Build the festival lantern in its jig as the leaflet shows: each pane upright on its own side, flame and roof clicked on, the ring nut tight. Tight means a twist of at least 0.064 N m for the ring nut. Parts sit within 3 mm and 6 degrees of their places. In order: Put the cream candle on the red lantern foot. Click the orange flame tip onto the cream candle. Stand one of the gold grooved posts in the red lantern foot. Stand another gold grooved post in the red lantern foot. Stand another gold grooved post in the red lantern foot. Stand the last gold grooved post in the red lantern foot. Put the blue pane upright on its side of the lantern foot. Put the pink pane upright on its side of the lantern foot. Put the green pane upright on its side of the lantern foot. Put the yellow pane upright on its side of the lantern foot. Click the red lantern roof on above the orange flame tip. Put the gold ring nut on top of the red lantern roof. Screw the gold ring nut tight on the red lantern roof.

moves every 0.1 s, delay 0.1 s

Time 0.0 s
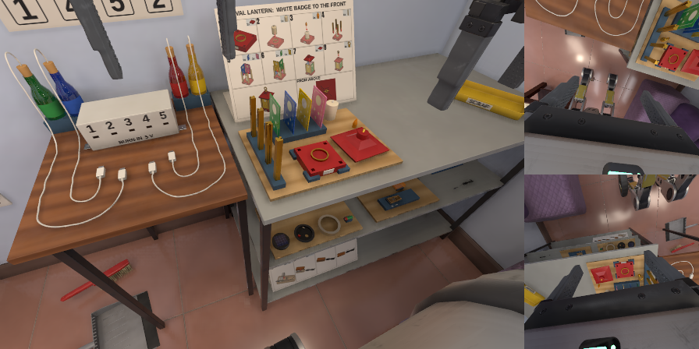C548 R560537313500600500409500459110e616513279 L475530315500600500591500541110e424497269 E477547

hold
B500500505
B500500519
L499500500 B500500538
B500500553
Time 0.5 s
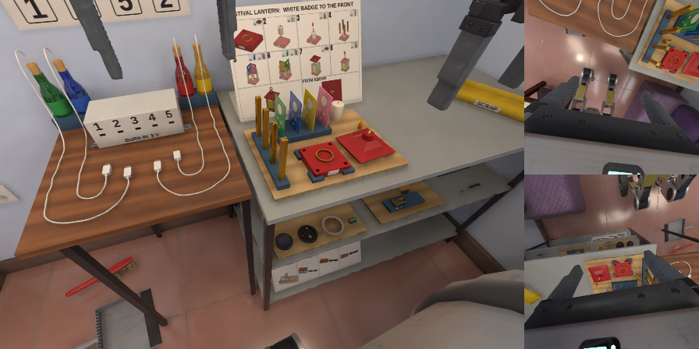C548 R560537313500600500409500459110e617514278 L475530314500600500591500541110e424497270 E476547

R498500501 B500500561
B500500562
B500500556
B500500544
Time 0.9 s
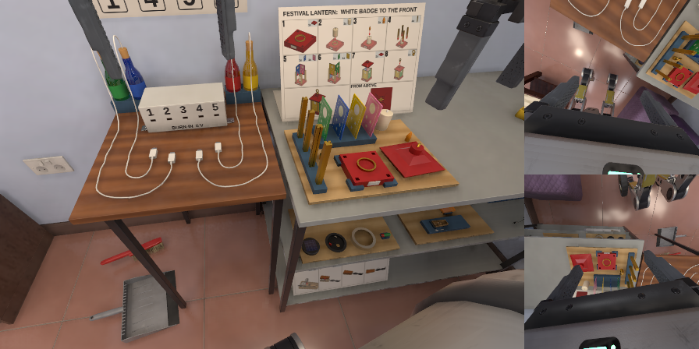C548 R560537313500600500409500460110e617513277 L475530315500600500591500541110e425497271 E477547

R501500499 B500500527
hold
R502500499 L501500500
R501500500
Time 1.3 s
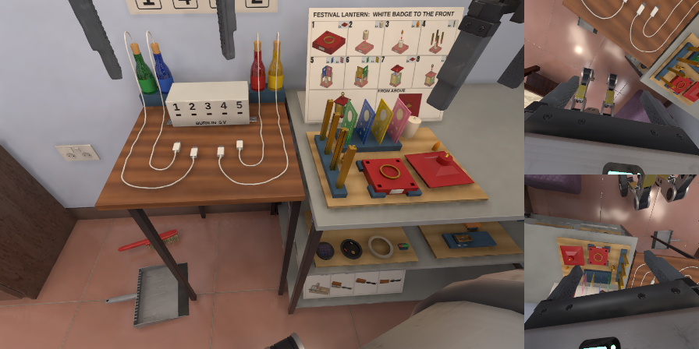C548 R560537313500600500409500459110e616513279 L475530314500600500591500540110e423497269 E477547

hold
hold
hold
E499500
E486495
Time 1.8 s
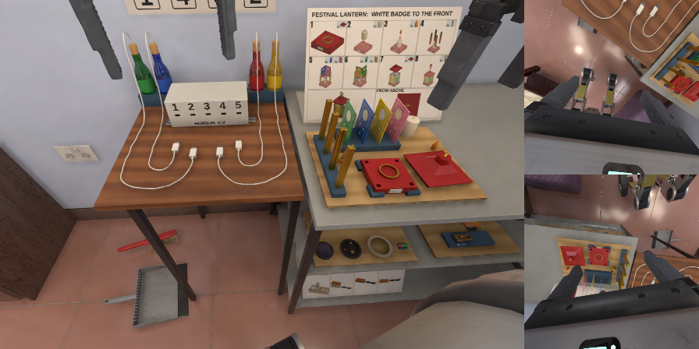C548 R560537313500600500409500459110e616513279 L475530315500600500591500541110e424497269 E477547

E459487
E425476
E398467
E386463
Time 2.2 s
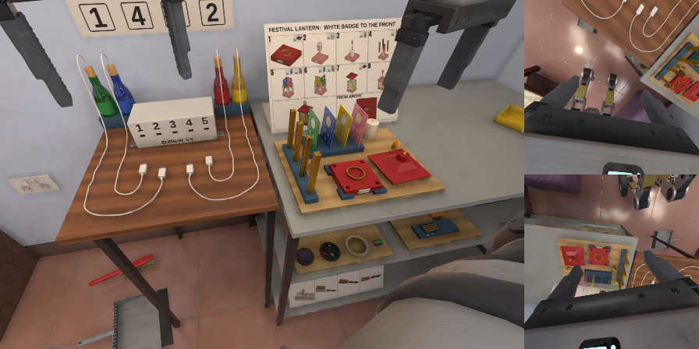C544 R543539322500600500418500443110e604515300 L459531308500600500582500557110e417499253 E466544

E395465
E421474
hold
hold
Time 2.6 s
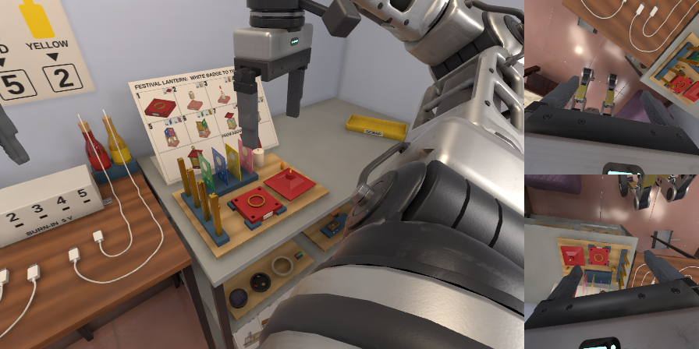C536 R500542330500600500448500414110e565518335 L429535283500600500552500586110e413502216 E441536

hold
hold
hold
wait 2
R499500508500507501500e502498498
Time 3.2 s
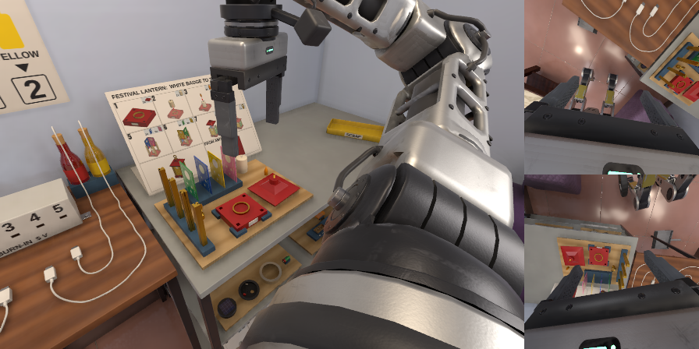C536 R495542330500600500452500412110e560518338 L427535280500600500548500588110e414502212 E439535

R498500519500515502460e505494495
R496500533500526503460e510482488
R495501544500535504464e511466480
R495501551501539505500e505466482
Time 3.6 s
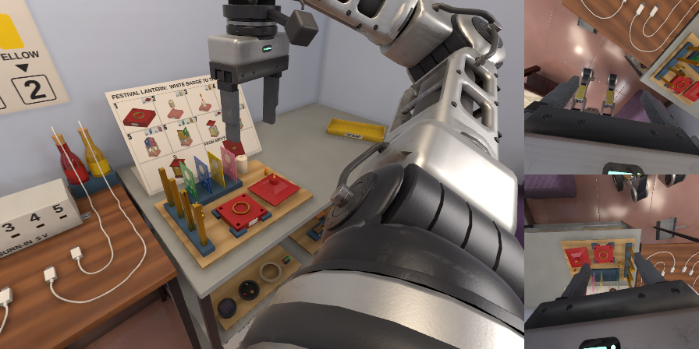C536 R494542338497600500435498424070e562515335 L427535280500600500548500588110e413502212 E439535

R495502553500541505500e497479492
R495505553499541506500e491490501
R495507553498541506500
R494509552498541506500
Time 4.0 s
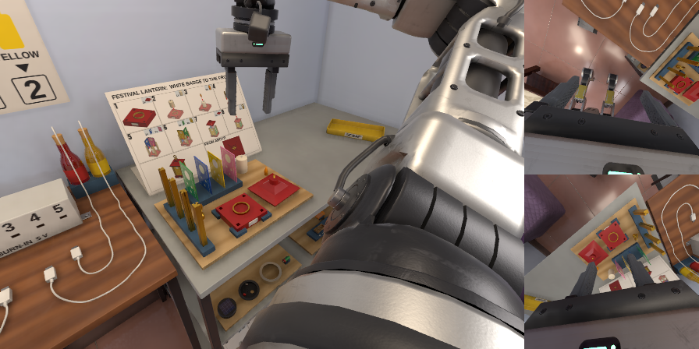C536 R492543360491600502404492474056e562505331 L427535280500600500548500588110e414502212 E439535

R494513551497541506500
R494517549496541506500
R494520548496541507500
R494525546495541507500
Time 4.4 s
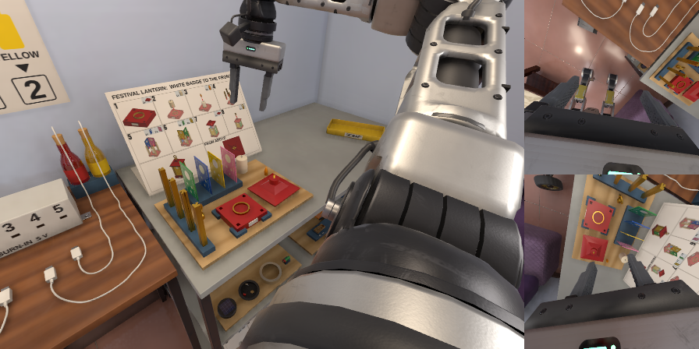C536 R490549381485599504407484534056e555504335 L427535280500600500548500588110e413502212 E439535

R494530543494541508500
R495536538493540508500
R495539534493540508500
R496544528492540508500
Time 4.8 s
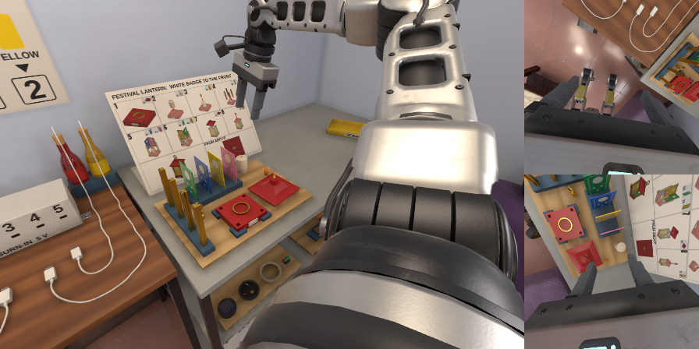C536 R488561399478597507444482581056e546507340 L427535280500600500548500588110e413502212 E439535

R496548522492540509500
R497550515491539509500
R498547510491537508500
R498538505492529507500
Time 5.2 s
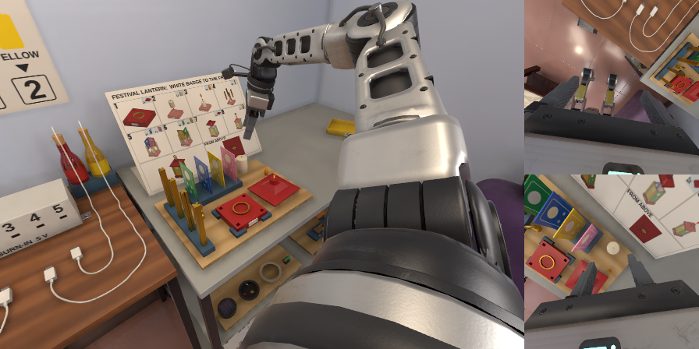C536 R486580409471595509500490600056e540514344 L427535280500600500548500588110e413502212 E439535

R499526502494520505500
R500513500497510503500
hold
hold
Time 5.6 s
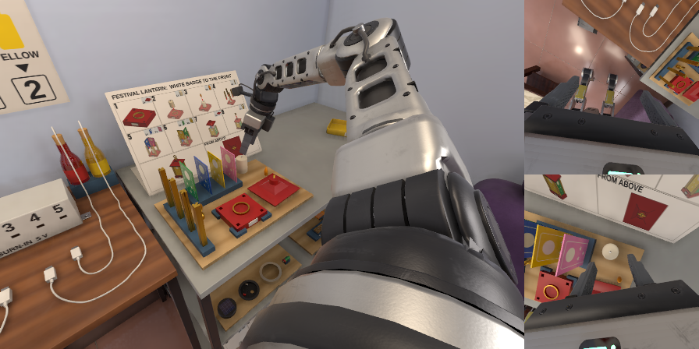C536 R486592411468594510531500595056e539518346 L427535280500600500548500588110e413502212 E439535

hold
hold
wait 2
R497507501
R493515501
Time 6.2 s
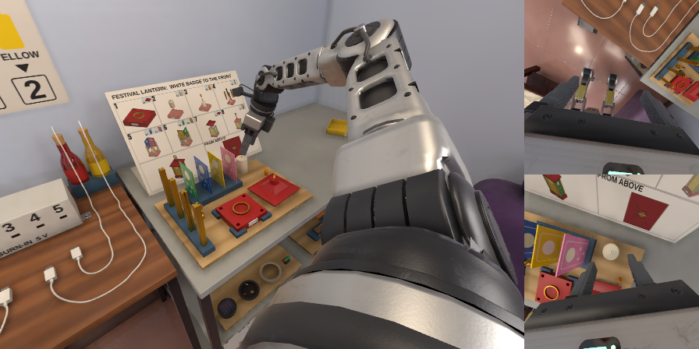C536 R486592411467594510531500595056e539519346 L427535280500600500548500588110e413502212 E439535

R491524502
R490528503
R491525503
R493518502
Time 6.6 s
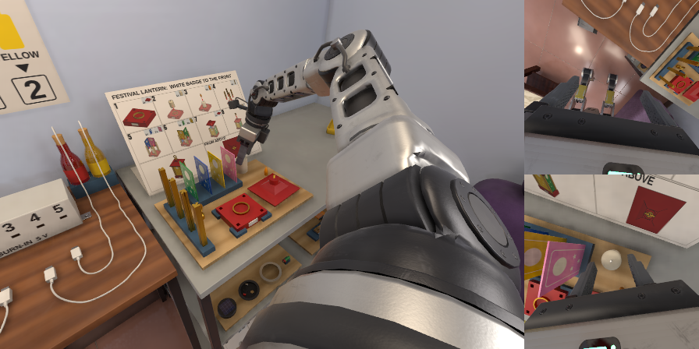C536 R482602411468594510531501595056e533522348 L427535280500600500548500588110e413502212 E439535

R496509501
hold
hold
R500500500500500500460
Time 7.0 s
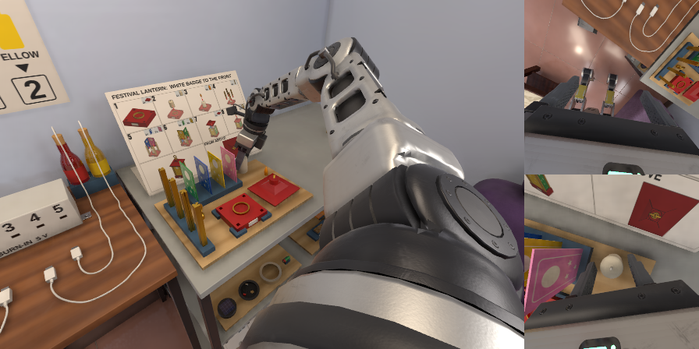C536 R481606412467594510531500595056e530525348 L427535280500600500548500588110e413502212 E439535

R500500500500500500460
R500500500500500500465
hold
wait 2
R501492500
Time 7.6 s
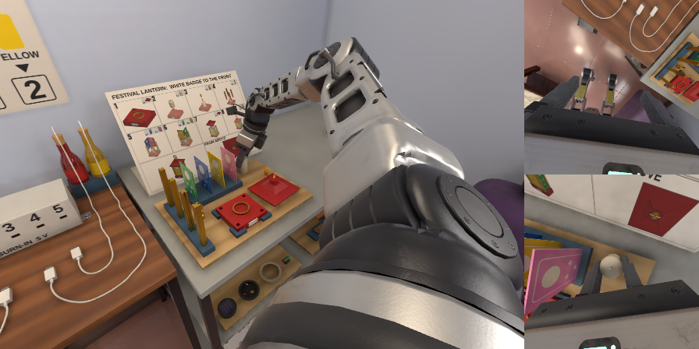C536 R481606412467594510531500595034e530525348 L427535280500600500548500588110e413502212 E439535

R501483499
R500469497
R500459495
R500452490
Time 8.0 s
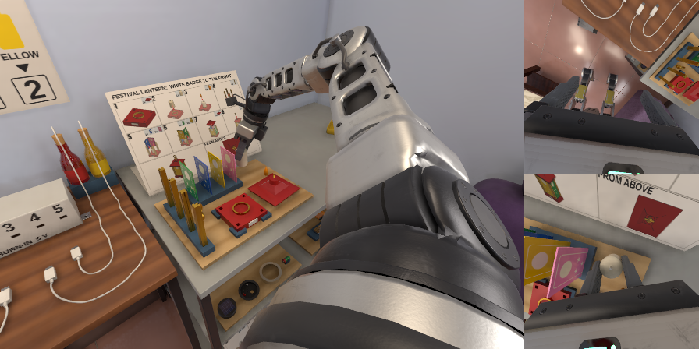C536 R481596411467594511531500595035e533521347 L427535280500600500548500588110e413502212 E439535

R501453483
R501459474e524474485
R501466467e523473483
R502475460e524474481
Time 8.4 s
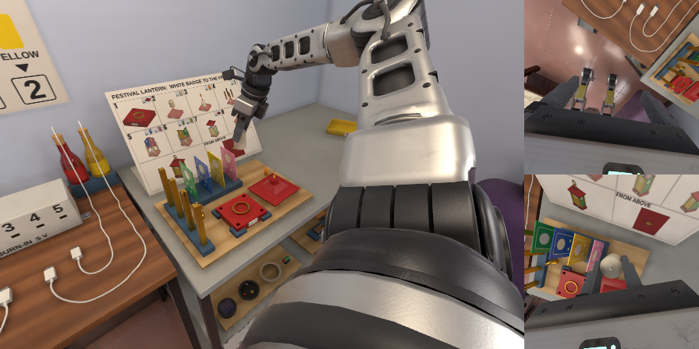C536 R481578403467594511531500595034e542511343 L427535280500600500548500588110e413502212 E439535

R503484456e523475479
R503493455
R503500457
R502508456
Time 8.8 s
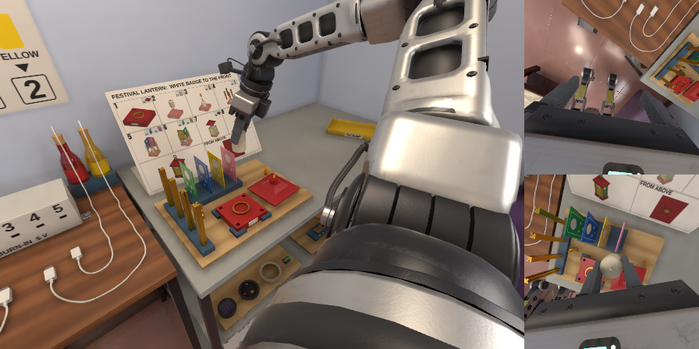C536 R483572385467594511531500595034e552500334 L427535280500600500548500588110e414502212 E439535

R502516455
R502526458
R502535465
R502541476
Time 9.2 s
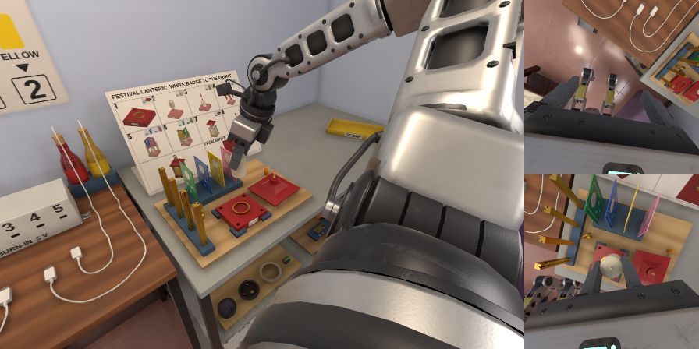C536 R483580367467594511531500595034e555493328 L427535280500600500548500588110e414502213 E439535

R501541486
R500532494
R500521498
R500510500
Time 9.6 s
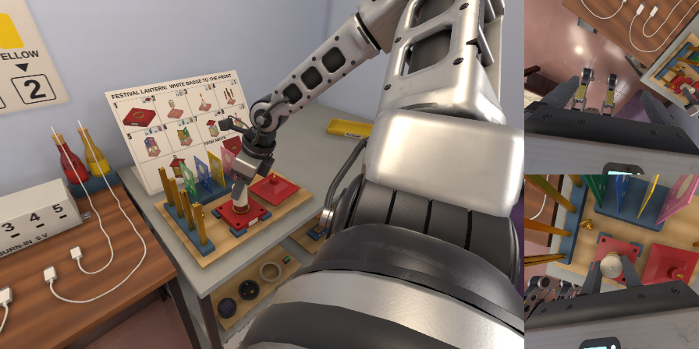C536 R484596361467594510531500595034e550494331 L427535280500600500548500588110e414502212 E439535

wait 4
R500500500
hold
hold
hold
R501501501
R501504501
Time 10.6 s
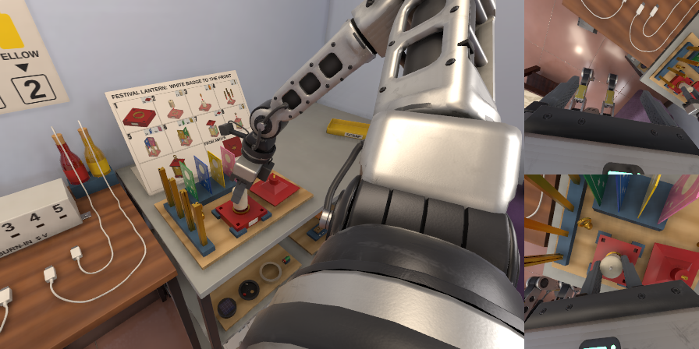C536 R484597361467594510531500595034e548495333 L427535280500600500548500588110e414502212 E439535

R500507500
R500508499
R500507500
R500504500
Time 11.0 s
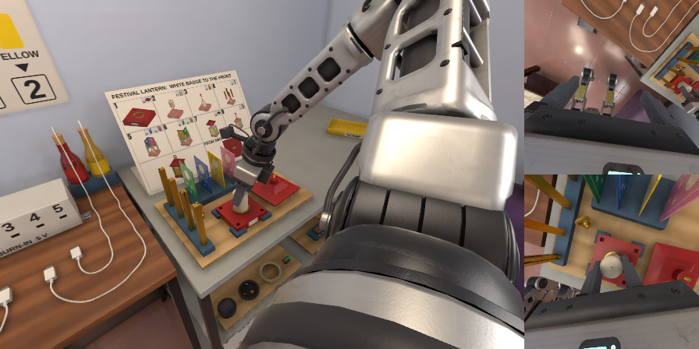C536 R484600361467594510531500595034e547496334 L427535280500600500548500588110e414502212 E439535

hold
hold
R500501500500500500514
hold
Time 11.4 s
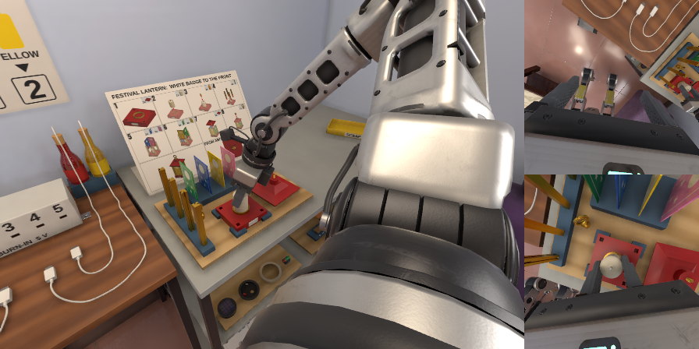C536 R484601361467594511531500595040e547497334 L427535280500600500548500588110e414502212 E439535

hold
R500500500
R500495500
R500487500
R502476504499502499500
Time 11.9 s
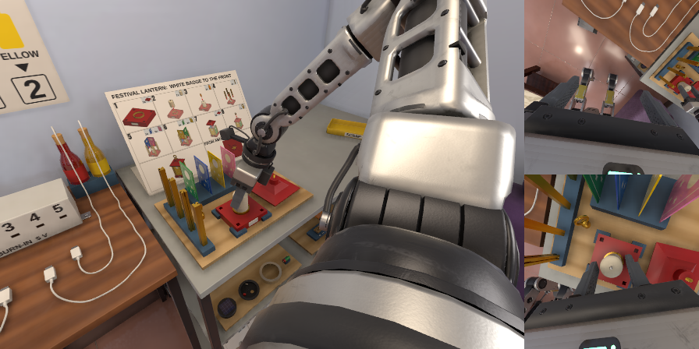C536 R484599361467594511531500595048e547496334 L427535280500600500548500588110e414502212 E439535

R505466510499504499500
R508469519498507498475
R511484527497509497500
R514498537497511496500
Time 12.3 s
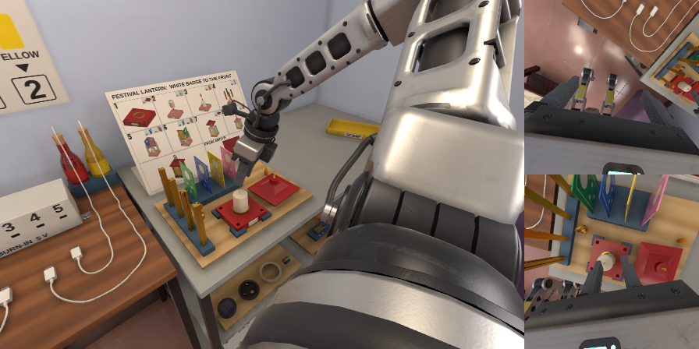C535 R487587367470595511539501592023e552493329 L427535280500600500548500588110e413502213 E439535

R518503546497513496500
R521505551497515496500
R522509553497516495500
R521515551498516495500e483524520
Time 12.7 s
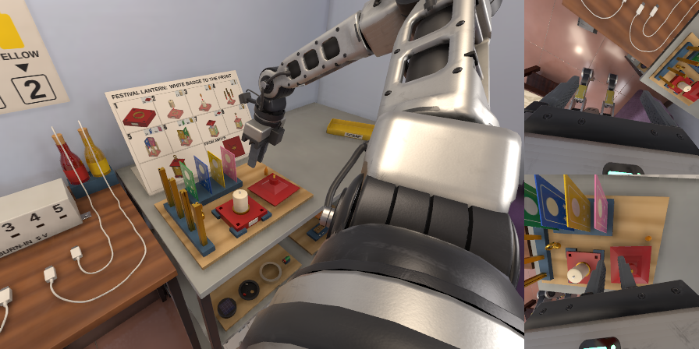C536 R494589387478597511556503583023e551500334 L427535280500600500548500588110e413502212 E439535

R519523547499516495500
R515526535499513496500
R510525520500510497500
R504517508501506498500
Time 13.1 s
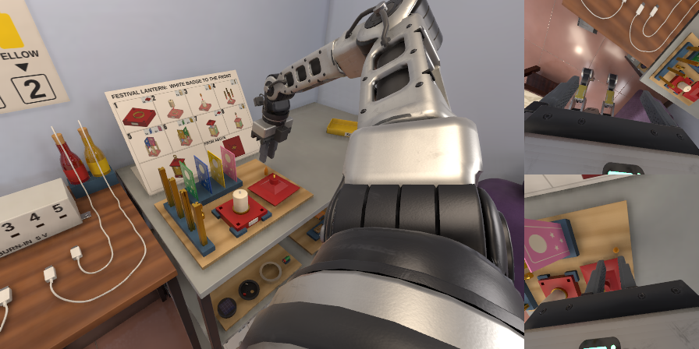C536 R502598404487598511572502569023e545511342 L427535280500600500548500588110e414502212 E439535

R500507502
hold
hold
hold
hold
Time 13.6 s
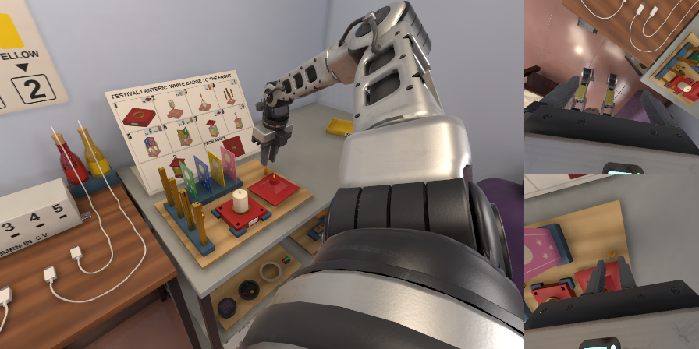C536 R502601405488598513575500566023e543514344 L427535280500600500548500588110e414502212 E439535

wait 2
R499505500
R499511501
R498519503
R497523504
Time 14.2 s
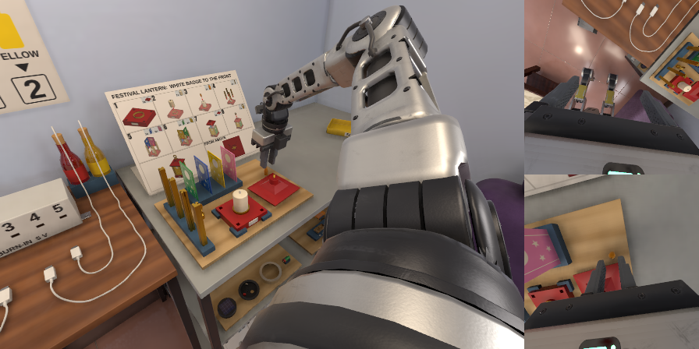C536 R502604405489598513575500567023e542515344 L427535280500600500548500588110e414502212 E439535

R498521502
R499514501
R499507501
hold
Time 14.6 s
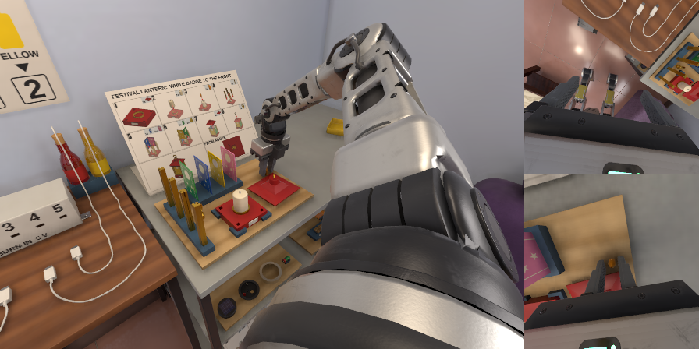C536 R501612406489598513575500567023e539520346 L427535280500600500548500588110e414502212 E439535

hold
R501500500500500500477
hold
R500500500
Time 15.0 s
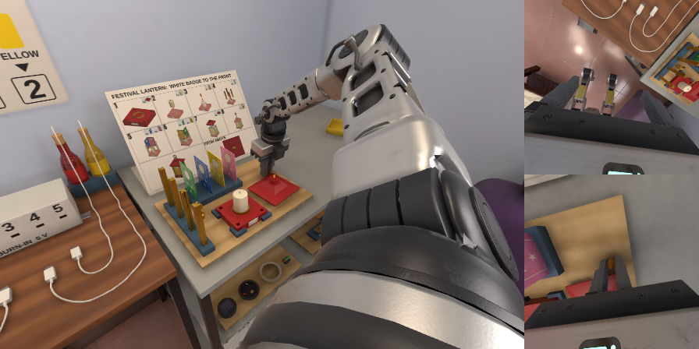C536 R501612407488598513575500566012e539520346 L427535280500600500548500588110e414502212 E439535

hold
hold
hold
R500491500
R499480498
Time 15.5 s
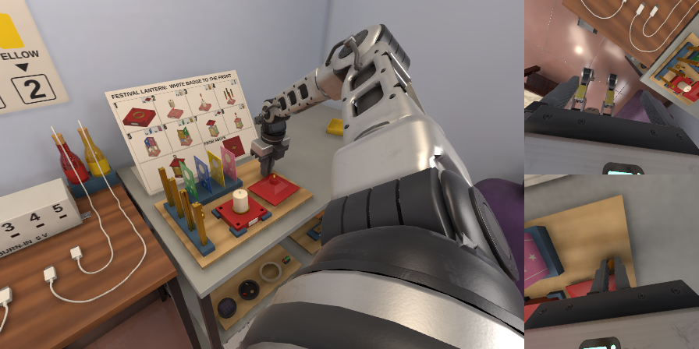C536 R501612406488598513575500566011e539520346 L427535280500600500548500588110e414502212 E439535

R495466491
R493459482
R489460471
R486467460
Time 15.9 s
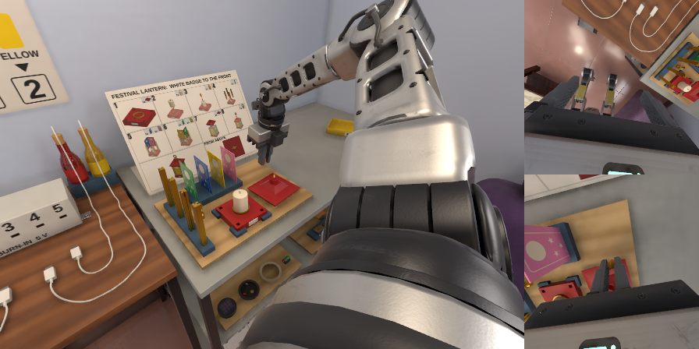C536 R499597401488598514575500567011e543512343 L427535280500600500548500588110e414502212 E439535

R484477452
R482484448
R482491448e490467481
R482495450
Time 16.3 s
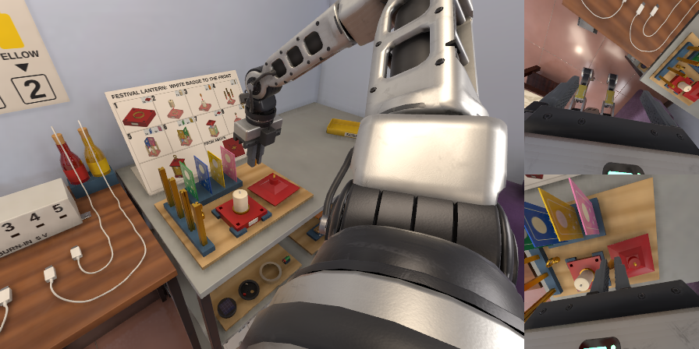C536 R492588381488598514575500566011e544496335 L427535280500600500548500588110e414502212 E439535

R484499456
R487502464e496491494
R491508475e499500500
R494511485e498504504
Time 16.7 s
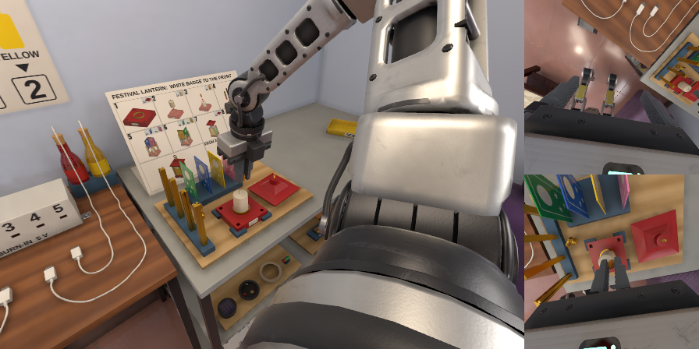C536 R486588364488598513575500566011e539486329 L427535280500600500548500588110e414502212 E439535

R497508493e499504504
hold
R500501499
hold
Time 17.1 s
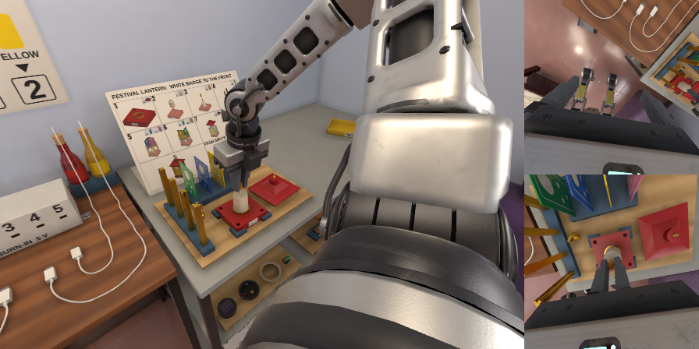C536 R485591361488598513575500567011e539488330 L427535280500600500548500588110e413502212 E439535

R500500500
hold
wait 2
R500501500496500502500
R500501500492500504500
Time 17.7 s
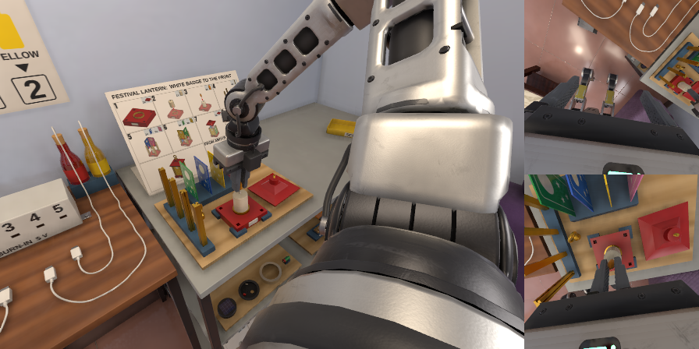C536 R485591361488599513575500567011e539488330 L427535280500600500548500588110e414502212 E439535

R500501500491500504500
R500501500491500503500
R500503500494500502500
R500506500
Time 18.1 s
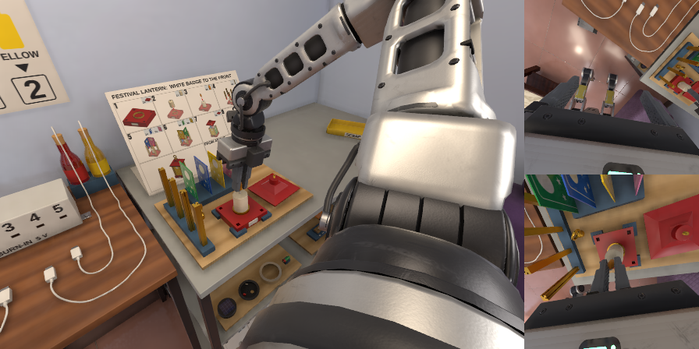C536 R485591361483599500574513565011e546495333 L427535280500600500548500588110e414502212 E439535

R500508500
R500509500
R500509500
R500509499
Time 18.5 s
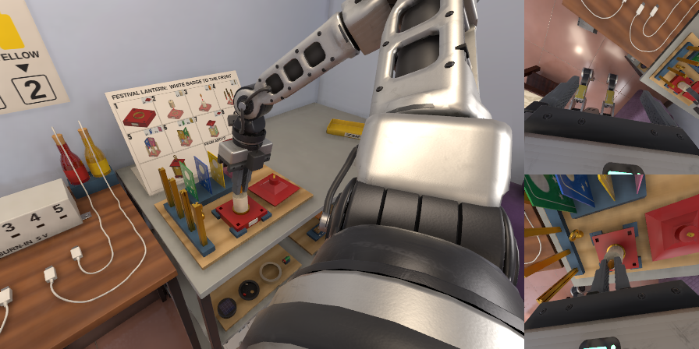C536 R485594361482598499574514565011e546497335 L427535280500600500548500588110e413502213 E439535

R500508499
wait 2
R500504499
R500503499
R501501499
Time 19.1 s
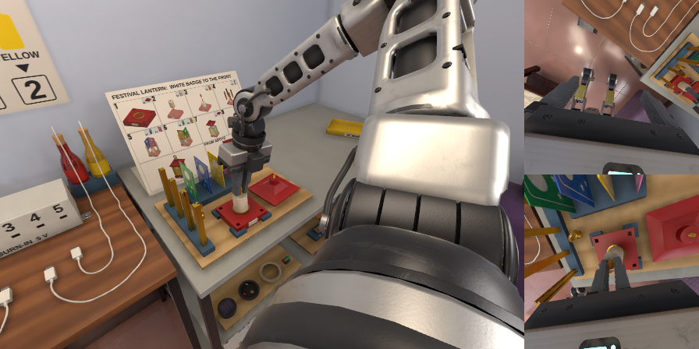C535 R485594361482598500574514565011e545497335 L427535280500600500548500588110e413502213 E439535

R501499499
R500498499
R500497500
R500497500
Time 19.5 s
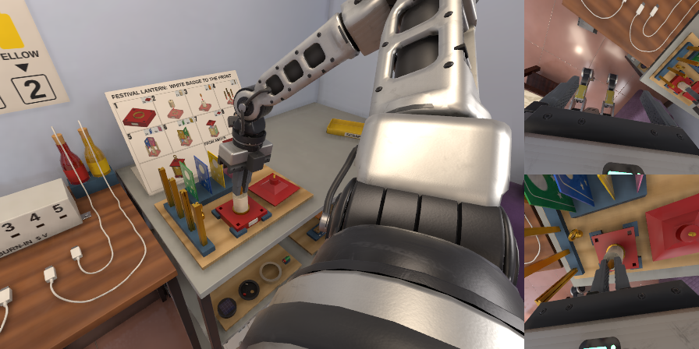C536 R485594361483598499574514565011e546497335 L427535280500600500548500588110e413502212 E439535

hold
hold
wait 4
R500497500
R500494500
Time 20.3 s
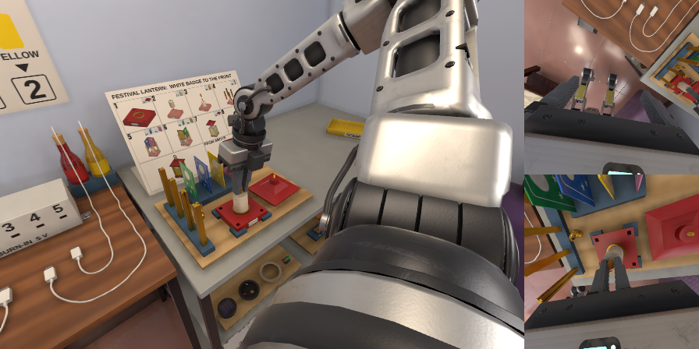C536 R485593361483598499574514565011e546497334 L427535280500600500548500588110e414502212 E439535

R500492500
R500493500
R500496500
R500498500
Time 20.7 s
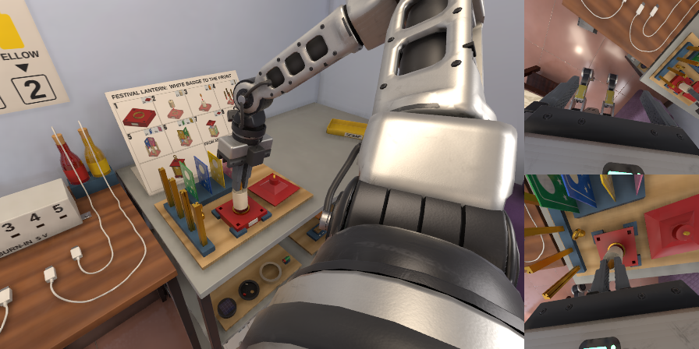C536 R485590361482598499574514565011e547496333 L427535280500600500548500588110e414502212 E439535

hold
hold
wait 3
R500502500
R500504500
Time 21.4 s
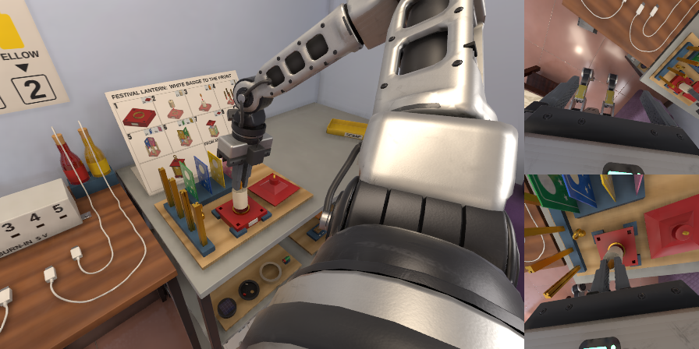C536 R485590361483598499574514565011e547495333 L427535280500600500548500588110e414502212 E439535

R500506500
R500507500
R500508500
R500508500
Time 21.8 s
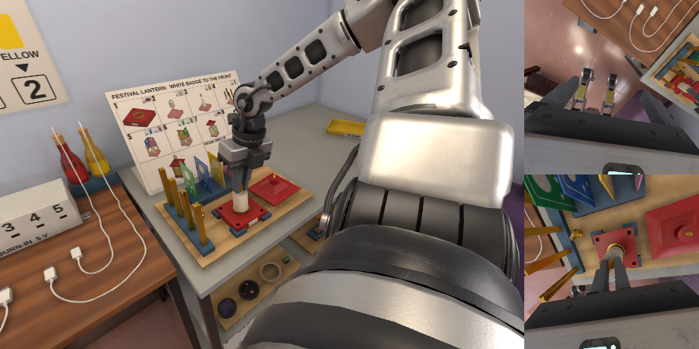C536 R485593361483598499574514565011e546496334 L427535280500600500548500588110e413502212 E439535

R500508499
R500510498
hold
R500510497
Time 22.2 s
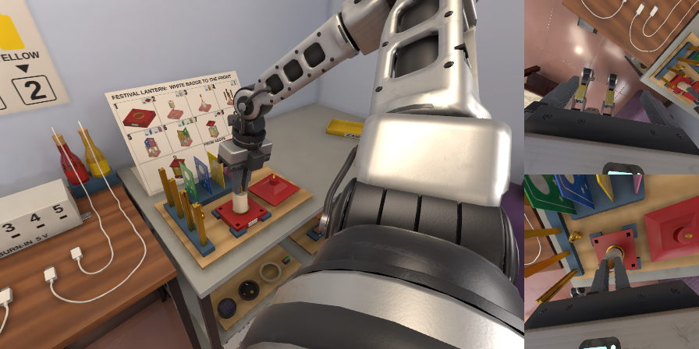C535 R484594362482598501574513565011e546497335 L427535280500600500548500588110e413502213 E439535

hold
hold
R500508496
R500506496
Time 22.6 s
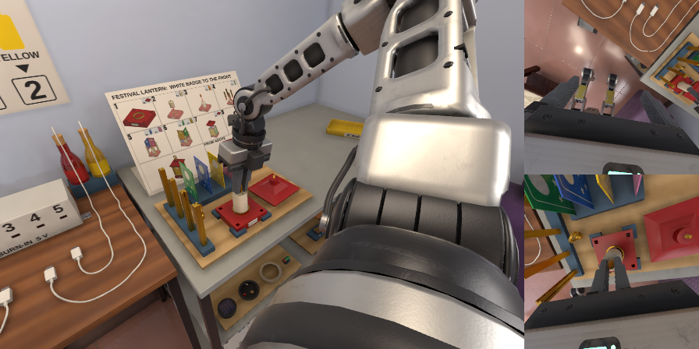C535 R484594362482598501574513565011e546497335 L427535280500600500548500588110e413502213 E439535

R500503496
R500501496
R500500497
R500498499
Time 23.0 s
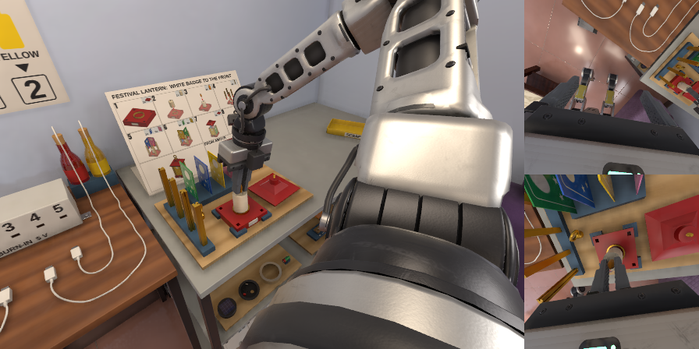C536 R485593361482598500574514565011e546497334 L427535280500600500548500588110e413502212 E439535

hold
R500499500
hold
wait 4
R500497500
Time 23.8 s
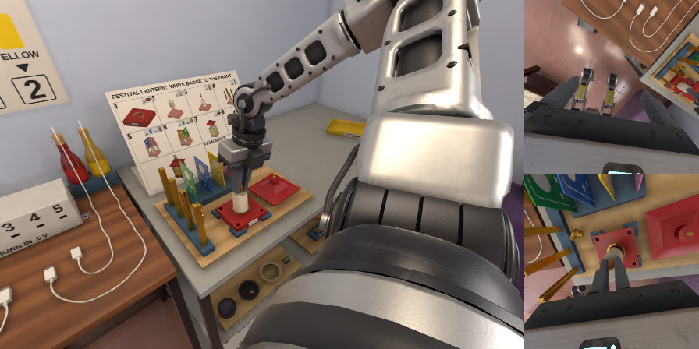C536 R485593361483598499574514565011e546496334 L427535280500600500548500588110e414502212 E439535

R500494500
R500493500
R500494500
R500496500
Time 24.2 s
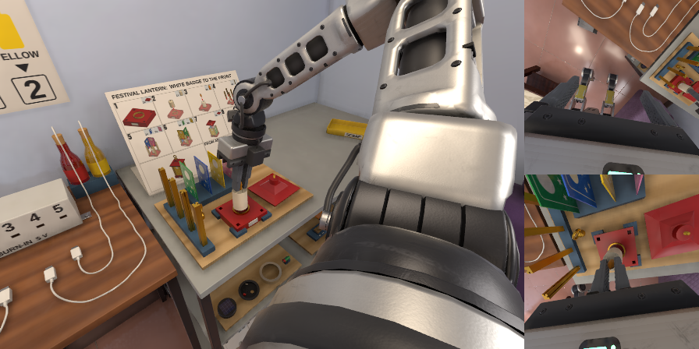C536 R485590361482598499574514565011e547496333 L427535280500600500548500588110e414502212 E439535

hold
hold
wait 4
R500501500502500499500
R500503500504500498500
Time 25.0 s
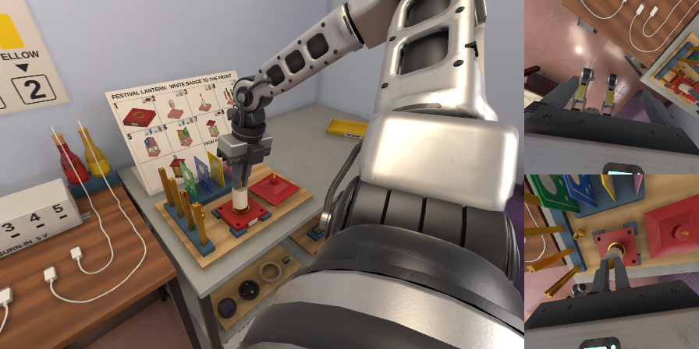C536 R485590361483598499574514565011e547495333 L427535280500600500548500588110e414502212 E439535

R500503500505500498500
R500504500504500498500
R500505500
R500507500501500499500
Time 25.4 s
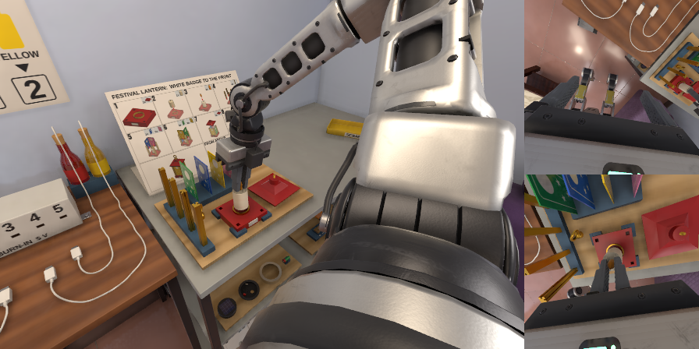C536 R485591361485599505575508566011e544492332 L427535280500600500548500588110e414502212 E439535

R500507500
R500508500
R500508499
R501510498
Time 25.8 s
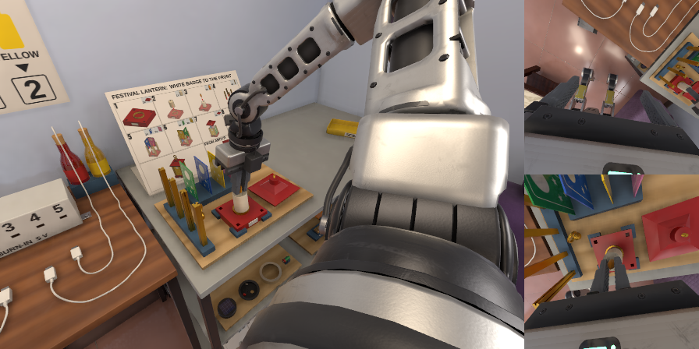C536 R484593361486599507575506566011e542493333 L427535280500600500548500588110e414502212 E439535

R500506500
hold
R501506499499500500500
hold
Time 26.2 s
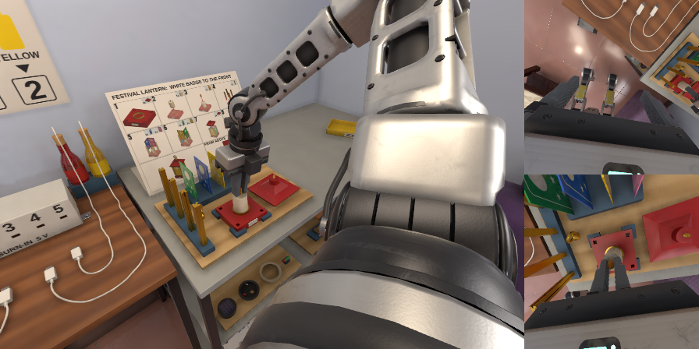C535 R484595361486599507575506566011e541493334 L427535280500600500548500588110e413502213 E439535

hold
R501503499
R501501499
R500499500
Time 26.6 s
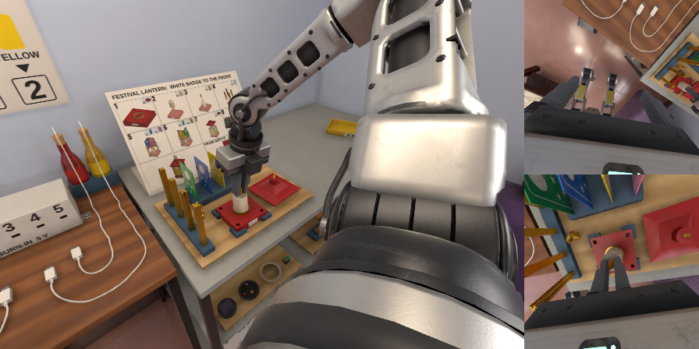C535 R485595361486599507575506566011e541493334 L427535280500600500548500588110e413502213 E439535

R500497500
R500497500
hold
hold
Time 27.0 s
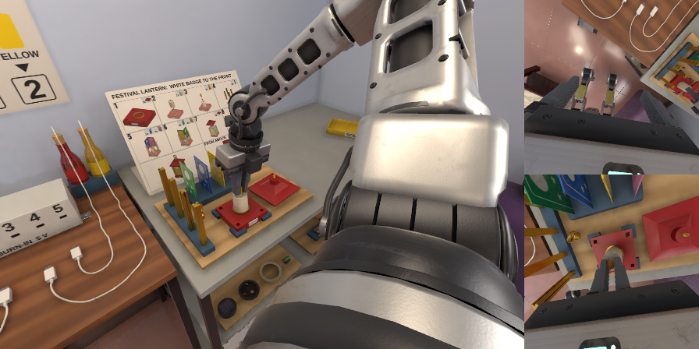C536 R485594361486599506575507566011e542493333 L427535280500600500548500588110e414502212 E439535

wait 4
R500501500
R500503500
hold
R500501500500500500514
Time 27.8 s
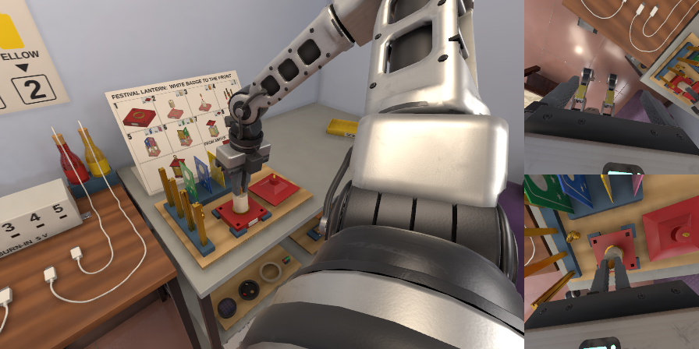C536 R485594361486599506575507566011e542493333 L427535280500600500548500588110e414502212 E439535

R500501500500500500513
hold
hold
R500498500
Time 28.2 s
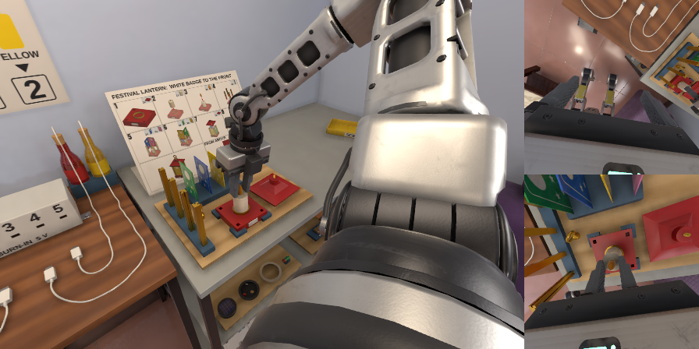C536 R485595361486599506575507566024e542493334 L427535280500600500548500588110e414502212 E439535

R500493499
R500485499500499500500
R500475499500494499500
R498468498501488498506
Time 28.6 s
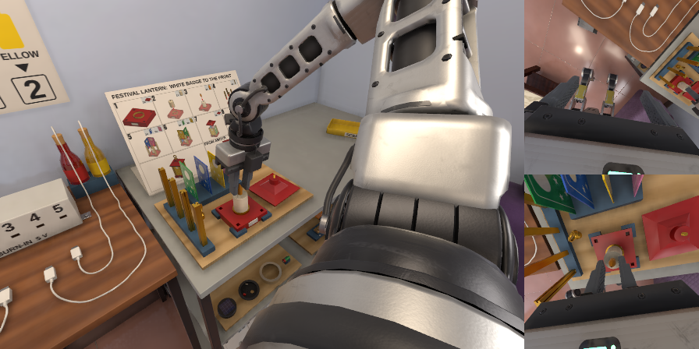C536 R485591361486599506574507566024e543492332 L427535280500600500548500588110e414502212 E439535

R494470492502477497500
R490478485503468495500
R486487480502464495500
R484492478502463495500e492501504
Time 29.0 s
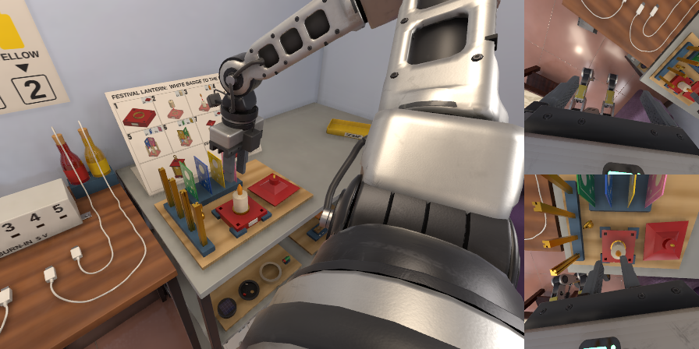C536 R482580357489599505550502586030e547490329 L427535280500600500548500588110e413502212 E439535

R483494477502463495500e489501505
R483496476501463495500e488502506
R483497477500463496500e487503507
R484499477500463497500
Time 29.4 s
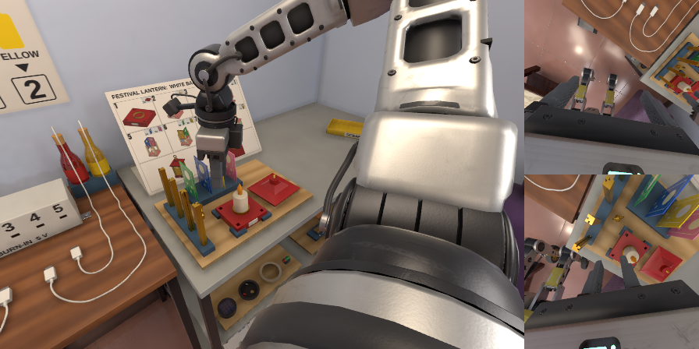C536 R475576347494600503497497600030e542491332 L427535280500600500548500588110e414502212 E439535

R484499477499464497500
R484500478499466497500
R487500484499474498500
R492500489499483498500
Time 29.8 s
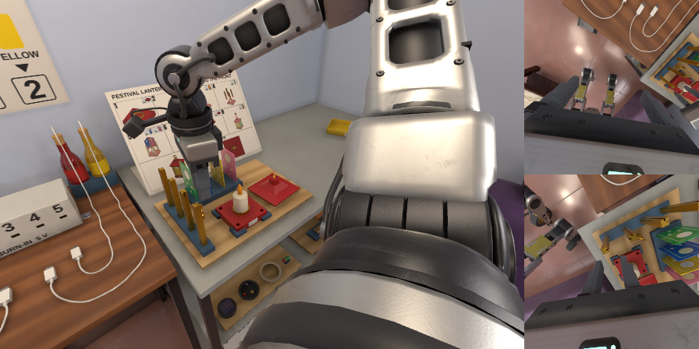C536 R468576338498600500447499585030e535492334 L427535280500600500548500588110e414502212 E439535

R497500495500492499500
R499500498
hold
hold
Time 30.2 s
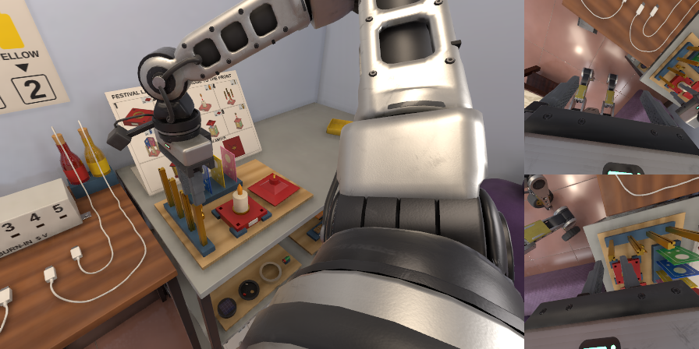C536 R467576335500600500434500575030e532492335 L427535280500600500548500588110e414502212 E439535

hold
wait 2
R500506501
R501513501
R501522500500501500500
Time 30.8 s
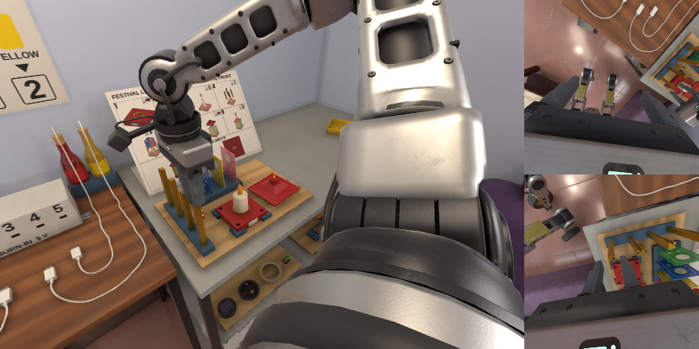C536 R466578335500600500434500575030e532492335 L427535280500600500548500588110e413502212 E439535

R500526500
R500523500
R500517500
R500509499
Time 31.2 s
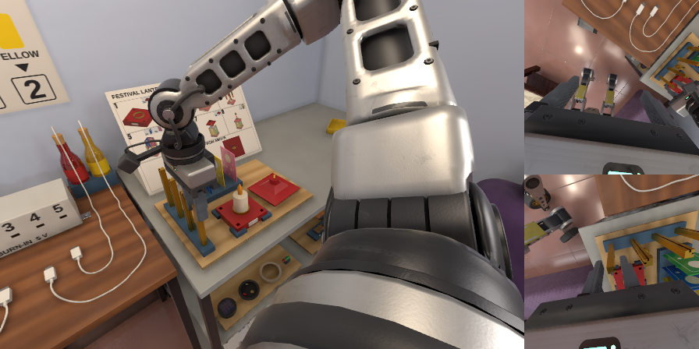C536 R467587335500600500435500576030e528494337 L427535280500600500548500588110e414502212 E439535

hold
hold
R501499500500500500470
hold
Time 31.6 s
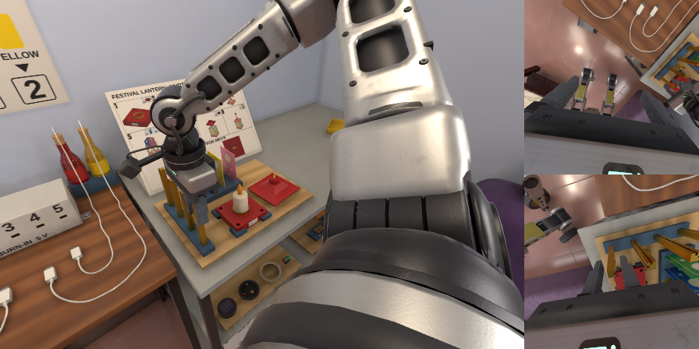C536 R467589335500600500435500576030e527495337 L427535280500600500548500588110e414502212 E439535

R500500500
hold
hold
hold
R500493501
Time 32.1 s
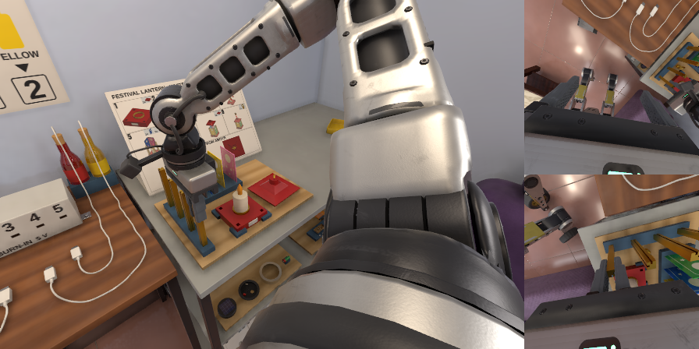C536 R467589335500600500435500576011e527495337 L427535280500600500548500588110e413502212 E439535

R500485501
R500478501500504500500
R500475503500509500500
R502480511500521500500
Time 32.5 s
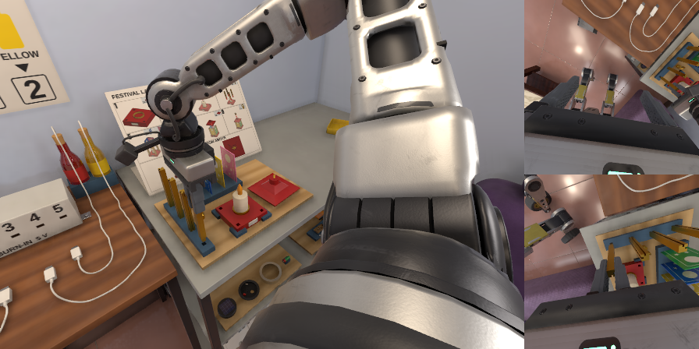C536 R467582335500600500438500579011e530493336 L427535280500600500548500588110e413502212 E439535

R504488520500532500500
R505495525500537500500
R506497526500538500500
R506499526500538500500e496493495
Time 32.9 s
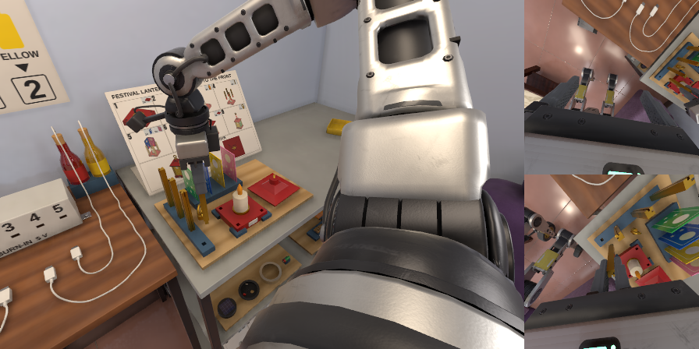C536 R468577344500600500480500598011e533491334 L427535280500600500548500588110e414502212 E439535

R505500526500538500500e494493496
R505502526501538499500e493496498
R505504526501538499500e493500500
R505508524500537500500e497507505
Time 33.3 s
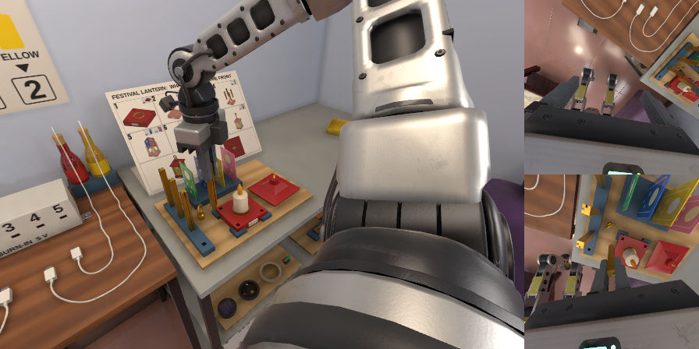C536 R471577355501600500536500593011e531489333 L427535280500600500548500588110e413502212 E439535

R504511520500535500500e497508507
R503512513500526500500
R501510505500516500500
R501506501500508500500
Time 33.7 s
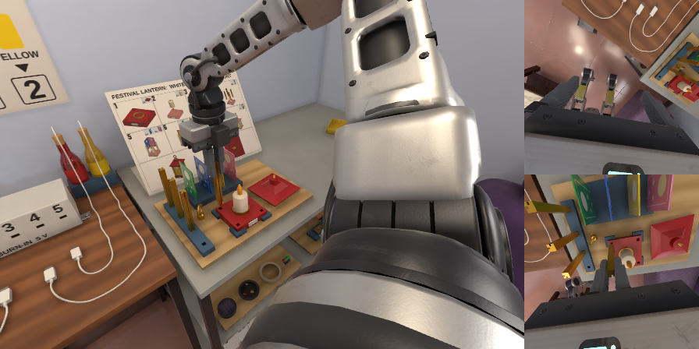C536 R472582362500600499572500569011e529492335 L427535280500600500548500588110e414502212 E439535

hold
R500500500
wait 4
R500501499
R500502498
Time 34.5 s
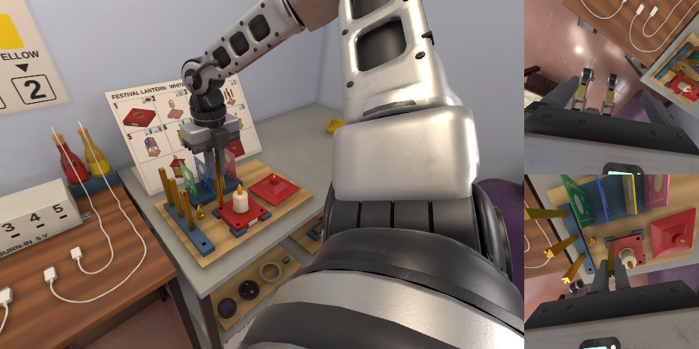C536 R472583362500600499575500566011e528492335 L427535280500600500548500588110e413502212 E439535

R500503499
R500504500
R500506500
R500507500
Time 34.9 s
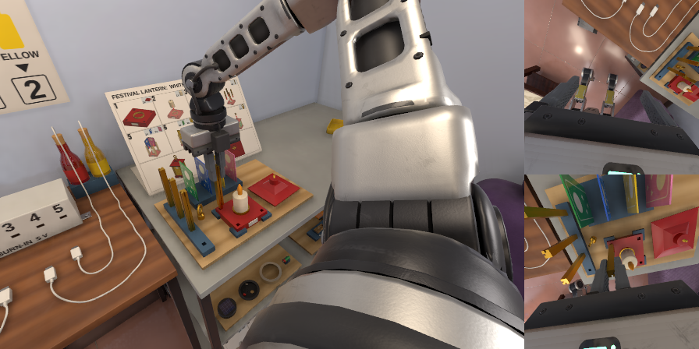C536 R472584362500600499575500566011e528492335 L427535280500600500548500588110e413502212 E439535

R500509500
R500510500
R500506500
hold
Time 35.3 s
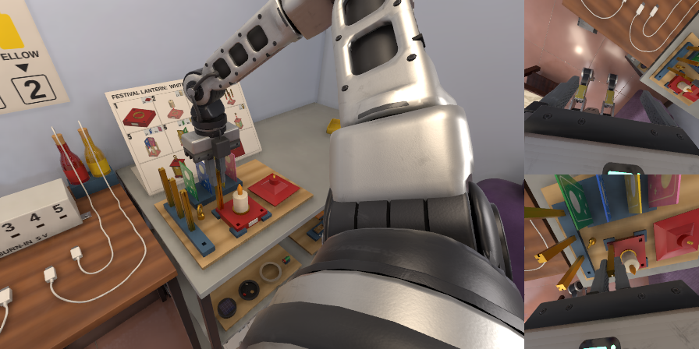C536 R472588362500600499575500566011e527493336 L427535280500600500548500588110e413502212 E439535

hold
R500502500500500500515
hold
R500502500
hold
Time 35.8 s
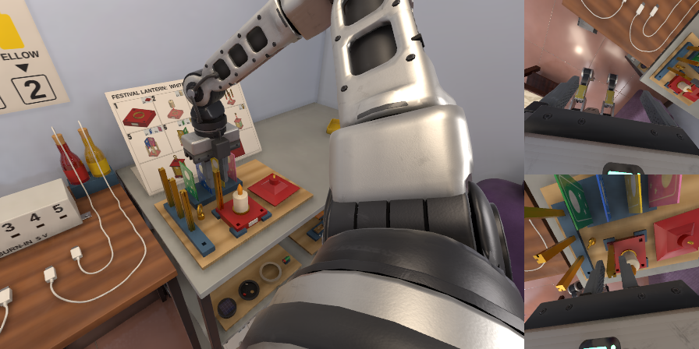C536 R472588362500600499576500566026e526493336 L427535280500600500548500588110e413502212 E439535

R500498500
R500491500
R500482499
R497468497
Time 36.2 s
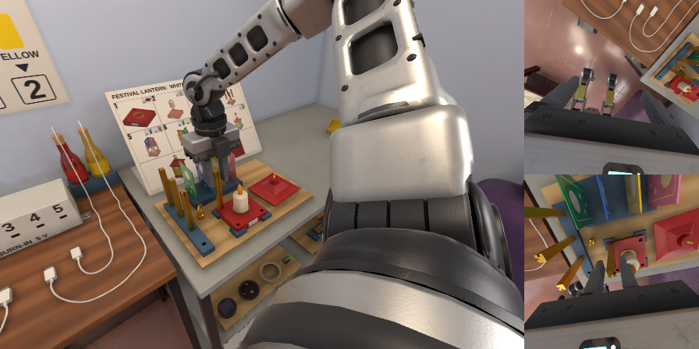C536 R472587362500600499575500566026e527493336 L427535280500600500548500588110e414502212 E439535

R493459492500500500504e512492492
R484468483e505496496
R477485474e494499500
R473498469e485500502
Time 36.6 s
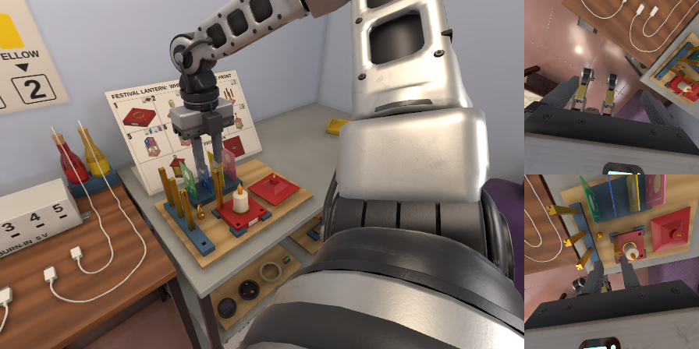C536 R469573358500600500575500566030e530489333 L427535280500600500548500588110e413502212 E439535

R475504470e484504504
R481510479e488509507
R489513488e493511509
R495509495500499501500e498508506
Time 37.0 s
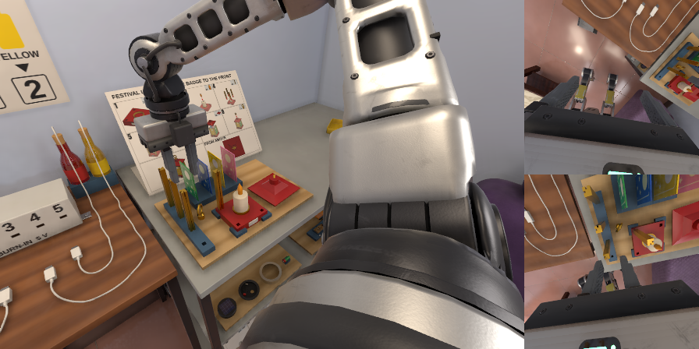C536 R459574346501600500575500566030e524491335 L427535280500600500548500588110e414502212 E439535

hold
hold
hold
hold
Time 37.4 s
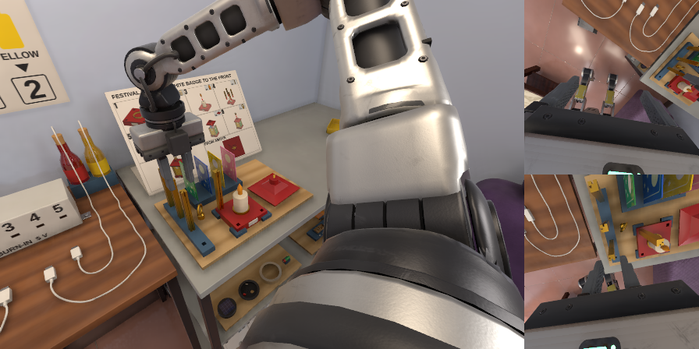C536 R457576345500600500575500566030e523493336 L427535280500600500548500588110e414502212 E439535

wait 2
R500506500
R500513501
R500522501
R500527501
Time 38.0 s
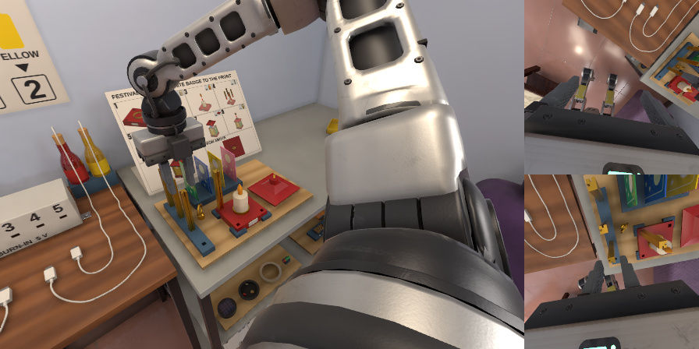C536 R457580345500600500575500566030e523494337 L427535280500600500548500588110e414502212 E439535

R500524500
R500517500
R500508500
hold
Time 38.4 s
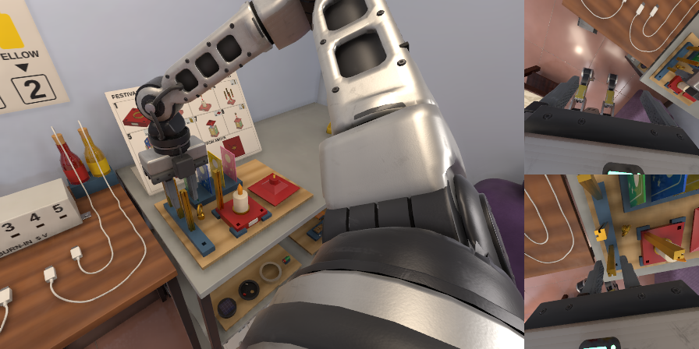C536 R457589345500600500575500566030e519496338 L427535280500600500548500588110e414502212 E439535

hold
R500500500500500500470
hold
hold
hold
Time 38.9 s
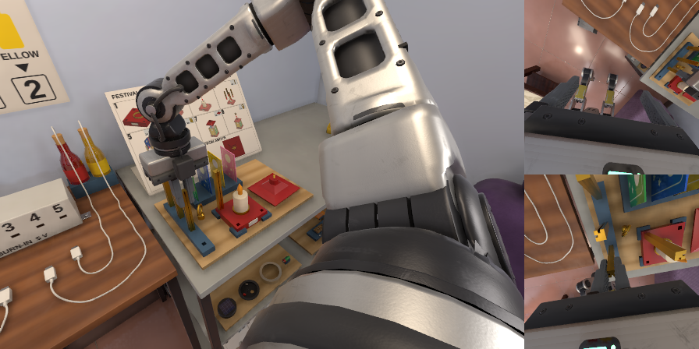C536 R458589345500600500575500566011e519497338 L427535280500600500548500588110e414502212 E439535

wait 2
R500492500
R500482500
R500472500
R500465501
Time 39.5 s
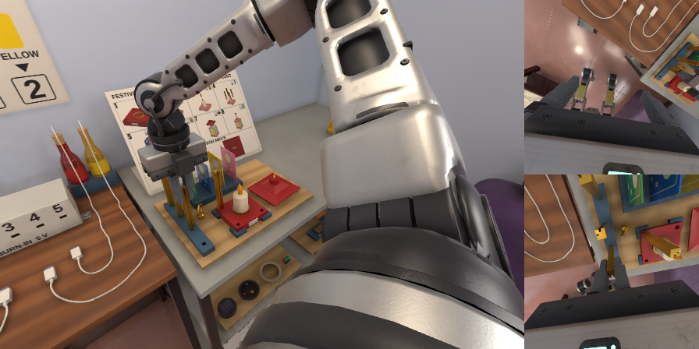C536 R458585345500600500575500566011e520495338 L427535280500600500548500588110e414502212 E439535

R503457503
R506451506
R512450512
R519455519
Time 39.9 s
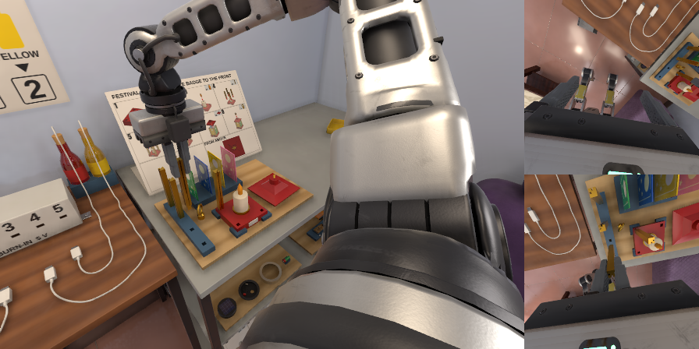C536 R459568347499600500575500566011e527491334 L427535280500600500548500588110e414502212 E439535

R526467526
R530480530e525510503
R530492530
R527502528
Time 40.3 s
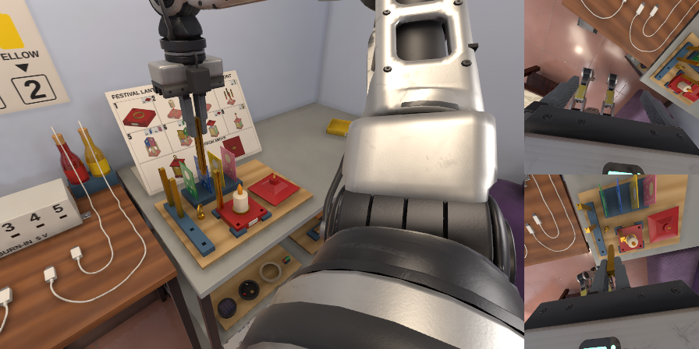C536 R469553357499600500575501566011e537492334 L427535280500600500548500588110e413502212 E439535

R528515528
R528527528
R524540524
R516548517
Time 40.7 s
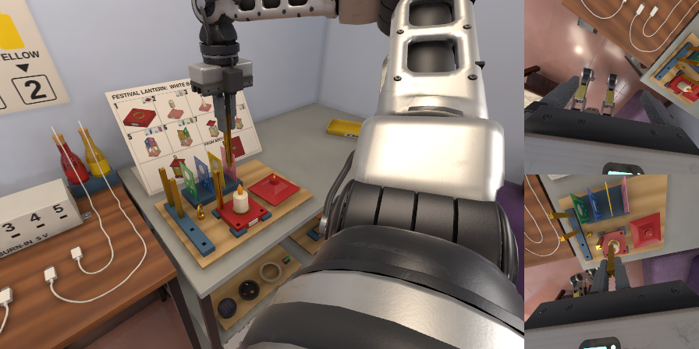C536 R481558369500600499575501566011e545499336 L427535280500600500548500588110e413502212 E439535

R509548509
R505543505
R502532502
R500520501
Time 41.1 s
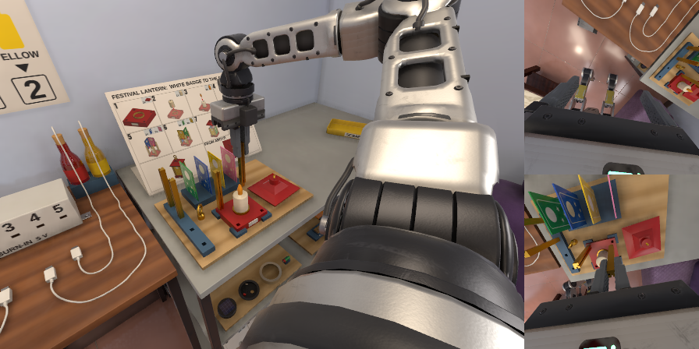C536 R486578374500600500575500566011e548508340 L427535280500600500548500588110e413502212 E439535

R500508500
R500502500500501500500
hold
hold
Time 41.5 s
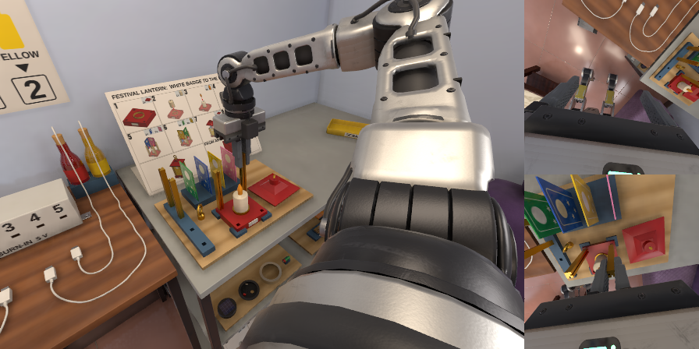C536 R486583374500600500575500566011e547510341 L427535280500600500548500588110e413502212 E439535

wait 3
R500501500500499500500
R500502500500498500500
R500504500
R500504500
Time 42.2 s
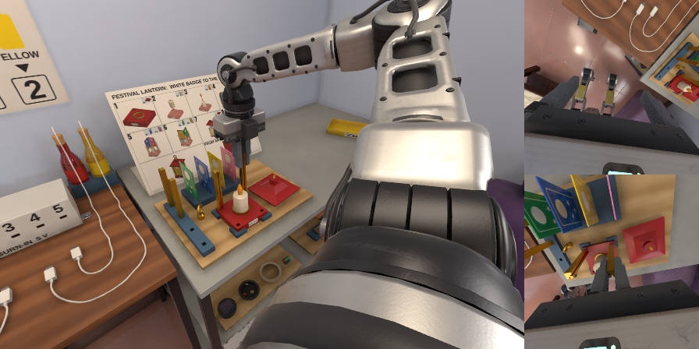C536 R486583374500600500575500567011e547511341 L427535280500600500548500588110e413502212 E439535

R500505500
R500507500
R500509500
R500509500
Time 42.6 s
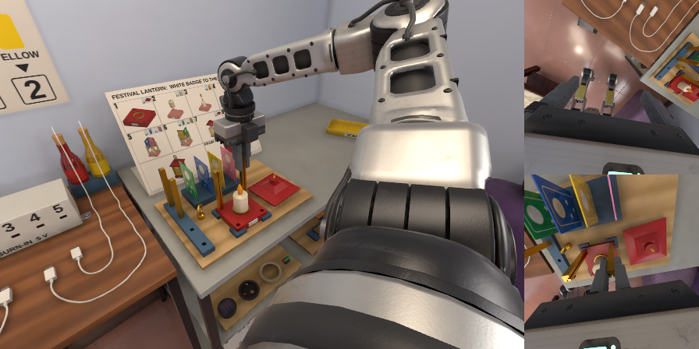C536 R486586374500600500574500567011e547511341 L427535280500600500548500588110e413502212 E439535

R500506500
hold
hold
R500503500500500500515
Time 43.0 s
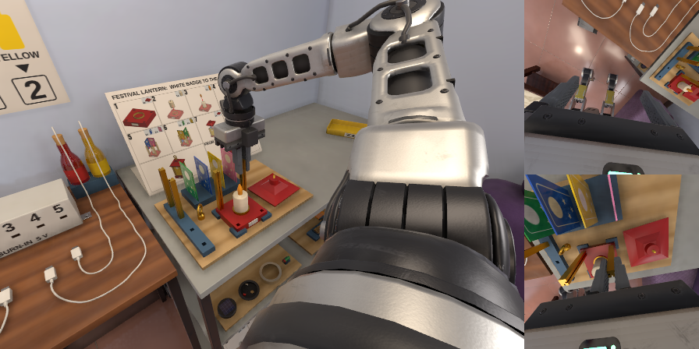C535 R486588374500600500574500567011e547512342 L427535280500600500548500588110e413502213 E439535

hold
hold
hold
R500498500
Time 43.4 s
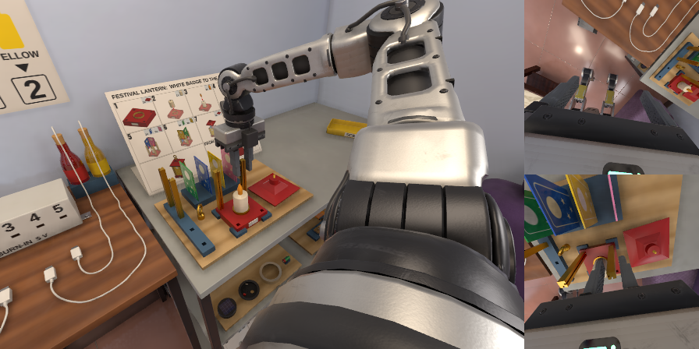C536 R486589374500600500574500567026e547512342 L427535280500600500548500588110e413502212 E439535

R500492500
R500483500
R499469499
R496460498500500500504
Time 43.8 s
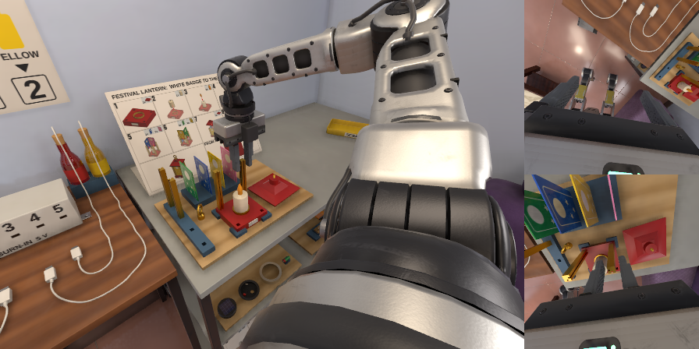C536 R486584374500600500574500567026e547511341 L427535280500600500548500588110e413502212 E439535

R486467494
R475482488
R467494484
R461498481500501500500
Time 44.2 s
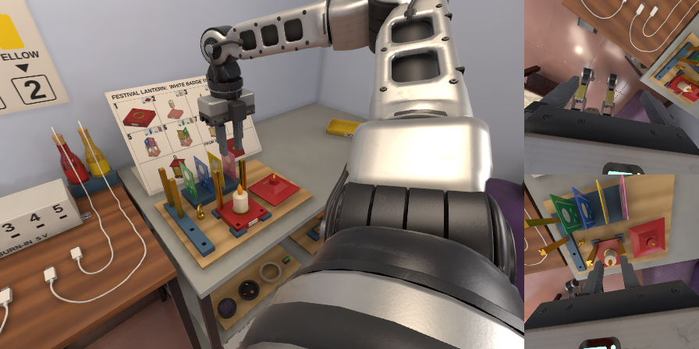C536 R478572370500600500574500567030e544504339 L427535280500600500548500588110e413502212 E439535

R457501479
R454503477
R454505478
R457507479500501501500
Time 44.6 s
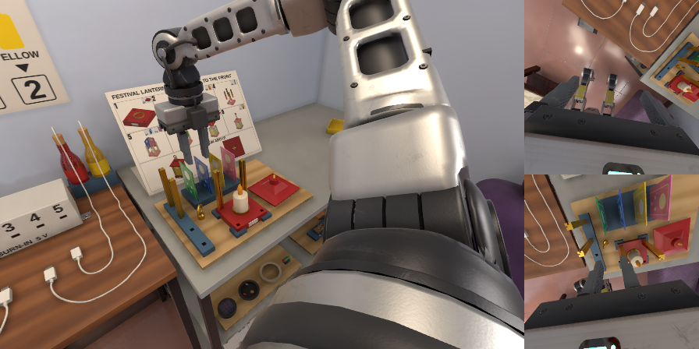C536 R460573361501600500575499566030e527498339 L427535280500600500548500588110e414502212 E439535

R469509485
R482509491
R493506497
hold
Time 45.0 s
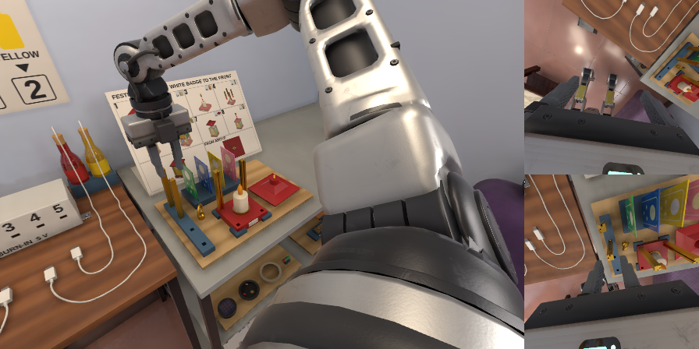C536 R449576355500600500575500566030e514496337 L427535280500600500548500588110e413502212 E439535

hold
hold
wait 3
R500506500
R500513500
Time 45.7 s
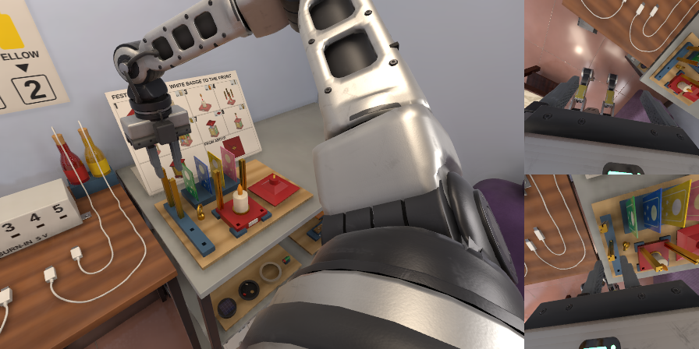C536 R448576355500600500575500566030e514496338 L427535280500600500548500588110e413502212 E439535

R500521500
R500526500
R500524500
R500517500
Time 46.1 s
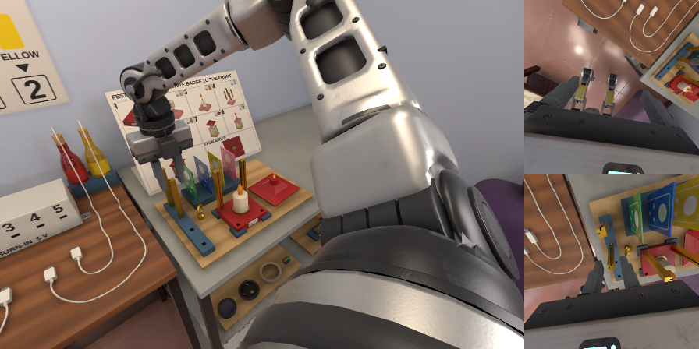C536 R448586355500600500575500566030e512499339 L427535280500600500548500588110e413502212 E439535

R500508500
hold
hold
R500500500500500500470
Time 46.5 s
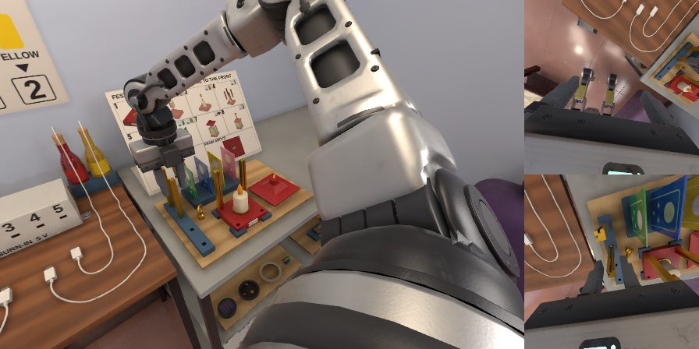C536 R448589355500600500575500566030e510501339 L427535280500600500548500588110e413502212 E439535

hold
hold
hold
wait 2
R500492500
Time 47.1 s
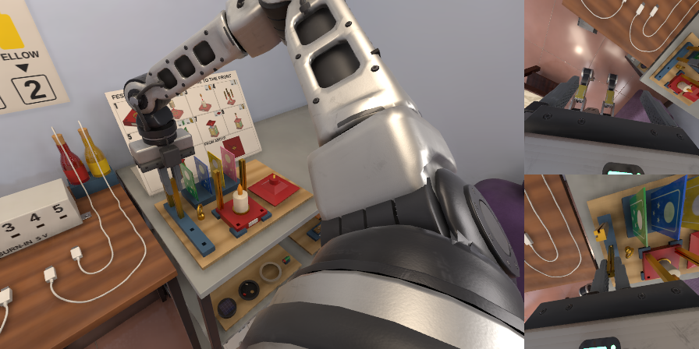C536 R448589355500600500575500566011e510501339 L427535280500600500548500588110e413502212 E439535

R500484500
R500474500
R501467500e511492497
R504458500
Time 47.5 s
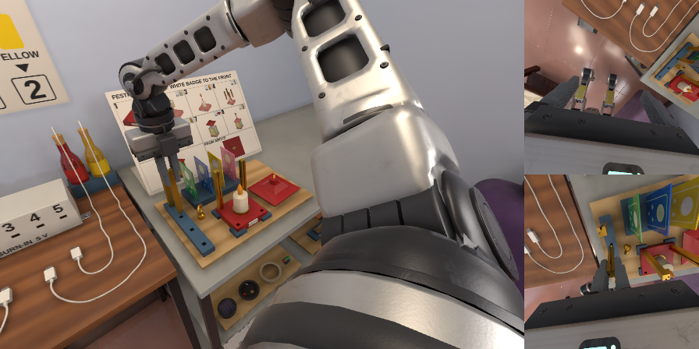C536 R448581355500600500575500566011e512498338 L427535280500600500548500588110e413502212 E439535

R509453501
R517452502
R526457502
R536466503
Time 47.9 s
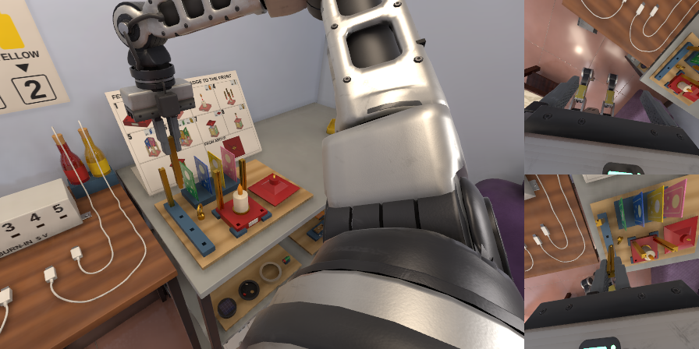C536 R454561356500600500575500566011e520493336 L427535280500600500548500588110e414502212 E439535

R544475504
R543486504
R540495504
R540503504
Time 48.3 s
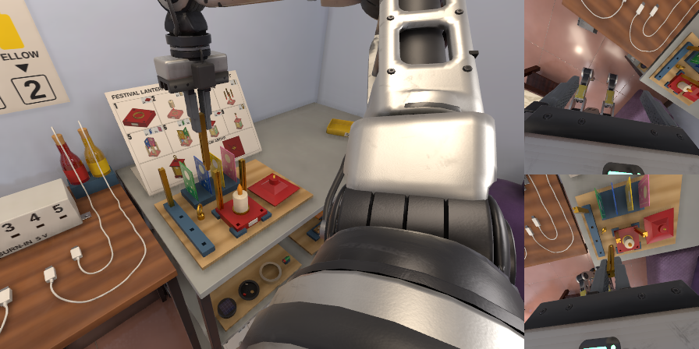C536 R471552358499600500575500566011e538493335 L427535280500600500548500588110e413502212 E439535

R543509504
R542518504
R539527503
R531538502
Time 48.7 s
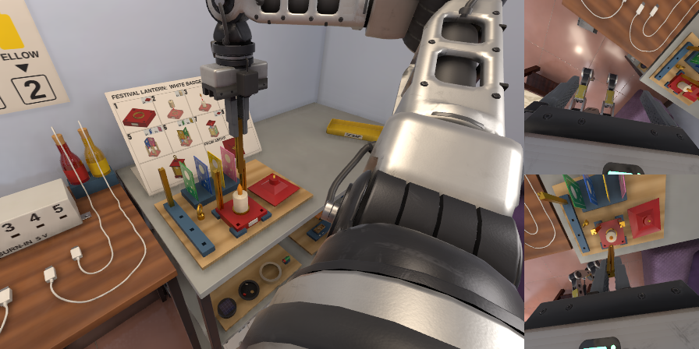C536 R488557359499600500575501566011e555503335 L427535280500600500548500588110e413502212 E439535

R523545502
R516547501
R509543500
R504532500
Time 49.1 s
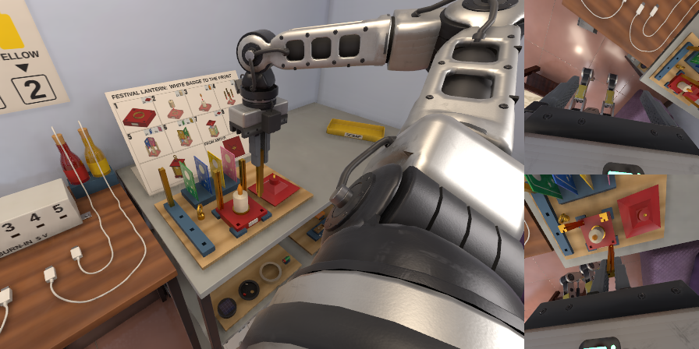C536 R497575360500600500575500566011e563511333 L427535280500600500548500588110e413502212 E439535

R501520500
R500510500
hold
hold
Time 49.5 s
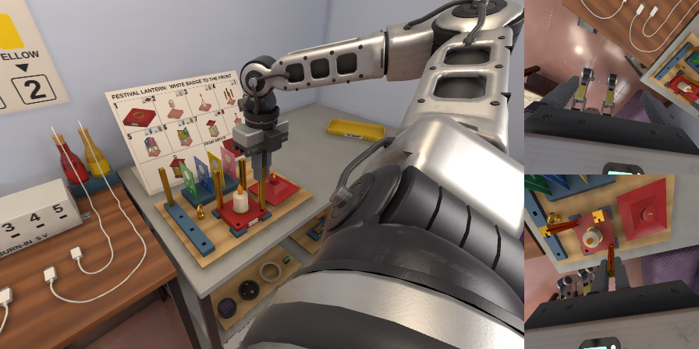C536 R498583360500600500575500566011e563512334 L427535280500600500548500588110e413502212 E439535

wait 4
R500501500
R500502500
R500503500
R500504500
R500506500
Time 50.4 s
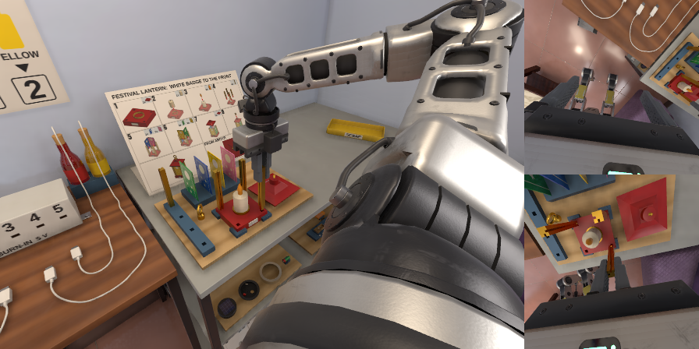C536 R498584360500600500575500566011e563512334 L427535280500600500548500588110e413502212 E439535

R500507500
R500508500
R500509500
R500506500
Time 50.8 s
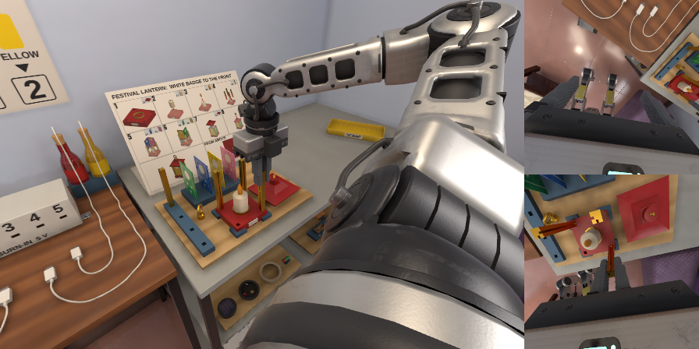C536 R498586360500600500575500566011e563513334 L427535280500600500548500588110e413502212 E439535

hold
hold
R500502500500500500515
hold
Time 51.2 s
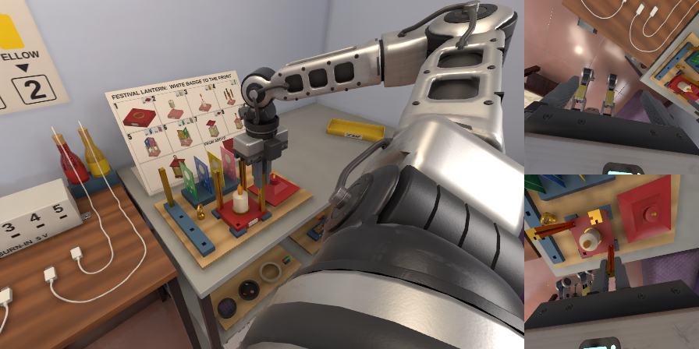C536 R498588360500600500575500566011e563514335 L427535280500600500548500588110e413502212 E439535

hold
hold
R500495499
R500487500
R498474500
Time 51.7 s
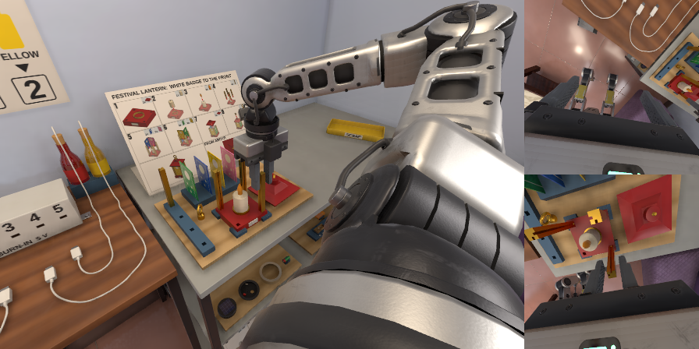C536 R498588360500600500575500566026e563513334 L427535280500600500548500588110e413502212 E439535

R494460501
R487462502500500500504
R479478502
R474492503
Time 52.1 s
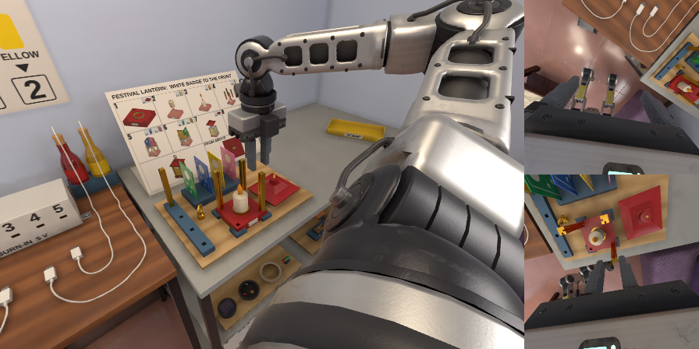C536 R495574360500600501575500566026e562512334 L427535280500600500548500588110e413502213 E439535

R475497503e479519517
R478499502e481498509
R479500502e479481504
R478500502e478477502
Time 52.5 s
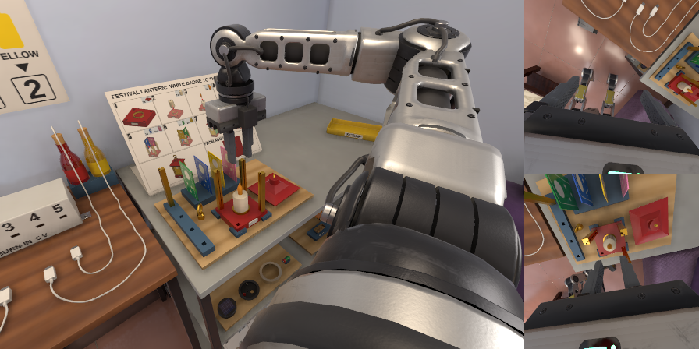C536 R485571361500600500575500566030e554518341 L427535280500600500548500588110e414502212 E439535

R471500503
R458500505
R448501506
R443503506
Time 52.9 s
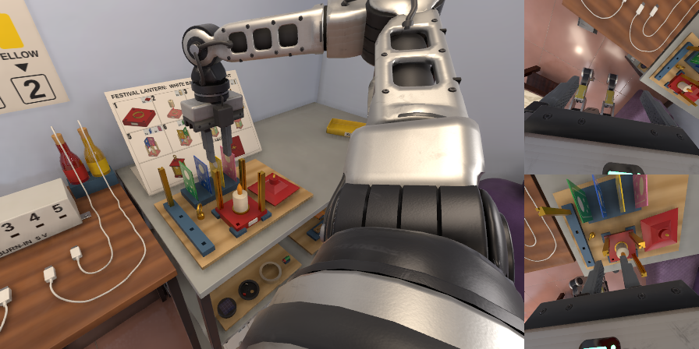C536 R472571363501600500575499566030e540506341 L427535280500600500548500588110e413502212 E439535

R444504505
R446506505500500501500
R454507505
R468509504
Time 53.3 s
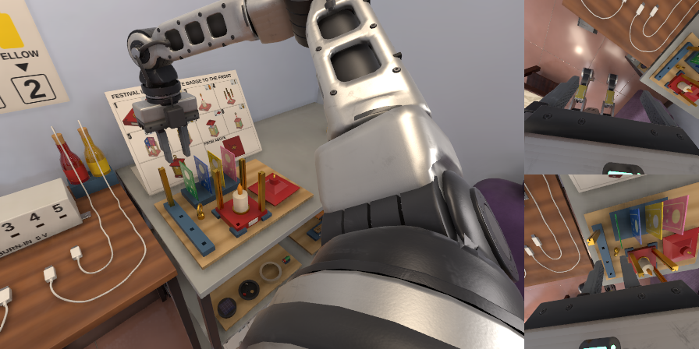C536 R449573365501600500575500566030e514501340 L427535280500600500548500588110e414502212 E439535

R483508503
R494504502
hold
hold
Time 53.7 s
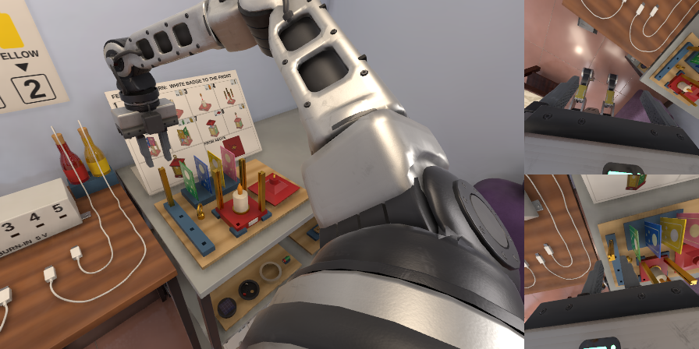C536 R439576365500600500575500566030e504503339 L427535280500600500548500588110e414502212 E439535

hold
hold
R500500500
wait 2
R500506500
R500513500
R500521500500501500500
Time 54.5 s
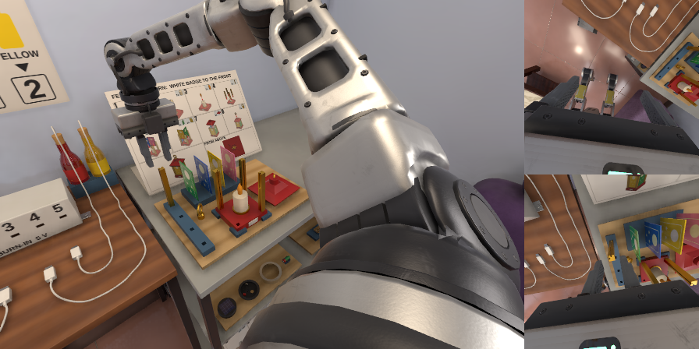C536 R439577366500600500575500566030e504504339 L427535280500600500548500588110e414502212 E439535

R500526500
R500524500
R501517500
R501508500
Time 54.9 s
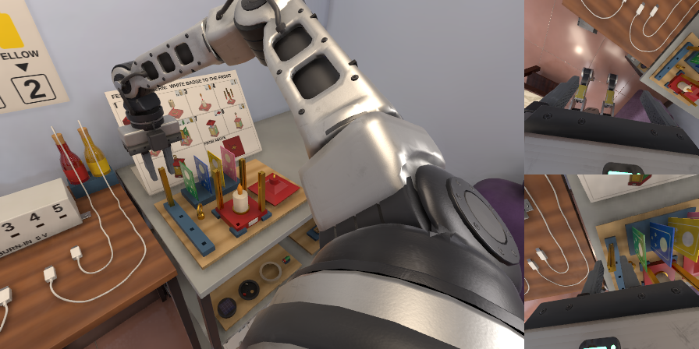C536 R439586365500600500576500565030e502507340 L427535280500600500548500588110e414502212 E439535

hold
hold
R500500500500500500470
hold
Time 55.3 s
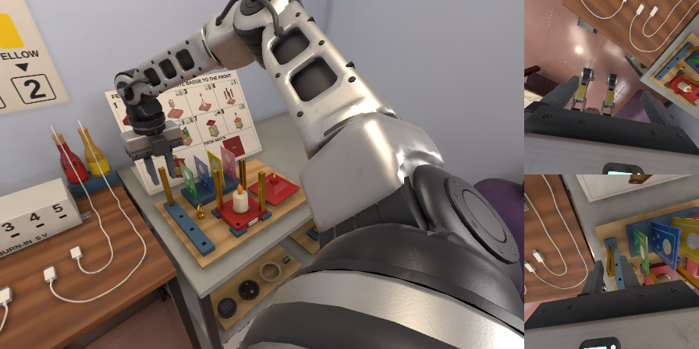C536 R439589365500600500576500565030e502508341 L427535280500600500548500588110e414502212 E439535

hold
hold
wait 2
R499493500
R500484500e504496500
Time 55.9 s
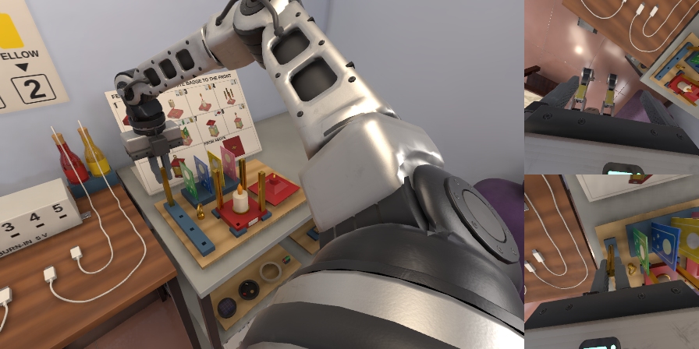C536 R439589365500600500576500565011e502508341 L427535280500600500548500588110e414502212 E439535

R502475499500504500500e507492499
R506472498500510500500
R518477492500521500500
R532484487500531500500
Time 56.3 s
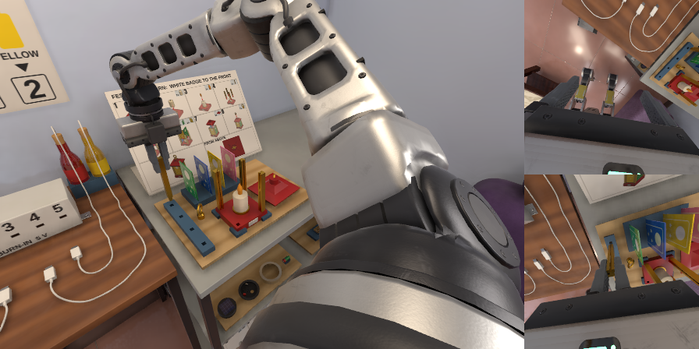C536 R440580365500600500580500560011e505504340 L427535280500600500548500588110e414502212 E439535

R540491484500537500500
R542495483499538499500
R542499483499539499500e541492496
R542500483499539499500
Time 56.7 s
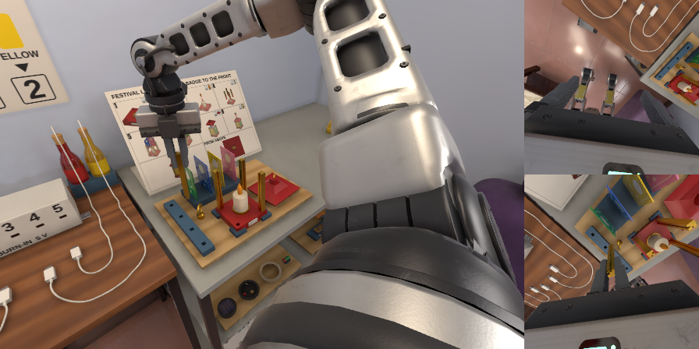C536 R456575359499600500599500514011e521497339 L427535280500600500548500588110e414502212 E439535

R542502483500538499500
R542505483500538499500
R540510483500538499500
R535515485499536500500
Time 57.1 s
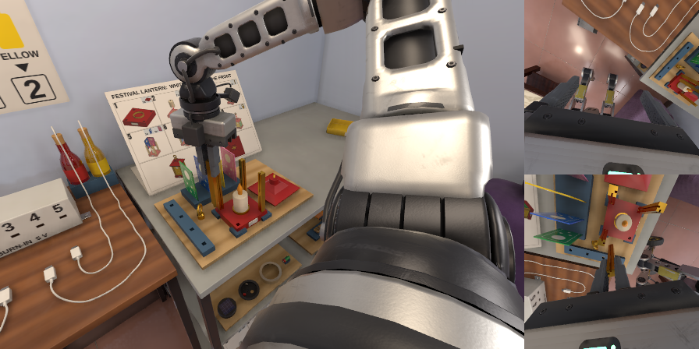C536 R473576352500600501591500459011e539494335 L427535280500600500548500588110e414502212 E439535

R523516491500527500500
R511515496500517499500
R504509499500508499500
hold
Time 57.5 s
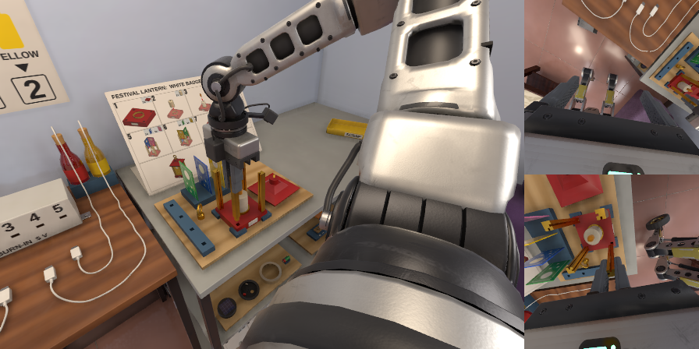C536 R484582348500600500567500426011e545492332 L427535280500600500548500588110e413502212 E439535

R500500500
hold
hold
hold
hold
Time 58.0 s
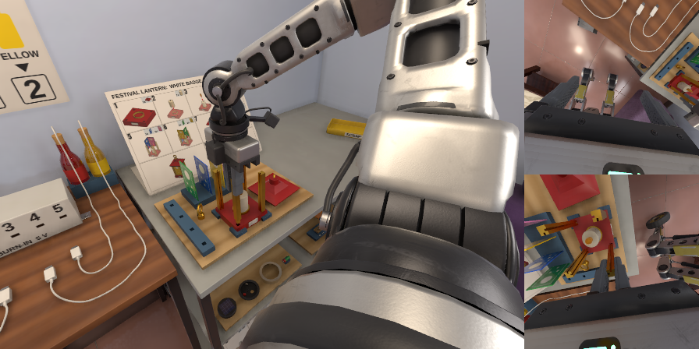C536 R484583348500600500566500425011e545492332 L427535280500600500548500588110e414502212 E439535

R500501500
R499502501
R499503501
R499504501
R500506500
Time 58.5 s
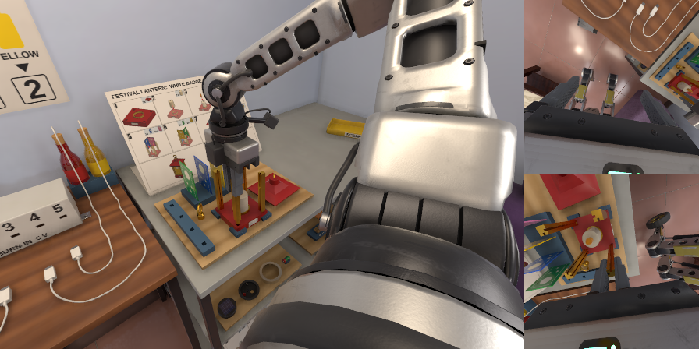C536 R484584348500600500566500425011e544493332 L427535280500600500548500588110e414502212 E439535

R500507500
R500509500
R500509500
R500506500
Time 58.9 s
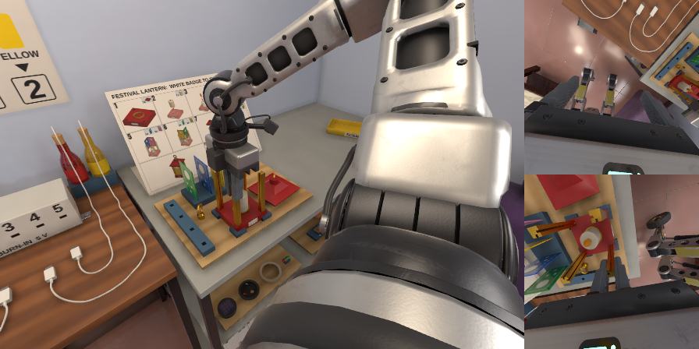C536 R484587348500600500566500425011e543494333 L427535280500600500548500588110e414502212 E439535

hold
hold
hold
R500502500500500500515
hold
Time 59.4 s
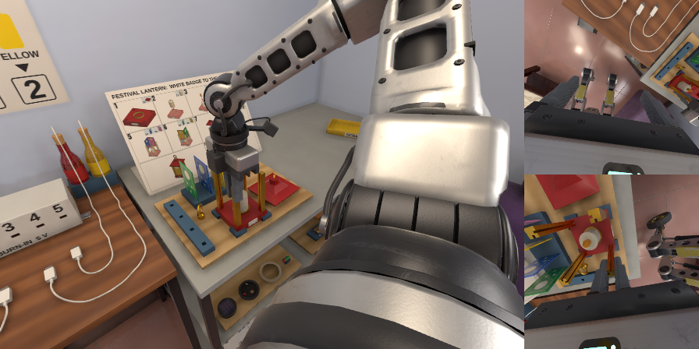C536 R484588348500600500566500425013e543494334 L427535280500600500548500588110e413502212 E439535

hold
hold
R500496500
R500489500
R500477500500498500500
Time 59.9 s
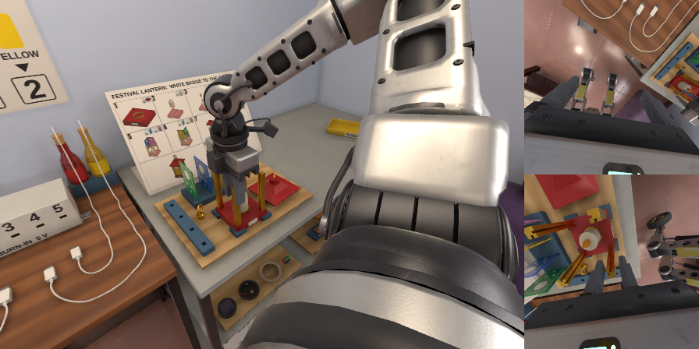C536 R484588348500600500566500425026e543494334 L427535280500600500548500588110e414502212 E439535

R499464501500494500500
R495461506500485500496
R488468516500473500500
R481481525499465500500
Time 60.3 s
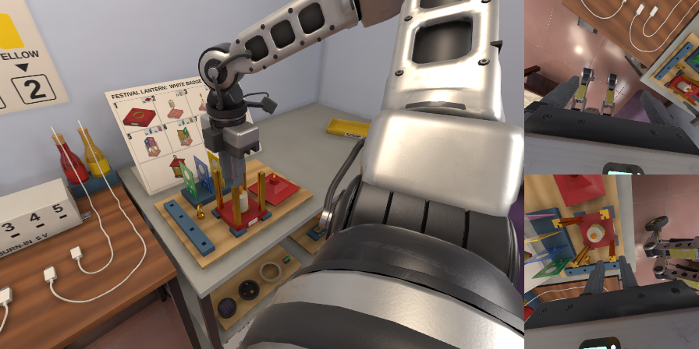C536 R483574349500600501573500432023e547491330 L427535280500600500548500588110e413502213 E439535

R476493532500462500500
R474500535500462500500
R474503535500462500500
R474506535500461500500
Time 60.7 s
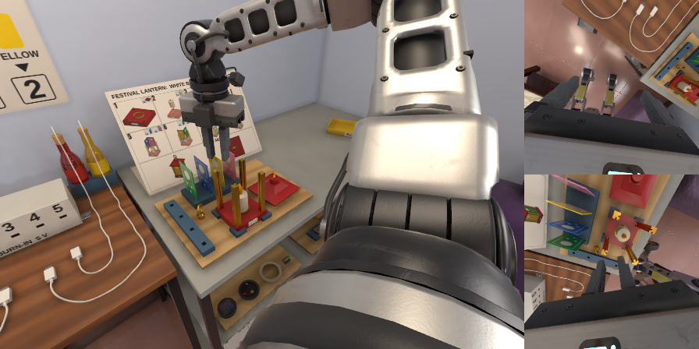C536 R473569361500600500598500479022e539497337 L427535280500600500548500588110e414502212 E439535

R474508535501461501500
R475512533501462501500
R477518530501463501500
R482521523500468501500
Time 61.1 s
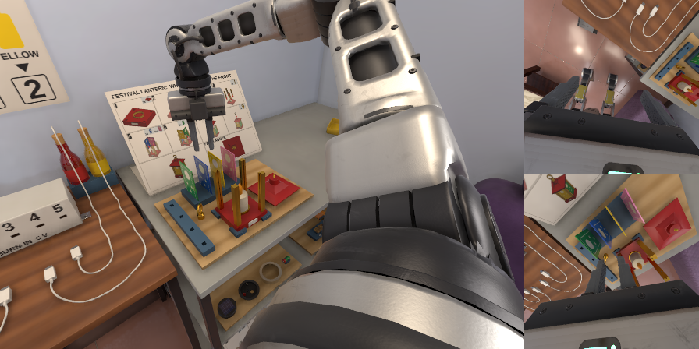C536 R463573376500600499594500535022e524502341 L427535280500600500548500588110e414502212 E439535

R490519513500477500500
R496513506501486500500
hold
R499501500501499501500
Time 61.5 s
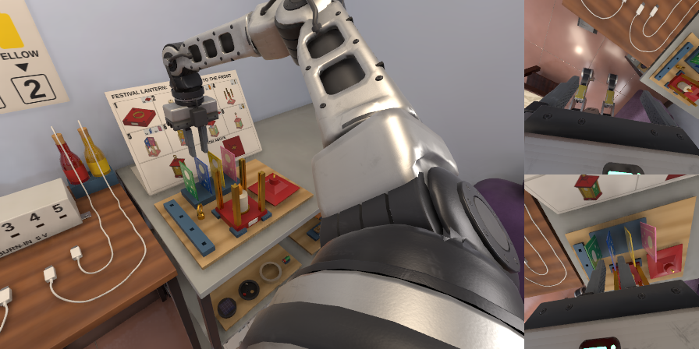C536 R458580382501600499576500566022e515508344 L427535280500600500548500588110e414502212 E439535

hold
R500500500
hold
hold
hold
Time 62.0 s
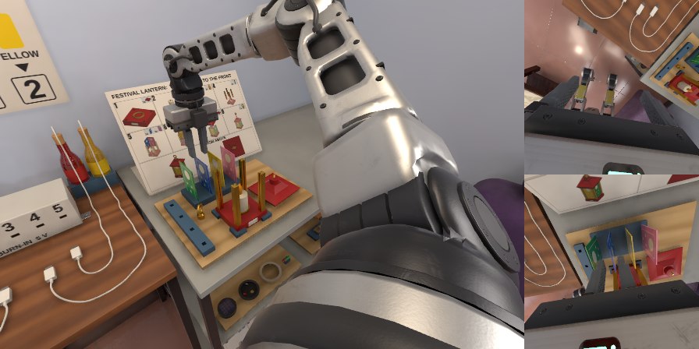C536 R458580382500600500575500566022e516508344 L427535280500600500548500588110e414502212 E439535

R500509500
R501518500
R501522500
R500519500
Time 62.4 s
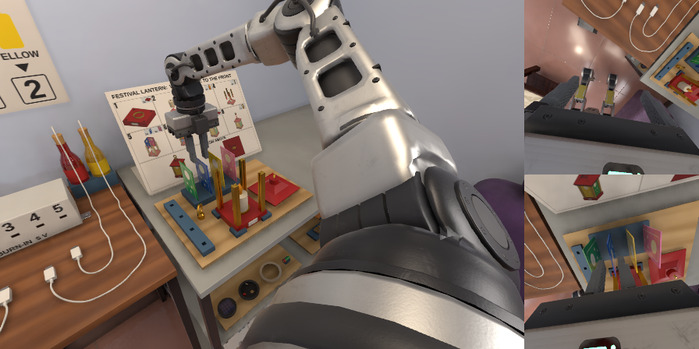C536 R458585382500600500575500566022e515509344 L427535280500600500548500588110e414502212 E439535

R500512500
hold
hold
R500500500500500500478
hold
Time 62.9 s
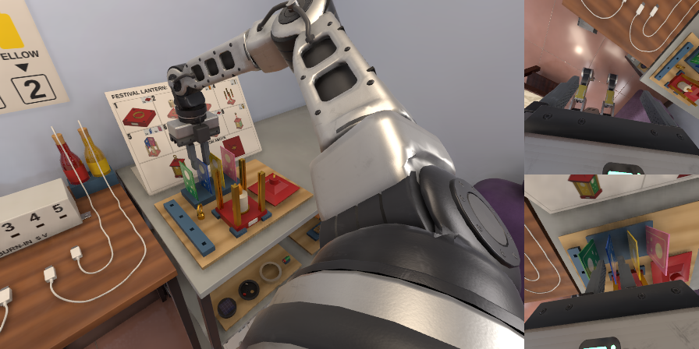C536 R458590382500600500575500566022e515511345 L427535280500600500548500588110e414502212 E439535

hold
hold
hold
hold
hold
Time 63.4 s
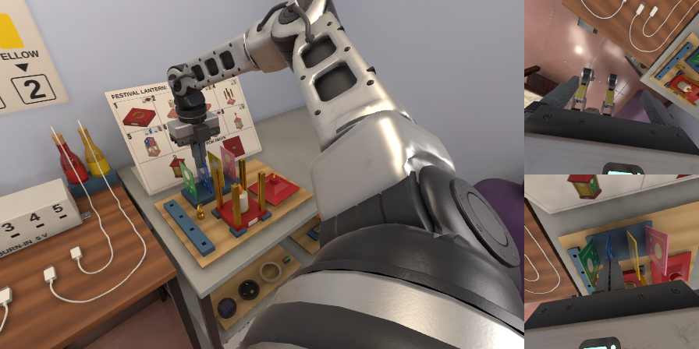C536 R458590382500600500575500566001e514511345 L427535280500600500548500588110e413502212 E439535

hold
R499492499
R499483499
R499474499
R500467499
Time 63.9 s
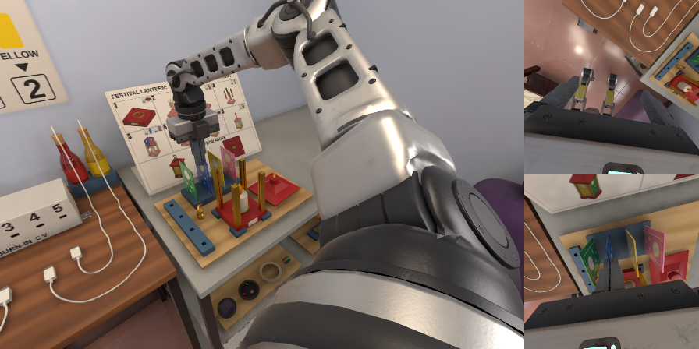C536 R458586382500600500575500566001e515509344 L427535280500600500548500588110e414502212 E439535

R501461500
R502456498e508487495
R505452493
R510451487
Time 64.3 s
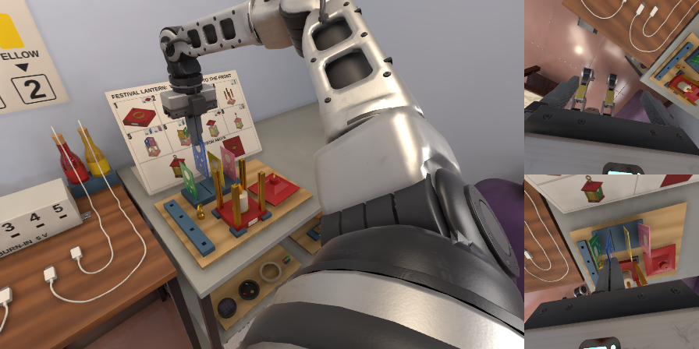C536 R458570382500600500575500566001e517504342 L427535280500600500548500588110e414502212 E439535

R517458478
R522469471
R522483469
R521494470
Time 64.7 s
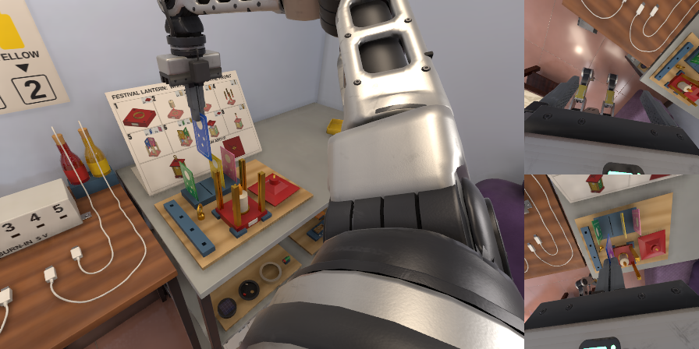C536 R465553373500600500575500566001e528497339 L427535280500600500548500588110e413502212 E439535

R524501468
R526505465e537516499
R520508472
R511510484
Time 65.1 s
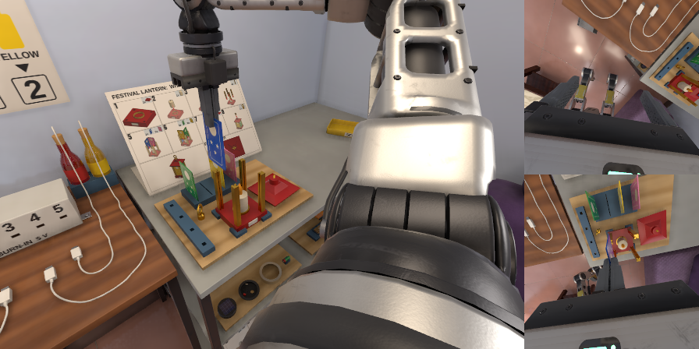C536 R475552359500600500575500566001e544500337 L427535280500600500548500588110e413502212 E439535

R505507493
hold
hold
hold
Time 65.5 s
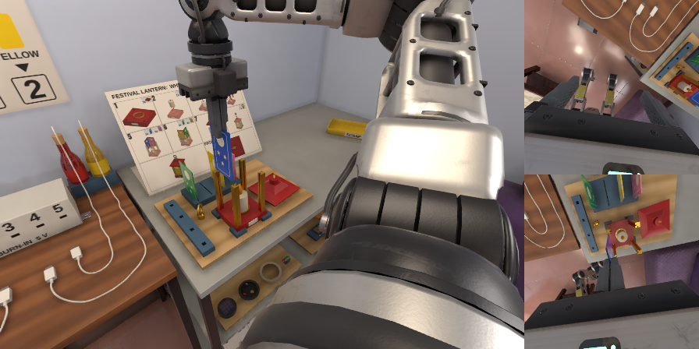C536 R478554355500600500575500566001e548503338 L427535280500600500548500588110e414502212 E439535

hold
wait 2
R500502501
R500503501
R500503501
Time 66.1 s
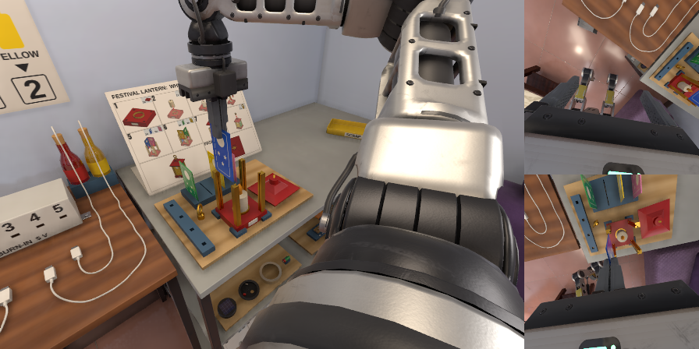C536 R478555355500600500575500566001e548503338 L427535280500600500548500588110e414502212 E439535

R500504500
R500505500
R500505500
hold
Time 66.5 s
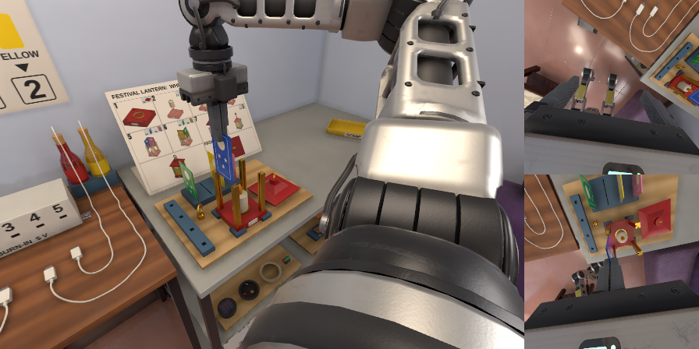C536 R478557355500600500575500566001e548504338 L427535280500600500548500588110e414502212 E439535

hold
R500500500
hold
R500501500
R500509500
R500519500
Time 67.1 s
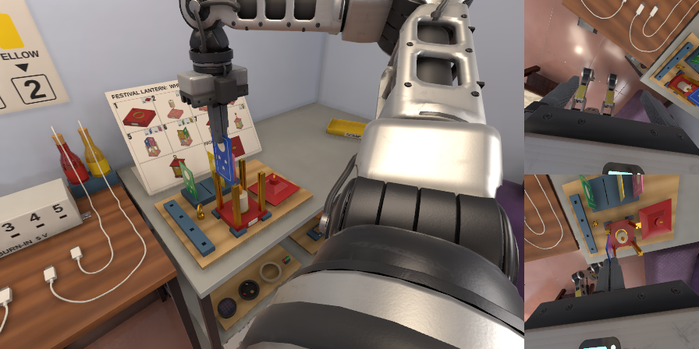C536 R478557355500600500575500566001e548505338 L427535280500600500548500588110e414502212 E439535

R500533500
R500543500
R500546500
R500543500
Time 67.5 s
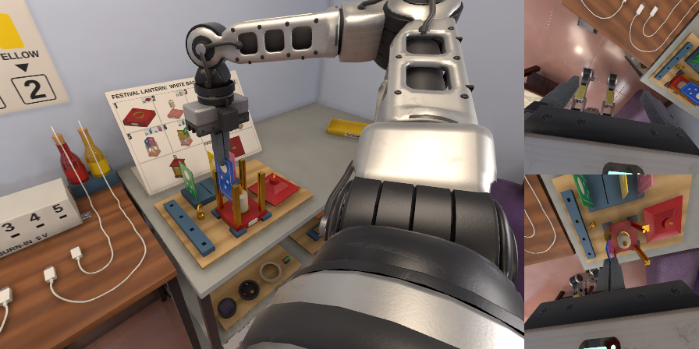C536 R478573355500600500575500566001e548509340 L427535280500600500548500588110e414502212 E439535

R500533500
R500521500
R500509500
hold
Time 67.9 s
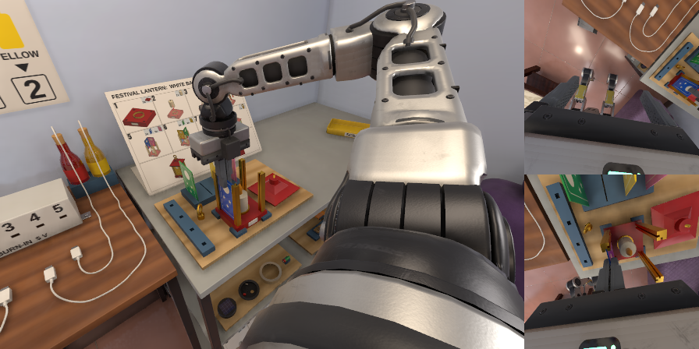C536 R478585355500600500575500566001e547513342 L427535280500600500548500588110e413502212 E439535

hold
R500501500500500500515
hold
hold
R500500500
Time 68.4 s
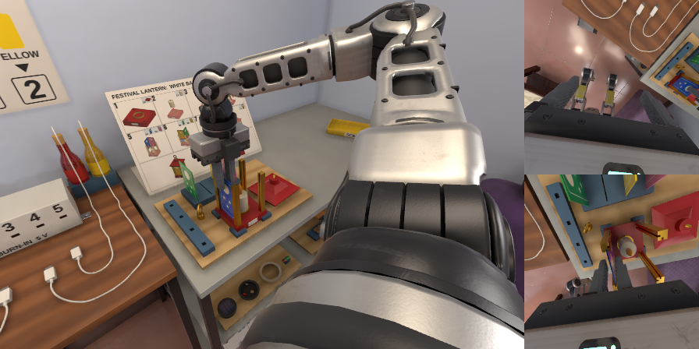C536 R478585355500600500575500566016e547513342 L427535280500600500548500588110e414502212 E439535

R500499500
R500493500
R500485501
R499475508
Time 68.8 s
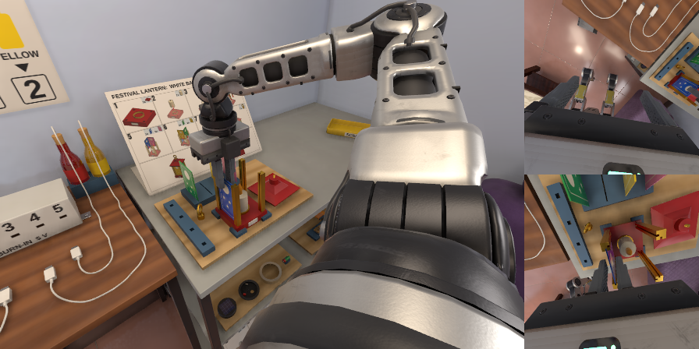C536 R478583355500600500575500566016e547513342 L427535280500600500548500588110e414502212 E439535

R498469518500500500506
R497476531
R496488542
R496496542
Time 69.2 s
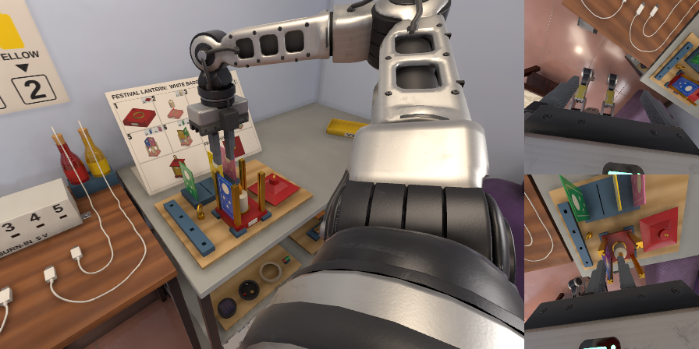C536 R477573365500600500575500566022e545509341 L427535280500600500548500588110e413502212 E439535

R496499537
R497501538
R497504542
R496511542
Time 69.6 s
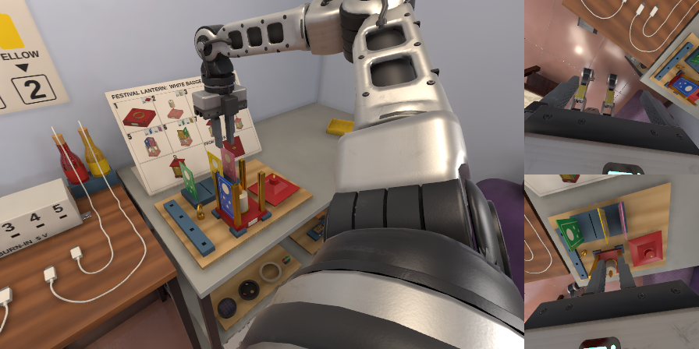C536 R475572382500600499575500566022e536507343 L427535280500600500548500588110e414502212 E439535

R496517538
R498518526
R499516513
R500509504
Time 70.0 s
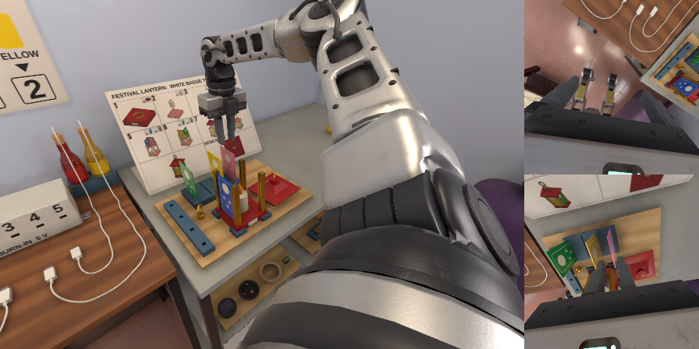C536 R474579396500600499575500566022e524510345 L427535280500600500548500588110e414502212 E439535

hold
hold
hold
R500501500
hold
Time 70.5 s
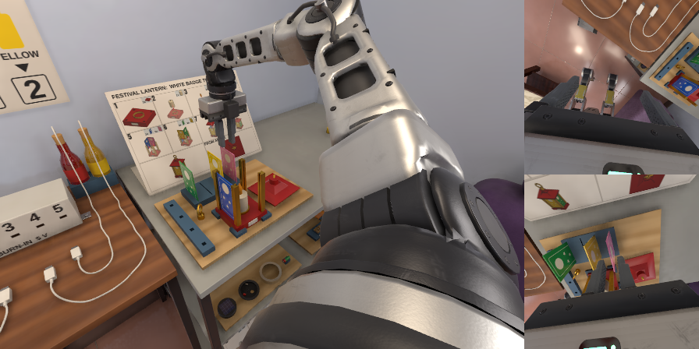C536 R474580396500600500575500566022e523511345 L427535280500600500548500588110e414502212 E439535

hold
hold
R499509500
R499518499
R500522499
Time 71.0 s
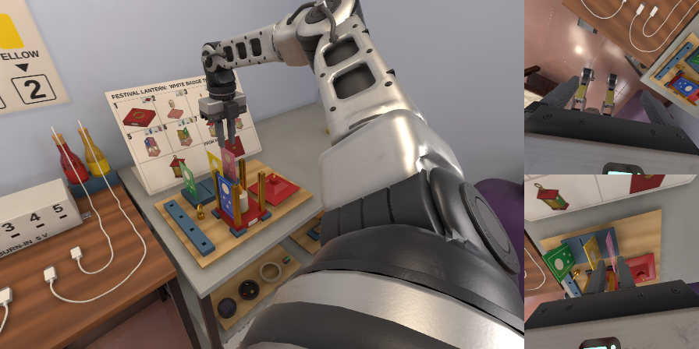C536 R474582396500600500575500566022e523512346 L427535280500600500548500588110e413502212 E439535

R500519500
R500512500
hold
hold
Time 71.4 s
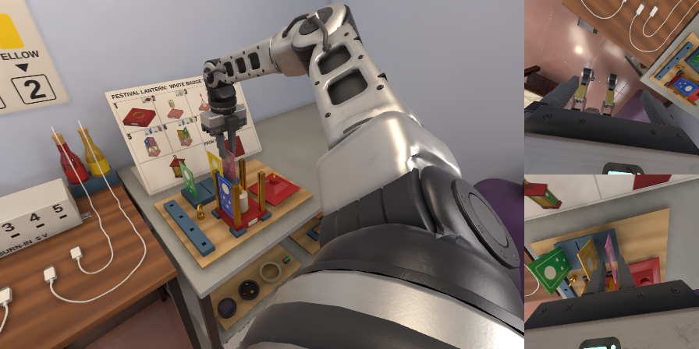C536 R474590396500600500575500566022e522514346 L427535280500600500548500588110e414502212 E439535

R500499500500500500478
hold
hold
hold
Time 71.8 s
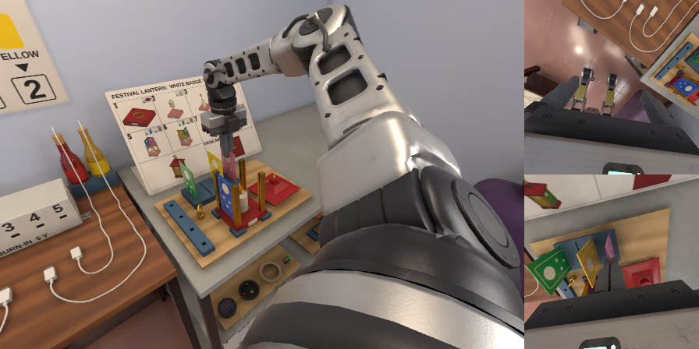C536 R474590396500600500575500566001e522515346 L427535280500600500548500588110e414502212 E439535

R499500499
hold
hold
R499492499
R499483499
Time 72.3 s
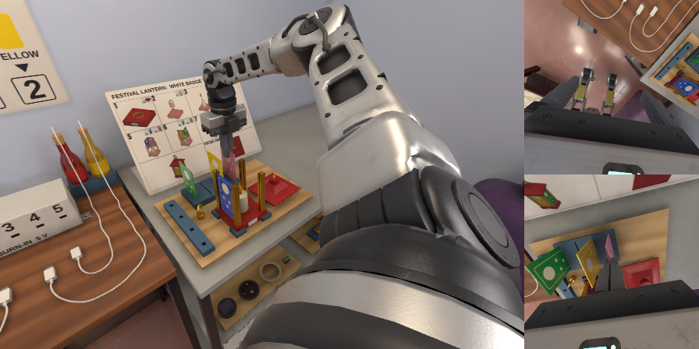C536 R474590396501600500575499566001e522514346 L427535280500600500548500588110e413502212 E439535

R499473499
R499467499500498501500e506491497
R500464499500486500500e506492497
R502463498499472500500
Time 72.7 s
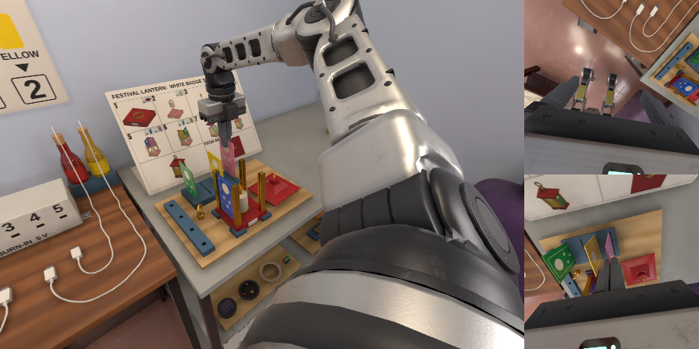C536 R473579396500600500574500567001e524511345 L427535280500600500548500588110e414502212 E439535

R502461494499464500500
R502461488500460500500
R503464480500459500500
R505468474500459500500
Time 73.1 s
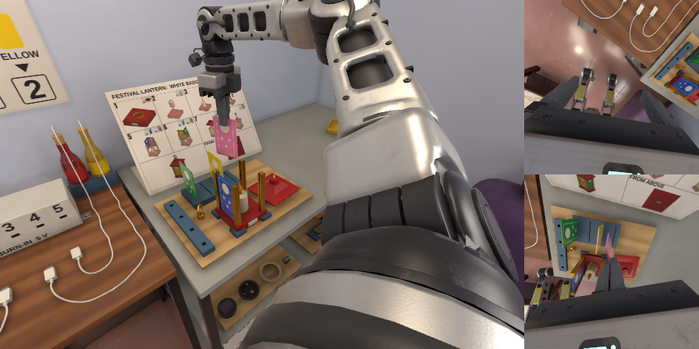C536 R474563393499600500534500594001e527507344 L427535280500600500548500588110e414502212 E439535

R506476468500459500500
R507483464500460499500e527504497
R507492461499460499500
R507499462499462500500
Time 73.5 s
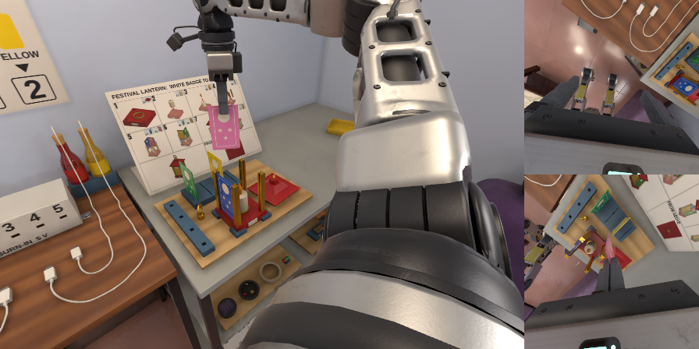C536 R477552380500600501474499597001e538505342 L427535280500600500548500588110e413502212 E439535

R505506473499471500500
R502511486499482500500
R500509495499491500500
hold
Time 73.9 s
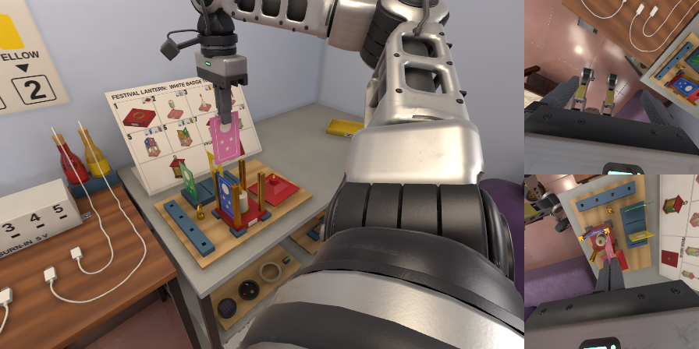C536 R479554368500600500436500577001e545510342 L427535280500600500548500588110e413502212 E439535

hold
hold
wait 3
R501501501
R501503502500501500500
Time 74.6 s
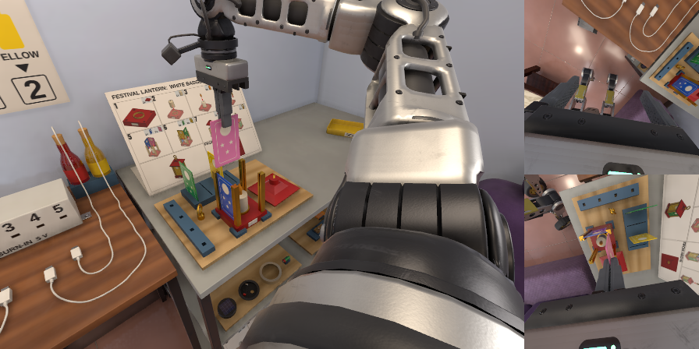C536 R479555368500600499434500575001e545511342 L427535280500600500548500588110e413502212 E439535

R500504502
R500504501
R500505500
R500505500
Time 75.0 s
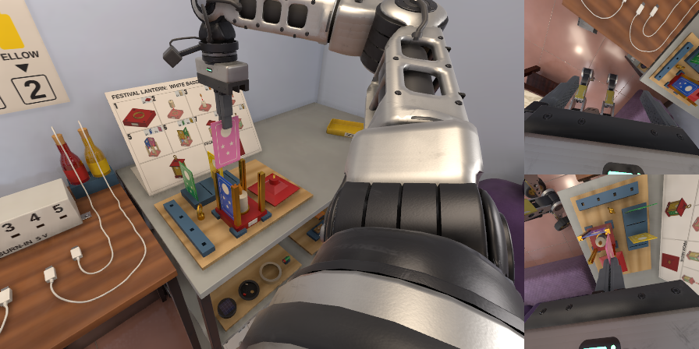C536 R479556369500600499435500576001e545511342 L427535280500600500548500588110e413502212 E439535

hold
R501504500
hold
hold
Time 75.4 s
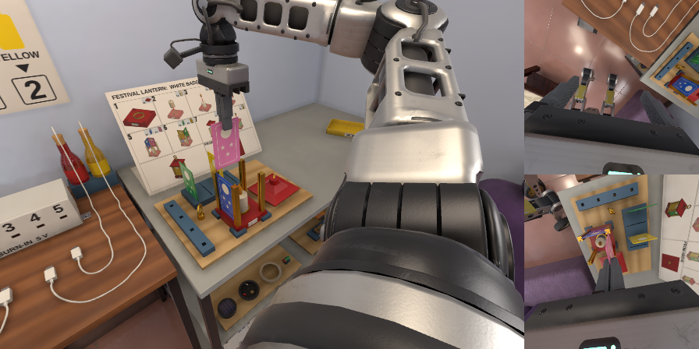C536 R479556369499600499435500576001e546512342 L427535280500600500548500588110e413502212 E439535

R500501500
R500498500
R500495501
R500493500
R500494500
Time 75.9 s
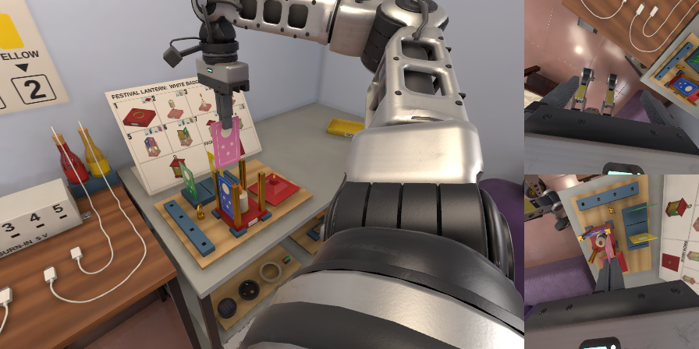C536 R479555369499600499435500576001e545511342 L427535280500600500548500588110e413502212 E439535

hold
hold
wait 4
R500503499
R500505499
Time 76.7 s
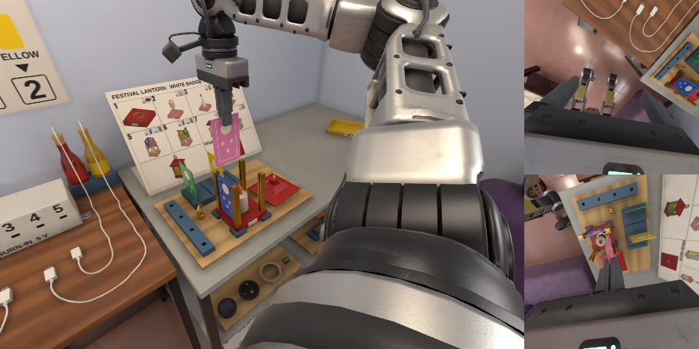C536 R479554369500600499435500576001e545510342 L427535280500600500548500588110e413502212 E439535

R500505500
R500504500
R500505500
R500505500
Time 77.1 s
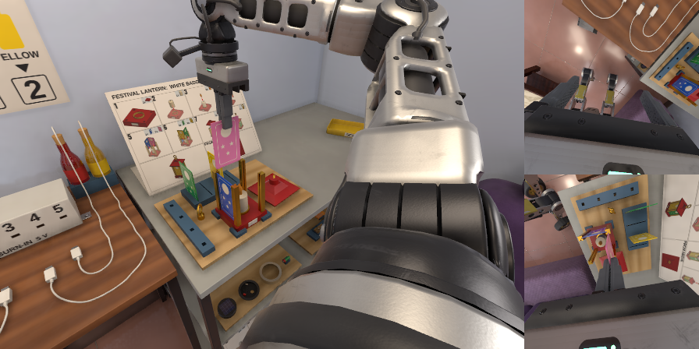C536 R479556368500600500435500576001e545511342 L427535280500600500548500588110e413502212 E439535

hold
R500501500
hold
hold
R500509500
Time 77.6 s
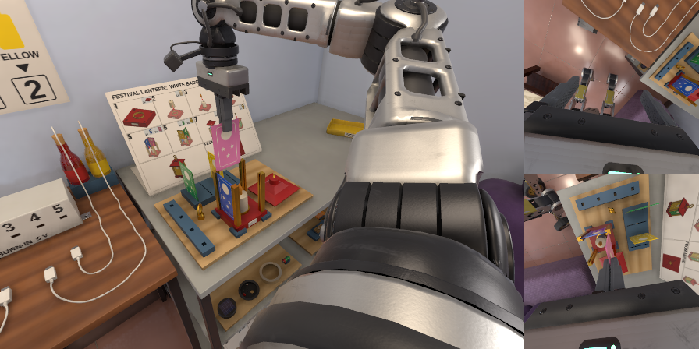C536 R479557368500600499435500576001e546512342 L427535280500600500548500588110e413502212 E439535

R500520500
R500533500
R500542500
R500546500e503519504
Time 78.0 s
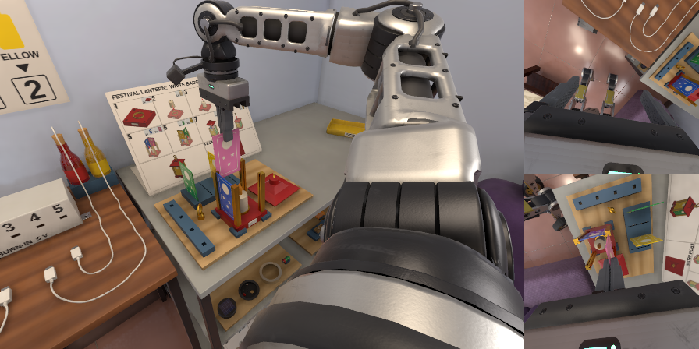C536 R479565368500600499435500576001e546515343 L427535280500600500548500588110e413502212 E439535

R500544500
R500533500
R500520500
R500509500
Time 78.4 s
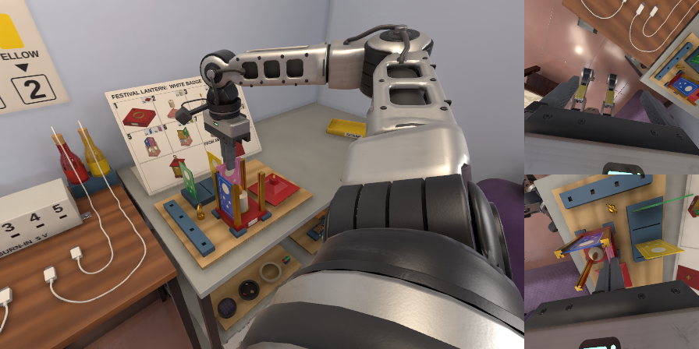C536 R479583368500600499435500576001e546521344 L427535280500600500548500588110e413502212 E439535

hold
hold
hold
R500502500500500500515
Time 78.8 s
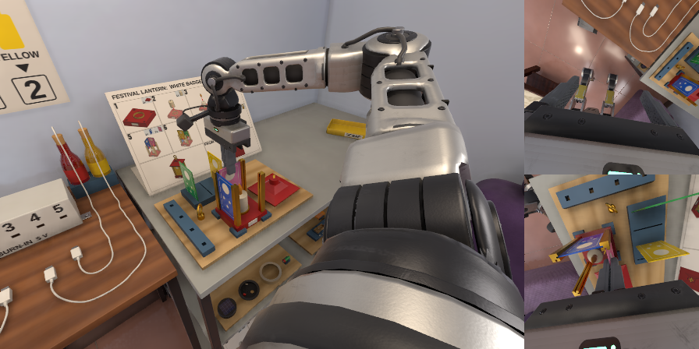C536 R479585368500600500435500576001e546521344 L427535280500600500548500588110e413502212 E439535

hold
hold
hold
R500497500
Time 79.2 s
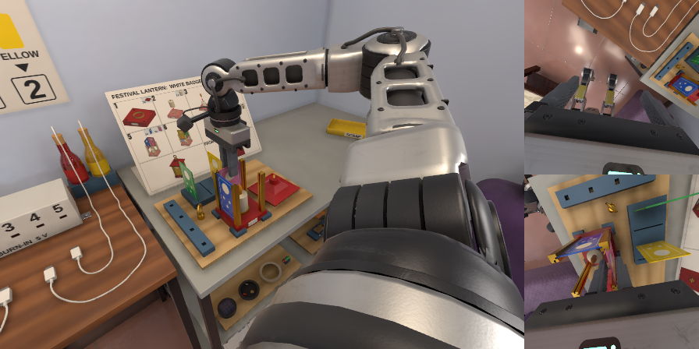C536 R479585368500600500435500576016e546521344 L427535280500600500548500588110e413502212 E439535

R500491500
R500482500500502500500
R497473501500512500500
R492469502500524500506
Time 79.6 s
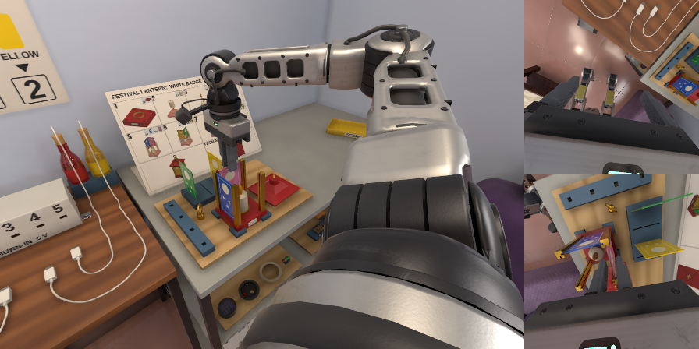C536 R479580368500600500437500578016e547520344 L427535280500600500548500588110e413502212 E439535

R482478504500533500500
R473490507500539500500
R468498509500541500500
R467502508500542500500e461485500
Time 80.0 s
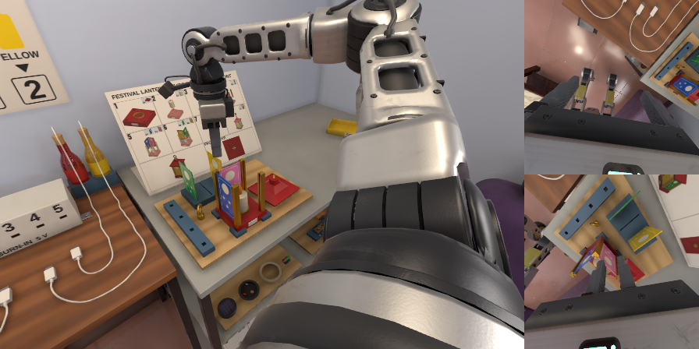C536 R470572371500600500483500598022e539511344 L427535280500600500548500588110e414502212 E439535

R468504508500542500500
R468507508500542500500
R470511508500541500500
R474515507500539500500
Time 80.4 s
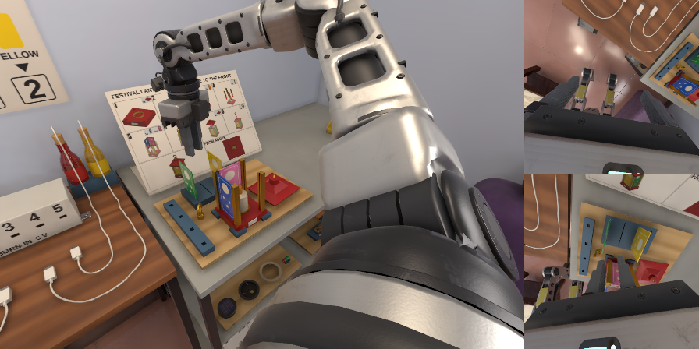C536 R456574374500600499543500590022e522505343 L427535280500600500548500588110e414502212 E439535

R483515505501530500500
R492512502501520500500
R498507500500510501500
R500503500500504501500
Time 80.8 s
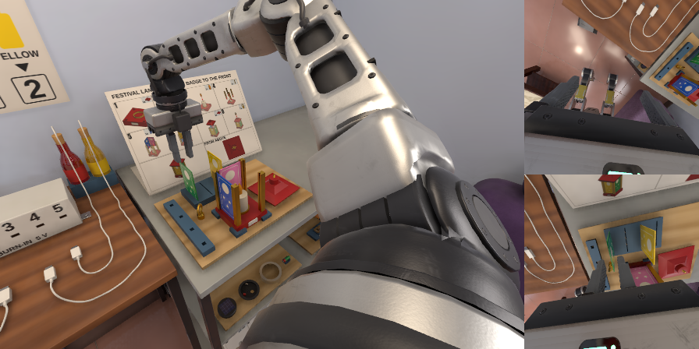C536 R450580375500600500575500567022e511505342 L427535280500600500548500588110e414502212 E439535

hold
hold
hold
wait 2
R500509499
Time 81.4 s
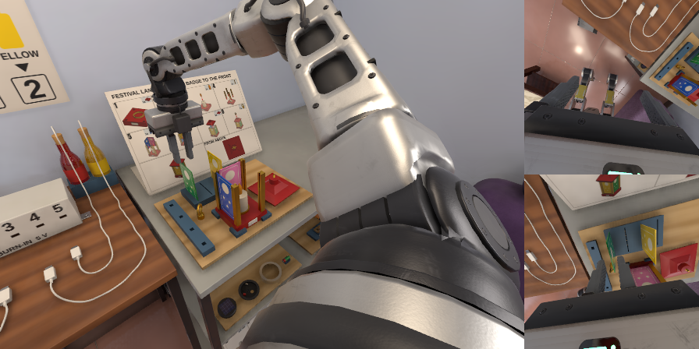C536 R450580375500600500576500565022e511506342 L427535280500600500548500588110e414502212 E439535

R500518498500499500500
R500522499
R500519500
R500512500
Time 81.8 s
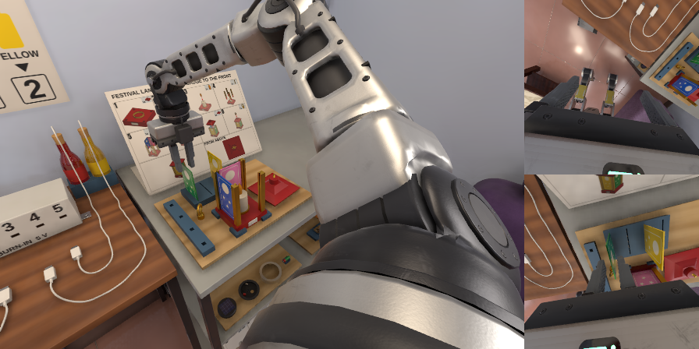C536 R450587375500600500575500566022e510508343 L427535280500600500548500588110e414502212 E439535

hold
hold
R500500500500500500478
hold
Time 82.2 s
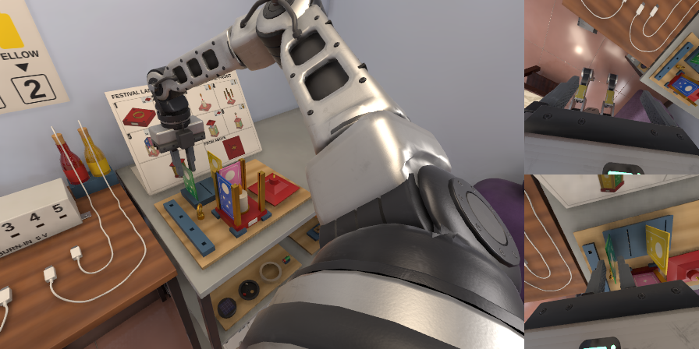C536 R450590375500600500575500566022e509509343 L427535280500600500548500588110e414502212 E439535

hold
hold
hold
hold
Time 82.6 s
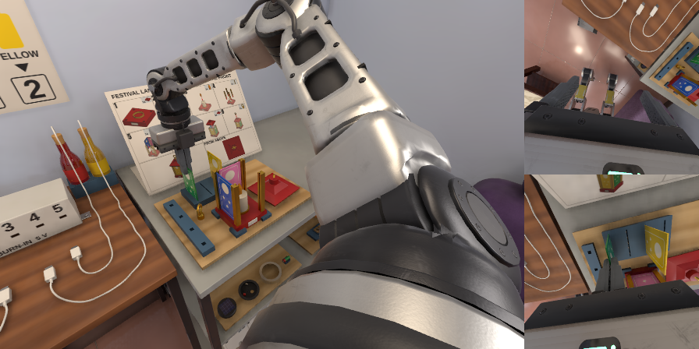C536 R450590375500600500575500566001e509509343 L427535280500600500548500588110e414502212 E439535

R499492499
R499484499
R499475499e507493499
R499469499
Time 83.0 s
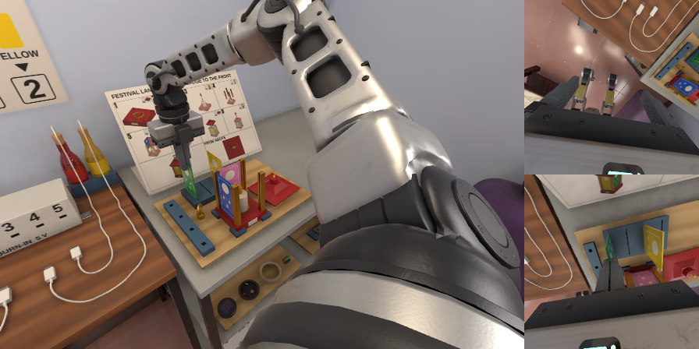C536 R450585375500600500575500566001e510507342 L427535280500600500548500588110e414502212 E439535

R501463500
R503459500
R509455499
R516454497
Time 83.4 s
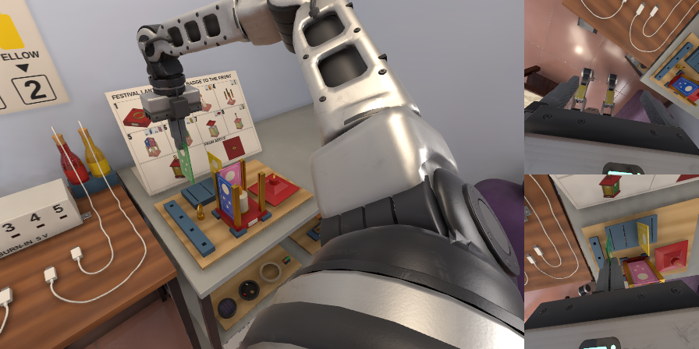C536 R451569375500600500575500566001e513503341 L427535280500600500548500588110e413502212 E439535

R526458495
R535466493
R539479492e542500498
R540490493e542508500
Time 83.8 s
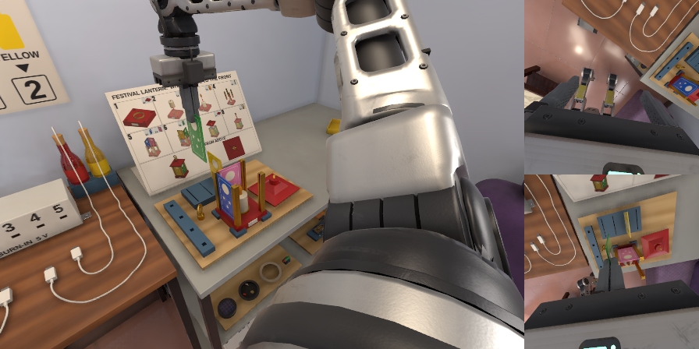C536 R463553372499600500575501566001e524497338 L427535280500600500548500588110e413502212 E439535

R540497493
R540500492
R542503491
R542506492
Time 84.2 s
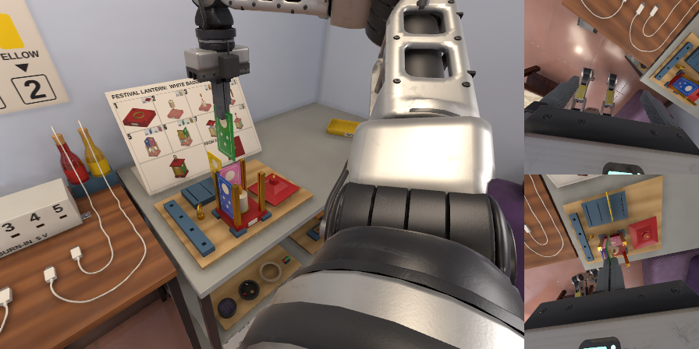C536 R480551369499600500575501566001e543501338 L427535280500600500548500588110e413502212 E439535

R532508494
R519510496
R509508498
R503503499e502500499
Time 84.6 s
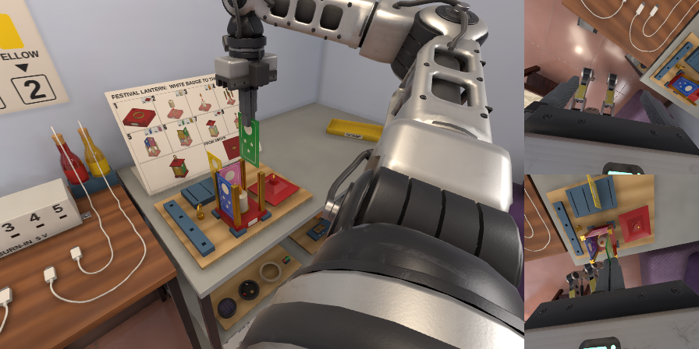C536 R492554367499600500575501566001e556514338 L427535280500600500548500588110e413502212 E439535

hold
hold
hold
hold
hold
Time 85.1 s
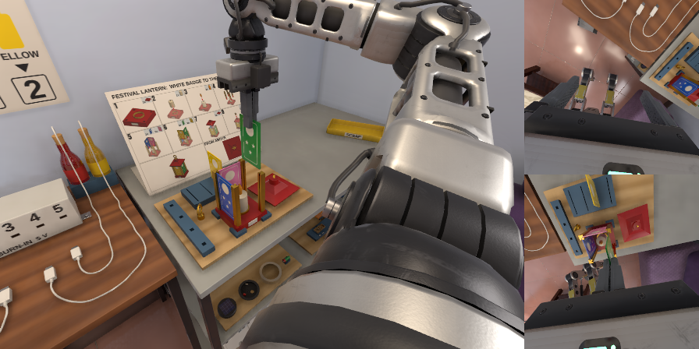C536 R492554367500600500575500566001e557514338 L427535280500600500548500588110e413502212 E439535

R500501501
R500503502500501500500
R500504502
R500504501
R500505500
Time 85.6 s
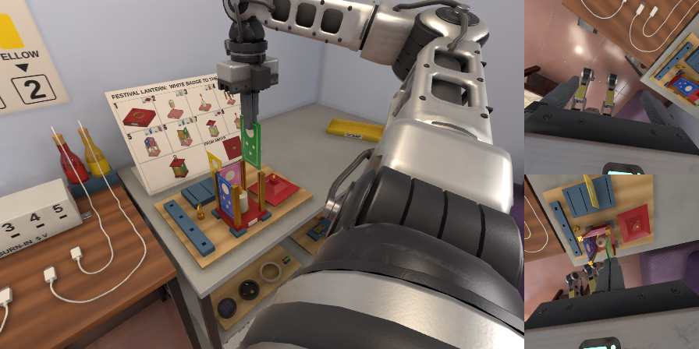C536 R492556368500600500576500565001e557514338 L427535280500600500548500588110e414502212 E439535

R500505499
R500505500
hold
hold
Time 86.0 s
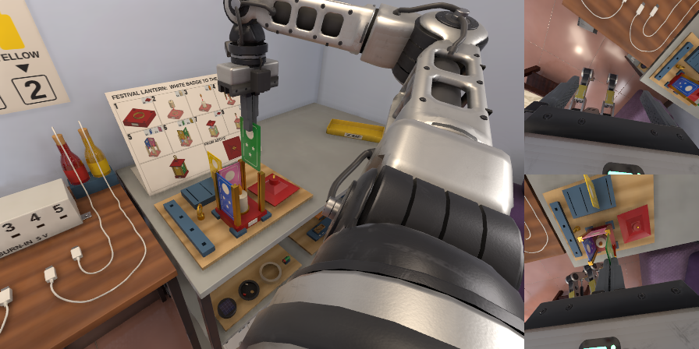C535 R492556368499600501576500565001e557515339 L427535280500600500548500588110e413502213 E439535

hold
R500501500
R500498500
R500495500
R500493500
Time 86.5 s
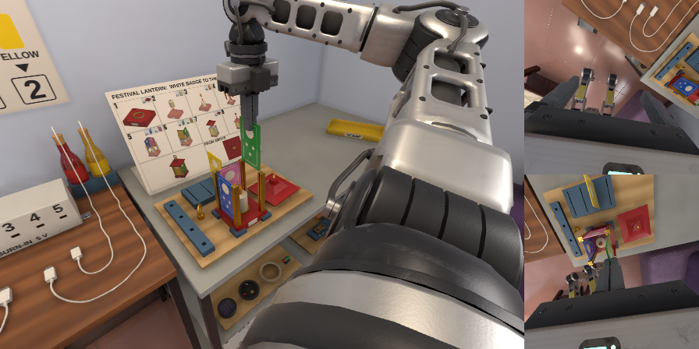C536 R492556367500600500576500565001e557515338 L427535280500600500548500588110e413502212 E439535

R500495500
hold
hold
hold
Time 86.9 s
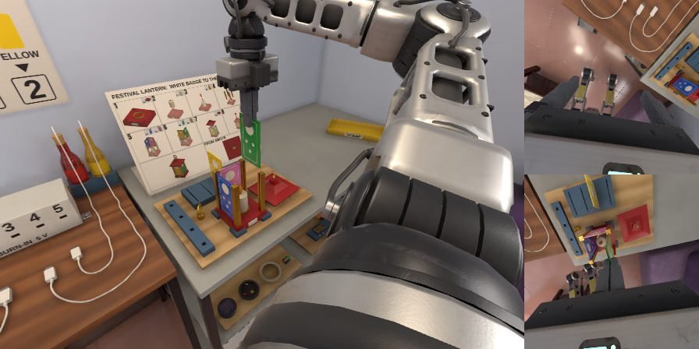C536 R492554368500600500576500565001e556513338 L427535280500600500548500588110e414502212 E439535

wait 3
R501502499
R501504498
R500505498
R500505499
R500505500
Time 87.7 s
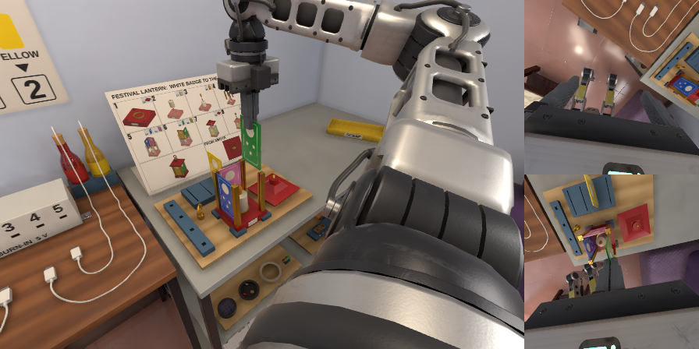C536 R492555367500600500576500565001e557514338 L427535280500600500548500588110e413502212 E439535

R500505501
hold
R500501500
hold
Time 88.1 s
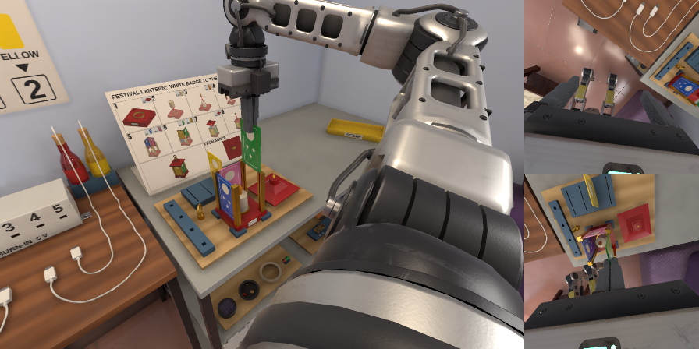C536 R492557367500600500576500565001e557516339 L427535280500600500548500588110e414502212 E439535

hold
R500509500
R500520500
R500533500
R500542500
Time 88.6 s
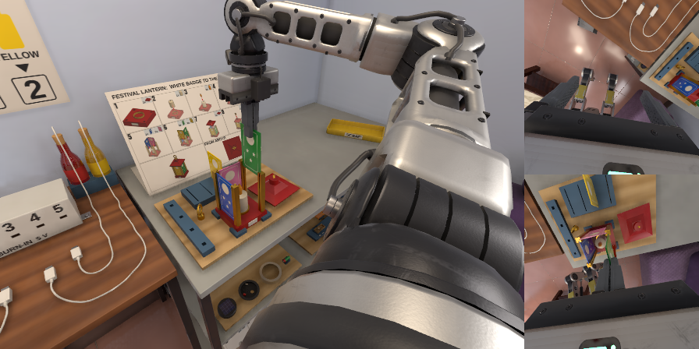C536 R492561367500600500576500565001e557518339 L427535280500600500548500588110e413502212 E439535

R500546500
R500543500
R500532499
R500520500
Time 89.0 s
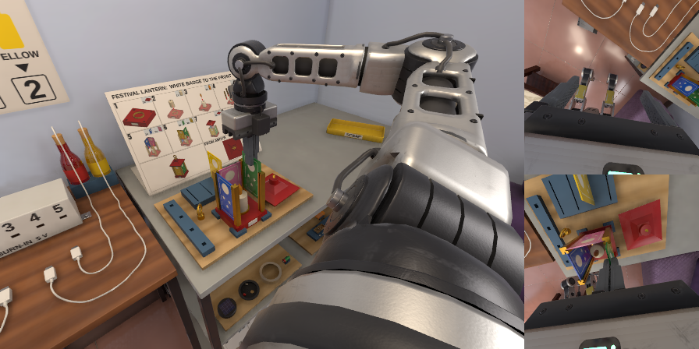C536 R492580367500600500576500565001e559523339 L427535280500600500548500588110e413502212 E439535

R500509500
R500503500
hold
hold
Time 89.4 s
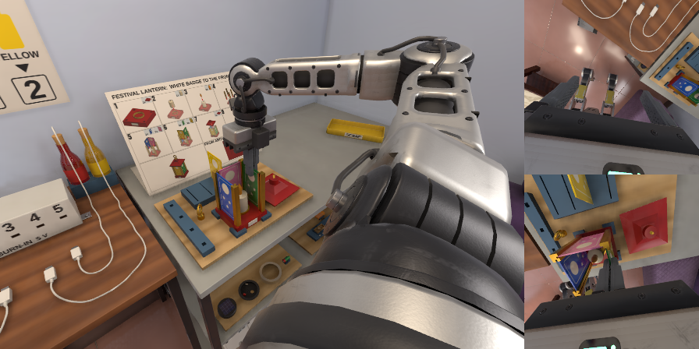C536 R492585367500600500576500565001e558523340 L427535280500600500548500588110e413502212 E439535

R500501500500500500515
hold
hold
hold
R500496500
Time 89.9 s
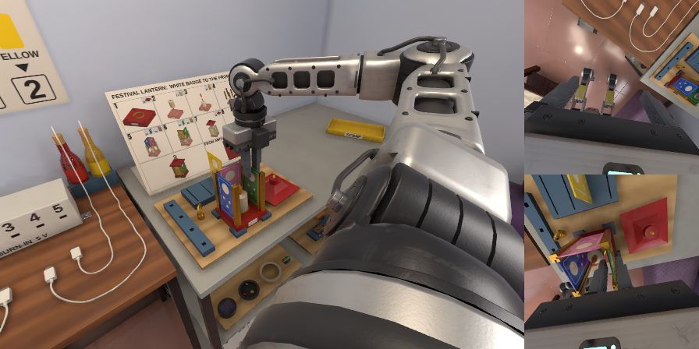C536 R492585367500600500576500565016e558523340 L427535280500600500548500588110e413502212 E439535

R500489500
R497482503
R491479508
R487480512500500500506e477565515
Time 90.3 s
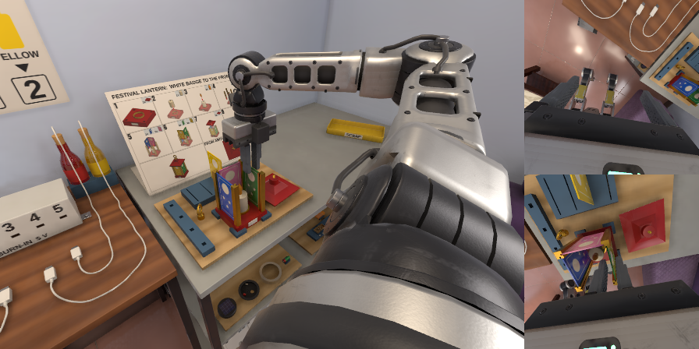C536 R491581368500600500576500565016e558524340 L427535280500600500548500588110e413502212 E439535

R483486517e460576515
R476492520e451550513
R471497522e454517511
R471499523e462502508
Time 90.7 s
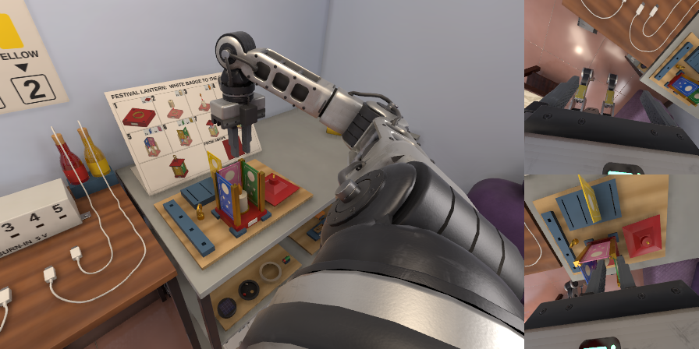C536 R484574374499600499576501565022e544548345 L427535280500600500548500588110e413502212 E439535

R472502523e465498506
R469508526e463495505
R469512526e465491504
R479514518501499500500e478493502
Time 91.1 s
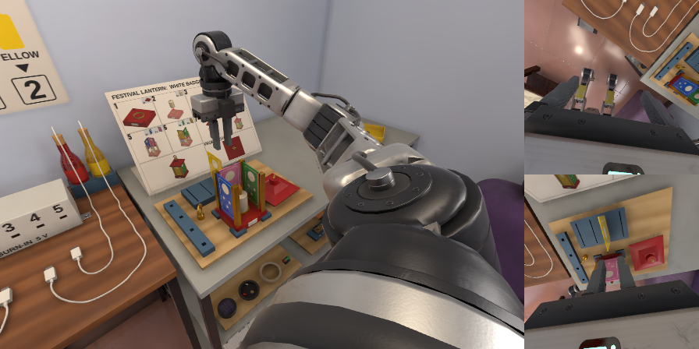C536 R472576384500600499576501565022e528548348 L427535280500600500548500588110e413502212 E439535

R490513509e490498501
R497509504
hold
hold
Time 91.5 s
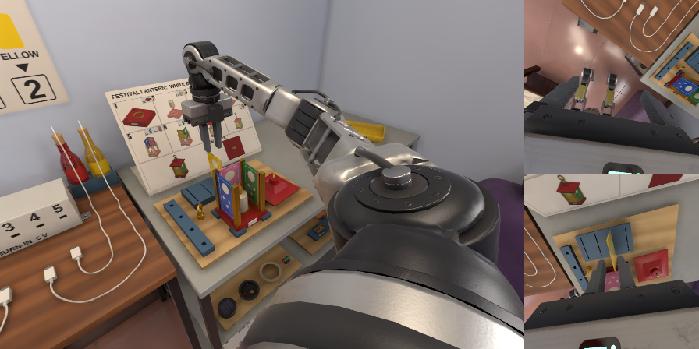C536 R466580389500600499575500566022e521546349 L427535280500600500548500588110e414502212 E439535

hold
hold
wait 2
R500508500
R500517499
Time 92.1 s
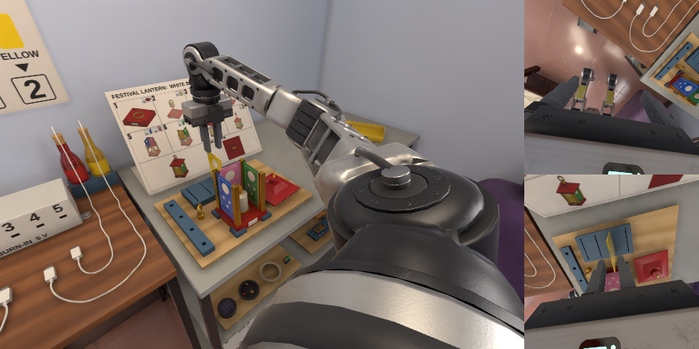C536 R466581389500600500575500566022e522546349 L427535280500600500548500588110e414502212 E439535

R500521499
R500520499
R500512500
R500504500
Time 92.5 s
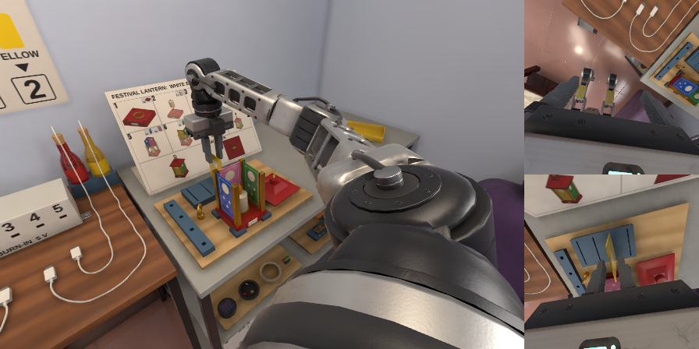C536 R466589389500600500575500566022e523549348 L427535280500600500548500588110e414502212 E439535

hold
R500500500500500500478
hold
hold
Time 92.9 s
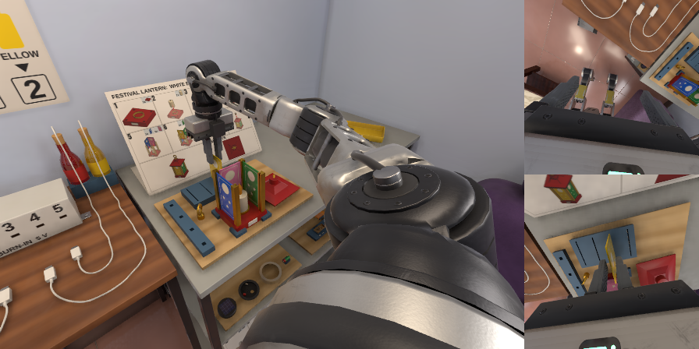C536 R466590389500600500575500566003e524549348 L427535280500600500548500588110e414502212 E439535

hold
hold
hold
R499491499
R499482499
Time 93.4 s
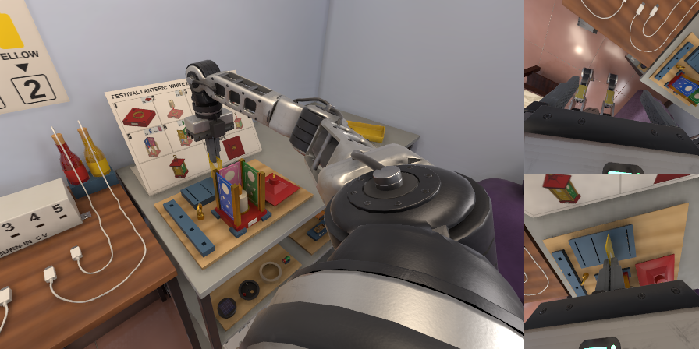C536 R466589389501600500575499566001e524549348 L427535280500600500548500588110e414502212 E439535

R499473499
R499467499500498500500
R501459499500486500500
R503454497500472500500e499475502
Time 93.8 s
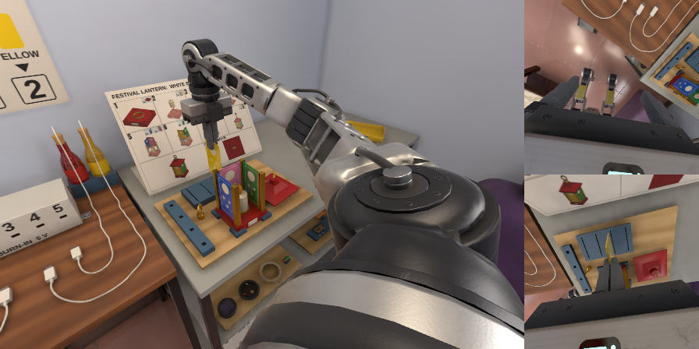C536 R466577389500600500573500569001e522546349 L427535280500600500548500588110e414502212 E439535

R507453491500465500500e507471502
R512454485500463500500e515467501 Le500500501
R518461476500461500500e528468498
R525469466500460500500e539473495
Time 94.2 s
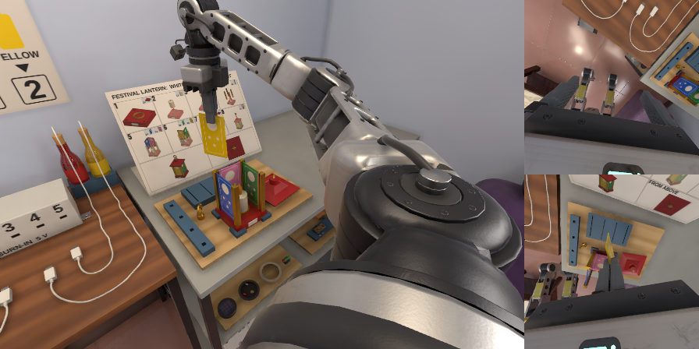C536 R469557384500600500529500596001e524534349 L427535280500600500548500588110e414502212 E439535

R530483459499459500500e543486493
R532493457499460499500e542496491
R525500466499469499500e532501492
R516502477499480500500e520501494
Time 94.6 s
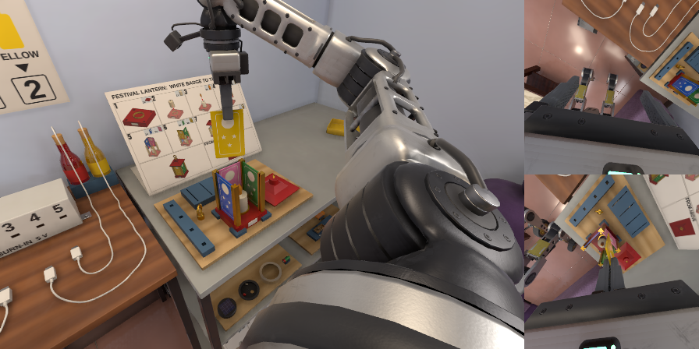C536 R482551367500600501471499596001e541527347 L427535280500600500548500588110e413502212 E439535

R510502485499487500500e514501495
R509501487499488500500e511501496
R510501487500488500500e511501495
R510501487500488500500e511501495
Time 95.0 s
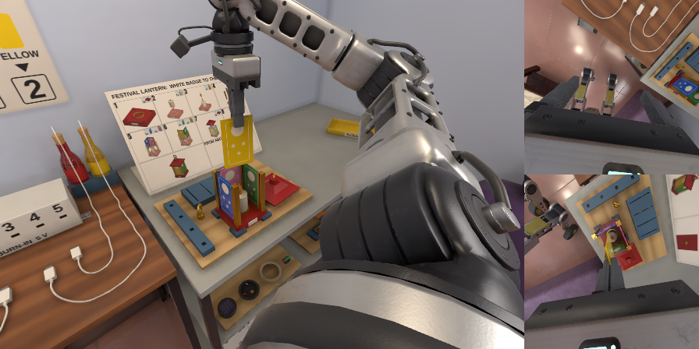C536 R487552360500600500451500587001e549528345 L427535280500600500548500588110e413503212 E439535

R509502488500489500500e510503495
R507505490499490500500e508505496
R506506492500491500500e506507497
R504506493500493500500e505505498 Le500500499
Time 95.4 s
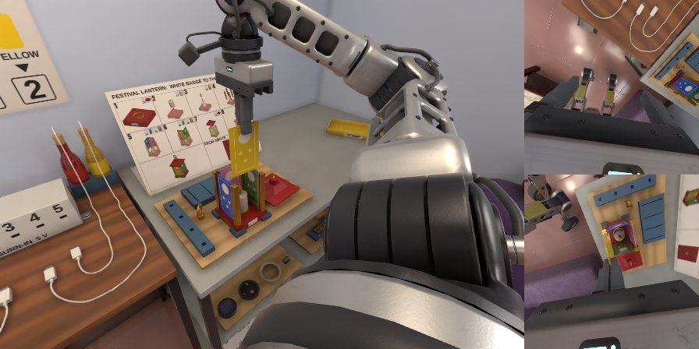C536 R490553355500600500438500578001e554530343 L427535280500600500548500588110e413502212 E439535

R502504496500496500500
hold
hold
hold
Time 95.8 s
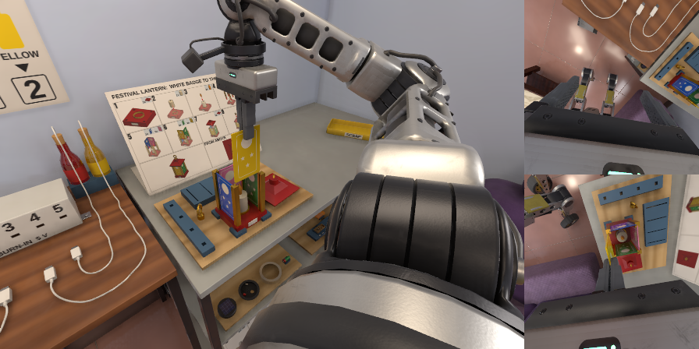C536 R491555354500600500434500575001e555531342 L427535280500600500548500588110e414502212 E439535

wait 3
R501501501
R501502501
R500503501
R500504500
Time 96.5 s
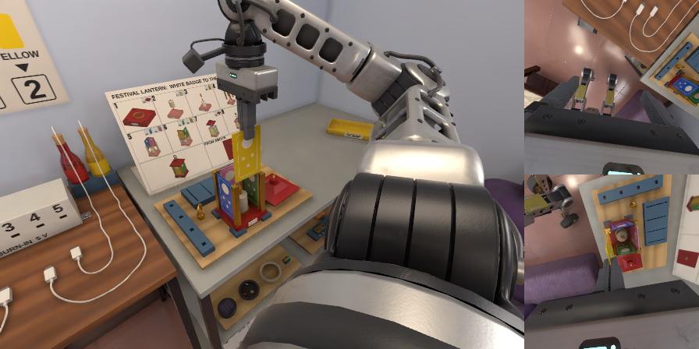C536 R491555354500600500434500575001e555532342 L427535280500600500548500588110e414502212 E439535

R500505500
R500505500
hold
hold
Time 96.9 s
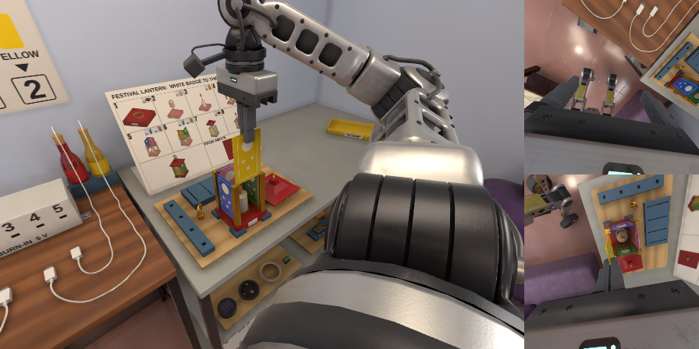C536 R491557354500600500434500575001e555533342 L427535280500600500548500588110e413502212 E439535

hold
R500509500
R500520500
R500533500e507518497
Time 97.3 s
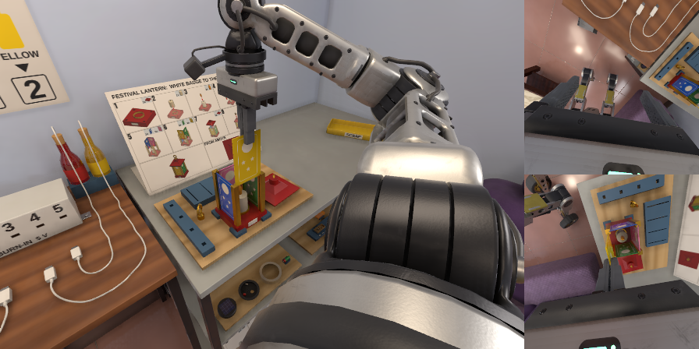C536 R491558355500600500434500575001e555534342 L427535280500600500548500588110e414502212 E439535

R500542500e510516495
R501546499e510512494
R500544500e511508494
R500533500e506503496
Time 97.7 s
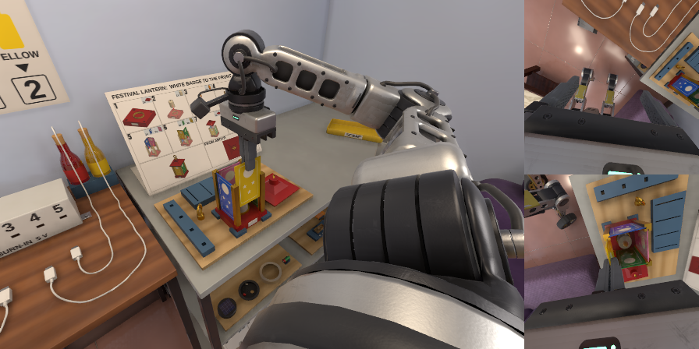C536 R491575354500600500434500575001e559541340 L427535280500600500548500588110e413502212 E439535

R500521500e504499498
R500509500
hold
hold
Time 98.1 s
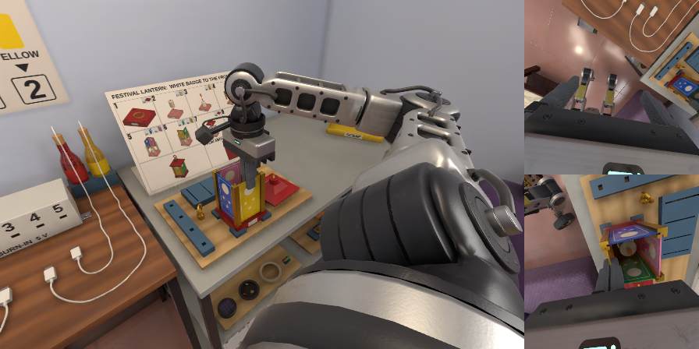C536 R491585354500600500434500575001e561541339 L427535280500600500548500588110e413502213 E439535

R500501500500500500515
hold
hold
hold
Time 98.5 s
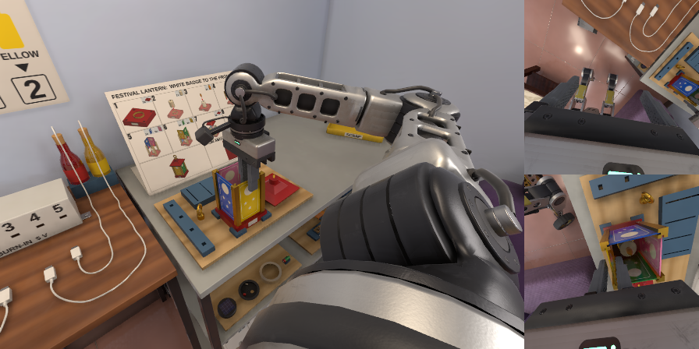C536 R491585354500600500434500575016e561541339 L427535280500600500548500588110e414502212 E439535

R500499500
R500493500
R501485501
R503476506
R506472512500500500530
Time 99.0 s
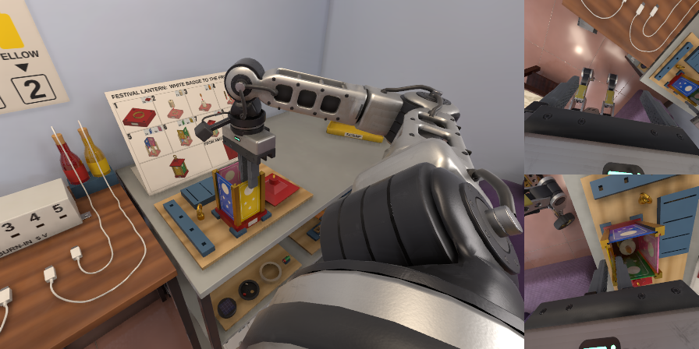C536 R491582355500600500434500575016e561541339 L427535280500600500548500588110e414502212 E439535

R510481520
R513494527
R518504535
R521508541
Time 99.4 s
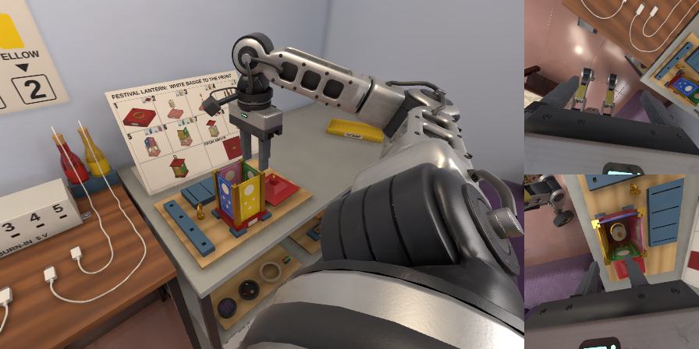C536 R495574363499600500434500575046e561540339 L427535280500600500548500588110e414502212 E439535

R522516542
R520524540
R515532531
R510537522
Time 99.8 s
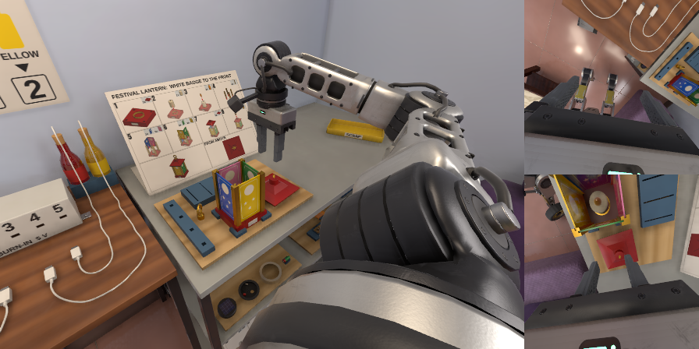C536 R504581380499600500434500575046e562540339 L427535280500600500548500588110e413502212 E439535

R506532512
R502522505500500500500
R500510500
R500503500
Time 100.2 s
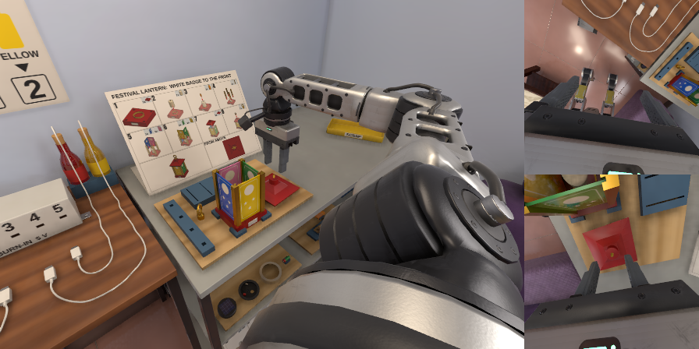C536 R507593386500600499434500575046e561540339 L427535280500600500548500588110e413502212 E439535

hold
hold
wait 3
R499505500
R499511500
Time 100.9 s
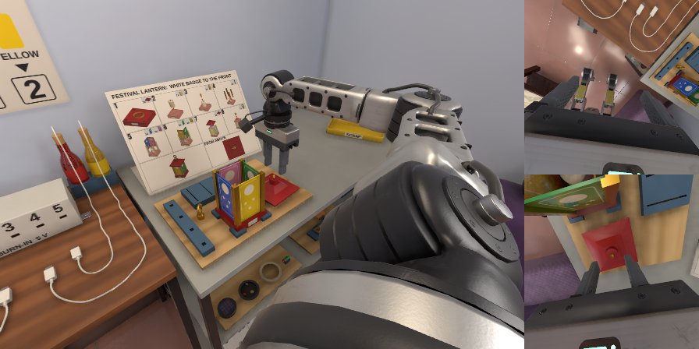C536 R507594386500600500434500575046e562540339 L427535280500600500548500588110e414502212 E439535

R499518500
R499523500
R500521500
R500514500
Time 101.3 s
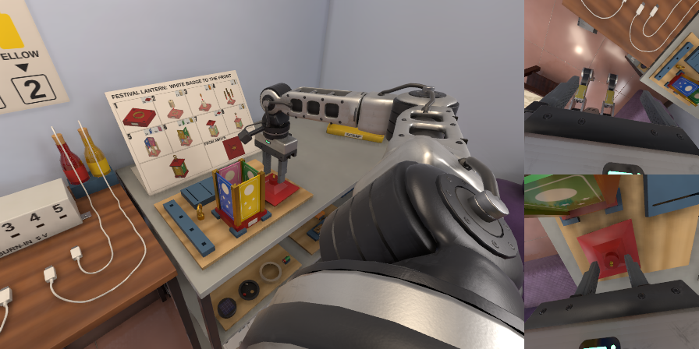C536 R506602386500600500434500575046e561540339 L427535280500600500548500588110e414502212 E439535

R500506500
R500502500
hold
R500500500500500500460
R500500500500500500460
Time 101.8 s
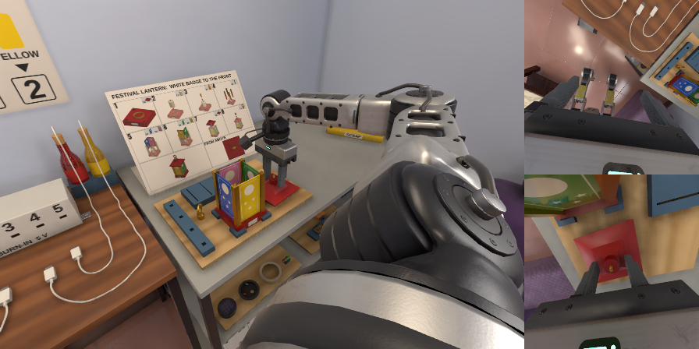C536 R506605386500600500434500575046e561540340 L427535280500600500548500588110e414502212 E439535

R500500500500500500463
hold
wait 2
R500492500
R499483500
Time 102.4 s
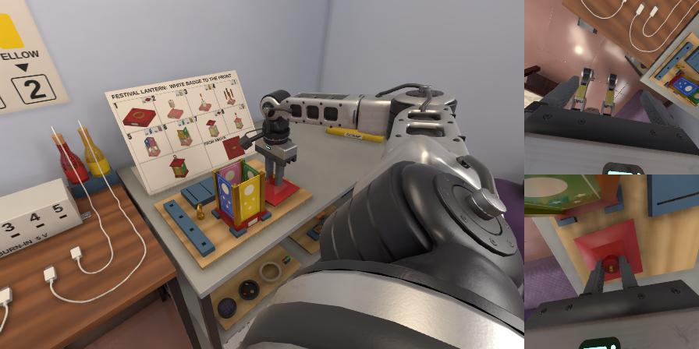C536 R506605386500600500434500575026e561540340 L427535280500600500548500588110e414502212 E439535

R499469499500501500500
R499458498
R497451497500502500500
R495450495
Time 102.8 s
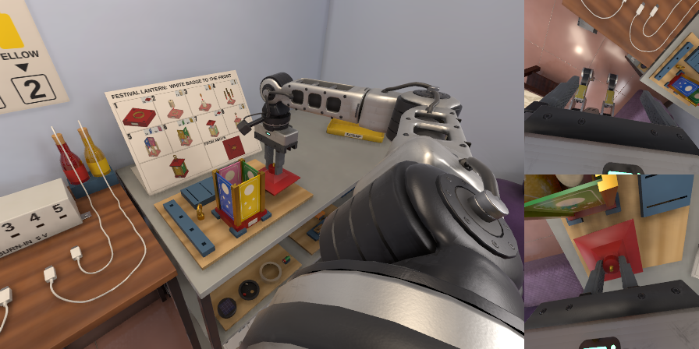C536 R506593386499600500435500576026e561540339 L427535280500600500548500588110e414502212 E439535

R491450491500502499500
R488453486500502499500
R482461480500502500500
R478471475
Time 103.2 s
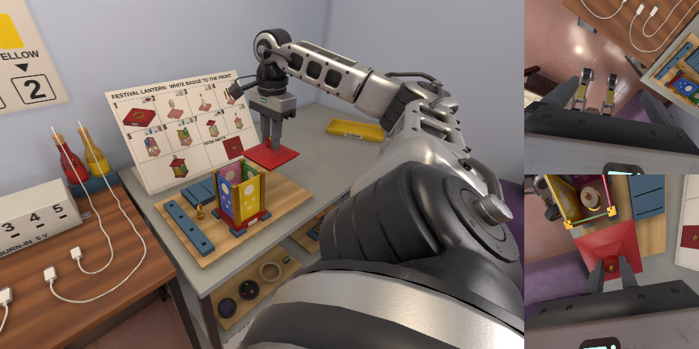C536 R503572382500600500437500578026e559537341 L427535280500600500548500588110e414502212 E439535

R477484474499501500500
R477495474499502500500
R474505471
R473509470500501500500
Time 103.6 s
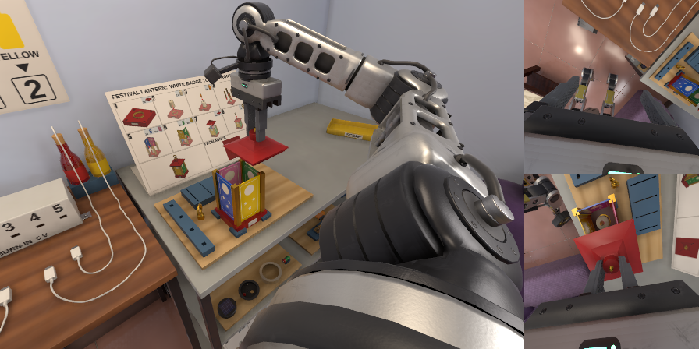C536 R493564371500600500439500579026e555534343 L427535280500600500548500588110e414502212 E439535

R480512478500501500500
R490513489
R497509496
hold
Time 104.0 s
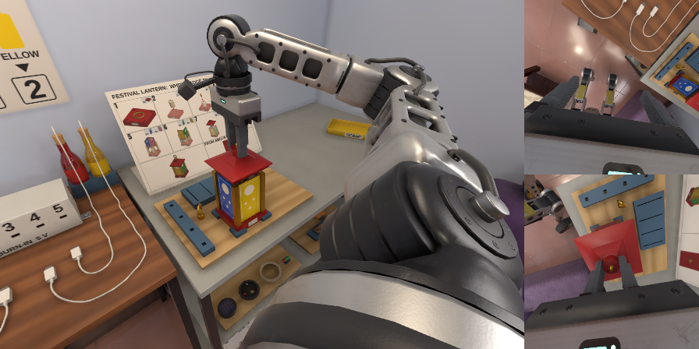C536 R485568362500600500440500580026e552532344 L427535280500600500548500588110e414502212 E439535

hold
hold
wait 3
R500501500
R501503500
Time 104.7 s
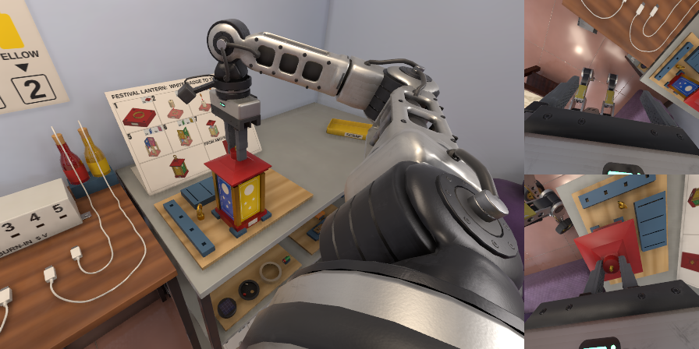C536 R485569361500600500440500580026e552533344 L427535280500600500548500588110e414502212 E439535

R501505500
R500507500
R500508500
R500509500
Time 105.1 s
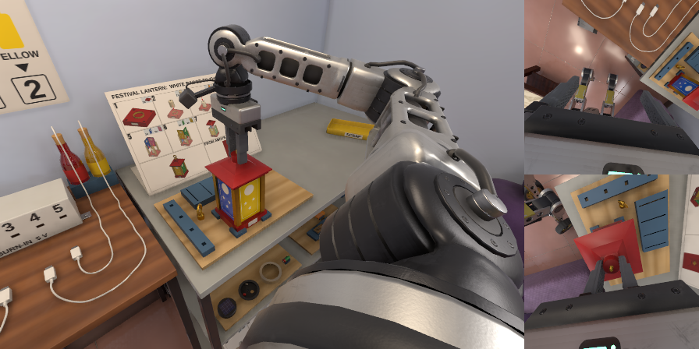C536 R485572361500600500440500580026e553533343 L427535280500600500548500588110e414502212 E439535

R500509500
R500508500
R500508501
hold
hold
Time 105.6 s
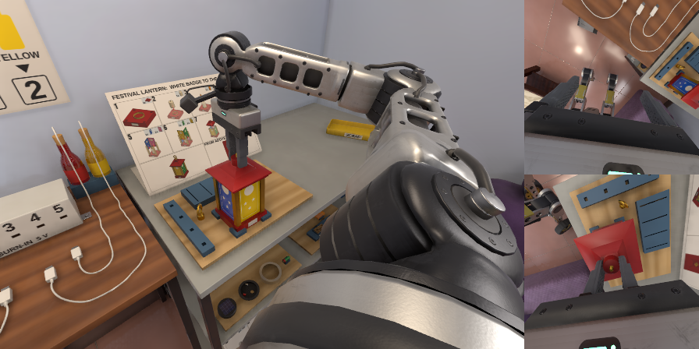C535 R485573362500600500440500580026e553534344 L427535280500600500548500588110e413502213 E439535

R500506501
R500504501
R500502501
R500500501
R500498501
R500497500
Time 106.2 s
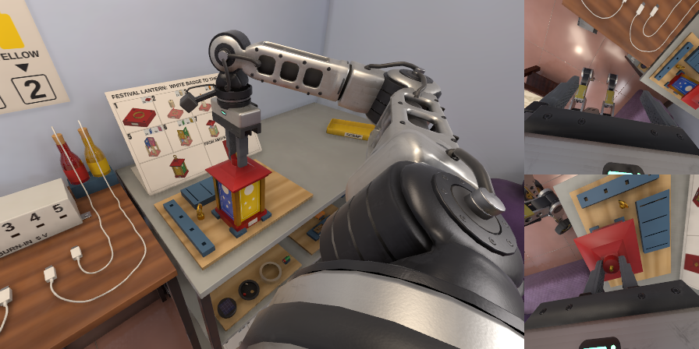C536 R485573361500600500440500580026e553534343 L427535280500600500548500588110e413502212 E439535

R500496500
hold
hold
hold
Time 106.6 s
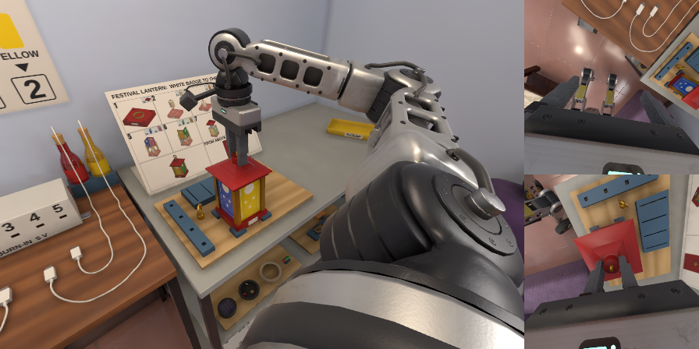C536 R485572361500600500440500580026e553533343 L427535280500600500548500588110e414502212 E439535

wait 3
R500501500
R500503500
hold
R500501500500500500516
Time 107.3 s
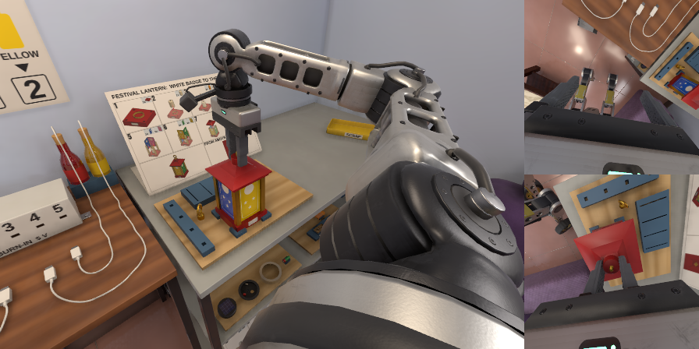C536 R485573361500600500440500580026e553533343 L427535280500600500548500588110e414502212 E439535

hold
hold
hold
R500499500
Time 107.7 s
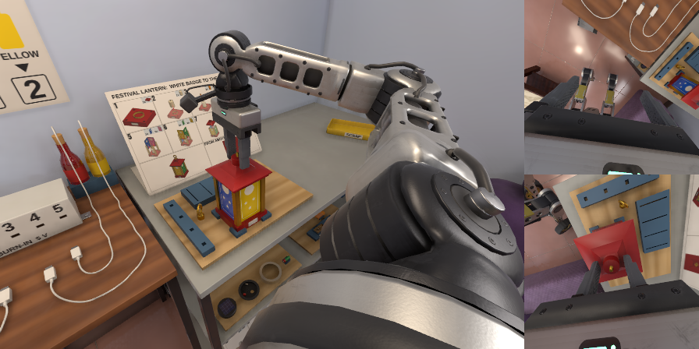C536 R485573361500600500440500580042e553534343 L427535280500600500548500588110e414502212 E439535

R500492500
R500483500500501500500
R499474500501508500500
R497471499501517499497
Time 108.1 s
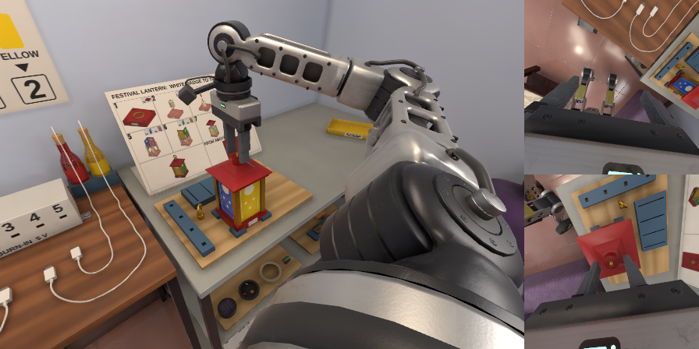C536 R485568361500600500441500581042e553533344 L427535280500600500548500588110e413502212 E439535

R490478498501528499507
R484489498502536499500
R480498497502540499500
R479501497503541499500
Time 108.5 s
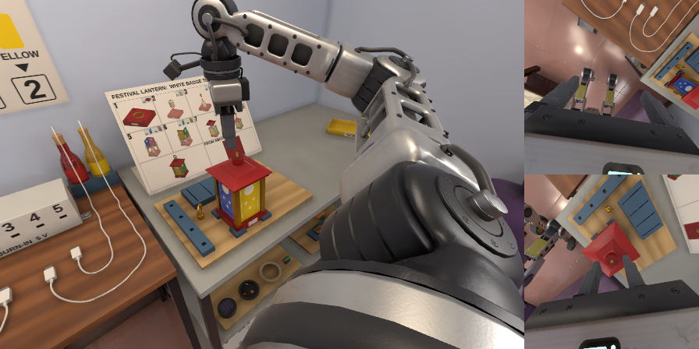C536 R480561361502600502481498598039e547529345 L427535280500600500548500588110e414502212 E439535

R479503497503540500500e481490504
R480504497503540500500e483490503
R481505497503540501500e484491502
R481508497504540501500
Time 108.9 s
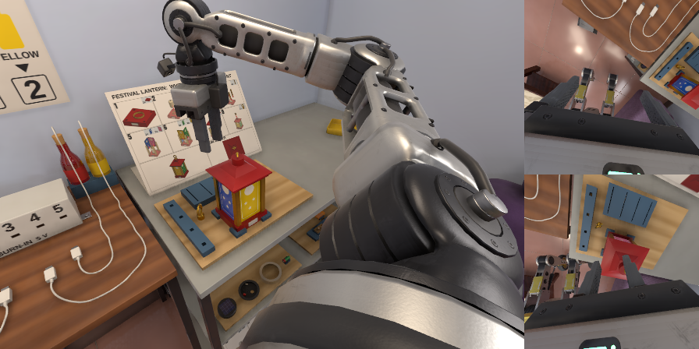C536 R471562359504600504540494592039e539525347 L427535280500600500548500588110e413502212 E439535

R482510497504541501500
R483513497504541501500
R485515498504540501500
R487517498505540502500
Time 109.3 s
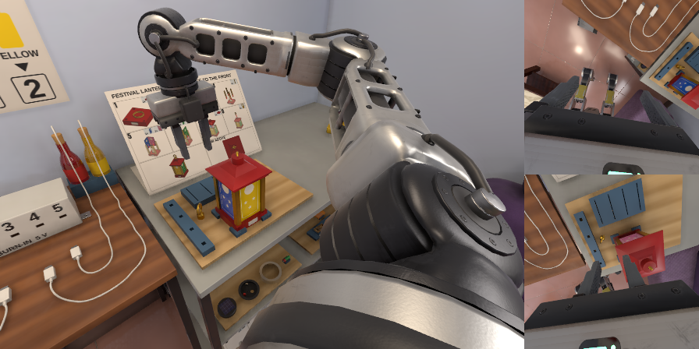C536 R464566358506600507584491553039e532523348 L427535280500600500548500588110e414502212 E439535

R489518499505540502500
R491519499505540502500
R493520499505540503500
R495521499506540503500e493502501
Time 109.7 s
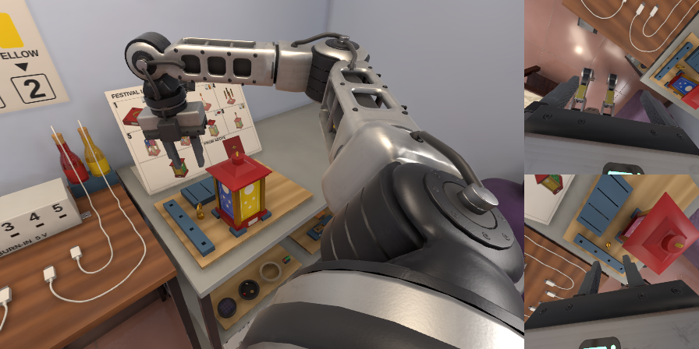C536 R459574357509599510600492496039e527524348 L427535280500600500548500588110e414502212 E439535

R497521500506540503500e495500500
R499523500506538503500
R500530500504527503500
R500537500502515502500
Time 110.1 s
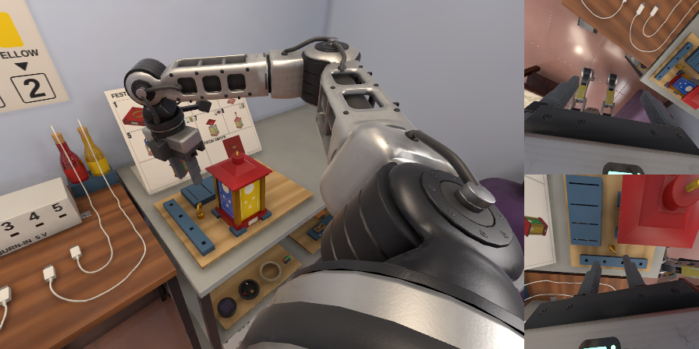C536 R458584357511599513582498443039e524525349 L427534280500600500548500588110e414502212 E439535

R500533500501506501500
R500523500
R500511500500500500500
R500504500
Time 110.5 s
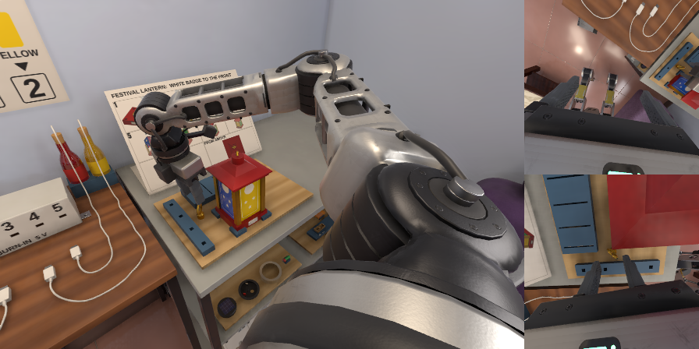C536 R458596357511599513577500436039e523529349 L427534280500600500548500588110e414502212 E439535

R500500500
hold
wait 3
R501505500
R502511501
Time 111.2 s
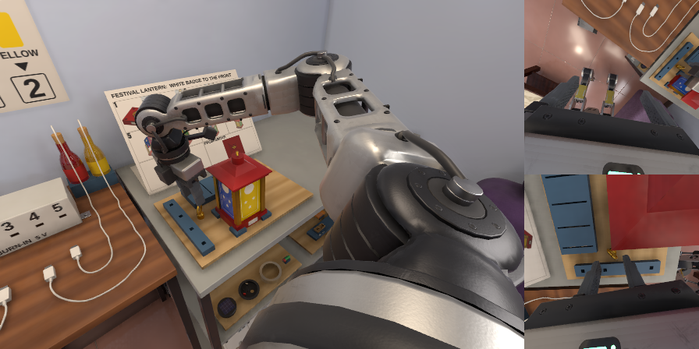C536 R458596357511599513577500436039e523529349 L427534280500600500548500588110e414502212 E439535

R503519502
R503524503
R503521502
R502514502
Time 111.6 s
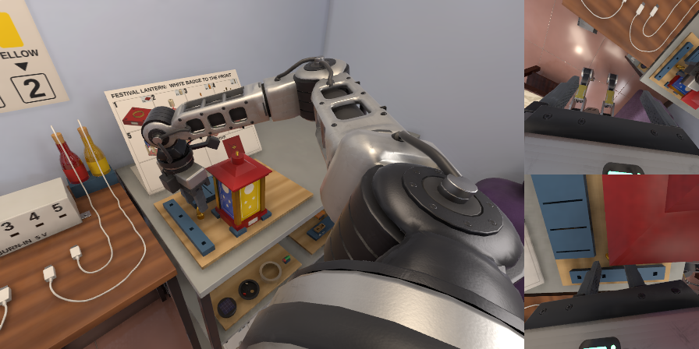C536 R459604358511599513577500436039e523531349 L427534280500600500548500588110e414502212 E439535

R501507501
hold
hold
R500500500500500500461
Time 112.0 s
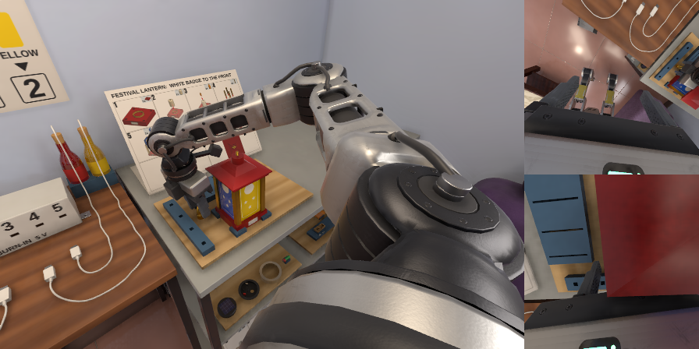C536 R460607359511599513577500436039e523532349 L427534280500600500548500588110e414502212 E439535

hold
hold
hold
hold
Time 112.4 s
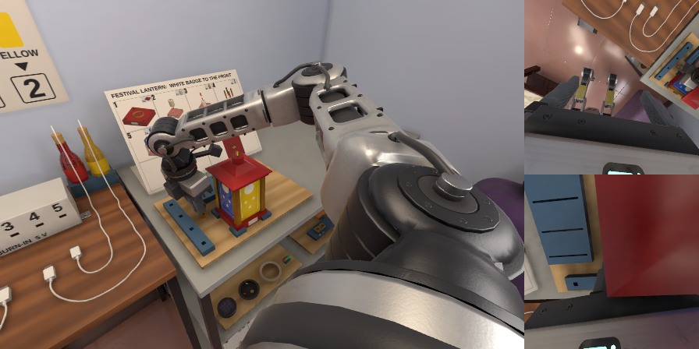C536 R460607359511599513577500436005e523533349 L427534280500600500548500588110e414502212 E439535

hold
R500491500
R500480500500501500500
R500465500500502500500e505486499
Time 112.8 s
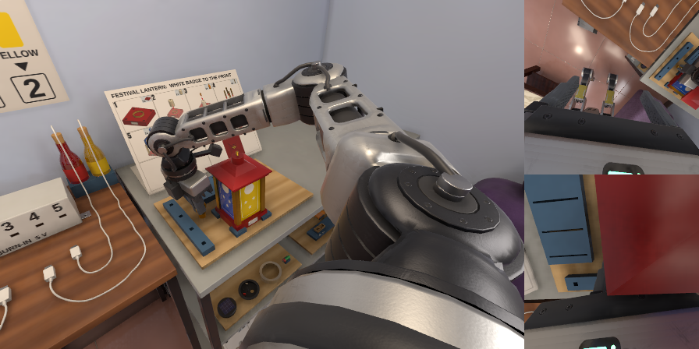C536 R460606358511598513577500436005e523532349 L427534280500600500548500588110e414502212 E439535

R501454500500503500500
R502446500500503500500
R504445500500504499500
R505444501500504499500
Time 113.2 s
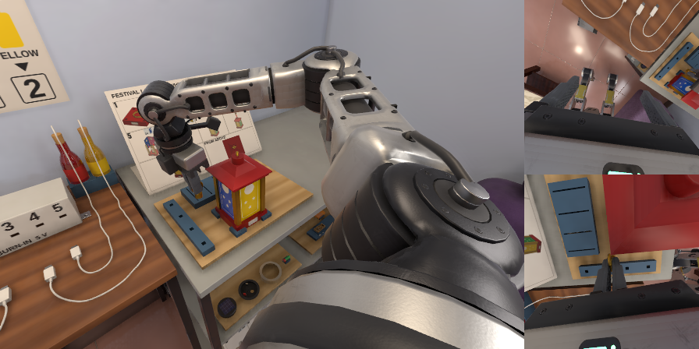C536 R460588359511599513575500434005e526527349 L427534280500600500548500588110e414502212 E439535

R508444501500504500500
R513446501500503500500
R518450502500503499500
R524462503500503499500
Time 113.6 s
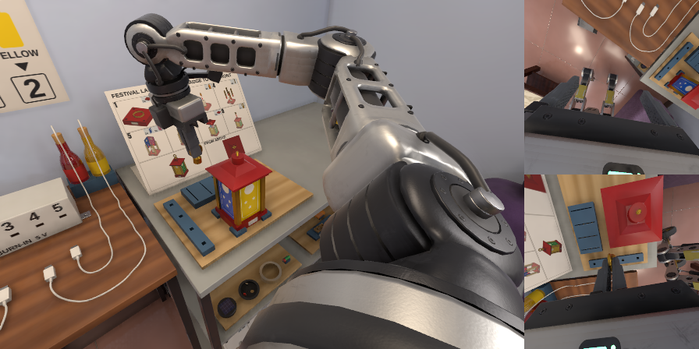C536 R464564359511599513571501430005e529521348 L427534280500600500548500588110e414502212 E439535

R530477503500503500500
R538494504500503500500
R540505504500503499500e535512495
R530512503e527510495
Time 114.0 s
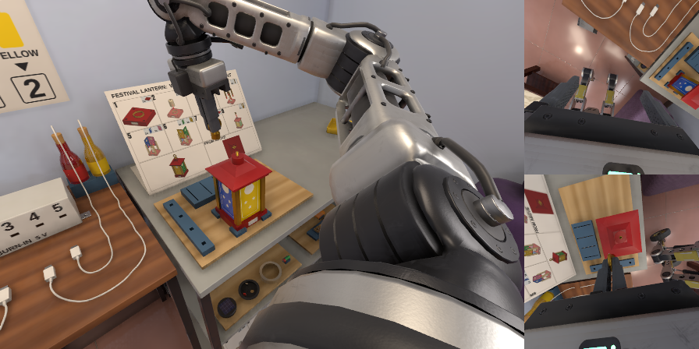C536 R477553360512599512568501427005e538522347 L427534280500600500548500588110e414502212 E439535

R516514501500501500500
R506511501
hold
hold
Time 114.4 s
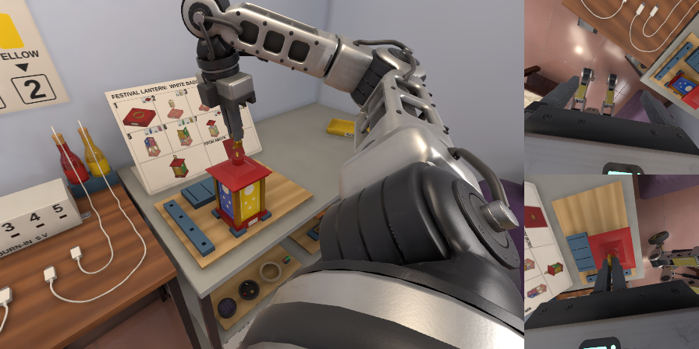C536 R485559361513599512566500425005e546527345 L427535280500600500548500588110e414502212 E439535

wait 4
R499501500
R499502501
R500504501
R500506501
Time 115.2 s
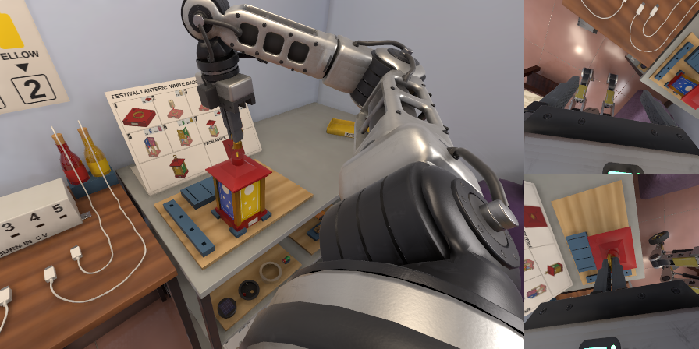C536 R485559361513598512566500425005e546527345 L427535280500600500548500588110e414502212 E439535

R500508500
R500508500
R500508500
R500508500
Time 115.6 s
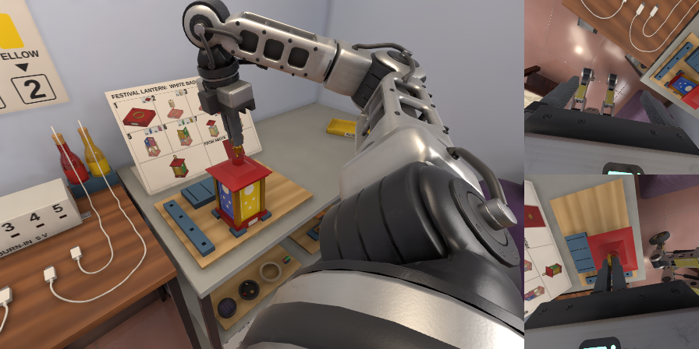C536 R485562362513598512566501425005e547528345 L427535280500600500548500588110e414502212 E439535

hold
hold
R501503500
R501497500
R500492500
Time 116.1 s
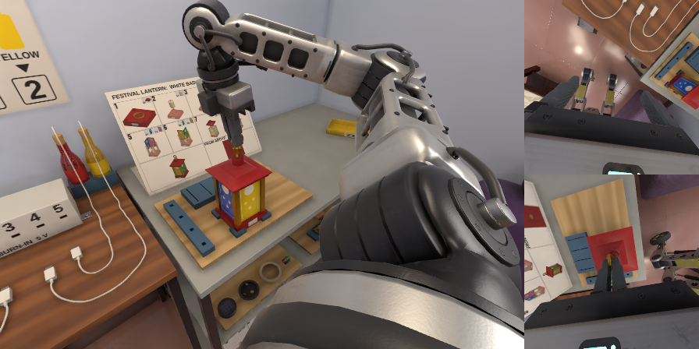C535 R485562362513598513566501425005e546528346 L427535280500600500548500588110e413502213 E439535

R500488500
R500491500
hold
hold
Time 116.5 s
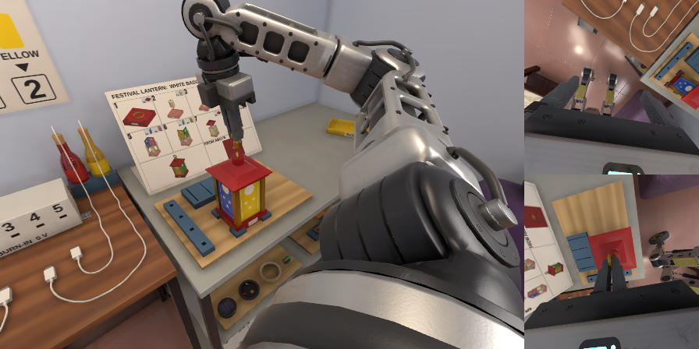C536 R485558362512599512566501425005e546527346 L427535280500600500548500588110e414502212 E439535

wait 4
R501502499
R501504499
R501506500
R500507500
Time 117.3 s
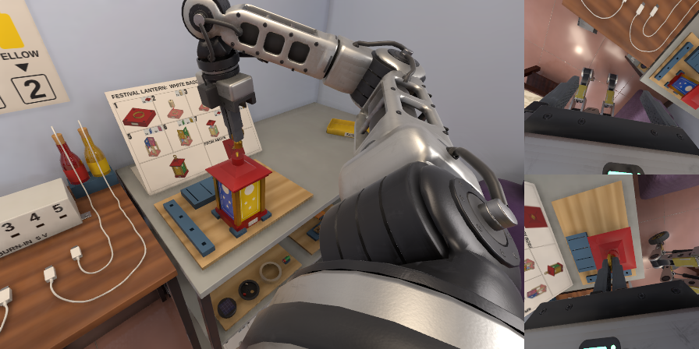C536 R485559361513598512566501425005e546527345 L427535280500600500548500588110e414502212 E439535

R500507500
R500508500
R500508500
R500508500
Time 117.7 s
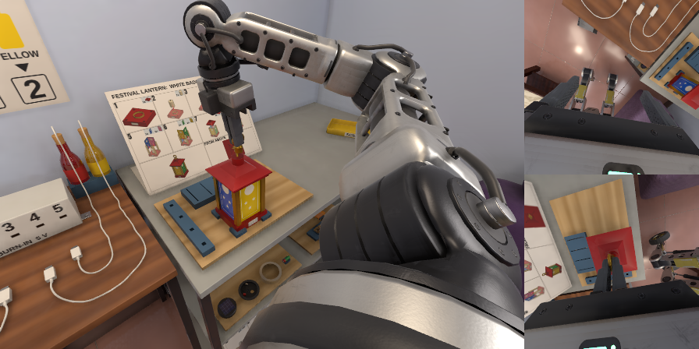C536 R485562361513598512566501425005e547528345 L427535280500600500548500588110e414502212 E439535

hold
hold
R500502500
R500496500
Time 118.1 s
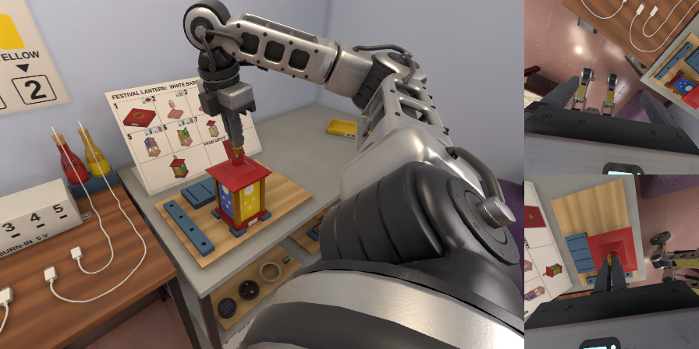C535 R485562362513598513566501425005e547528346 L427535280500600500548500588110e413502213 E439535

R500490500
R501486500
R500491500
R500497500
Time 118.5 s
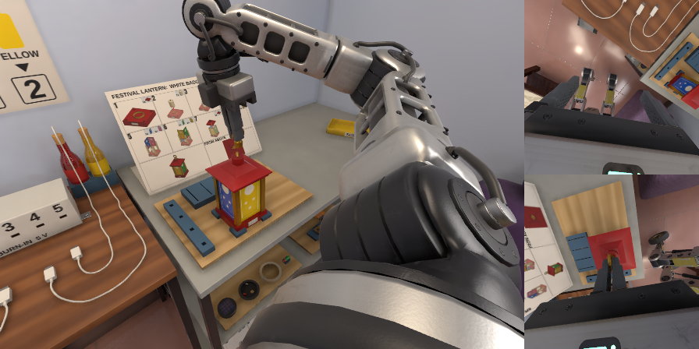C536 R485558361512599512566501425005e546527346 L427535280500600500548500588110e414502212 E439535

hold
hold
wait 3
R499503500
R499506500
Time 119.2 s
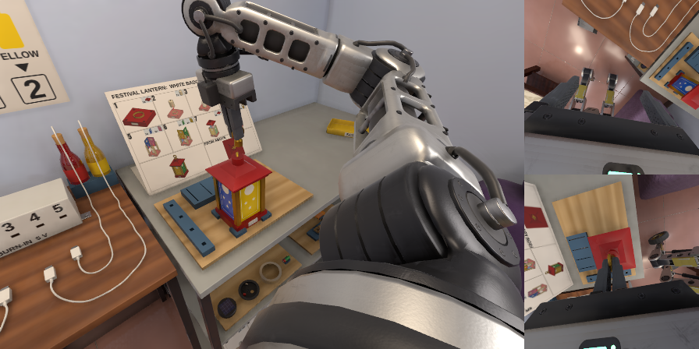C536 R485558361513599512566501425005e546527345 L427535280500600500548500588110e414502212 E439535

R500507500
R500507500
R500508500
R500508500
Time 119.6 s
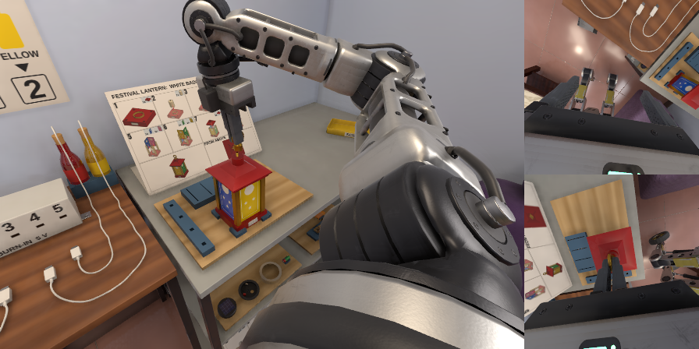C536 R485561361513598512566501425005e546528345 L427535280500600500548500588110e414502212 E439535

R500508500
R500508500
R500509500
hold
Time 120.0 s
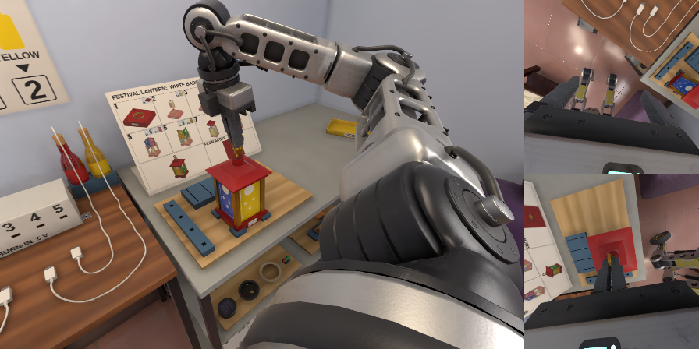C535 R485562362512598513566501425005e547528346 L427535280500600500548500588110e413502213 E439535

hold
R500502501
R500496501
R500489500
R500485499
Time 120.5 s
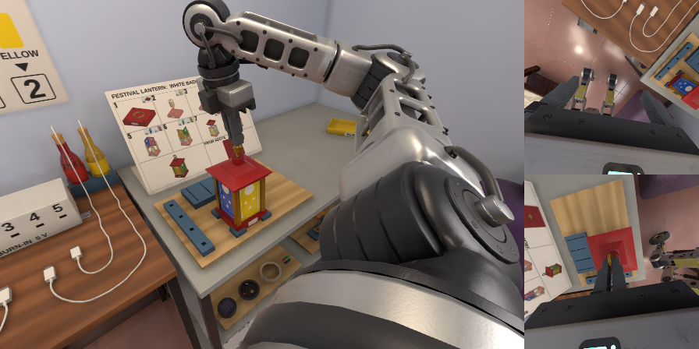C536 R485561361513599512566500425005e547528345 L427535280500600500548500588110e414502212 E439535

R500489500
hold
hold
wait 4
R499502499
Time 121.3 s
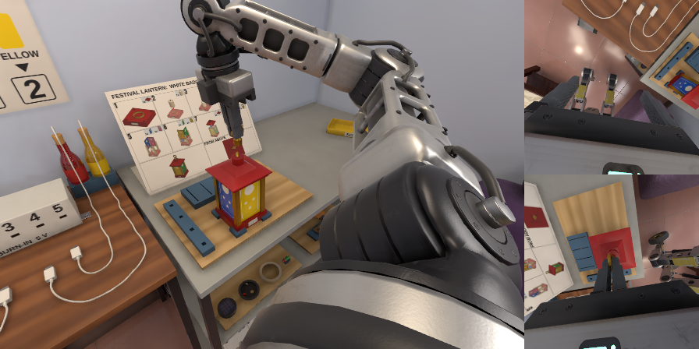C536 R485557361513599512566500425005e546527346 L427535280500600500548500588110e414502212 E439535

R499504499
R498505499
R498505499
R499506499
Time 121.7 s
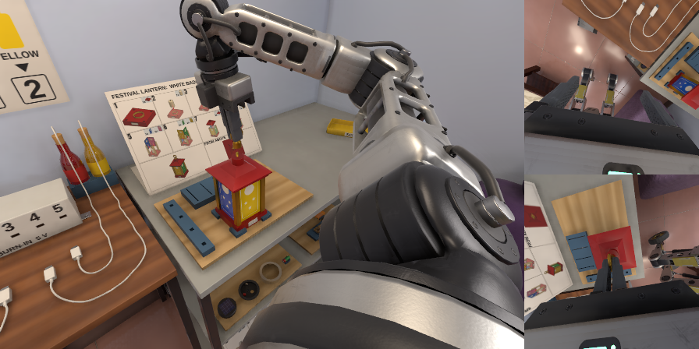C536 R485559361513598512566500425005e546527346 L427535280500600500548500588110e414502212 E439535

R500507500
R500508500
R500508500
R500508500
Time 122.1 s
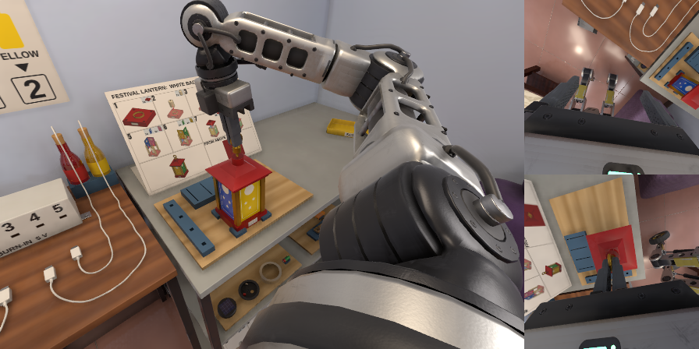C536 R484562361513598512566500425005e546528346 L427535280500600500548500588110e414502212 E439535

R500507500
R500504500
hold
hold
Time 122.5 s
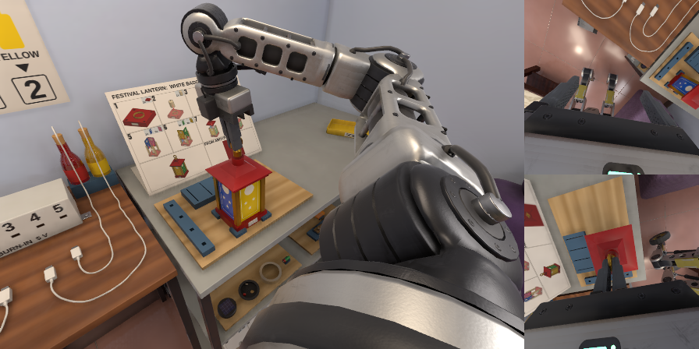C535 R484564361513598512566501425005e546529346 L427535280500600500548500588110e414502213 E439535

R500503501499500501519
hold
hold
hold
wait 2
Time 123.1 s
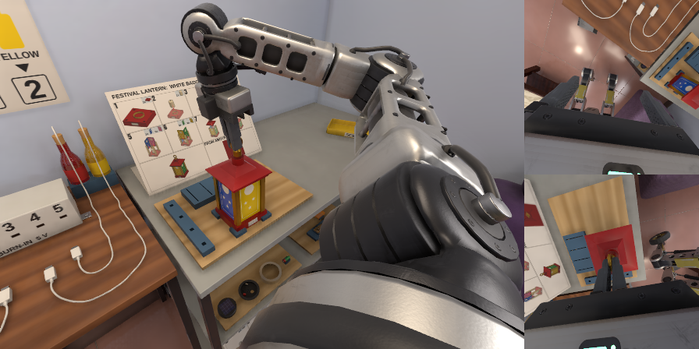C535 R484564361513598512566500425019e546528346 L427535280500600500548500588110e414502213 E439535

hold
R501499500497500504500
R500499500494500507500
R500499500492500509500
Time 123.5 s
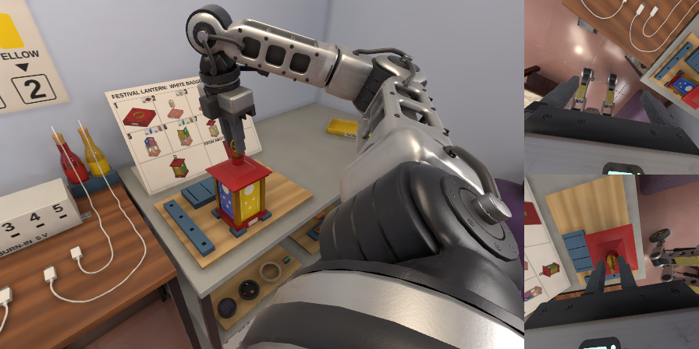C536 R485564361509599509566500425024e547529345 L427535280500600500548500588110e414502212 E439535

R500499500492500508500
R500499501495500505500
R500500500
hold
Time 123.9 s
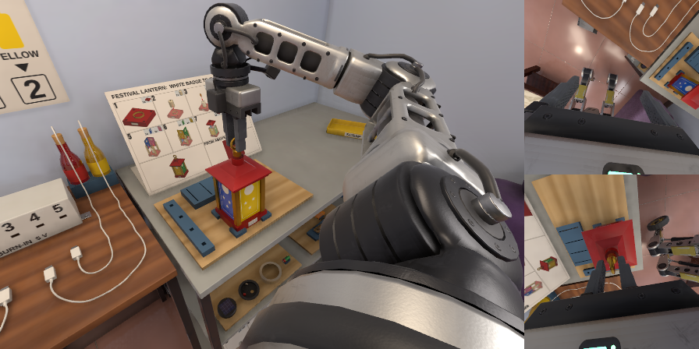C536 R484564361500600500566500425024e551531344 L427535280500600500548500588110e414502212 E439535

hold
R500500500500500500476
hold
hold
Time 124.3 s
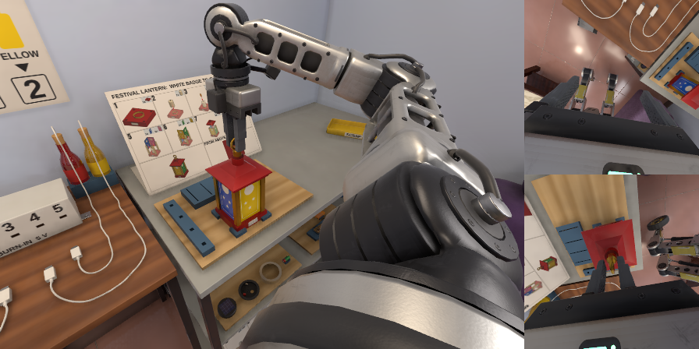C536 R484564361500600500566500425007e551531344 L427535280500600500548500588110e414502212 E439535

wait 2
R500501500
R500502500
hold
R500502501
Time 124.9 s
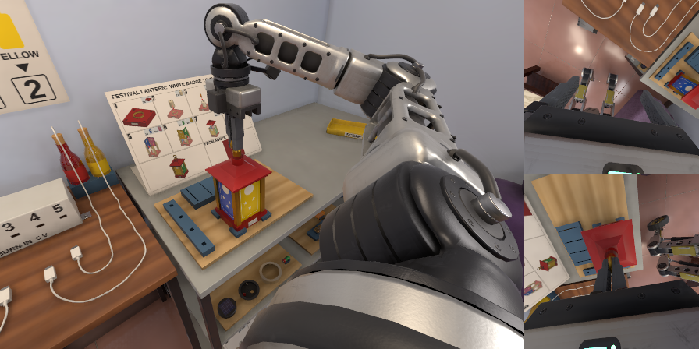C536 R484564361500600500566500425005e551531344 L427535280500600500548500588110e413502213 E439535

hold
hold
R500502500500519500500
R500502500500538500500
R500502501500545500500
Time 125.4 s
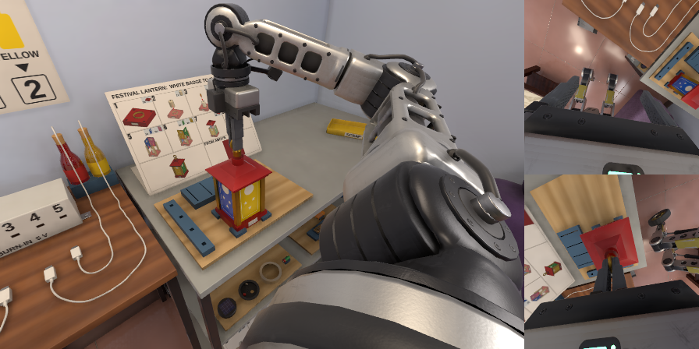C536 R484564361500600500552500414005e551531344 L427535280500600500548500588110e414502212 E439535

R500502500500543499500
R500502500500528499500
R501502500500511500537
R501502500
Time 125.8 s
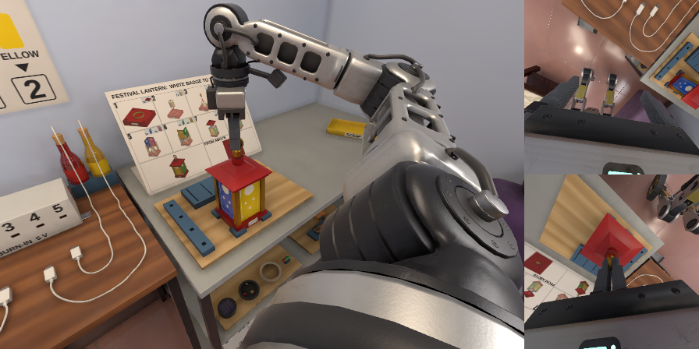C536 R484564361500600500506500400005e551531344 L427535280500600500548500588110e414502212 E439535

hold
hold
R500500500500496500500
R500500500500478500500
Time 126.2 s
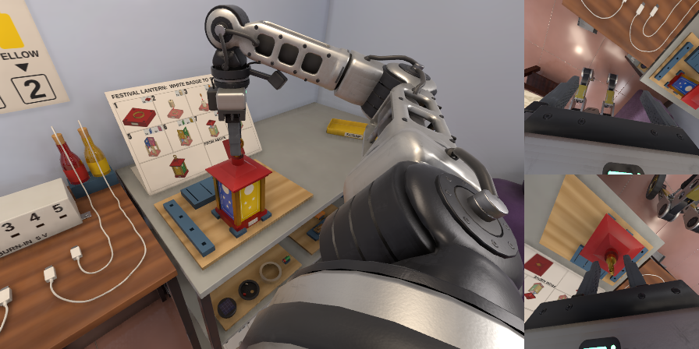C536 R485564361500600500505500400042e551532344 L427535280500600500548500588110e414502212 E439535

R500500500500459500500
R500500500500450500500
R500500500500448500500
R500500500500447500500
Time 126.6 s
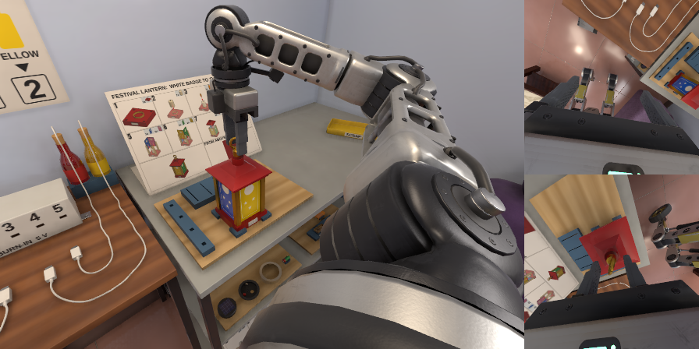C536 R485565361500600500560500420042e551532344 L427535280500600500548500588110e414502212 E439535

R500500500500447500500e500496500 Le500500500
R500500500500447500500
R499499500500447500500
R500501500500447500500
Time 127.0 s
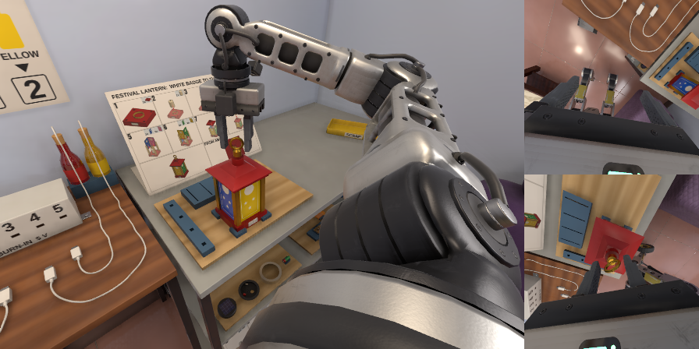C536 R485565361500600500599500485042e551531344 L427535280500600500548500588110e414502212 E439535

R500500500500447500500
R500500500500447500500
R500499500500448500500
R500500500500448500500
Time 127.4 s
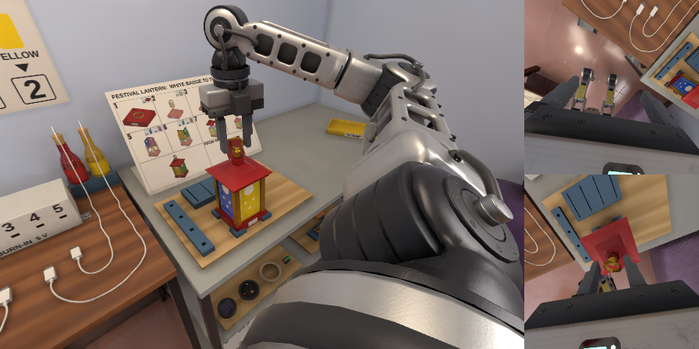C536 R484565361500600500581500559042e551531344 L427535280500600500548500588110e414502212 E439535

R500500500500447501500
R500500500500447501500
R500500500500447500500
R500500500500447500500
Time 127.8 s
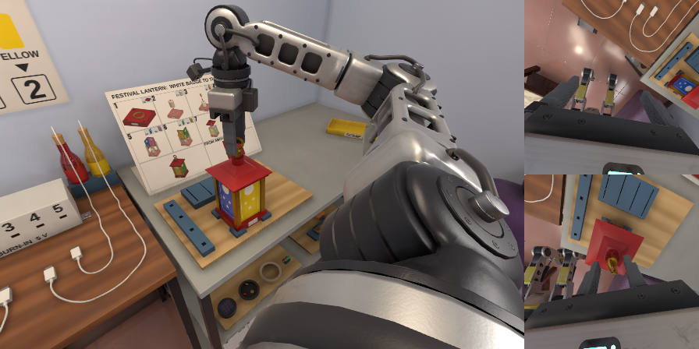C536 R484564361500600500516500599042e551532344 L427535280500600500548500588110e413502212 E439535

R500500500500448500500
R500500500500448500500
R500500500500447500500
R500500500500447500500
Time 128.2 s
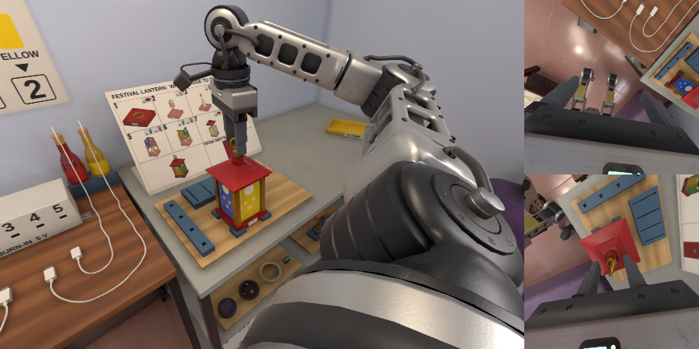C536 R484564361500600500443500582042e551532344 L427535280500600500548500588110e413502212 E439535

R500500500500447500500
R500500500500447500500
R500500500500448500500e501497499
R500500500500448500500
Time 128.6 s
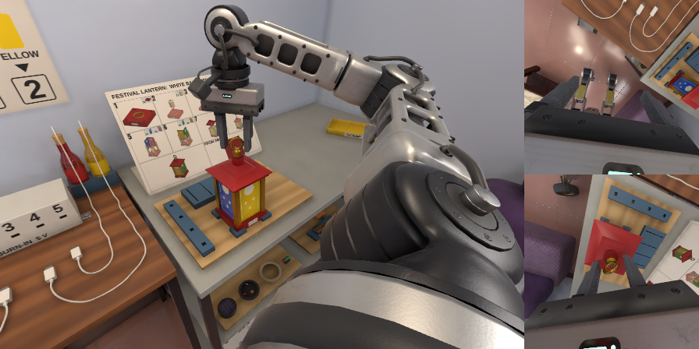C536 R484565361500600500402500518042e551532344 L427535280500600500548500588110e414502212 E439535

R500500500500447500500
R500501500500447500500
R500500501500447500500
R500500500500447500500
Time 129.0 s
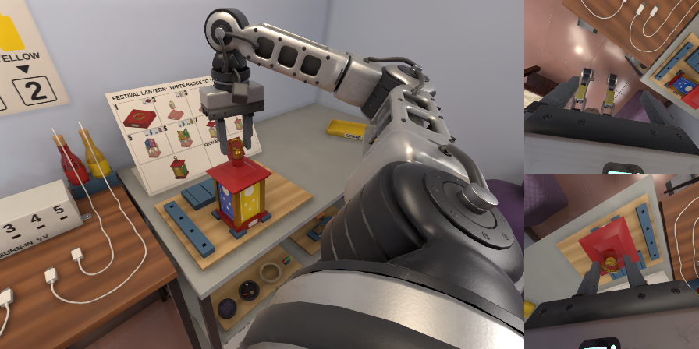C536 R484565361500600500417500444042e551532344 L427536280500600500548500588110e413503212 E439535

R500500500500451500500
R500499500500469500500
R500498500
hold
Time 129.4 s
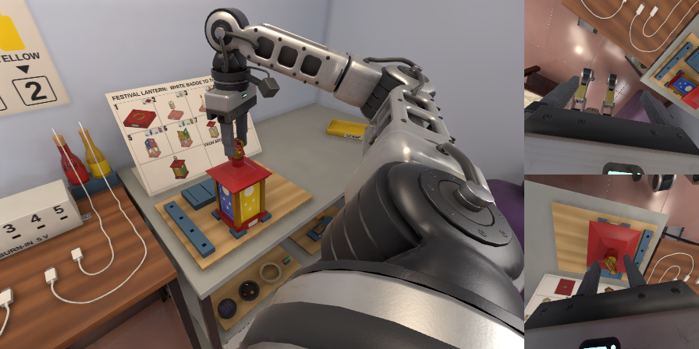C536 R485565361500600500460500408042e551532344 L427536280500600500548500588110e413503212 E439535

R500499500500500500500
hold
R500500500500500500460
R500500500500500500460
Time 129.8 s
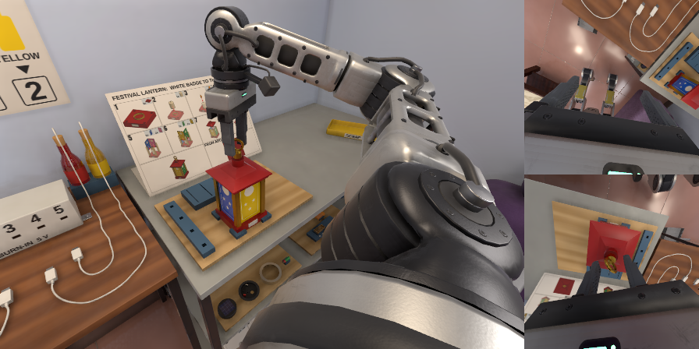C536 R485565361500600500461500408039e551532344 L427536280500600500548500588110e413503212 E439535

R500500500500500500476
hold
hold
hold
R500500500500522500500
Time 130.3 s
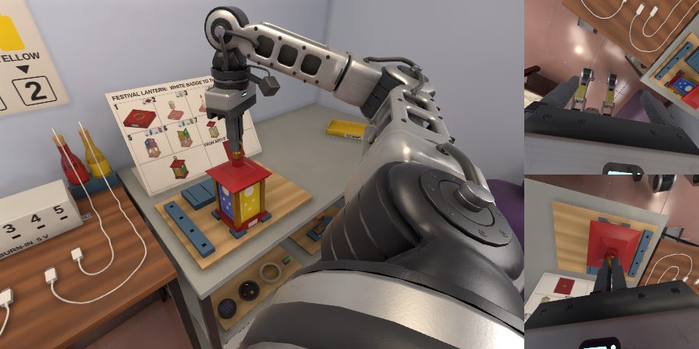C536 R484565361500600500461500408005e551532344 L427536280500600500548500588110e413503212 E439535

R500500500500543500500
R500500499500552500500
R500500499500553500500
R500500500499553500500
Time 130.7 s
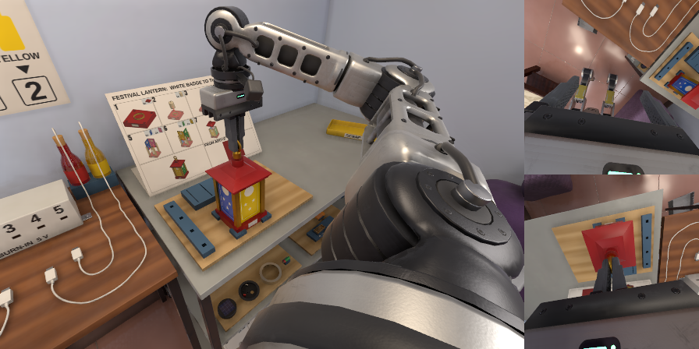C536 R485565361500600500421500438005e551532344 L427536280500600500548500588110e413503212 E439535

R500500500499552500500
R500500499500552500500
R500500499500553500500
R500500500499553501500
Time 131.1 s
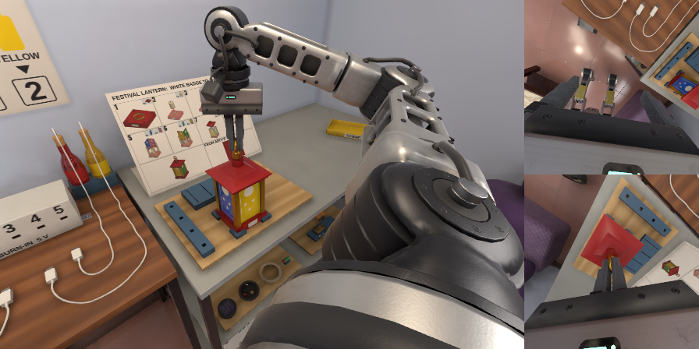C536 R485565361500600501401500511005e551533344 L427536280500600500548500588110e413503212 E439535

R499500500499553501500
R499500500499553500500
R499500499500553500500
R499500499500553501500
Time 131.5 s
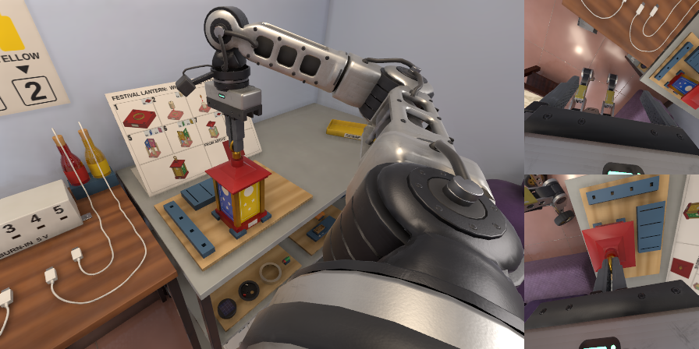C536 R485565361501600500437500578005e551533344 L427536280500600500548500588110e413503212 E439535

R499500500500552501500
R499500500500552501500
R499500500500553501500
R499500500500553501500
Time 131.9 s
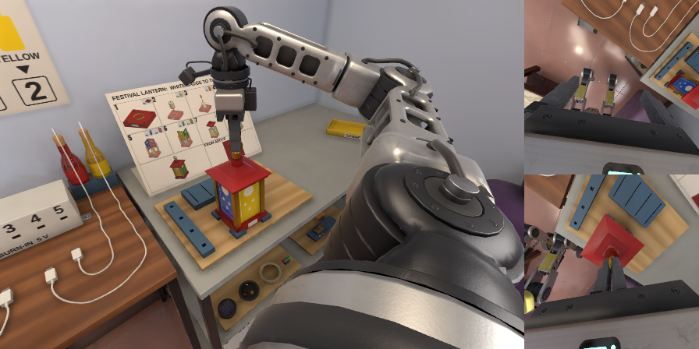C536 R485565361501600500509500600005e550533344 L427536280500600500548500588110e413503212 E439535

R499500500500553501500
R499500500500553501500
R500500500500553501500
R500500500500553501500
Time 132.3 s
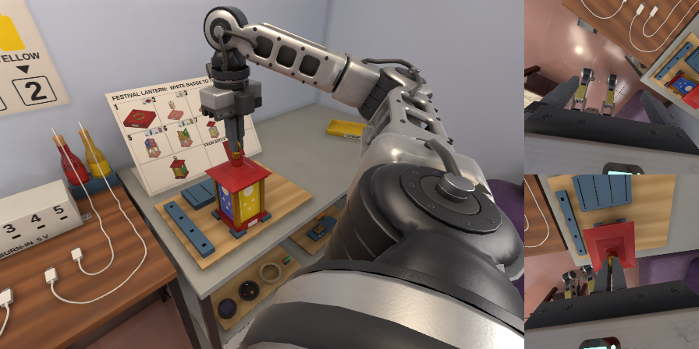C536 R485565361501600500577500564005e550533344 L427536280500600500548500588110e413503212 E439535

R499500500501553500500e501497499
R499500500500552500500
R500500501500552500500
R500500501500553500500
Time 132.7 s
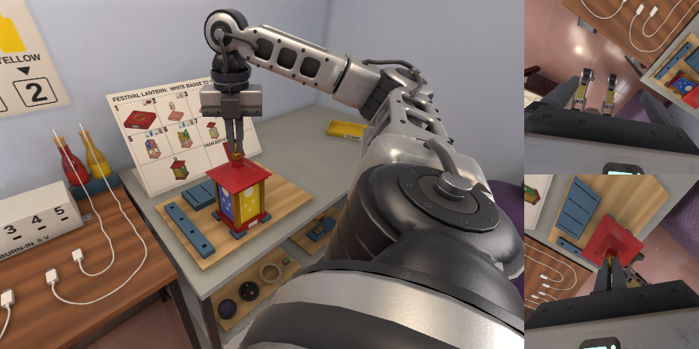C536 R484566361500600500600500492005e551533344 L427537280500600500548500588110e413503212 E439535

R500500500500553500500
R500500500500553500500
R500500500500553500500
R500500500500553500500
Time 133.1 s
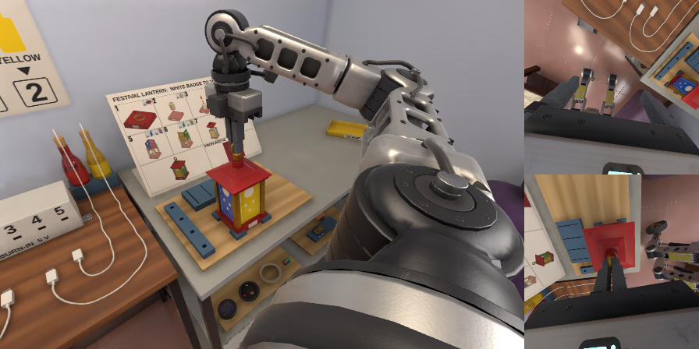C536 R485566361500600500566500424005e551534344 L427537280500600500548500588110e413503212 E439535

R500500500500549500500
R500499500500531500500
R500499500500512500537
hold
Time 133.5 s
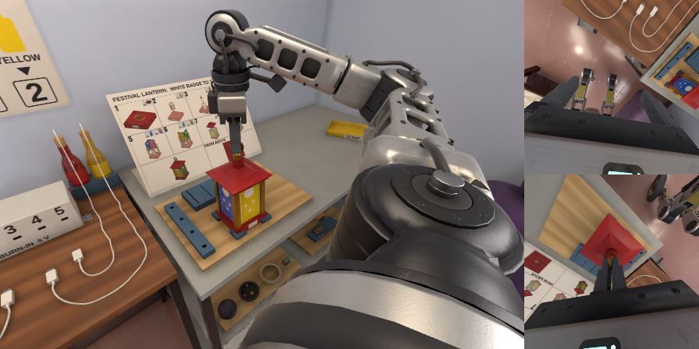C536 R485566361500600500506500400005e551534344 L427537280500600500548500588110e413503212 E439535

hold
hold
R500501500500496500500
R500500500500478500500
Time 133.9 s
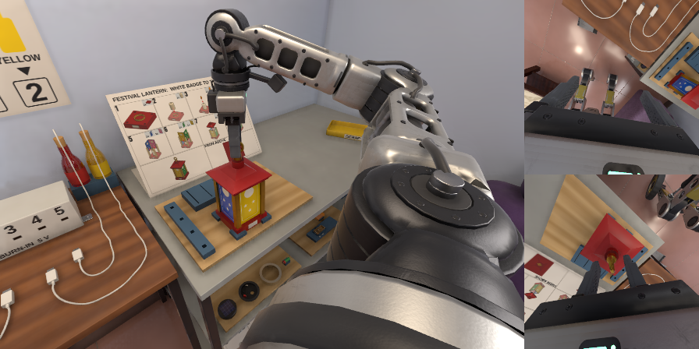C536 R485566361500600500504500400042e551534344 L427537280500600500548500588110e413503212 E439535

R500500500500459500500
R500500500500449500500
R500500500500447500500
R500500500500447500500
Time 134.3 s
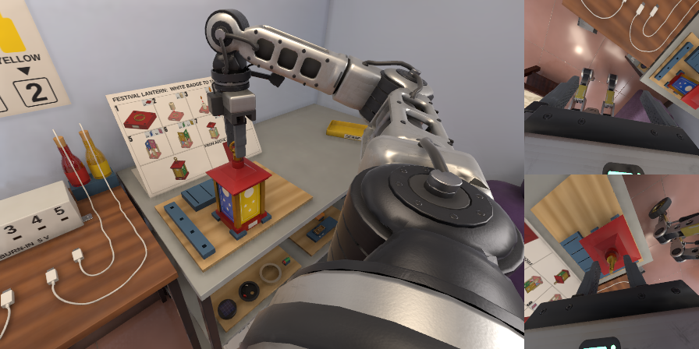C536 R484566361500600500552500415042e551534344 L427537280500600500548500588110e413503212 E439535

R500500500500448500500
R500500500500448500500
R500500500500447500500
R500500500500447500500
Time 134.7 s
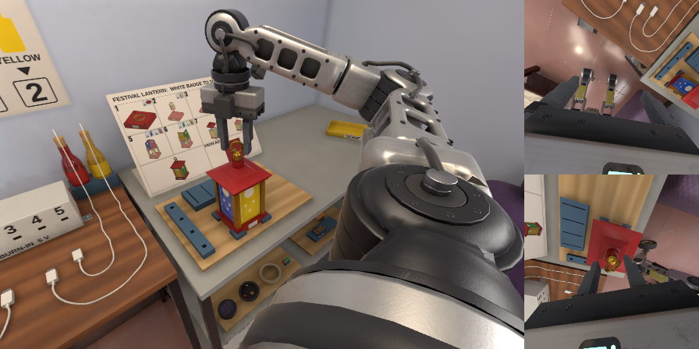C536 R485566361500600500597500475042e551534344 L427537280500600500548500588110e413503212 E439535

R500500500500447500500
R500500500500447500500
R500500500500447500500
R500500500500448501500
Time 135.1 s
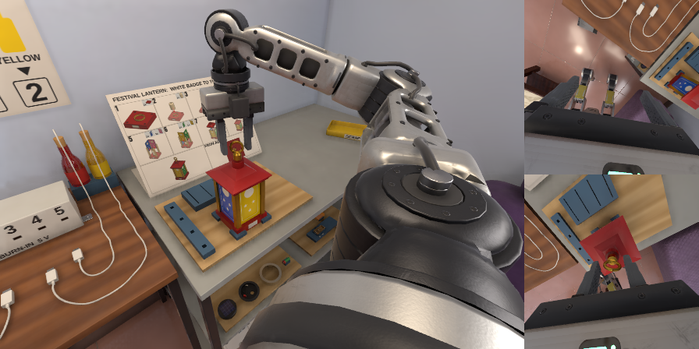C536 R485566361500600500586500551042e551534344 L427537280500600500548500588110e413503212 E439535

R500500500500448501500
R500500500500447500500e501496499 Le501500500
R500500500500447500500
R500499500500443500500
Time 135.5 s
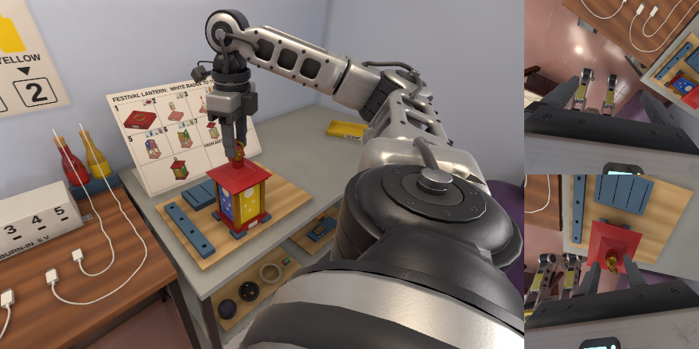C536 R485566361500600500530500595042e551534344 L427537280500600500548500588110e413503212 E439535

R501500500500445500500
R500501500500447500500
R500500500500447500500
R500500500500447500500
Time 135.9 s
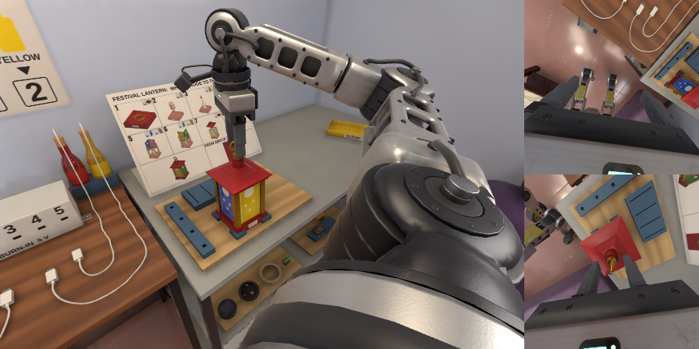C536 R485566361500600500451500587042e551533344 L427537280500600500548500588110e413503212 E439535

R500500500500447500500
R500500500500447500500
R500500500500448500500
R500500500500448500500
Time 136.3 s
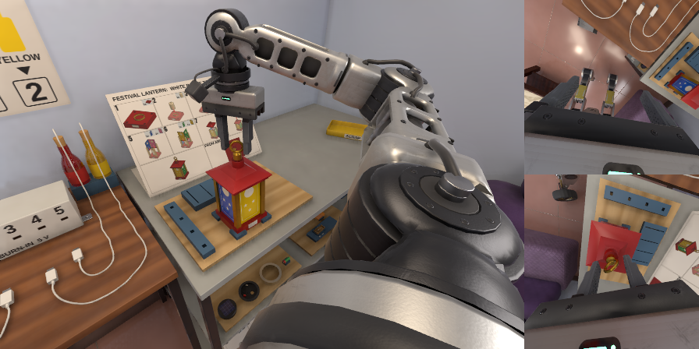C536 R485566361500600500404500527042e551533344 L427537280500600500548500588110e413503212 E439535

R500500500500447500500
R500500500500447500500
R500500500500447500500
R500500500500447500500
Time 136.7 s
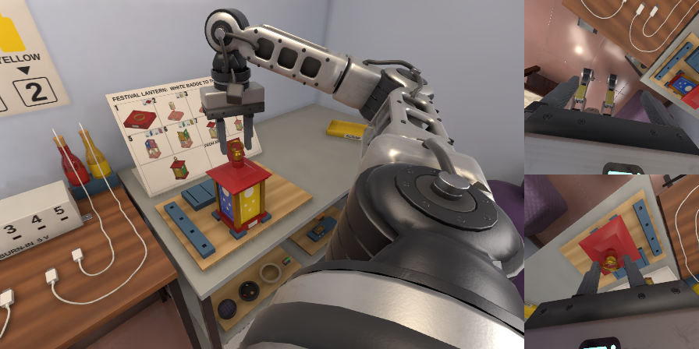C536 R485566361500600500412500452042e551533344 L427537280500600500548500588110e413503212 E439535

R500500500500451500500
R500501500500469500500
hold
hold
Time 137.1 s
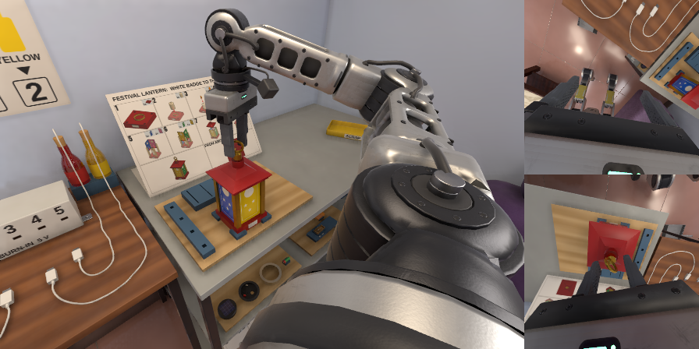C536 R485566361500600500459500409042e551534344 L427537280500600500548500588110e413503212 E439535

hold
R500500500500500500460
R500500500500500500460
R500500500500500500479
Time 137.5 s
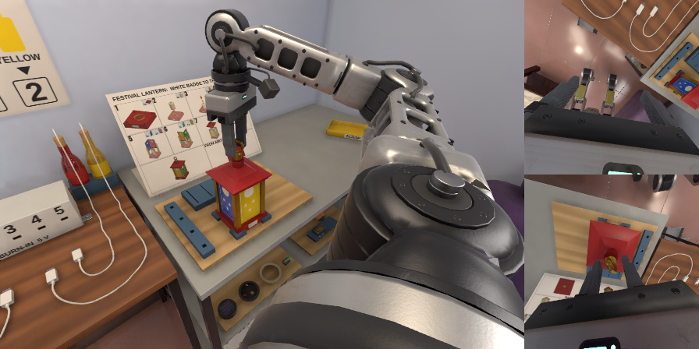C536 R485566361500600500460500408021e551534344 L427537280500600500548500588110e413503212 E439535

hold
hold
hold
R500500500500522500500
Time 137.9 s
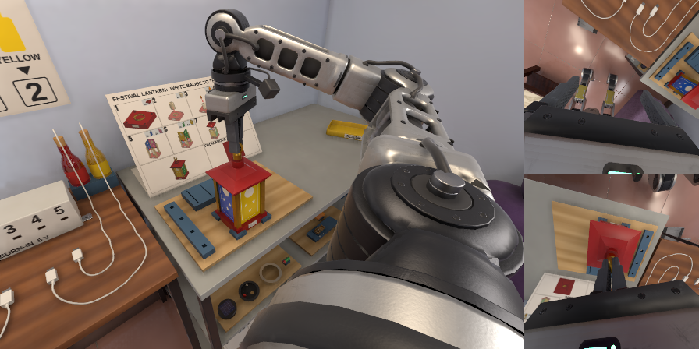C536 R484566361500600500460500408005e551534344 L427537280500600500548500588110e413503212 E439535

R500500500500543500500
R500500500500552500500
R500500500499552500500
R500500499499552500500
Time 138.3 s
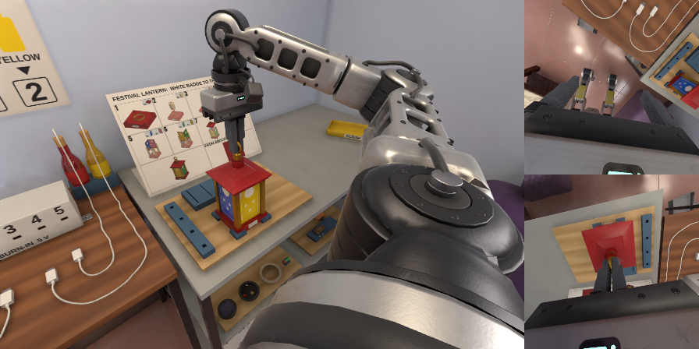C536 R485566361500600500421500438005e551534344 L427537280500600500548500588110e413503212 E439535

R500500499500553500500
R500500499500553500500
R500500500499553500500
R499500500499553500500
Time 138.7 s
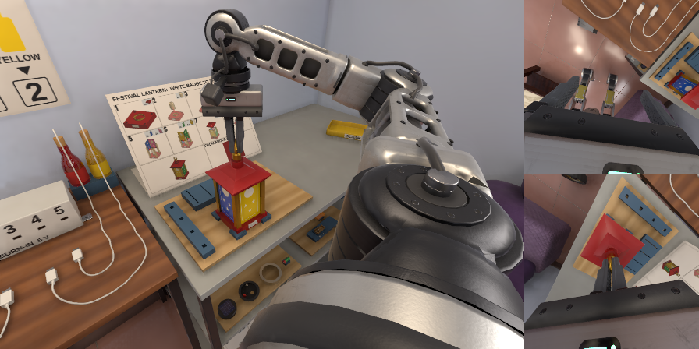C536 R485566361500600501401500511005e551534344 L427537280500600500548500588110e413503212 E439535

R499500499500553500500
R499500499500552501500
R500500500500552501500
R499500500499553501500
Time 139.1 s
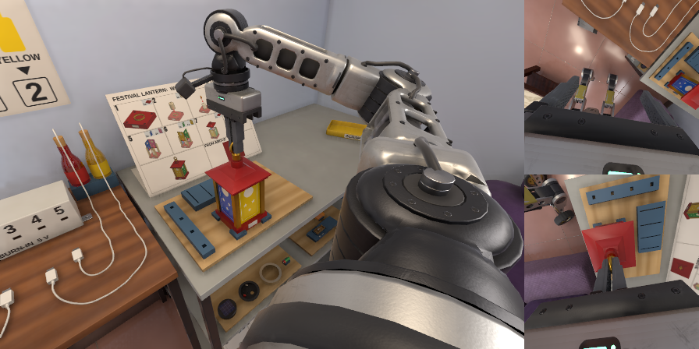C536 R485566361501600501437500578005e551534344 L427537280500600500548500588110e413503212 E439535

R499500500500553501500
R499500500500553501500
R499500500500553501500
R499500500500553501500
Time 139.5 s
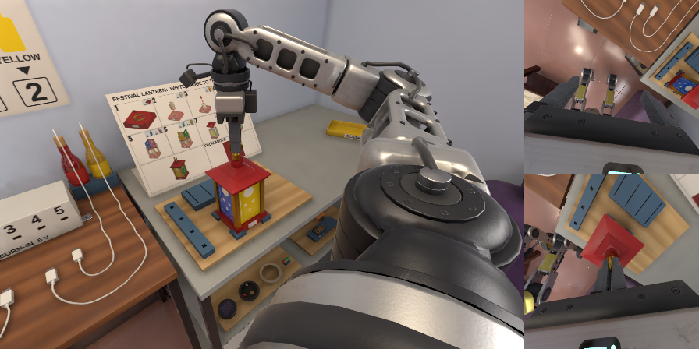C536 R485566361501600500510500600005e551534344 L427537280500600500548500588110e413503212 E439535

R499500500500552501500
R499500500500552501500
R499500500500553500500
R499500500500553500500
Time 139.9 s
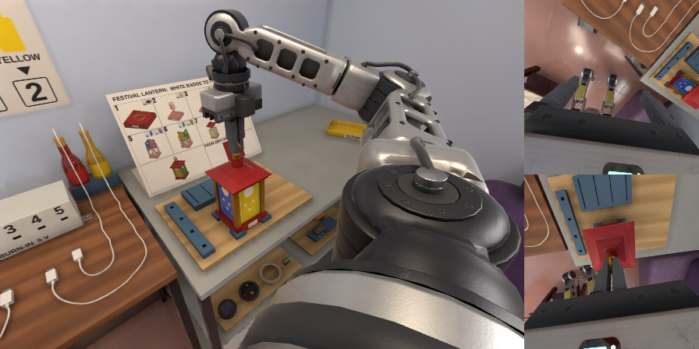C536 R485566361500600500576500565005e551534344 L427537280500600500548500588110e413503212 E439535

R500500500501553500500
R500500500501553500500
R500500501500553500500
R500500501500552500500
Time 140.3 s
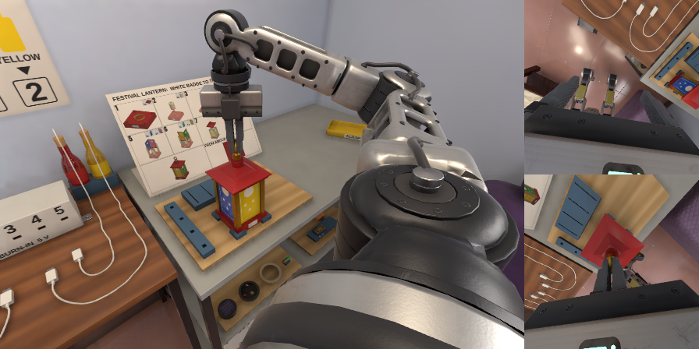C536 R484566361500600500600500492005e551534344 L427537280500600500548500588110e413503212 E439535

R500500500500552500500e501497499
R500500500500553500500
R500499500500553500500
R500499500500553500500
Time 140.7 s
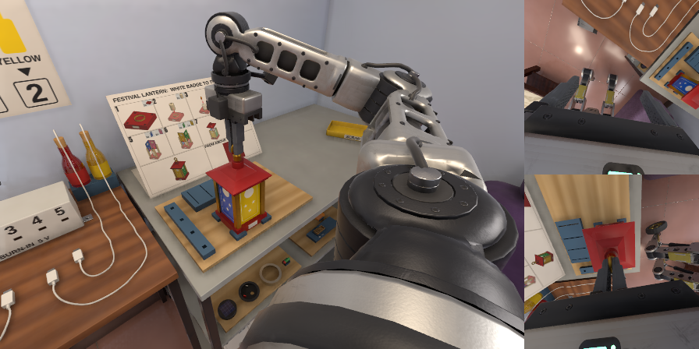C536 R484567361500600500566500425005e551535344 L427537280500600500548500588110e413503212 E439535

R500499500500549500500
R500499500500531500500
R500499500500512500537
hold
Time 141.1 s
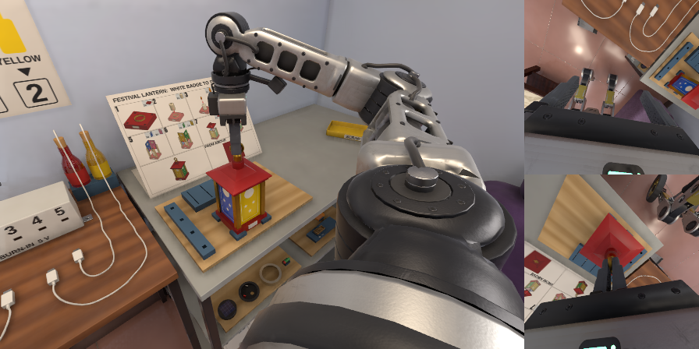C536 R484567361500600500507500400005e551535344 L427537280500600500548500588110e413503212 E439535

hold
hold
R500501500500496500500
R500500500500478500500
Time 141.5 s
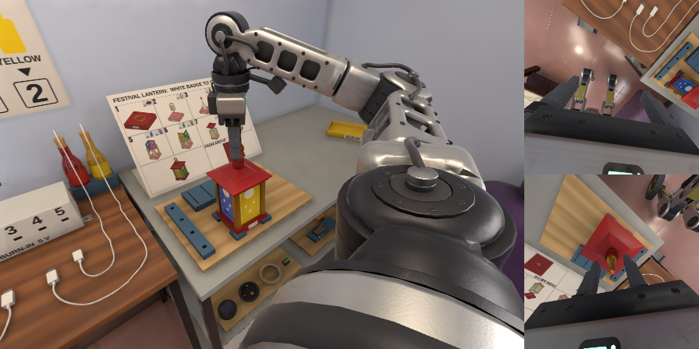C536 R484567361500600500505500400042e551535344 L427537280500600500548500588110e413503212 E439535

R501500500500459500500
R500500500500449500500
R500500500500447500500
R500500500500447500500
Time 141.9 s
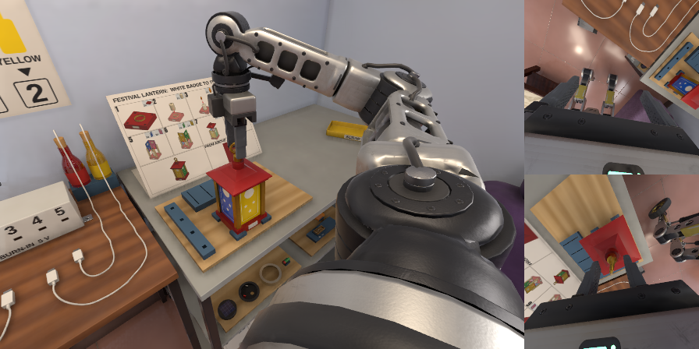C536 R485567361500600500552500415042e551535344 L427537280500600500548500588110e413503212 E439535

R500500500500448500500
R500500500500448500500
R500500500500447500500
R500500500500447500500
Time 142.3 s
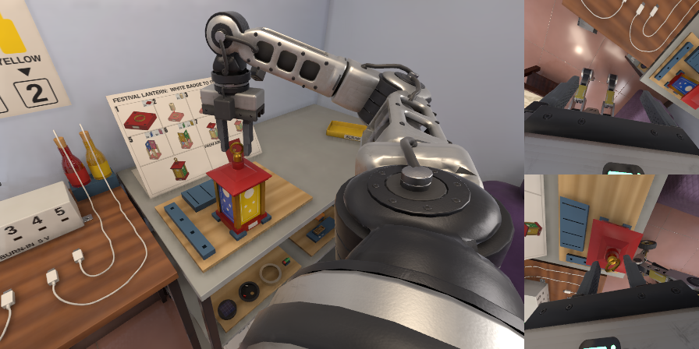C536 R485567361500600500597500475042e551535344 L427537280500600500548500588110e413503212 E439535

R500500500500447500500
R500500500500447500500
R500500500500447501500
R500500500500448501500
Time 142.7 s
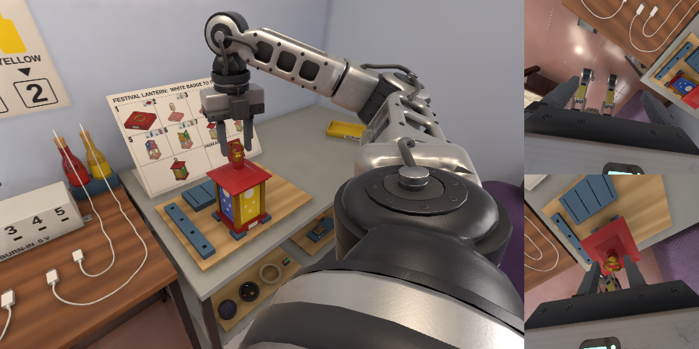C536 R485567361500600500586500551042e550535344 L427537280500600500548500588110e413503212 E439535

R500500500500448500500
R500500500500447500500
R500500500500447500500
R500500500500447500500
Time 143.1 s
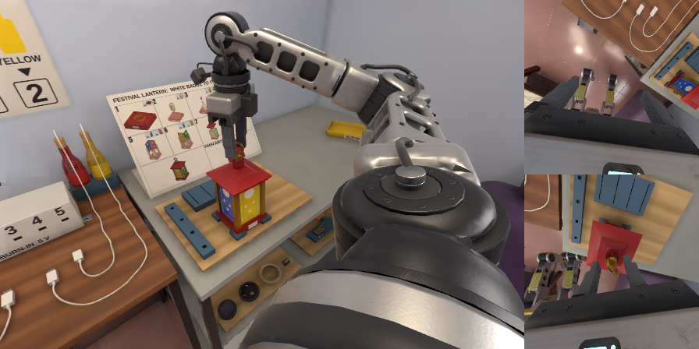C536 R485567361500600500526500597042e551535344 L427537280500600500548500588110e413503212 E439535

R500500500500447500500
R500500500500448500500
R500500500500448500500e502496499 Le501500500
R500500500500447500500
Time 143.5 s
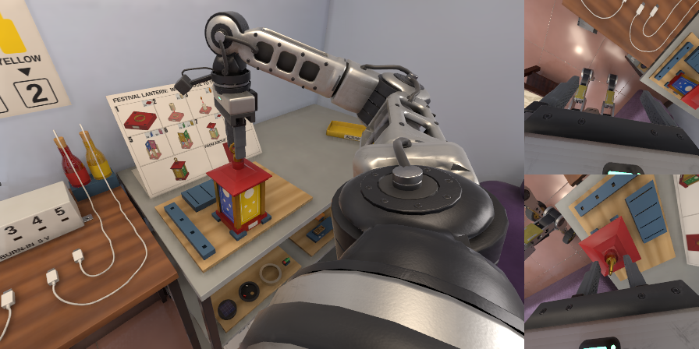C536 R485567361500600500451500587042e551535344 L427537280500600500548500588110e413503212 E439535

R500499500500443501500
R500500500500445500500
R500501500500447500500
R500500500500447500500
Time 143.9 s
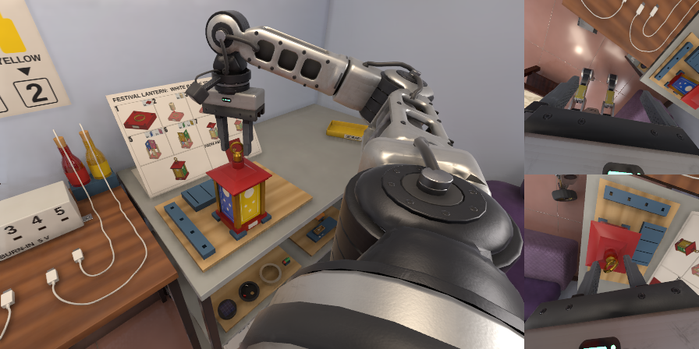C536 R484566361500600500404500527042e551534344 L427537280500600500548500588110e413503212 E439535

R500500500500448500500
R500500500500448500500
R500500500500447500500
R500500500500447500500
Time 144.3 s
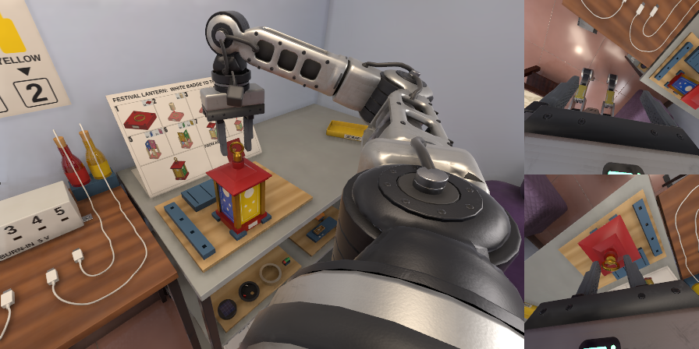C536 R484566361500600500412500452042e551534344 L427537280500600500548500588110e413503212 E439535

R500500500500451500500
R500501500500469500500
R500501500500488500500
hold
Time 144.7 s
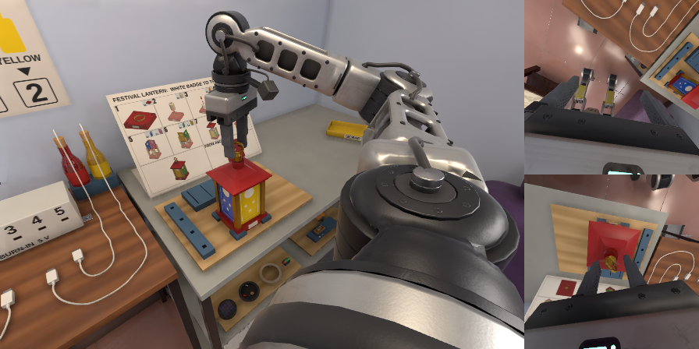C536 R484567361500600500459499409042e551534344 L427537280500600500548500588110e413503212 E439535

hold
R500500500500501500460
R500500500500500500460
R500500500500500500470
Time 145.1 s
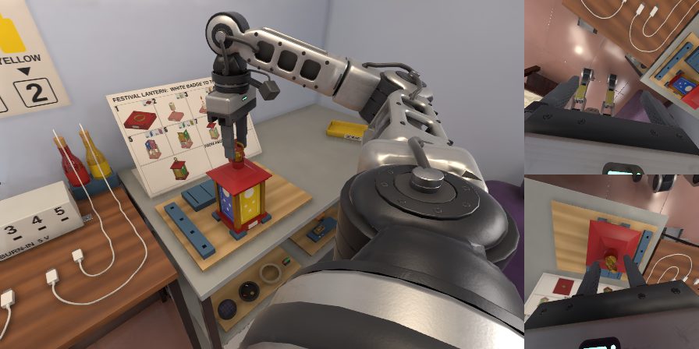C536 R484567361500600500461499408030e551534344 L427537280500600500548500588110e413503212 E439535

hold
hold
hold
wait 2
R500500500500523500500
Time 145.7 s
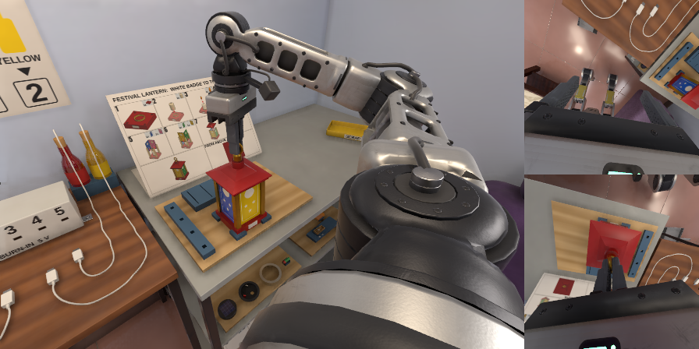C536 R485567361500600500461500408005e551534344 L427537280500600500548500588110e413503212 E439535

R500500500500546499500
R500500500500555500500
R500500499500555500500
R500500499499555500500
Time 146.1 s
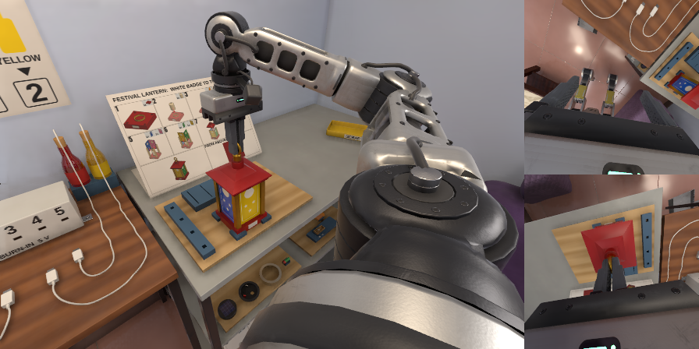C536 R485567361500600500420500440005e551534344 L427537280500600500548500588110e413503212 E439535

R500500499499556500500
R500500499499556500500
R499500499499556500500
R499500500499556500500
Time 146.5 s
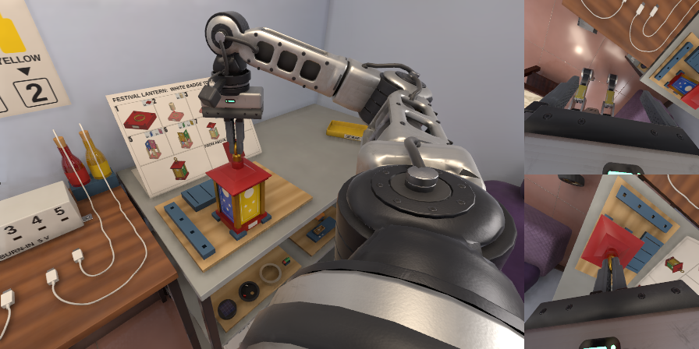C536 R485567361500600501402500518005e551535344 L427537280500600500548500588110e413503212 E439535

R499500500499555501500
R499500499500555501500
R499500499500556501500
R499500500500556501500
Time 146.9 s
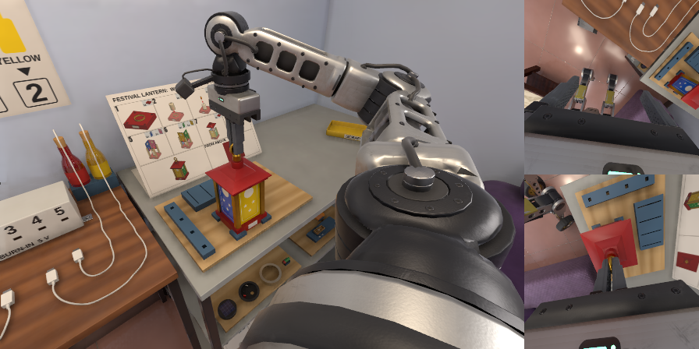C536 R485567361501600500446500584005e550535344 L427537280500600500548500588110e413503212 E439535

R499500500500556501500
R499500500500556501500
R499500500500556501500
R499500500500556501500
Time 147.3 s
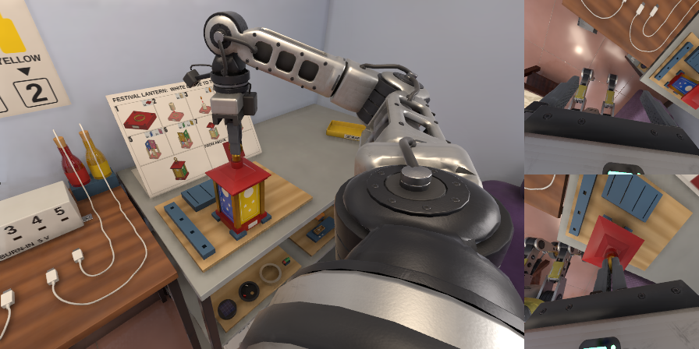C536 R485567361501600500525500597005e550535345 L427537280500600500548500588110e413503212 E439535

R499500500500556501500
R500500501500556501500
R500500501501552501500
R500500500501533500500
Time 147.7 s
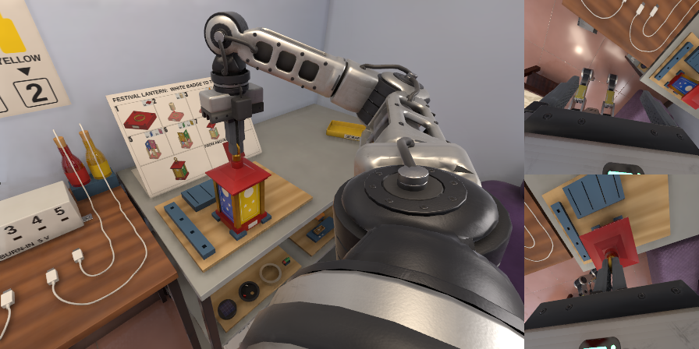C536 R485567361500600499588500547005e550535344 L427537280500600500548500588110e413503212 E439535

R499500500500512500537
hold
hold
hold
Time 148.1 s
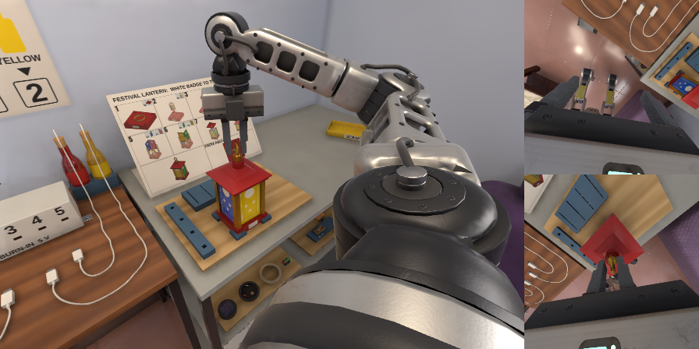C536 R484567361500600499598500520035e550535344 L427537280500600500548500588110e413503212 E439535

R500500500501496500500
R501500500501478500500
R501500500500459500500
R500500500499449500500
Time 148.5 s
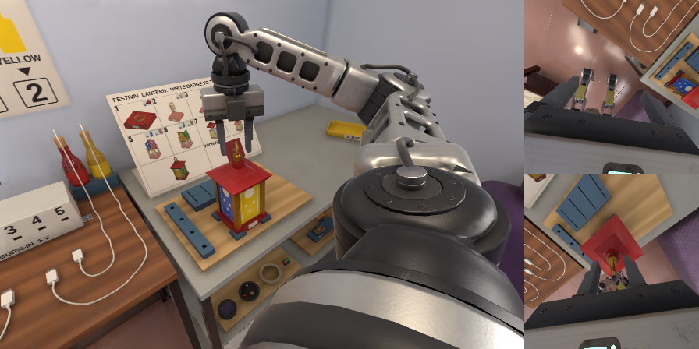C536 R485567361500600500594500533042e551535344 L427537280500600500548500588110e413503212 E439535

R499500500500447500500
R500500500500447500500
R500500500500447500500
R500500500500447500500
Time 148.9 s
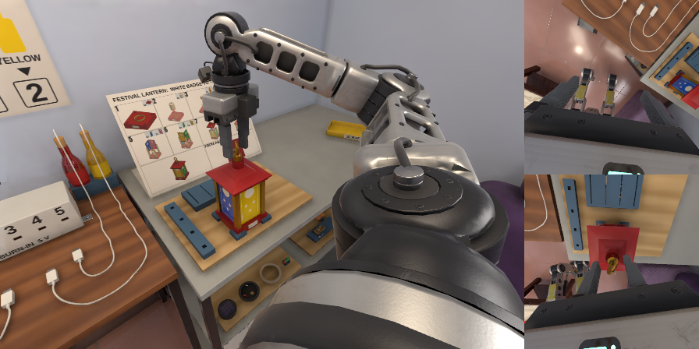C536 R485567361500600500546500589042e551535344 L427537280500600500548500588110e413503212 E439535

R500500500500446500500e502497499
R500500500500446500500
R500500500499447500500
R500500500499447500500
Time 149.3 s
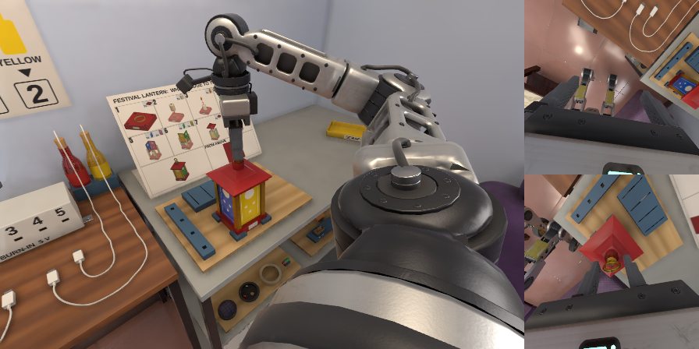C536 R484568361500600500469500595042e551535344 L427538280500600500548500588110e413503212 E439535

R500500500500447500500
R500500500500447501500
R500500500500447501500
R500500500500447500500
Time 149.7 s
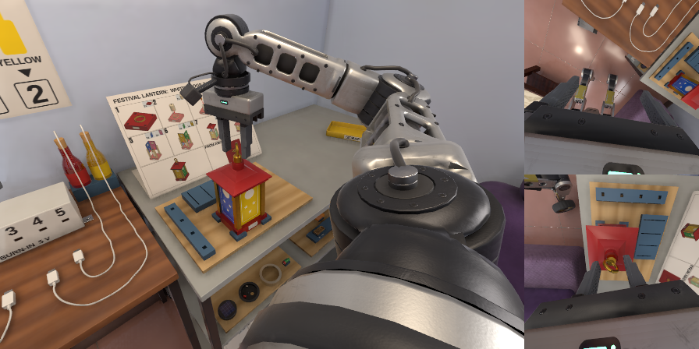C536 R484567361500600500411500546042e551535344 L427538280500600500548500588110e413503212 E439535

R500500500500450500500
R500500500500468500500
R500500500500488500500
hold
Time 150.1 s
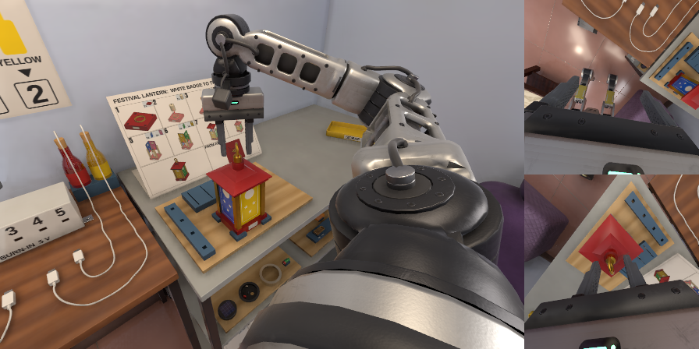C536 R485567361500600500402500481042e551536344 L427538280500600500548500588110e413503212 E439535

hold
R500500500500501500467
hold
R500500500500500500500
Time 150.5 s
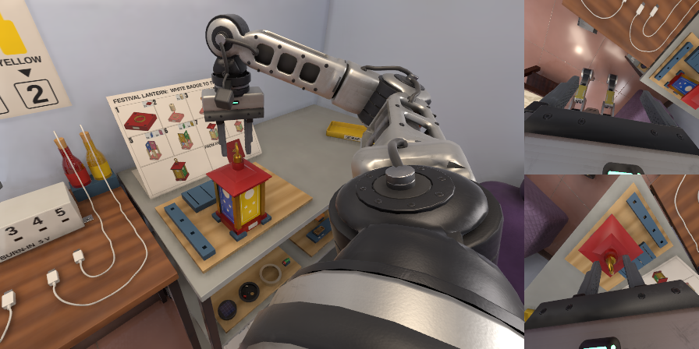C536 R484567361500600500402500480024e551536344 L427538280500600500548500588110e413503212 E439535

hold
hold
hold
R500500500500500500497
hold
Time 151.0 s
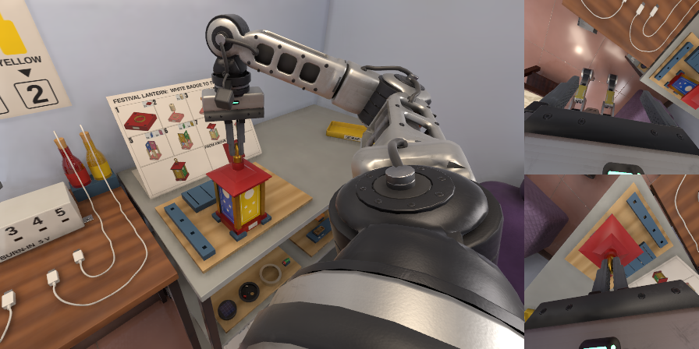C536 R485567361500600500402500480008e551536344 L427538280500600500548500588110e413503212 E439535

hold
hold
R500500500500510500500
R500500500500527500508
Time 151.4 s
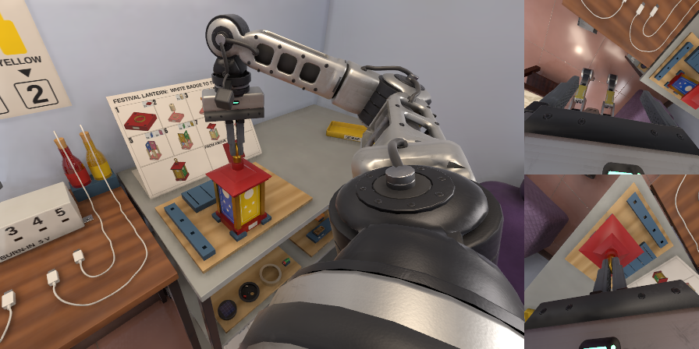C536 R485568361500600500402500481005e551536344 L427538280500600500548500588110e413503212 E439535

R500500500500539500500
R499500500500543500500
R499500500500543500500
R500500500500543500500
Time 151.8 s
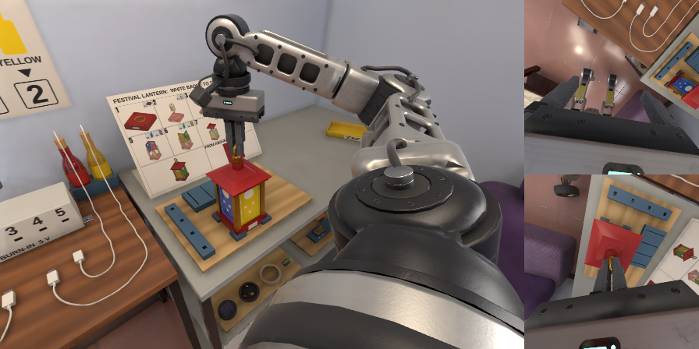C536 R485568361500600500407500537005e551536344 L427538280500600500548500588110e413503212 E439535

R500500500500544500500
R500500500500544500500
R499500500500535500500
R499500500500518500508
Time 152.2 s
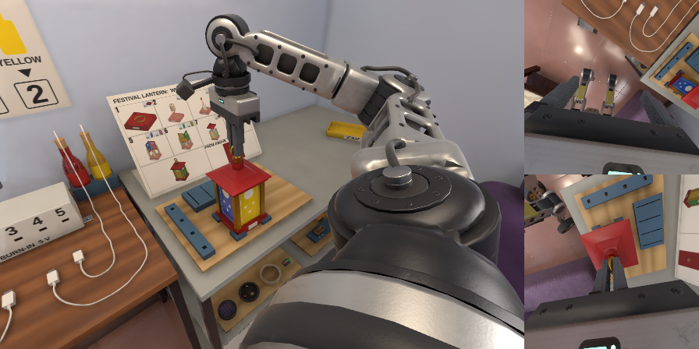C536 R485568361500600500446500584008e551536344 L427538280500600500548500588110e413503212 E439535

R500500500500506500508
hold
R500500500500501500508
hold
hold
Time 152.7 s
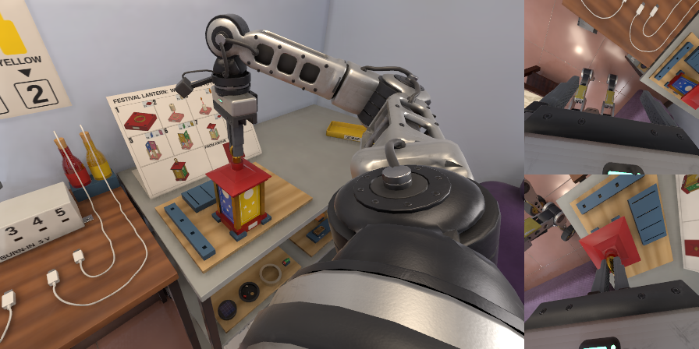C536 R485567361500600500453500588010e551536344 L427538280500600500548500588110e413503212 E439535

R500500500500501500535
hold
hold
hold
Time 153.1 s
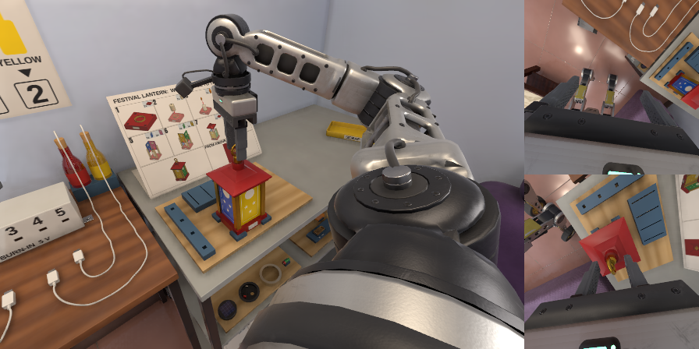C536 R485567361500600500454500589045e551536344 L427538280500600500548500588110e413503212 E439535

R500495500
R500487500
R500482500
R500484500
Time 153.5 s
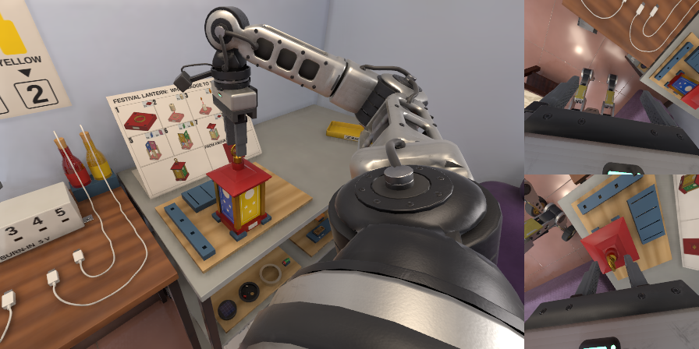C536 R485564361500600500454500589045e550536345 L427538280500600500548500588110e413503212 E439535

R500487500
R499487500e497493501 Le500500500
R499487500e499488500 Le500500500
R500486500e500487500 Le500500500
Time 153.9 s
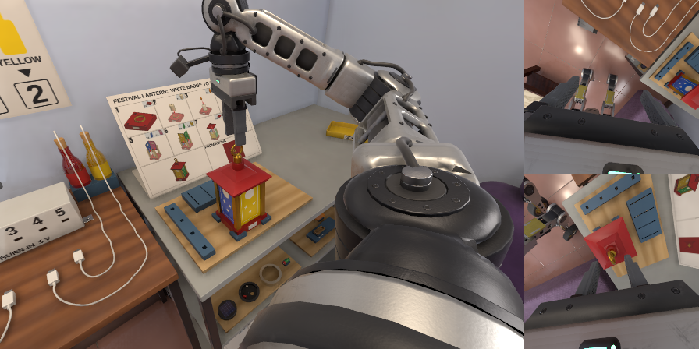C536 R484558361500600500454500589045e548535345 L427538280500600500548500588110e413503212 E439535

R501487500e500488499
R500488500e500487499 Le500498500
R500487500e499485498
R500482501e499483498
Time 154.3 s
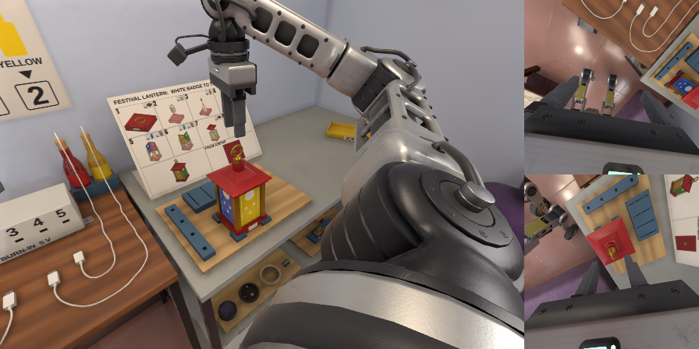C536 R484554361500600500454500589045e548530345 L427539280500600500548500588110e412503212 E439535

R500480501e498482498
R501488500e500489498
hold
hold
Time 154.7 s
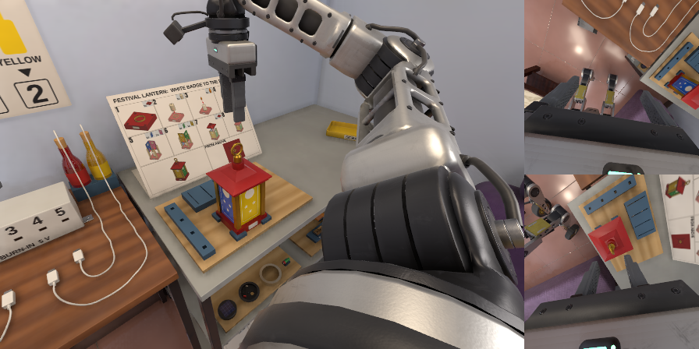C536 R485547361500600500454500589045e547523345 L427538280500600500548500588110e413503212 E439535

hold
hold
hold
hold
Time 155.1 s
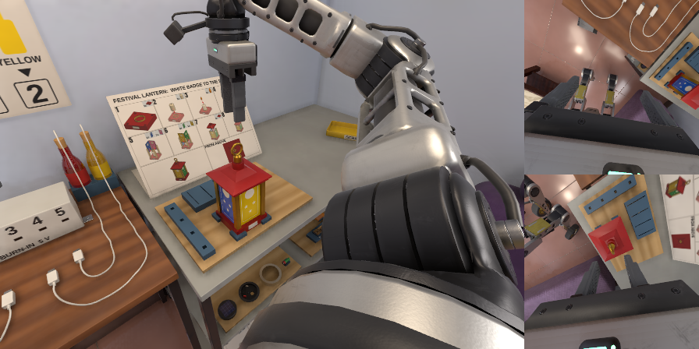C536 R485547361500600500454500589045e547523344 L427538280500600500548500588110e413503212 E439535

hold
hold
hold
hold
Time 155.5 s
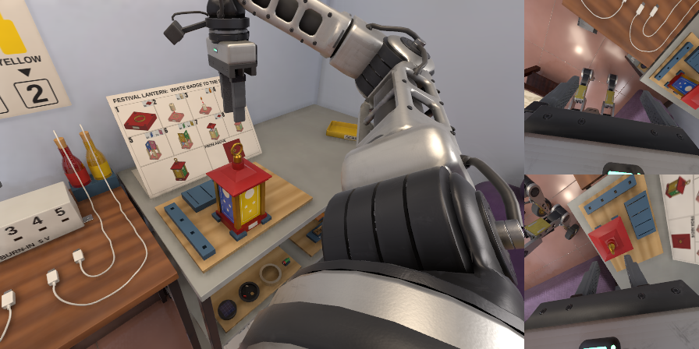C536 R485547361500600500454500589045e547523344 L427538280500600500548500588110e413503212 E439535

done
